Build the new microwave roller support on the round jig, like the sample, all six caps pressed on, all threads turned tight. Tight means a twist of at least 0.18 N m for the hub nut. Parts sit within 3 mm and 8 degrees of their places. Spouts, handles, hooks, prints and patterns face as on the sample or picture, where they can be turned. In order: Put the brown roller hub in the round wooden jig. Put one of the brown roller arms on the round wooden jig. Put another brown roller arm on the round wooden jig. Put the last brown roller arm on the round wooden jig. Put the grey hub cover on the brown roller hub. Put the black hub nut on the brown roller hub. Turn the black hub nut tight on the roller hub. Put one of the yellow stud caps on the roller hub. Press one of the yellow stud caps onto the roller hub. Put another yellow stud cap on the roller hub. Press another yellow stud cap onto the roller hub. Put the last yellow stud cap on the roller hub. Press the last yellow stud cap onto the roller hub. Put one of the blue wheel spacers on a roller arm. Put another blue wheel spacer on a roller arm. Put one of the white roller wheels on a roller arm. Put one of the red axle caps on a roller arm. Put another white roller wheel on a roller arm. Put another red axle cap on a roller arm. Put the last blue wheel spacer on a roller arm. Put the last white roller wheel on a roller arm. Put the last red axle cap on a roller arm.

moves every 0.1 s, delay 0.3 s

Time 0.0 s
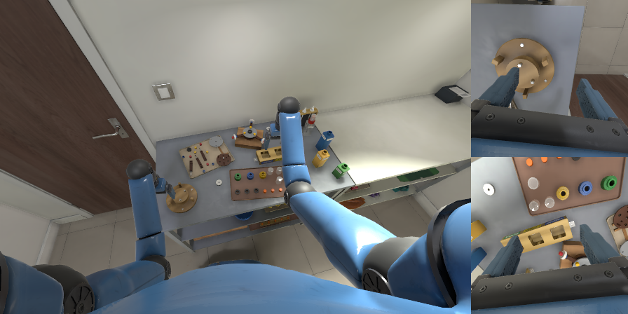C555 R547670386500600500400500493094e550636310 L417693332500600500400500492094e440655259

hold
B500500502
B500498508
B500497517
B500495526
B500493534
B500492541
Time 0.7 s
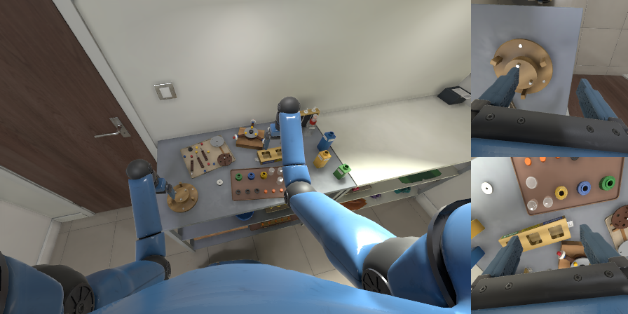C555 R547670386500600500400500492094e550636310 L417693332500600500400500492094e440655259

B500491548
B500490555
B500488561
B500487566
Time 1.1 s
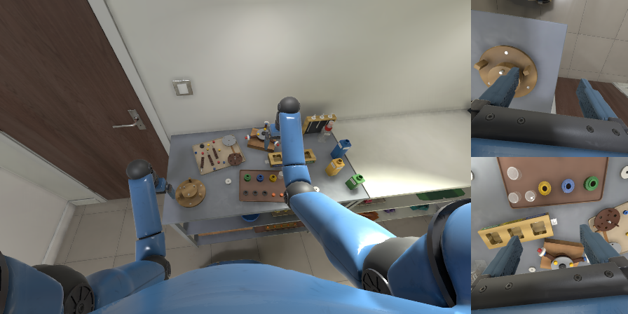C555 R547670386500600500400500492094e550636310 L417693332500600500400500492094e440655259

B500487570
B500486574
B500485577
B500485579
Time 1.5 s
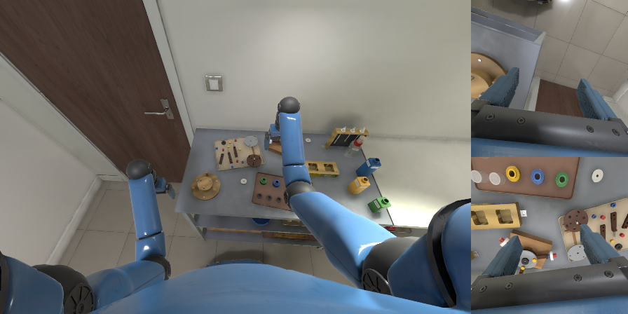C555 R547670386500600500400500492094e550636310 L417693332500600500400500492094e440655259

B500485580
B500485580
B501485579
B501485578
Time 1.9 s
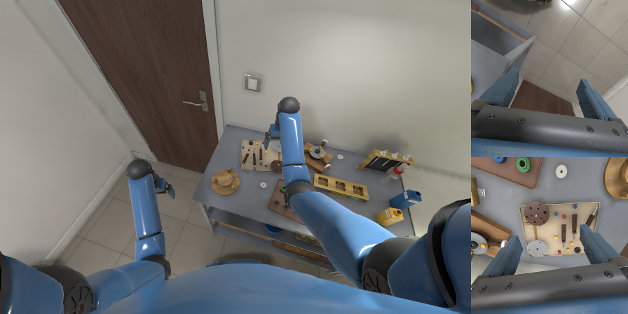C555 R547670386500600500400500492094e550636310 L417693332500600500400500492094e440655259

R500500500 B500486575
B500487572
B500487567
B500488562
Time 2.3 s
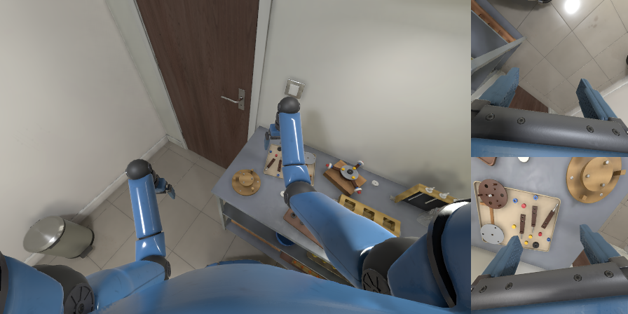C555 R547670385500600500400500492094e550636310 L417693332500600500400500492094e440655258

B500489557
B500491551
B500492543
B500493536
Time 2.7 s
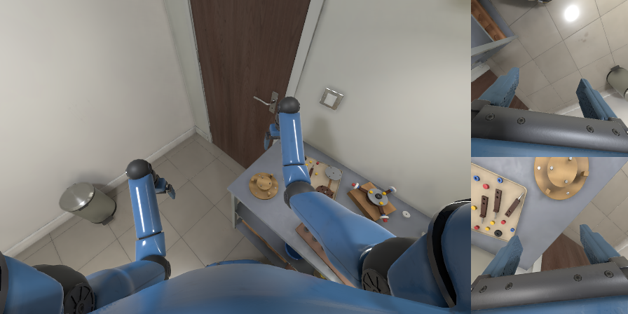C555 R547670386500600500400500492094e550636310 L417693333500600500400500492094e440655259

B500494528
B500496520
B500498512
hold
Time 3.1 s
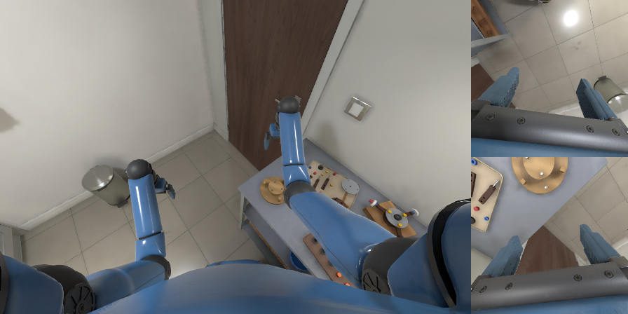C555 R547670385500600500400500492094e550636310 L417694333500600500400500492094e440655259

hold
R507503495502500499500
R517507488504500499500
R528512481507501498500
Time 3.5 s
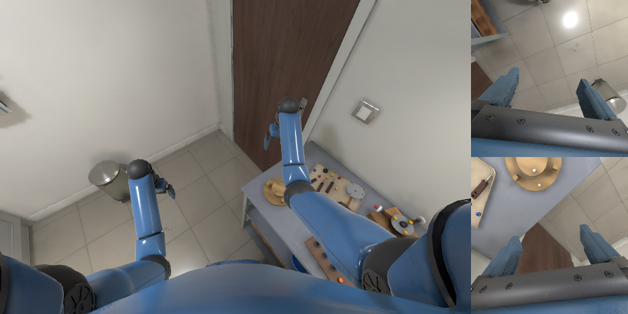C555 R547670386500600500400500492094e550636310 L417693333500600500400500492094e440655259

R537515475509501497500
R541517472508501497500
R542518472507502498500
R541518472505502498500
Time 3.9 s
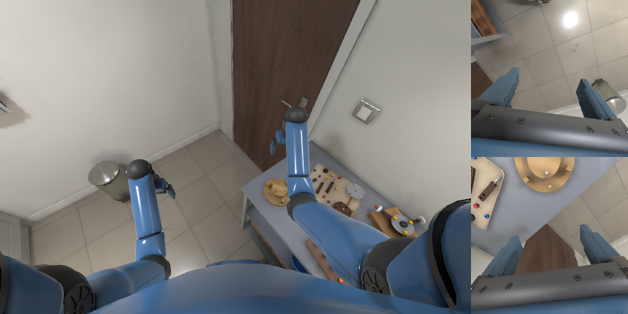C555 R558675378503599510400504494094e554645297 L417694332500600500400500492094e440655259

R541518471504501499500
R541518471503501499500
R541518470
R540518470500501500500
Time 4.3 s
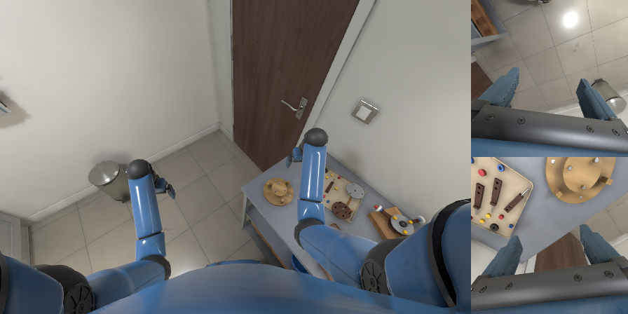C555 R577683365506598519400506496094e558652281 L417693333500600500400500492094e440655259

R540518469499501500500
R541519469497502500500
R540519469496502501500
R540518469494501502500
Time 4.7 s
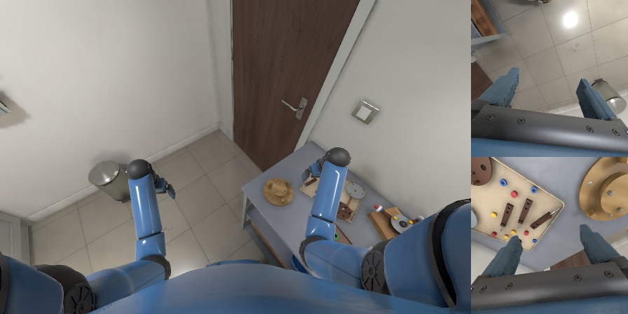C555 R595691352506598519400506498094e560654270 L417693333500600500400500492094e440655259

R540518469493501502500
R539518469492501502500
R536518470491501502500
R528514477493501502500
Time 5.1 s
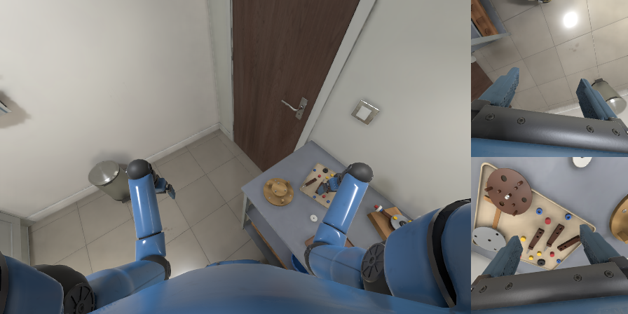C555 R613699338503599511400503499094e564654268 L417693333500600500400500492094e440655259

R518510486495501501500
R508505493
hold
R499500500
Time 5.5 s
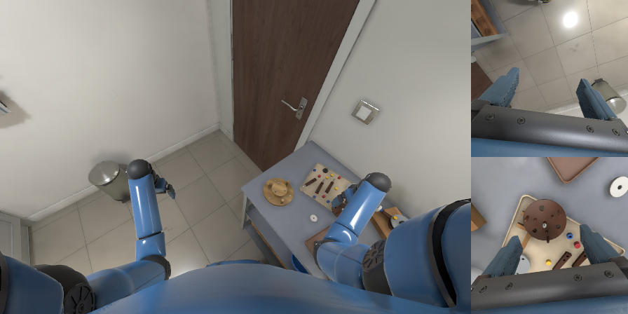C555 R626706328500600501400500500094e570653271 L417693333500600500400500492094e440655259

hold
R500501500
R500509500
R499517499499500501500
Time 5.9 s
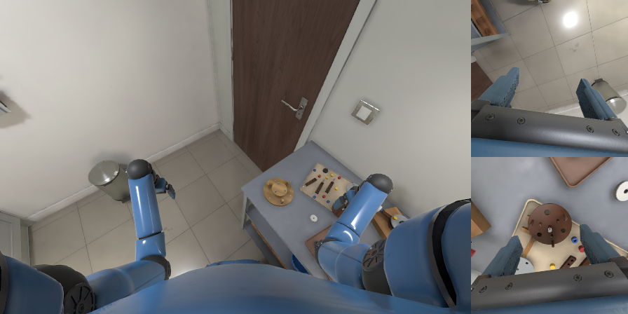C555 R626706328500600500400500500094e570653271 L417693333500600500400500492094e440655259

R499520499
R499519500
R499515500
R500511500
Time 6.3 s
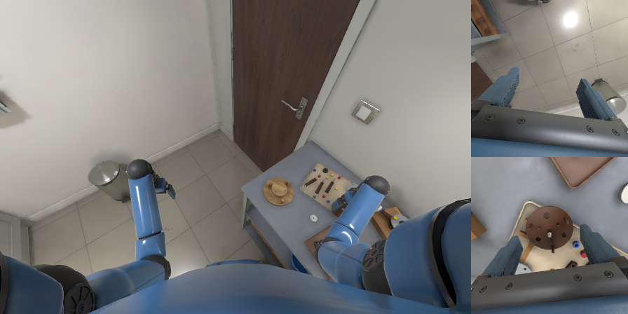C555 R626713327499600499400499500094e570653271 L417693333500600500400500492094e440655259

hold
R500501500
R500500500501500500460
R500500500500500500460
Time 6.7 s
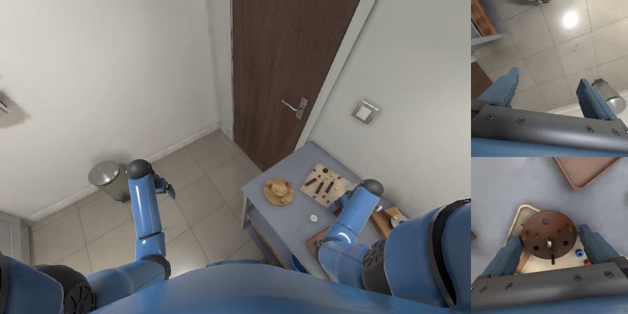C555 R626718327500600499400500500094e571653271 L417693333500600500400500492094e440655259

R500500500500500500460
hold
hold
R500500499500500500460
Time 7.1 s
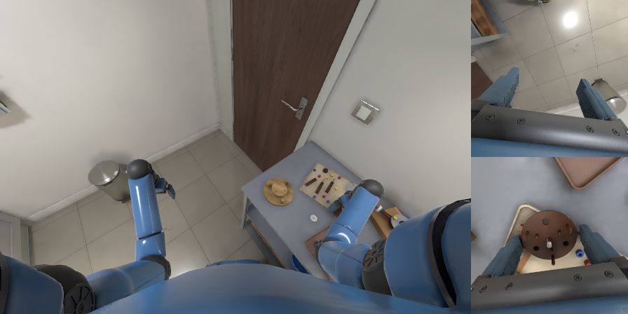C555 R626718327500600500400500501094e570653271 L417693333500600500400500492094e440655259

R500500499500500500490
R500500500500500500490
R500500500500500500490
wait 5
R496492501500501500500
R490485503500504500500
R475485509500510500500
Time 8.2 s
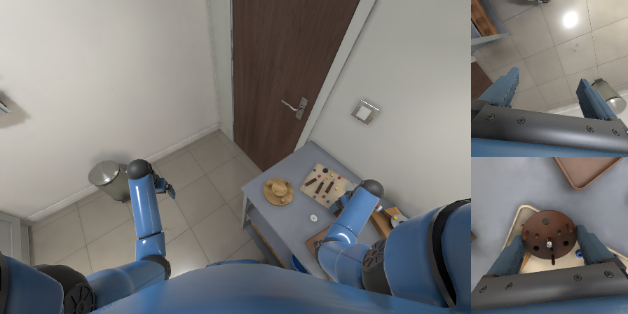C555 R626718327500600500400500500084e570653271 L417693333500600500400500492094e440655259

R459488514500515500500
R451490517500517500500
R450491517500518500500
R450492517500519501500
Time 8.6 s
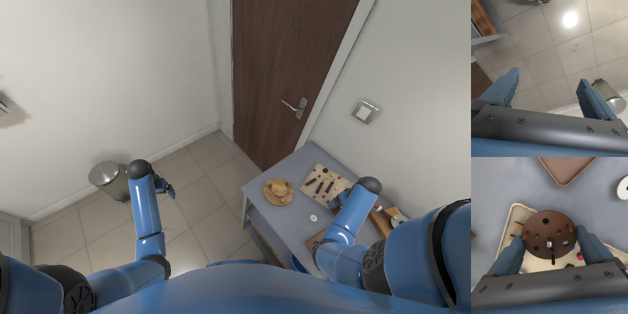C555 R618713330500600500401500511084e565654269 L417693333500600500400500492094e440655259

R450493518500519501500
R450494518500518501500
R450494517500518501500
R450494517500519501500
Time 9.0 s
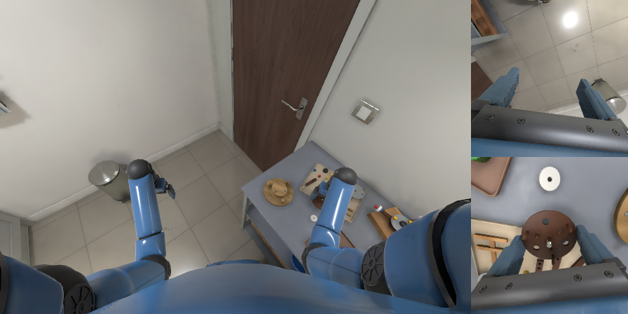C555 R596709338500600500408501539084e559655267 L417693333500600500400500492094e440655259

R450494518500519500500
R451494518500518500500
R454495517501517501500
R465498513501513501500
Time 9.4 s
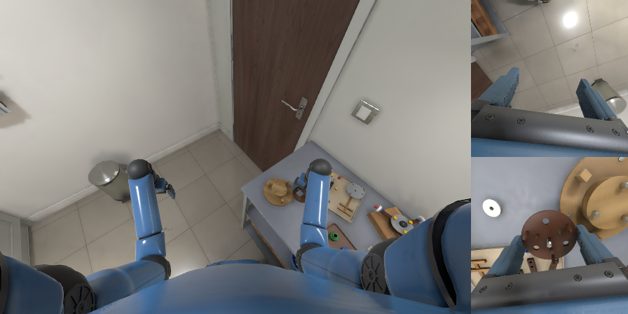C555 R573706345500600499423501563084e555655268 L417693333500600500400500492094e440655259

R477500508500508501500
R489500504500504501500
hold
R500500500
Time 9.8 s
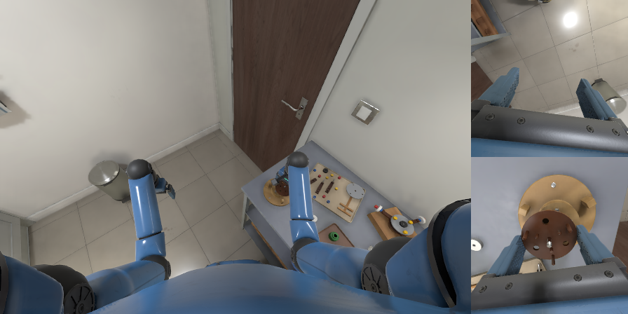C555 R556705351500600500438500579084e553654272 L417694332500600500400500492094e440655259

hold
R500500500
R501503501
R501507501
R501507501
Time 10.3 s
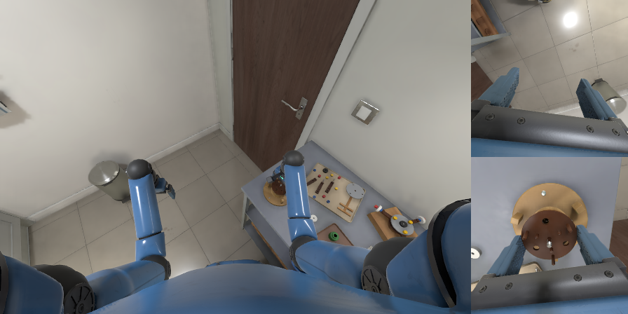C555 R554705352499600500440500580084e552654272 L417693333500600500400500492094e440655259

R500506500
R500507500
R500509499
R500506500
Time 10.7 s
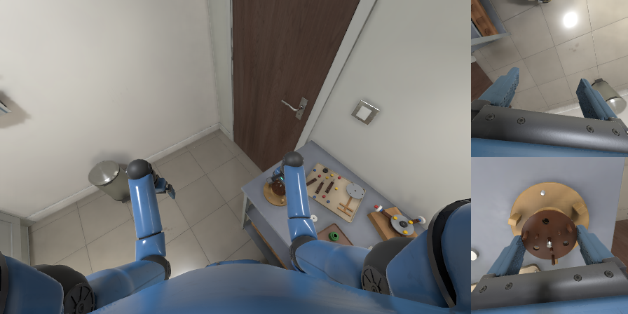C555 R554708352500600500440500580084e553654273 L417693333500600500400500492094e440655259

R500503500
hold
hold
R500501499500500499510
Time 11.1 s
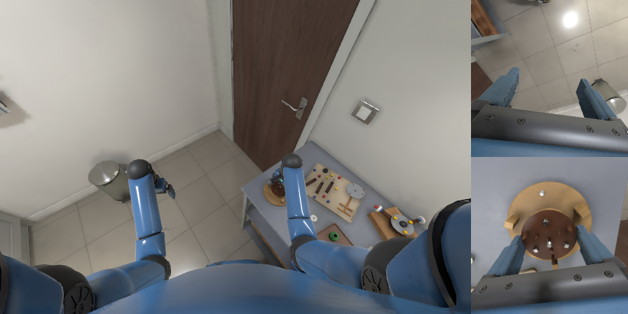C555 R554711352499600500440500580084e553654273 L417693333500600500400500492094e440655259

R500501499500500499509
R500501499499500500500
hold
hold
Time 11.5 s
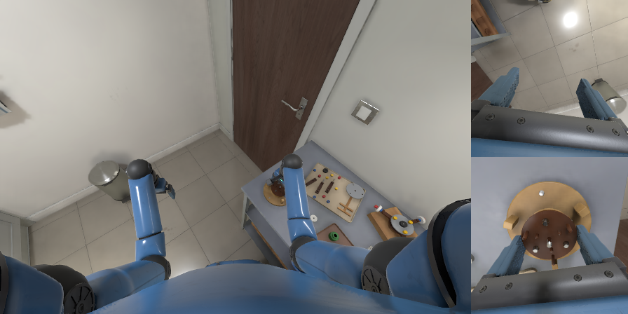C555 R554711352500600500440500580087e553654272 L417693333500600500400500492094e440655259

hold
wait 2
R501490501
R506480502
R521479506500501500500
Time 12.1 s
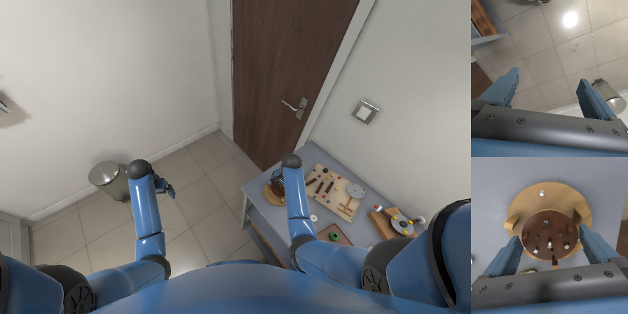C555 R554711352500600500440500580093e553654273 L417693333500600500400500492094e440655259

R537482511500503500460
R547488515500503500460
R551497515500503500460
R552503515500503499500
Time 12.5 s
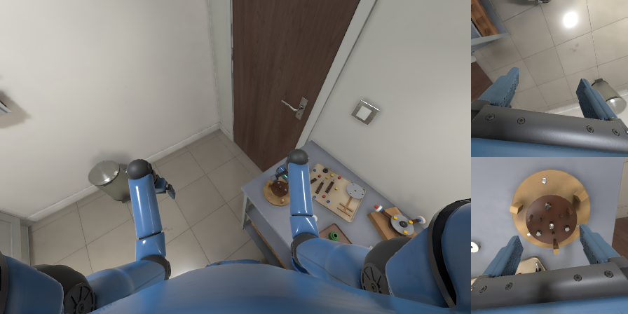C555 R563703355500600500442500581093e555653276 L417693333500600500400500492094e440655259

R551506515500503499460
R549511515500503499461
R544515513501503499500
R530517509
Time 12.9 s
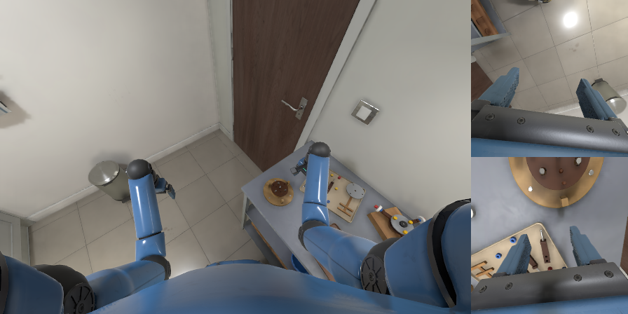C555 R586704362499600499446500584053e562649286 L417693333500600500400500492094e440655259

R516517505500501500500
R506510502
hold
hold
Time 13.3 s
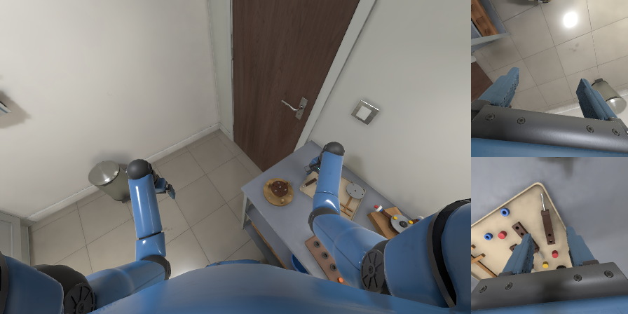C555 R600711366499600499448500586053e569645293 L417693333500600500400500492094e440655259

R499500499
hold
hold
hold
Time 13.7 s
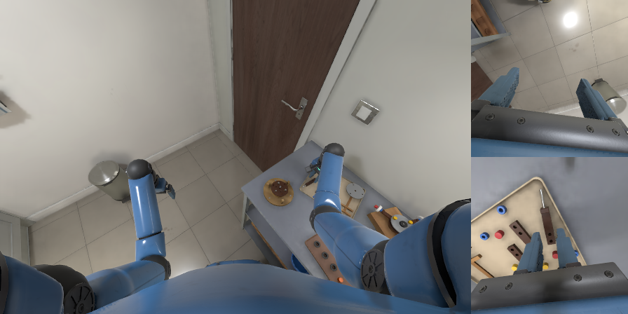C555 R600712366500600500448500586025e570645293 L417693333500600500400500492094e440655259

hold
hold
R499499501
hold
hold
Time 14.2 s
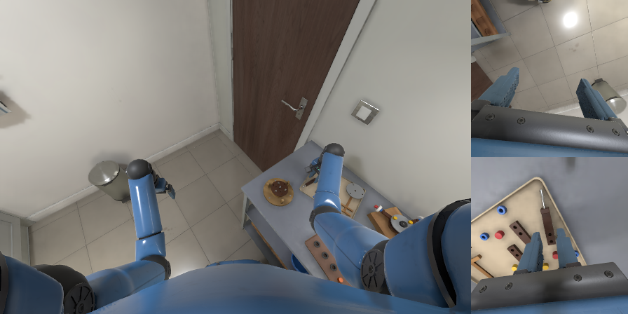C555 R600712366500600500448500586025e569645293 L417693333500600500400500492094e440655259

hold
R500506499
R500512498500501500500
R501514498
R501513499
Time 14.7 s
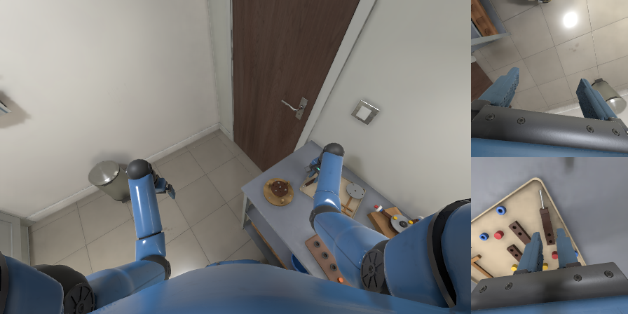C555 R600712367500600500448500586025e569645293 L417693333500600500400500492094e440655259

R500511500
R500507500
R500503500
hold
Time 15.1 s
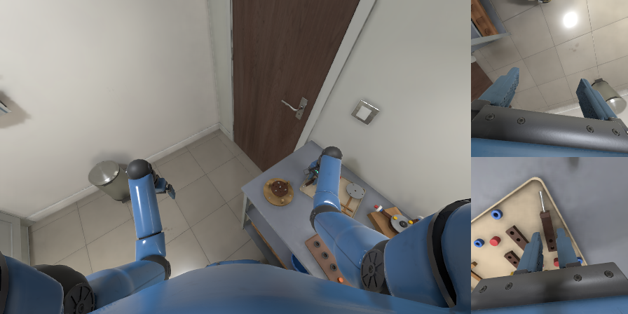C555 R600717366500600499449500586025e570645294 L417693333500600500400500492094e440655259

hold
R500500500501500500475
hold
hold
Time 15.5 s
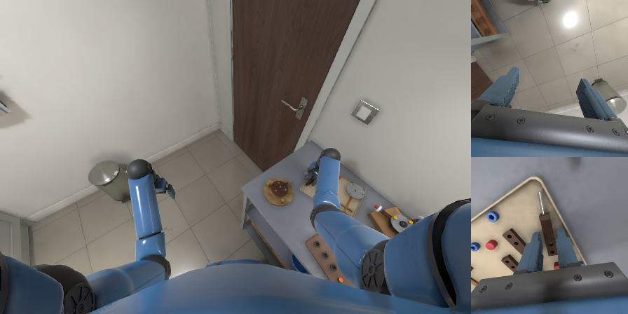C555 R600719366500600500449500586025e570644294 L417693333500600500400500492094e440655259

hold
hold
hold
hold
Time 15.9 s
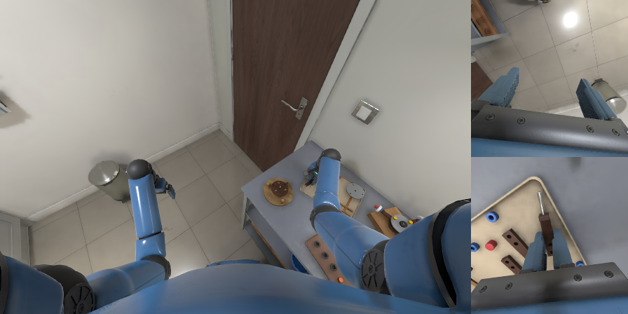C555 R600720366500600500449500586015e570645294 L417693333500600500400500492094e440655259

hold
R497491498500498500500
R491483495500493500500
R476481487500483500500
R463482480500473500500
R456483475499468500500
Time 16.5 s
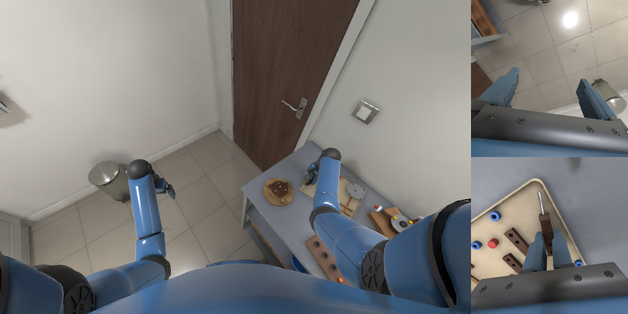C555 R598716365500600501445499583015e568646291 L417693332500600500400500492094e440655259

R454484474499467500500
R453486475500467500500
R454487475500467500500
R455487475499467500500
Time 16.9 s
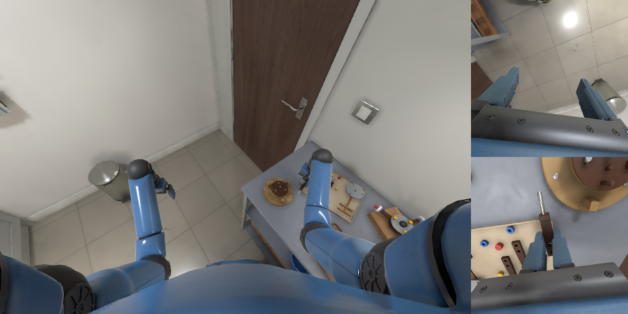C555 R581708355500600500414500551015e559653278 L417693333500600500400500492094e440655259

R457489476499468501500
R467493482499476501500
R479498488499484501500
R490500494
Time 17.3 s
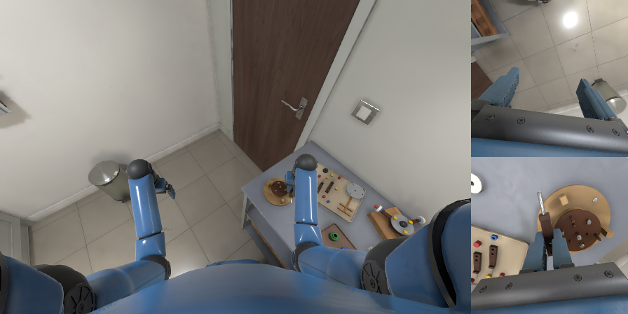C555 R561702344501600501400501503015e553656265 L417693333500600500400500492094e440655259

R497500499500498500500
hold
hold
R501504501
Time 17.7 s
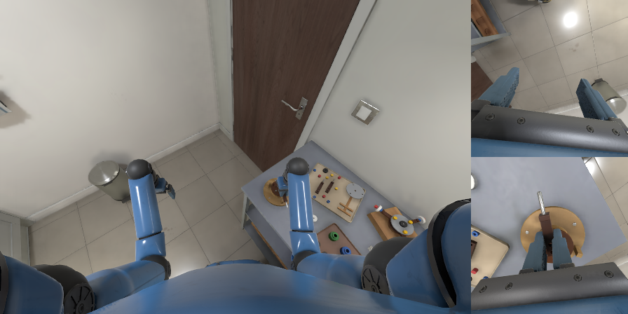C555 R555702341500600500401500489015e552656262 L417693333500600500400500492094e440655259

R501507501
R500507500
R500506500
R500507500
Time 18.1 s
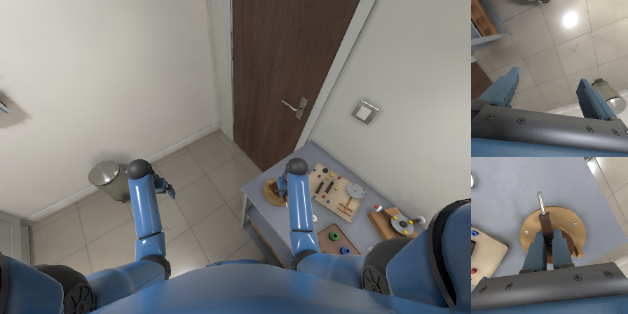C555 R555704342500600500401500489015e552656263 L417693333500600500400500492094e440655259

R500508500
R500509500
R500509500
R500506499
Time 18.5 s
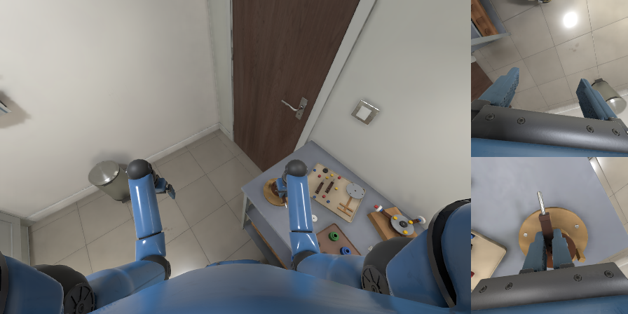C555 R555707342500600500401500489015e552656262 L417693333500600500400500492094e440655259

R500503500
hold
hold
R500501500500500500510
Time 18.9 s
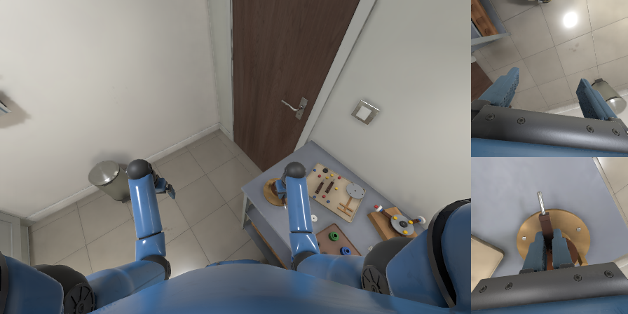C555 R555710342500600500401500489015e552656262 L417693333500600500400500492094e440655259

R500501500500500500508
hold
hold
hold
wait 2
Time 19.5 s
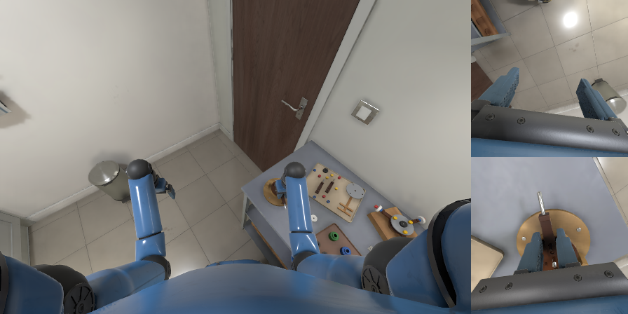C555 R555710342500600500401500489025e552656262 L417693333500600500400500492094e440655259

hold
hold
R501491500
R503481501500501500500
R514475504500506500500
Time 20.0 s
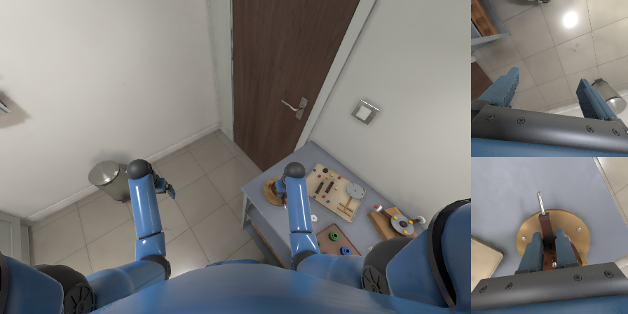C555 R555710342500600500401500489023e552656262 L417693333500600500400500492094e440655259

R527474508500511500500
R535481511500515500500
R540490511500517500500
R542496512500517500500
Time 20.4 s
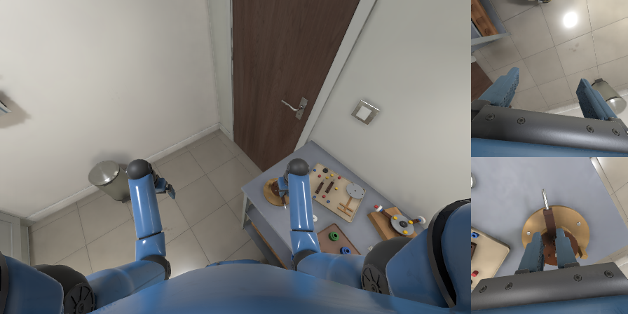C555 R560701343500600500400500495023e554656265 L417693333500600500400500492094e440655259

R541499512500517500500
R541502512500517499500
R541505512500517499500
R541509512500517500500
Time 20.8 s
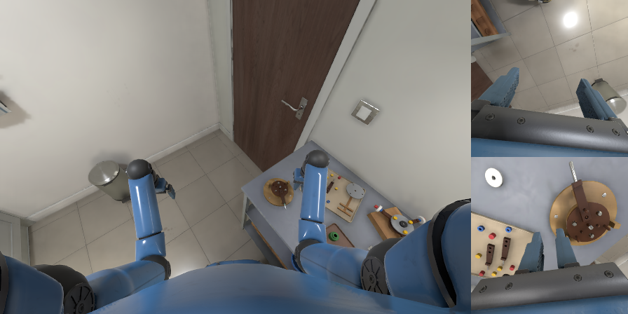C555 R577697348499600500402499520023e558654273 L417693333500600500400500492094e440655259

R541513511500517500500
R539518511500516499500
R534522510500514499500
R522522506501509499500
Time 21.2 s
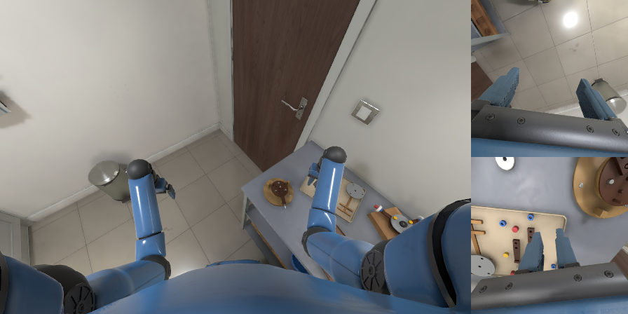C555 R596701354499600500411499546023e566651282 L417693333500600500400500492094e440655259

R510518502501504499500
R502510501
hold
hold
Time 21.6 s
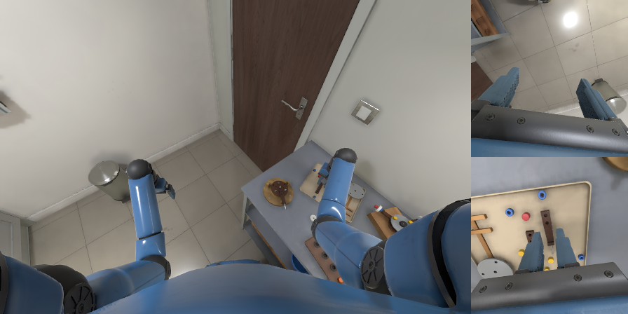C555 R608710357500600500420500561023e570648287 L417693332500600500400500492094e440655258

hold
R500507499
R500513499
R500514500
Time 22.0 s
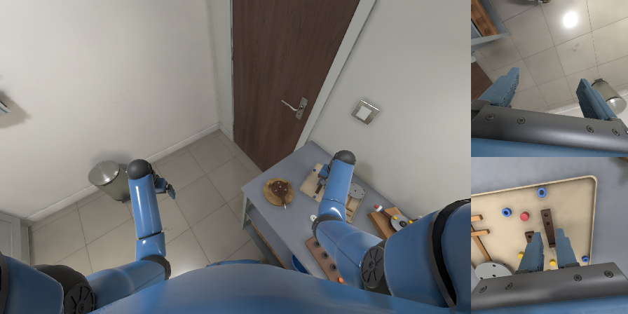C555 R608711357500600500421500561023e571648287 L417693333500600500400500492094e440655259

R500513500
R500511500
R500507500
R500503500
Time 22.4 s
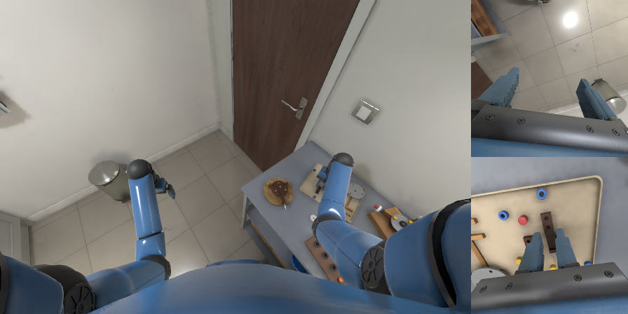C555 R608717357500600500421500561023e571647287 L417693333500600500400500492094e440655259

hold
hold
R500500500500500500477
hold
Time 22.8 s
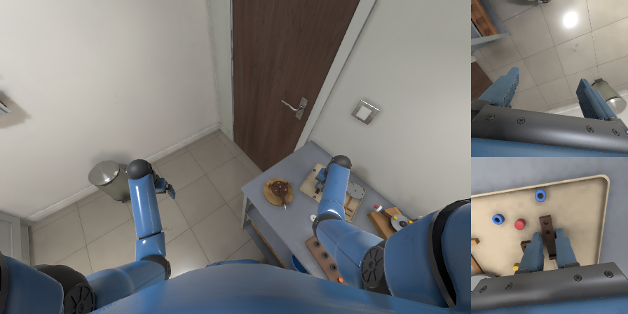C555 R608720357500600500421500561023e571647288 L417693333500600500400500492094e440655259

hold
hold
hold
hold
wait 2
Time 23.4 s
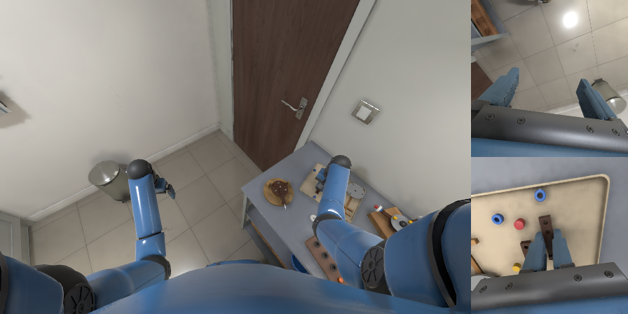C555 R608720357500600500421500561015e571647288 L417693333500600500400500492094e440655259

R498491500
R493484500500501500500
R479482501500504500500
R464482501500507501500
R456482502499508501500
R453484502499508500500
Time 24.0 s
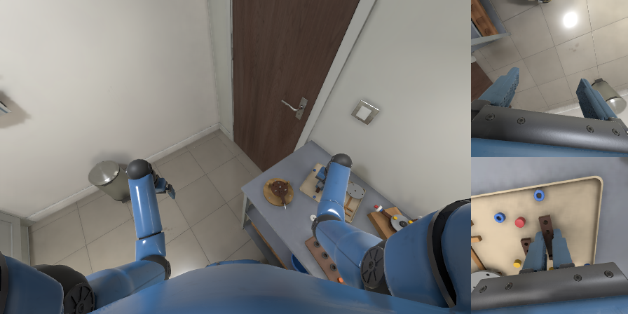C555 R606715357500600500422500562015e568649286 L417693333500600500400500492094e440655259

R453485502500508500500
R454486502500509501500
R455487502500508501500
R458488502500507500500
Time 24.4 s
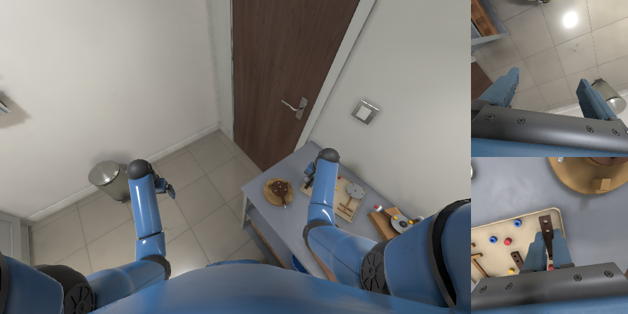C555 R586708358501600500430501571015e561651282 L417693333500600500400500492094e440655259

R468493502500506500500
R480498501500504501500
R491500500
R498500500
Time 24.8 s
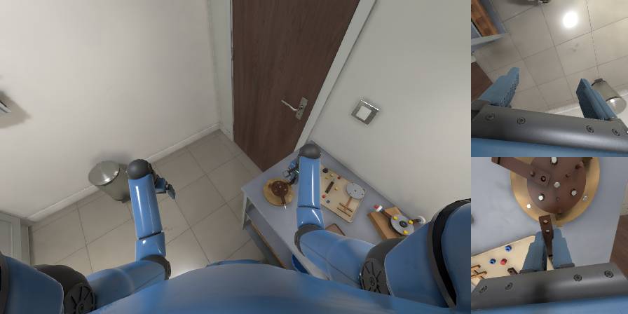C555 R569703359501600500438500578015e556652280 L417693333500600500400500492094e440655259

hold
hold
hold
hold
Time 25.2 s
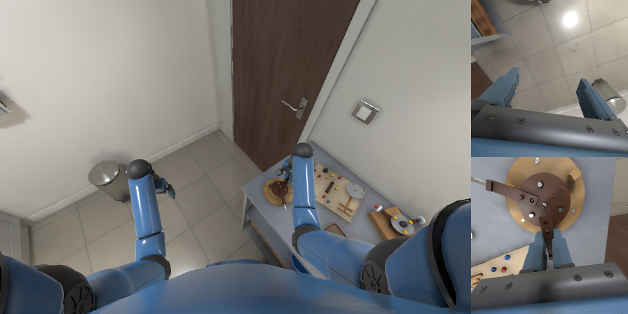C555 R564702359500600500441500580015e555652280 L417693333500600500400500492094e440655259

R500503500
R500507500
R500507500
R500506500
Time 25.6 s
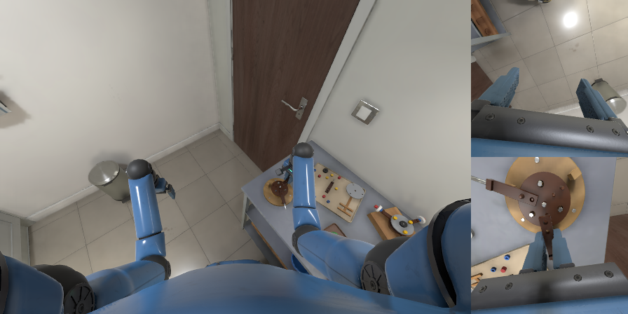C555 R564703359500600500440500580015e555652280 L417693333500600500400500492094e440655259

R500507500
R500508500
R500509500
R500509500
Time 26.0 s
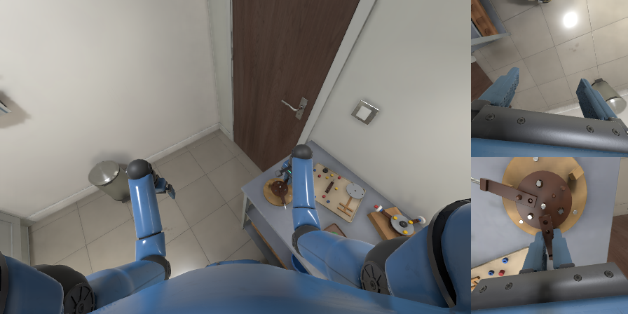C555 R564706359500600500440500580015e555652280 L417693333500600500400500492094e440655259

R500506500
hold
hold
R500500500500500500510
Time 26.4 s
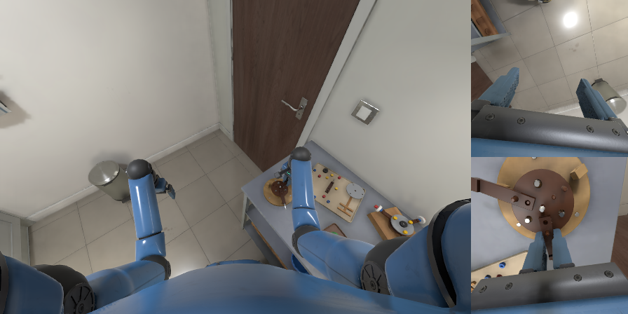C555 R564709359500600500440500580015e555652280 L417693333500600500400500492094e440655259

R500500500500500500508
hold
hold
hold
hold
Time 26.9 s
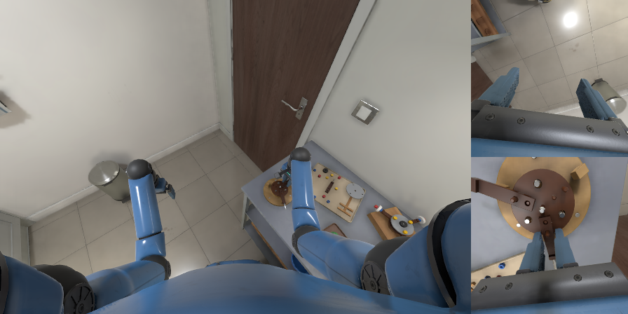C555 R564710359500600500440500580025e555652280 L417693333500600500400500492094e440655259

hold
hold
R502492500
R506484499
R521485498500498500500
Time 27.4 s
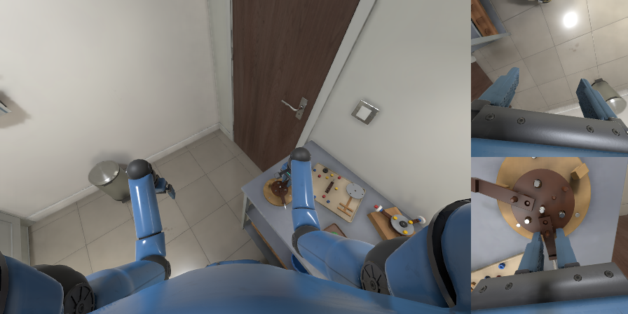C555 R564710359500600500440500580023e555652280 L417693333500600500400500492094e440655259

R538490498500495500500
R547495498500494500500
R550500498500494500500
R550503498500494499500
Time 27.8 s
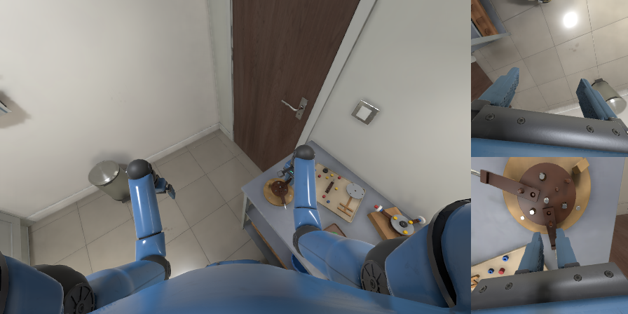C555 R571704359500600500439500579023e558652281 L417694333500600500400500492094e440655259

R549504497500494499500
R549504497500494500500
R548506498500494500500
R547508498500494499500
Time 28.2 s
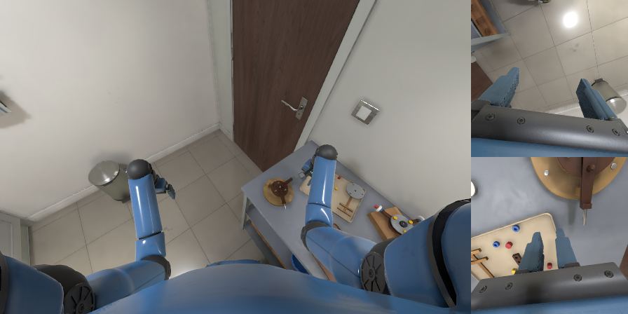C555 R592705358500600500431500573023e565650284 L417693333500600500400500492094e440655259

R544510498500495499500
R531511498500497499500
R517510499500498500500
R507506499
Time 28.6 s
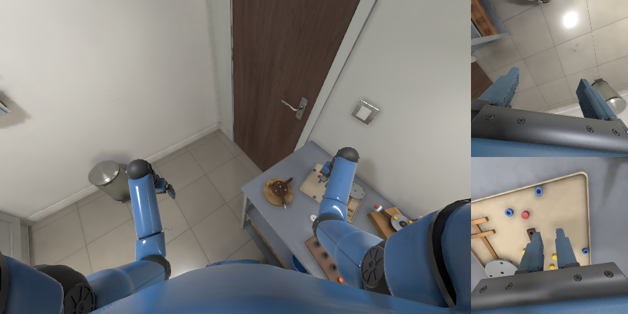C555 R614708357500600500425500566023e575646289 L417693333500600500400500492094e440655259

hold
hold
hold
R500506500
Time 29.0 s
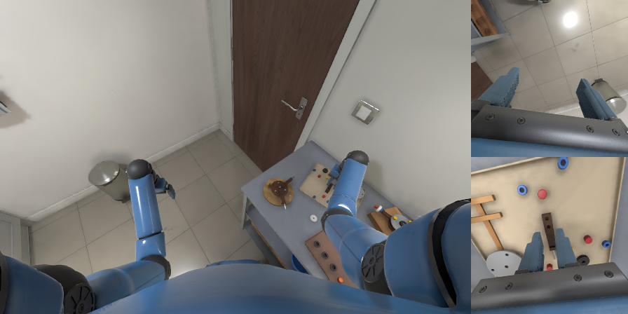C555 R621712357499600500423499564023e577644291 L417693333500600500400500492094e440655259

R500512500
R500514500500500499500
R500514500
R499511500
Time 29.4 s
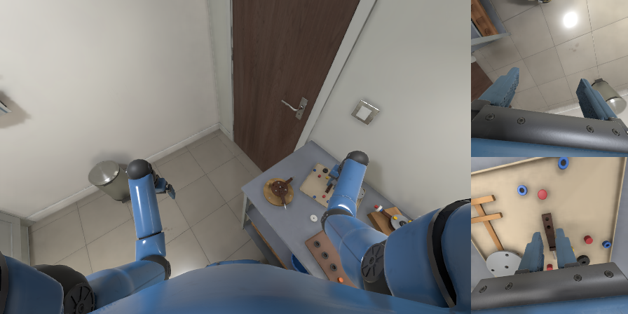C555 R621713357499600500423500564023e578644291 L417693333500600500400500492094e440655259

R500507500
R500503500
hold
R500500500500500500477
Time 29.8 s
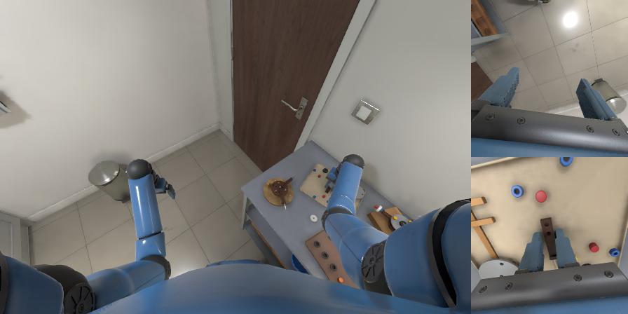C555 R621719357500600500423500564023e578643292 L417693333500600500400500492094e440655259

hold
hold
hold
hold
hold
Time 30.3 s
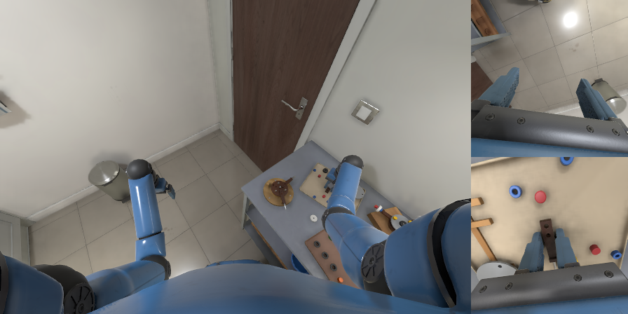C555 R621720357500600500423500564018e578643292 L417693333500600500400500492094e440655259

R497490499500499500500
R492482499500495500500
R478480500500484500500
R463481500500474500500
R454484499500469500500
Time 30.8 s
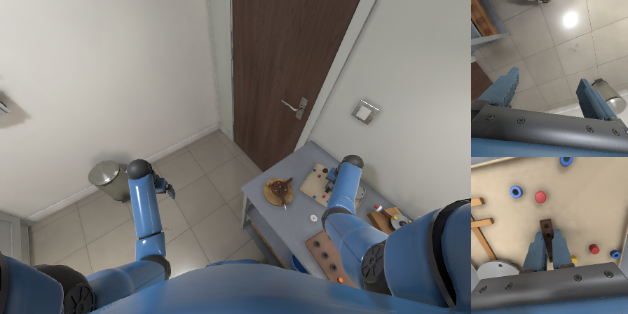C555 R620717357500600500422500563015e576645290 L417693332500600500400500492094e440655259

R452486500500468501500
R453488500499467501500
R454490500499467500500
R454492500500468500500
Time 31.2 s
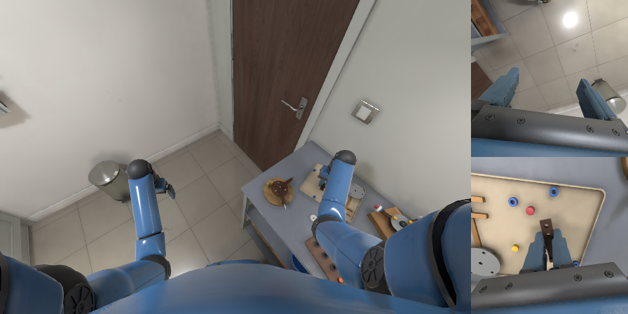C555 R603709357501600500404501527015e567650284 L417693333500600500400500492094e440655259

R453492500500468501500
R453491499500467501500
R453492500500467501500
R453493500500468500500
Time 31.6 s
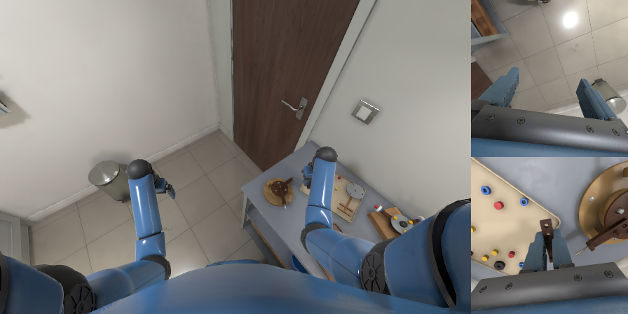C555 R582705357501600500403501477015e559652280 L417693333500600500400500492094e440655259

R454494500500468500500
R455496500500469501500
R458497500500471501500
R468502500500478500500
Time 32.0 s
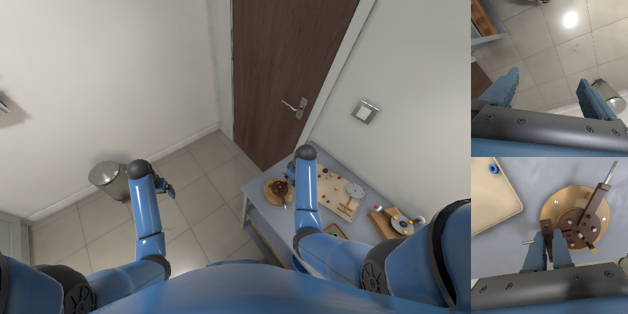C555 R561701357501600500426501433015e554653277 L417693333500600500400500492094e440655259

R480505500500486500500
R491504500500494501500
hold
R501500500500500500500
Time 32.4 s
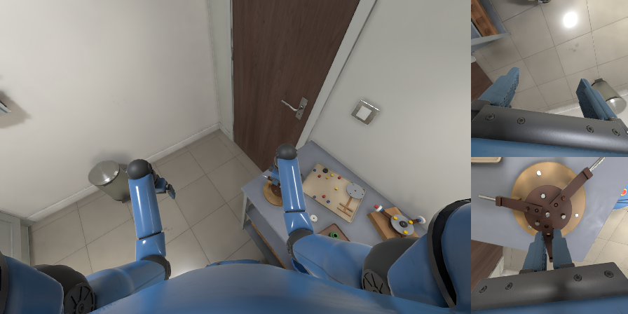C555 R545701356501600500457500410015e550653277 L417693333500600500400500492094e440655259

hold
R500500500
R500503499
R500507499
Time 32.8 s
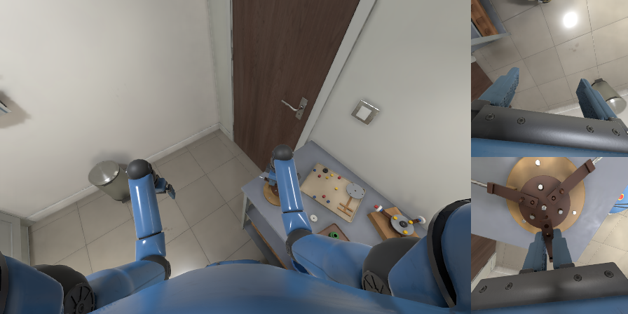C555 R544702356500600500460500408015e550653277 L417693333500600500400500492094e440655259

R501507500
R501506500
R500506500
R500508500
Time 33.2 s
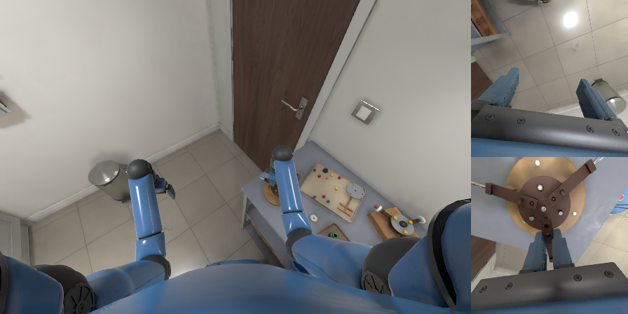C555 R544704356500600500460500408015e550653277 L417693333500600500400500492094e440655259

R500509500
R500509500
R500506500
R500503500
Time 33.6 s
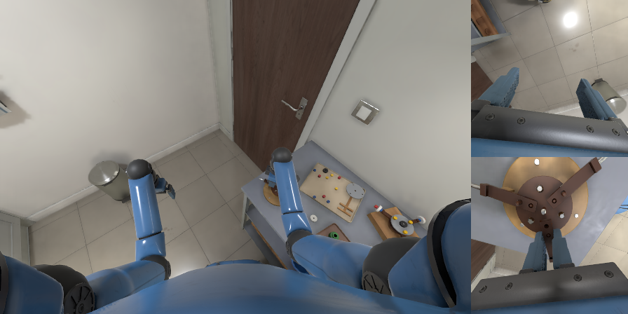C555 R544707356500600500460500408015e550653277 L417693333500600500400500492094e440655259

hold
hold
R500500499500500501510
R500500499500500501508
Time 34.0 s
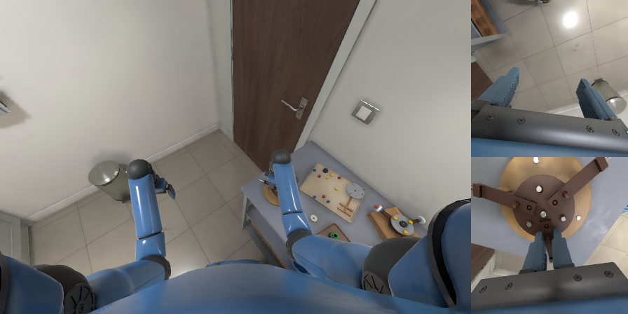C555 R544710357500600500460500408015e550653277 L417693333500600500400500492094e440655259

R500500500
hold
hold
hold
hold
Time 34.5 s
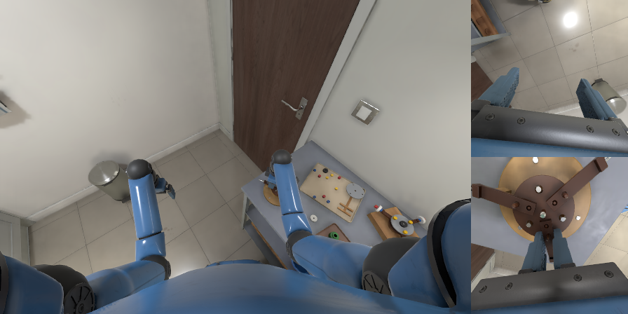C555 R544710356500600500460500408025e550653277 L417693333500600500400500492094e440655259

hold
R501490500500501499500
R506480499500504499500
R521476499500514499500
R536478498500525498540
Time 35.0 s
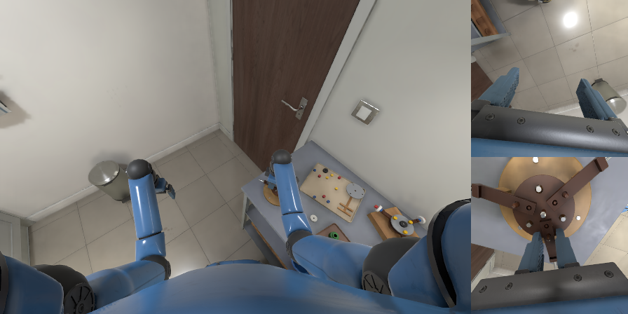C555 R544709356500600500460500408023e550653277 L417693333500600500400500492094e440655259

R545483498501531498540
R548489498501533498540
R548493498501533497540
R547495499501532497540
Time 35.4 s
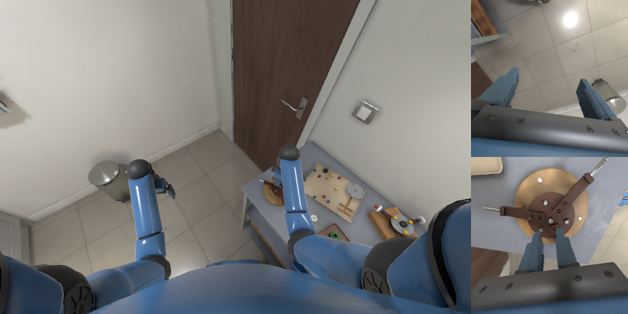C555 R555699356502600501437502423023e553653277 L417694333500600500400500492094e440655259

R547496498502533497540
R548497497502533497540
R547498498503533497528
R547499498503533497500
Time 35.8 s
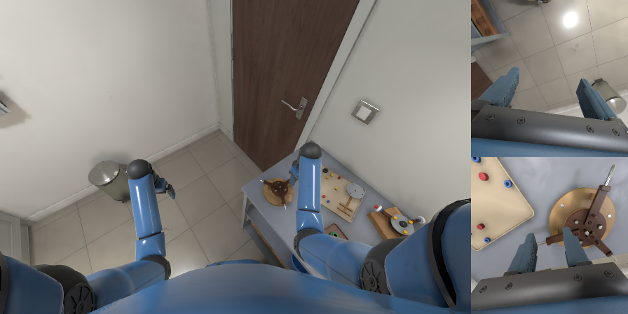C555 R577696355506600501407505464058e558653278 L417693333500600500400500492094e440655259

R548501497503532497500
R548501498504532497500
R547502498505533497500
R547503499505533497500
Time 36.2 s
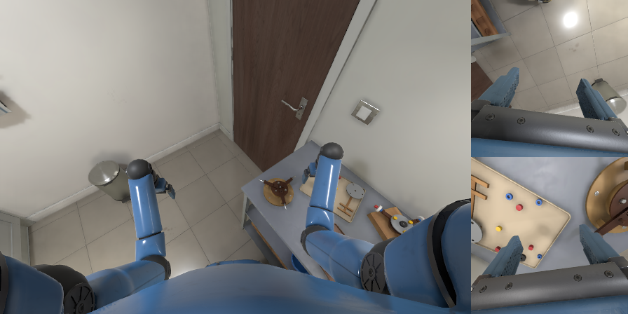C555 R595696355509600501401509508093e563652280 L417693333500600500400500492094e440655259

R547504498505532498500
R547504498505532498500
R547506498506533498500
R547509498506533497500
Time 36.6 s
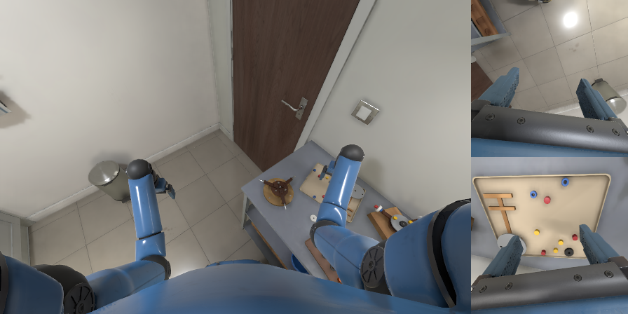C555 R620697354514599502422510561093e572648285 L417693333500600500400500492094e440655259

R546512498506531497500
R543515498506529498500
R530518498505521499500
R516517499503511499500
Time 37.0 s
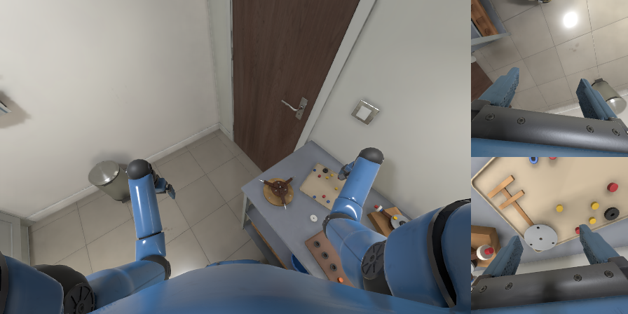C555 R641701353518598502462505592093e582643290 L417693333500600500400500492094e440655259

R506510500501504499500
hold
hold
hold
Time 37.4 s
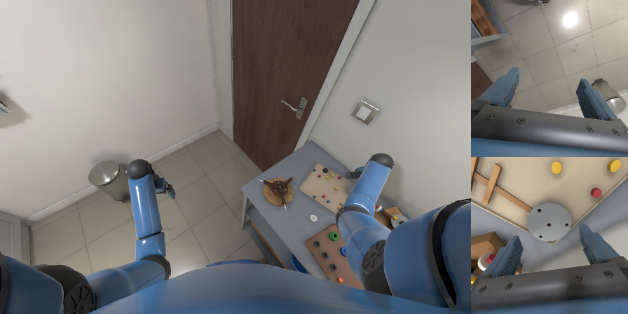C555 R652708352520598502488500599093e588639292 L417693333500600500400500492094e440655259

hold
R500508500
R499515500500501500500
R499517500
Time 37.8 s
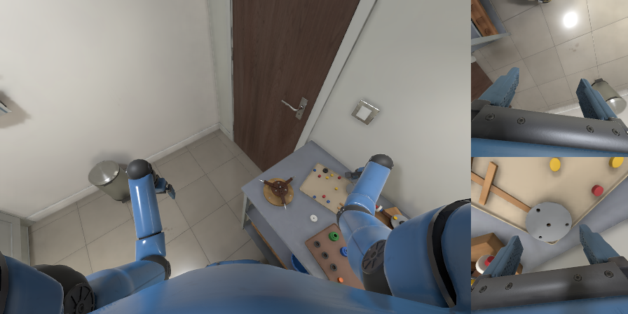C555 R652708353521598502488500599093e588639292 L417693333500600500400500492094e440655259

R500516500
R500513500
R500508500
R500504500
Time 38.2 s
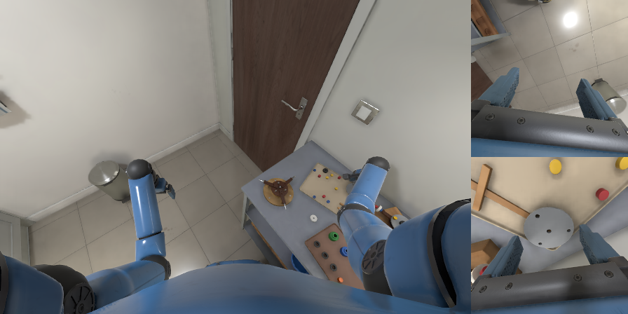C555 R652715353520598502489500599093e589638293 L417693333500600500400500492094e440655259

hold
hold
R499499499500500500460
R499500499500500500460
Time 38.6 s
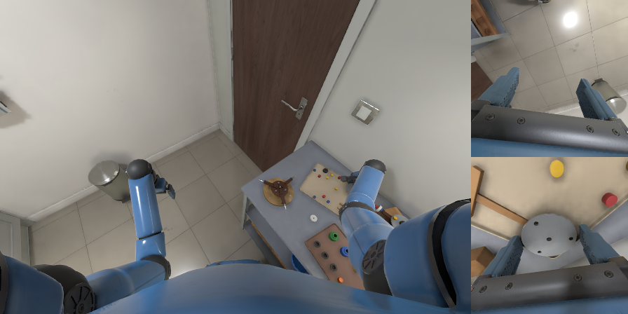C555 R652718353521598502489500599093e589637294 L417693333500600500400500492094e440655259

R500500500500500500460
R501499500500500500460
R500499500500500500490
R500500500500500500490
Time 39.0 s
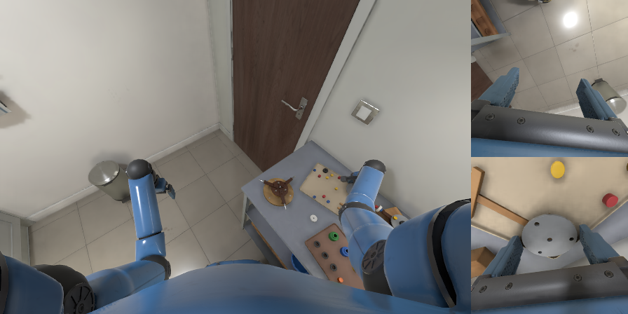C555 R652718353521598502489500599084e589638294 L417693333500600500400500492094e440655259

R500500500500500500490
hold
hold
hold
hold
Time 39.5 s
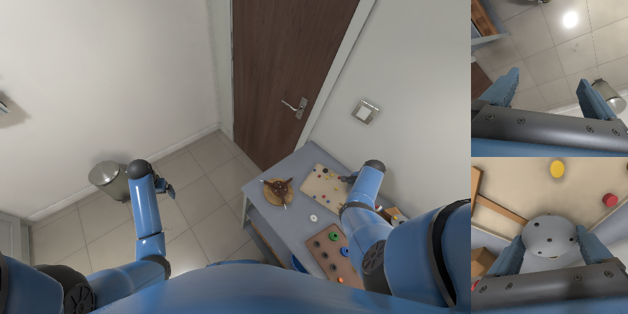C555 R652718353521598502489500599084e589637294 L417693333500600500400500492094e440655259

R496491499500499500500
R490482499500497500500
R474480500499491501500
R458483500499485502500
R449486500499482502500
R447489500499481502500
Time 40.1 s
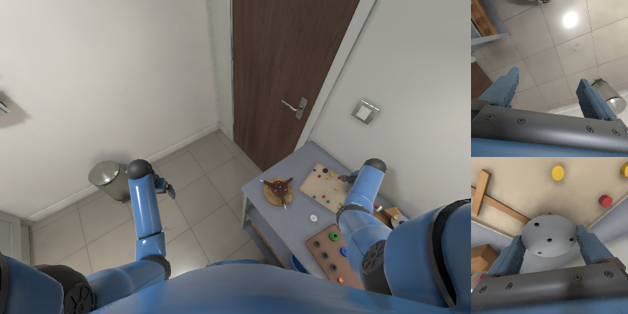C555 R649713352520598503485500599084e584642290 L417693332500600500400500492094e440655259

R447491501500481501500
R447492501500481501500
R447492500500481501500
R447493500500481501500
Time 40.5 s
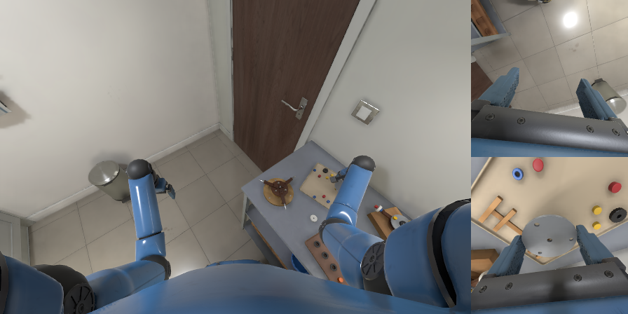C555 R627707352517598507459501591084e571650281 L417693333500600500400500492094e440655259

R447494500500481501500
R447494500500481501500
R447494500500481501500
R448495501501481501500
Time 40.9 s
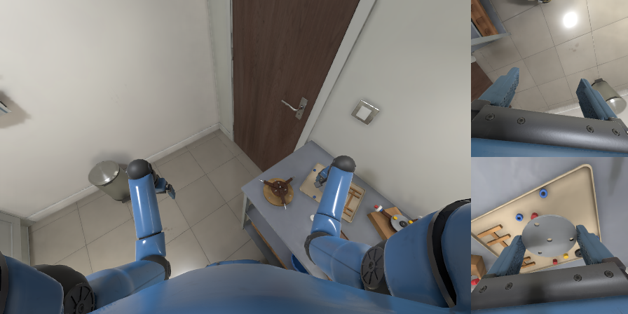C555 R603704352514598511434500575084e561654272 L417693333500600500400500492094e440655259

R448496501501481500500
R447496500501481500500
R448498500501481500500
R452499500502482500500
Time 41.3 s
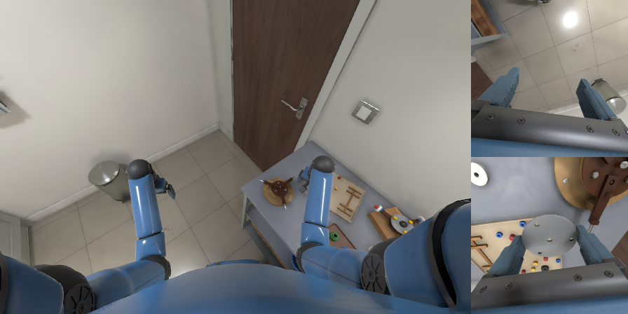C555 R580701352509598516415500553084e555656266 L417693333500600500400500492094e440655259

R463503500502487500500
R477506500501492500500
R490505500500496500500
hold
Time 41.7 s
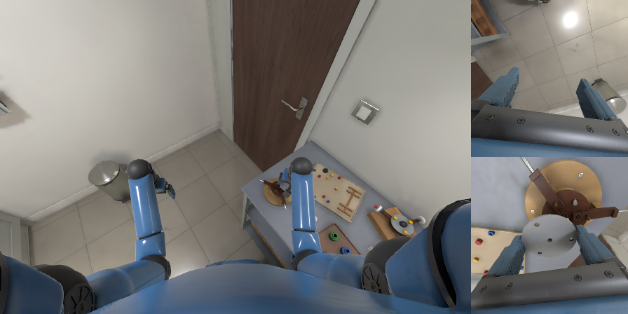C555 R558700352506598520404500528084e552656261 L417693333500600500400500492094e440655259

hold
hold
R499503500
R499507499
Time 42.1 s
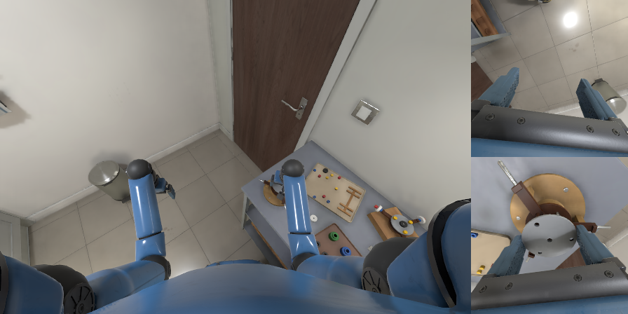C555 R554702352505598520403500523084e552656261 L417693333500600500400500492094e440655259

R500507499
R500506500
R500507500
R500508500
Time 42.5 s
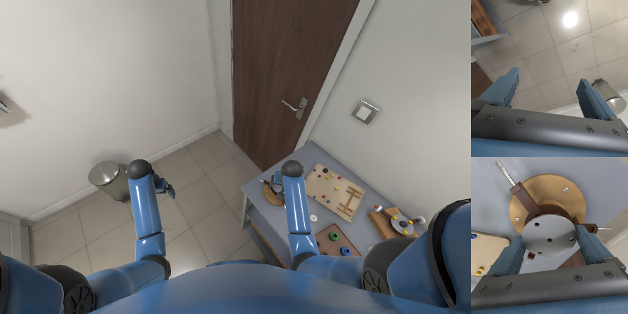C555 R554704352505598520403500523084e552656261 L417693333500600500400500492094e440655259

R500506500
R500503500
hold
hold
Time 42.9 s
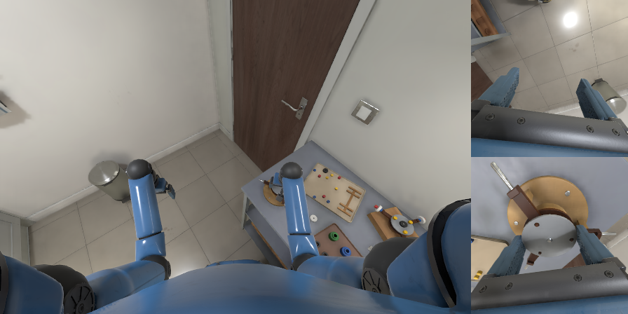C555 R554707352505598520403500523084e552656260 L417693333500600500400500492094e440655259

R500500500499501500510
R500500500499501500509
R500500500500500500500
hold
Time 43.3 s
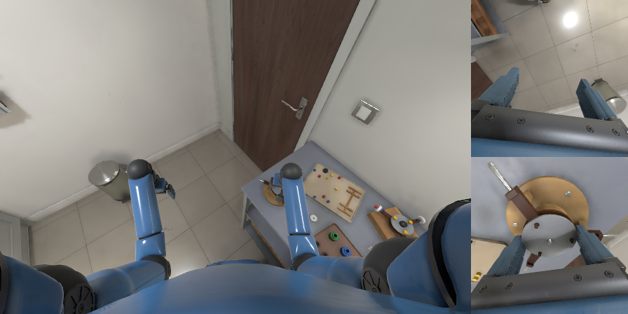C555 R554708352505598520403500523084e552656261 L417693333500600500400500492094e440655259

hold
hold
hold
hold
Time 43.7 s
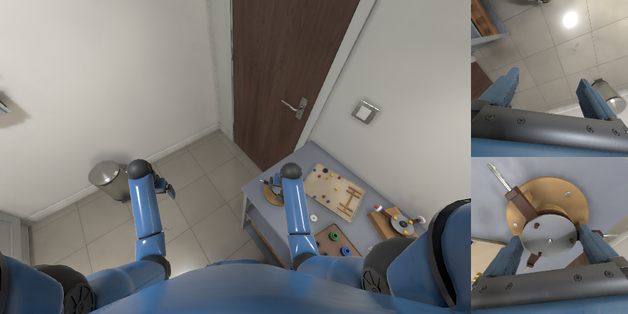C555 R554708352505598520403500524093e552656261 L417693333500600500400500492094e440655259

R502490500500498499500
R505482501500494498500
R514482505500485495500
R524486510500475492460
R529490513500470490460
R530494513499469489460
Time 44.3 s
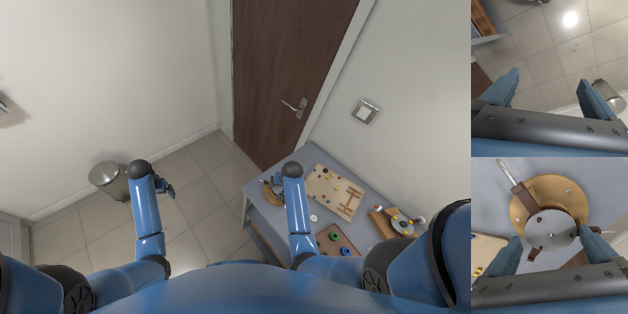C555 R556703353506598520401502516093e552656262 L417693333500600500400500492094e440655259

R530497513499469488500
R530498513499469488460
R530499513498469487460
R530500513497469487500
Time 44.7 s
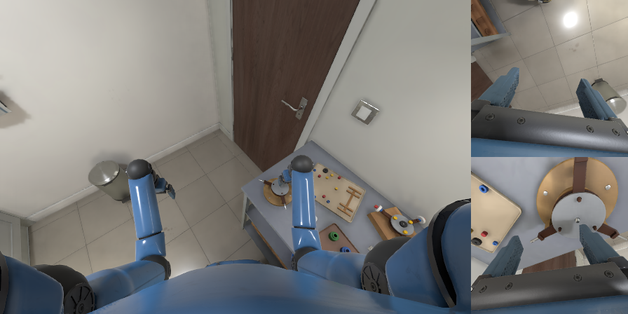C555 R566699357510597523404515477087e553656265 L417693333500600500400500492094e440655259

R530500513497469487500
R530501513497469487500
R530501513496469487500
R530502513495470487500
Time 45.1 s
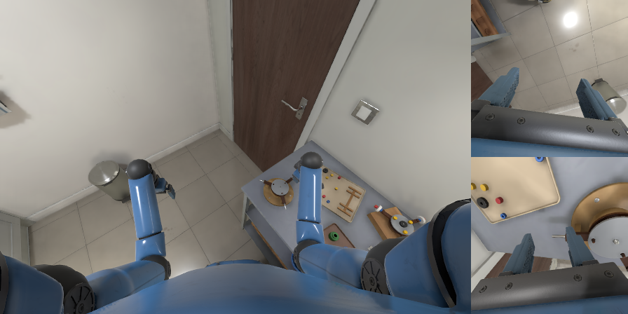C555 R580699363516595526430530435052e556655271 L417693333500600500400500492094e440655259

R529502513495470486500
R529503513495470486500
R530504513495470486500
R530504514494470485500
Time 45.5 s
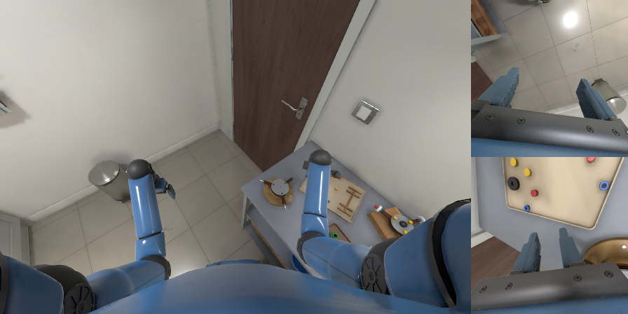C555 R595700370522593529480534408033e560653277 L417693333500600500400500492094e440655259

R529505513493471485500
R530506513493471485500
R529508513493472485500
R527510512493474486500
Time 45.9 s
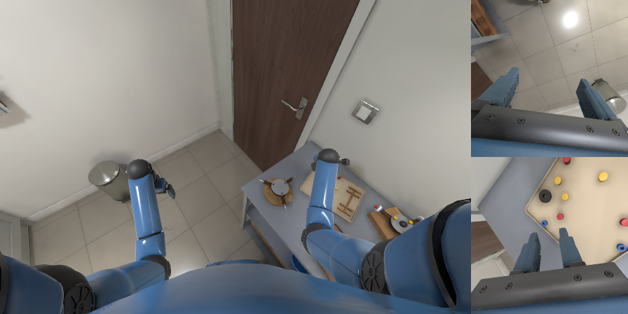C555 R608702377528590533530524408033e564650283 L417693333500600500400500492094e440655259

R520512509495480489500
R513513505497488493500
R505508502498495497500
hold
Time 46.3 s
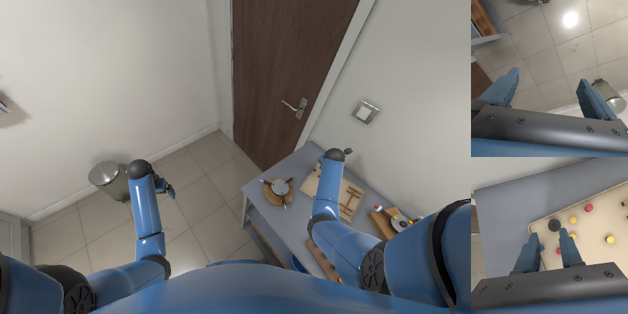C555 R621706382533587536568505427033e569647289 L417693333500600500400500492094e440655259

hold
hold
R502507502
R504514504
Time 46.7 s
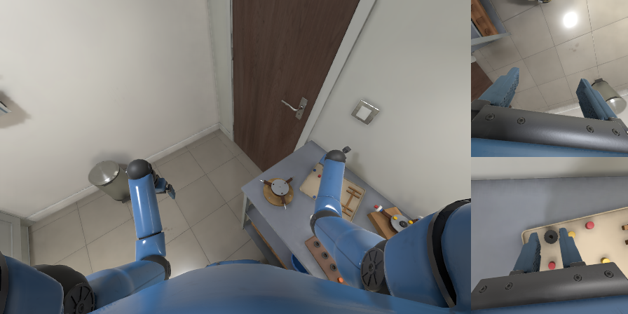C555 R623709383534587536573500432033e570646290 L417693333500600500400500492094e440655259

R504515504
R503514504
R502512502
R502507501
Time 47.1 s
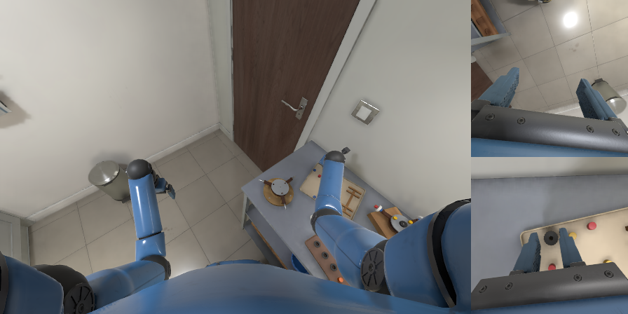C555 R624713384534587536573500432033e571645293 L417693333500600500400500492094e440655259

R501503500
R500501500
hold
R500500500500500500467
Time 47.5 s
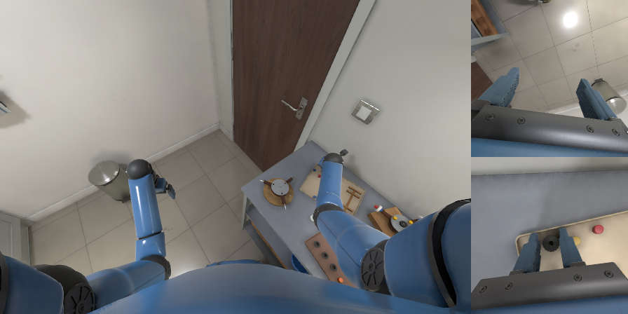C555 R625718385534587536573500432033e572643295 L417693333500600500400500492094e440655259

hold
hold
hold
hold
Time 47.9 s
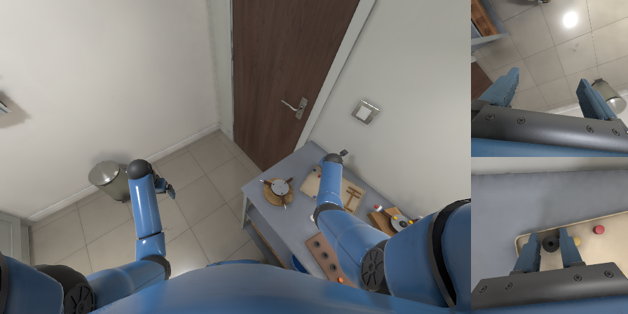C555 R625718385534587536573500432026e572643295 L417693333500600500400500492094e440655259

hold
R497491498500499500500
R491484496
R475483490500497500500
R460485483500494500500
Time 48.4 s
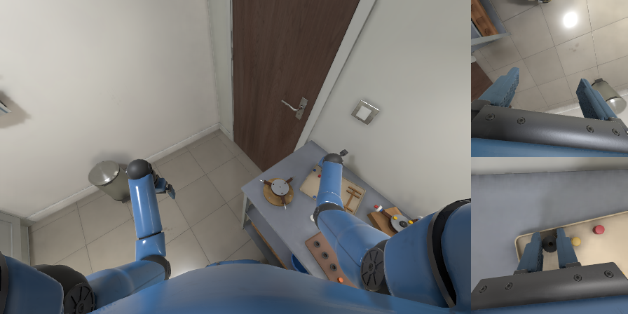C555 R624716385534587536573500432025e572644294 L417693332500600500400500492094e440655259

R453487479500493500500
R451488478500493500500
R451489479500493500500
R451489479500493501500
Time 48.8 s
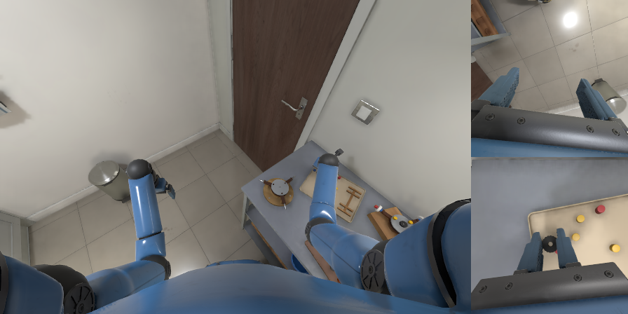C555 R609710378531587539578500437025e563651281 L417693333500600500400500492094e440655259

R451490479499493501500
R451490479500493500500
R450490479500493500500
R450490479500493500500
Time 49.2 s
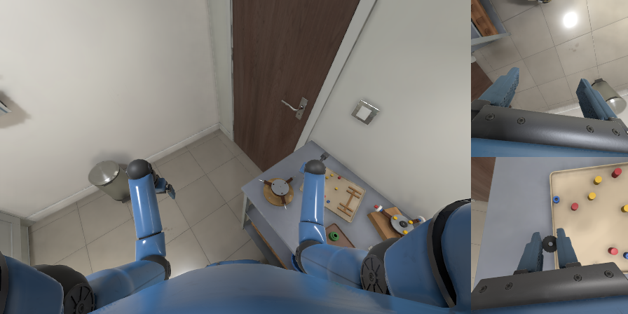C555 R590705370527587542583500445025e557655270 L417693333500600500400500492094e440655259

R451491479500493500500
R454492480500493501500
R465496485500495501500
R478500491500497500500
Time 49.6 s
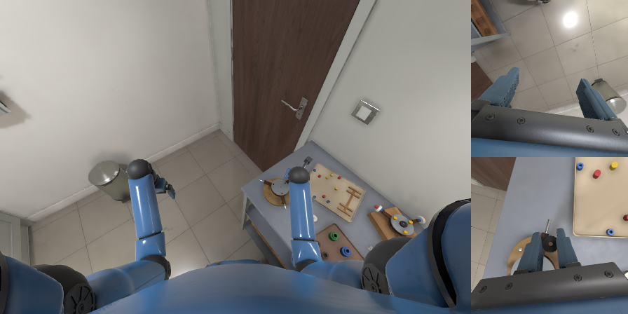C555 R566700359523587545589500455025e552657254 L417693333500600500400500492094e440655259

R489501496500498500500
hold
hold
hold
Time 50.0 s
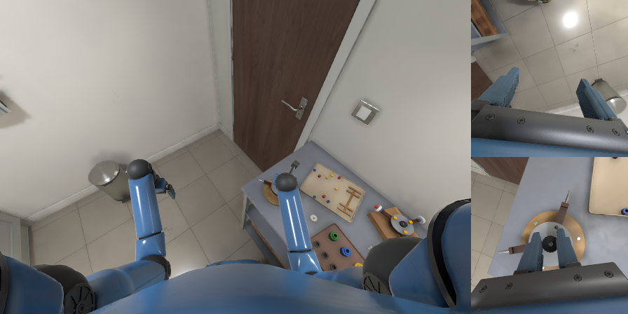C555 R555699355520586546592500460025e553657249 L417693333500600500400500492094e440655259

R500506500
R499511500
R499509500
R500506500
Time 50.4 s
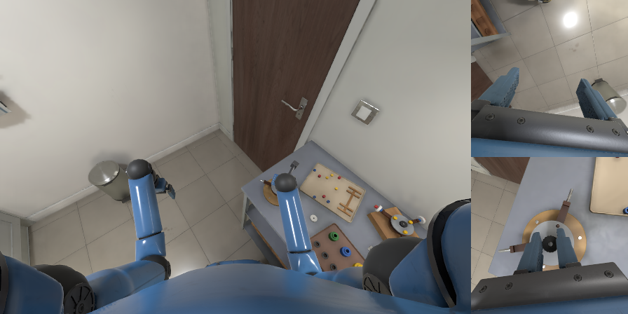C555 R555700355520587546592500460025e553657249 L417693333500600500400500492094e440655259

R500505500
R500504500
hold
hold
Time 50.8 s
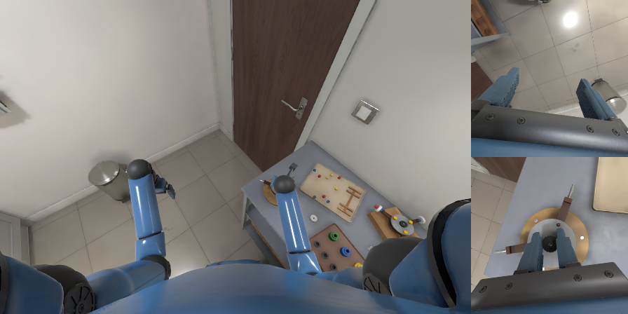C555 R555703355520587546592500460025e553657248 L417693333500600500400500492094e440655259

R500501500500500500510
R500501500500500500507
hold
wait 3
R500497500499500501500
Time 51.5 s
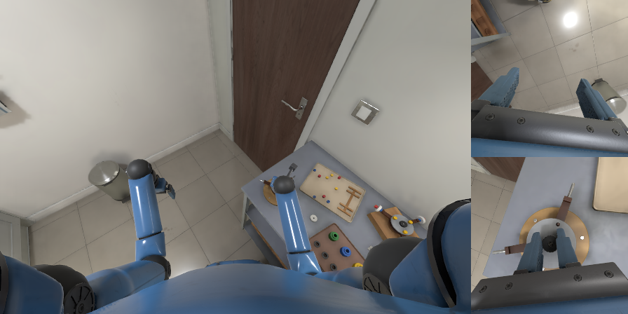C555 R555704355520586546592500460025e553657248 L417693333500600500400500492094e440655259

R500492499496500501500
R500492499490498503500
R499497497482496507500
R498501497476496509500
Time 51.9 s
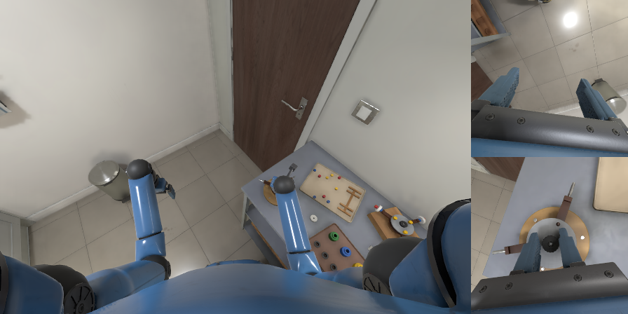C555 R555703354519587545592500460032e552657250 L417693333500600500400500492094e440655259

R498503497474495510500
R498505497479496509500
R499507497486497506500
R499507498493498503500
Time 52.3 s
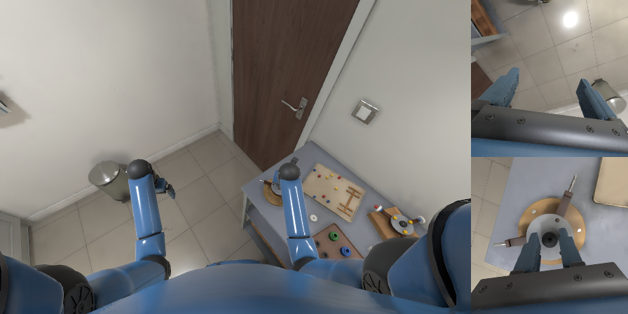C555 R554702353508598518594499465032e552656266 L417693333500600500400500492094e440655259

R500503499498500501500
hold
hold
hold
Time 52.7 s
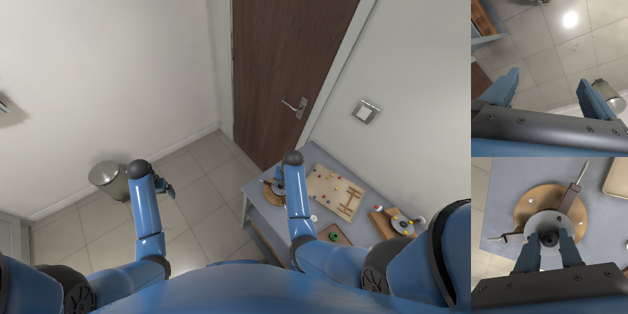C555 R554705352500600500595500469032e552654273 L417693332500600500400500492094e440655258

R500500500500500500497
hold
R500500499500500500468
hold
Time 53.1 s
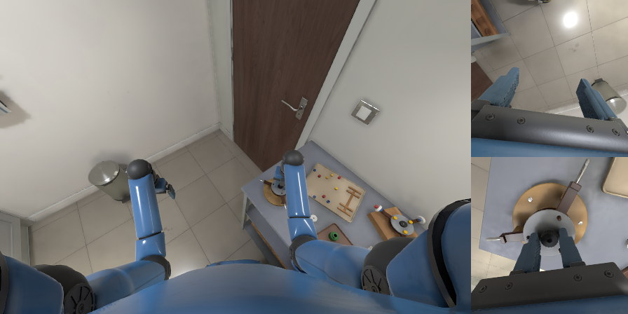C555 R554705352500600500595500469032e553654273 L417693333500600500400500492094e440655259

hold
hold
R500500500500510500500
R500501500500527500500
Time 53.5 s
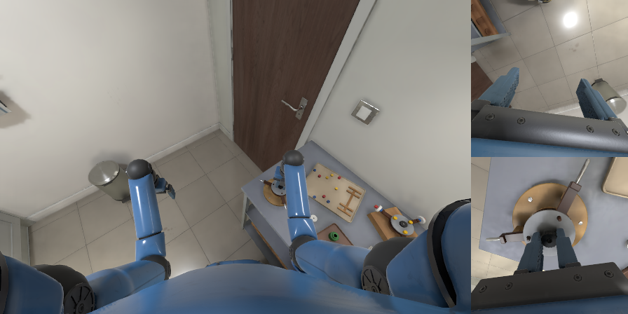C555 R554705352500600500595500469025e552654273 L417693333500600500400500492094e440655259

R500502500500540500500
R500503500500548500500
R500504500500552500500
R500504500500553500500
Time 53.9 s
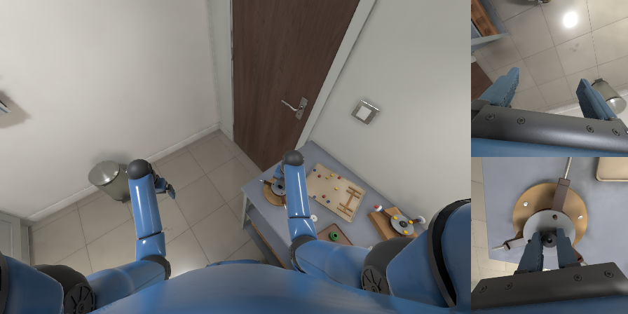C555 R554705352500600500578500437025e553654273 L417693333500600500400500492094e440655259

R500504500499553500500
R499504500499553500500
R499504501500553500500
R499504501500553500500
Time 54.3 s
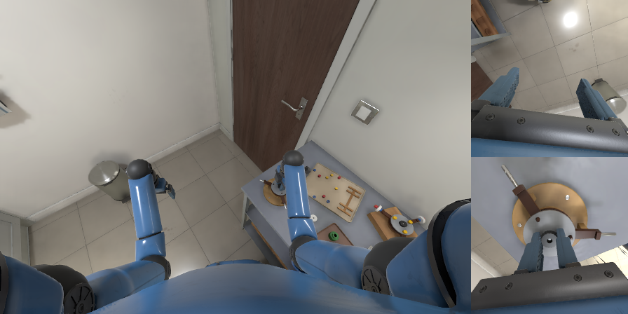C555 R554705353500600500509500400025e553654273 L417693333500600500400500492094e440655259

R500504501500553500500
R500504501500553500500
R500504501500553500500
R500504501500553500500
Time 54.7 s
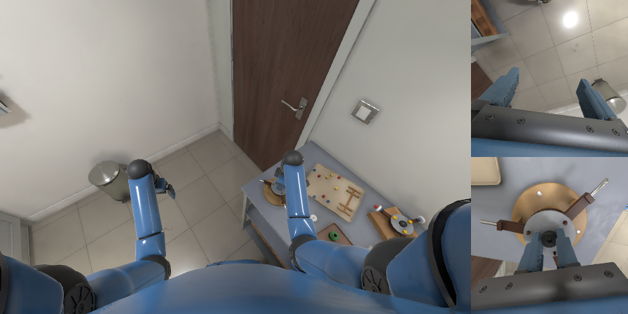C555 R554705353500600500434500425025e552654273 L417693333500600500400500492094e440655259

R500504501500553500500
R500504501500553500500
R500504501500553500500
R500504501500553500500
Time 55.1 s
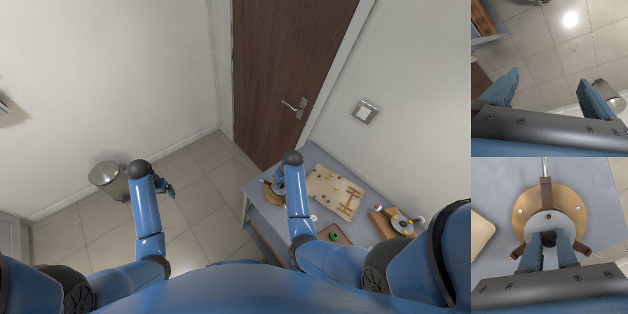C555 R554705353500600500400500496025e553654273 L417693333500600500400500492094e440655259

R500504501500553500500
R500504501500553500500
R501504501500553500500
R501504501500553500500
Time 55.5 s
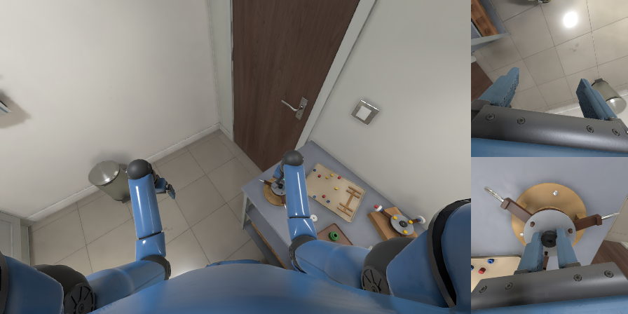C555 R554705353500600500428500570025e553654273 L417693333500600500400500492094e440655259

R501504501500553500500
R501504500500553500500
R501504500500553500500
R501504500500553500500
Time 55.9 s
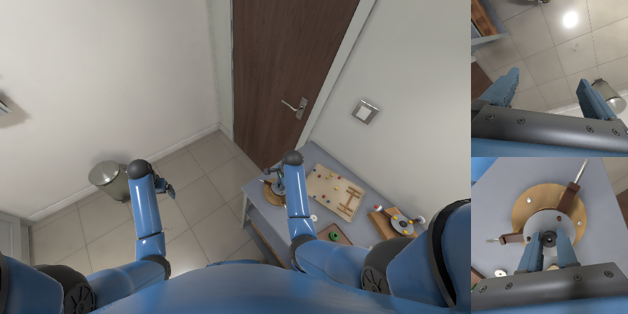C555 R554705353500600500501500600025e553654273 L417693333500600500400500492094e440655259

R501503500500553500500
R501502500500553500500
R501501500500547500500
R500500499500536500500
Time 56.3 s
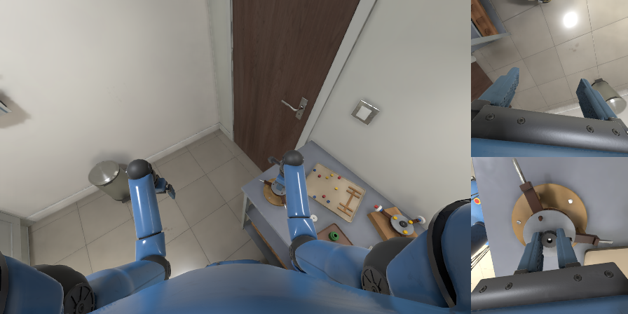C555 R554705353500600500573500568025e553654273 L417693333500600500400500492094e440655259

R500499499500523500500
hold
R500499500500502500500
hold
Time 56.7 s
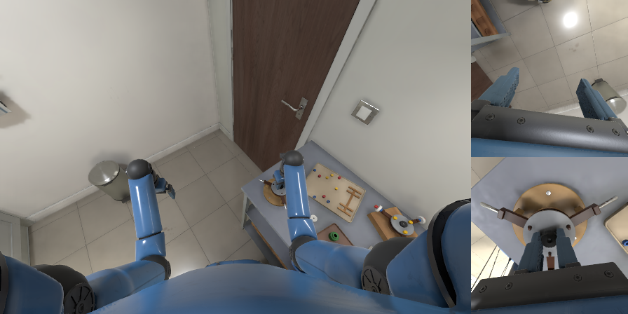C555 R554705352500600500598500519025e552654272 L417693332500600500400500492094e440655259

hold
R500499500500500500510
R500499500500500500505
hold
hold
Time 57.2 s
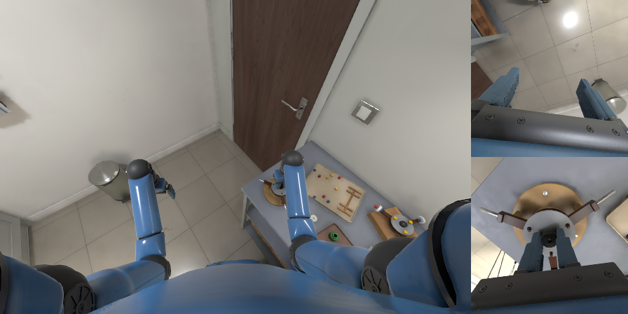C555 R554705352500600500598500517025e552654273 L417693333500600500400500492094e440655259

R500500500500490500500
R500500500500472500500
R500500500500458500500
R500500500500451500500
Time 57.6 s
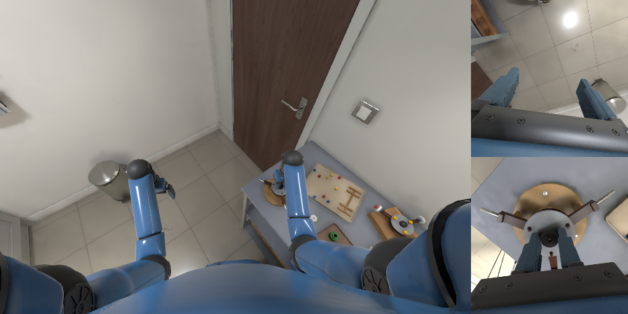C555 R554705352500600500598500519030e552654273 L417693333500600500400500492094e440655259

R500500499500448500500
R500500499500447500500
R500500500500446500500
R500500500500446500500
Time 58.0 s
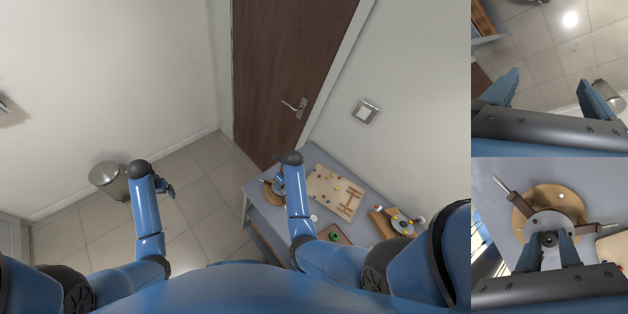C555 R554705352500600500566500575030e552654273 L417693333500600500400500492094e440655259

R500500500500447500500
R500500500500447500500
R500500500500446500500
R500500500500446500500
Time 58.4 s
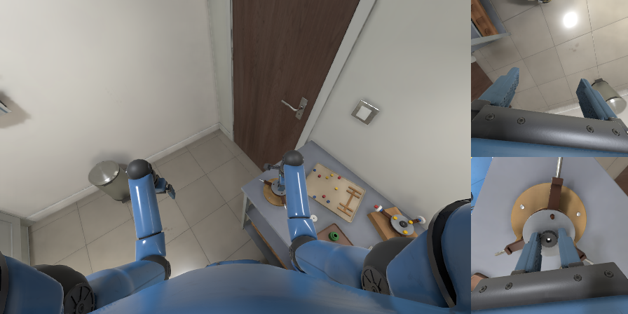C555 R554705352500600500500500600030e552654273 L417693333500600500400500492094e440655259

R500499500500447500500
R500499499500447500500
R500500499500446500500
R500500500500446500500
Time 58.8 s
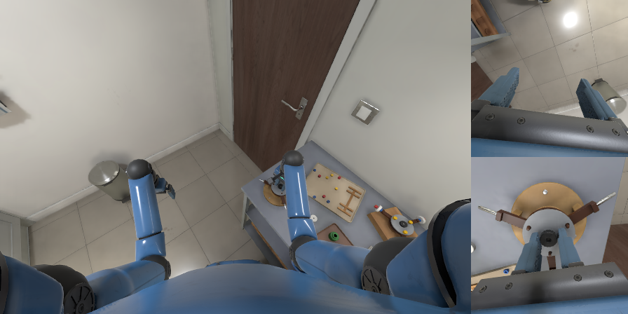C555 R554705352500600500420500560030e552654273 L417693333500600500400500492094e440655259

R500500500500446500500
R500500500500447500500
R500500500500447500500
R500499500500446500500
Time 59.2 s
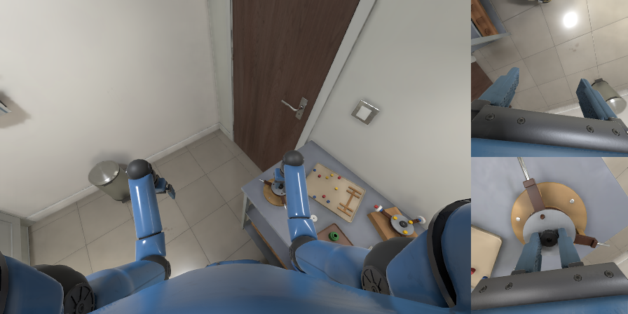C555 R554705352500600500402500482030e552654273 L417693333500600500400500492094e440655259

R500500500500446500500
R500500500501447500500
R500500500501447500500
R500499499500446500500
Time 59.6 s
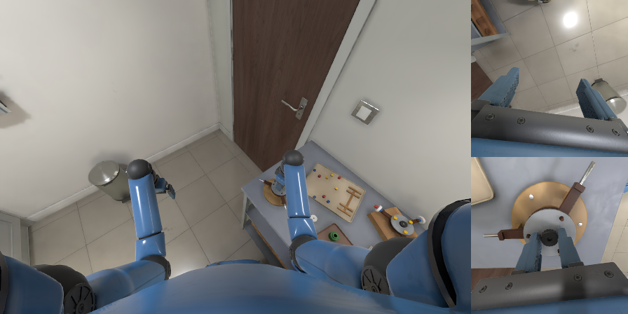C555 R554705352500600500447499415030e553654273 L417693333500600500400500492094e440655259

R500499499500446500500
R500500500500446500500
R500500500501446500500
R500500500501447500500
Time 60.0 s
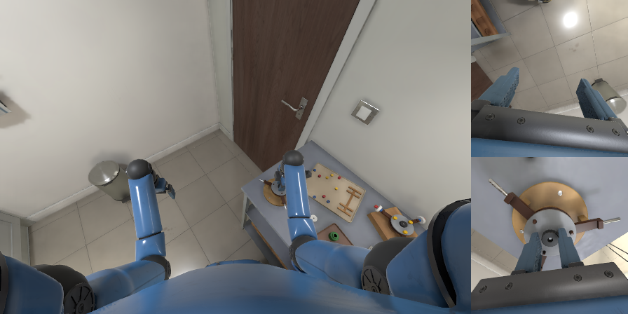C555 R554705352500600500526500403030e553654273 L417693333500600500400500492094e440655259

R500500500500453500500
R500500500500464500500
R500500500500477500470
R500500500500490500500
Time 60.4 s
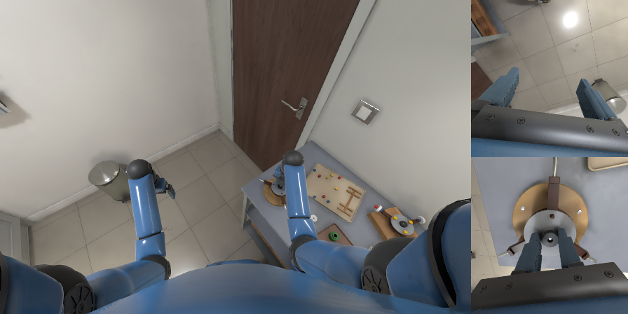C555 R554705352500600500588500452030e552654273 L417693333500600500400500492094e440655259

R500499500
hold
hold
hold
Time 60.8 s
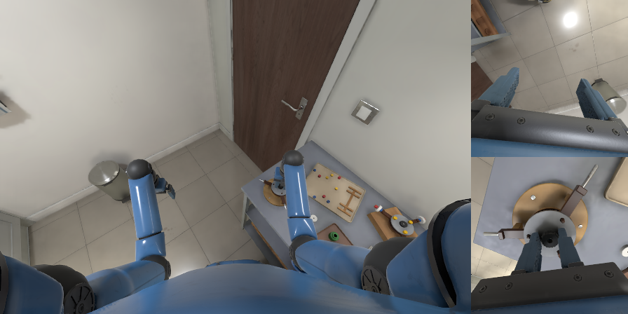C555 R554705352500600500598500480030e552654273 L417693333500600500400500492094e440655259

R500500500500510500500
R500501500500527500500
R500502499500542500500
R500503499500550500500
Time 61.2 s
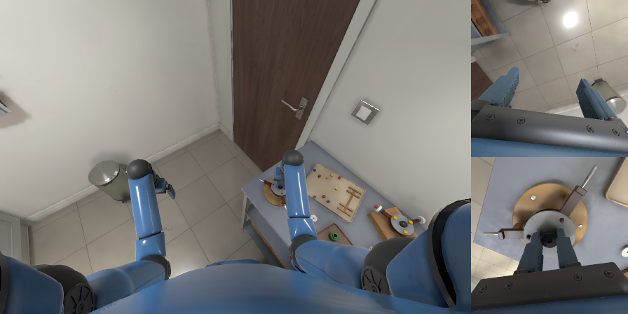C555 R554705352500600500597500477025e552654273 L417693333500600500400500492094e440655259

R500504500500553500500
R499504500499553500500
R499504500499554500500
R499504500500554500500
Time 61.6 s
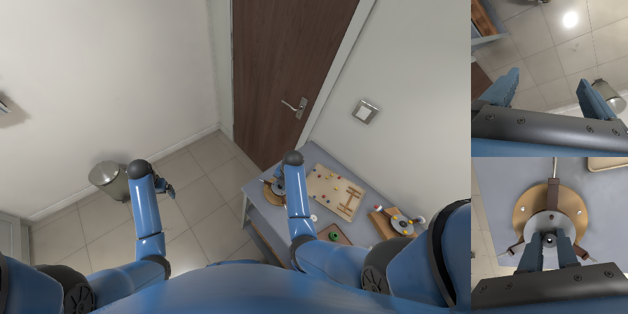C555 R554705353500600500564500423025e553654273 L417693333500600500400500492094e440655259

R499504500500554500500
R499504501499554500500
R499504501499554500500
R499504501500554500500
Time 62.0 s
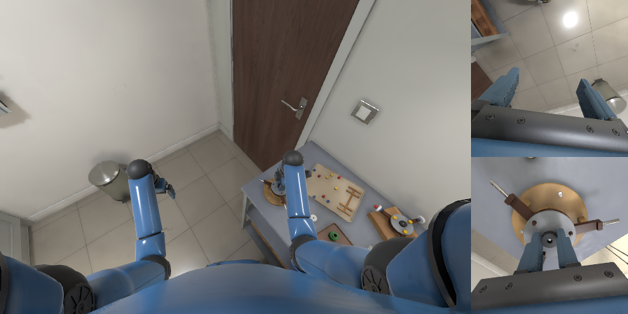C555 R554705353500600500487500401025e552654273 L417693333500600500400500492094e440655259

R499504501500554501500
R499504502500553501500
R500504502500553500500
R500504502500554500500
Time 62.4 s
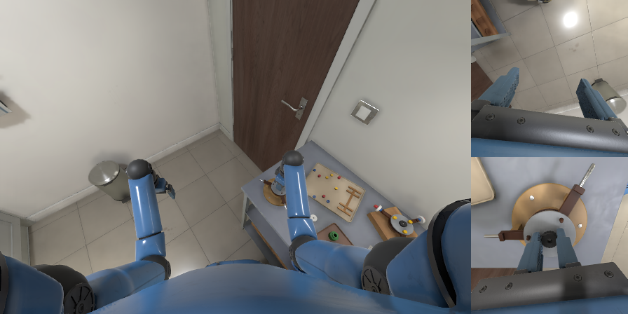C555 R554705353500600500418500443025e552654273 L417693333500600500400500492094e440655259

R500504502500554500500
R500504502500554500500
R500504502500554500500
R501504502500554500500
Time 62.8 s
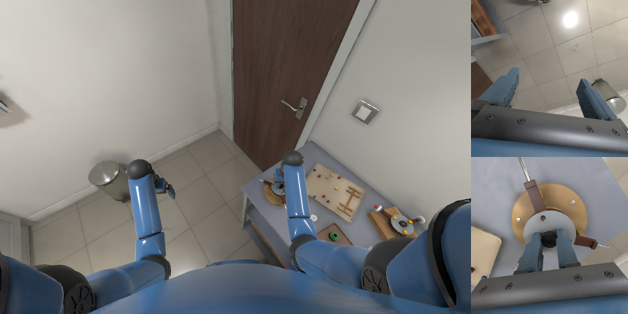C555 R554706353500600500401500511025e553654273 L417693333500600500400500492094e440655259

R501504501500554500500
R501504501500554500500
R501504501500554500500
R501504501500554500500
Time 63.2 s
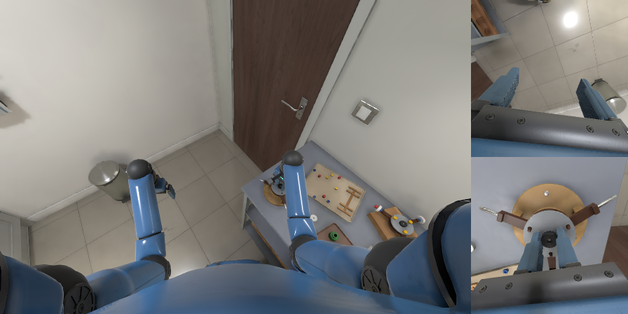C555 R554706353500600500449500586025e553654273 L417693333500600500400500492094e440655259

R501504500500554500500
R501504500500554500500
R501503500500554500500
R501502499500554500500
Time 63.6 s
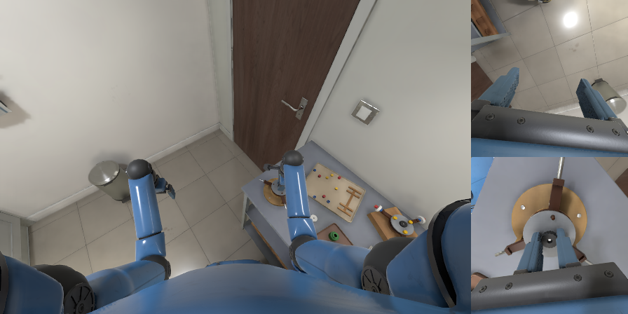C555 R554706353500600500528500596025e553654273 L417693333500600500400500492094e440655259

R501501499500548500500
R500500499500537500500
R500500499500524500500
R500500499500510500500
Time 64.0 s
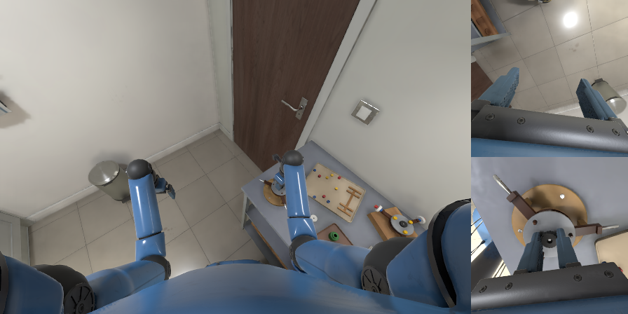C555 R554706353500600500589500545025e553654273 L417693333500600500400500492094e440655259

hold
hold
R500500499500500500510
R500500499500500500505
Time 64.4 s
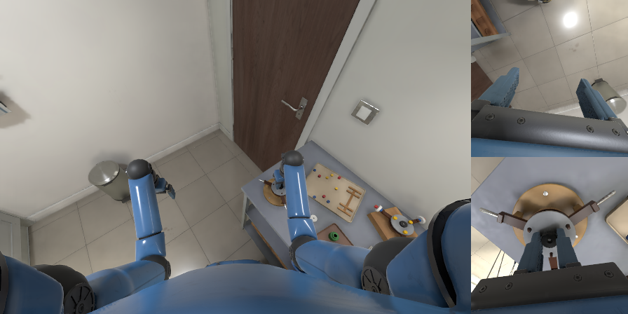C555 R554706352500600500598500518025e552654273 L417693333500600500400500492094e440655259

hold
hold
R500499500500490500500
R500499501500473500500
R500500501500459500500
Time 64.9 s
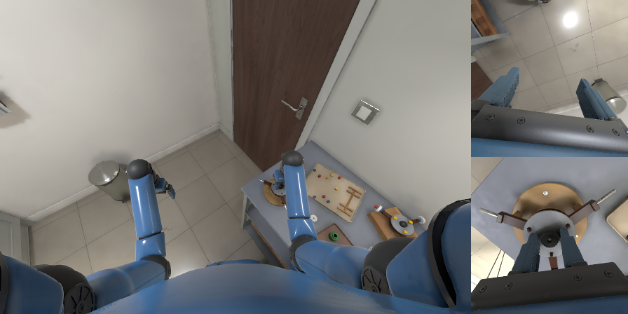C555 R554706352500600500598500518030e552654272 L417693333500600500400500492094e440655259

R500500500500451500500
R500500500500447500500
R500500500500446500500
R500499500500446500500
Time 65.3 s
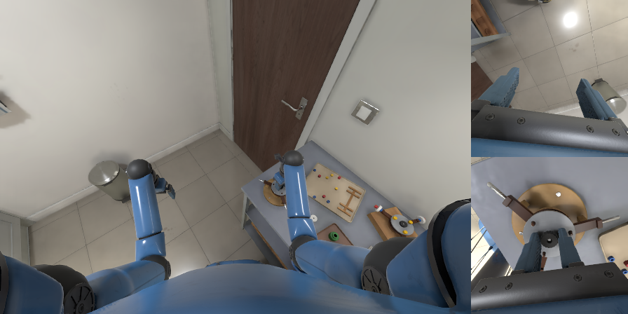C555 R554706352500600500580500560030e552654273 L417693333500600500400500492094e440655259

R500499499500447500500
R500500500500447500500
R500500500500446500500
R500500500500446500500
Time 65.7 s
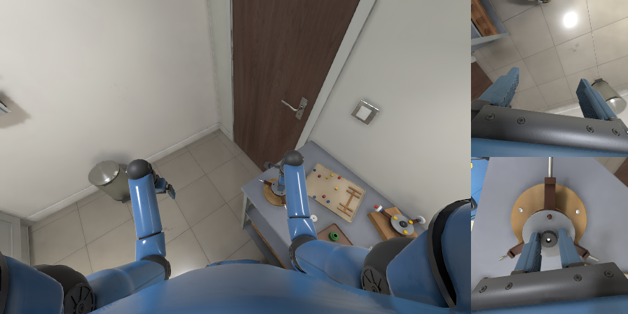C555 R554705352500600500500500600030e552654273 L417693333500600500400500492094e440655259

R500500499500447500500
R500500500500447500500
R500500500500446500500
R500500500500446500500
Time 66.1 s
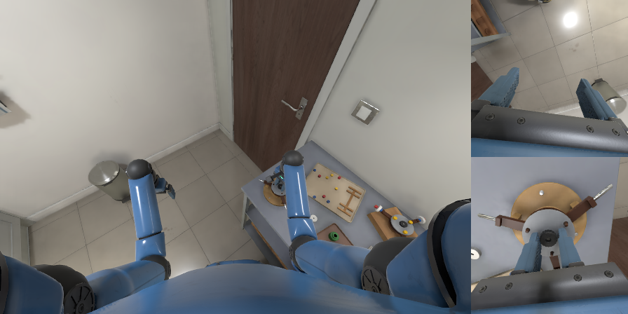C555 R554706352500600500427500568030e552654273 L417693333500600500400500492094e440655259

R500500500500447500500
R500499500500447500500
R500499500500446500500
R500500500500446500500
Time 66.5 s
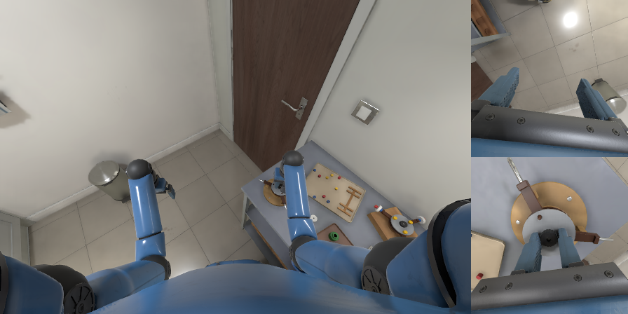C555 R554706352500600500400500492030e552654273 L417693333500600500400500492094e440655259

R500500499500447500500
R500500499500447500500
R500500500500446500500
R500500500500446500500
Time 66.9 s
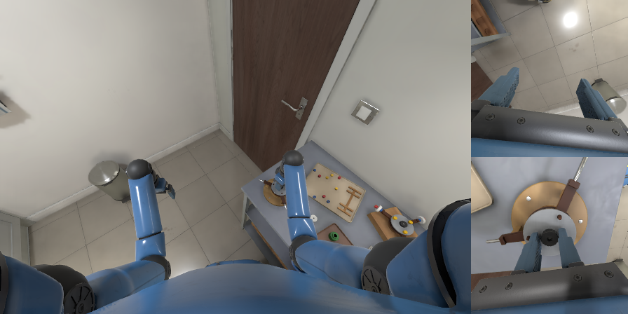C555 R554706352500600500438500421030e552654273 L417693333500600500400500492094e440655259

R500499500500446500500
R500499500500447500500
R500500500501447500500
R500500500501446500500
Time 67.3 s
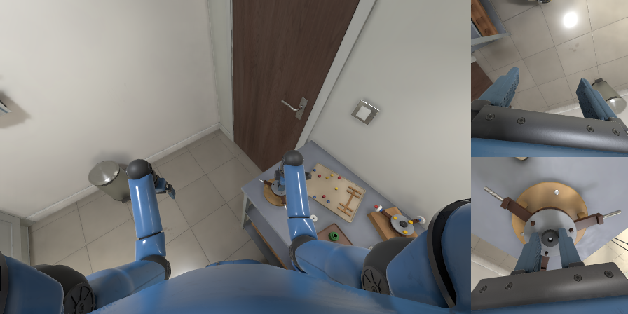C555 R554706352500600500516500401030e552654273 L417693333500600500400500492094e440655259

R500500500500446500500
R500500500500452500500
R500500499500464500500
R500499499500477500470
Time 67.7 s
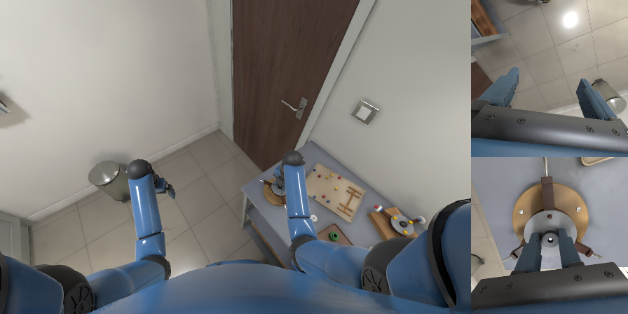C555 R554706352500600500577500437030e552654273 L417693333500600500400500492094e440655259

hold
R500500500500498500500
hold
hold
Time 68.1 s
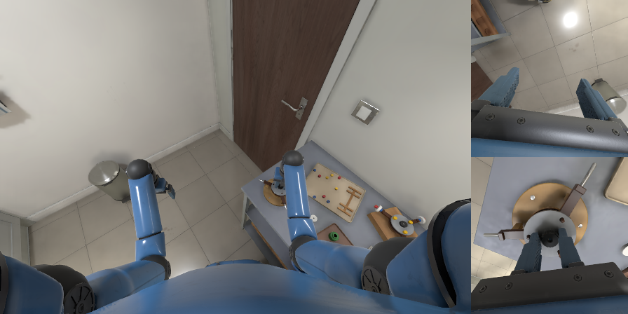C555 R554705352500600500598500479030e552654273 L417693333500600500400500492094e440655259

hold
R500500500500510500500
R500501500500528500500
R500502500500542500500
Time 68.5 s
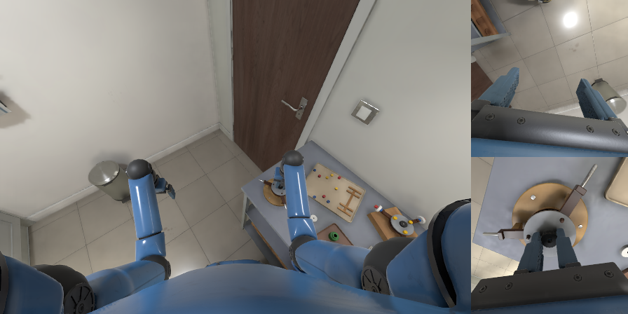C555 R554706352500600500598500480025e552654273 L417693333500600500400500492094e440655259

R500503500500549500500
R500504500500553500500
R500504500500554500500
R500504500500554500500
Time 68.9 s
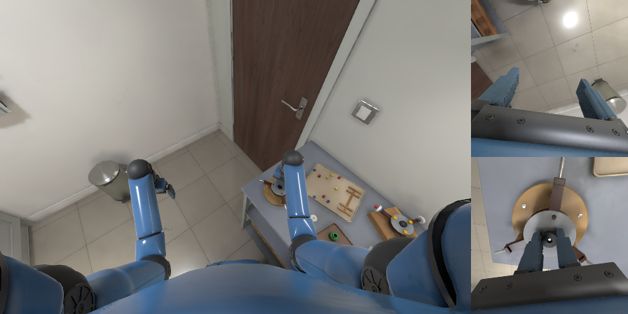C555 R554706353500600500571500430025e552654273 L417693333500600500400500492094e440655259

R500504500500554500500
R500504501500554500500
R500504501500554500500
R499504501500554500500
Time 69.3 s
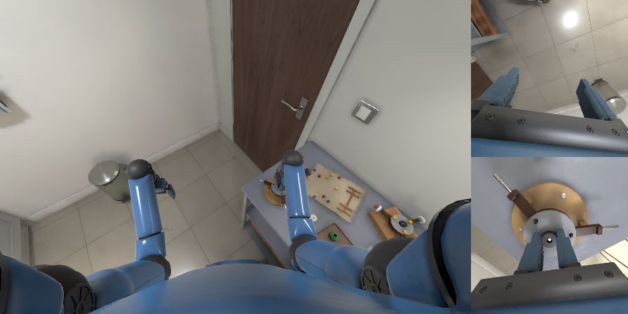C555 R554706353500600500497500400025e553654273 L417693333500600500400500492094e440655259

R499504501500554500500
R500504501500554500500
R500504501500554500500
R500504501500554500500
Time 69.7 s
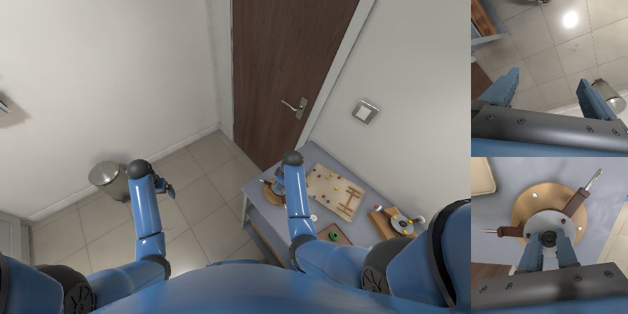C555 R554706353500600500425500434025e552654273 L417693333500600500400500492094e440655259

R500504501500554500500
R500504501500554500500
R500504501500554500500
R500504501500554500500
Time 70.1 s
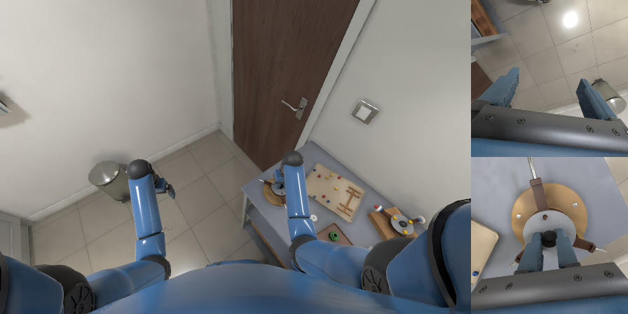C555 R554706353500600500401500511025e553654273 L417693333500600500400500492094e440655259

R501504501500554500500
R501504501500554500500
R501504501500554500500
R501504501500554500500
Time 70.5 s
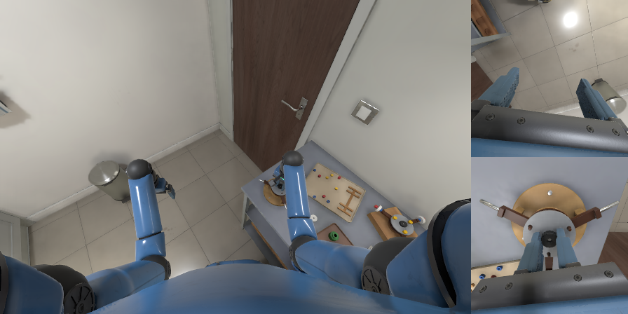C555 R554706353500600500440500580025e553654273 L417693333500600500400500492094e440655259

R501504500500554500500
R501504500500554500500
R501504500500554500500
R501503500500554500500
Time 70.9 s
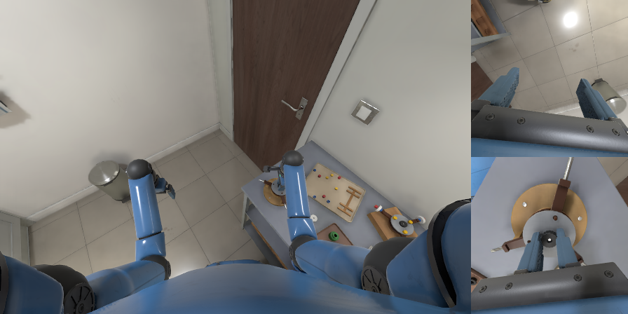C555 R554706353500600500518500598025e553654273 L417693333500600500400500492094e440655259

R501502500500554500500
R501501499500548500500
R500500499500537500500
R500500500500524500500
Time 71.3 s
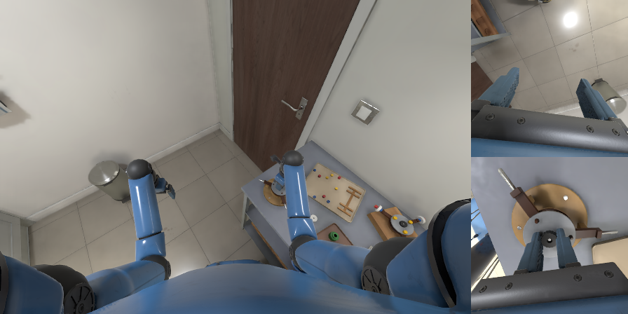C555 R554706353500600500585500553025e553654273 L417693333500600500400500492094e440655259

R500500500500510500500
hold
hold
R500499500500500500510
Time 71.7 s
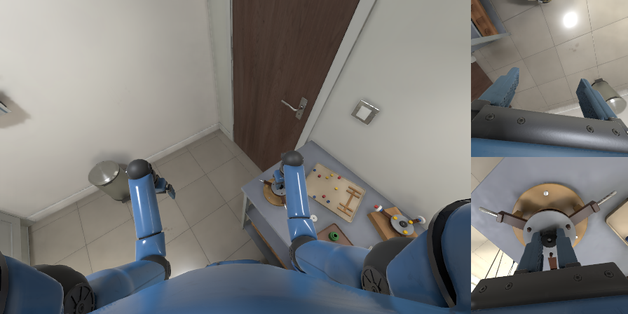C555 R554706352500600500598500518025e552654273 L417693333500600500400500492094e440655259

R500499500500500500505
hold
hold
hold
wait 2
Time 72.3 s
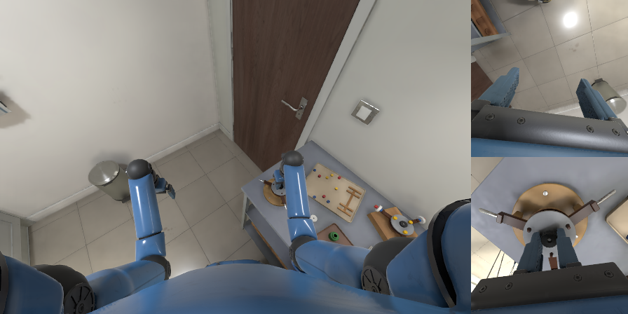C555 R554706352500600500598500518035e552654273 L417693333500600500400500492094e440655259

hold
R500500500500491500500
R500500500500473500500
R500500499500458500500
R500500499500451500500
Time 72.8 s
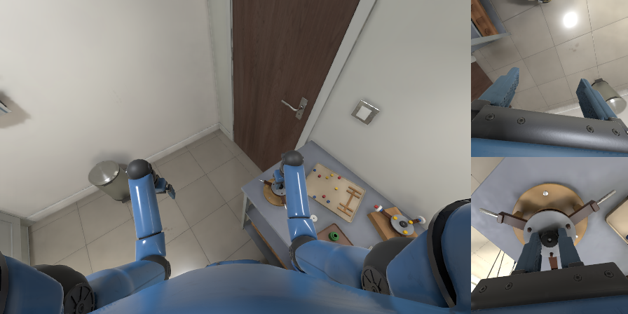C555 R554706352500600500598500520030e552654273 L417693333500600500400500492094e440655259

R500500500500448500500
R500500500500446500500
R500500500500446500500
R500500500500447500500
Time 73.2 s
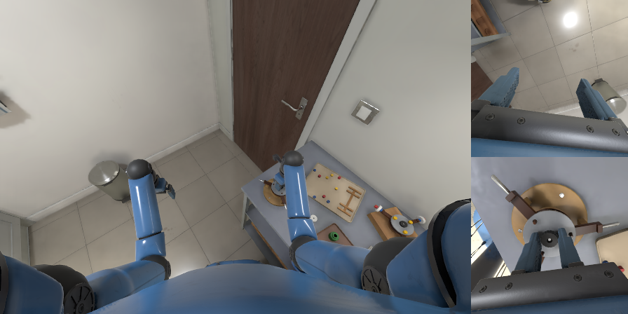C555 R554706352500600500566500575030e552654273 L417693333500600500400500492094e440655259

R500500500500447500500
R500500500500446500500
R500500500500446500500
R500499500500446500500
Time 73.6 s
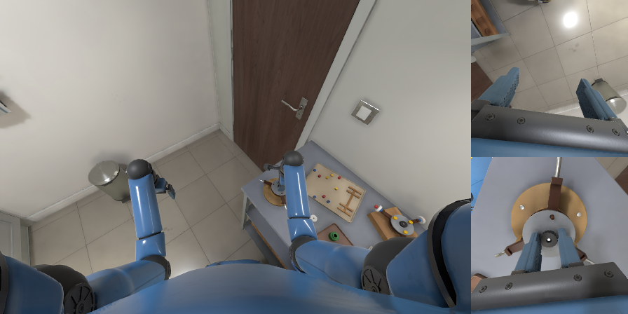C555 R554706352500600500490500599030e552654273 L417693333500600500400500492094e440655259

R500499500500446500500
R500500500500447500500
R500500499500447500500
R500500499500446500500
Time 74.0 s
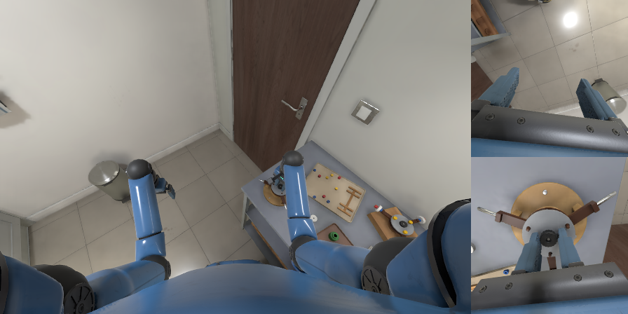C555 R554706352500600500420500560030e552654273 L417693333500600500400500492094e440655259

R500500500500446500500
R500500500500447500500
R500499500500447500500
R500499500500446500500
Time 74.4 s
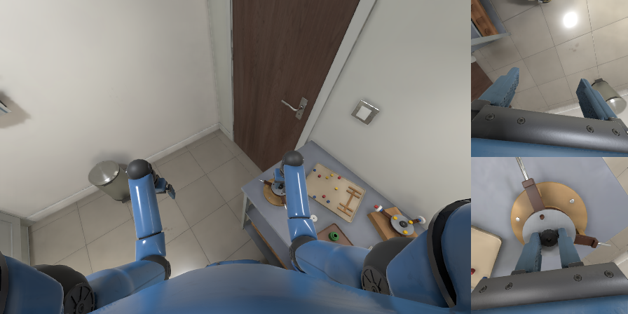C555 R554706352500600500402500482030e552654273 L417693333500600500400500492094e440655259

R500500500500446500500
R500500500500446500500
R500500500501446500500
R500500500501447500500
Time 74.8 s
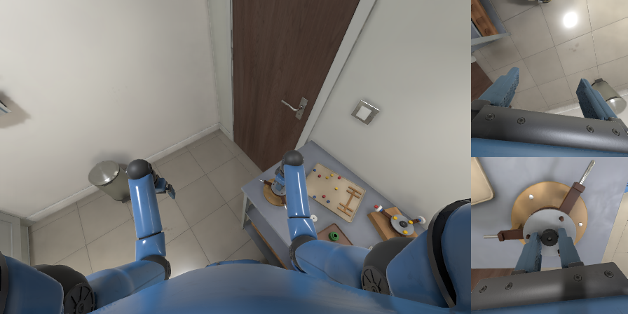C555 R554706352500600500447500415030e552654273 L417693333500600500400500492094e440655259

R500500499500447500500
R500499499500446500500
R500499500500446500500
R500500500500447500500
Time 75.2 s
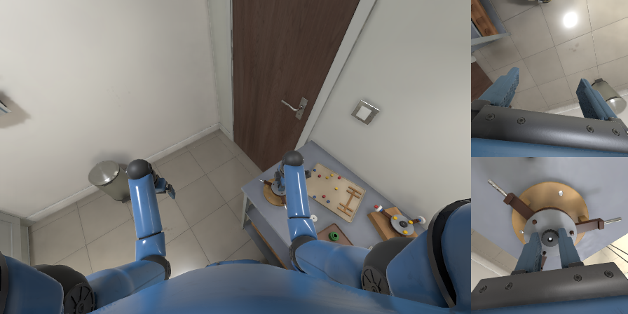C555 R554706352500600500526500403030e552654273 L417693333500600500400500492094e440655259

R500500500500453500500
R500500500501463500500
R500500500501477500470
R500500499500491500500
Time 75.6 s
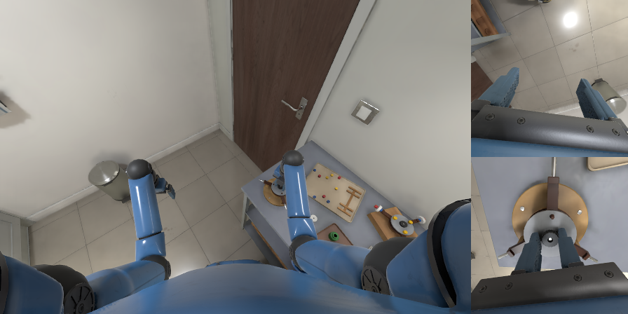C555 R554706352500600500588500452030e552654273 L417693333500600500400500492094e440655259

hold
hold
R500500500500500500500
hold
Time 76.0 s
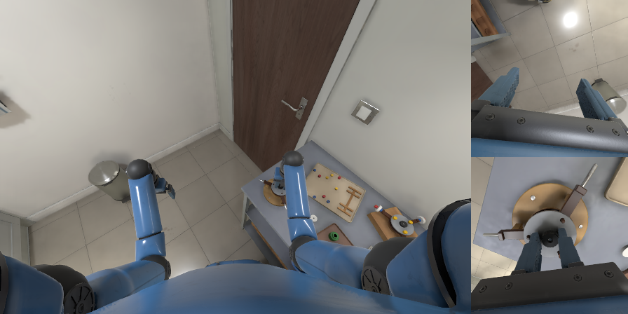C555 R554706352500600500598500479027e552654273 L417693333500600500400500492094e440655259

R500500500500510500500
R500501500500527500500
R500502500500541500500
R500503500500549500500
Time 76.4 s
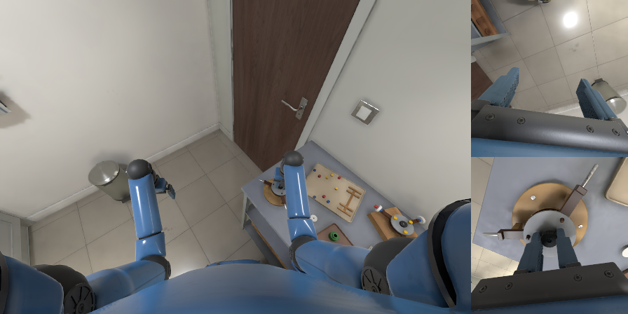C555 R554706352500600500596500473025e552654273 L417693333500600500400500492094e440655259

R500504500500553500500
R500504500500554500500
R500504500500554500500
R500504500500554500500
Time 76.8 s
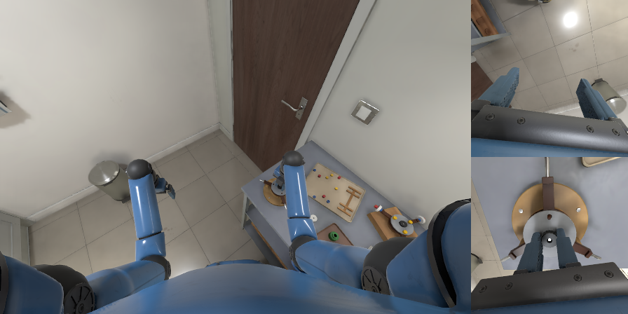C555 R554706353500600500564500423025e552654273 L417693333500600500400500492094e440655259

R500504501500554500500
R500504501500554501500
R500504501500554501500
R500504501500554500500
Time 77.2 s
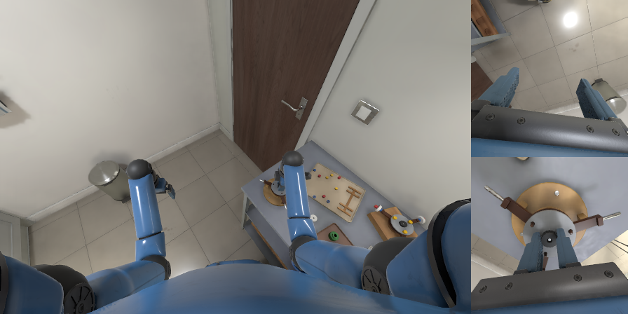C555 R554706353500600500477500403025e553654273 L417693333500600500400500492094e440655259

R500504501500554500500
R500504501500554500500
R500504501500554500500
R500504501500554500500
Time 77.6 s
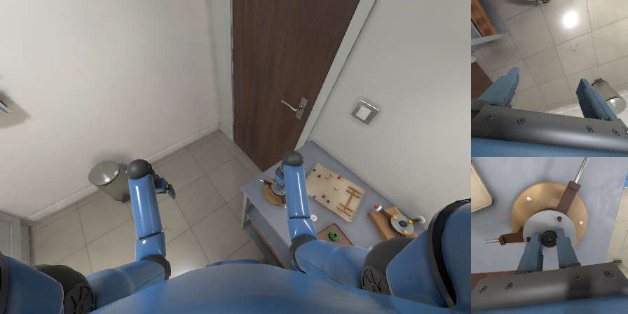C555 R554706353500600500413500451025e553654273 L417693333500600500400500492094e440655259

R500504501500555500500
R500504501500554500500
R500504501500554501500
R501504501500554501500
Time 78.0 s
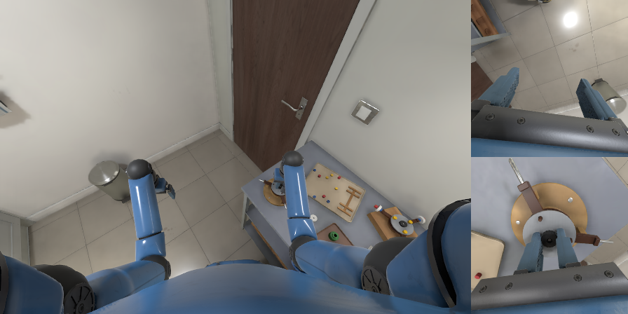C555 R554706353500600500405500531025e553654273 L417693333500600500400500492094e440655259

R501504501500554500500
R500504501500554500500
R501504501500554500500
R501504500500554500500
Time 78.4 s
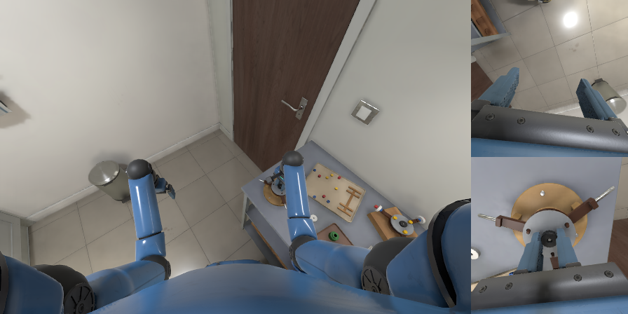C555 R554706353500600500458500591025e553654273 L417693333500600500400500492094e440655259

R501504500500554500500
R501504500500554500500
R500503500500554500500
R500502500500555500500
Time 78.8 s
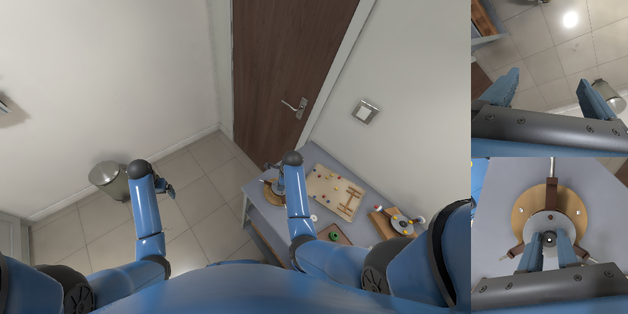C555 R554706353500600500538500592025e553654273 L417693333500600500400500492094e440655259

R500501500500548500500
R500500500500537500500
R500499500500524500500
hold
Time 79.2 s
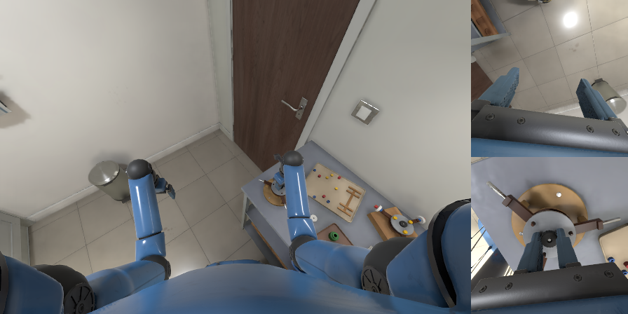C555 R554706352500600500592500538025e552654273 L417693333500600500400500492094e440655259

R500499500500502500500
hold
hold
R500499500500500500510
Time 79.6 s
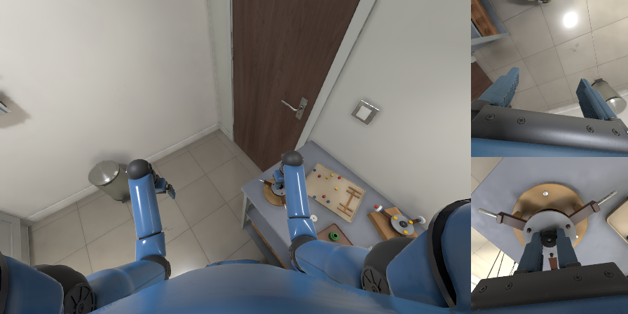C555 R554706352500600500598500517025e552654273 L417693333500600500400500492094e440655259

R500499500500500500505
hold
hold
hold
hold
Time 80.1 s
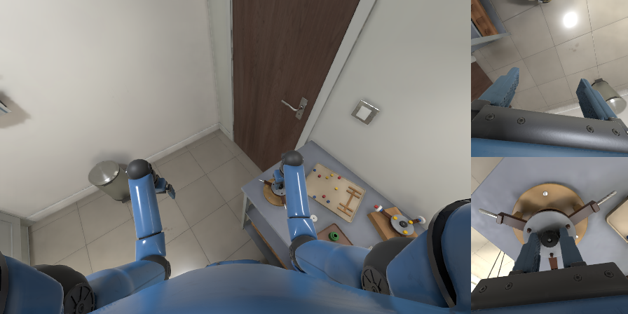C555 R554706352500600500598500517035e552654273 L417693333500600500400500492094e440655259

hold
hold
R500500499500490500500
R500500499500472500500
R500500500500458500500
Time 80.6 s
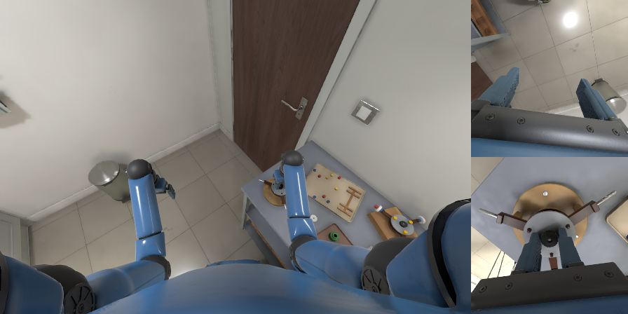C555 R554706352500600500598500517030e552654273 L417693333500600500400500492094e440655259

R500500500500451500500
R500500500500448500500
R500500500500447500500
R500500500500447501500
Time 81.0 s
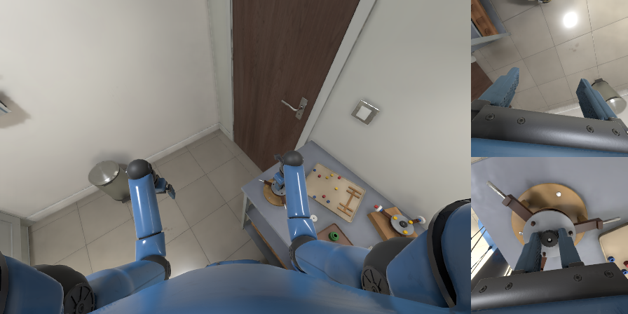C555 R554706352500600500573500568030e552654273 L417693333500600500400500492094e440655259

R500500500500447501500
R500500500500447500500
R500500500500446500500
R500499500500446500500
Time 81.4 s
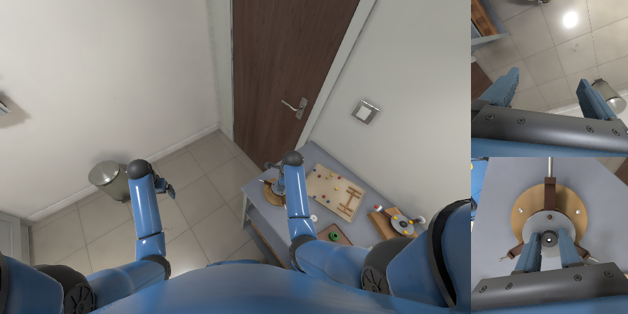C555 R554706352500600500500500600030e553654273 L417693333500600500400500492094e440655259

R500499500500447500500
R500500500500447500500
R500500499500446500500
R500500499501446500500
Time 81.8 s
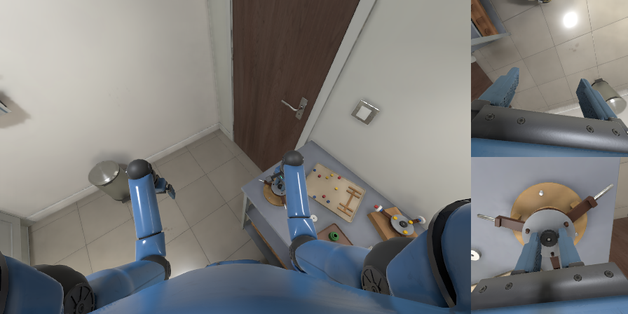C555 R554706352500600500427500568030e552654273 L417693333500600500400500492094e440655259

R500500500501447500500
R500500500500447500500
R500499500500447500500
R500499500500446500500
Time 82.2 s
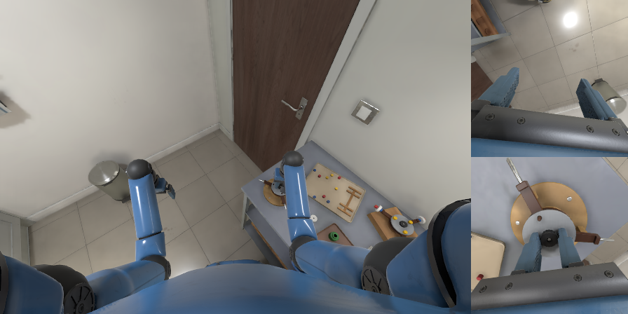C555 R554706352500600500400500493030e552654272 L417693333500600500400500492094e440655259

R500500500500446500500
R500500500500447500500
R500500500500447500500
R500500499500447500500
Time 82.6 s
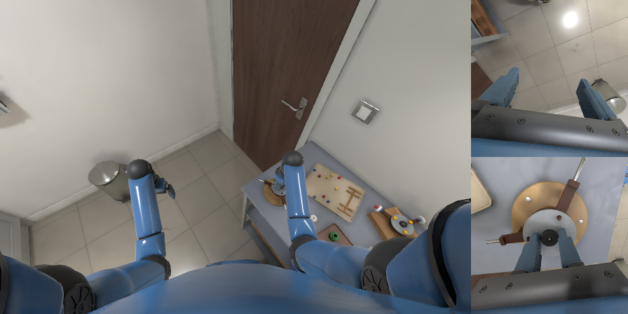C555 R554706352500600500438500422030e552654273 L417693333500600500400500492094e440655259

R500500499501446500500
R500499500501446500500
R500499500500447500500
R500500500500453500500
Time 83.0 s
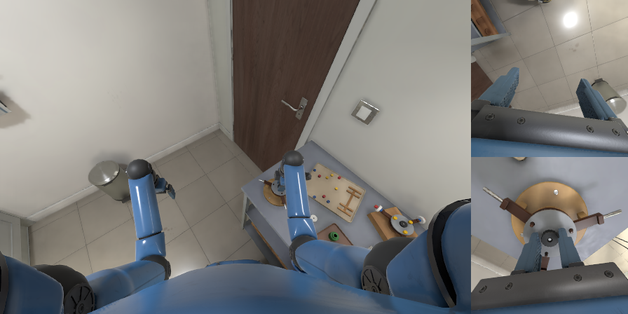C555 R554706352500600500515500401030e552654273 L417693333500600500400500492094e440655259

R500500500500464500500
R500500500500477500470
hold
hold
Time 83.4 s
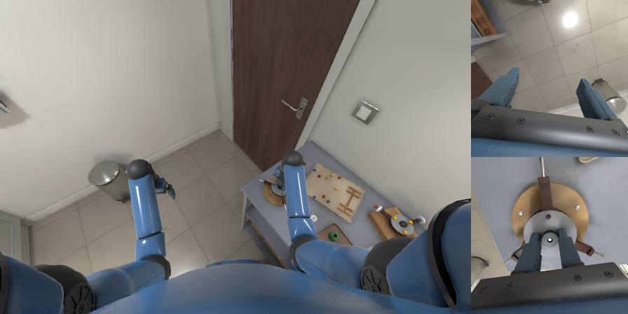C555 R554706352500600500575500434030e552654273 L417693333500600500400500492094e440655259

R500499500501500500500
hold
R500500500500500500500
R500500500500510500500
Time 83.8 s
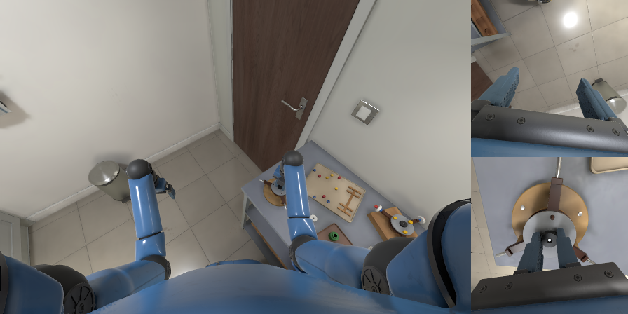C555 R554706352500600500580500441025e552654273 L417693333500600500400500492094e440655259

R500501500500527500500
R500502500500540500500
R500503500500547500500
R500504500500551500500
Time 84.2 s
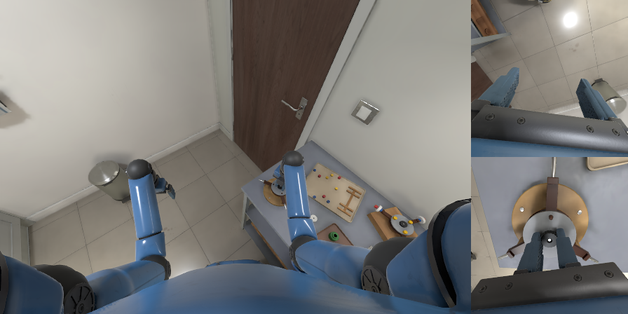C555 R554706352500600500568500426025e552654273 L417693333500600500400500492094e440655259

R499503500500552500500
R499503500500553500500
R499503501500553501500
R499503501500553501500
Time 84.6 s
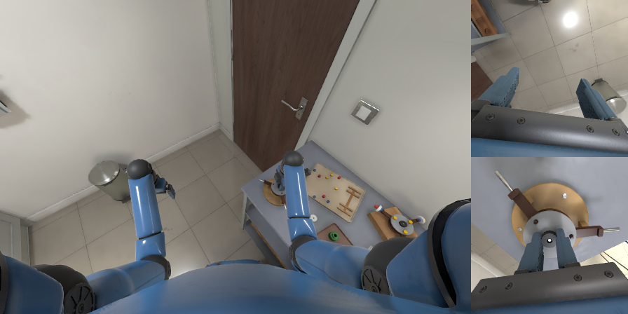C555 R554706353500600500509500400024e553654273 L417693333500600500400500492094e440655259

R499503501500554500500
R500503501500555500500
R500503500500554501500
R500502499500554501500
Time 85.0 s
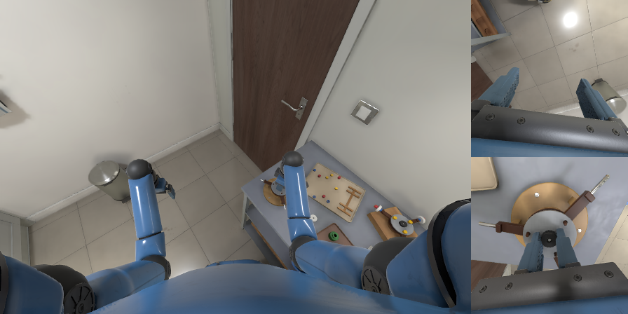C555 R554706353500600500429501429026e552654273 L417693333500600500400500492094e440655259

R500502499499554500500
R500502499499554500500
R500502499500554500500
R499502500500554500500
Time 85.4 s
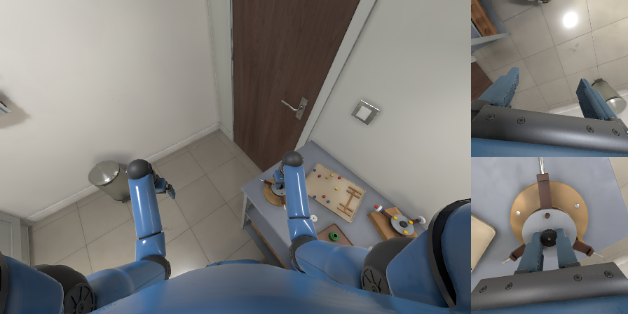C555 R554707352500600500400500502026e552654273 L417693333500600500400500492094e440655259

R499502500500554500500
R499502500500553500500
R499502501500553500500
R500502501500554500500
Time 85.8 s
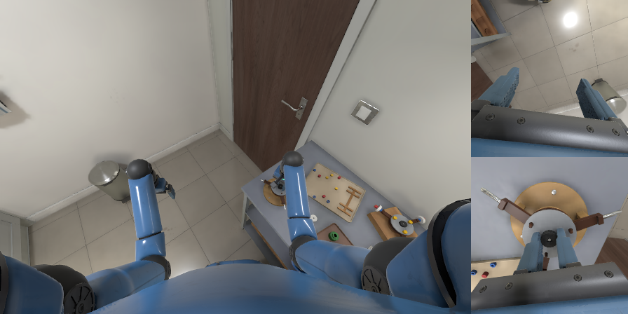C555 R554707352500600500432500573025e552654273 L417693333500600500400500492094e440655259

R500502501500554500500
R500502501500553500500
R500501501500552500500
R501500501500553500500
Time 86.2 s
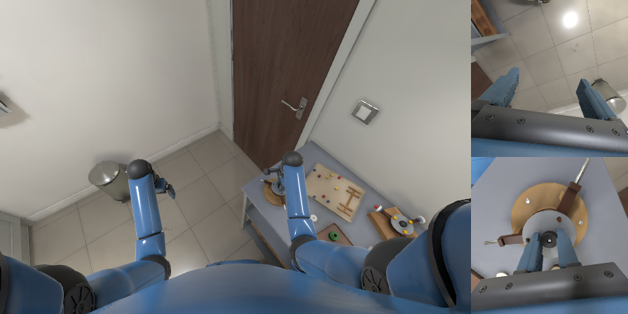C555 R554707352500600500505500600025e553654273 L417693333500600500400500492094e440655259

R501499500500554500500
R501498500500548500500
R500498500500536500500
R500498500500523500500
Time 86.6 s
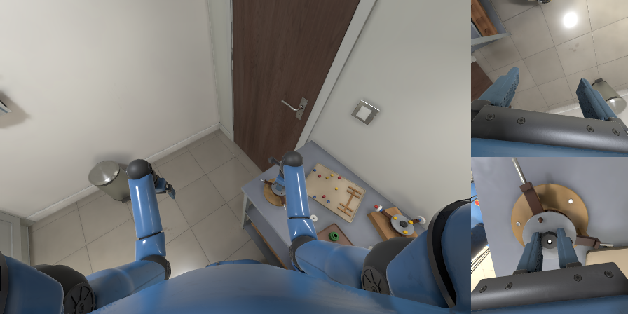C555 R554707352500600500575500566025e552654272 L417693333500600500400500492094e440655259

R500498500500511500500
hold
hold
hold
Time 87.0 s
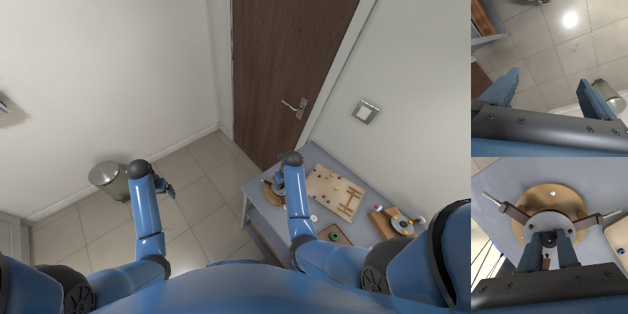C555 R554706352500600500593500536026e552654272 L417693332500600500400500492094e440655259

hold
hold
R500497499
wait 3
R500498499500511500500
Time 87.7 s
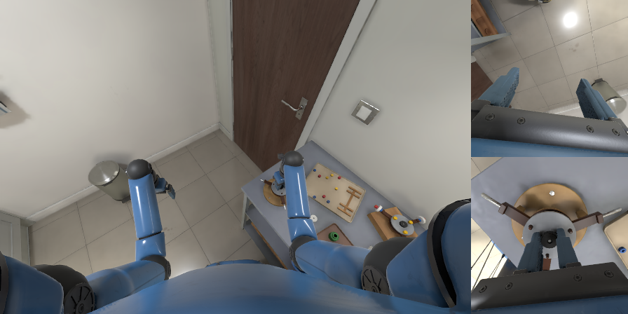C555 R554706352500600500594500535026e552654272 L417693332500600500400500492094e440655259

R500498499500519500500
R500499500500514500500
R500499500
hold
hold
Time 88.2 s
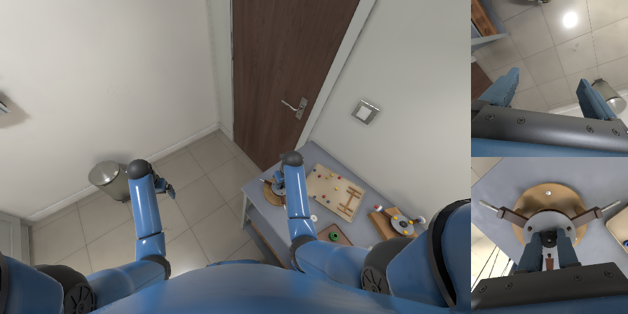C555 R554706352500600500598500520026e552654272 L417693332500600500400500492094e440655259

hold
hold
hold
hold
R500500500500501500510
R500500500500501500505
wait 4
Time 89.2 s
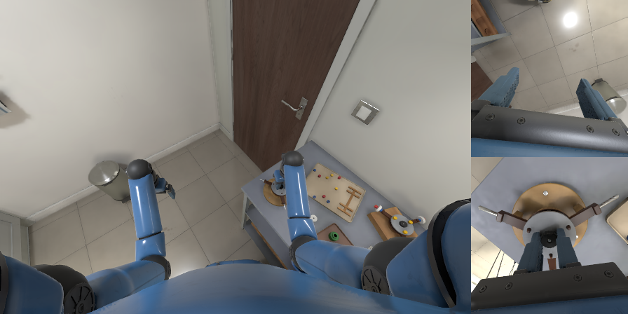C555 R554706352500600500598500518035e552654273 L417693333500600500400500492094e440655259

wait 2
R502490500
R506481501
R522481506
R539486510500501500491
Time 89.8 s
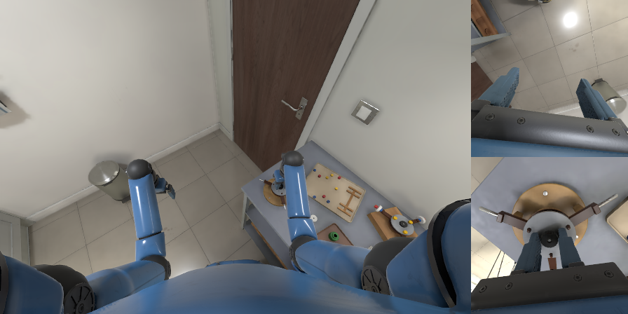C555 R554706352500600500598500518031e553654273 L417693333500600500400500492094e440655259

R548492513
R551498514500501500500
R551501514
R551503513500501499500
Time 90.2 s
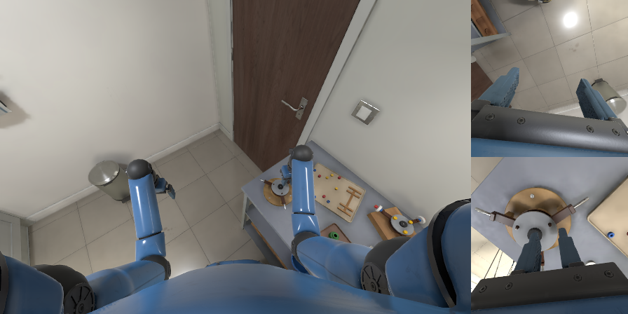C555 R566698356500600500599500517031e557653279 L417693333500600500400500492094e440655259

R550506513500502499500
R550507513
R550509513500501499500
R550511514
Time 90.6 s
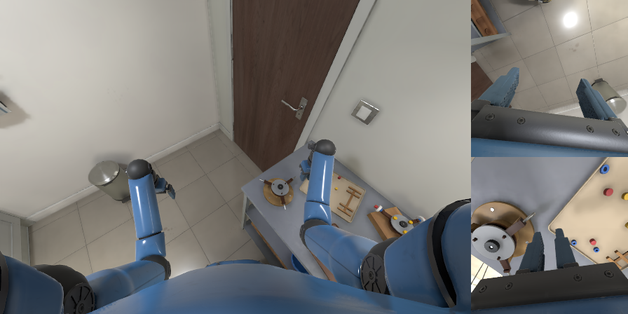C555 R589699362499600500599501515022e565648288 L417693333500600500400500492094e440655259

R548514513501501499500
R543516512
R530517508500501500500
R516515504
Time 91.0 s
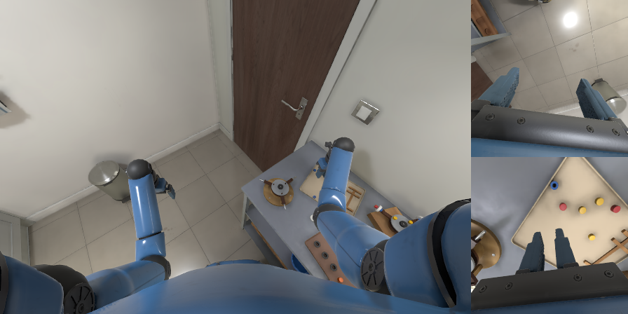C555 R608703367500600499599500514022e574643296 L417693333500600500400500492094e440655259

R505509502501500499500
hold
R499500500
hold
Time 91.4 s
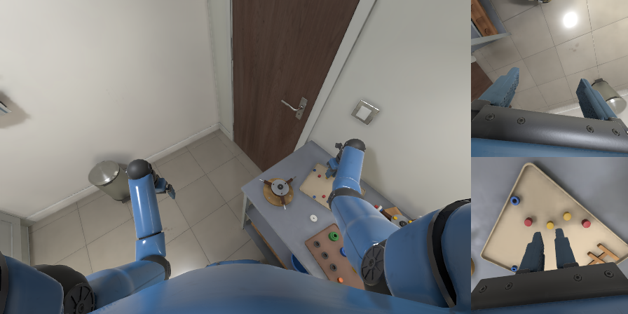C555 R622711371499600499599501512022e583633304 L417693332500600500400500492094e440655259

R500501500
R500507500
R500512500
R499514500
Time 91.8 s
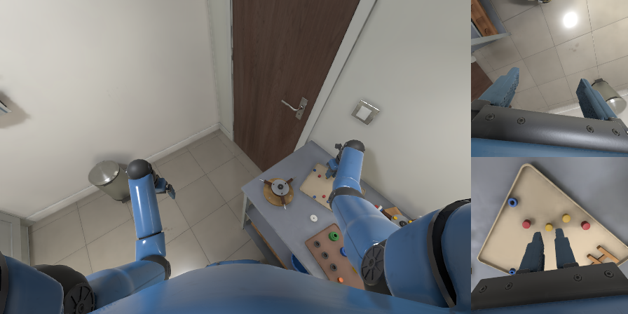C555 R623711371500600500599500512022e583634304 L417693333500600500400500492094e440655259

R500513500
R500510500
R500507500
R500504500
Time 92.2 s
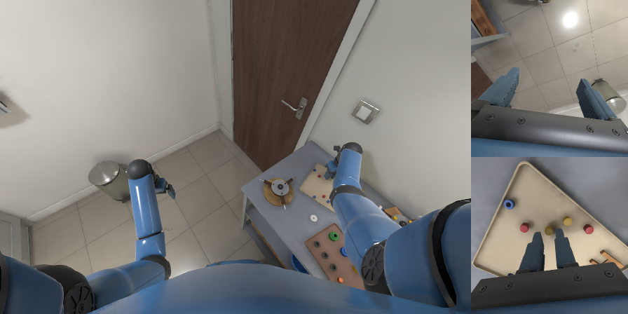C555 R622717371500600500599500512022e584631306 L417693333500600500400500492094e440655259

hold
hold
R500499500500500500479
hold
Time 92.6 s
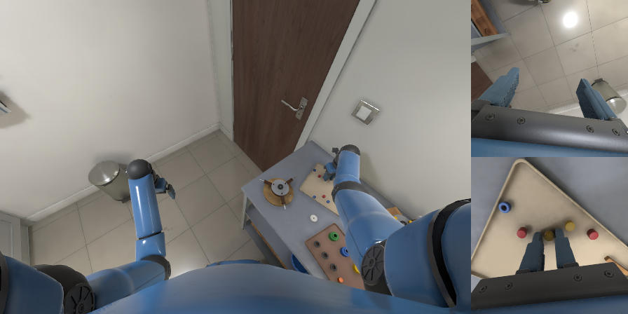C555 R622720371500600500599500512022e585630307 L417693333500600500400500492094e440655259

hold
hold
hold
hold
hold
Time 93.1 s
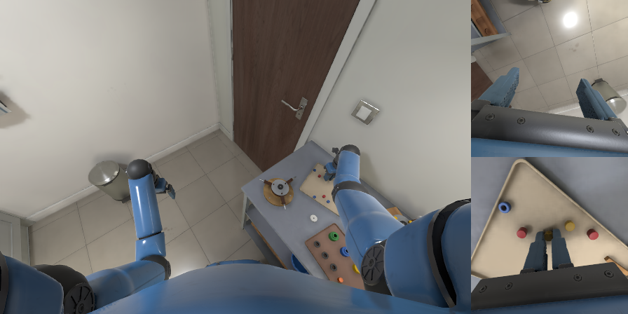C555 R623719371500600500599500512013e585630307 L417693333500600500400500492094e440655259

hold
hold
hold
R500501500
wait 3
R498492500
R494483499500498500500
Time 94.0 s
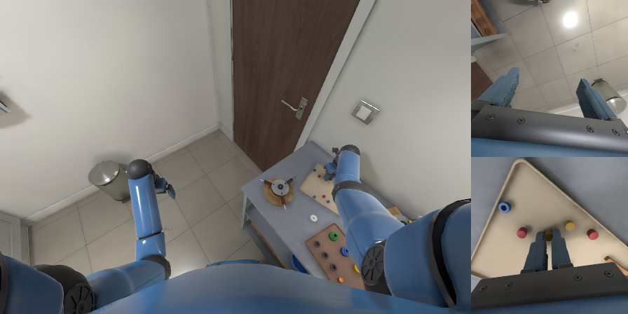C555 R623719371500600500599500512013e585630308 L417693333500600500400500492094e440655259

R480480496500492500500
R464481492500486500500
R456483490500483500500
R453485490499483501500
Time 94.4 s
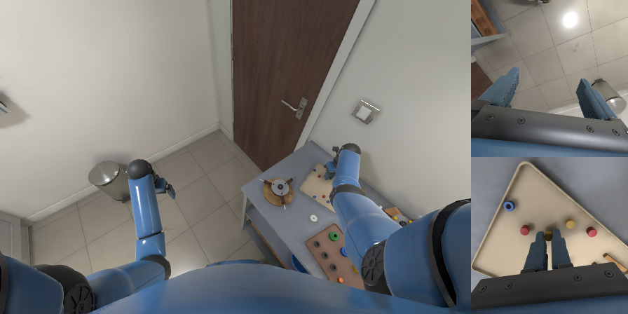C555 R620715371500600500599500515013e580636302 L417693332500600500400500492094e440655258

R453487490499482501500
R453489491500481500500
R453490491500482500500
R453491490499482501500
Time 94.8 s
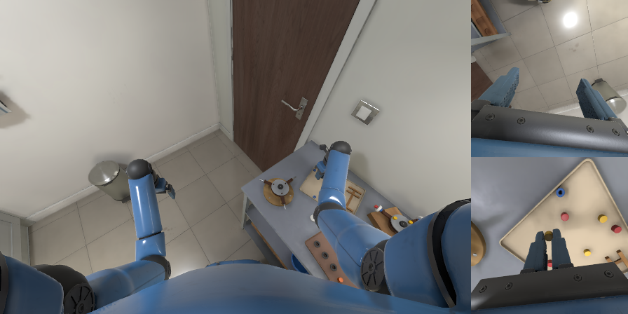C555 R601707367500600500592500539014e569646292 L417693333500600500400500492094e440655259

R453491490499482501500
R454491490500482501500
R454492490500482500500
R454494490500483500500
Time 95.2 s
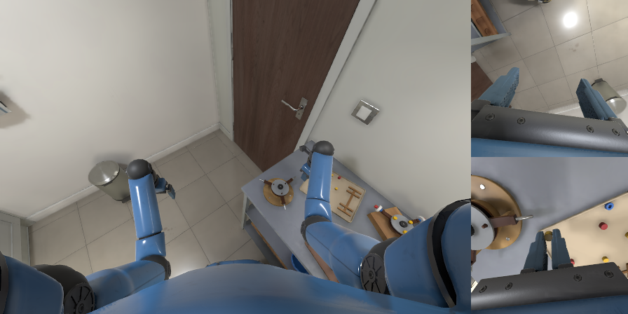C555 R581703362500600500577500563013e560650284 L417693333500600500400500492094e440655259

R455495491500483501500
R457497491499484501500
R468501493499488500500
R480505496500492500500
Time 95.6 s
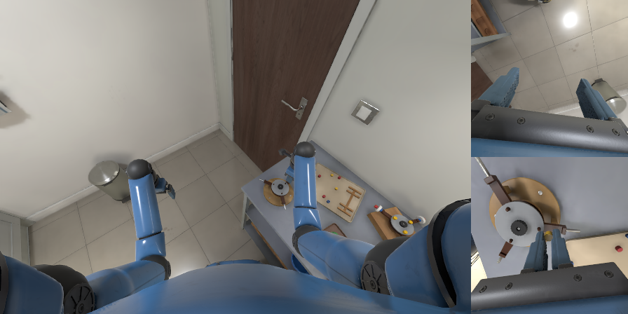C555 R560700358501600501557499582013e553653278 L417693333500600500400500492094e440655259

R491504499500496501500
hold
R500500500
hold
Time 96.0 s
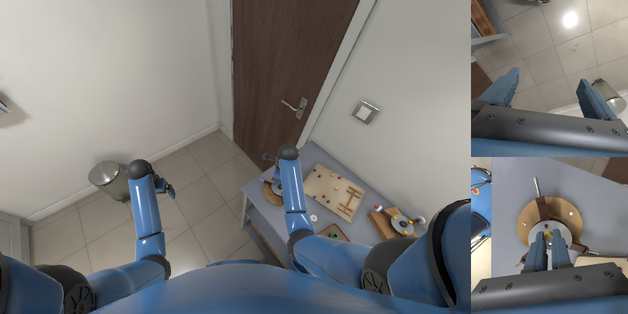C555 R548701355501600500543500590013e551653276 L417693333500600500400500492094e440655259

hold
hold
R500505500
R500510499
R500510499
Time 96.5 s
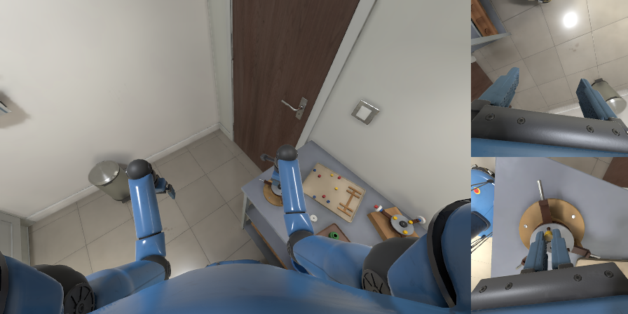C555 R547701355500600500543500590013e551653276 L417693333500600500400500492094e440655259

R500507500
R500506500
R500505500
R500503499
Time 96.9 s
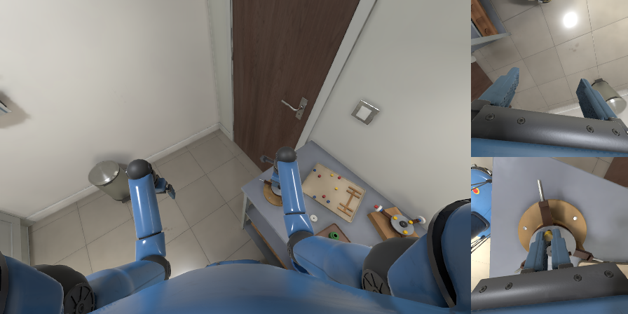C555 R547704355500600500543500590013e551654276 L417693333500600500400500492094e440655259

hold
hold
R501502500500500500510
R501502500500500500507
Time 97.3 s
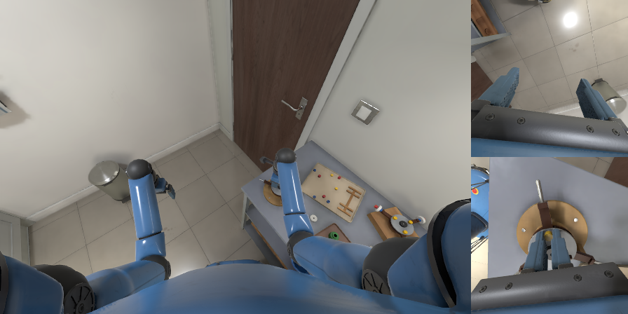C555 R547706355500600500543500590013e551654276 L417693333500600500400500492094e440655259

hold
R500501500
hold
hold
R500497500
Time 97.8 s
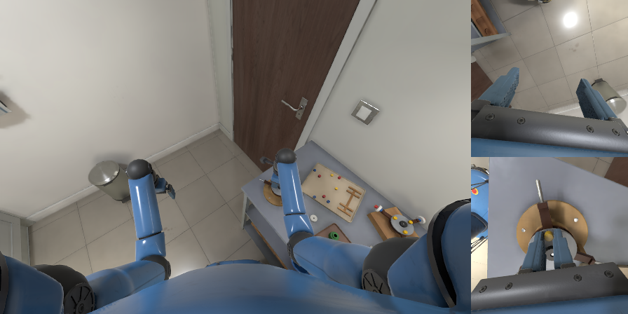C555 R547706355500600500543500590022e551654276 L417693333500600500400500492094e440655259

R500493500
R500491501
R500493503
R501496506
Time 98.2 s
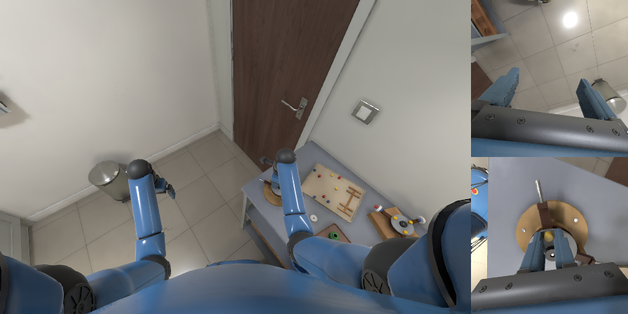C555 R547706355500600500543500590020e551654276 L417693333500600500400500492094e440655259

R501498509
R501500508
R501502504
R500503501
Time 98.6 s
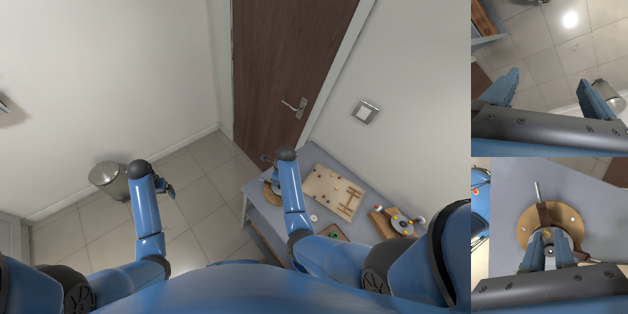C555 R548703357500600500543500590020e551653278 L417693333500600500400500492094e440655259

R500503500
R500503499
hold
hold
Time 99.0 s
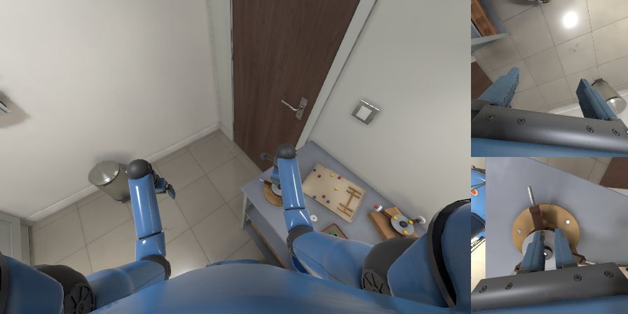C555 R548704359500600500543500590020e551652279 L417693333500600500400500492094e440655259

R500506500
R500511500
R500514499
R500517499
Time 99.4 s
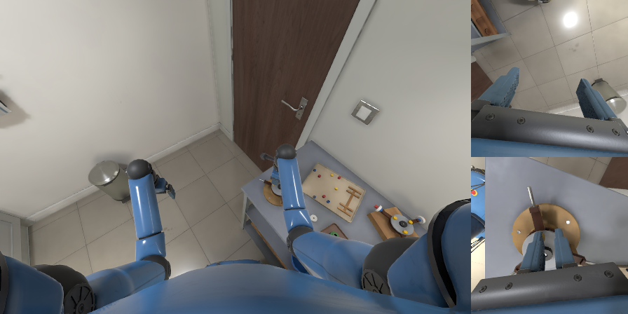C555 R548704359500600500543500590020e551652280 L417693333500600500400500492094e440655259

R500519499
hold
R500520499
R500519499
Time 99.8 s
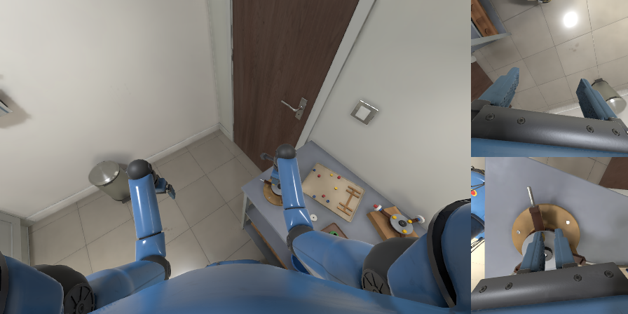C555 R548705361500600501543499590020e551652282 L417693333500600501400500492094e440655260

R500516499
R500512499
R500507499
R500503499
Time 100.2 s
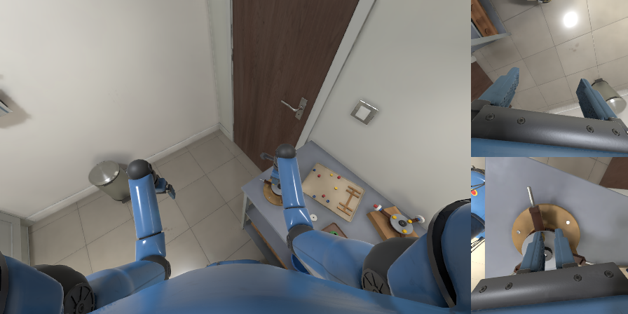C555 R548704361500600500543500590020e551652282 L417693333500600500400500492094e440655260

R500502499
hold
hold
R500508500
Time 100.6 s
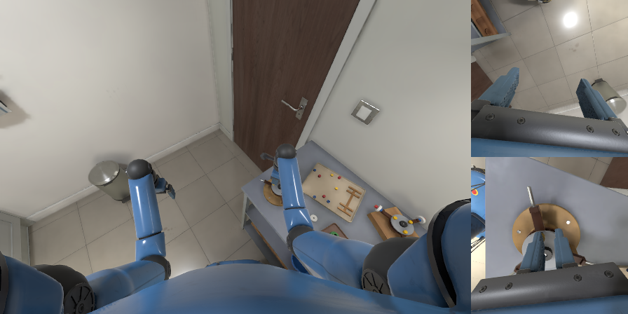C555 R548704359500600499543501590020e551652280 L417693333500600500400500492094e440655259

R500514500
R500518499
R500522499
R500524499
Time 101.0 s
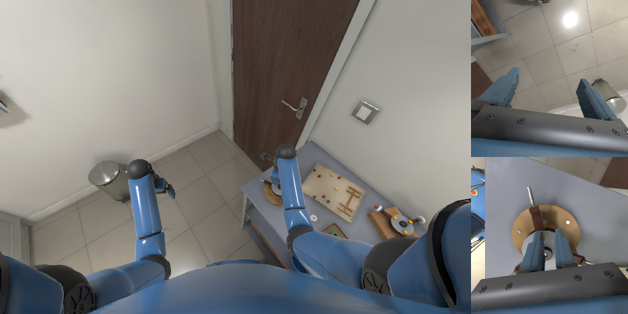C555 R548704360500600500543500590020e551652281 L417693333500600500400500492094e440655260

R500525499
hold
hold
R500520499
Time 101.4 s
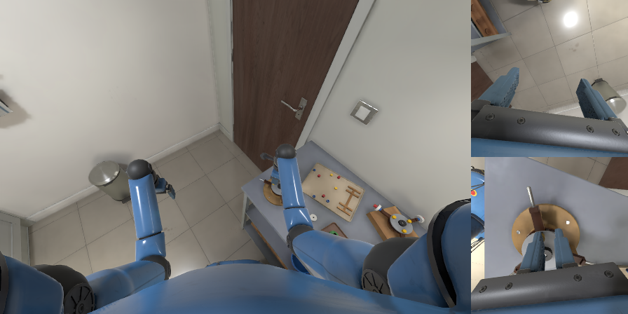C555 R548705361500600501543500590020e552652283 L417693334500600501400500492094e440655261

R500515499
R500509499
R500503499
R500502499
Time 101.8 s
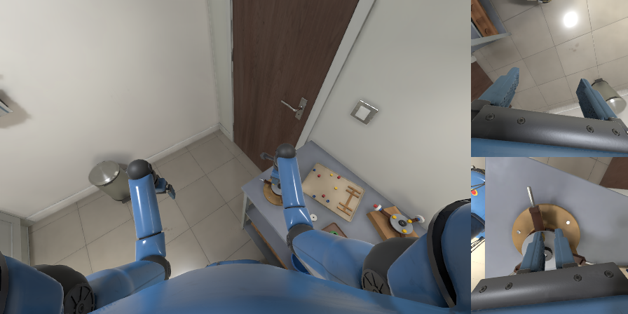C555 R548704361500600500543500590020e551652282 L417693333500600500400500492094e440655260

hold
hold
hold
R500509500
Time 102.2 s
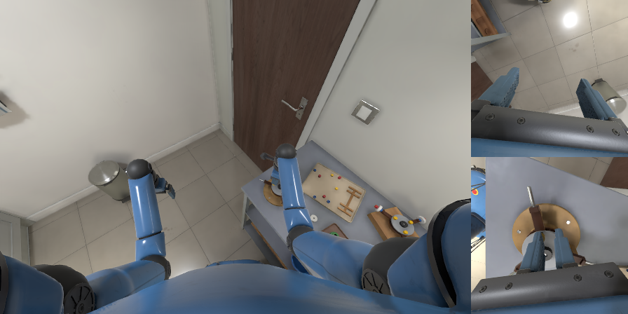C555 R548704359500600499543501590020e551652279 L417693332500600500400500492094e440655259

R500516500
R500522499
R500526499
R500529499
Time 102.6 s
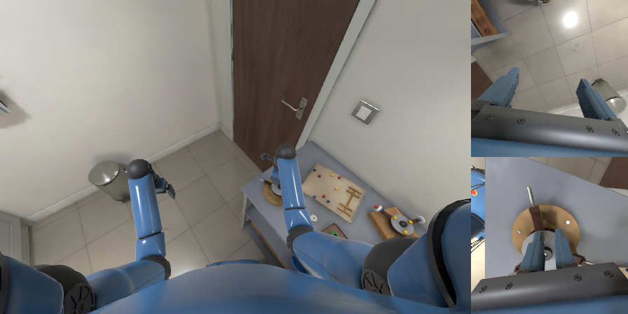C555 R548704360500600500543500590020e551652281 L417693333500600500400500492094e440655260

R500530499
R501504506
hold
hold
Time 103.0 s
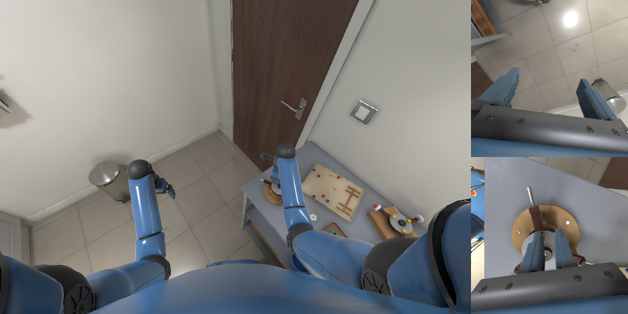C555 R548705362500600501543499590020e552652284 L417693334500600501400500492094e440656262

hold
hold
R501503499
R501502499
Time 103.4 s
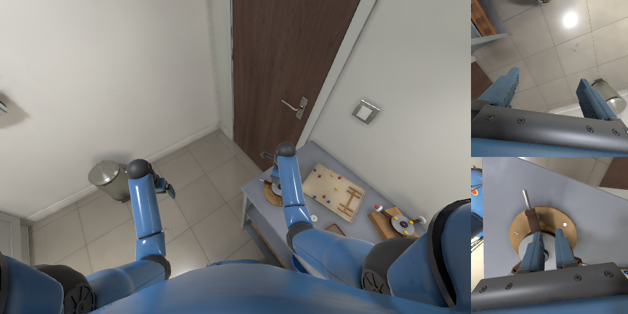C555 R548704360500600499543501590020e551652281 L417693332500600500400500492094e440655258

hold
hold
R500503496
R500504493501501500500
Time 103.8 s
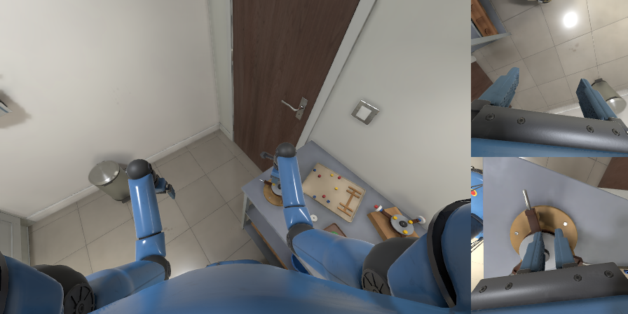C555 R548704361500600500543500590020e551652281 L417693333500600500400500492094e440655259

R500504493
hold
hold
hold
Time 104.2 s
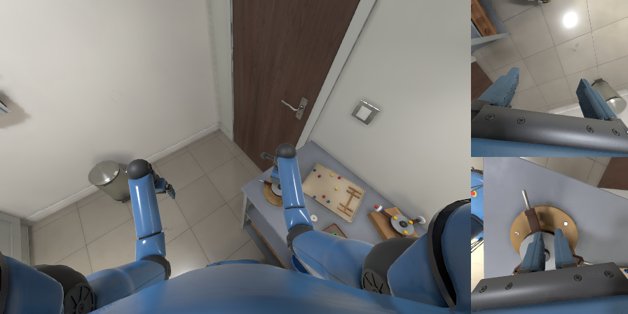C555 R548704360500600501543499590019e551652279 L417693333500600500400500492094e440655259

R503497495
R508490495499502500500
R524491498500507500500
R540498498500511500503
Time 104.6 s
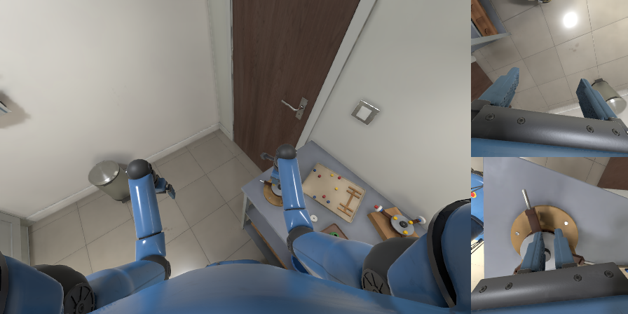C555 R548704359500600501544499590020e551653279 L417693332500600500400500492094e440655259

R548503498499514500500
R551505498499515500500
R551505498500515499500
R550506498500514499500
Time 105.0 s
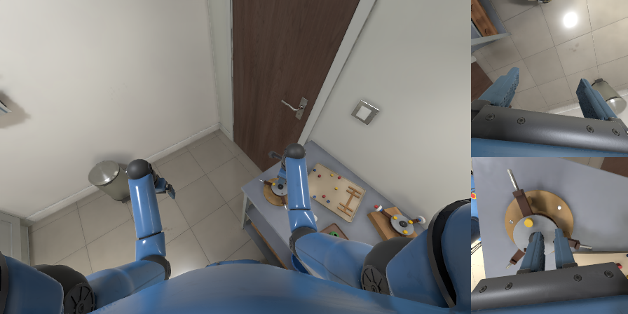C555 R558702358499600501552499585020e554653279 L417693333500600500400500492094e440655259

R550506498500514500500
R550506498500515500500
R550506498500515499500
R550507498500514499500
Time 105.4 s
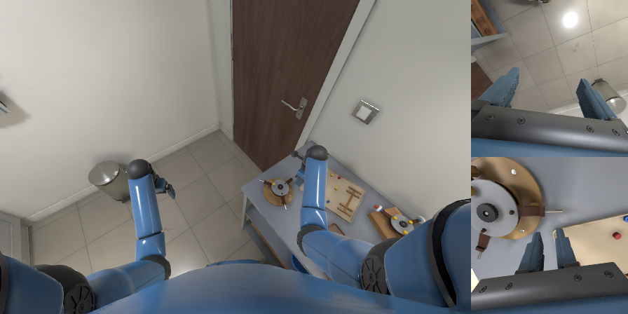C555 R583705357499600500572500569023e562651281 L417693333500600500400500492094e440655259

R550507498501514499500
R550507498501514499500
R548507498500514500500
R544507498500513500500
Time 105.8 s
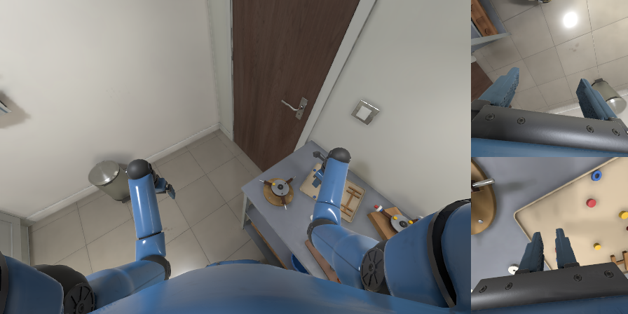C555 R606708357499600500586500551023e571648286 L417693333500600500400500492094e440655259

R533507499500510499500
R521506499500506499500
R510503499
R502500500500501500500
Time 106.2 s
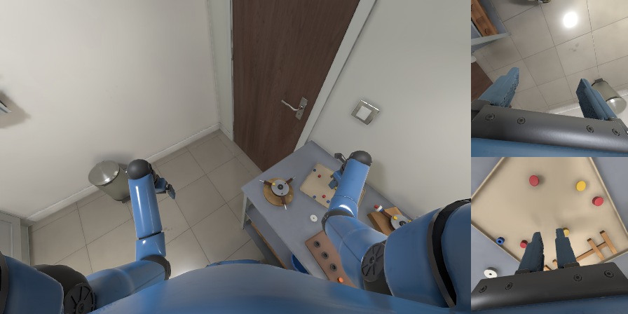C555 R626711356499600501594501533023e581642292 L417693333500600500400500492094e440655259

hold
hold
R500500500
hold
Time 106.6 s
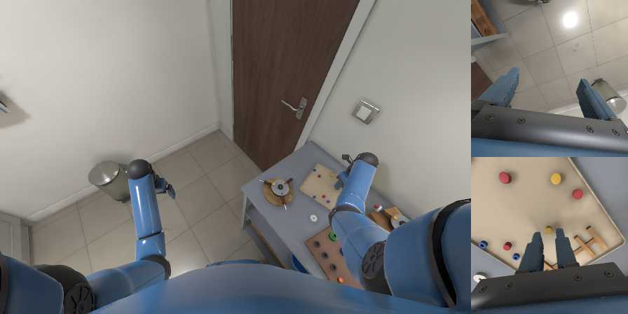C555 R630712356499600500596500529023e583641293 L417693333500600500400500492094e440655259

R500503500
R500507500500499499500
R499511501
R499513501
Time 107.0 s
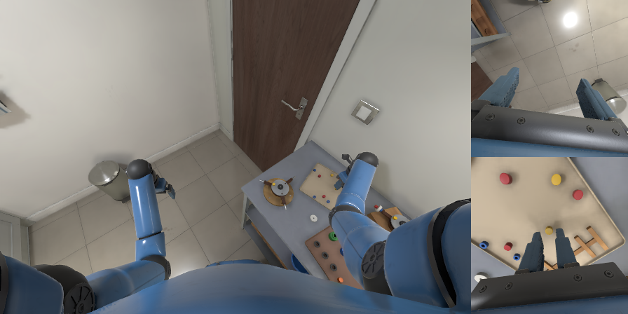C555 R630713356500600500596500529023e583641293 L417693333500600500400500492094e440655259

R500512500
R500509499
R500506500
hold
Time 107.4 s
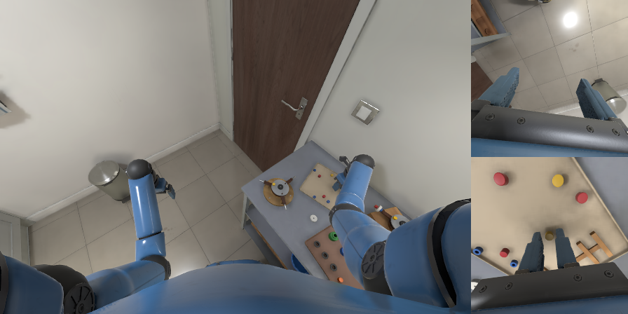C555 R630718356500600500595500530023e583640294 L417693333500600500400500492094e440655259

hold
R500499500500500500477
hold
hold
hold
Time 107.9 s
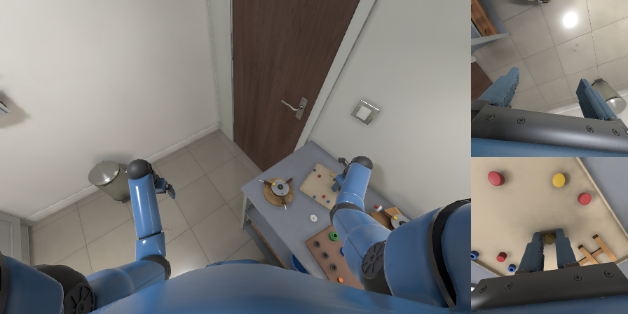C555 R630720356500600500595500530023e583640294 L417693333500600500400500492094e440655259

hold
hold
hold
hold
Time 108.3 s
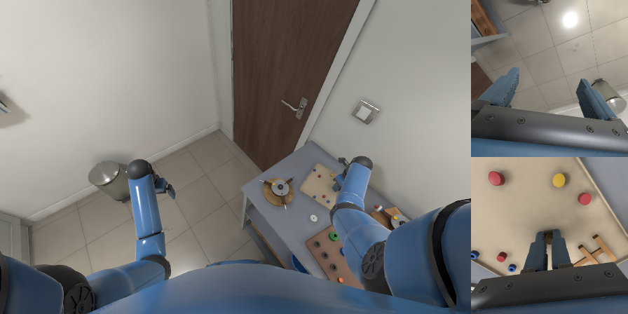C555 R630720356500600500595500530013e583640294 L417693333500600500400500492094e440655259

hold
hold
R501500499
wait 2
R500499499
hold
R499499500
R496492499
R490485498
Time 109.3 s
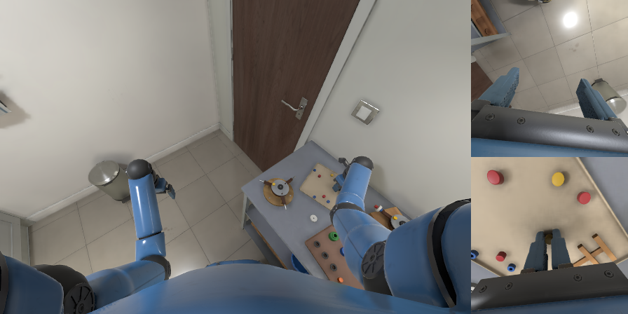C555 R630720356500600500595500530013e583640294 L417693333500600500400500492094e440655259

R474484495
R458485492500501500500
R449487491
R447488491
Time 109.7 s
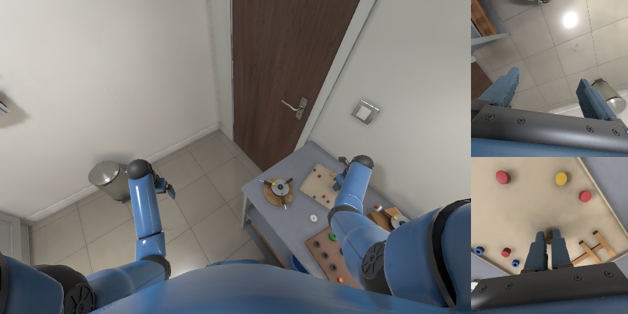C555 R628716355500600500595500530013e581642292 L417693332500600500400500492094e440655259

R447489490499501501500
R447490490
R447490491500501501500
R447490491
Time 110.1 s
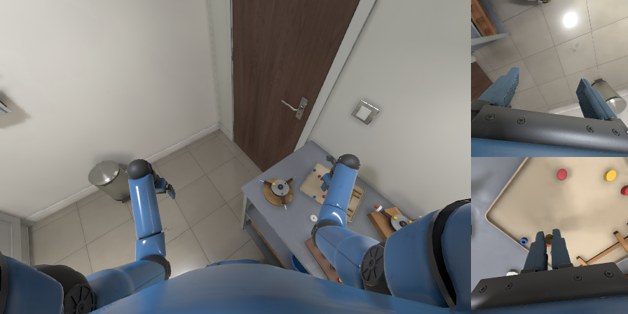C555 R605709351501600501596499529013e566652279 L417693333500600500400500492094e440655259

R447490491500501500500
R447491491
R448491491499501501500
R451492491
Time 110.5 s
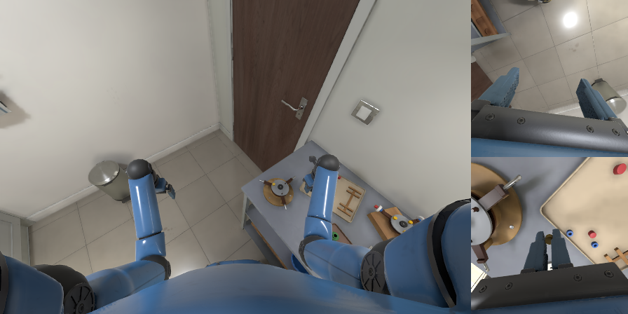C555 R581705347501600501596499527013e557655270 L417693333500600500400500492094e440655259

R462496494500501501500
R476500496
R488501498
hold
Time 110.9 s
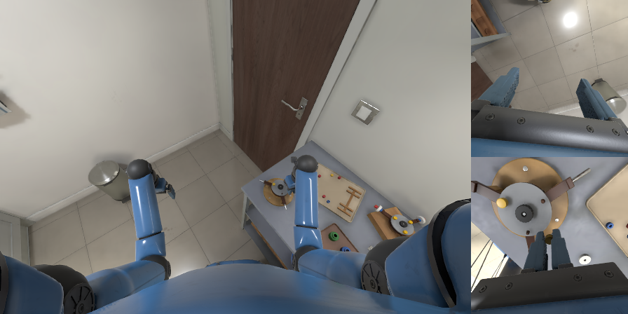C555 R560701343501600500597499526013e553656264 L417693333500600500400500492094e440655259

hold
hold
R500505502500499500500
R500510503499497500500
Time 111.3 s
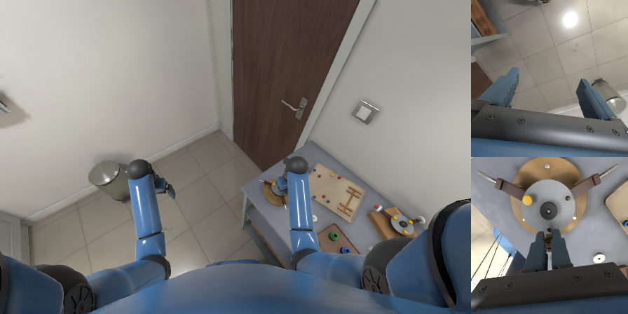C555 R555701342500600500597500525013e552656263 L417693333500600500400500492094e440655259

R500509502
R500506501
R500506500501500500500
R500506500
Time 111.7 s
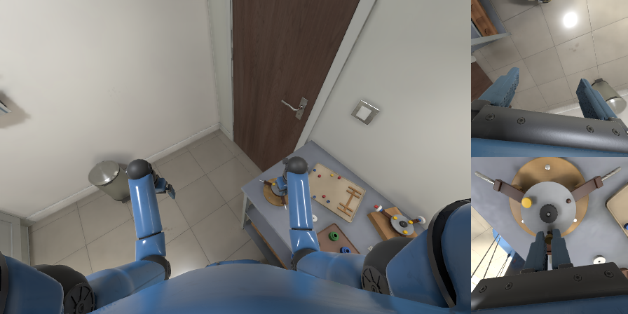C555 R555704343500600499596500528013e553656264 L417693333500600500400500492094e440655259

R500503500
R500501500
hold
hold
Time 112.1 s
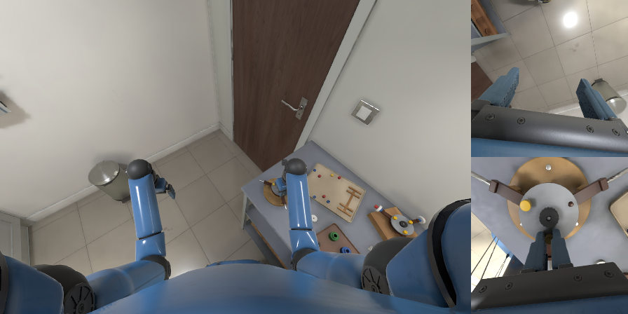C555 R555706344500600500596500528013e552656264 L417693333500600500400500492094e440655259

R500501500500500500510
R500501500500500500507
hold
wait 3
R500497500
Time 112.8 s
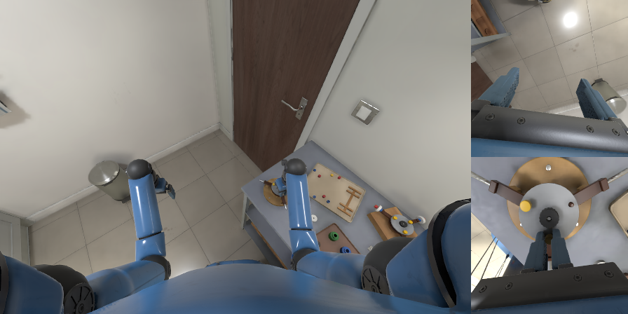C555 R555706344500600500596500528020e552656264 L417693333500600500400500492094e440655259

R500493500
R501491500
R503493500
R506495501
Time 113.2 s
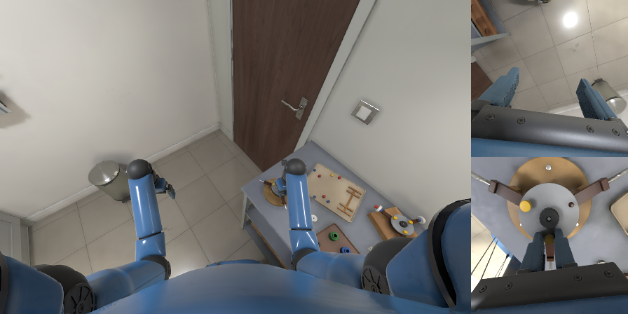C555 R555706343500600500596500528020e552656264 L417693333500600500400500492094e440655259

R509498503
R508501502
R503502501
R500503500
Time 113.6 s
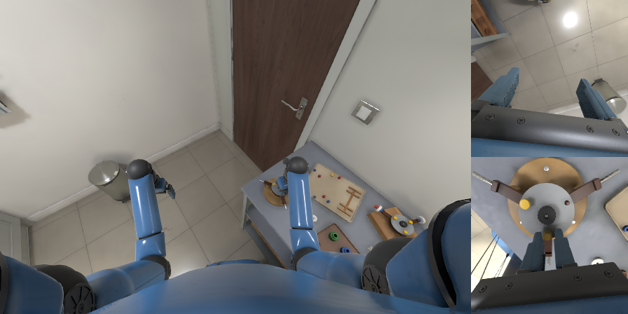C555 R557703344500600500596500528020e553656265 L417693333500600500400500492094e440655259

R500503500
R500503500
hold
hold
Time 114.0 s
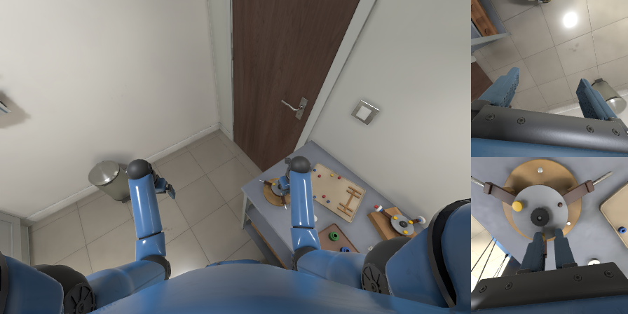C555 R558704344500600500596500528020e553656265 L417693333500600500400500492094e440655259

hold
R500507500
R500511500
R500514500
R500517500
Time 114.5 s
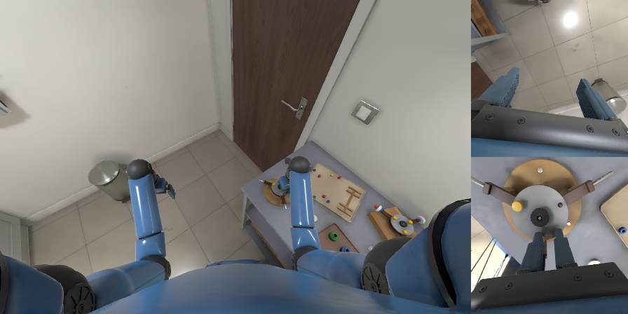C555 R558704345500600500596500528020e553656266 L417693333500600500400500492094e440655259

R500519500
hold
hold
hold
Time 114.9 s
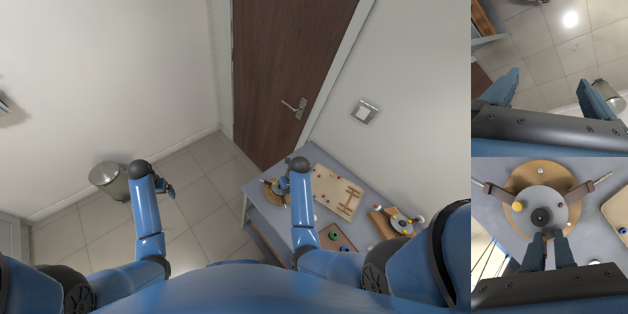C555 R559705346500600501596500528020e554656268 L417693333500600501400500492094e440655261

R500516500
R500512500
R500507500
R500503500
R500502500
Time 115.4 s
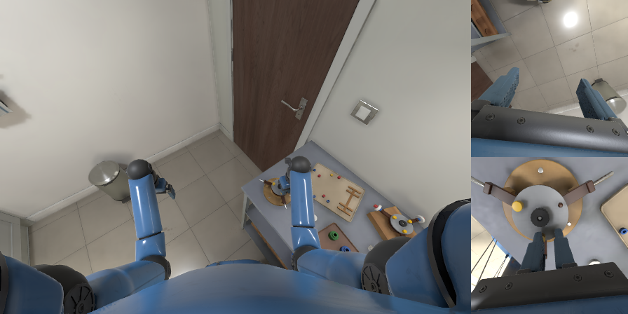C555 R559704346499600501596500528020e553656267 L417693333500600500400500492094e440655260

hold
hold
R500508500
R500514500
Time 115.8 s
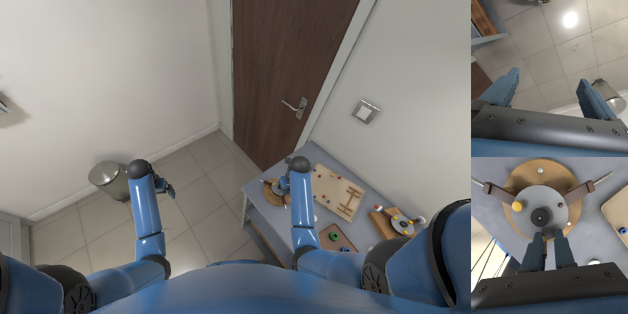C555 R558704344500600500596500528020e553656265 L417693333500600500400500492094e440655259

R500518499
R500522499
R500524499
R500525499
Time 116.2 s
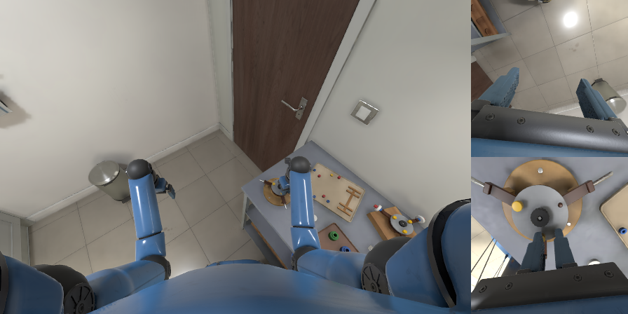C555 R559705346500600501596500528020e554656267 L417693333500600501400500492094e440655260

R501503504499500500500
hold
hold
hold
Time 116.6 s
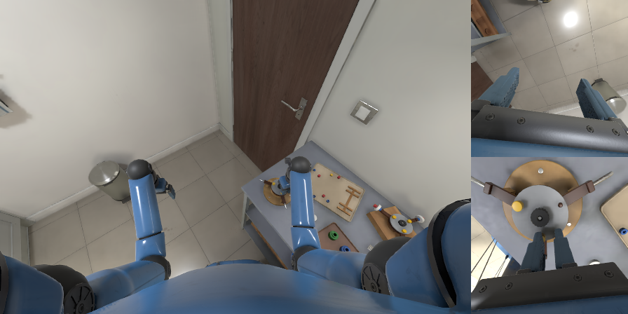C555 R559704346499600501596501528019e554656268 L417693334500600501400500492094e440655261

hold
hold
R501504497
R500505495500501499500
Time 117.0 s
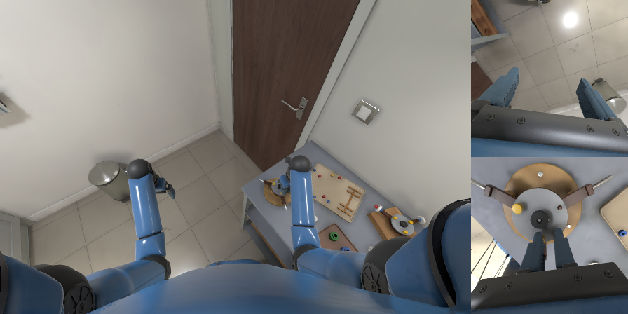C555 R559704346499600501596501528020e553656267 L417693333500600500400500492094e440655259

R500505495
hold
hold
hold
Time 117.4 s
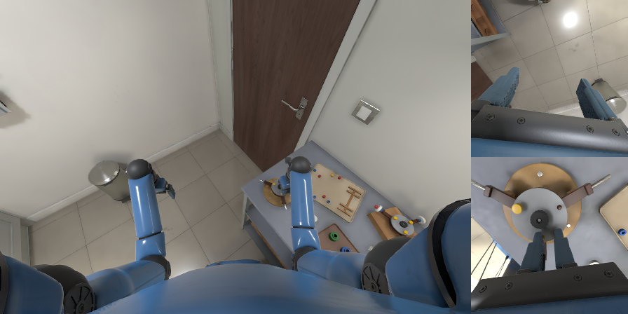C555 R558704345500600502596500527020e553656265 L417693332500600500400500492094e440655259

R500512496
R500519496
R501525496
R501529496
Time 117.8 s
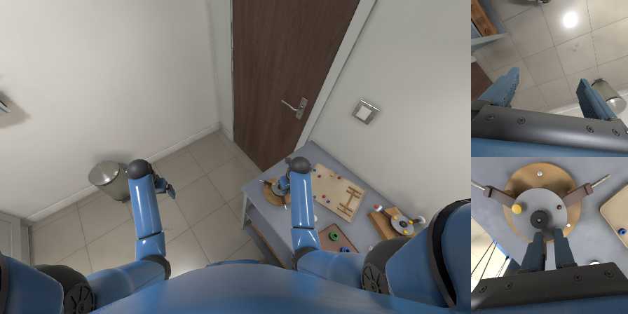C555 R558704345500600502596500527020e553656265 L417693333500600500400500492094e440655259

R501532496
R502503505499500500500
hold
hold
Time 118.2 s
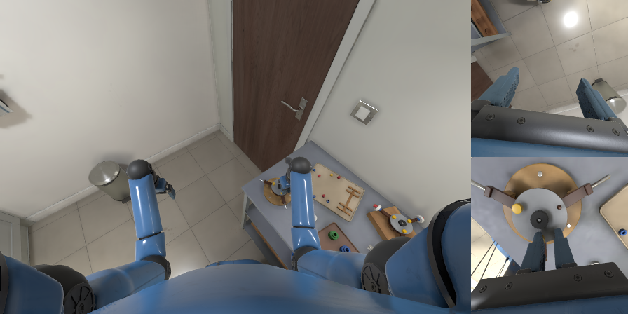C555 R559705348499600504596500527019e554656268 L417694334500600501400500492094e441655261

hold
hold
hold
hold
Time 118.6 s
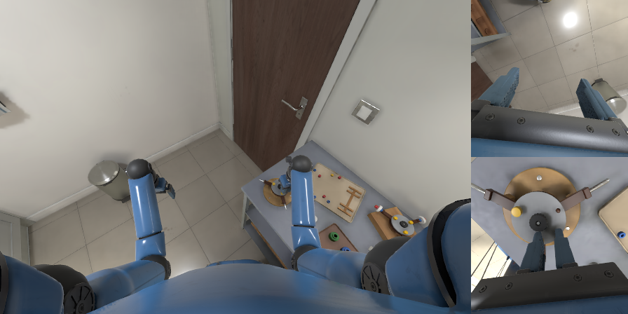C555 R558704346498600502596501527020e553656265 L417693332500600500400500492094e440655258

R499505494499500499500
R499505490498499498500
R499506490
hold
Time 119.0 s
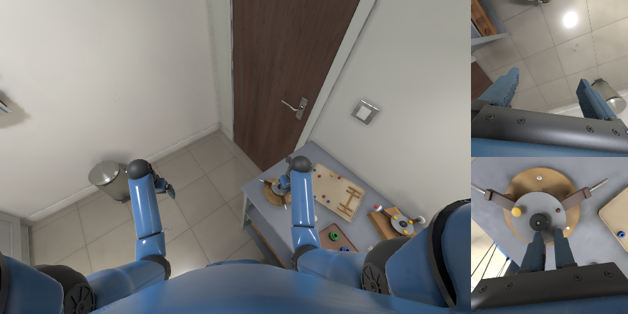C555 R559704346499600503596500527019e553656265 L417693333500600500400500492094e440655259

hold
hold
hold
R502498494498500500500
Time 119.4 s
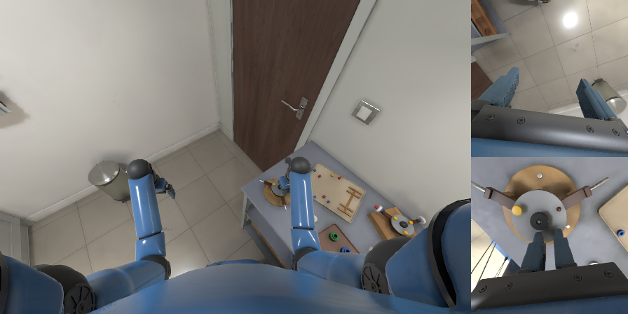C555 R559704345501600503596499528019e553656264 L417694332500600500400500492094e440655258

R508492497499501500500
R525491509505503499500
R541496517508505499500
R549502521510506500500
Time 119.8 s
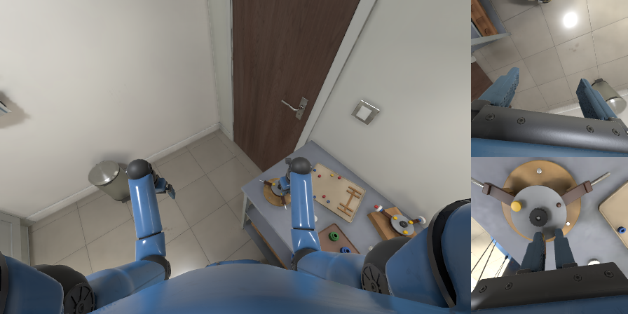C555 R560703344500600503596499527020e553656264 L417693332500600500400500492094e440655259

R551504523511507500500
R551504522511507500500
R551504522511507500500
R551505521511506501500
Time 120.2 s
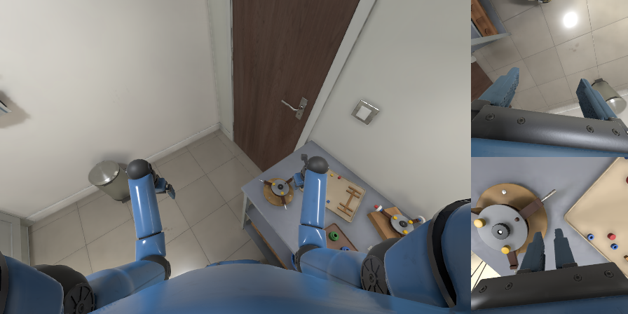C555 R580703353501599517598496518020e557655268 L417693333500600500400500492094e440655259

R551505522511506501500
R551505522511507501500
R551505522511506501500
R550505522511506501500
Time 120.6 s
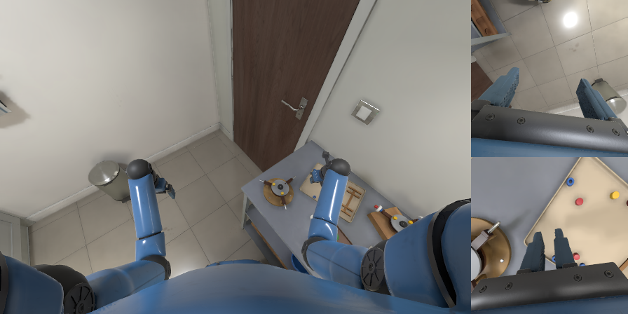C555 R602705363502595532600496507020e564653274 L417693333500600500400500492094e440655259

R546505520511506501500
R535505515508504501500
R523504511505503501500
R511502506
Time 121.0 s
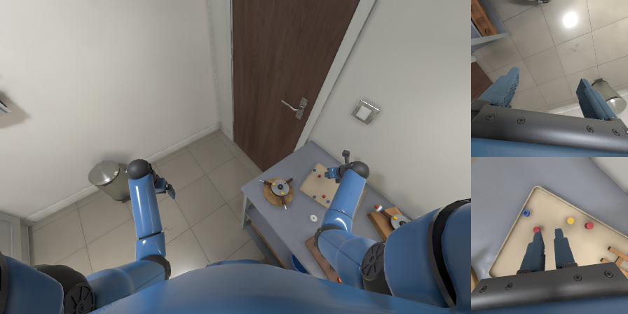C555 R624708372503588547600498497020e574649281 L417693333500600500400500492094e440655259

hold
hold
hold
hold
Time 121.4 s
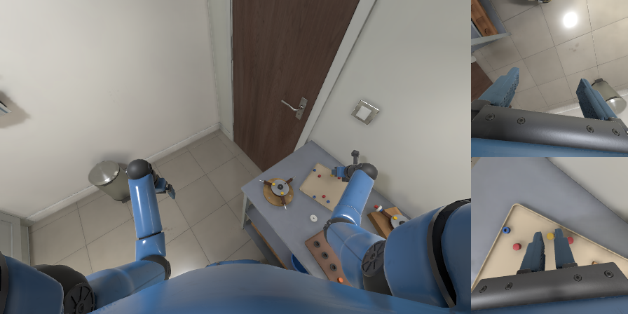C555 R630709375503586550600499495020e578647284 L417693333500600500400500492094e440655259

R500506504
R500513507500500501500
R500516507
R500514506
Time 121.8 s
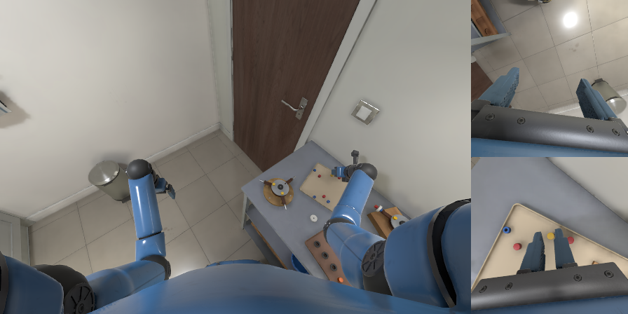C555 R630710376503586550600499495020e579646285 L417693333500600500400500492094e440655259

R500511504
R500508502
hold
R500501500
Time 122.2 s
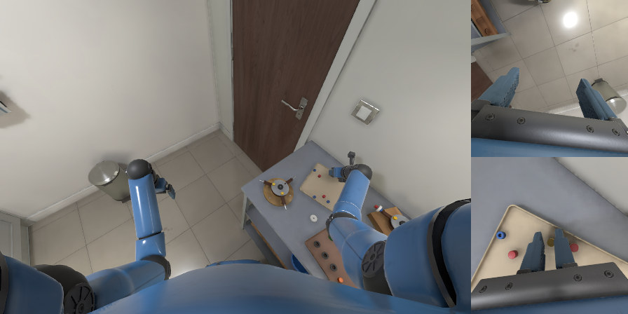C555 R630716378502586550600500495020e580644288 L417693332500600500400500492094e440655259

hold
R500500500500500500480
hold
hold
hold
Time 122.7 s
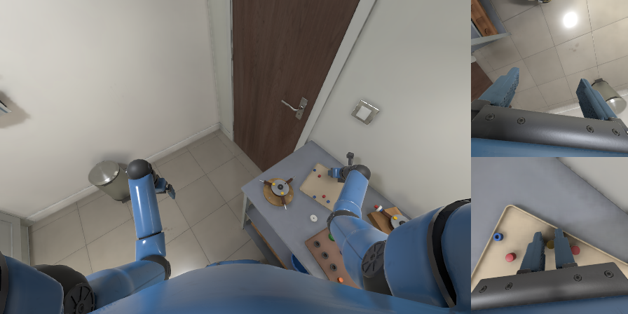C555 R630718379503586551600500495020e581643289 L417693333500600500400500492094e440655259

hold
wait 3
R497492499
R492484497500499500500
R476483493500498500500
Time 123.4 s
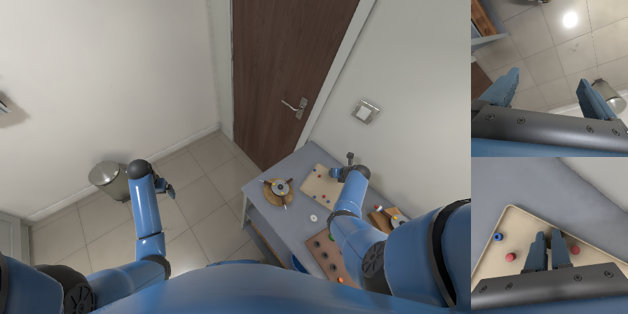C555 R630718379503586550600500495013e581643289 L417693333500600500400500492094e440655259

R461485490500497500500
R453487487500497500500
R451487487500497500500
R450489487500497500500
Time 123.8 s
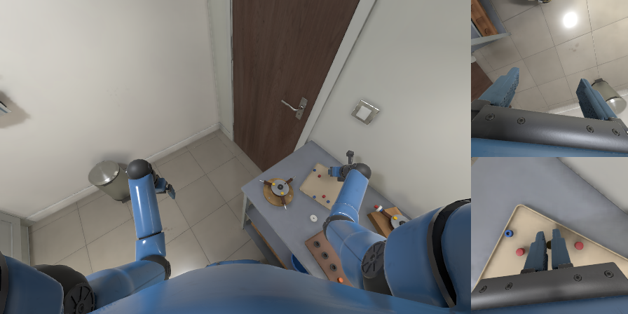C555 R622712377502586550600500497013e573649282 L417693332500600500400500492094e440655259

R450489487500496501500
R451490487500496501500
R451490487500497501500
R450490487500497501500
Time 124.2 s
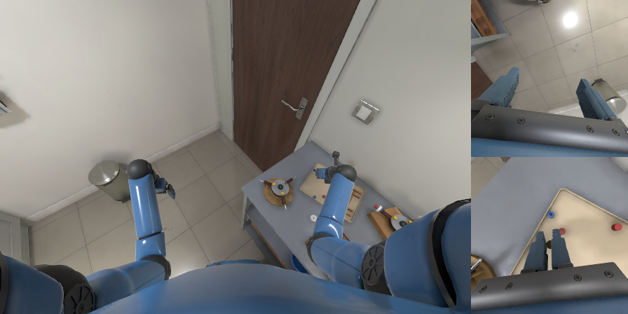C555 R601706371500586550600499501013e562654270 L417693333500600500400500492094e440655259

R451490487500496500500
R452491487500496500500
R455492488500497501500
R466495491500498501500
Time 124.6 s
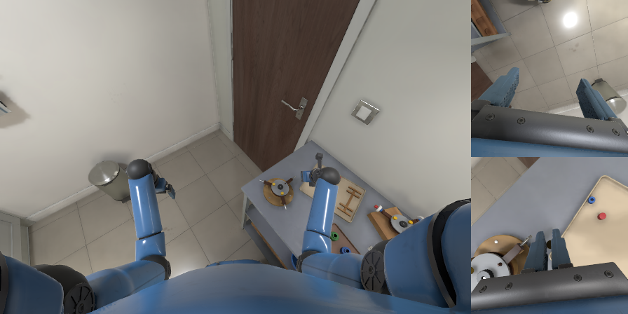C555 R579702365497586550600500506013e554656259 L417693333500600500400500492094e440655259

R479499494500498500500
R491501497
R498501500
R500500501500500501500
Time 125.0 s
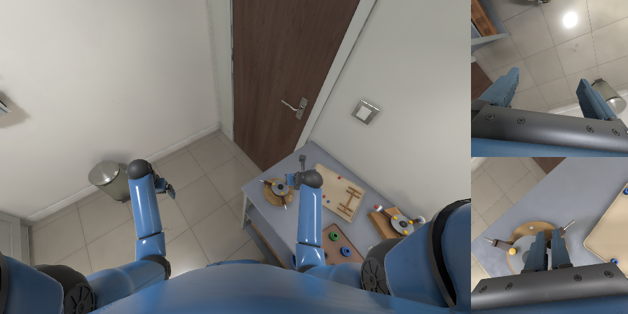C555 R562699360495586550599500510013e552657252 L417693333500600500400500492094e440655259

hold
hold
R500505500
R499511499
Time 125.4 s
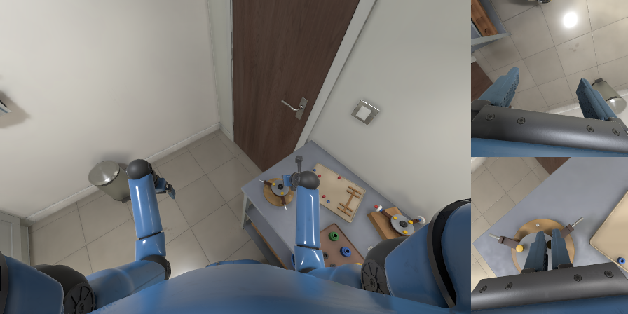C555 R561699360494586550599500511013e552657251 L417693333500600500400500492094e440655259

R499510499
R500506500
R500505500
R500506500
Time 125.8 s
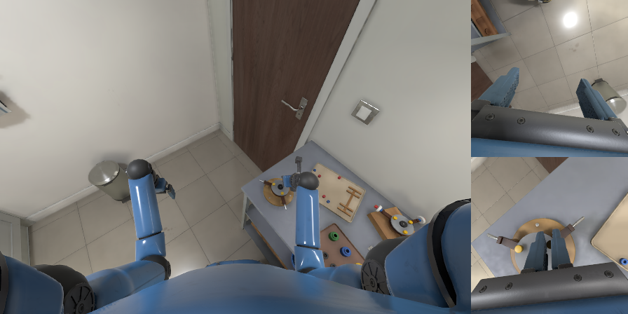C555 R560702359494586550599500511013e552657251 L417693333500600500400500492094e440655259

R500504500
hold
hold
hold
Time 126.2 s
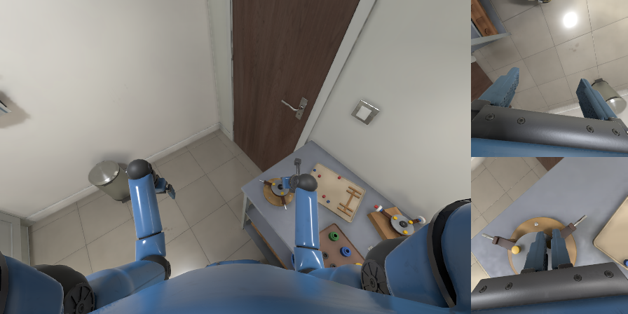C555 R560704360494586550599500511013e552657251 L417693333500600500400500492094e440655259

R500502499499500500510
R500502499499500500507
hold
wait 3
R500495500
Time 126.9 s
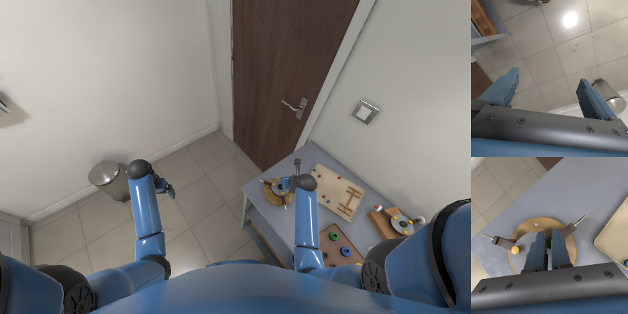C555 R560705360494586550599500511019e552657251 L417693333500600500400500492094e440655259

R501488500499500499500
R502488499492500499500
R504494498482500498500
R506501497475500498500
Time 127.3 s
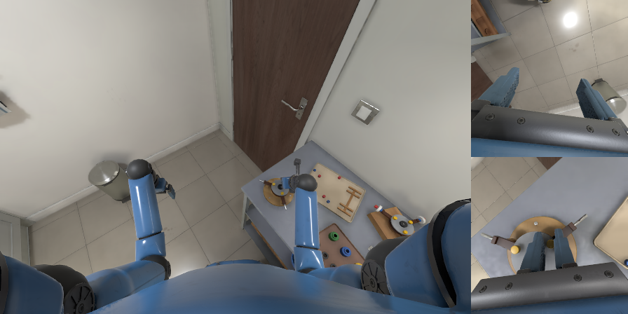C555 R560703359495587549599500511020e552657252 L417693333500600500400500492094e440655259

R507504497473500498500
R507504496476500497500
R505503497482500498500
R502502497490500499500
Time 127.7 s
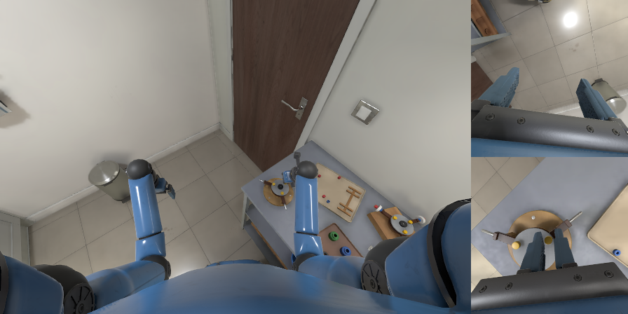C555 R563702359497597523599500511020e554655269 L417693333500600500400500492094e440655259

R500502498
R500504499499500500500
R500504500
R500503500
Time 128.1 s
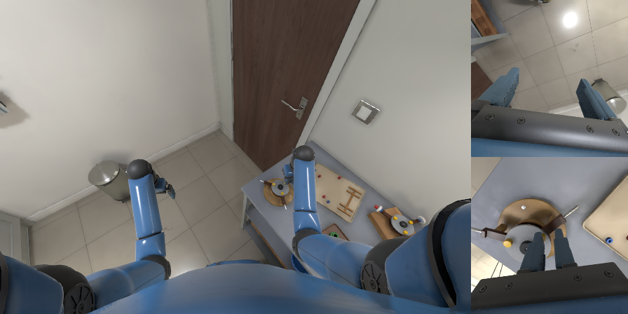C555 R564703357500600501599500511020e555653277 L417694332500600500400500492094e440655258

hold
hold
R500503500
R500506500
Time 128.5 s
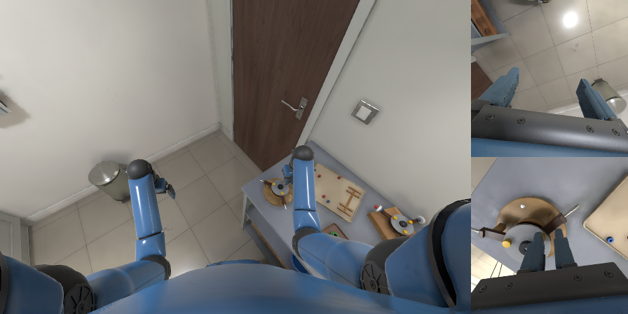C555 R564704358500600500599500511020e555653278 L417693333500600500400500492094e440655259

R500510500
R500514500
R500517500
R500518500
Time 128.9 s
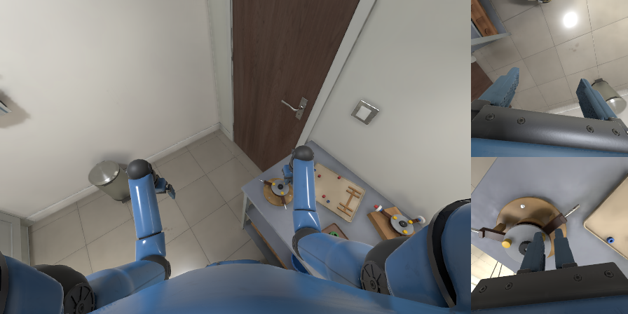C555 R564704358500600501599500511019e555653279 L417693333500600500400500492094e440655260

R501519500
hold
hold
R500515500
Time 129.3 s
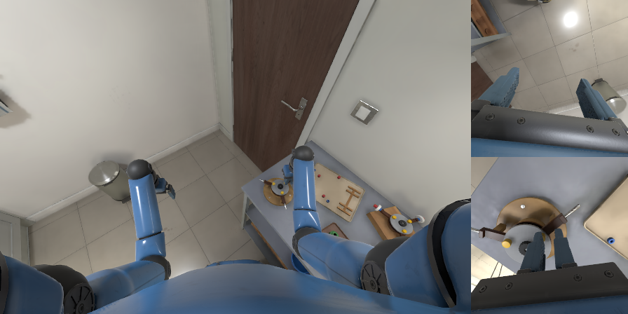C555 R565705359499600501599501511020e556653281 L417693333500600501400500492094e440655261

R500511500
R500507500
R500503500
R500502500
R500502500
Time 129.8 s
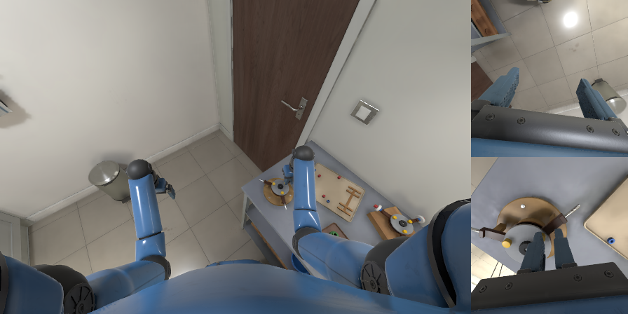C555 R564704358499600500599501511019e555653279 L417693333500600500400500492094e440655260

hold
hold
R500508500
R500513500
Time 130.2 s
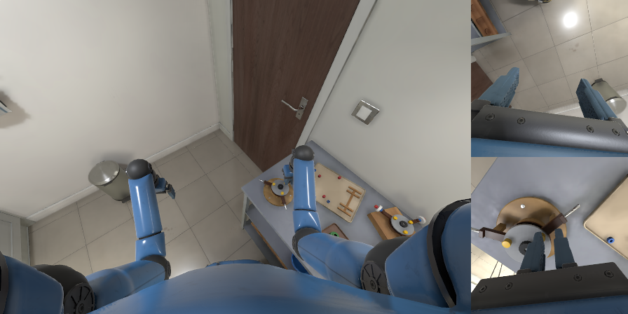C555 R564704357500600500599500511020e555653278 L417693333500600500400500492094e440655259

R500518500
R500522500
R501524500
R501525500
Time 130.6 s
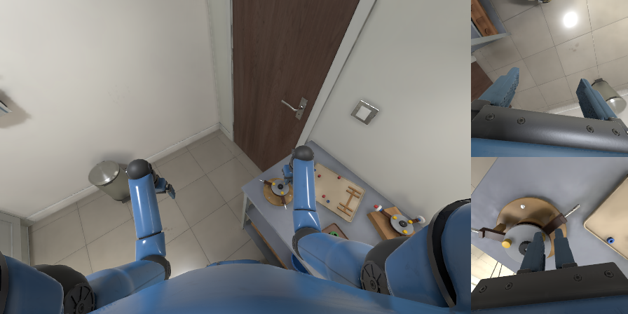C555 R565705359500600501599500511019e556653280 L417693333500600500400500492094e440655260

hold
R501524499
R501520499
R500515499
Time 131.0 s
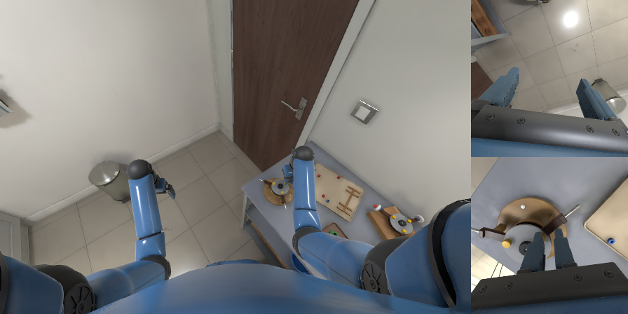C555 R565705360499600502599501511019e556653281 L417693334500600501400500492094e441655261

R500508500
R500503500
R500502500
hold
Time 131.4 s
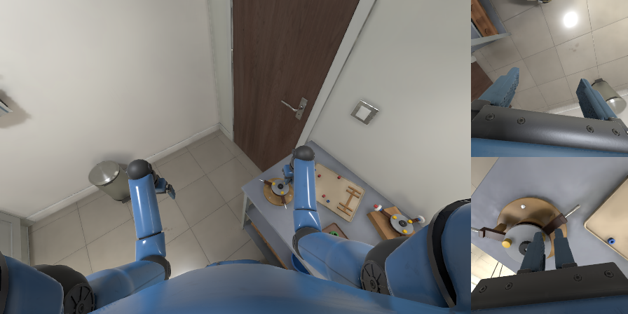C555 R565704359499600501599501511019e556653280 L417693333500600500400500492094e440655260

hold
R502494498501499500500
R507488497502497503500
R522493492507490509500
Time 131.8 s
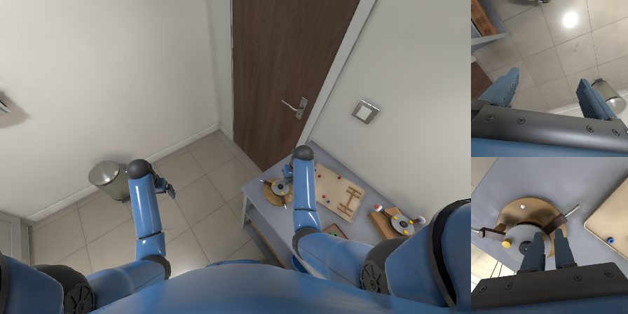C555 R564704357500600500599500511020e555653278 L417693333500600500400500492094e440655259

R536501486512483514503
R542506483516480516500
R544507482518479516500
R544508482519480514500
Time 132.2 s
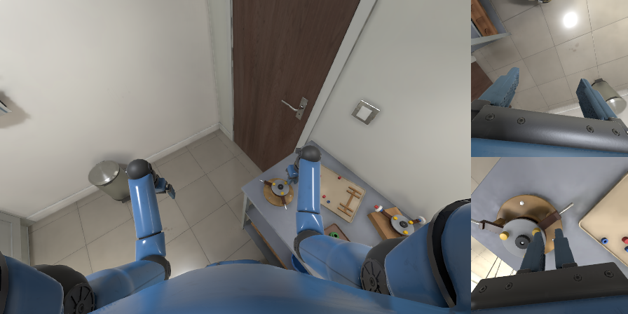C555 R571701354490599507597508522020e559654272 L417693332500600500400500492094e440655258

R543508484520481513500
R543509484522481512500
R543509483523482511500
R541508484521485510500
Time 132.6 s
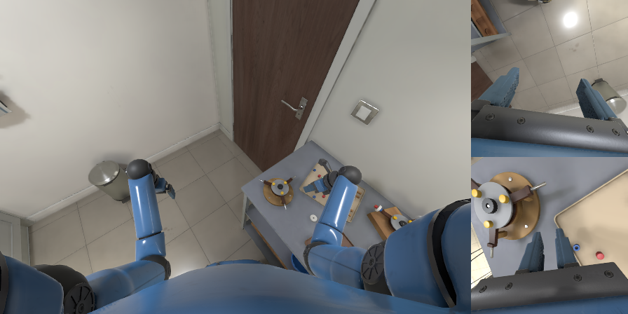C555 R590704347462589526582519554023e566654269 L417693333500600500400500492094e440655259

R537507485520487508500
R529506488517490506500
R520506491513493504500
R511505495508496502500
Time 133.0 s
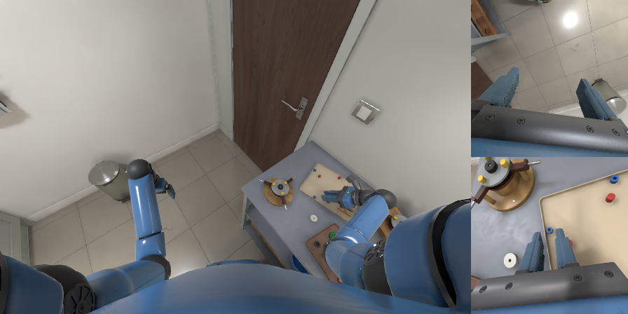C555 R609708340439569540562510578023e583649273 L417693333500600500400500492094e440655259

hold
hold
hold
hold
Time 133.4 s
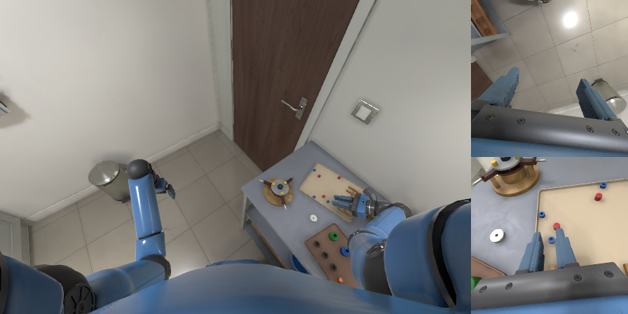C555 R617710337432557545555499584023e593643275 L417693333500600500400500492094e440655259

hold
R497505502499500501500
R493510504
R492512505
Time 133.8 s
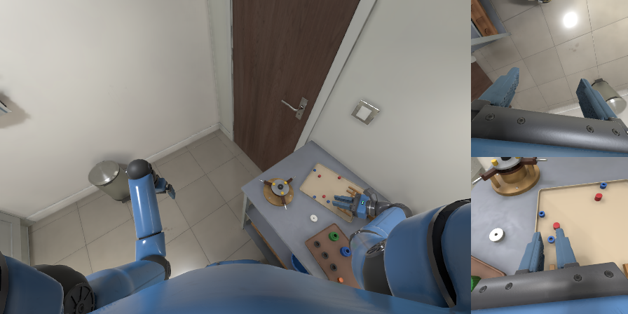C555 R617710337432558545555499584023e593644275 L417693333500600500400500492094e440655259

R493511505
R495509503
R496507502
hold
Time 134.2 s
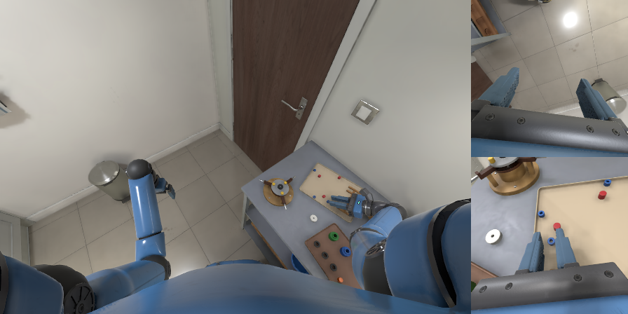C555 R614715339431557545554500584023e594643277 L417693333500600500400500492094e440655259

hold
R500500500500500500477
hold
hold
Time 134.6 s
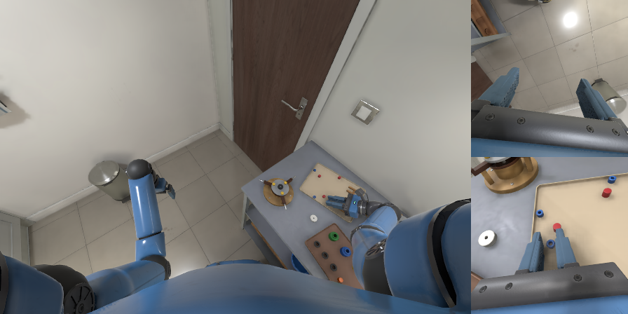C555 R613717340431557545555500584023e594642278 L417693333500600500400500492094e440655259

hold
hold
hold
hold
hold
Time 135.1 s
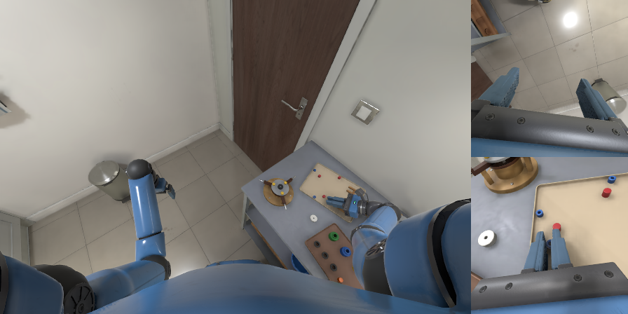C555 R613717340431557545555500584012e594642278 L417693333500600500400500492094e440655259

R499490500
R497482501500500499500
R489481503498500495500
R481482505496500492500
R476484506496500490500
R469485509495500487500
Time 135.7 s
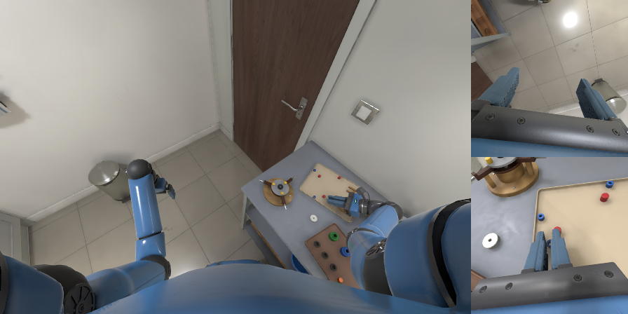C555 R611712340433559544555500584012e586647274 L417693333500600500400500492094e440655259

R461487512493501483500
R457489513492501480500
R456490512493501480500
R456491512493500480500
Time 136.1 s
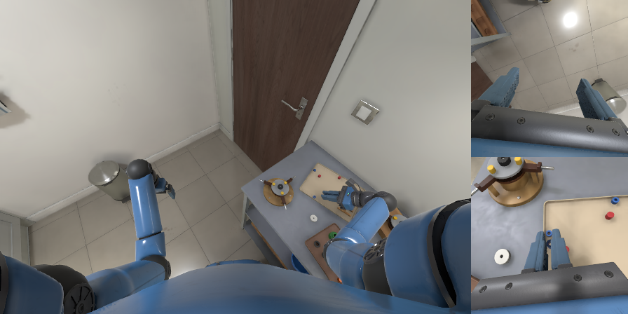C555 R599705343445574539554496584012e569654268 L417693333500600500400500492094e440655259

R456493513492500480500
R456494513491501479500
R456495513491501479500
R456496513491500480500
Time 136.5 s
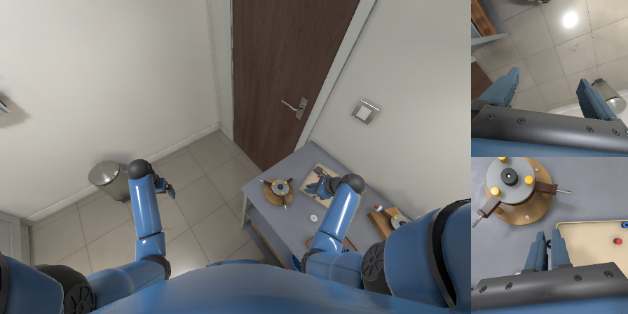C555 R580701349473592529553489584012e557656262 L417693333500600500400500492094e440655259

R456496513491500480500
R455497512491500479500
R455498512491500479500
R455500512491501480500
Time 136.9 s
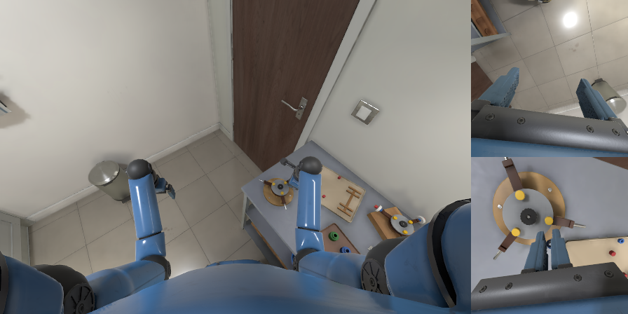C555 R560699354504599516549484586012e552655268 L417693333500600500400500492094e440655259

R455501513491501480500
R459503512492500482500
R464505510493500484500
R471509507494500487500
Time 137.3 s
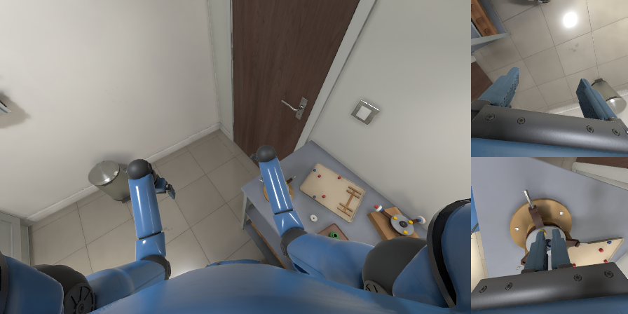C555 R540699360536593503544480587012e540650285 L417693333500600500400500492094e440655259

R481513504496500492500
R491513502498500496500
R498508500
hold
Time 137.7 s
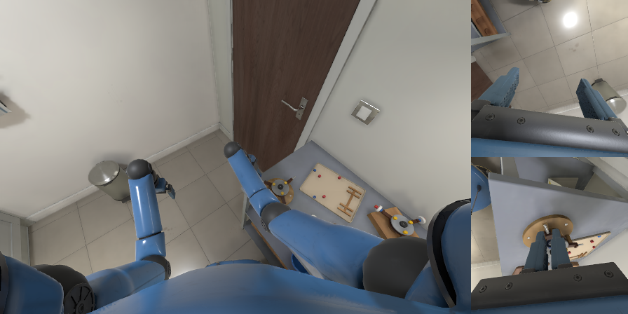C555 R526701364556583494540479589012e529642296 L417694332500600500400500492094e440655259

R501500499
hold
R500502500
R502508502
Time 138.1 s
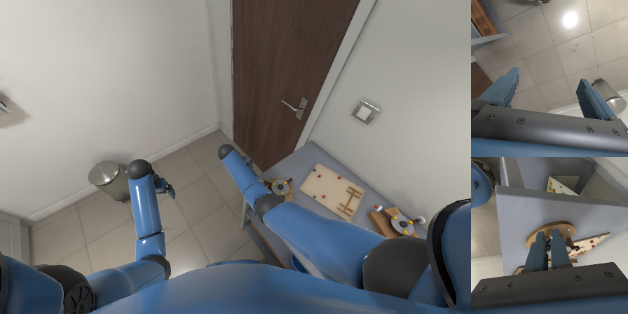C555 R523705364559580493539479590012e526638300 L417693333500600500400500492094e440655259

R504512502
R504511502
R503508500
R503503499
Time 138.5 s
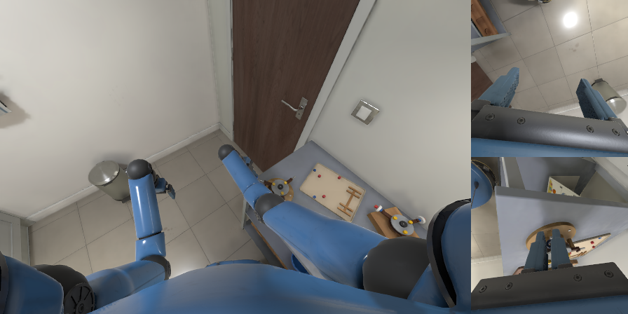C555 R524707365559580493539479590012e526637302 L417693333500600500400500492094e440655259

R503501498
R503500498
R503499498
R503499499
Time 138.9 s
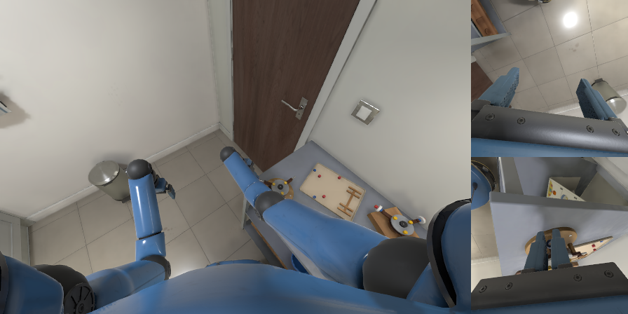C555 R526710365559580493539479590012e526638301 L417693333500600500400500492094e440655259

R503500499
R502500499
hold
hold
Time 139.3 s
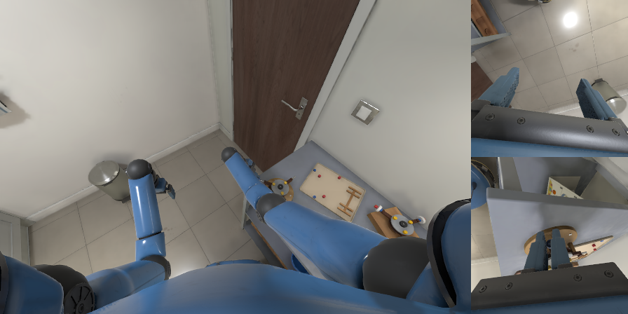C555 R527710364559581493539479590012e527639300 L417693333500600500400500492094e440655259

R502500498
R505500497
R508500497
R509499496
R508499496
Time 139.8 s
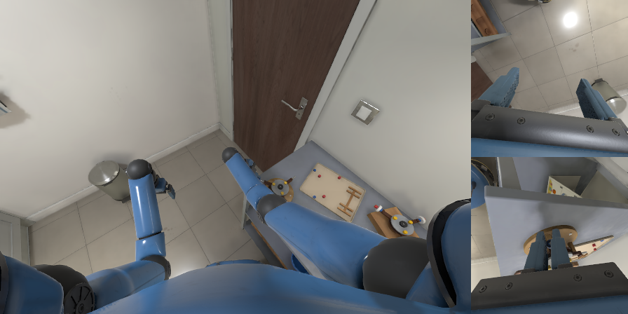C555 R528710363559580493539479590012e528640299 L417693333500600500400500492094e440655259

R507500496
R505500498
R503500499500501500510
R501500500500501500509
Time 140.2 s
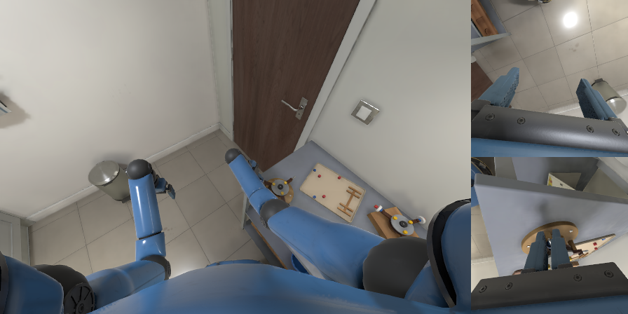C555 R531710362559581493539479590012e531642296 L417693333500600500400500492094e440655259

hold
hold
hold
hold
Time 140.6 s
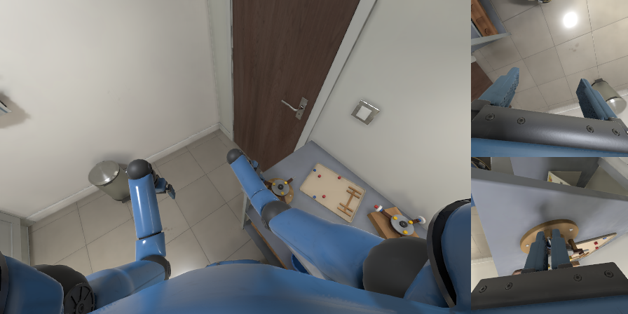C555 R533710362559581492540479589013e531642296 L417693333500600500400500492094e440655259

hold
hold
hold
hold
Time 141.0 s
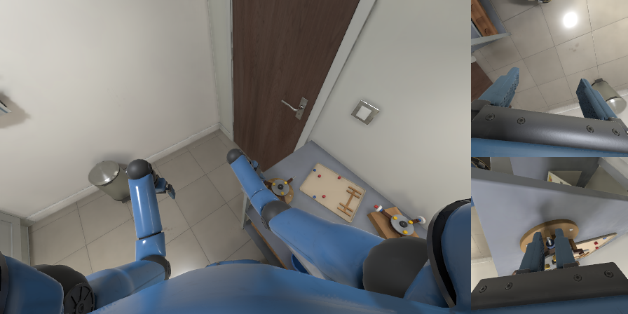C555 R533710362559581492540479589021e531642296 L417693333500600500400500492094e440655259

R499490500
R499479501501500501500
R509471503504500506500
R521466506507500511500
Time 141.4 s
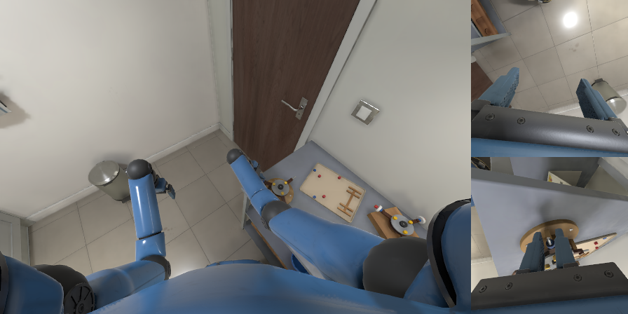C555 R533710362559580492540479589021e531643296 L417693333500600500400500492094e440655259

R532468508509501515500
R540472509511501518500
R544477511513501520500
R545480512513501521500
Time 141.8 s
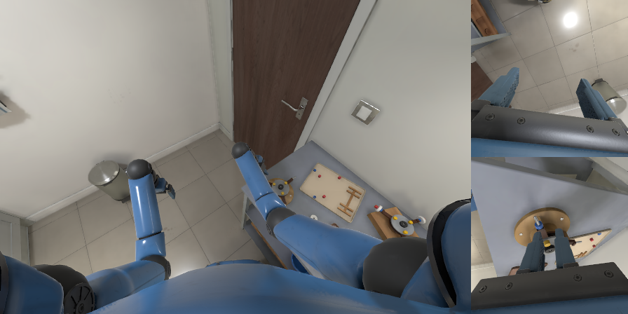C555 R538696364548587499543478588021e540648289 L417694333500600500400500492094e440655259

R545483512513501522500
R545484512513502522500
R546486512513502523500
R546488512512502523500
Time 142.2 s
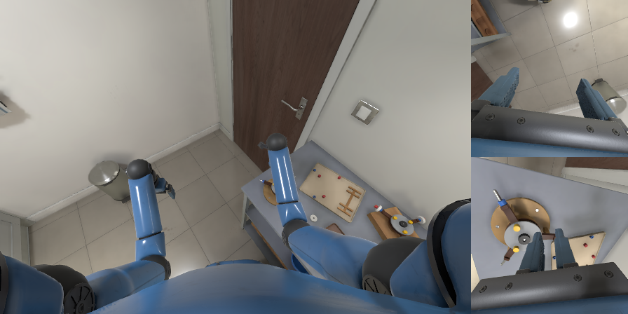C555 R557686369518597516551477583021e552652282 L417693333500600500400500492094e440655259

R546490512512501523500
R547491512512501524500
R548493512512501525500
R547496511512501524500
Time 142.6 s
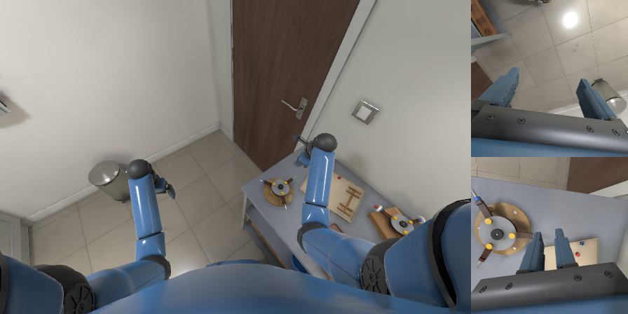C555 R578680374485593534561482577021e564650283 L417693333500600500400500492094e440655259

R543501510511501522500
R539507508509501520500
R531511506507501515500
R519516504504500509500
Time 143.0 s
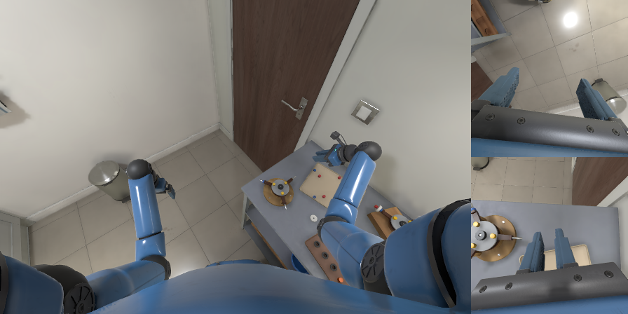C555 R599678380453573549567493574021e580644288 L417693333500600500400500492094e440655259

R507515502502500505500
R501507500
hold
hold
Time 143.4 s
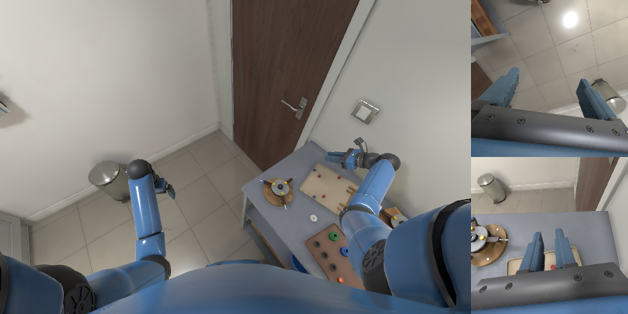C555 R610684382440558555568500573021e591637293 L417693333500600500400500492094e440655259

R500500500
hold
hold
hold
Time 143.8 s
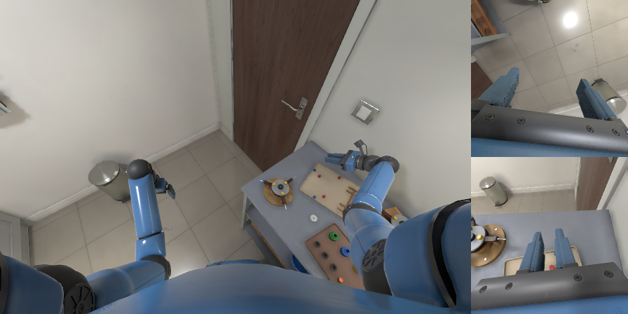C555 R611685382440557556568500573021e592637293 L417693333500600500400500492094e440655259

R499502500 L500502500
R499507499e499507500 L500507500e500506500
R500514499e500516500 L500515499e500515500
R500521500e500521500 L500521499e500521499
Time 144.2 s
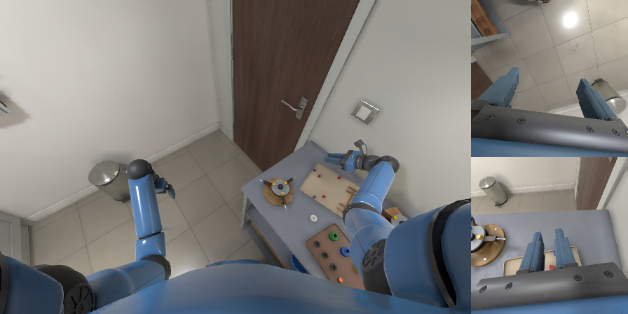C555 R611685382440557556568500573021e591637293 L417693333500600500400500492094e440655259

R500526501e501520501 L500525500e500521499
R500525501e501519501 L500524501e500520499
R500521500e500520500 L500521500e500520500
R500519499e500521500 L500520500e500520500
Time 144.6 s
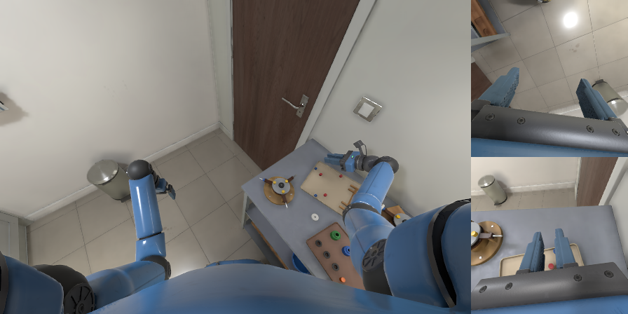C555 R611686382440557556568500573021e592638293 L417695333500600500400500492094e440657258

R500519499e500521500 L500519499e500520500
R500519500e500520500 L500519500e500520500
R500518500e500520500 L500519500e500520500
R500514500e499521499 L500514500e500520501
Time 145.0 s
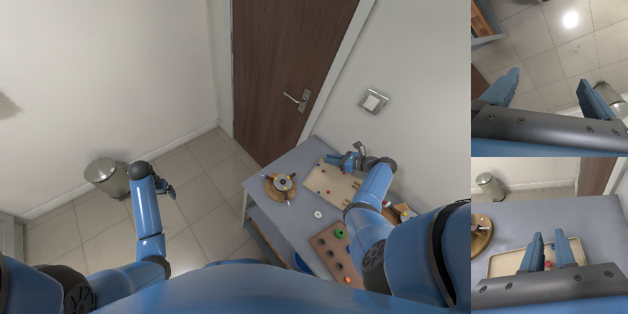C555 R611687382440557556568500573021e592638293 L417696333500600500400500492094e440657258

R500507500e499515499 L500506500e499513501
hold
R500499499
hold
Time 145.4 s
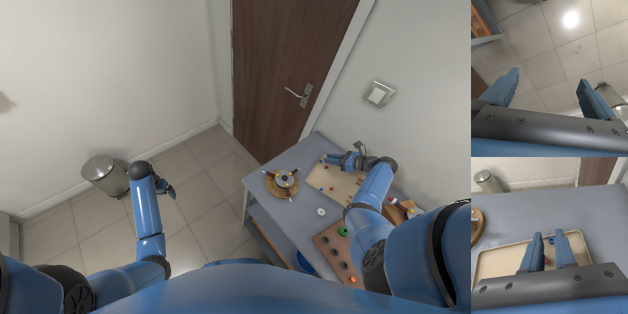C555 R610686382440557556568501573021e591637293 L417694332500600500400500492094e440656259

hold
hold
hold
hold
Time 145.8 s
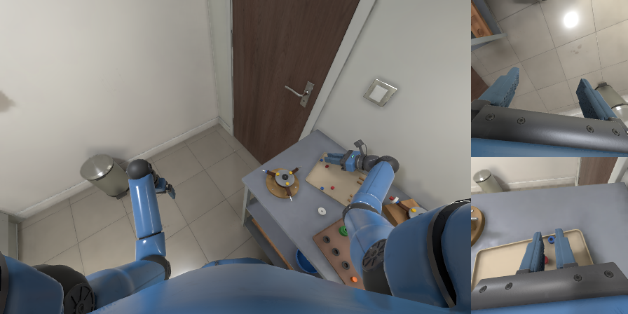C555 R611685382440557556568500573021e591637293 L417694333500600500400500492094e440655259

R497505503
R494510505500500499500
R494512506
R494512506
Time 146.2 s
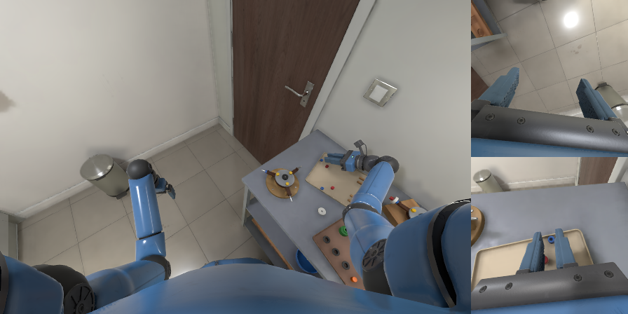C555 R610686382440557556568500573021e591637293 L417694333500600500400500492094e440655259

R495509505
R497506503
R498503501
hold
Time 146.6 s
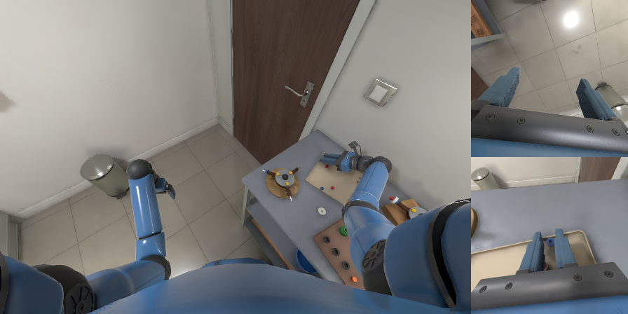C555 R608690385440558556568500573021e591636295 L417694333500600500400500492094e440655259

hold
R500500500500500500479
hold
hold
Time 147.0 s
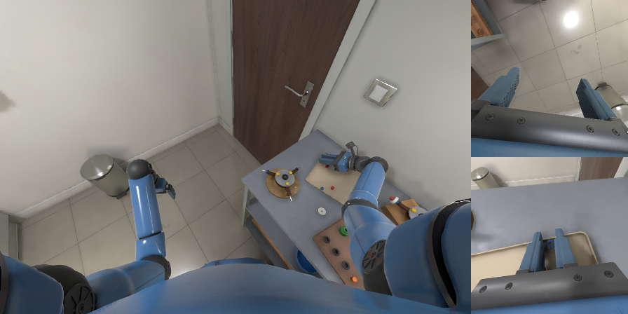C555 R607692386440558556568500573021e591636296 L417694333500600500400500492094e440655259

hold
hold
hold
hold
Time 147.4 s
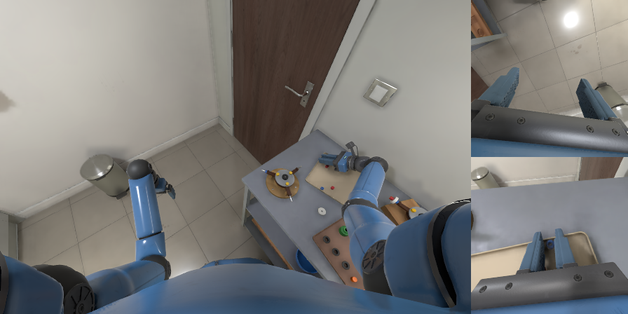C555 R607692386440558556568500573013e591636296 L417694333500600500400500492094e440655259

hold
hold
hold
hold
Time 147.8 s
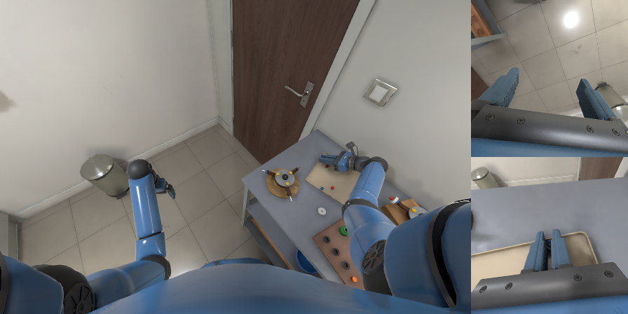C555 R607692386440558556568500573013e591636296 L417694333500600500400500492094e440655259

R500499500
R500494500e501494500 L500495500e500495500
R500486500e501486500 L500486500e500486500
R500480499e500480500 L500479500e500480500
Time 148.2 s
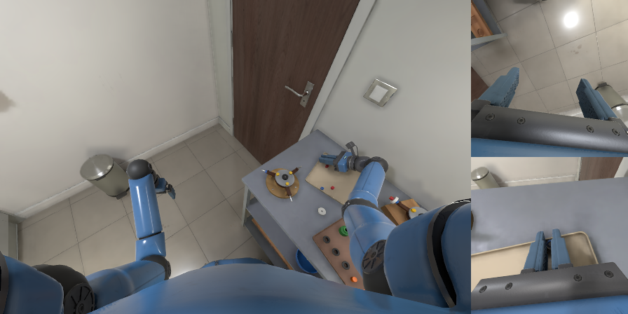C555 R607692386440558556568500573013e591636296 L417694333500600500400500492094e440655259

R500476499e500479499 L500476499e500479500
R500475499e500480499 L499476499e500479501
R500479500e500479500 L499479500e500480500
R500486500e502479502 L500486500e500481499
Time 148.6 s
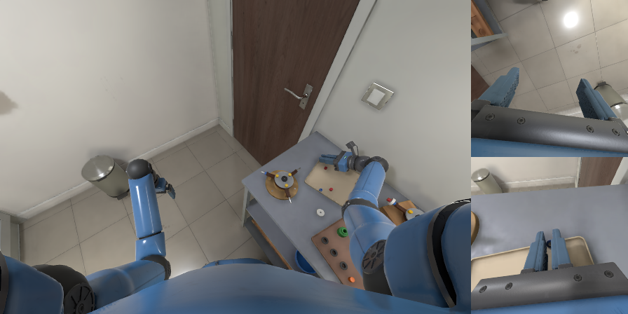C555 R607692386440558556568500573013e591635295 L417693333500600500400500492094e440654259

hold
R500499500
hold
L500498500
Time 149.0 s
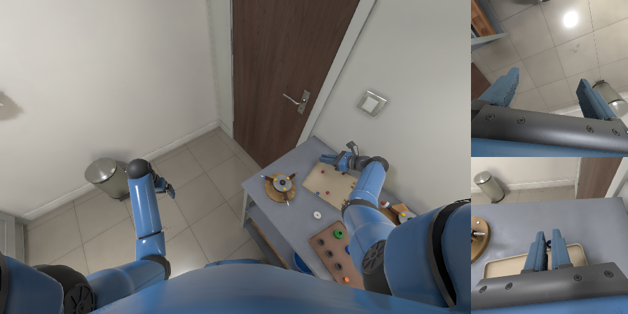C555 R607692386440558556568500573013e591635296 L417694333500600500400500492094e440655259

hold
hold
hold
hold
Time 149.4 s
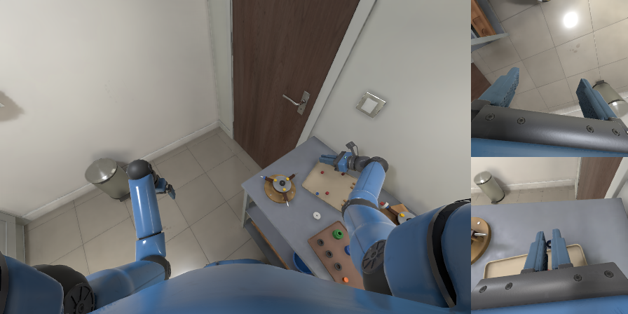C555 R607692386440558556568500573013e591636296 L417694332500600500400500492094e440655259

hold
hold
hold
hold
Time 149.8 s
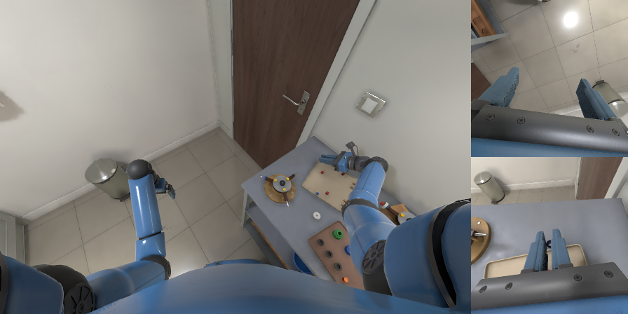C555 R607692386440558556568500573013e591636296 L417694333500600500400500492094e440655259

R499500499503496497500
R497500498506491492500
R495500498509486487500
R494500497512481484500
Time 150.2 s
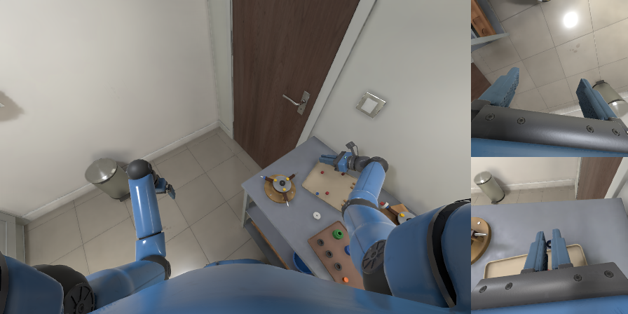C555 R607692386440558556568499574013e591635296 L417694333500600500400500492094e440655259

R493500497513479483500
R493500497514478483500
R493500496514477483500
R494501496514476484500
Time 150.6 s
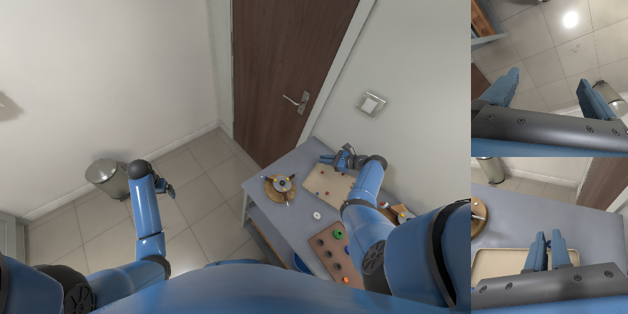C555 R605692384440562551545474585013e589636296 L417694333500600500400500492094e440655259

R493501496514475485500
R493500497514475485500
R493500496514475485500
R494500496515475486500
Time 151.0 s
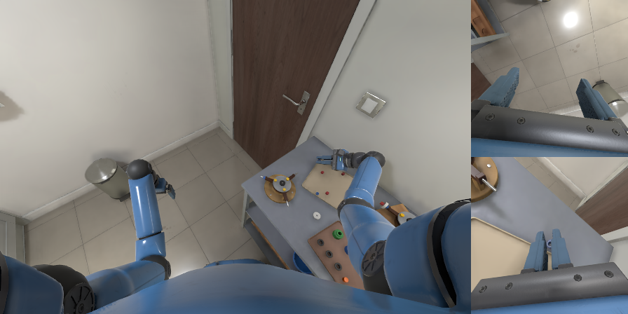C555 R602693383439567543504449586013e588636297 L417694333500600500400500492094e440655259

R493500496515475488500
R493500496514474488500
R494500496514474488500
R494500496514473489500
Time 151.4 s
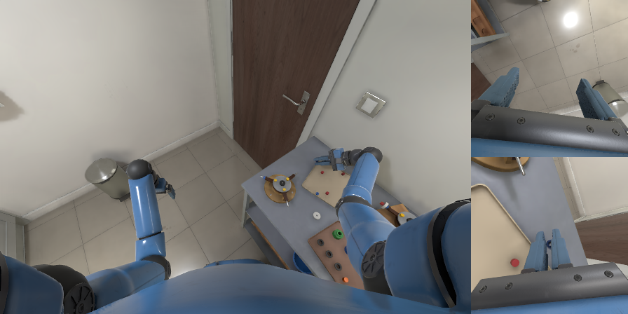C555 R599693381439571535461435565013e587636298 L417694333500600500400500492094e440655259

R493500496514473490500
R493500496514473491500
R493501496515473492500
R493500496515472492500
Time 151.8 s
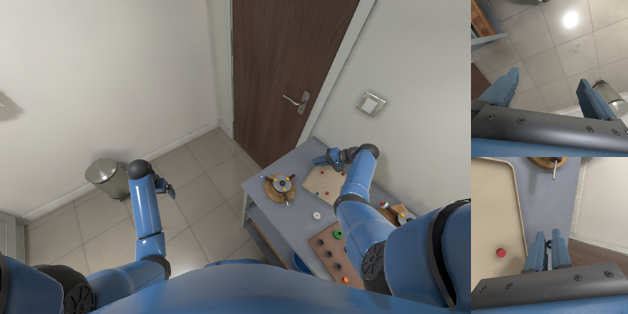C555 R596693379440575526430434528013e586635300 L417694333500600500400500492094e440655259

R494500496514472493500
R493500496514472494500
R493500496514472495500
R494500496514472495500
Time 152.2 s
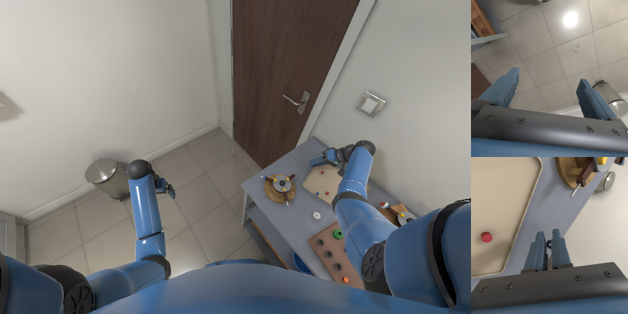C555 R593694378440578518420443480013e585634302 L417694333500600500400500492094e440655259

R494499497514472496500
R493500496514471497500
R493500496514471497500
R494500496514471498500
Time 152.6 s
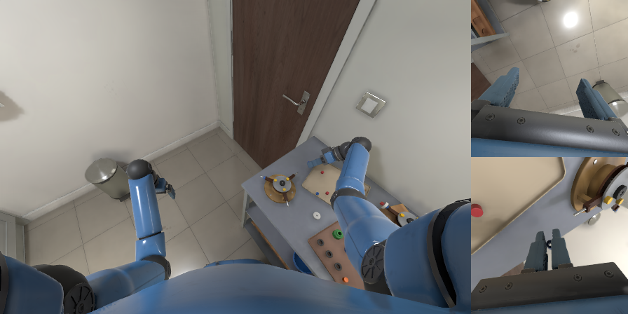C555 R590694376440580508435458437013e584633304 L417694333500600500400500492094e440655259

R494500496514471499500
R493500496514471500500
R493500496514471501500
R493499496514471502500
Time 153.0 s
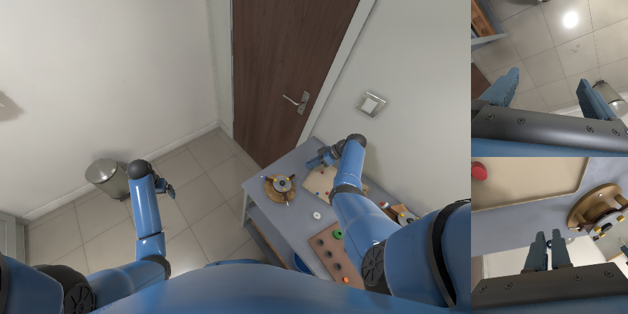C555 R587694374441581499469476408013e583632307 L417694333500600500400500492094e440655259

R494499496514471502500
R494500496514471503500
R494500496513472504500
R494500496512474504500
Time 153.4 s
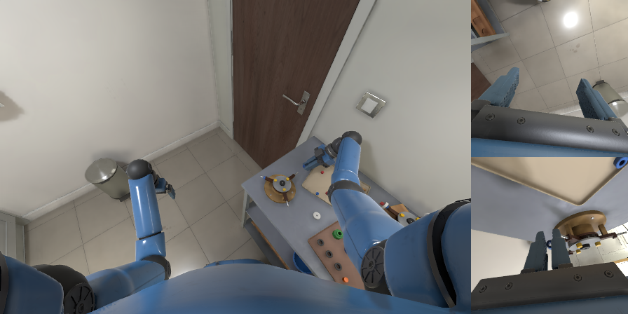C555 R584694373442581490513498401013e582630309 L417694333500600500400500492094e440655259

R495502497509480503500
R497503499506487502500
R499501500503494501500
R500500499
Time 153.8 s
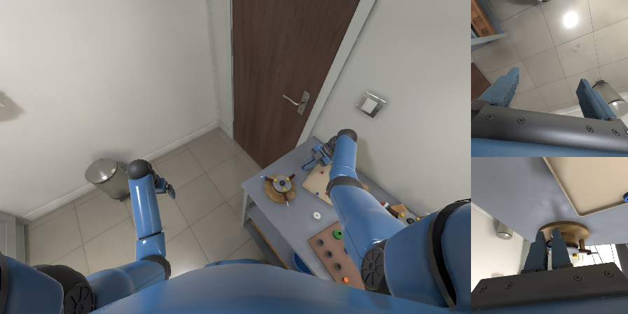C555 R581694371443580482551517416013e581628312 L417694333500600500400500492094e440655259

hold
hold
hold
R499507501
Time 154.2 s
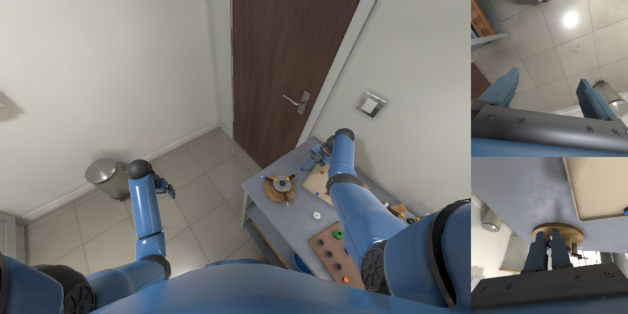C555 R581695371444580480558521421013e581627312 L417694332500600500400500492094e440655259

R497513502
R497512501
R498508501
R497504499
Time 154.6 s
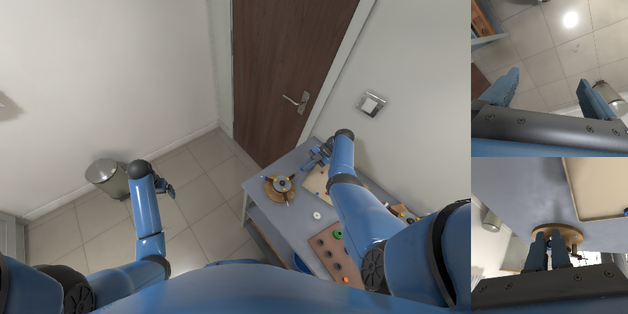C555 R581696371444580480558521421013e581627313 L417694333500600500400500492094e440655259

R497501498
R497500498
R497499498
R497499498
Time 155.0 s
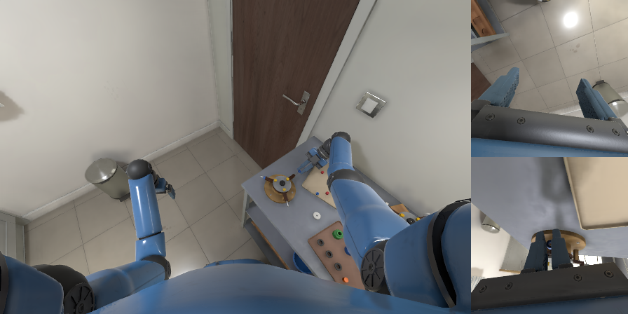C555 R579700371444580480558521421013e581626314 L417694332500600500400500492094e440655259

R497500497
hold
hold
hold
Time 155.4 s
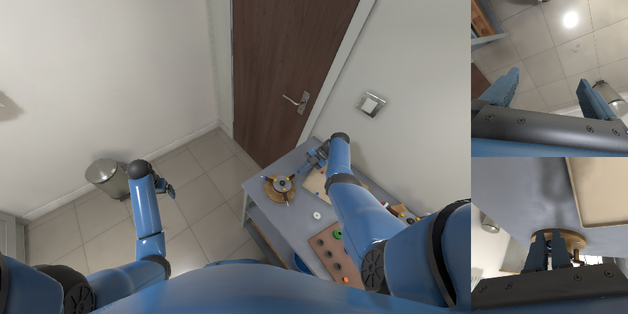C555 R578700370444580480558521421013e579628312 L417694333500600500400500492094e440655259

hold
R498500499
R495500497
R493500495
R492499494
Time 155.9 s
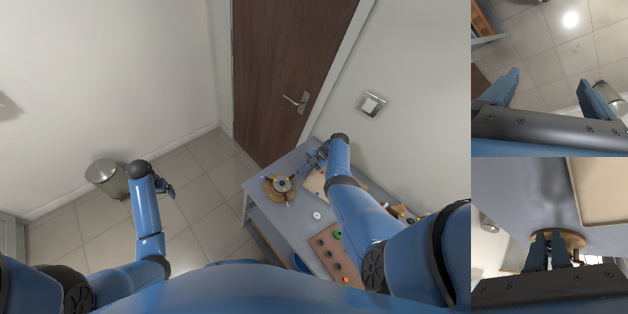C555 R578700370444580480558521421013e579629312 L417694333500600500400500492094e440655259

R492499494
R493500494
R496500496
R498500499500500500510
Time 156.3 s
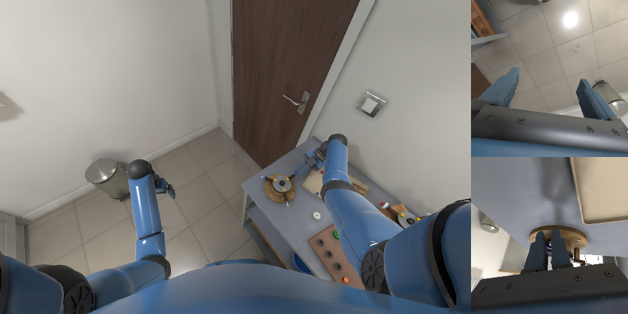C555 R575700368444580480558521421013e576634308 L417694333500600500400500492094e440655259

R499500500500500500508
hold
hold
hold
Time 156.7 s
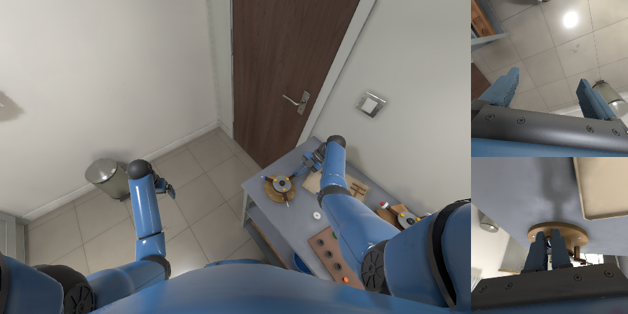C555 R573700366444580480558521421013e575635306 L417694333500600500400500492094e440655259

hold
hold
hold
hold
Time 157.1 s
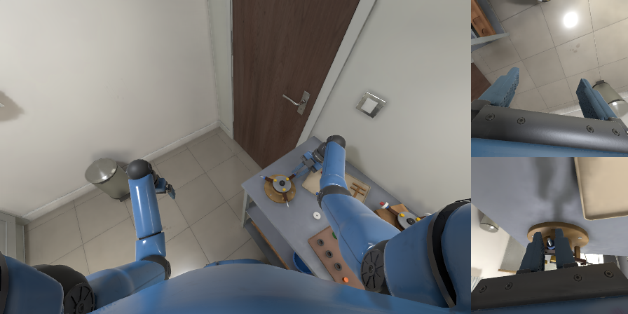C555 R573700366444580480558521421021e575635306 L417694333500600500400500492094e440655259

hold
hold
R503490500501501499500
R505483499502502496500
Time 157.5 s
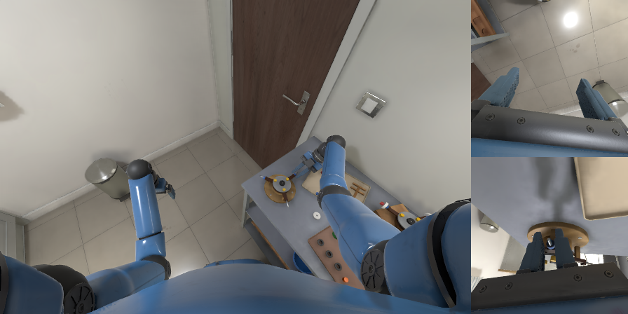C555 R573700366444580480558521421021e575635306 L417694333500600500400500492094e440655259

R505486494505504491500
R504491491508506486500
R504494488510507483520
R506496485512509480500
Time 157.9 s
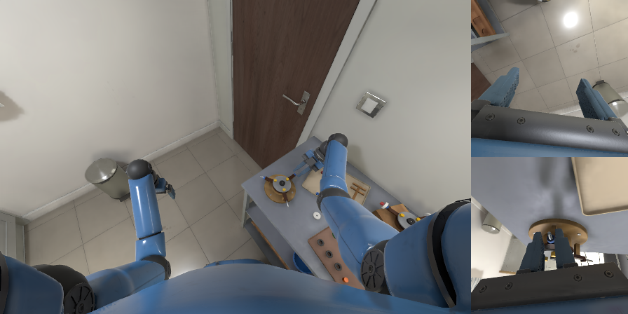C555 R574696366447583484557520420021e573640300 L417694332500600500400500492094e440655258

R507498482513512476500
R508499479513514474500
R509499477513514474500
R509500474512515474500
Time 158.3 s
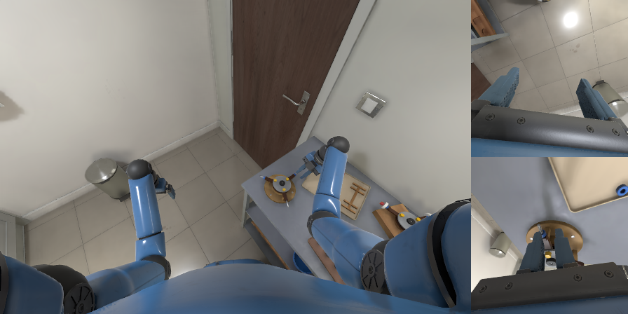C555 R577693360473596505552519416021e563651281 L417694333500600500400500492094e440655259

R509501471511516473500
R510501468508516473500
R510502465506517474500
R510504462503519474500
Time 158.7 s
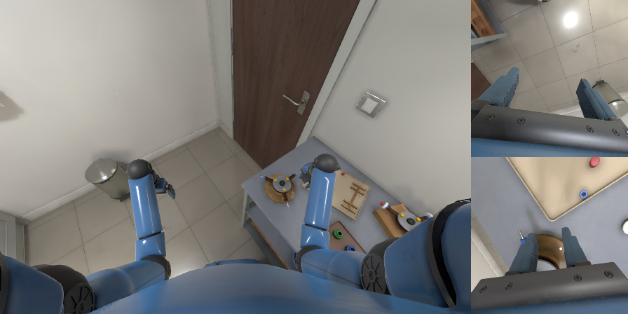C555 R581693351510597523540517410041e555656263 L417694333500600500400500492094e440655259

R510506460499520474500
R509509460495520475500
R507511462492519478500
R506512472493514485500
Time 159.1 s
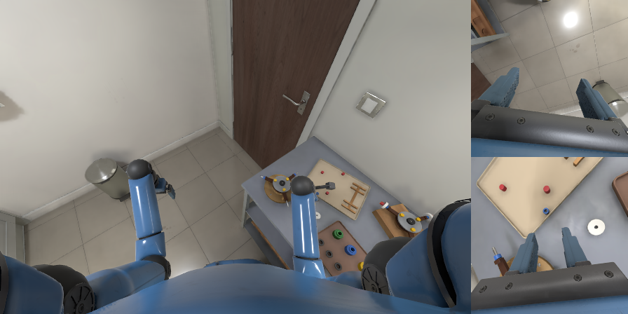C555 R585694333558578521519512403041e553656241 L417694333500600500400500492094e440655259

R505513484496508491500
R502509493498504496500
R500503498
hold
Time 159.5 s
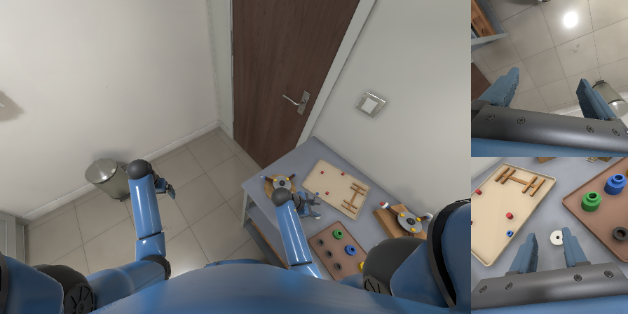C555 R588699319581559499497502400041e554656242 L417694333500600500400500492094e440655259

hold
R504505500
R508510500
R509512499
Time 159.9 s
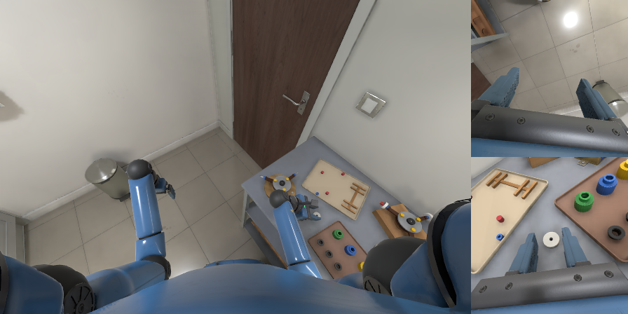C555 R589701318582557496495501400041e554656242 L417694333500600500400500492094e440655259

R508511499
R506509499
R505507500
hold
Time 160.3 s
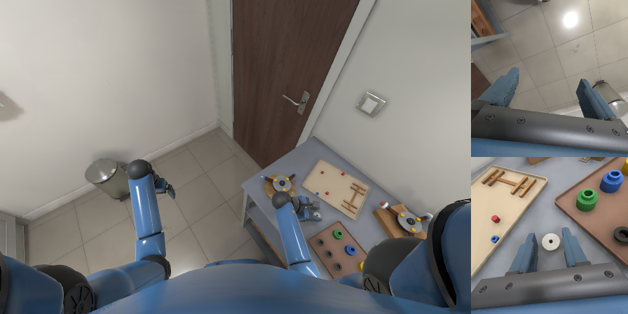C555 R592706318582557496495500400041e553656242 L417694333500600500400500492094e440655259

hold
R500499500500500500460
hold
hold
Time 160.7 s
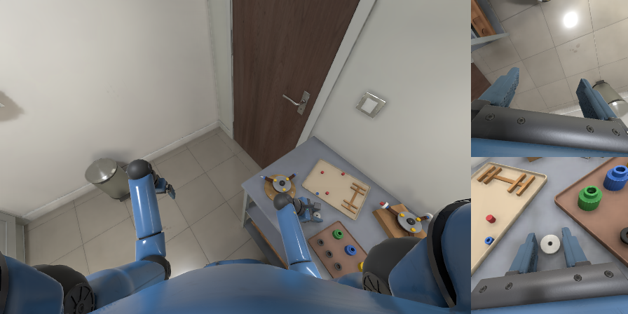C555 R594708318582557496495500400041e553656243 L417694333500600500400500492094e440655259

hold
hold
hold
hold
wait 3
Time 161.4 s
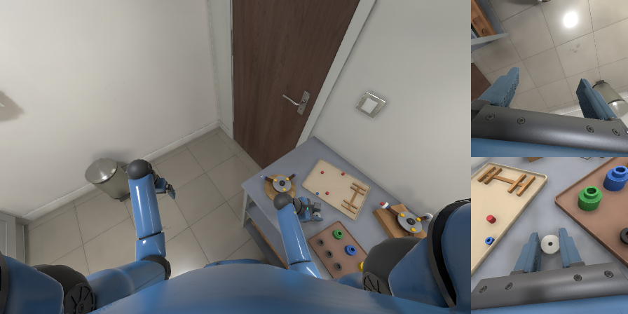C555 R594708318582557496495500400031e553656243 L417694333500600500400500492094e440655259

R500493502499500502500
R499486506497499506500
R497488516494495515500
R496492526492492524500
R495494530492491529500
R494495531492490530500
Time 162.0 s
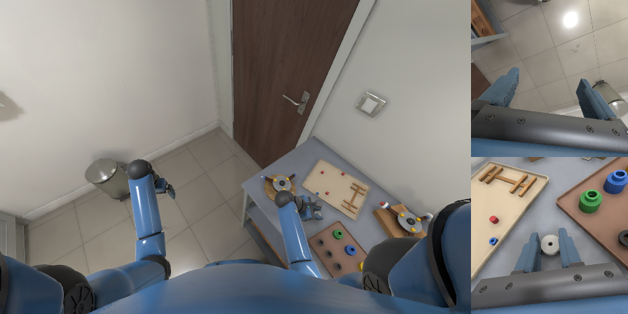C555 R593704320577563495497497400031e552656245 L417694333500600500400500492094e440655259

R494495531493489530500
R493494531495488530500
R492494531496487530500
R492493531498487530500
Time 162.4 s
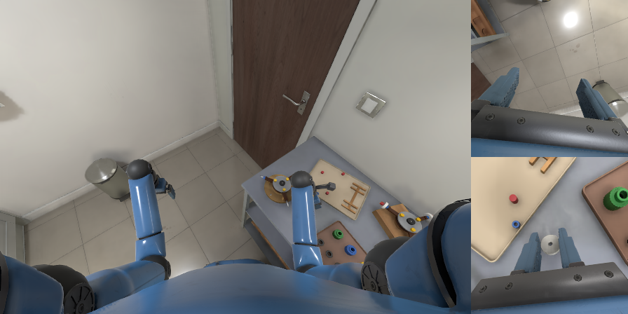C555 R591702333544590494515486402031e554656260 L417694333500600500400500492094e440655259

R493492531500487530500
R493491531501486530500
R493491531503487530500
R493490531504488530500
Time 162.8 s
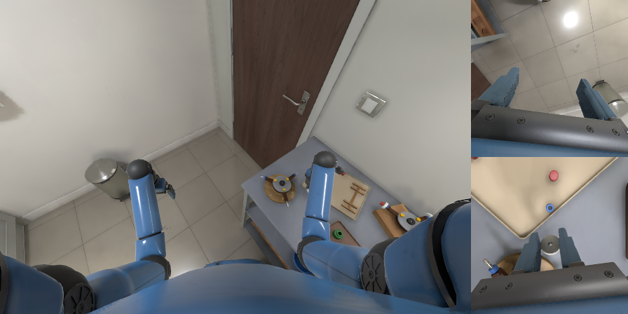C555 R587699347500600494539494408031e562652279 L417694333500600500400500492094e440655259

R493490530505489529500
R494490528506490526500
R496493521506493520500
R497498514504496514500
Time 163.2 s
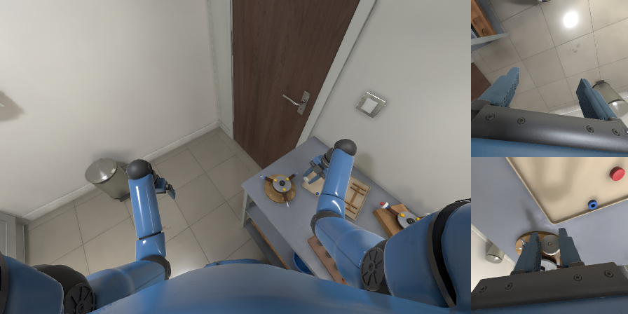C555 R584695361457590493554520418031e575642296 L417694333500600500400500492094e440655259

R498500506502498507500
hold
hold
hold
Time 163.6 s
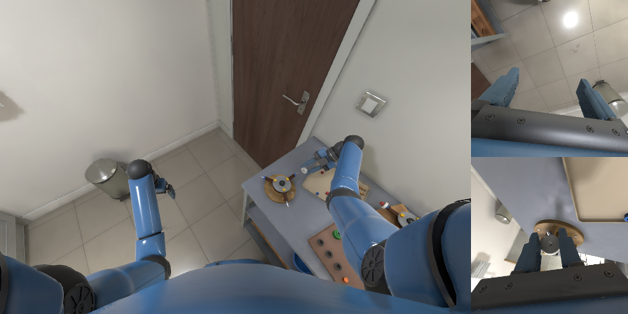C555 R582693369434575493554540426031e582633305 L417694332500600500400500492094e440655258

hold
R496510503
R493518505
R493517505
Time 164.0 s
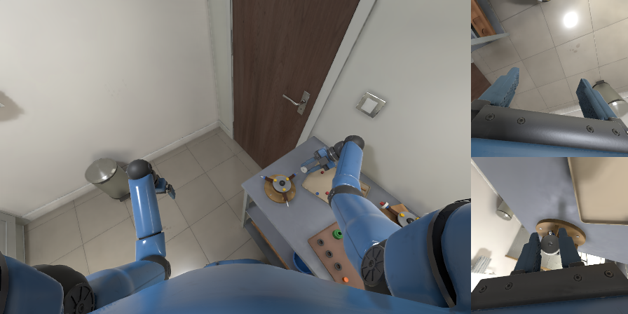C555 R582693370434575493554541426031e582633305 L417694333500600500400500492094e440655259

R495512503500500500500
R496506500
R497501498
R497500497
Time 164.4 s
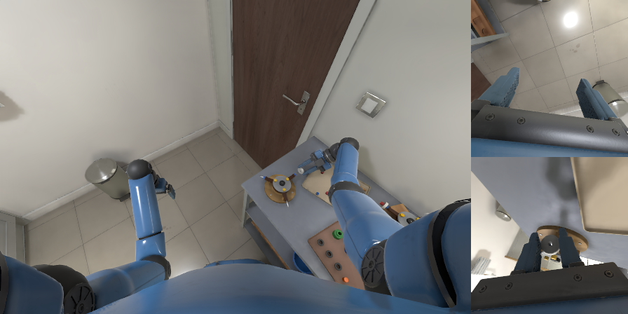C555 R580699371434575493554541426031e583630309 L417694332500600500400500492094e440655259

R497499498
R496500498
R497500498
R498500499
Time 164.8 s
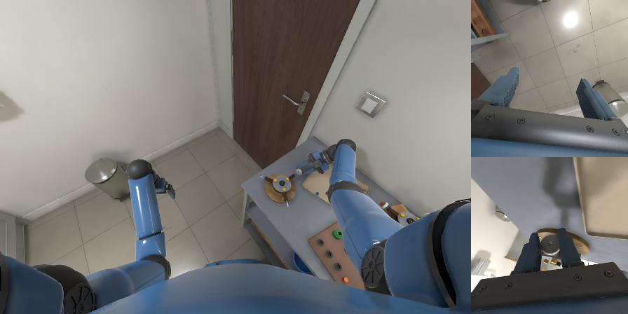C555 R578700371434575493554541426031e581632308 L417694333500600500400500492094e440655259

hold
hold
hold
R499499498
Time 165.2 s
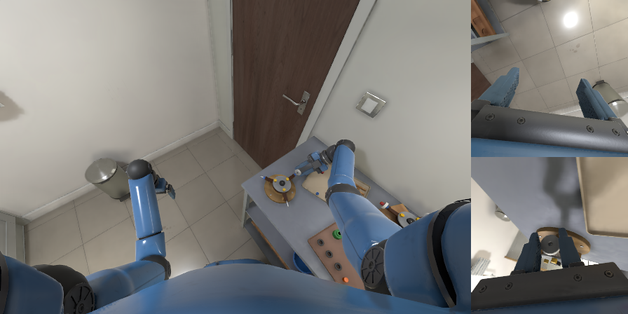C555 R577700370434575493554541426031e581633307 L417694333500600500400500492094e440655259

R496499497
R494500495
R493500494
hold
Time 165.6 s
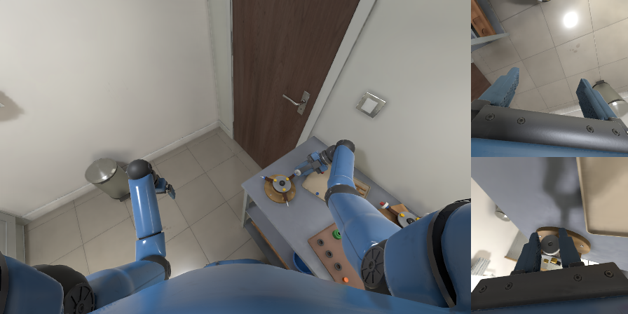C555 R576700370434575493554541426031e580634305 L417694333500600500400500492094e440655259

R498500498500500500510
R499499500500500500508
hold
hold
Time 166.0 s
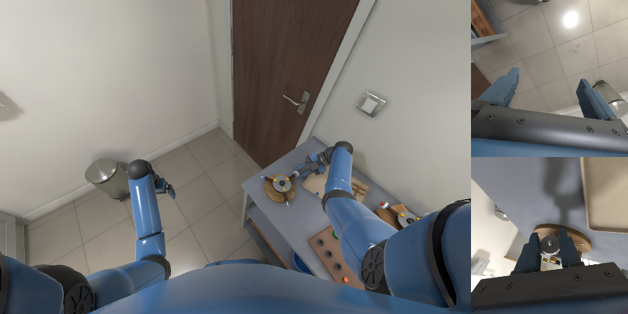C555 R575700368434575493554541426031e578636303 L417694333500600500400500492094e440655259

hold
hold
hold
hold
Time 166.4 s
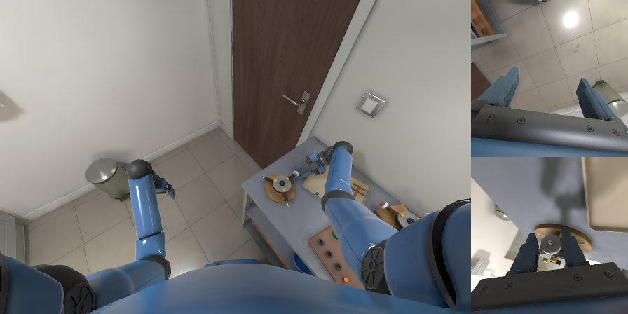C555 R574700368434575493554541426039e578636303 L417694333500600500400500492094e440655259

hold
hold
R506494500501500498500
R513489500503501495500
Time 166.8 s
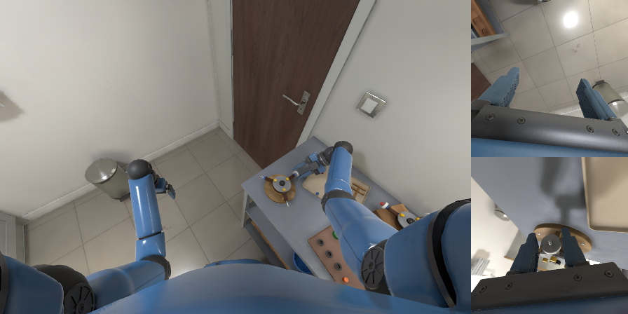C555 R574700368434575493554541426039e578636303 L417694333500600500400500492094e440655259

R525493500508502486500
R535500500512503478483
R540503501514503474500
R542504501515503473500
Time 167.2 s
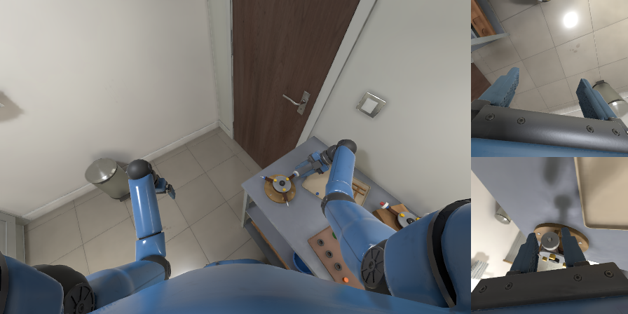C555 R581697368442582499557539428039e577640299 L417694332500600500400500492094e440655258

R543504502516504472500
R543504502516504472500
R543503501515503472500
R544502501515503471500
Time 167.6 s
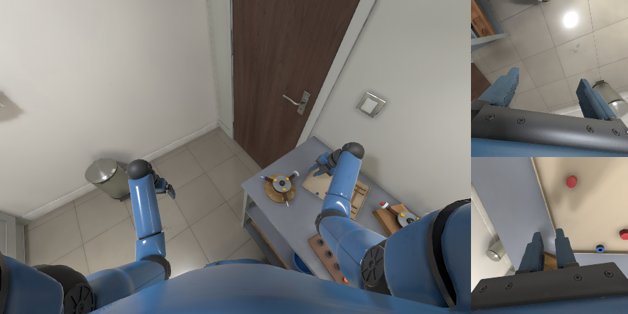C555 R599699369480595522567530432022e572648287 L417694333500600500400500492094e440655259

R543501501516504471500
R542501501516504472500
R541500501516504473500
R539500501515504474500
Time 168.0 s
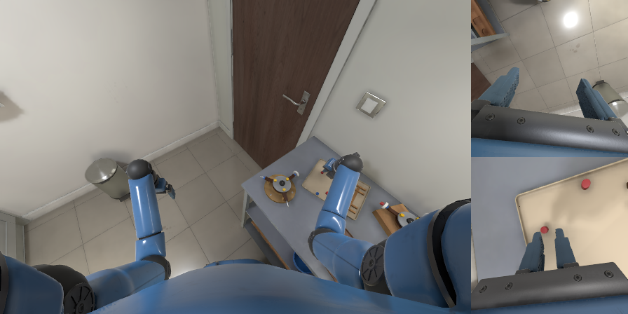C555 R619699370522587544574515434022e565653275 L417694333500600500400500492094e440655259

R529501501511503480500
R518503501507501487500
R509502501
R503501500501500498500
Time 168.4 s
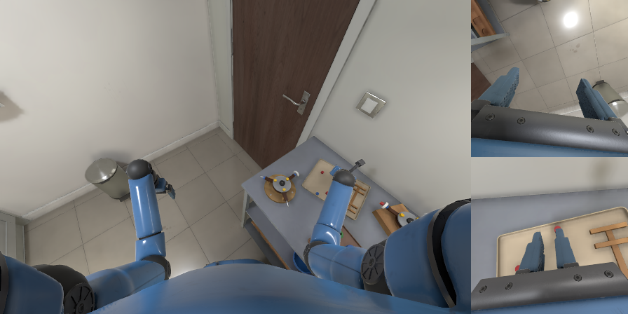C555 R635699370552563558573502432022e562655268 L417694333500600500400500492094e440655259

hold
hold
R502506502
R504511505
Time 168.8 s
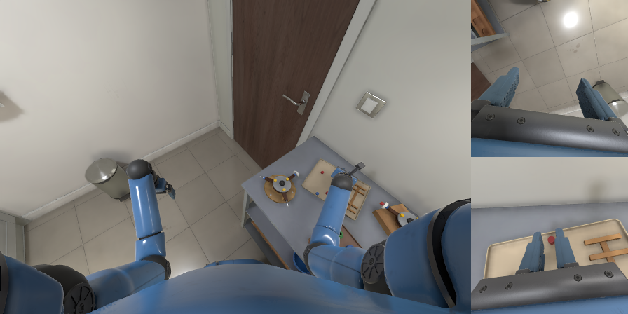C555 R637700370556557560573500432022e562655268 L417694333500600500400500492094e440655259

R506512507
R506512506
R505510505
R503507503
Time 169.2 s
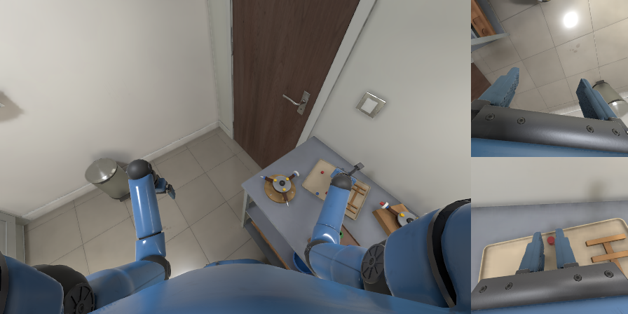C555 R639704372556557560573500432022e564654271 L417694333500600500400500492094e440655259

hold
hold
R500500500500500500478
hold
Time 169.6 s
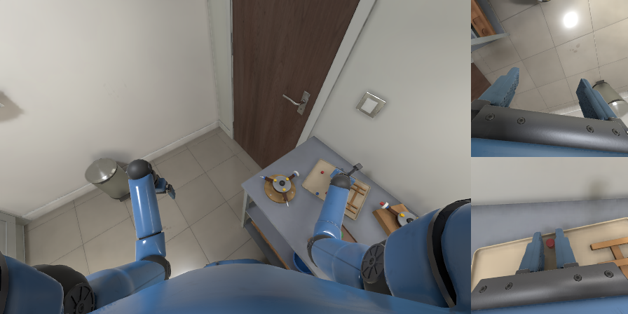C555 R640707374556558560573500432022e566653273 L417694333500600500400500492094e440655259

hold
hold
hold
hold
hold
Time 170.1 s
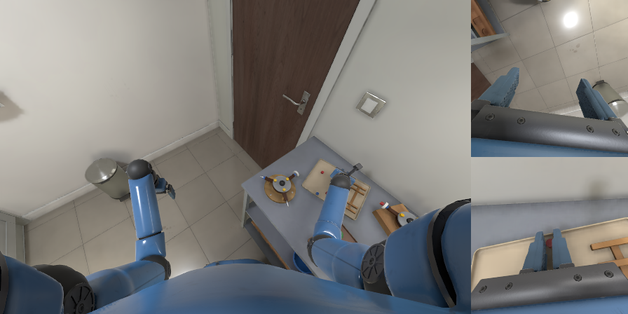C555 R640707374556557560573500432013e566653273 L417694333500600500400500492094e440655259

hold
R498493500499500502500
R493486500497500506500
R481487499492499514500
R468492498488497522500
R461494499486496526500
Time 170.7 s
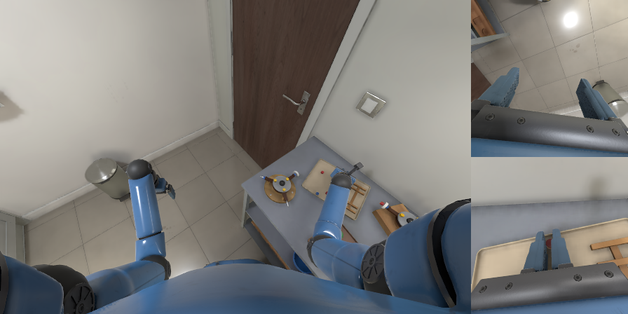C555 R639704374553561559573501432013e565653273 L417694333500600500400500492094e440655259

R458495499484496528500
R458494499484496529500
R458494498484496529500
R458493497484496529500
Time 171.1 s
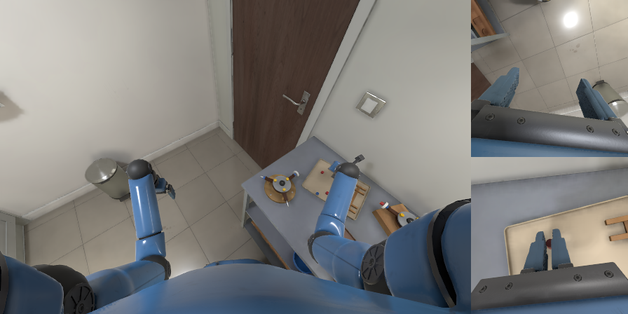C555 R623701373524586545573515434013e568651278 L417694333500600500400500492094e440655259

R458492496484496529500
R458491496484496529500
R458490497484496528500
R459490497484497528500
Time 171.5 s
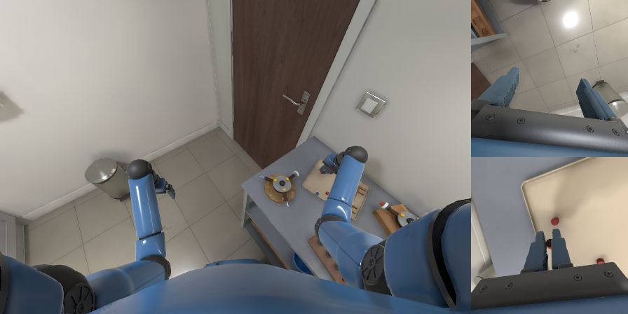C555 R607699372487596526569528433013e573647286 L417694333500600500400500492094e440655259

R463490497485497526500
R472493498489498520500
R482498499493499513500
R491500499497499506500
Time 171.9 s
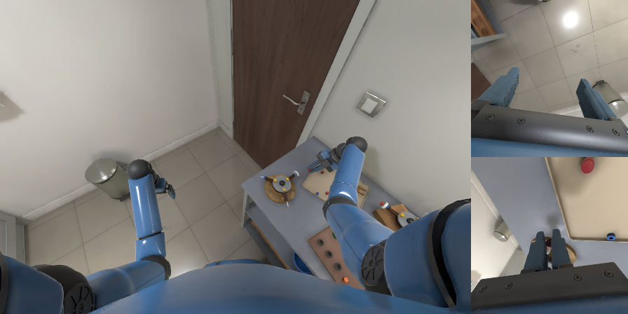C555 R587694370443582499557539428013e580637302 L417694333500600500400500492094e440655259

R498499499
hold
hold
R497508503
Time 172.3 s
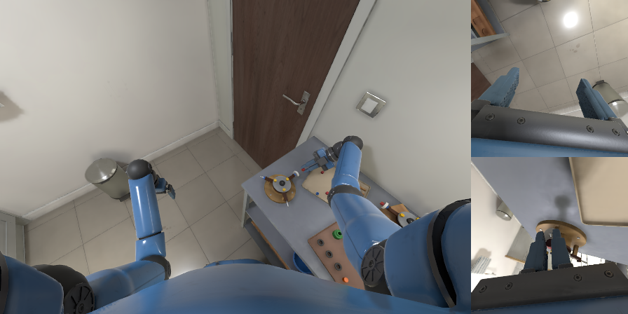C555 R582693370434575493554541426013e582633305 L417694332500600500400500492094e440655259

R494516505
R495515504
R496511502
R496505500
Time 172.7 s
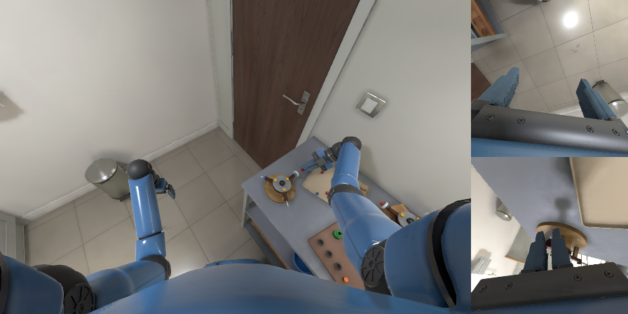C555 R581696370434575493554541426013e582633306 L417694333500600500400500492094e440655259

R497501499
R497499498
R496500497
R495500497
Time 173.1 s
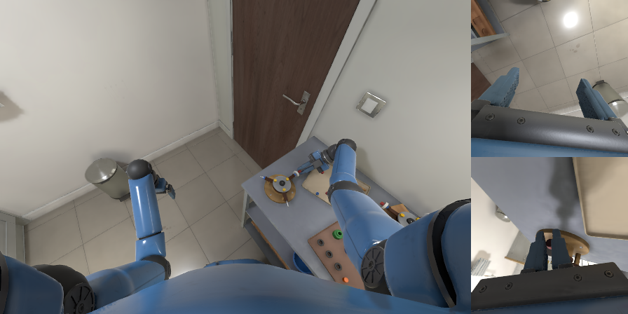C555 R579700371434575493554541426013e582631308 L417694332500600500400500492094e440655258

R495499496
R496499497
R497500498
hold
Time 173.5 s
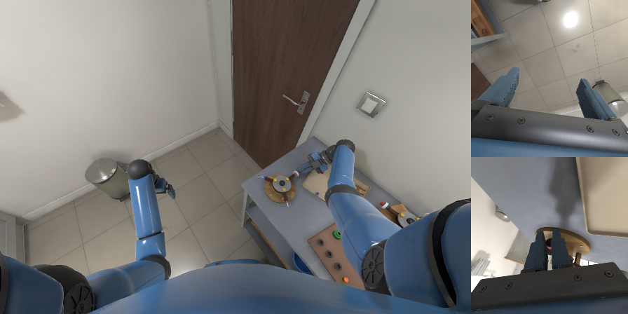C555 R577700370434575493554541426013e580634305 L417694332500600500400500492094e440655259

hold
hold
R498500498
R496501497
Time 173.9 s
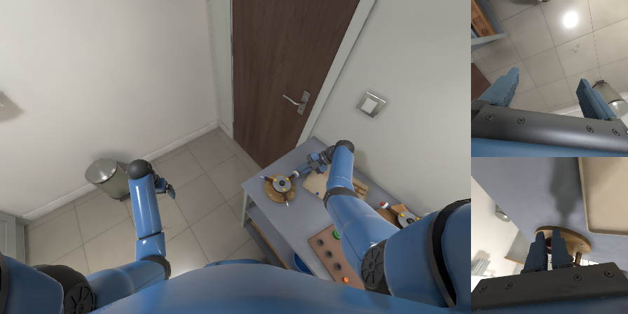C555 R576700369434575493554541426013e579635305 L417694332500600500400500492094e440655259

R495501496
R495501496
hold
R495501496
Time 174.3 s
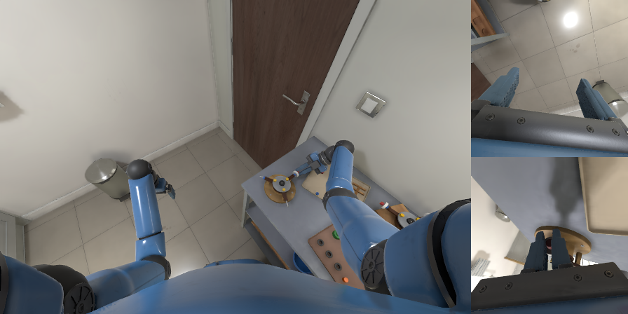C555 R576700369435575494554541426013e578636304 L417694332500600500400500492094e440655258

hold
hold
R497501497
R498500498
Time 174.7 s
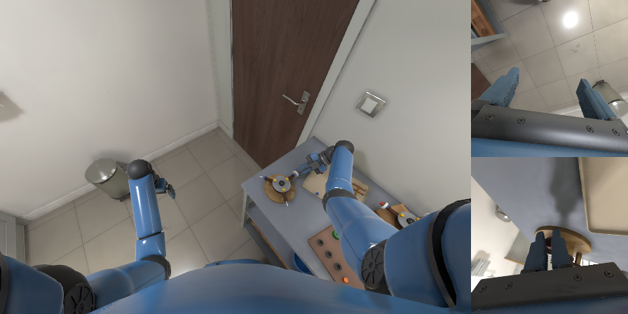C555 R576700369435575494554541426013e578636303 L417694332500600500400500492094e439655258

R500500499
R502500500
R503499501
R503499502
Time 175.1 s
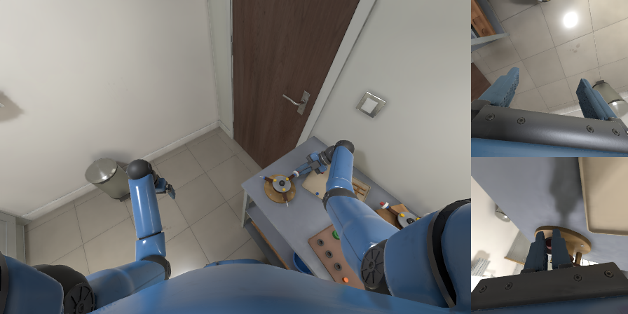C555 R576700369434575493554541426013e579635304 L417694332500600500400500492094e440655259

hold
R502499501
R502499501
hold
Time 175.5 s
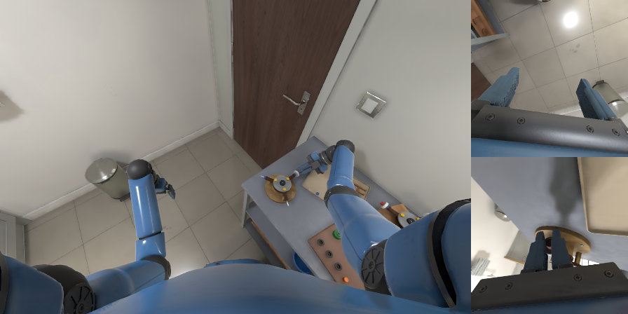C555 R577700370434575493554541426013e580634306 L417694333500600500400500492094e440655259

hold
R501499501
R500499500500500500510
R499500500500500500508
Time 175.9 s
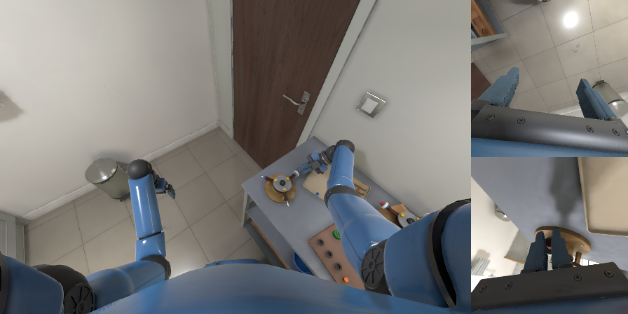C555 R577700370434575493554541426013e580634306 L417694333500600500400500492094e440655259

R500500500
hold
hold
hold
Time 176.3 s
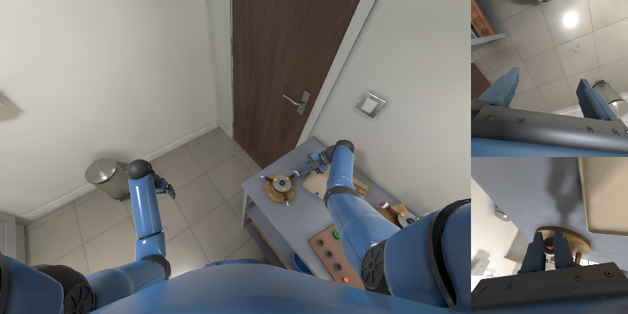C555 R576700370434575493554541426023e580634305 L417694333500600500400500492094e440655259

hold
hold
R504491499500501500500
R510482497499503500500
R521477491497512498500
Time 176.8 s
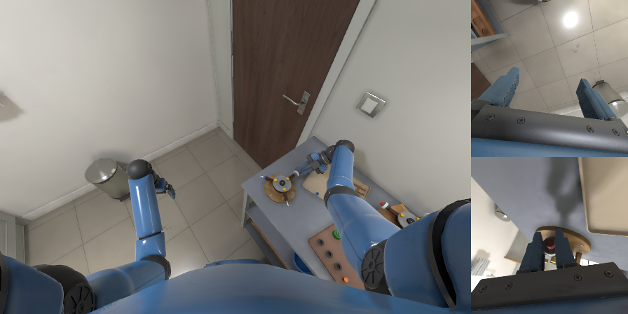C555 R577700370434575493554541426021e580634305 L417694333500600500400500492094e440655259

R531476485494521497519
R534480483492527498500
R534484484491531499500
R532488485491532501500
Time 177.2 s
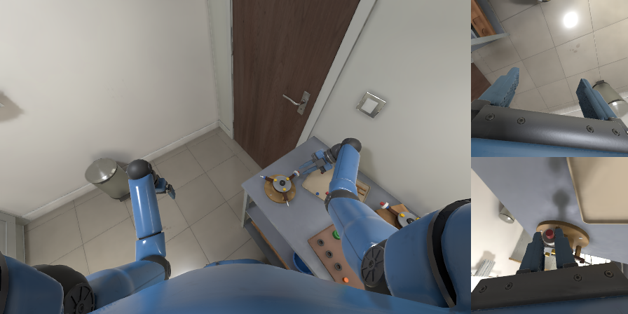C555 R584692367435576499545537418021e581639298 L417694332500600500400500492094e440655258

R531491486491531502500
R530492487491531504500
R529493487491531505500
R529493486491531506500
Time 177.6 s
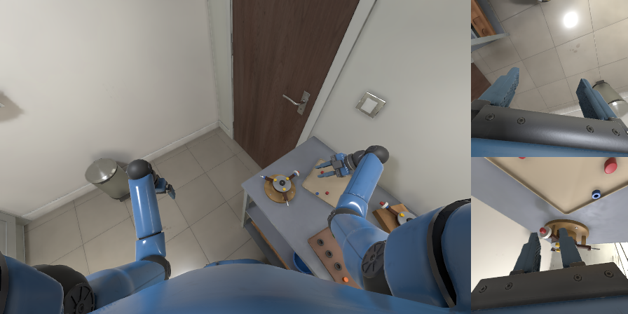C555 R598685360440578519502525403040e582644287 L417694333500600500400500492094e440655259

R528494486491530507500
R528495486491530509500
R528495486492530510500
R527496487492530511500
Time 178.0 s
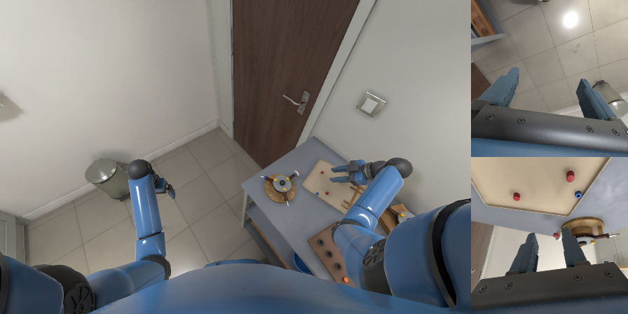C555 R612682354447577535455509411040e584646280 L417694333500600500400500492094e440655259

R527496487492529512500
R527496486493529512500
R527496486493529513500
R527497486493529514500
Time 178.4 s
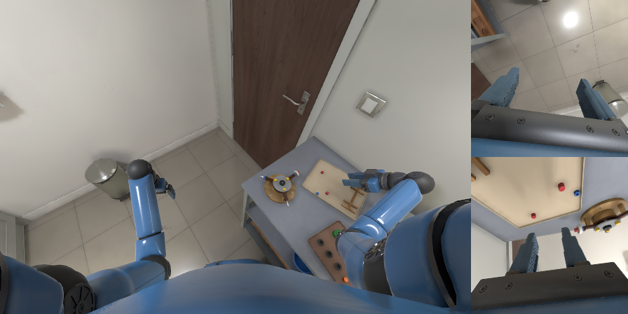C555 R624680348454575549420489441040e586647274 L417694333500600500400500492094e440655259

R527498486493528515500
R526498485494528516500
R527498486494528516500
R526498486494527517500
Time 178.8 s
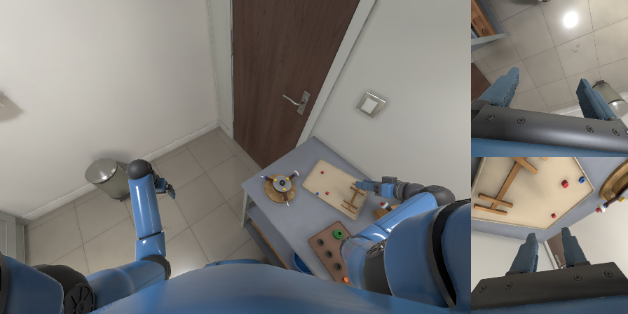C555 R636679342463572559407466483040e588647270 L417694333500600500400500492094e440655259

R526498485495527517500
R526499485495527517500
R525500485495527518500
R525500485496527518500
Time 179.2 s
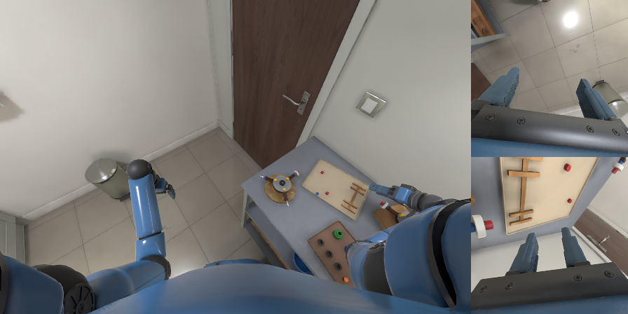C555 R647678337471570566418447520040e590647268 L417694333500600500400500492094e440655259

R526500485496527518500
R526500485496527518500
R525501484497527518500
R525502484498527518500
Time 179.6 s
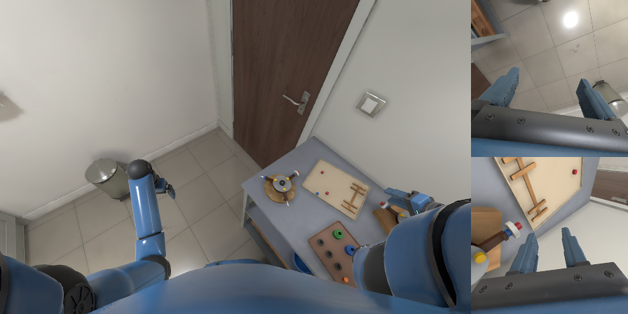C555 R660678329482568571457429556040e595645264 L417694333500600500400500492094e440655259

R525501484498527518500
R525501484498527519500
R524502484499527519500
R524503483500527518500
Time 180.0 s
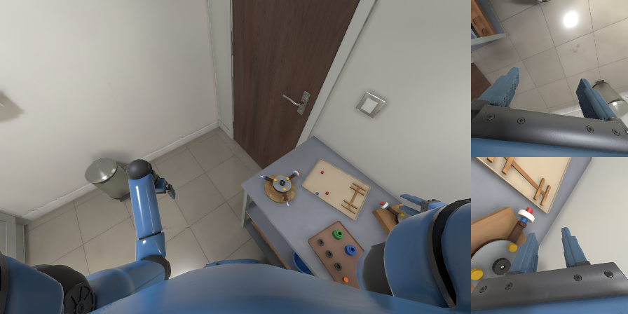C555 R671679322493567574504427568040e598644262 L417694333500600500400500492094e440655259

R524503483500527517500
R524504483501527517500
R524505482501528518500
R524505482502528517500
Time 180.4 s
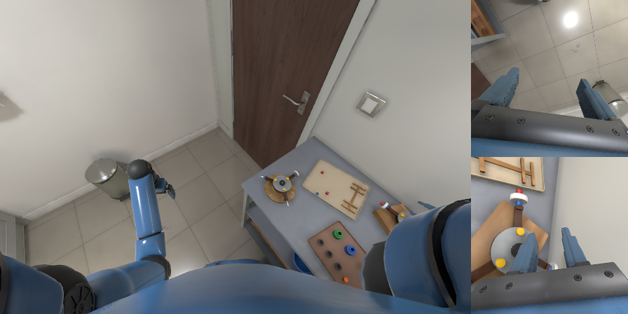C555 R682680315505568573551435557040e601642259 L417694333500600500400500492094e440655259

R524505482502528516500
R522507482503529516500
R522507481504529515500
R522509480505529514500
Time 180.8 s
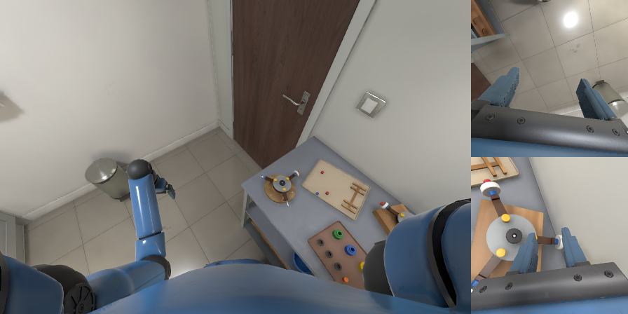C555 R693682307517569570584453526040e604640257 L417694333500600500400500492094e440655259

R522509480505529514500
R520512479506529513500
R518515477507530512500
R514521475507529511500
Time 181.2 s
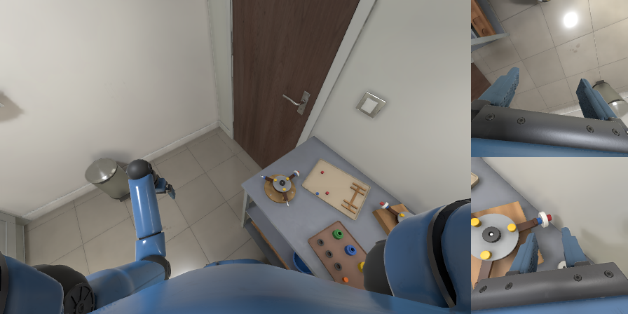C555 R703686299530570564595475483040e606639255 L417694333500600500400500492094e440655259

R510525475507526509500
R504524481505517505500
R499519489502508502500
R497511495
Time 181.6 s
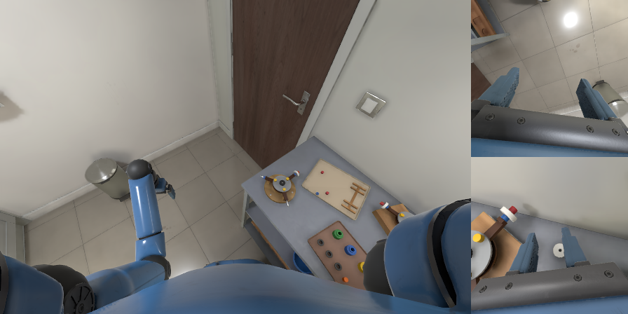C555 R711694288544571555581495441040e606639253 L417694333500600500400500492094e440655259

R499503499500501500500
hold
hold
hold
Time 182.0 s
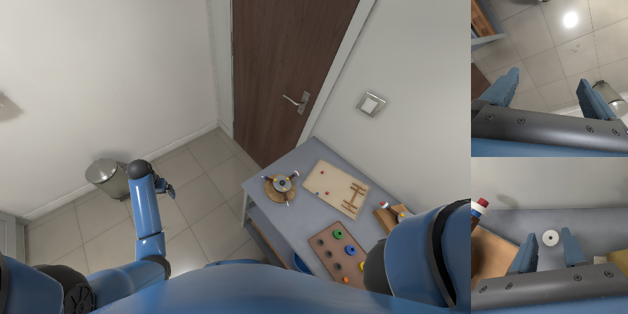C555 R711701284548571552573500432040e605640253 L417694333500600500400500492094e440655259

hold
R502505503
R505511506
R506513507
R505513506
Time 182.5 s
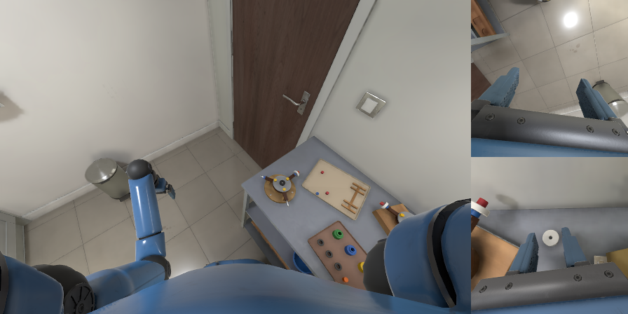C555 R711701284548571552573500432040e606639253 L417694333500600500400500492094e440655259

R504511504
R503507502
hold
hold
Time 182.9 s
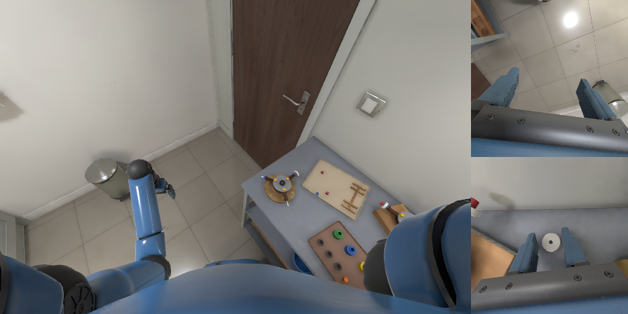C555 R713707287548571552573500432040e612634254 L417694333500600500400500492094e440655259

R499500500
R499500500500500500460
R500500500
hold
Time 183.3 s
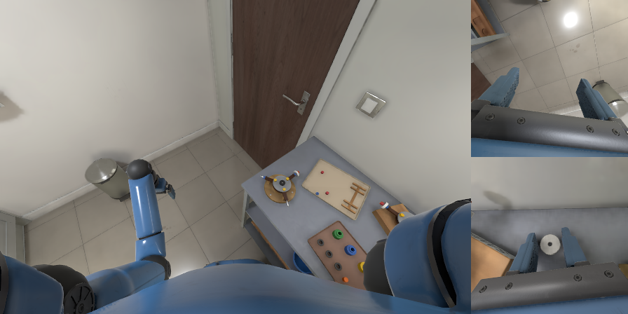C555 R714708287548571552573500432040e613634254 L417694333500600500400500492094e440655259

hold
hold
hold
hold
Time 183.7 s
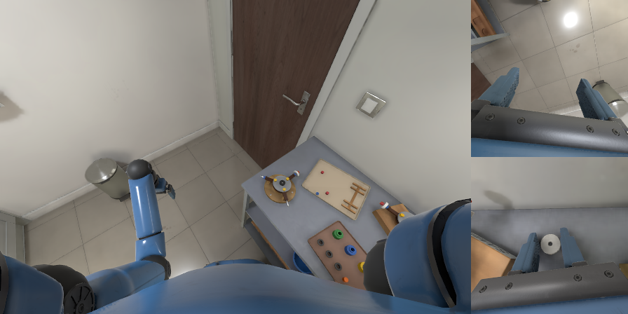C555 R714708287548571552573500432029e613634254 L417694333500600500400500492094e440655259

hold
R499491502
R498480505
R492471511499500498500
R486466518498500496500
R479465524496499494500
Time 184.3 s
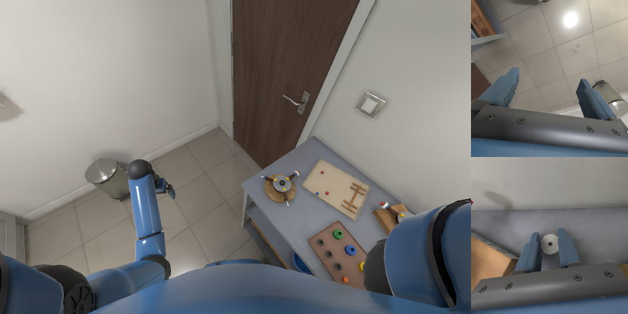C555 R713705288548571552573500432029e609636255 L417694333500600500400500492094e440655259

R474467528494499491500
R470471530493499489500
R467475530492498488500
R465480530490498487500
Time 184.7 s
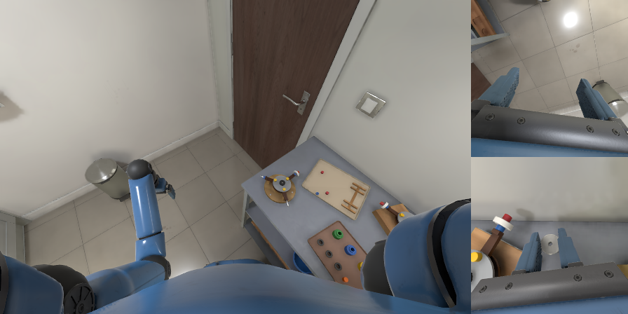C555 R706691296553570548573491432029e594646258 L417694333500600500400500492094e440655259

R463483530489498486500
R462486530488498485500
R461488529487498485500
R460490528486498486500
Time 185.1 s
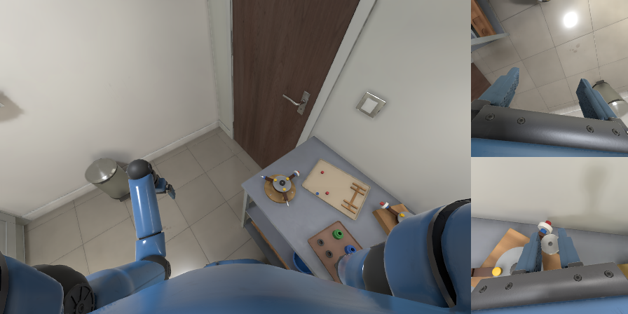C555 R691680309565565540571468437029e576653261 L417694333500600500400500492094e440655259

R459492527486498486500
R459494527485498486500
R459495526483498487500
R458495526482498488500
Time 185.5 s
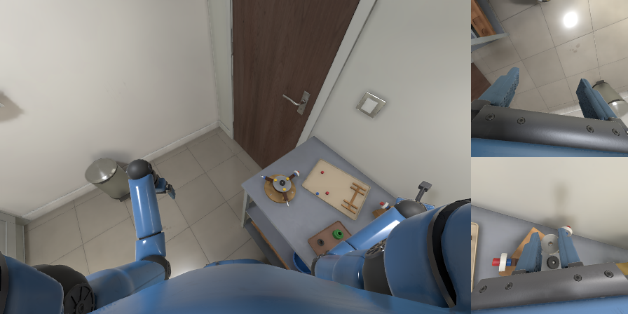C555 R673675322578556530562441448029e562656259 L417694333500600500400500492094e440655259

R457497525482498488500
R457498524482498489500
R456499524481498490500
R456500523480499492500
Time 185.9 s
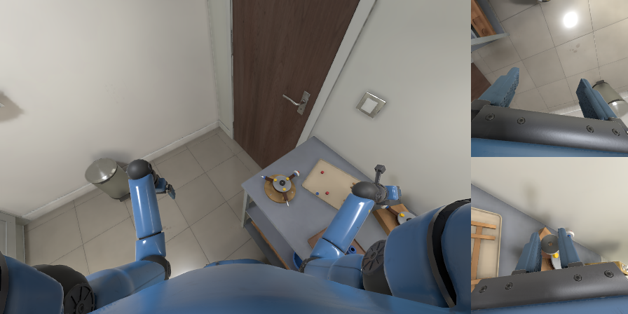C555 R654673334587545519549419468029e556656258 L417694333500600500400500492094e440655259

R455501523480499494500
R455502522480498495500
R455503522480498497500
R454504521479498499500
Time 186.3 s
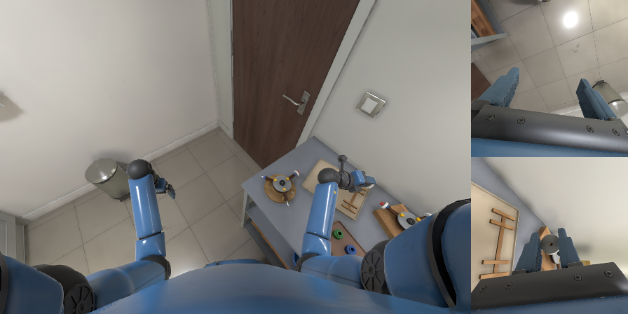C555 R634673344593536510537407495029e555656264 L417694333500600500400500492094e440655259

R453505520479498500500
R453507519480498502500
R452508518480498504500
R451508517479497506500
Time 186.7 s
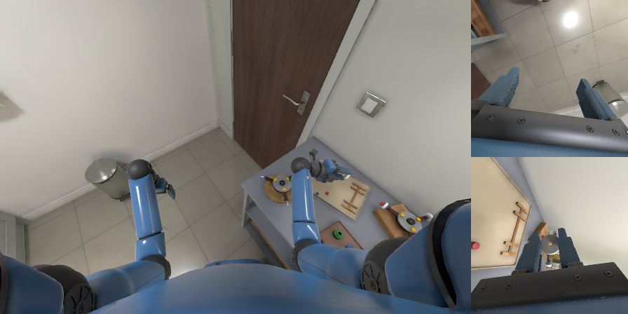C555 R613674354594533502531408525029e553654274 L417694333500600500400500492094e440655259

R451509516480496507500
R451510514481496509500
R450510513482496510500
R449511512483495511500
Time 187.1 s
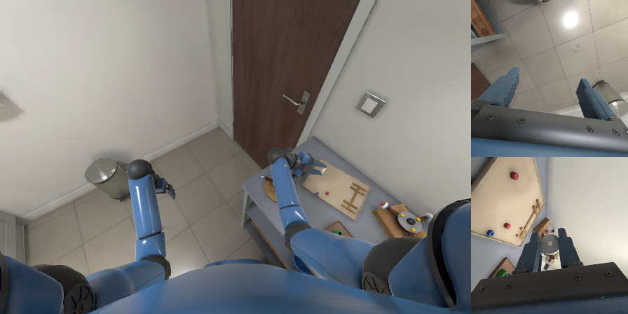C555 R591677361593537495534422553029e546650286 L417694333500600500400500492094e440655259

R449512510484495513500
R448512507486495514500
R448512505487495514500
R448513502489495513500
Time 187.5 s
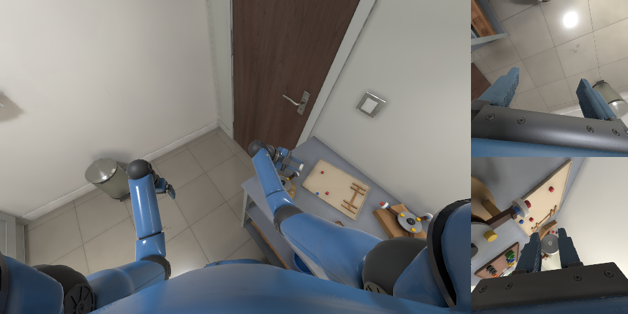C555 R568682367587548490539445574029e538643297 L417694333500600500400500492094e440655259

R447513500491495513500
R449512495493496511500
R452512492495497508500
R462511491497498505500
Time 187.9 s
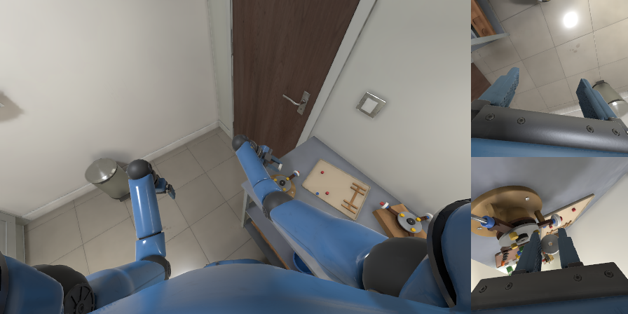C555 R544688368577562486541469586029e529636304 L417694333500600500400500492094e440655259

R475508493499499503500
R488505496
hold
hold
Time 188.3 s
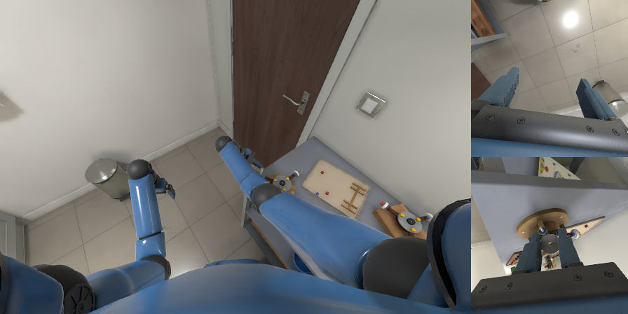C555 R526693365571569485539479589029e521632306 L417694333500600500400500492094e440655259

hold
hold
R502508501
R504516502
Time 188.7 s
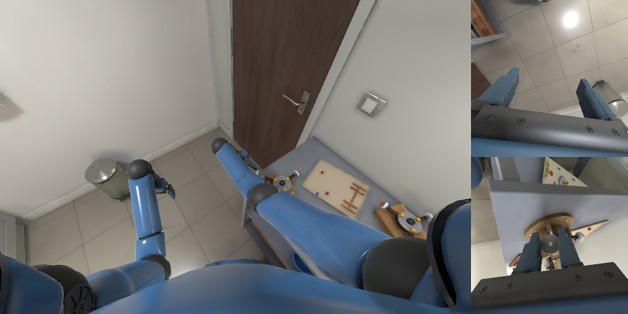C555 R523694364570569485540479589029e521632306 L417694333500600500400500492094e440655259

R504515503
R503511502
R503506500
R503501499
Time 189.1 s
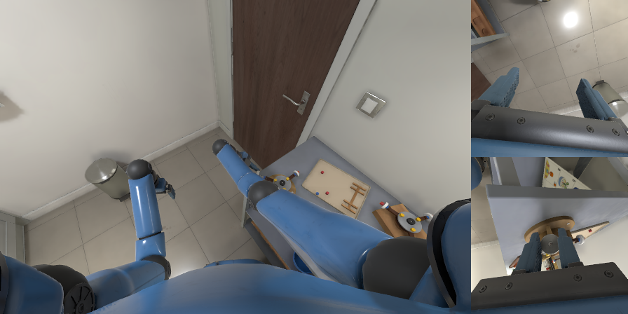C555 R525698365571569485539479589029e520629309 L417694333500600500400500492094e440655259

R503499498
R503499498
R504500498
R504500498
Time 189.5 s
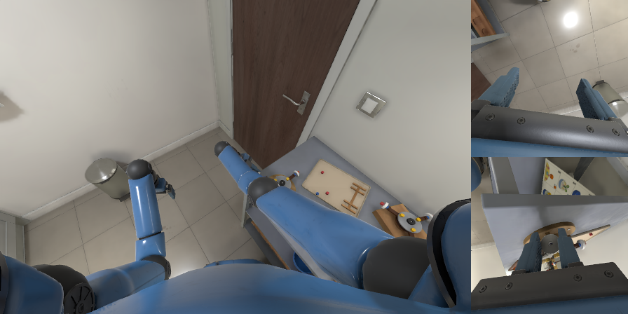C555 R526700365571569485540479589029e521630309 L417694332500600500400500492094e440655259

hold
hold
hold
R502500499
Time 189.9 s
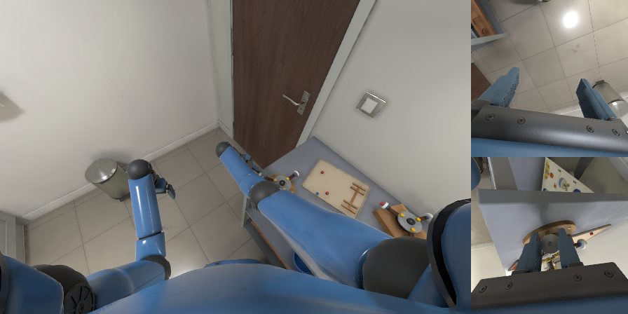C555 R527700364570569485540479589029e522631307 L417694333500600500400500492094e440655259

R505500498
R507500497
R507499496
R505499497
R503500499499500500510
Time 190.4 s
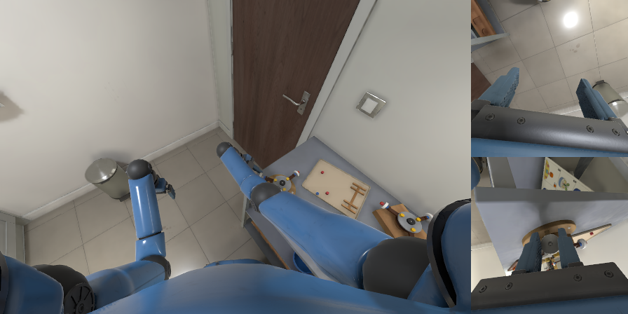C555 R529700364571569485539479589029e524633306 L417694333500600500400500492094e440655259

hold
R500500500500500500500
hold
hold
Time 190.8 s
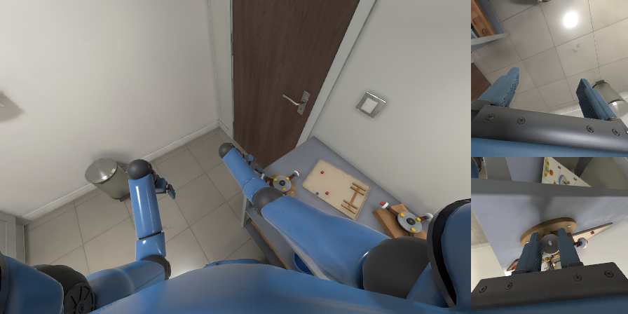C555 R531700363570569485540480590029e524635305 L417694333500600500400500492094e440655259

hold
hold
hold
hold
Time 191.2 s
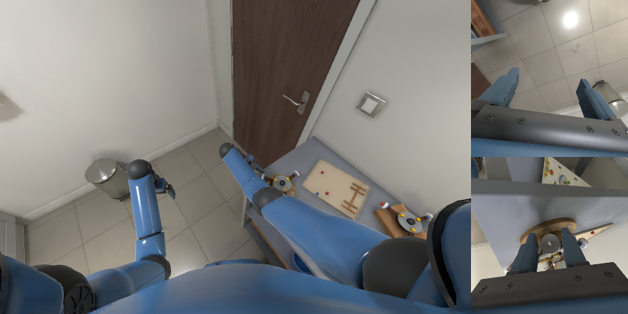C555 R531700363570569485540479590039e525635305 L417694333500600500400500492094e440655259

hold
hold
R494492501
R490484504501500501500
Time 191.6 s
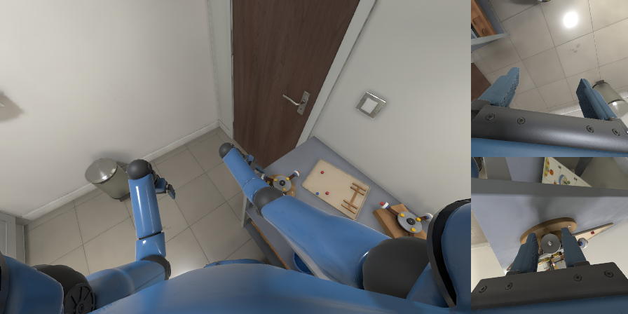C555 R531700363570569485540479590039e525635304 L417694333500600500400500492094e440655259

R492477511507502505500
R500474516514503509483
R517480513518504511500
R533489507519504512500
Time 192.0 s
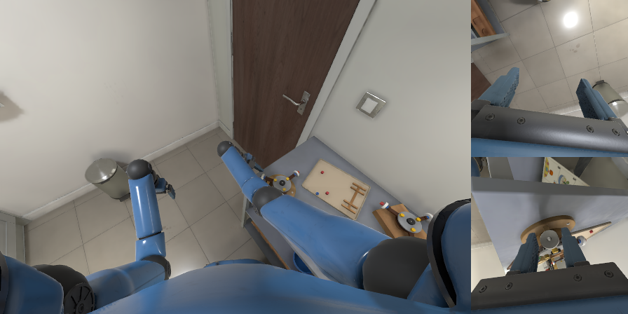C555 R528696364569571486540478589039e525635304 L417694333500600500400500492094e440655259

R542495504520505514500
R547497503521507515500
R550497503522508516500
R550498502522509516500
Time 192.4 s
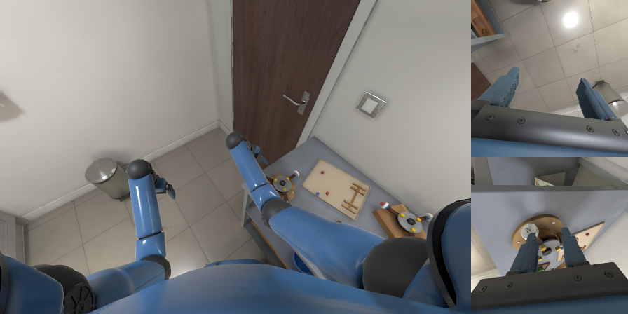C555 R535688369557582501549465580039e534643296 L417694332500600500400500492094e440655259

R549499501521510516500
R549500501521510517500
R550501501521511517500
R550501501520512517500
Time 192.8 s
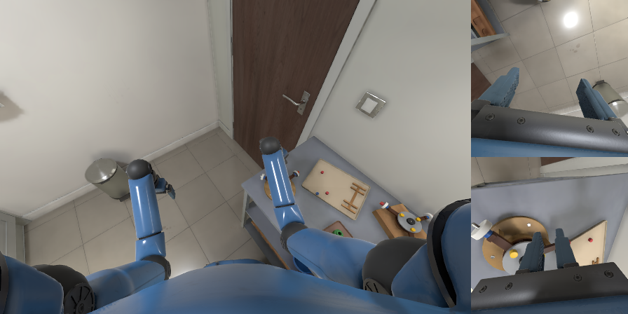C555 R559687371534590527570457557022e550653276 L417694333500600500400500492094e440655259

R550502500519513517500
R550503500518514516500
R551505500517515516500
R551507499516517516500
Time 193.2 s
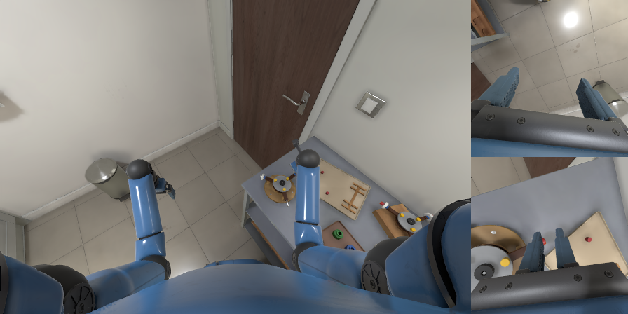C555 R581688372516585550589466530022e555656265 L417694333500600500400500492094e440655259

R548512499516519515500
R543519500515520513500
R528522500511517510500
R506520502506510505500
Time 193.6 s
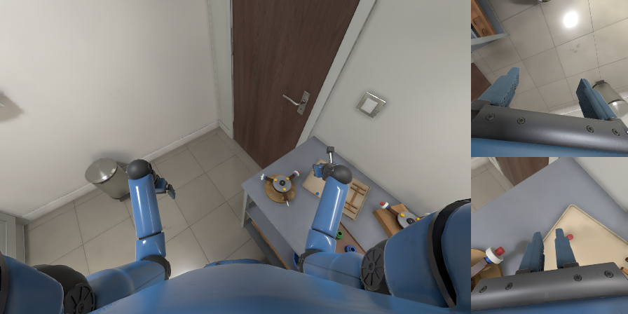C555 R604690372511573568599486499022e558656263 L417694333500600500400500492094e440655259

R494514503502504501500
hold
hold
R499500500
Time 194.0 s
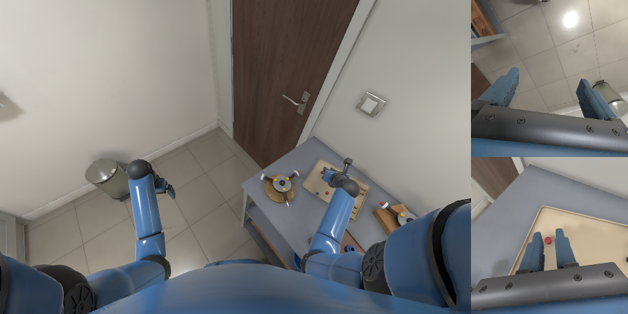C555 R613699372517564575598500478022e558656262 L417694333500600500400500492094e440655259

hold
hold
R501506503
R501511507
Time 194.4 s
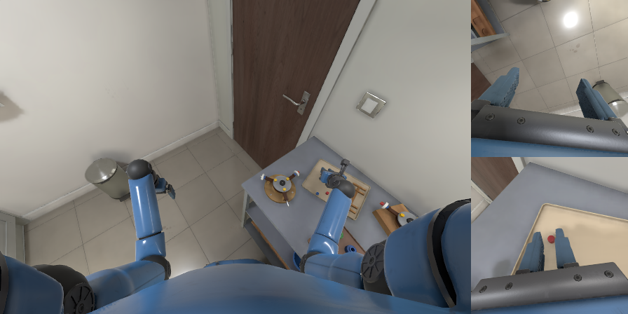C555 R612700372517564575597500478022e559656262 L417694333500600500400500492094e440655259

R502512508
R502512508
R502510506
R501507503
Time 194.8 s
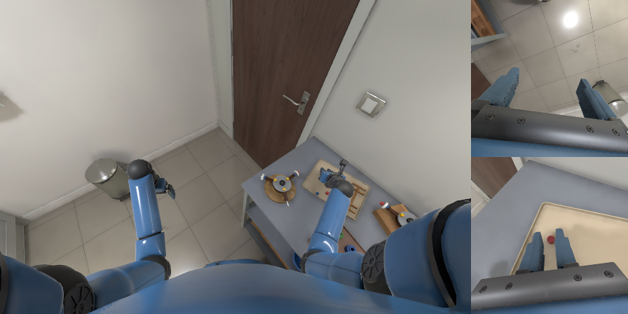C555 R612703374517564575598500478022e560656264 L417694333500600500400500492094e440655259

R501503502
hold
hold
R500500500500500500478
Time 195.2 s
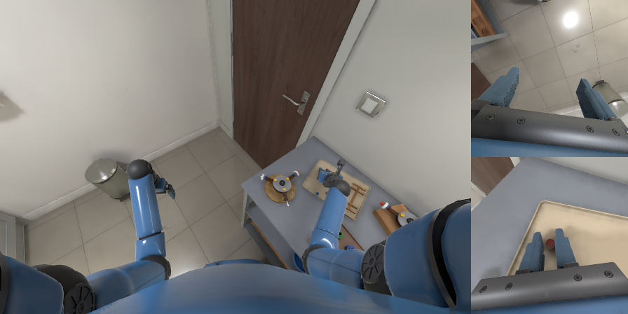C555 R613707376517564575597500478022e561655266 L417694332500600500400500492094e440655259

hold
hold
hold
hold
hold
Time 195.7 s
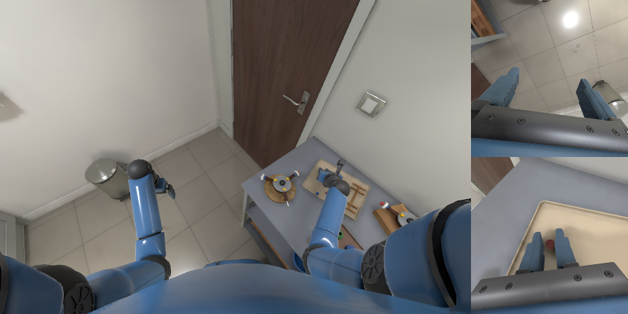C555 R613707377517564575598500478018e561655266 L417694333500600500400500492094e440655259

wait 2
R497491498
R491482497499500500500
R476479496495498499500
R460480497489496498500
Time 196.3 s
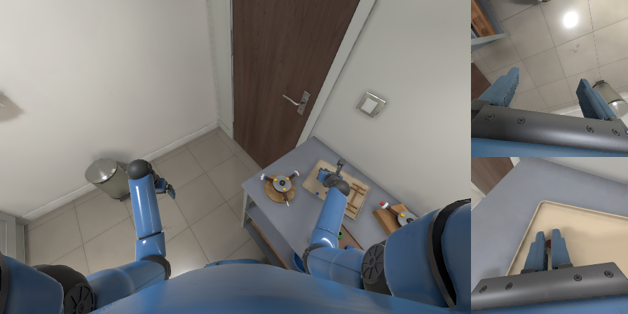C555 R613706376517564575597500478013e561655266 L417694332500600500400500492094e440655259

R451486501484493496500
R448493505479491496500
R448498508475488495500
R449501509473486494500
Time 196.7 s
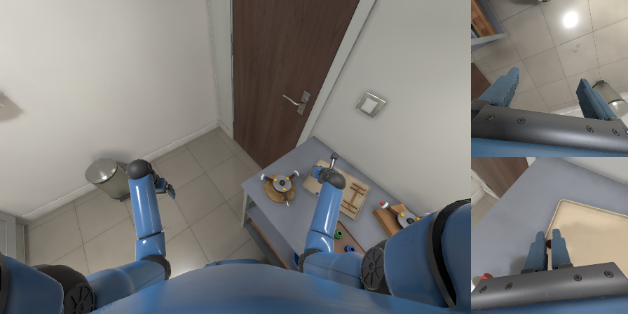C555 R597698376516574565598493484013e557656264 L417694333500600500400500492094e440655259

R451503508472484494500
R453502506472482494500
R455501504473481494500
R457501503473480494500
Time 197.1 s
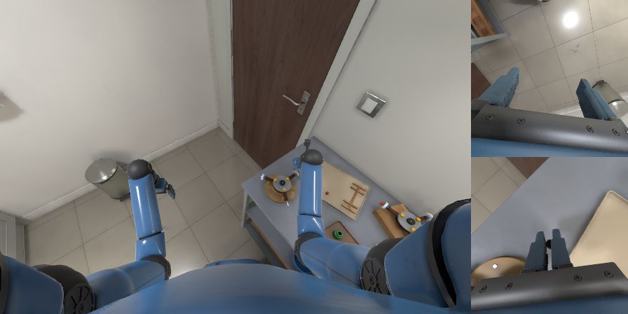C555 R575698378514593534598482509013e556652280 L417694333500600500400500492094e440655259

R459500502475479493500
R460500502476479493500
R461500499477478492500
R463498497479477491500
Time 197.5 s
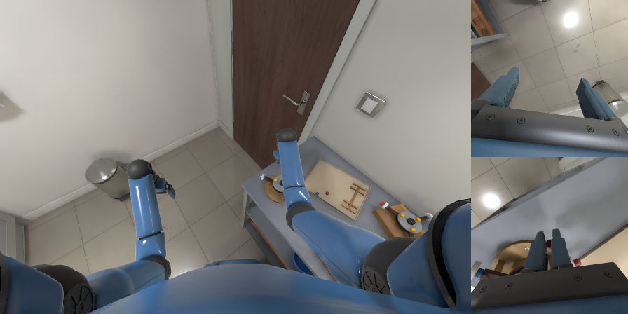C555 R555698380519598499587483546013e549643300 L417694333500600500400500492094e440655259

R465497493481477490500
R466496489483478489500
R466493480485481488500
R468489472487483488500
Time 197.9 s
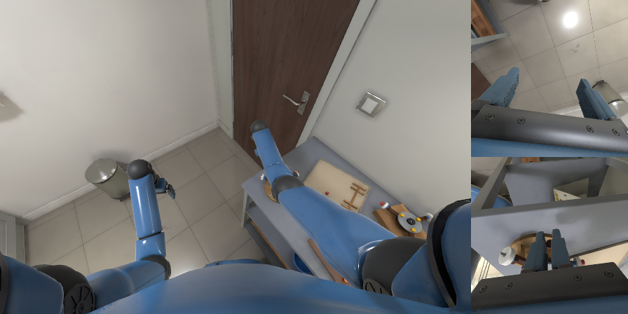C555 R539698378538590478564492577013e536628316 L417694332500600500400500492094e440655258

R477491473492488492500
R487496478496495497500
R495499487
hold
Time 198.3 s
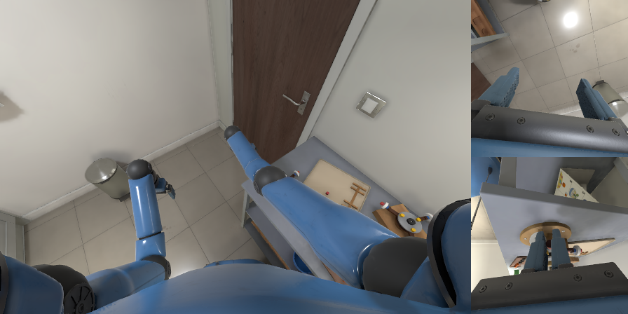C555 R526694369558577475541499591013e524626314 L417694332500600500400500492094e440655259

R501500500
hold
hold
R500507499
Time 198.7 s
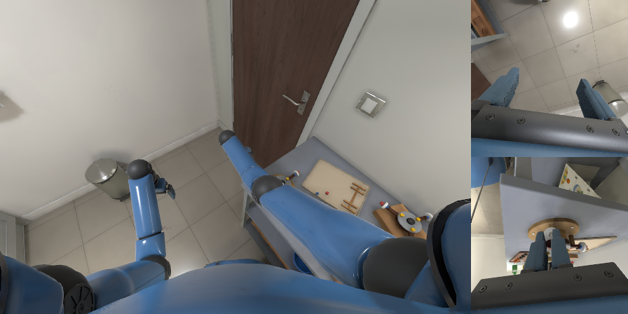C555 R524694365559577474540501591013e523629311 L417694333500600500400500492094e440655259

R501515499
R502515499
R502511499
R503506499
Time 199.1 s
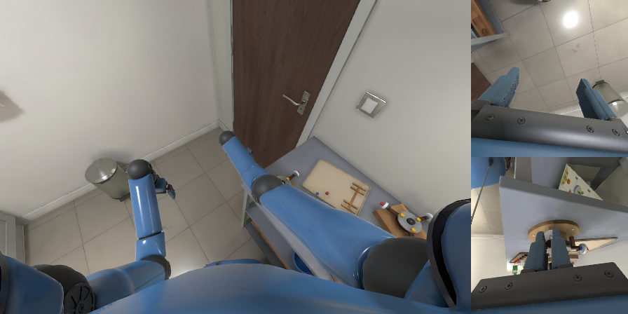C555 R524696365559576474541500591013e523628312 L417694333500600500400500492094e440655259

R503501499
R503499498
R504499498
R506500497
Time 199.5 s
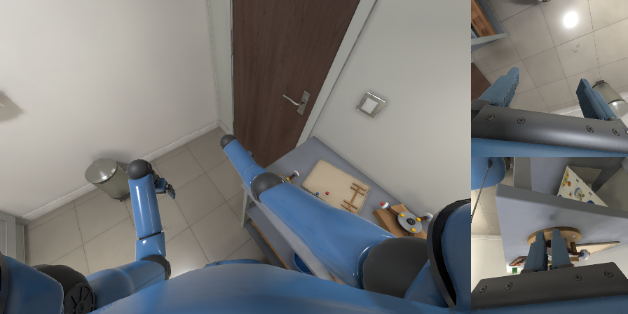C555 R525700365559577474541500591013e523627312 L417694332500600500400500492094e440655258

R506500497
R505500498
hold
hold
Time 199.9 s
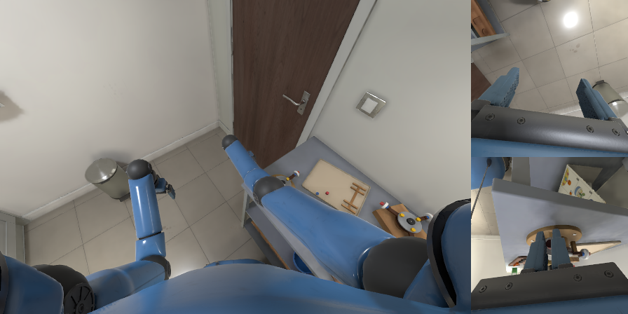C555 R528700364558577474541500591013e525631310 L417694333500600500400500492094e440655259

hold
hold
hold
R501500500
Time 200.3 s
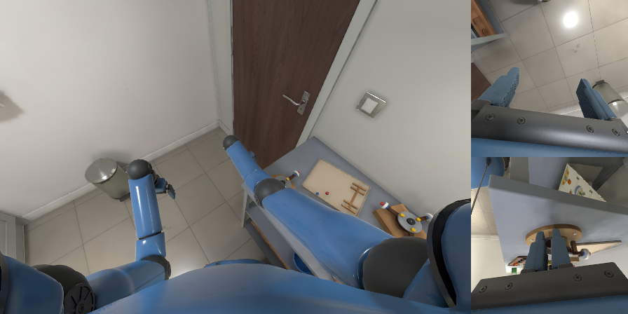C555 R528700363559577474541500591013e526631310 L417694333500600500400500492094e440655259

hold
R502500499
R504500498
R505501497
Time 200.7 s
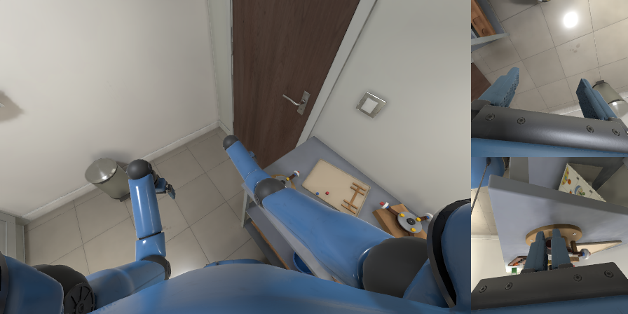C555 R528700364559577474541500591013e526631310 L417694333500600500400500492094e440655259

R506501497
hold
hold
R506501498
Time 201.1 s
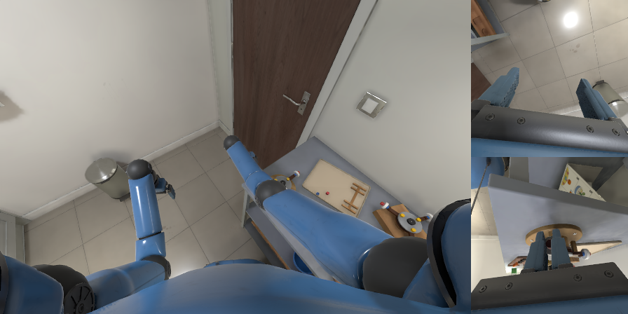C555 R529700363558577474540500591013e527632308 L417694332500600500400500492094e441655258

hold
hold
hold
hold
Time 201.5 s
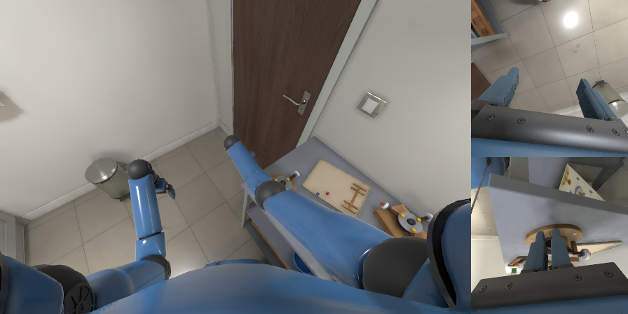C555 R529700363558577474541500591013e527632308 L417694332500600500400500492094e441655258

R504501498
R502500499
R500500500
R499500501
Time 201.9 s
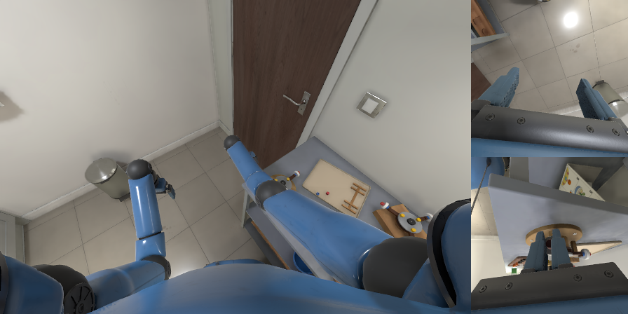C555 R529700363558577474541500591013e527632309 L417694332500600500400500492094e441655258

R498500501
R497499501
R497499501
R498499501
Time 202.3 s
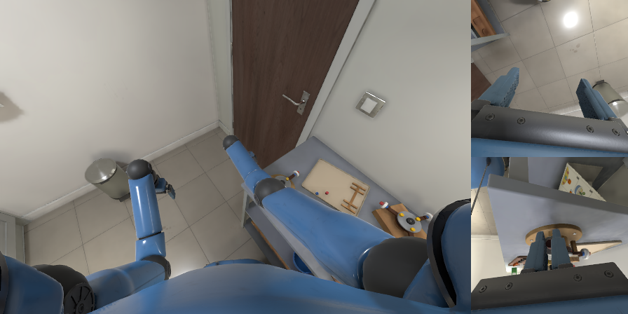C555 R528700364559577474541500591013e525630310 L417694333500600500400500492094e440655259

hold
hold
R499499500
R500499500501499500510
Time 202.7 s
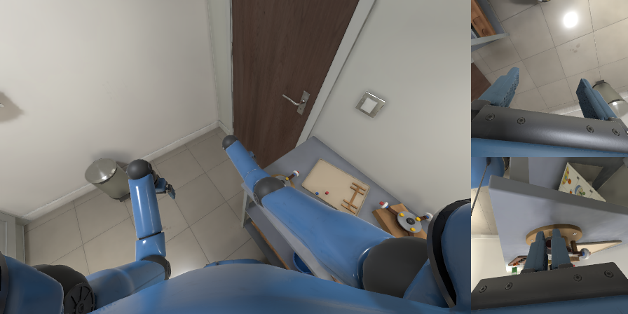C555 R527700364559576473541501591013e525630311 L417694333500600500400500492094e440655259

R500500500501499500508
hold
hold
hold
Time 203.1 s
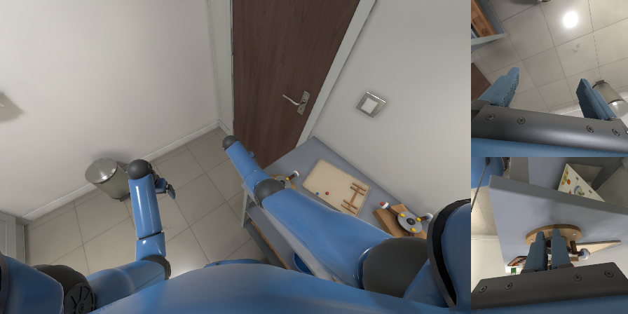C555 R528700363559577475540500592013e526631309 L417694333500600500400500492094e440655259

hold
hold
hold
R500499499
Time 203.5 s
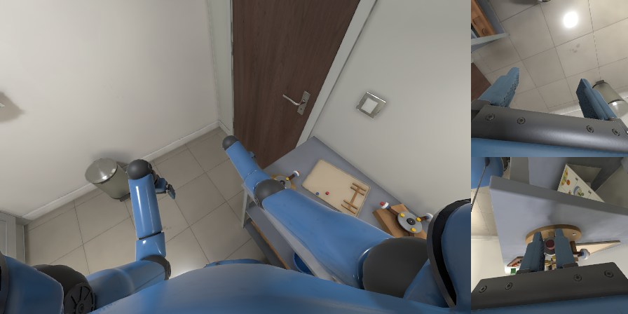C555 R528700364559577475540500592021e525631309 L417694333500600500400500492094e440655259

hold
R499497500499499500500
R497492502498497501500
R495488504496492504500
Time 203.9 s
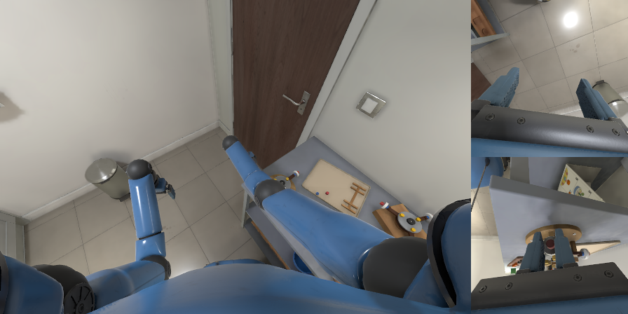C555 R528700363559577475540500592021e525632309 L417694333500600500400500492094e440655259

R495490505492483508500
R495494506488476511500
R495495507487473511500
R496495507487471510500
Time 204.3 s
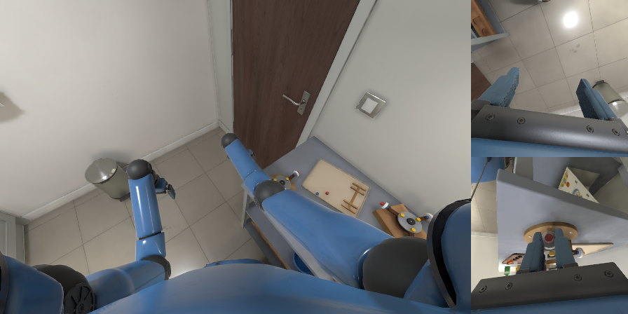C555 R526696365557579477526509596021e526633307 L417694332500600500400500492094e440655259

R495496507488470510500
R495496507488470509500
R496496507488470508500
R495496507489470508500
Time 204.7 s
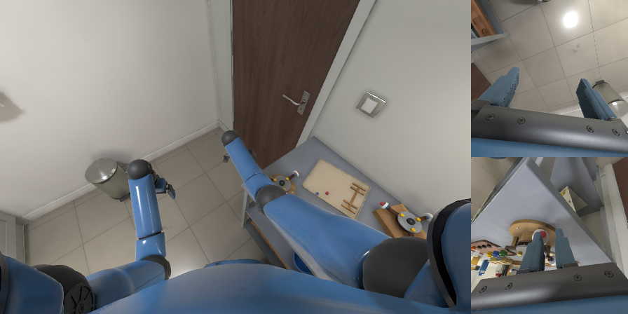C555 R524694368552584486480528594021e527635305 L417694333500600500400500492094e440655259

R495496507490469507500
R496496507490469506500
R496496507490469506500
R495496507491468505500
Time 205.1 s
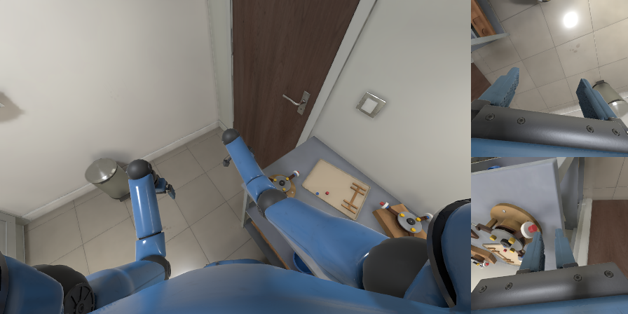C555 R521693371547588494437538568021e528637303 L417694333500600500400500492094e440655259

R495496506491468504500
R495496506492468503500
R496496507493468502500
R496496507493467502500
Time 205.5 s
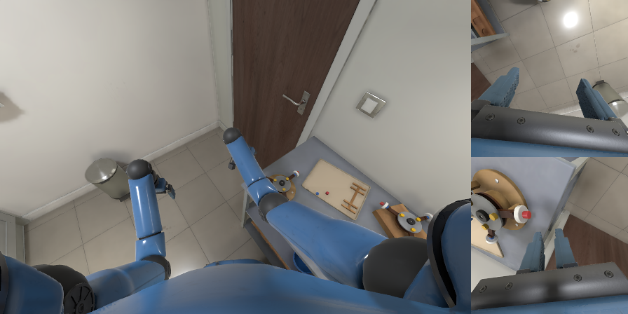C555 R519691374541591502411539524021e529639301 L417694333500600500400500492094e440655259

R495496507493467501500
R495497507494468500500
R495496507495467499500
R496496507495467499500
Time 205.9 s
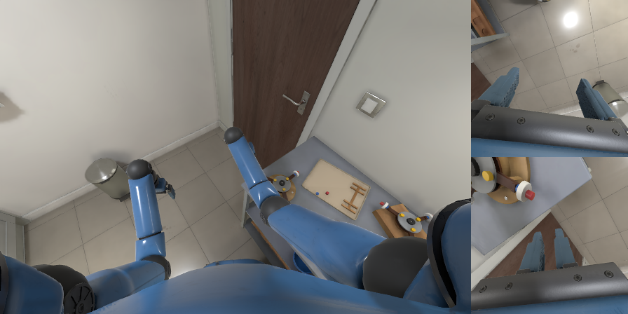C555 R517689378535593511411537474021e530641299 L417694333500600500400500492094e440655259

R495496507495467498500
R496496507496467497500
R495496507497467496500
R495496507497467496500
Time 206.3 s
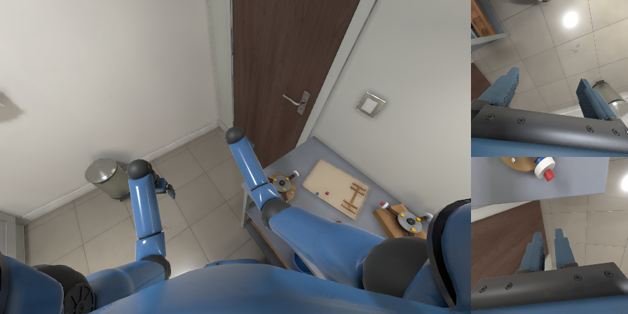C555 R515688381528594520436534431021e531642297 L417694333500600500400500492094e440655259

R495495507498467495500
R496495507499468494500
R496496506499468493500
R496496506499467493500
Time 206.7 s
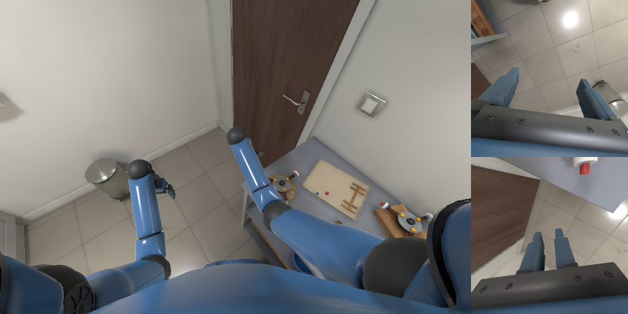C555 R513686384522593529480533408021e533643295 L417694333500600500400500492094e440655259

R495496507500467492500
R495496507501468491500
R495495507501468491500
R495495507502468490500
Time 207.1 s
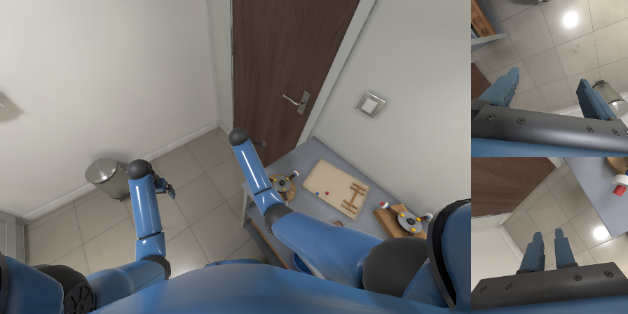C555 R511684387516592536525532409021e533644294 L417694333500600500400500492094e440655259

R495496507502469489500
R495496506503469488500
R496495507504469488500
R496495507504470487500
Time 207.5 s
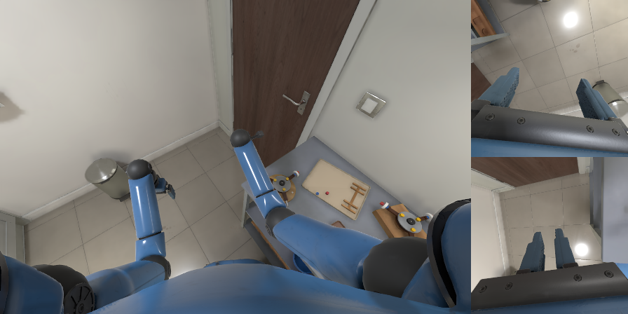C555 R508682390509588546574525437021e535646292 L417694333500600500400500492094e440655259

R496495506504471487500
R496496505504474488500
R497497504504480490500
R498498503503487493500
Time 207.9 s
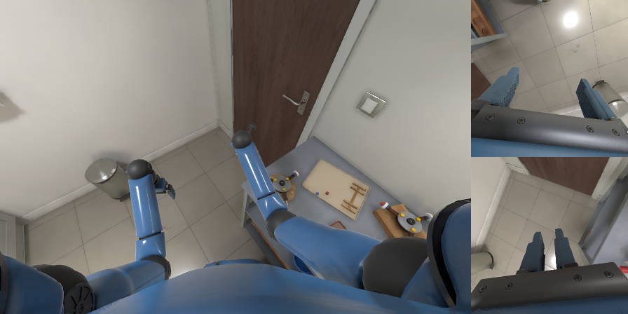C555 R506680393503584554597510479021e536647290 L417694333500600500400500492094e440655259

hold
hold
R500500500500500500500
B500501495
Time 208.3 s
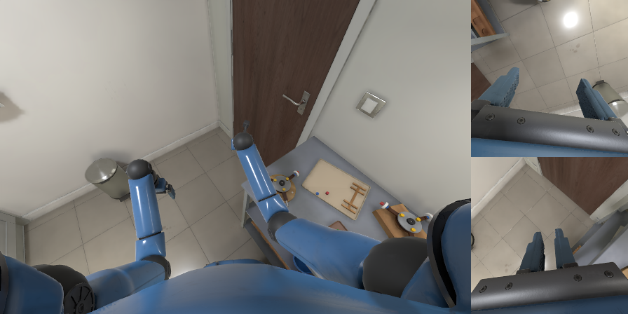C555 R505679395500582558600500500021e536647289 L417694333500600500400500492094e440655259

R500499500 B499502486
B498504474
B497507463
B497509453
B496510445
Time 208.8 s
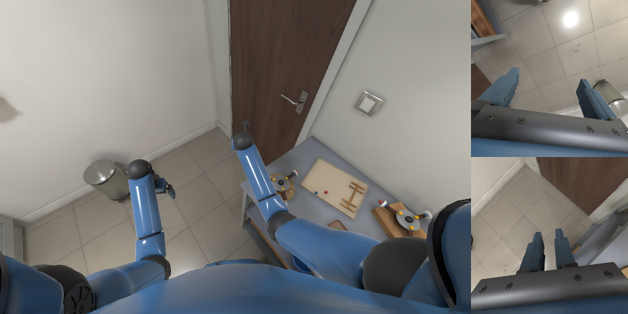C555 R506679395500582557600500500021e537647288 L417694332500600500400500492094e440655259

B496511437
B496512431
B496513427
B495514425
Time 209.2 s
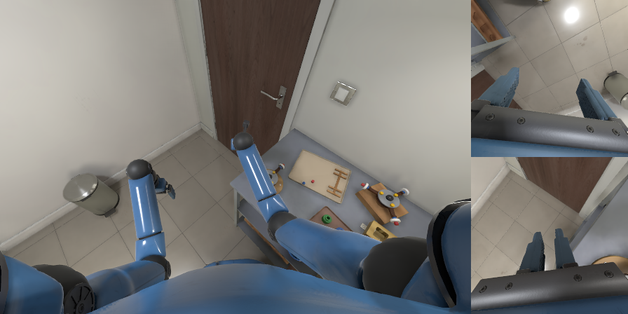C555 R505679395500582558600500500021e536647289 L417694333500600500400500492094e440655259

B495514425
B496513426
B496513429
B496512434
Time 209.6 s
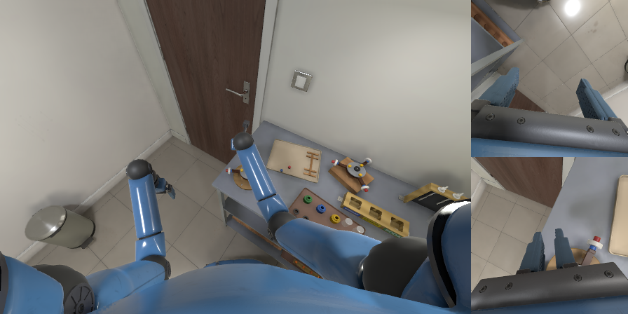C555 R505679395500582557600500500021e537647287 L417694332500600500400500492094e440655260

B496510441
B497509450
B498507459
B498505469
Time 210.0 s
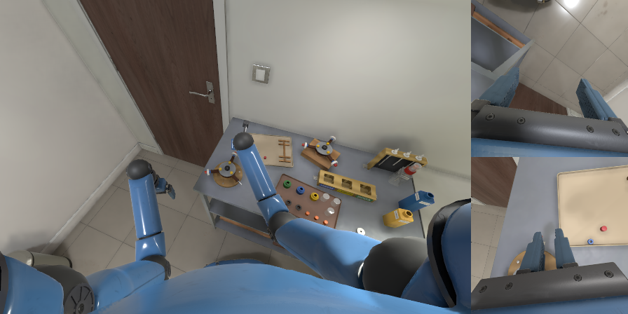C555 R505679395500582557600500500021e537647288 L417694333500600500400500492094e440655260

B498503480
hold
hold
hold
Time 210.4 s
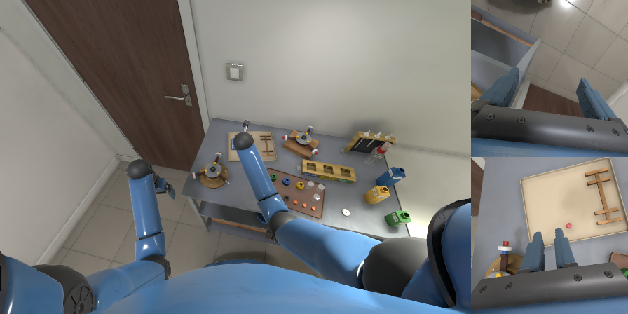C555 R505679395500582558600500500021e537647289 L417694333500600500400500492094e440655259

hold
R500509500
R500520499
R501533499
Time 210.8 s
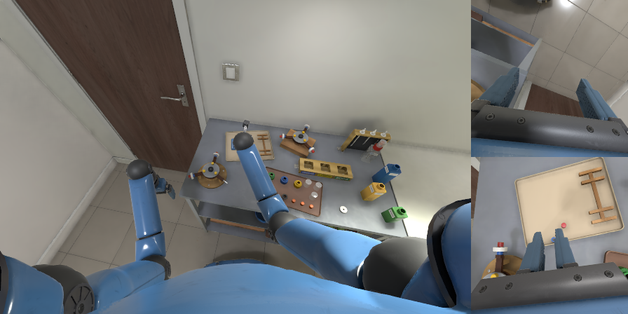C555 R505679395500582558600500500021e536647289 L417694333500600500400500492094e440655259

R501540499
R501535500
R500524501
R500511501
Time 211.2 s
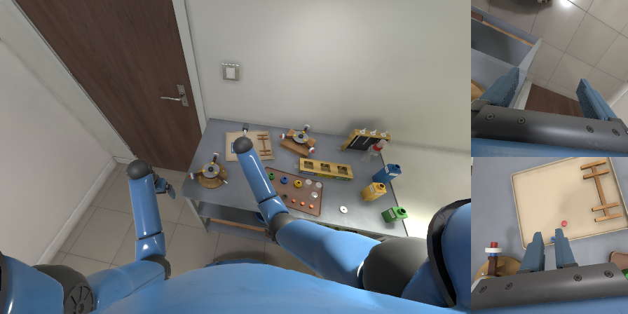C555 R506690395500582557600500500021e537648288 L417694333500600500400500492094e440655259

R500503500
R500500499
hold
R500500500
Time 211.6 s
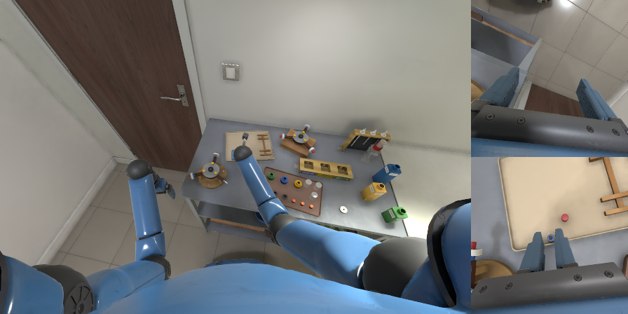C555 R506699395500582558600500500021e537648288 L417694332500600500400500492094e440655259

R500506502
R500512505
R500514506
R500514505
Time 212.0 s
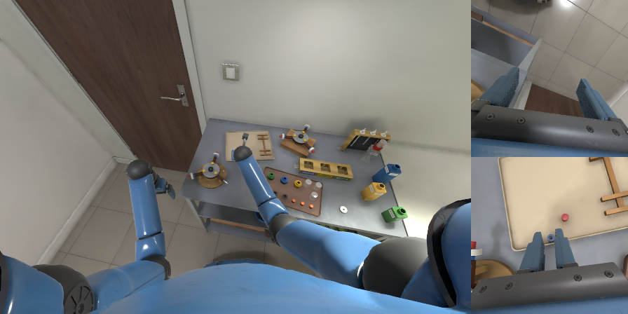C555 R506700395500582558600500500021e537648288 L417694333500600500400500492094e440655259

R500511504
R500507503
R500503502
hold
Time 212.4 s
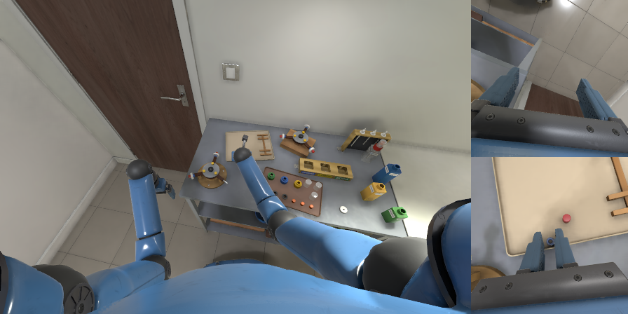C555 R506706397500582557600500500021e536646291 L417694332500600500400500492094e440655259

hold
R500500499500500500479
hold
hold
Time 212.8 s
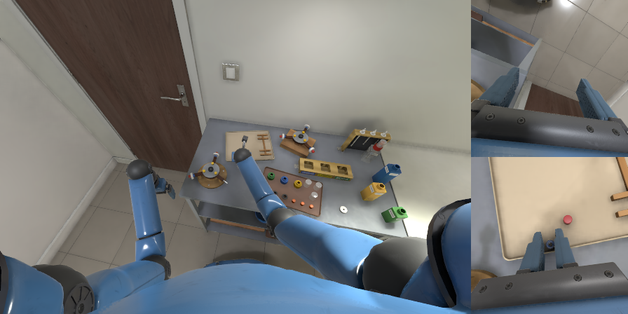C555 R506708398500582557600500500021e536646292 L417694333500600500400500492094e440655259

R500499500
hold
hold
hold
hold
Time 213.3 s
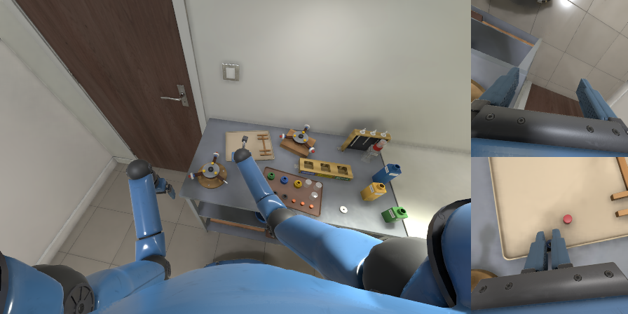C555 R506708398500582557600500500012e536646291 L417694333500600500400500492094e440655259

R500493498500502502500
R499486496500504505500
R497488489499510512500
R495492483499516519500
R495494480499519523500
R494496479498520525500
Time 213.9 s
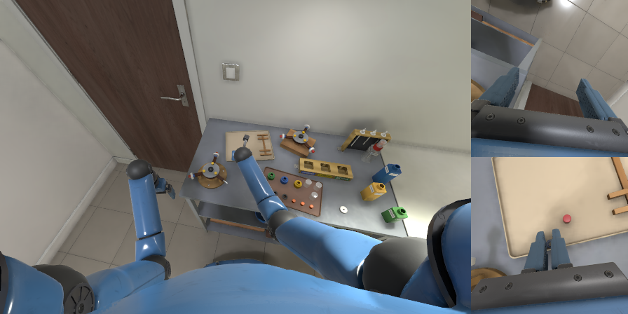C555 R505703396497582557599510492012e537648288 L417694332500600500400500492094e440655259

R494496480496520525500
R494496480495520524500
R494497480495520524500
R494497480495519525500
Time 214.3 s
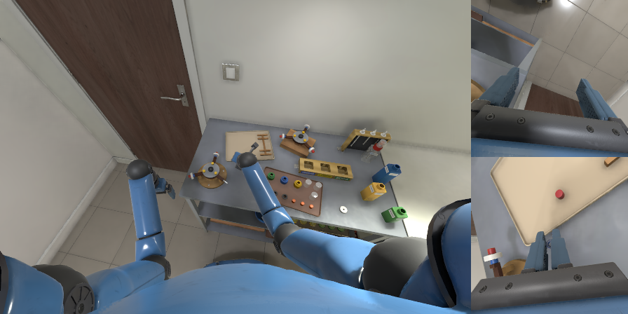C555 R502701387484581557582543463012e541652279 L417694333500600500400500492094e440655259

R494496479493519525500
R495496479492519524500
R495497480492518524500
R494497479491518525500
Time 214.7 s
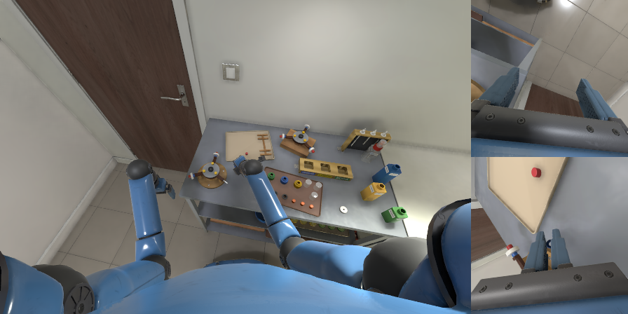C555 R500700377471577556546563437012e545655270 L417694333500600500400500492094e440655259

R494497479489518524500
R494497479489517524500
R494497479488517524500
R494497480487517524500
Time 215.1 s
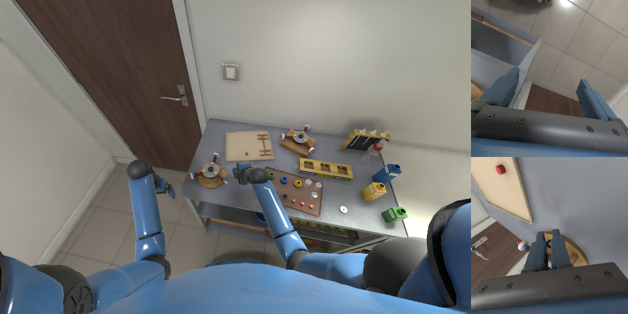C555 R497698368459572555501561421012e549656260 L417694333500600500400500492094e440655259

R494496480487516524500
R495497479487515524500
R495497479486514523500
R495498481486513521500
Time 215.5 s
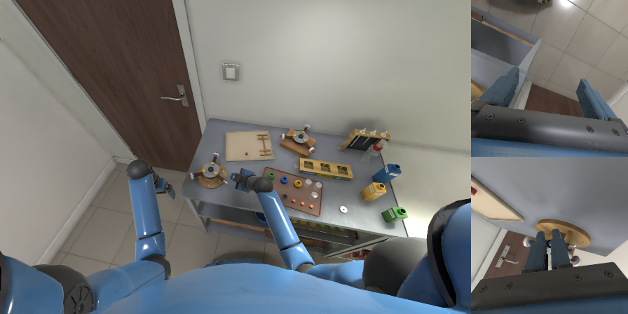C555 R495697359447566554461538416012e552657252 L417694333500600500400500492094e440655259

R496500486489510516500
R498502491493506510500
R499502495496503505500
hold
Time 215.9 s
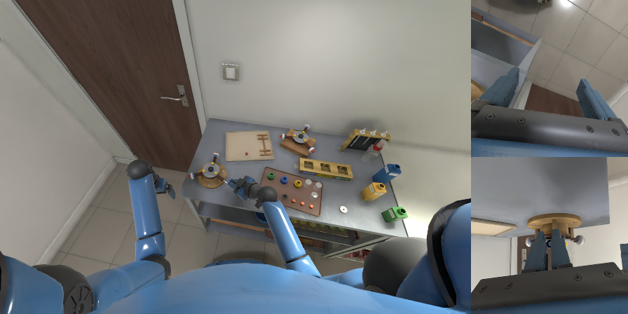C555 R493696351439559553438506422012e555656244 L417694333500600500400500492094e440655259

hold
hold
hold
R499504501
R498509501
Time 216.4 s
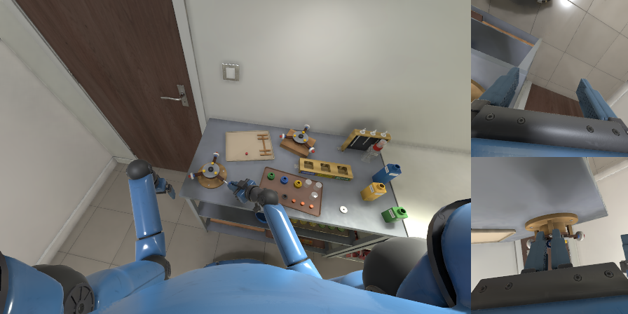C555 R493697350438558553435500424012e555656243 L417694333500600500400500492094e440655259

R498509501
R498506501
R498503502
R498501502
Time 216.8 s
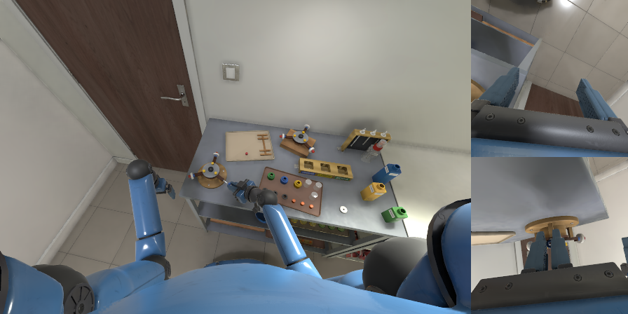C555 R492700350438558553436500423012e555656244 L417694333500600500400500492094e440655259

R498500501
R497499502
R497499503
R497500502
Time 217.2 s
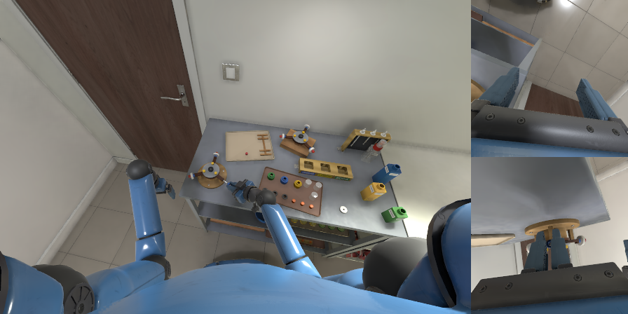C555 R491700351438558553436500424012e555656245 L417694333500600500400500492094e440655259

R498500501
hold
hold
hold
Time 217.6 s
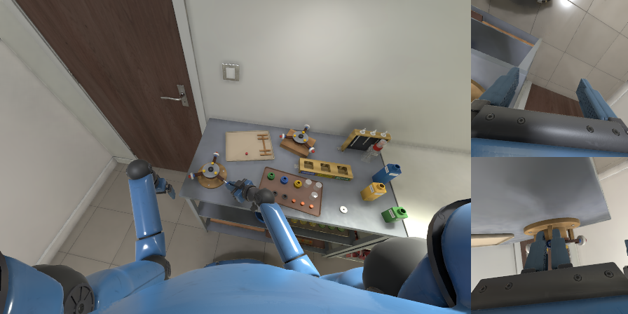C555 R490700352438558553436500424012e554656246 L417694333500600500400500492094e440655259

hold
R498500502
R496500503
R494499505
R493500506
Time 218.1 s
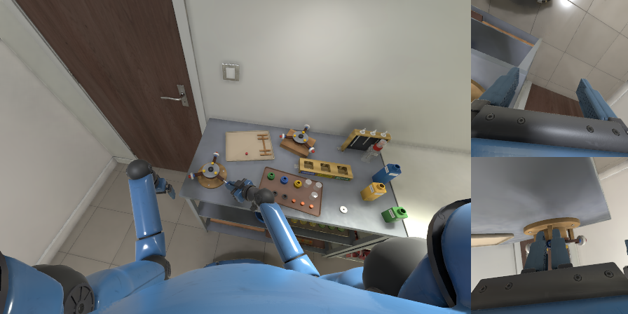C555 R490700352438558553436500424012e554657247 L417694333500600500400500492094e440655259

R493500506
R494499505
R496500503
R498500502500500500510
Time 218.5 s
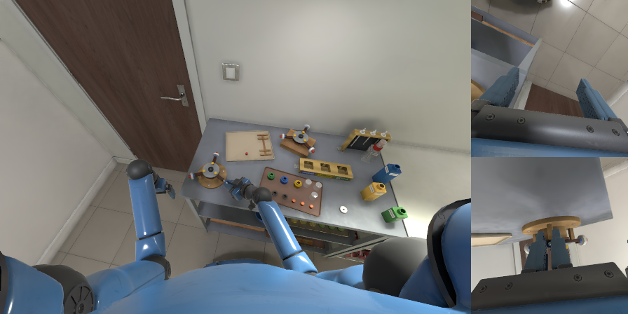C555 R487701354438558553436500424012e553657250 L417694333500600500400500492094e440655259

R500499501500500500509
hold
hold
hold
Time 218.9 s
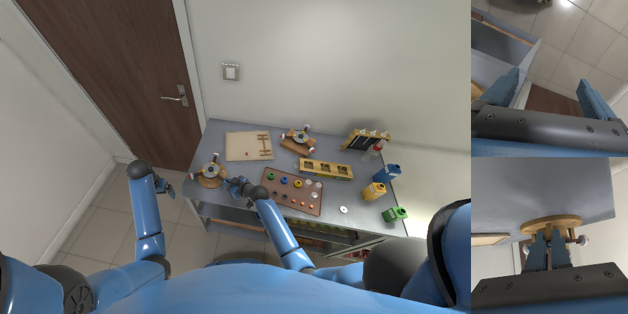C555 R485700356438558553436500423012e552657251 L417694333500600500400500492094e440655259

hold
hold
hold
hold
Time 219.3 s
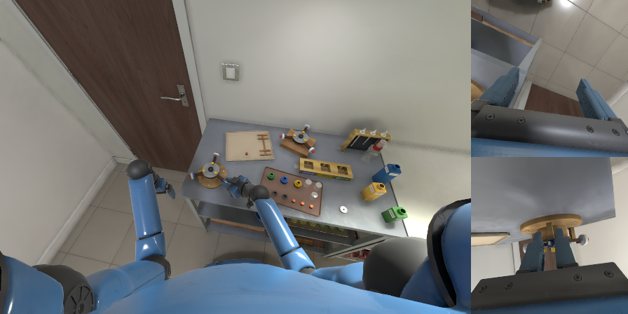C555 R485700356438558553436500424021e552657251 L417694333500600500400500492094e440655259

R505492496
R511484492
R524481487
R537480484500500500519
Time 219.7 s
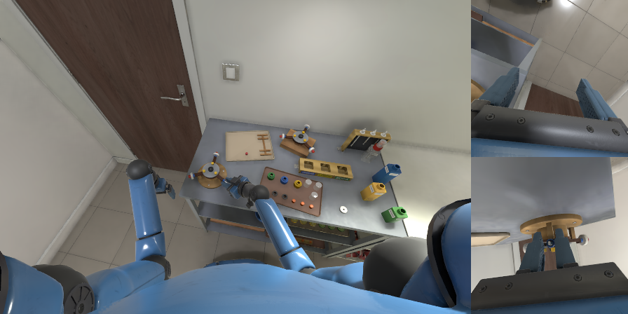C555 R486700355438558553436500423021e553657250 L417694333500600500400500492094e440655259

R545482484500500499500
R549486486500500498500
R551491488499500496500
R552494490498499494500
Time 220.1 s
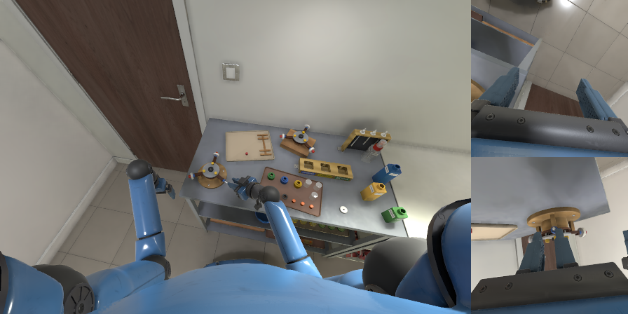C555 R499691350438558553436500424021e555656240 L417694333500600500400500492094e440655259

R552496490497499492500
R553498490496499490500
R554500491495499487500
R556501491494499485500
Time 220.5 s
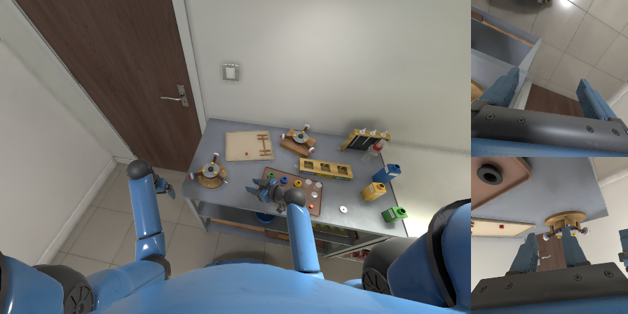C555 R521687345442563551436503423040e551655235 L417694333500600500400500492094e440655259

R557503490493498484500
R557504491491497481500
R557506491489497479500
R558506490488497477500
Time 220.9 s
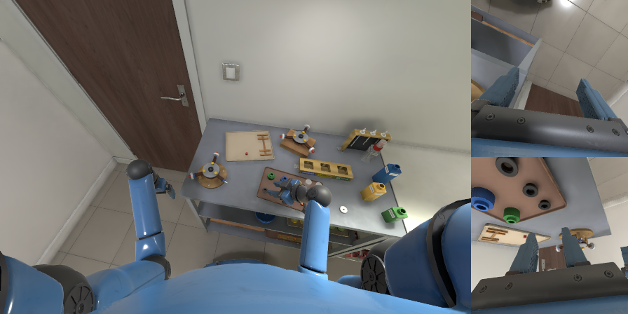C555 R545687340454577545439510421040e548656240 L417694333500600500400500492094e440655259

R559507489487496475500
R559507489485496473500
R558507489483496472500
R557507489481495472500
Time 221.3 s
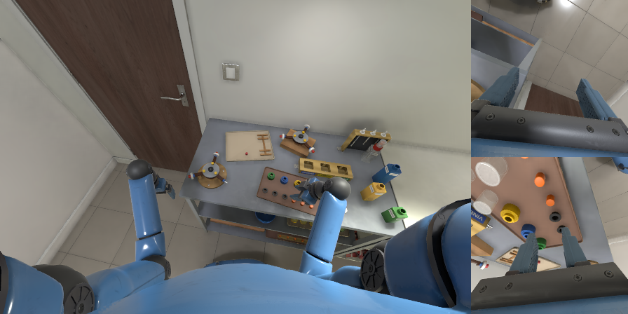C555 R567689336476592532446514417040e550657247 L417694333500600500400500492094e440655259

R556508489481496472500
R555509489481496473500
R554510489481496475500
R551511490483497479500
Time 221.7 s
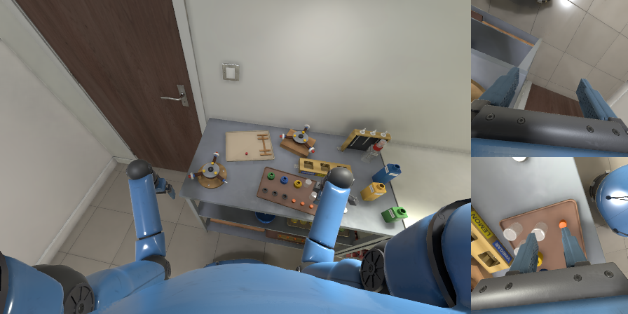C555 R596693331519598504459512410040e555656258 L417694333500600500400500492094e440655259

R539511492489498486500
R524510495495499493500
R512506498
hold
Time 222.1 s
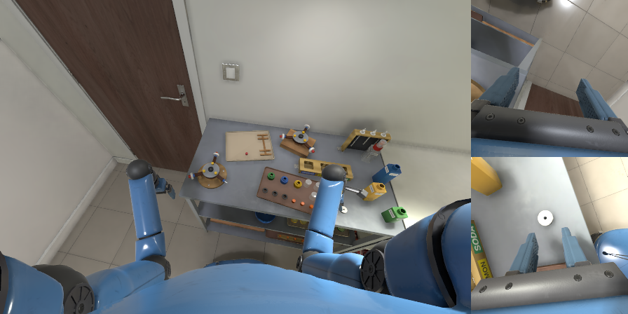C555 R618698326550585482465501406040e557656264 L417694333500600500400500492094e440655259

R500500500500500499500
hold
R500501500
R503506500
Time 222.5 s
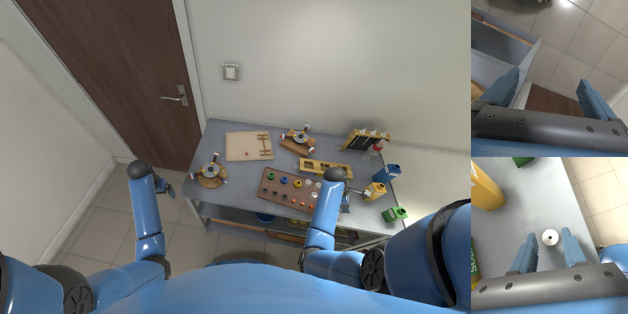C555 R623700325554582480466500406040e558656264 L417694333500600500400500492094e440655259

R506512499
R507515498
R506515498
R504511499
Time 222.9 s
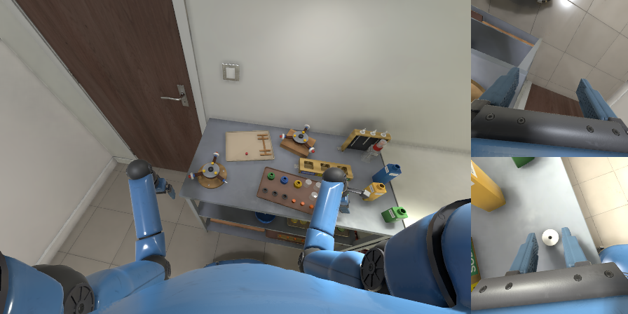C555 R624702325554582480466500406040e558656265 L417694333500600500400500492094e440655259

R503508499
hold
hold
R500500500500500500460
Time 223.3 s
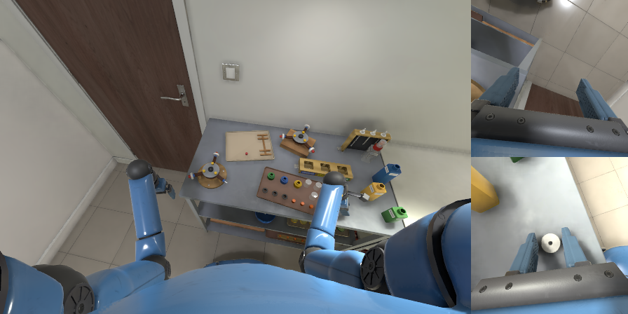C555 R626708324554582480466500406040e559656265 L417694333500600500400500492094e440655259

hold
hold
hold
hold
hold
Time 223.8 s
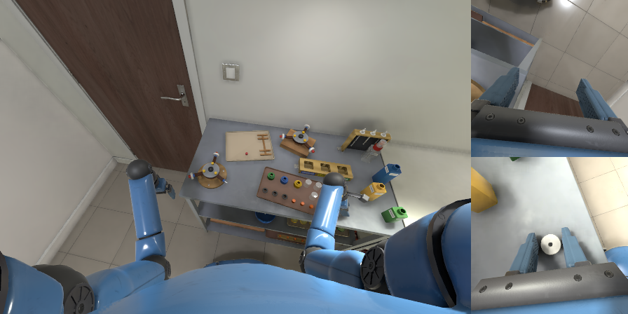C555 R627709324554582480466500406040e559656265 L417694333500600500400500492094e440655259

hold
hold
R499490499
R496480500501500501500
R484474503504501505500
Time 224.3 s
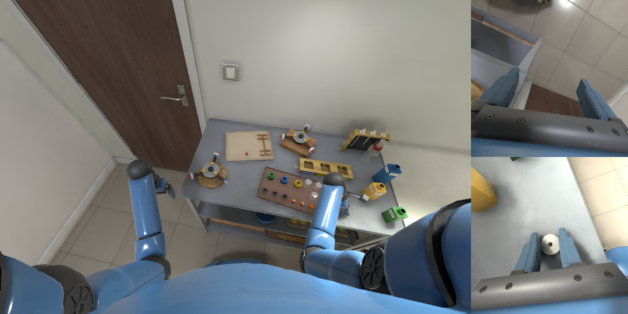C555 R627709324554582480466500406031e559656265 L417694333500600500400500492094e440655259

R470471506506501508500
R459474508508502511500
R452480509510502513500
R449484510511502514500
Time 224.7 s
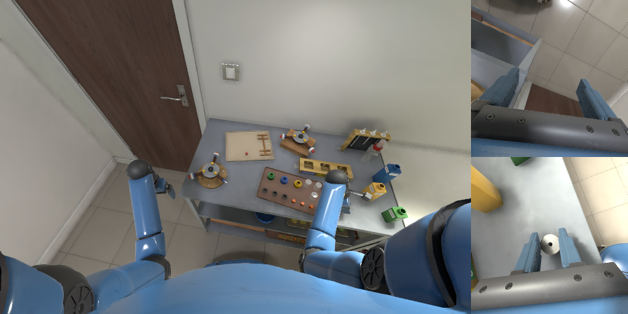C555 R621700325550585483465502406031e557656263 L417694333500600500400500492094e440655259

R448487511510503515500
R448490510510503515500
R448492510510503515500
R448493510510503516500
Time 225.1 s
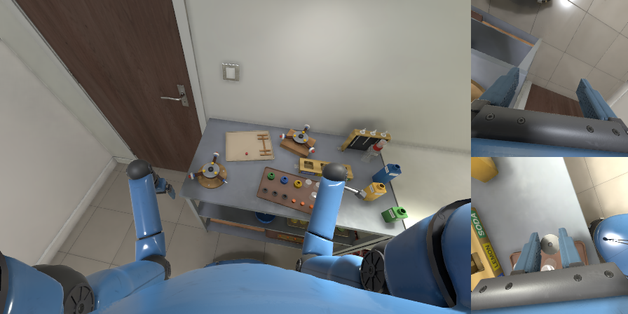C555 R600691329532595496461509408031e555656259 L417694333500600500400500492094e440655259

R447493511510503516500
R447494511510502516500
R447495511509502516500
R447495510509503516500
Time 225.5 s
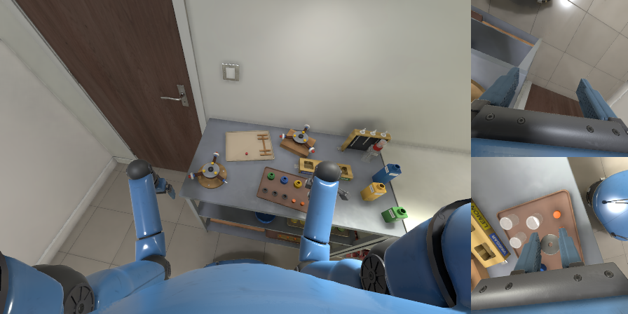C555 R577687334510599510454513412031e553657255 L417694333500600500400500492094e440655259

R448496510509503516500
R448497511509503516500
R447498511509503517500
R447498510509502517500
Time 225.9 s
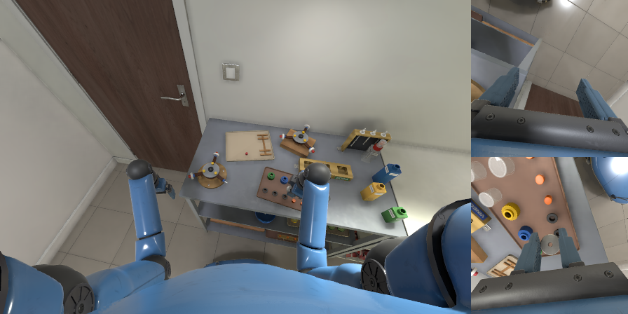C555 R554685338488597523448514416031e552657250 L417694333500600500400500492094e440655259

R448499510509502517500
R448501510508502517500
R448502510508502517500
R448504510508502517500
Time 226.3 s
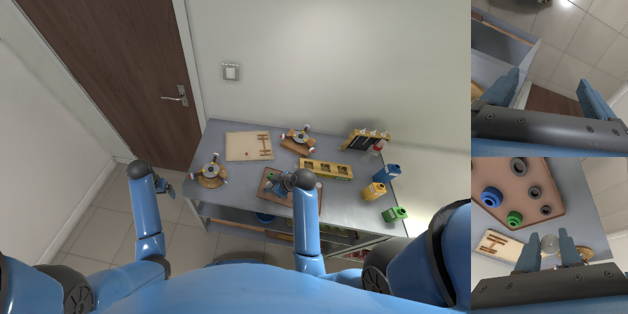C555 R531684342467587536442511419031e552656244 L417694333500600500400500492094e440655259

R449507509508502516500
R452512509507502516500
R457517508506502515500
R472519505505501510500
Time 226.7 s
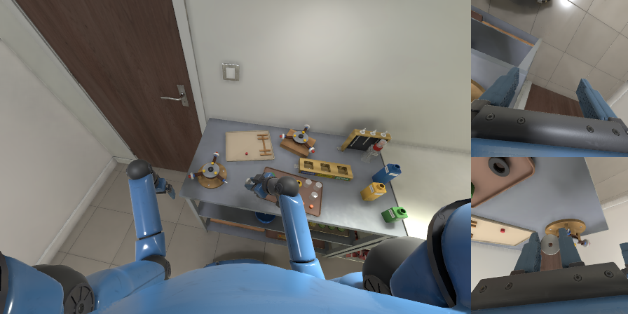C555 R508685347449572547437506422031e554656242 L417694333500600500400500492094e440655259

R487518502
R495511501501500502500
hold
hold
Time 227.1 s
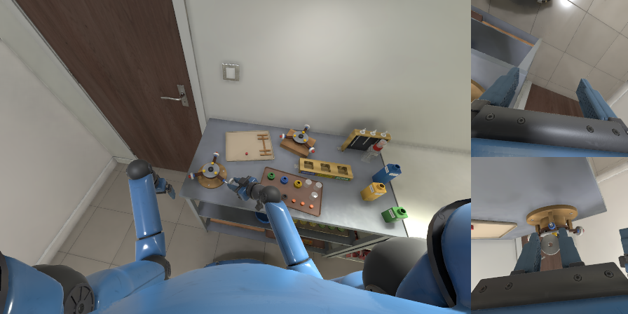C555 R493693349438558553436501424031e555656243 L417694333500600500400500492094e440655259

hold
R500508500
R499515501
R498514502
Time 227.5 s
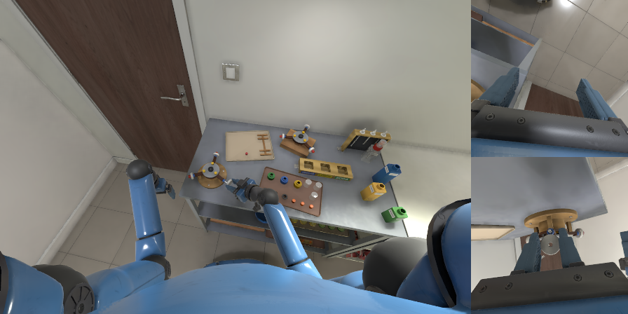C555 R492694350437557553435500424031e555656243 L417694333500600500400500492094e440655259

R498510502
R498505501
R498502501
R498500502
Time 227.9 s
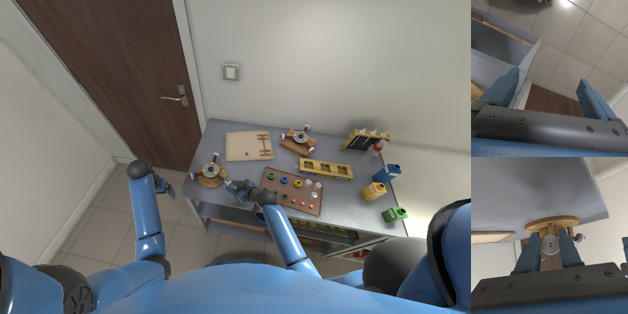C555 R492700350437557553435500424031e555656244 L417694333500600500400500492094e440655259

R497499503
R497500503
R497500502
hold
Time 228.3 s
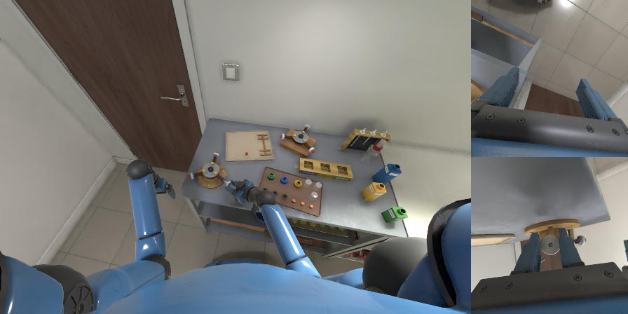C555 R491701351437557553435500424031e554656246 L417694333500600500400500492094e440655259

hold
hold
hold
hold
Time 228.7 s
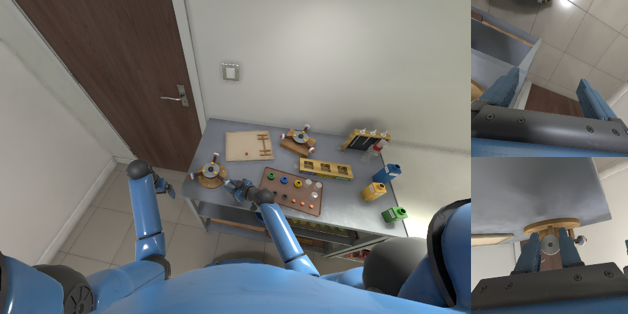C555 R490701352437557553435500424031e554656246 L417694333500600500400500492094e440655259

hold
R498500502
R496500504
R495499504
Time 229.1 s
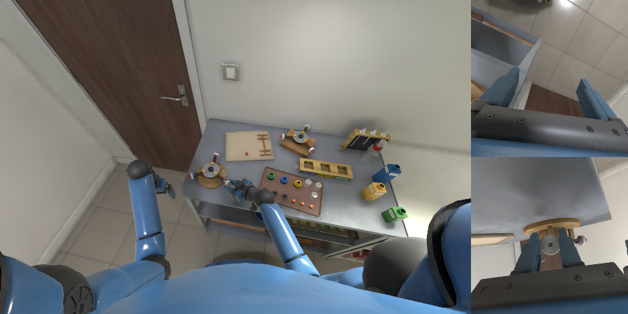C555 R490701352437557553435500424031e554656246 L417694333500600500400500492094e440655259

R494499504
R496500504
R498500502500500500510
R499500500500500500508
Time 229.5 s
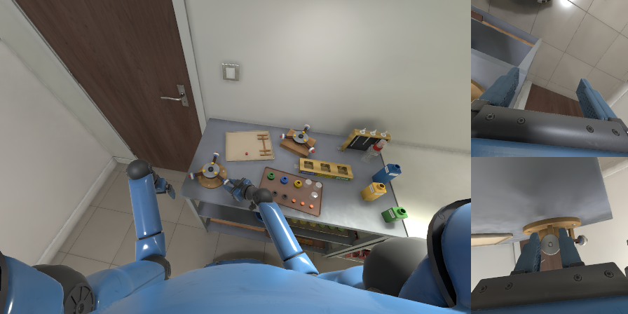C555 R488701353437557553435500424031e553657249 L417694333500600500400500492094e440655259

R500499500
hold
R500500500
hold
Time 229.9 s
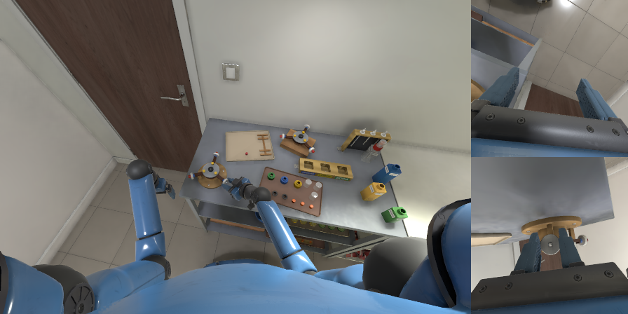C555 R487701354437557553435500424041e553657249 L417694333500600500400500492094e440655259

hold
hold
hold
hold
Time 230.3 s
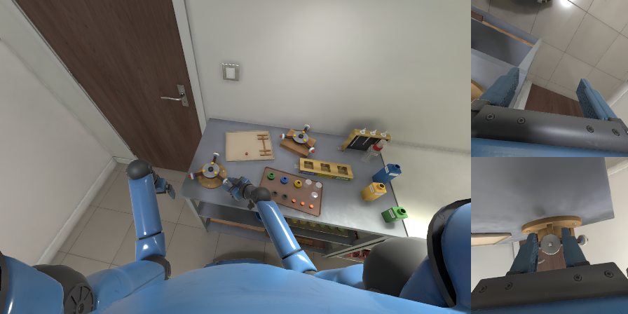C555 R487701354437557553435500424039e553657250 L417694333500600500400500492094e440655259

R504494495
R508489490500499498500
R516491486505496490500
R522496484509493482483
R522499492511492477500
R519500503512490474500
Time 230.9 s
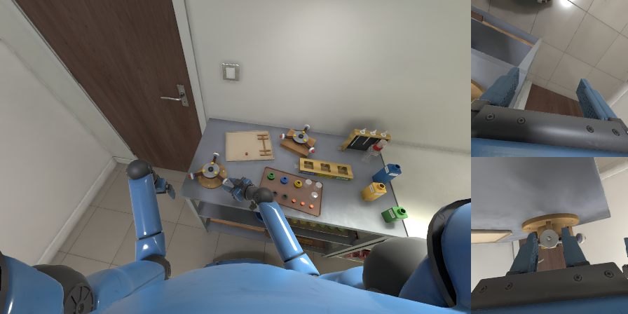C555 R491698350440560553438507422039e555656245 L417694332500600500400500492094e440655259

R516501511511489473500
R514501515510489473500
R514501517509488472500
R514501517507487472500
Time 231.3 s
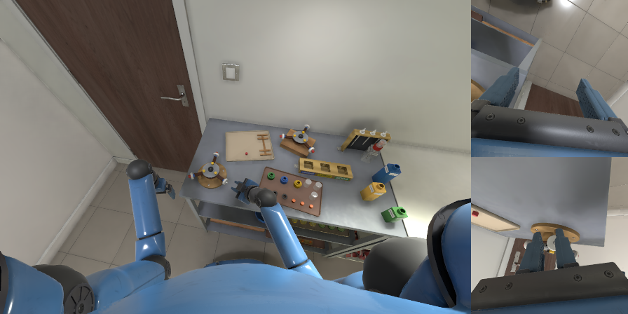C555 R500698351457570557460541418022e556656244 L417694333500600500400500492094e440655259

R512501519506487472500
R512501520505487472500
R512500522504487472500
R511500524503487473500
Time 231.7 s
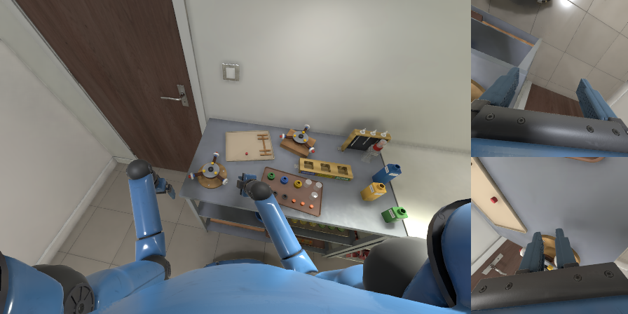C555 R505698357474577559493559420022e554657249 L417694333500600500400500492094e440655259

R510501525502487473500
R509501526501487472500
R509500528500487472500
R508499530499487472500
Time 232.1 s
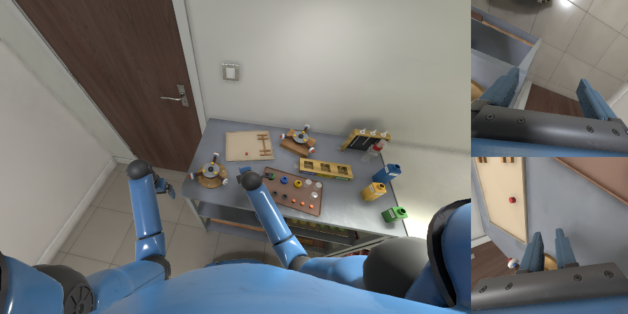C555 R511699369498579561540556428022e547656262 L417694333500600500400500492094e440655259

R507499533497487472500
R505500537496487472500
R501500541496489475500
R498500542496491479500
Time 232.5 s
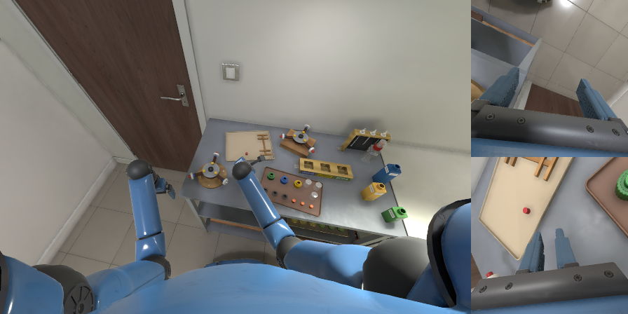C555 R514699383520576561574530439022e539653276 L417694333500600500400500492094e440655259

R496501533497494487500
R496502521499497495500
R498501509
hold
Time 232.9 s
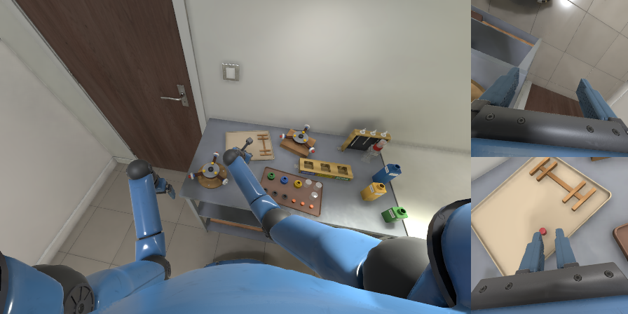C555 R514699400535571561586501450022e530643294 L417694332500600500400500492094e440655258

hold
R500500500
hold
R500501501
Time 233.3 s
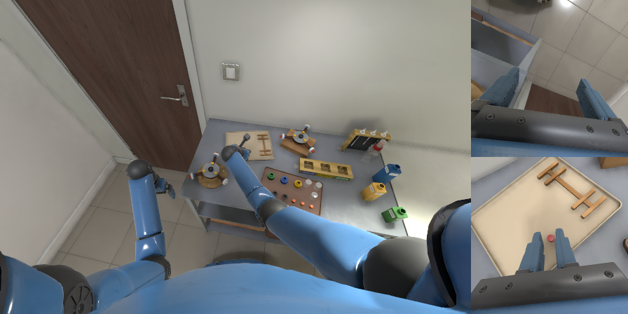C555 R513699402535571561587500450022e528641297 L417694333500600500400500492094e440655259

R501506503
R503511506
R504513506
R504513506
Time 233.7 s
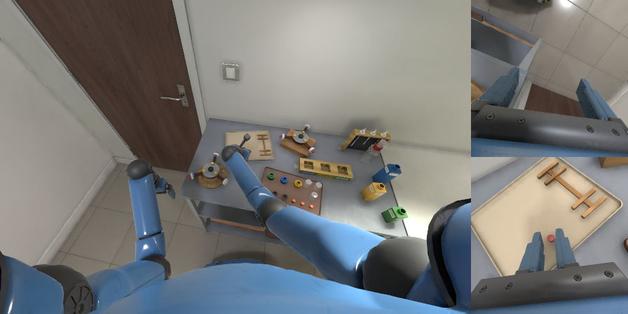C555 R513701403535571561587500450022e528641298 L417694333500600500400500492094e440655259

R503511505
R502507504
hold
hold
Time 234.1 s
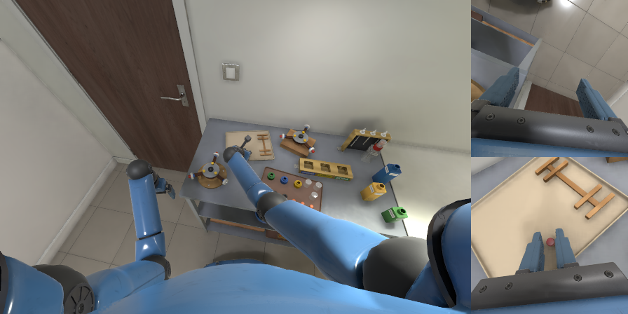C555 R515706406535571561587500450022e527637302 L417694333500600500400500492094e440655259

R500500499500500500478
hold
hold
hold
hold
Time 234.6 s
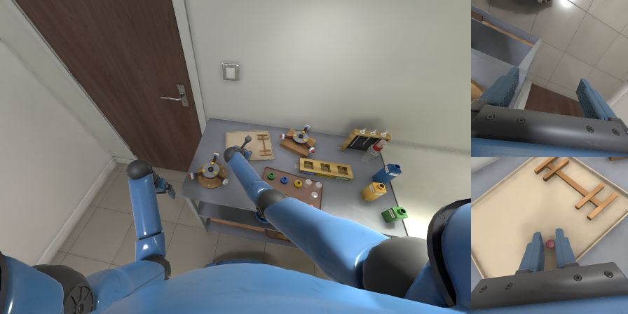C555 R515707406535571561587500450022e527637303 L417694333500600500400500492094e440655259

hold
hold
hold
hold
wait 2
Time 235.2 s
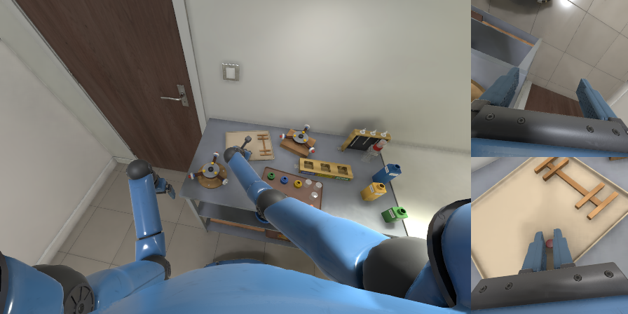C555 R515707406535571561587500450013e527637303 L417694333500600500400500492094e440655259

hold
R499492498500501502500
R498486495501503505500
R496488487503507513500
R492491479504511521500
R490494474503513525500
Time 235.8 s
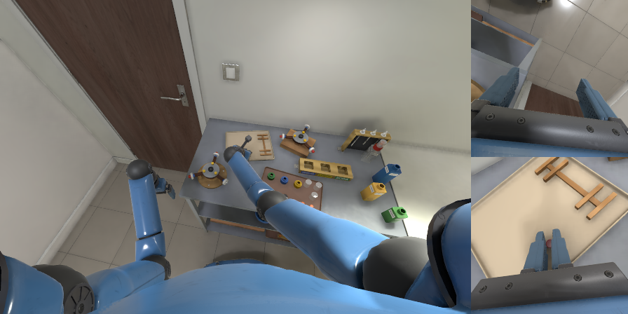C555 R515705406534571561586502449013e528637302 L417694332500600500400500492094e440655258

R489495473503514527500
R490495473502515527500
R489496473500515527500
R489496474499515527500
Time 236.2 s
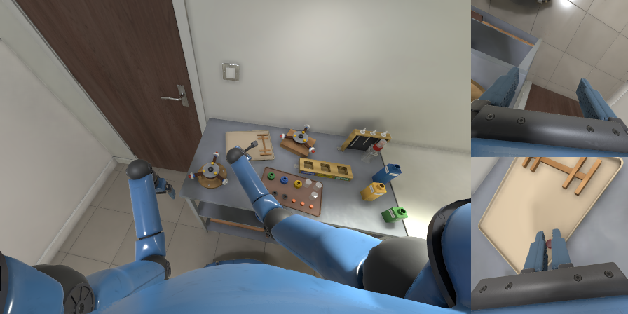C555 R510701395518578560567535435013e535647288 L417694333500600500400500492094e440655259

R489496474498516527500
R489496473497516526500
R490496473496515526500
R490495473495515526500
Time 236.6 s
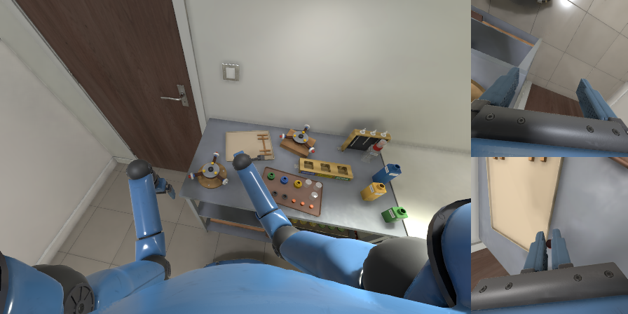C555 R506699383498582557530555422013e541653277 L417694333500600500400500492094e440655259

R489495473494515526500
R489496473492515526500
R489496473491515525500
R489495473490515525500
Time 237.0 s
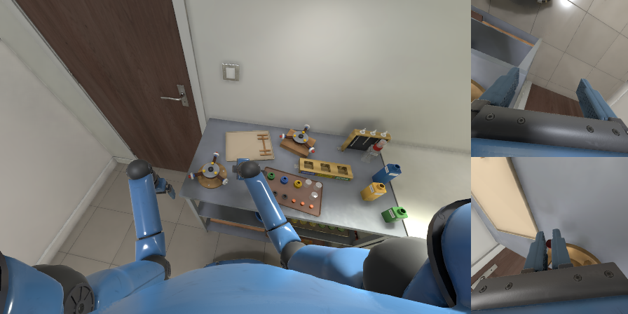C555 R501697370478581554488552416013e546655266 L417694333500600500400500492094e440655259

R489495473490515525500
R490495474489514524500
R490496476489512522500
R493499482491509517500
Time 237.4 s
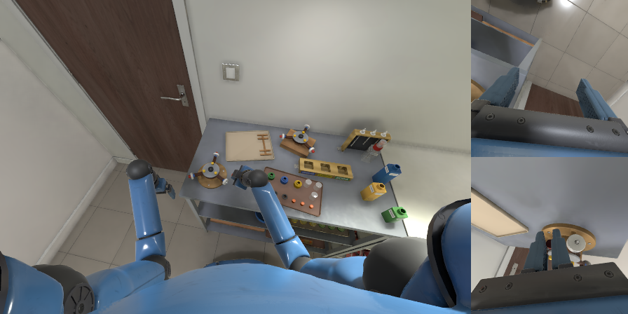C555 R496695358459577549451527417013e551657256 L417694333500600500400500492094e440655259

R496501488494505510500
R498501494497502505500
hold
hold
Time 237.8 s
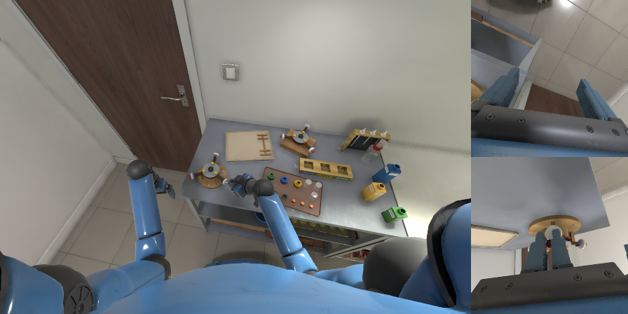C555 R493694350447571546436501423013e553657249 L417694333500600500400500492094e440655259

hold
R499508501
R499515502500500499500
R498513502
R498509501
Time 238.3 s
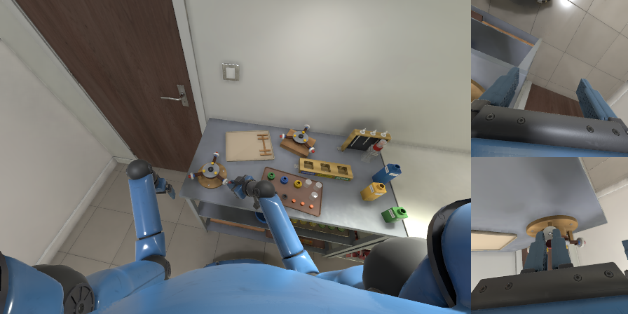C555 R493695349446571545436500423013e554657249 L417694333500600500400500492094e440655259

R498505501
R498502502
R497500502
R497500502
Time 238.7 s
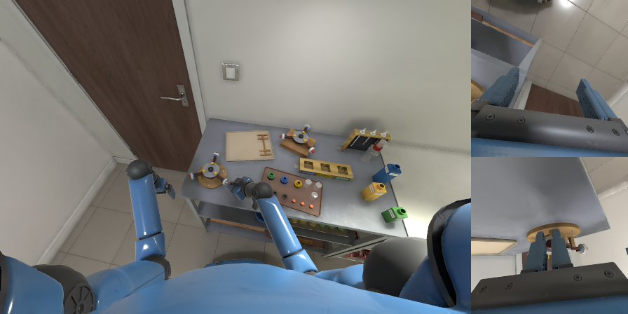C555 R492700350446571545436500423013e553657249 L417694333500600500400500492094e440655259

R496500503
R495499504
R495500504
R497500503
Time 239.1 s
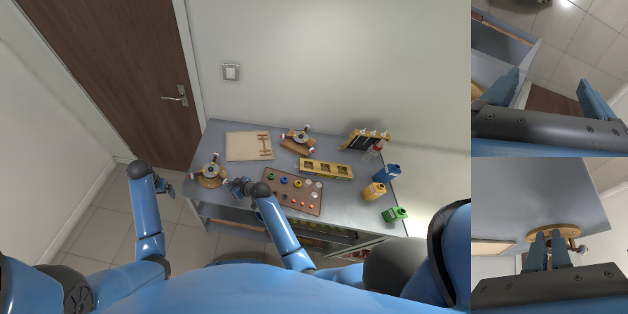C555 R491700351446571545436500423013e553657251 L417694333500600500400500492094e440655259

hold
hold
hold
hold
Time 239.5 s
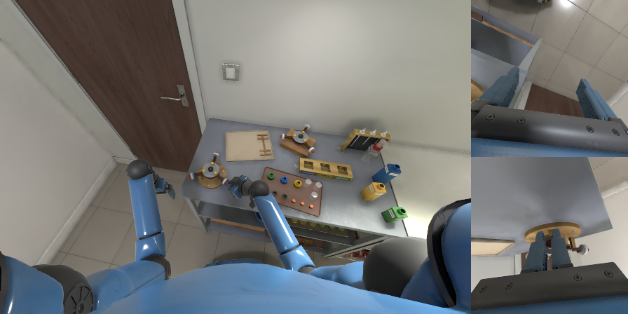C555 R489700352446571545436500423013e552657252 L417694333500600500400500492094e440655259

hold
hold
R498500502
R496501503
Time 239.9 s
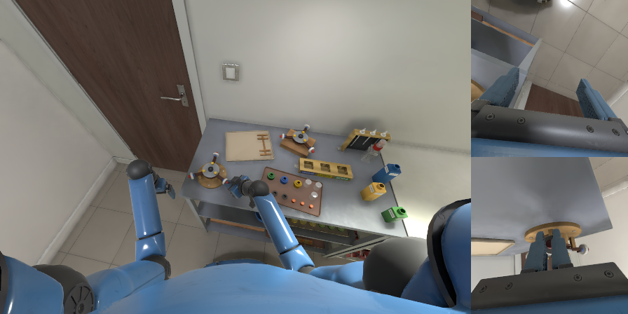C555 R489700353446571545436500423013e552657252 L417694333500600500400500492094e440655259

R495501504
R495501505
R495501505
hold
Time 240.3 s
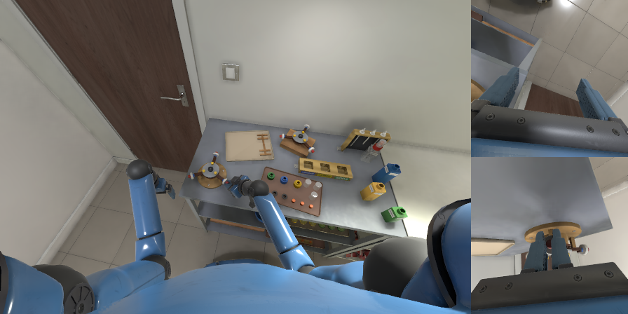C555 R489700353446571545436500423013e551657253 L417693333500600500400500492094e439655259

hold
hold
hold
hold
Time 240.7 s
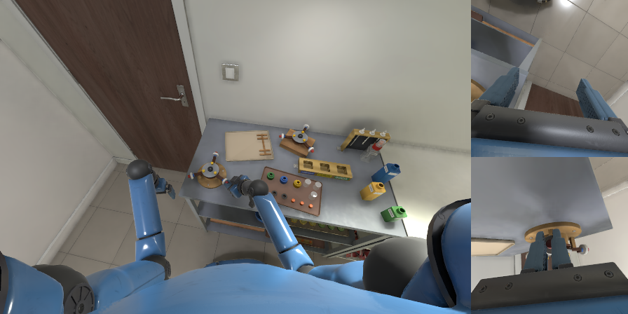C555 R488700353446571545436500423013e551657254 L417693333500600500400500492094e439655259

hold
R496501503
R498500502
R500500500
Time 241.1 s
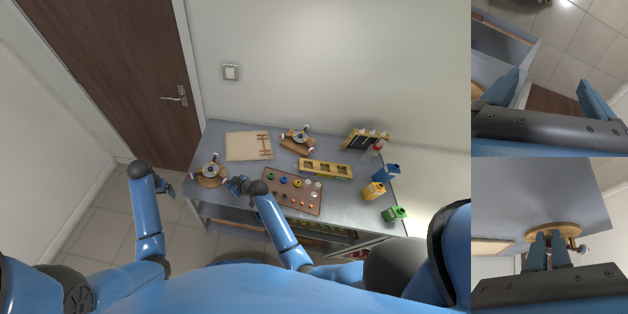C555 R488700353446571545436500423013e551657254 L416693333500600500400500492094e439655259

R501500499
R502500498
R503499497
hold
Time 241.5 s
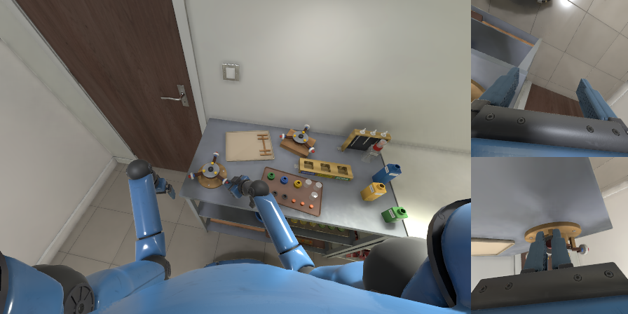C555 R489700352446571545436500423013e552657252 L417694332500600500400500492094e440655259

hold
hold
hold
hold
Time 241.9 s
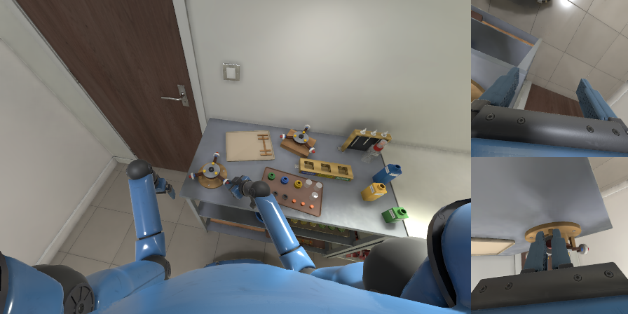C555 R490700352446571545436500423013e553657251 L417694332500600500400500492094e440655258

R502500498
hold
hold
R501500499
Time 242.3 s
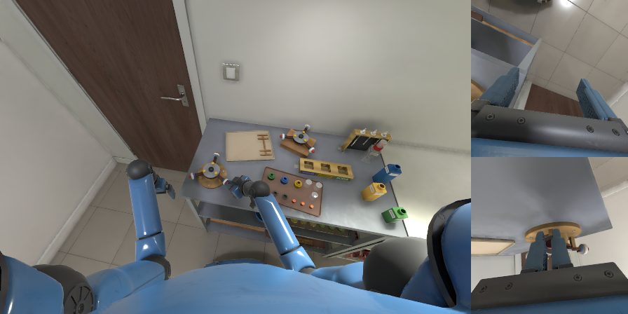C555 R490700352446571545436500423013e553657251 L417694332500600500400500492094e440655258

R500500501
hold
hold
hold
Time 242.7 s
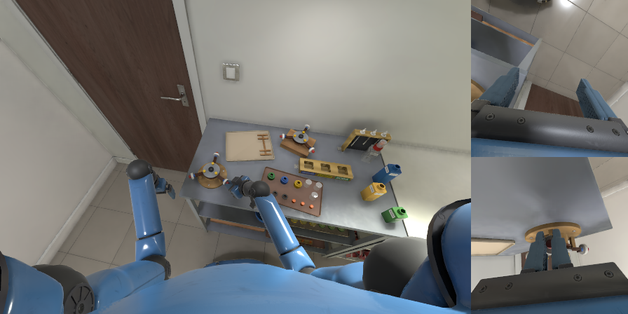C555 R490700352446571545436500423013e552657252 L417694333500600500400500492094e440655259

hold
hold
R499500501
hold
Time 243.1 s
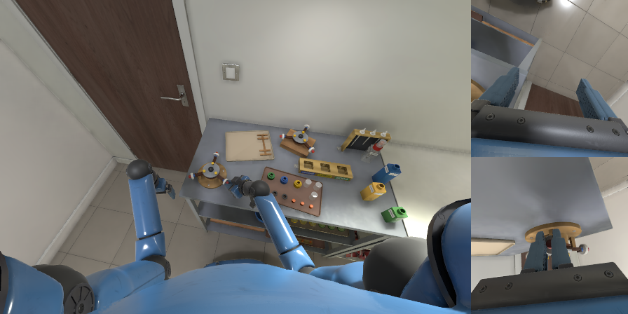C555 R490700352446571545436500423013e552657252 L417694333500600500400500492094e440655259

hold
hold
hold
hold
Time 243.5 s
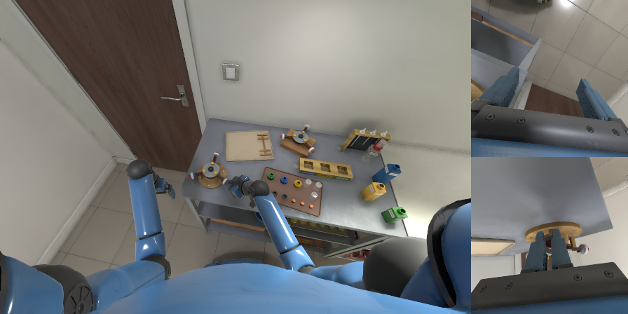C555 R489700353446571545436500423013e552657252 L417694333500600500400500492094e440655259

hold
hold
hold
hold
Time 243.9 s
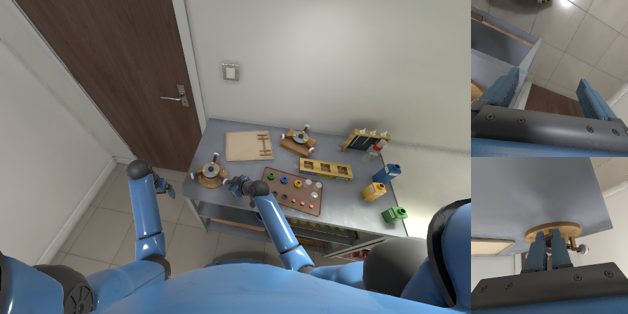C555 R489700353446571545436500423013e552657252 L417694333500600500400500492094e440655259

hold
hold
hold
hold
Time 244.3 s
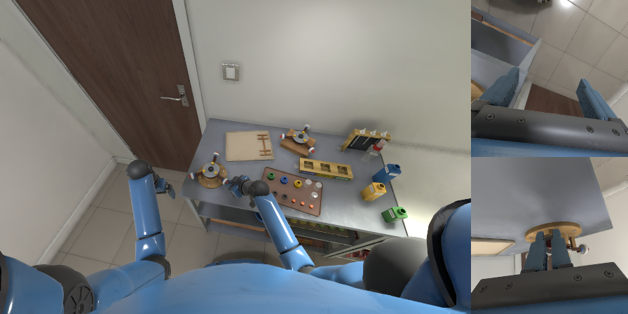C555 R489700353446571545436500423013e552657252 L417694333500600500400500492094e440655259

hold
hold
R500500500500500500510
R500500500500500500508
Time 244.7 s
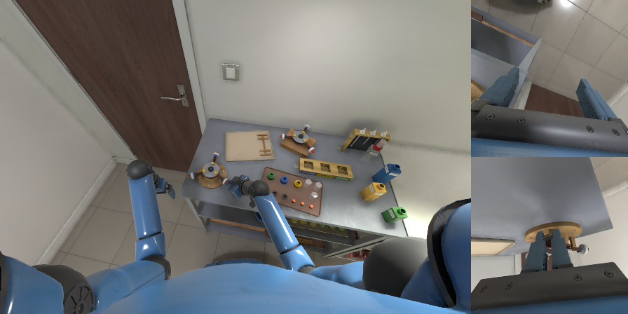C555 R489700353446571545436500423013e552657252 L417694333500600500400500492094e440655259

hold
hold
hold
hold
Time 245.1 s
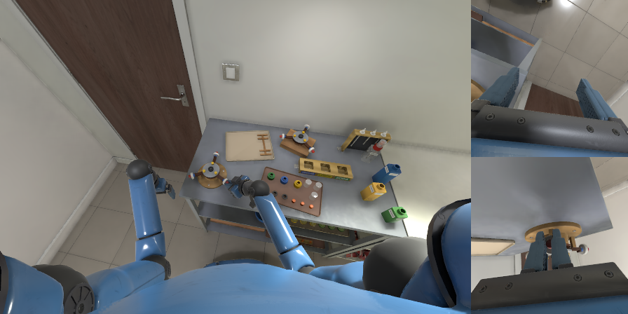C555 R489700353446571545436500423017e552657252 L417694333500600500400500492094e440655259

hold
hold
hold
hold
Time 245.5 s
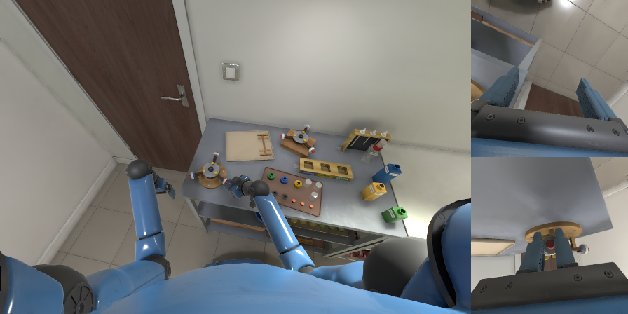C555 R489700353446571545436500423021e552657252 L417694333500600500400500492094e440655259

hold
R504492497
R508482493
R516476486
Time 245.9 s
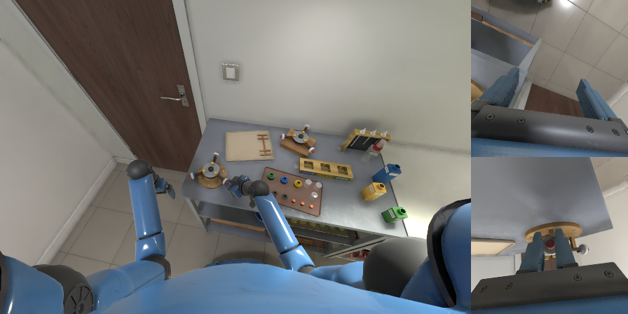C555 R489700353446571545436500423021e552657252 L417694333500600500400500492094e440655259

R522473481500500500540
R520478483500500500540
R514485488500500500540
R507493494500500500540
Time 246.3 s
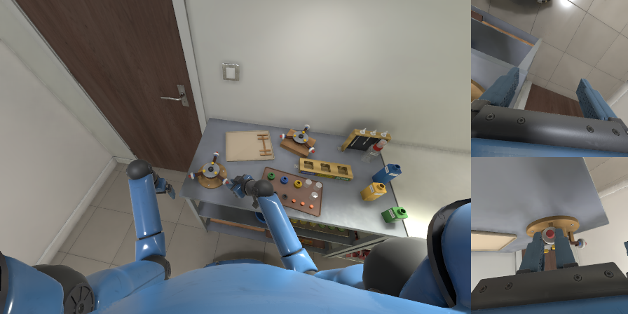C555 R495692348446571545436500423021e555656245 L417694332500600500400500492094e440655258

R502498499500500500540
R500500500500500500540
R500500500500500500533
hold
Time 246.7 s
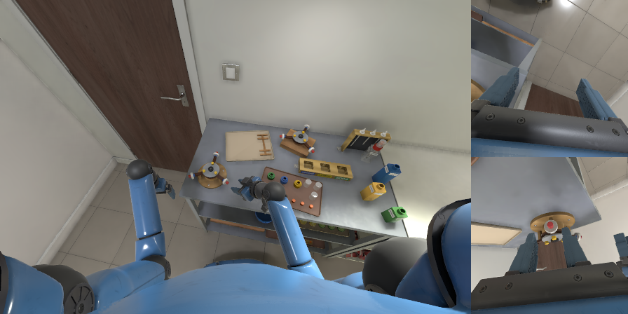C555 R500687344446571545436500423055e555656242 L417694333500600500400500492094e440655259

hold
hold
hold
hold
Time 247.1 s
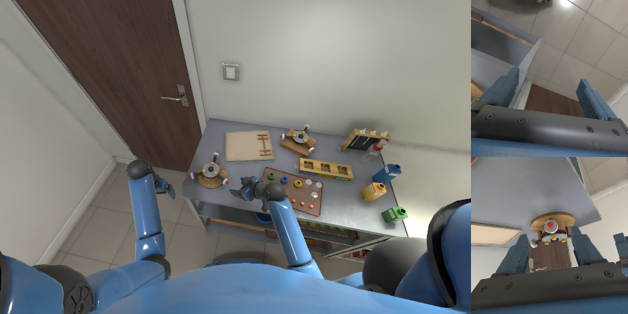C555 R500687344446571545436500423081e555656242 L417694333500600500400500492094e440655259

hold
hold
hold
hold
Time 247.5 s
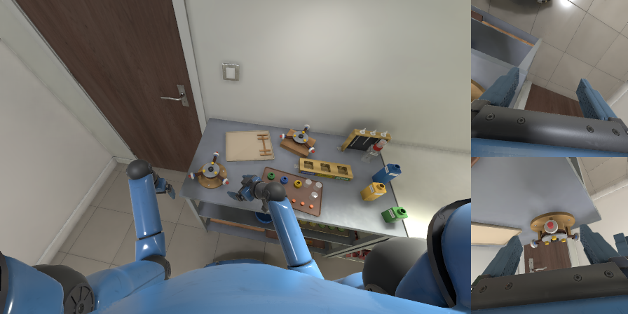C555 R500687344446571545436500423094e555656242 L417694333500600500400500492094e440655259

hold
hold
hold
hold
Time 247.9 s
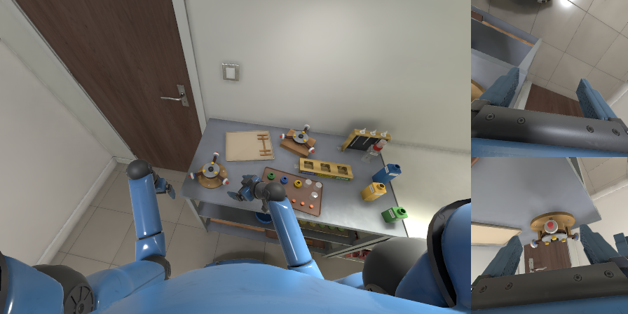C555 R500687344446571545436500423094e555656242 L417694333500600500400500492094e440655259

hold
hold
hold
hold
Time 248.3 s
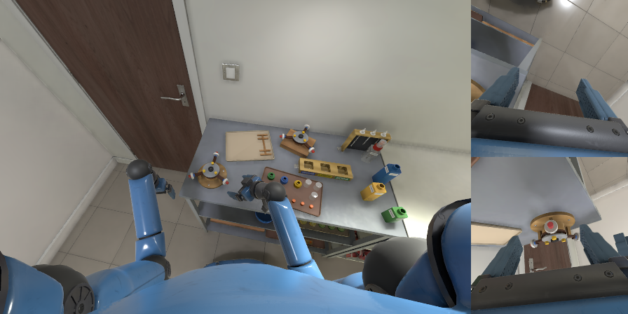C555 R500687344446571545436500423094e555656242 L417694333500600500400500492094e440655259

done
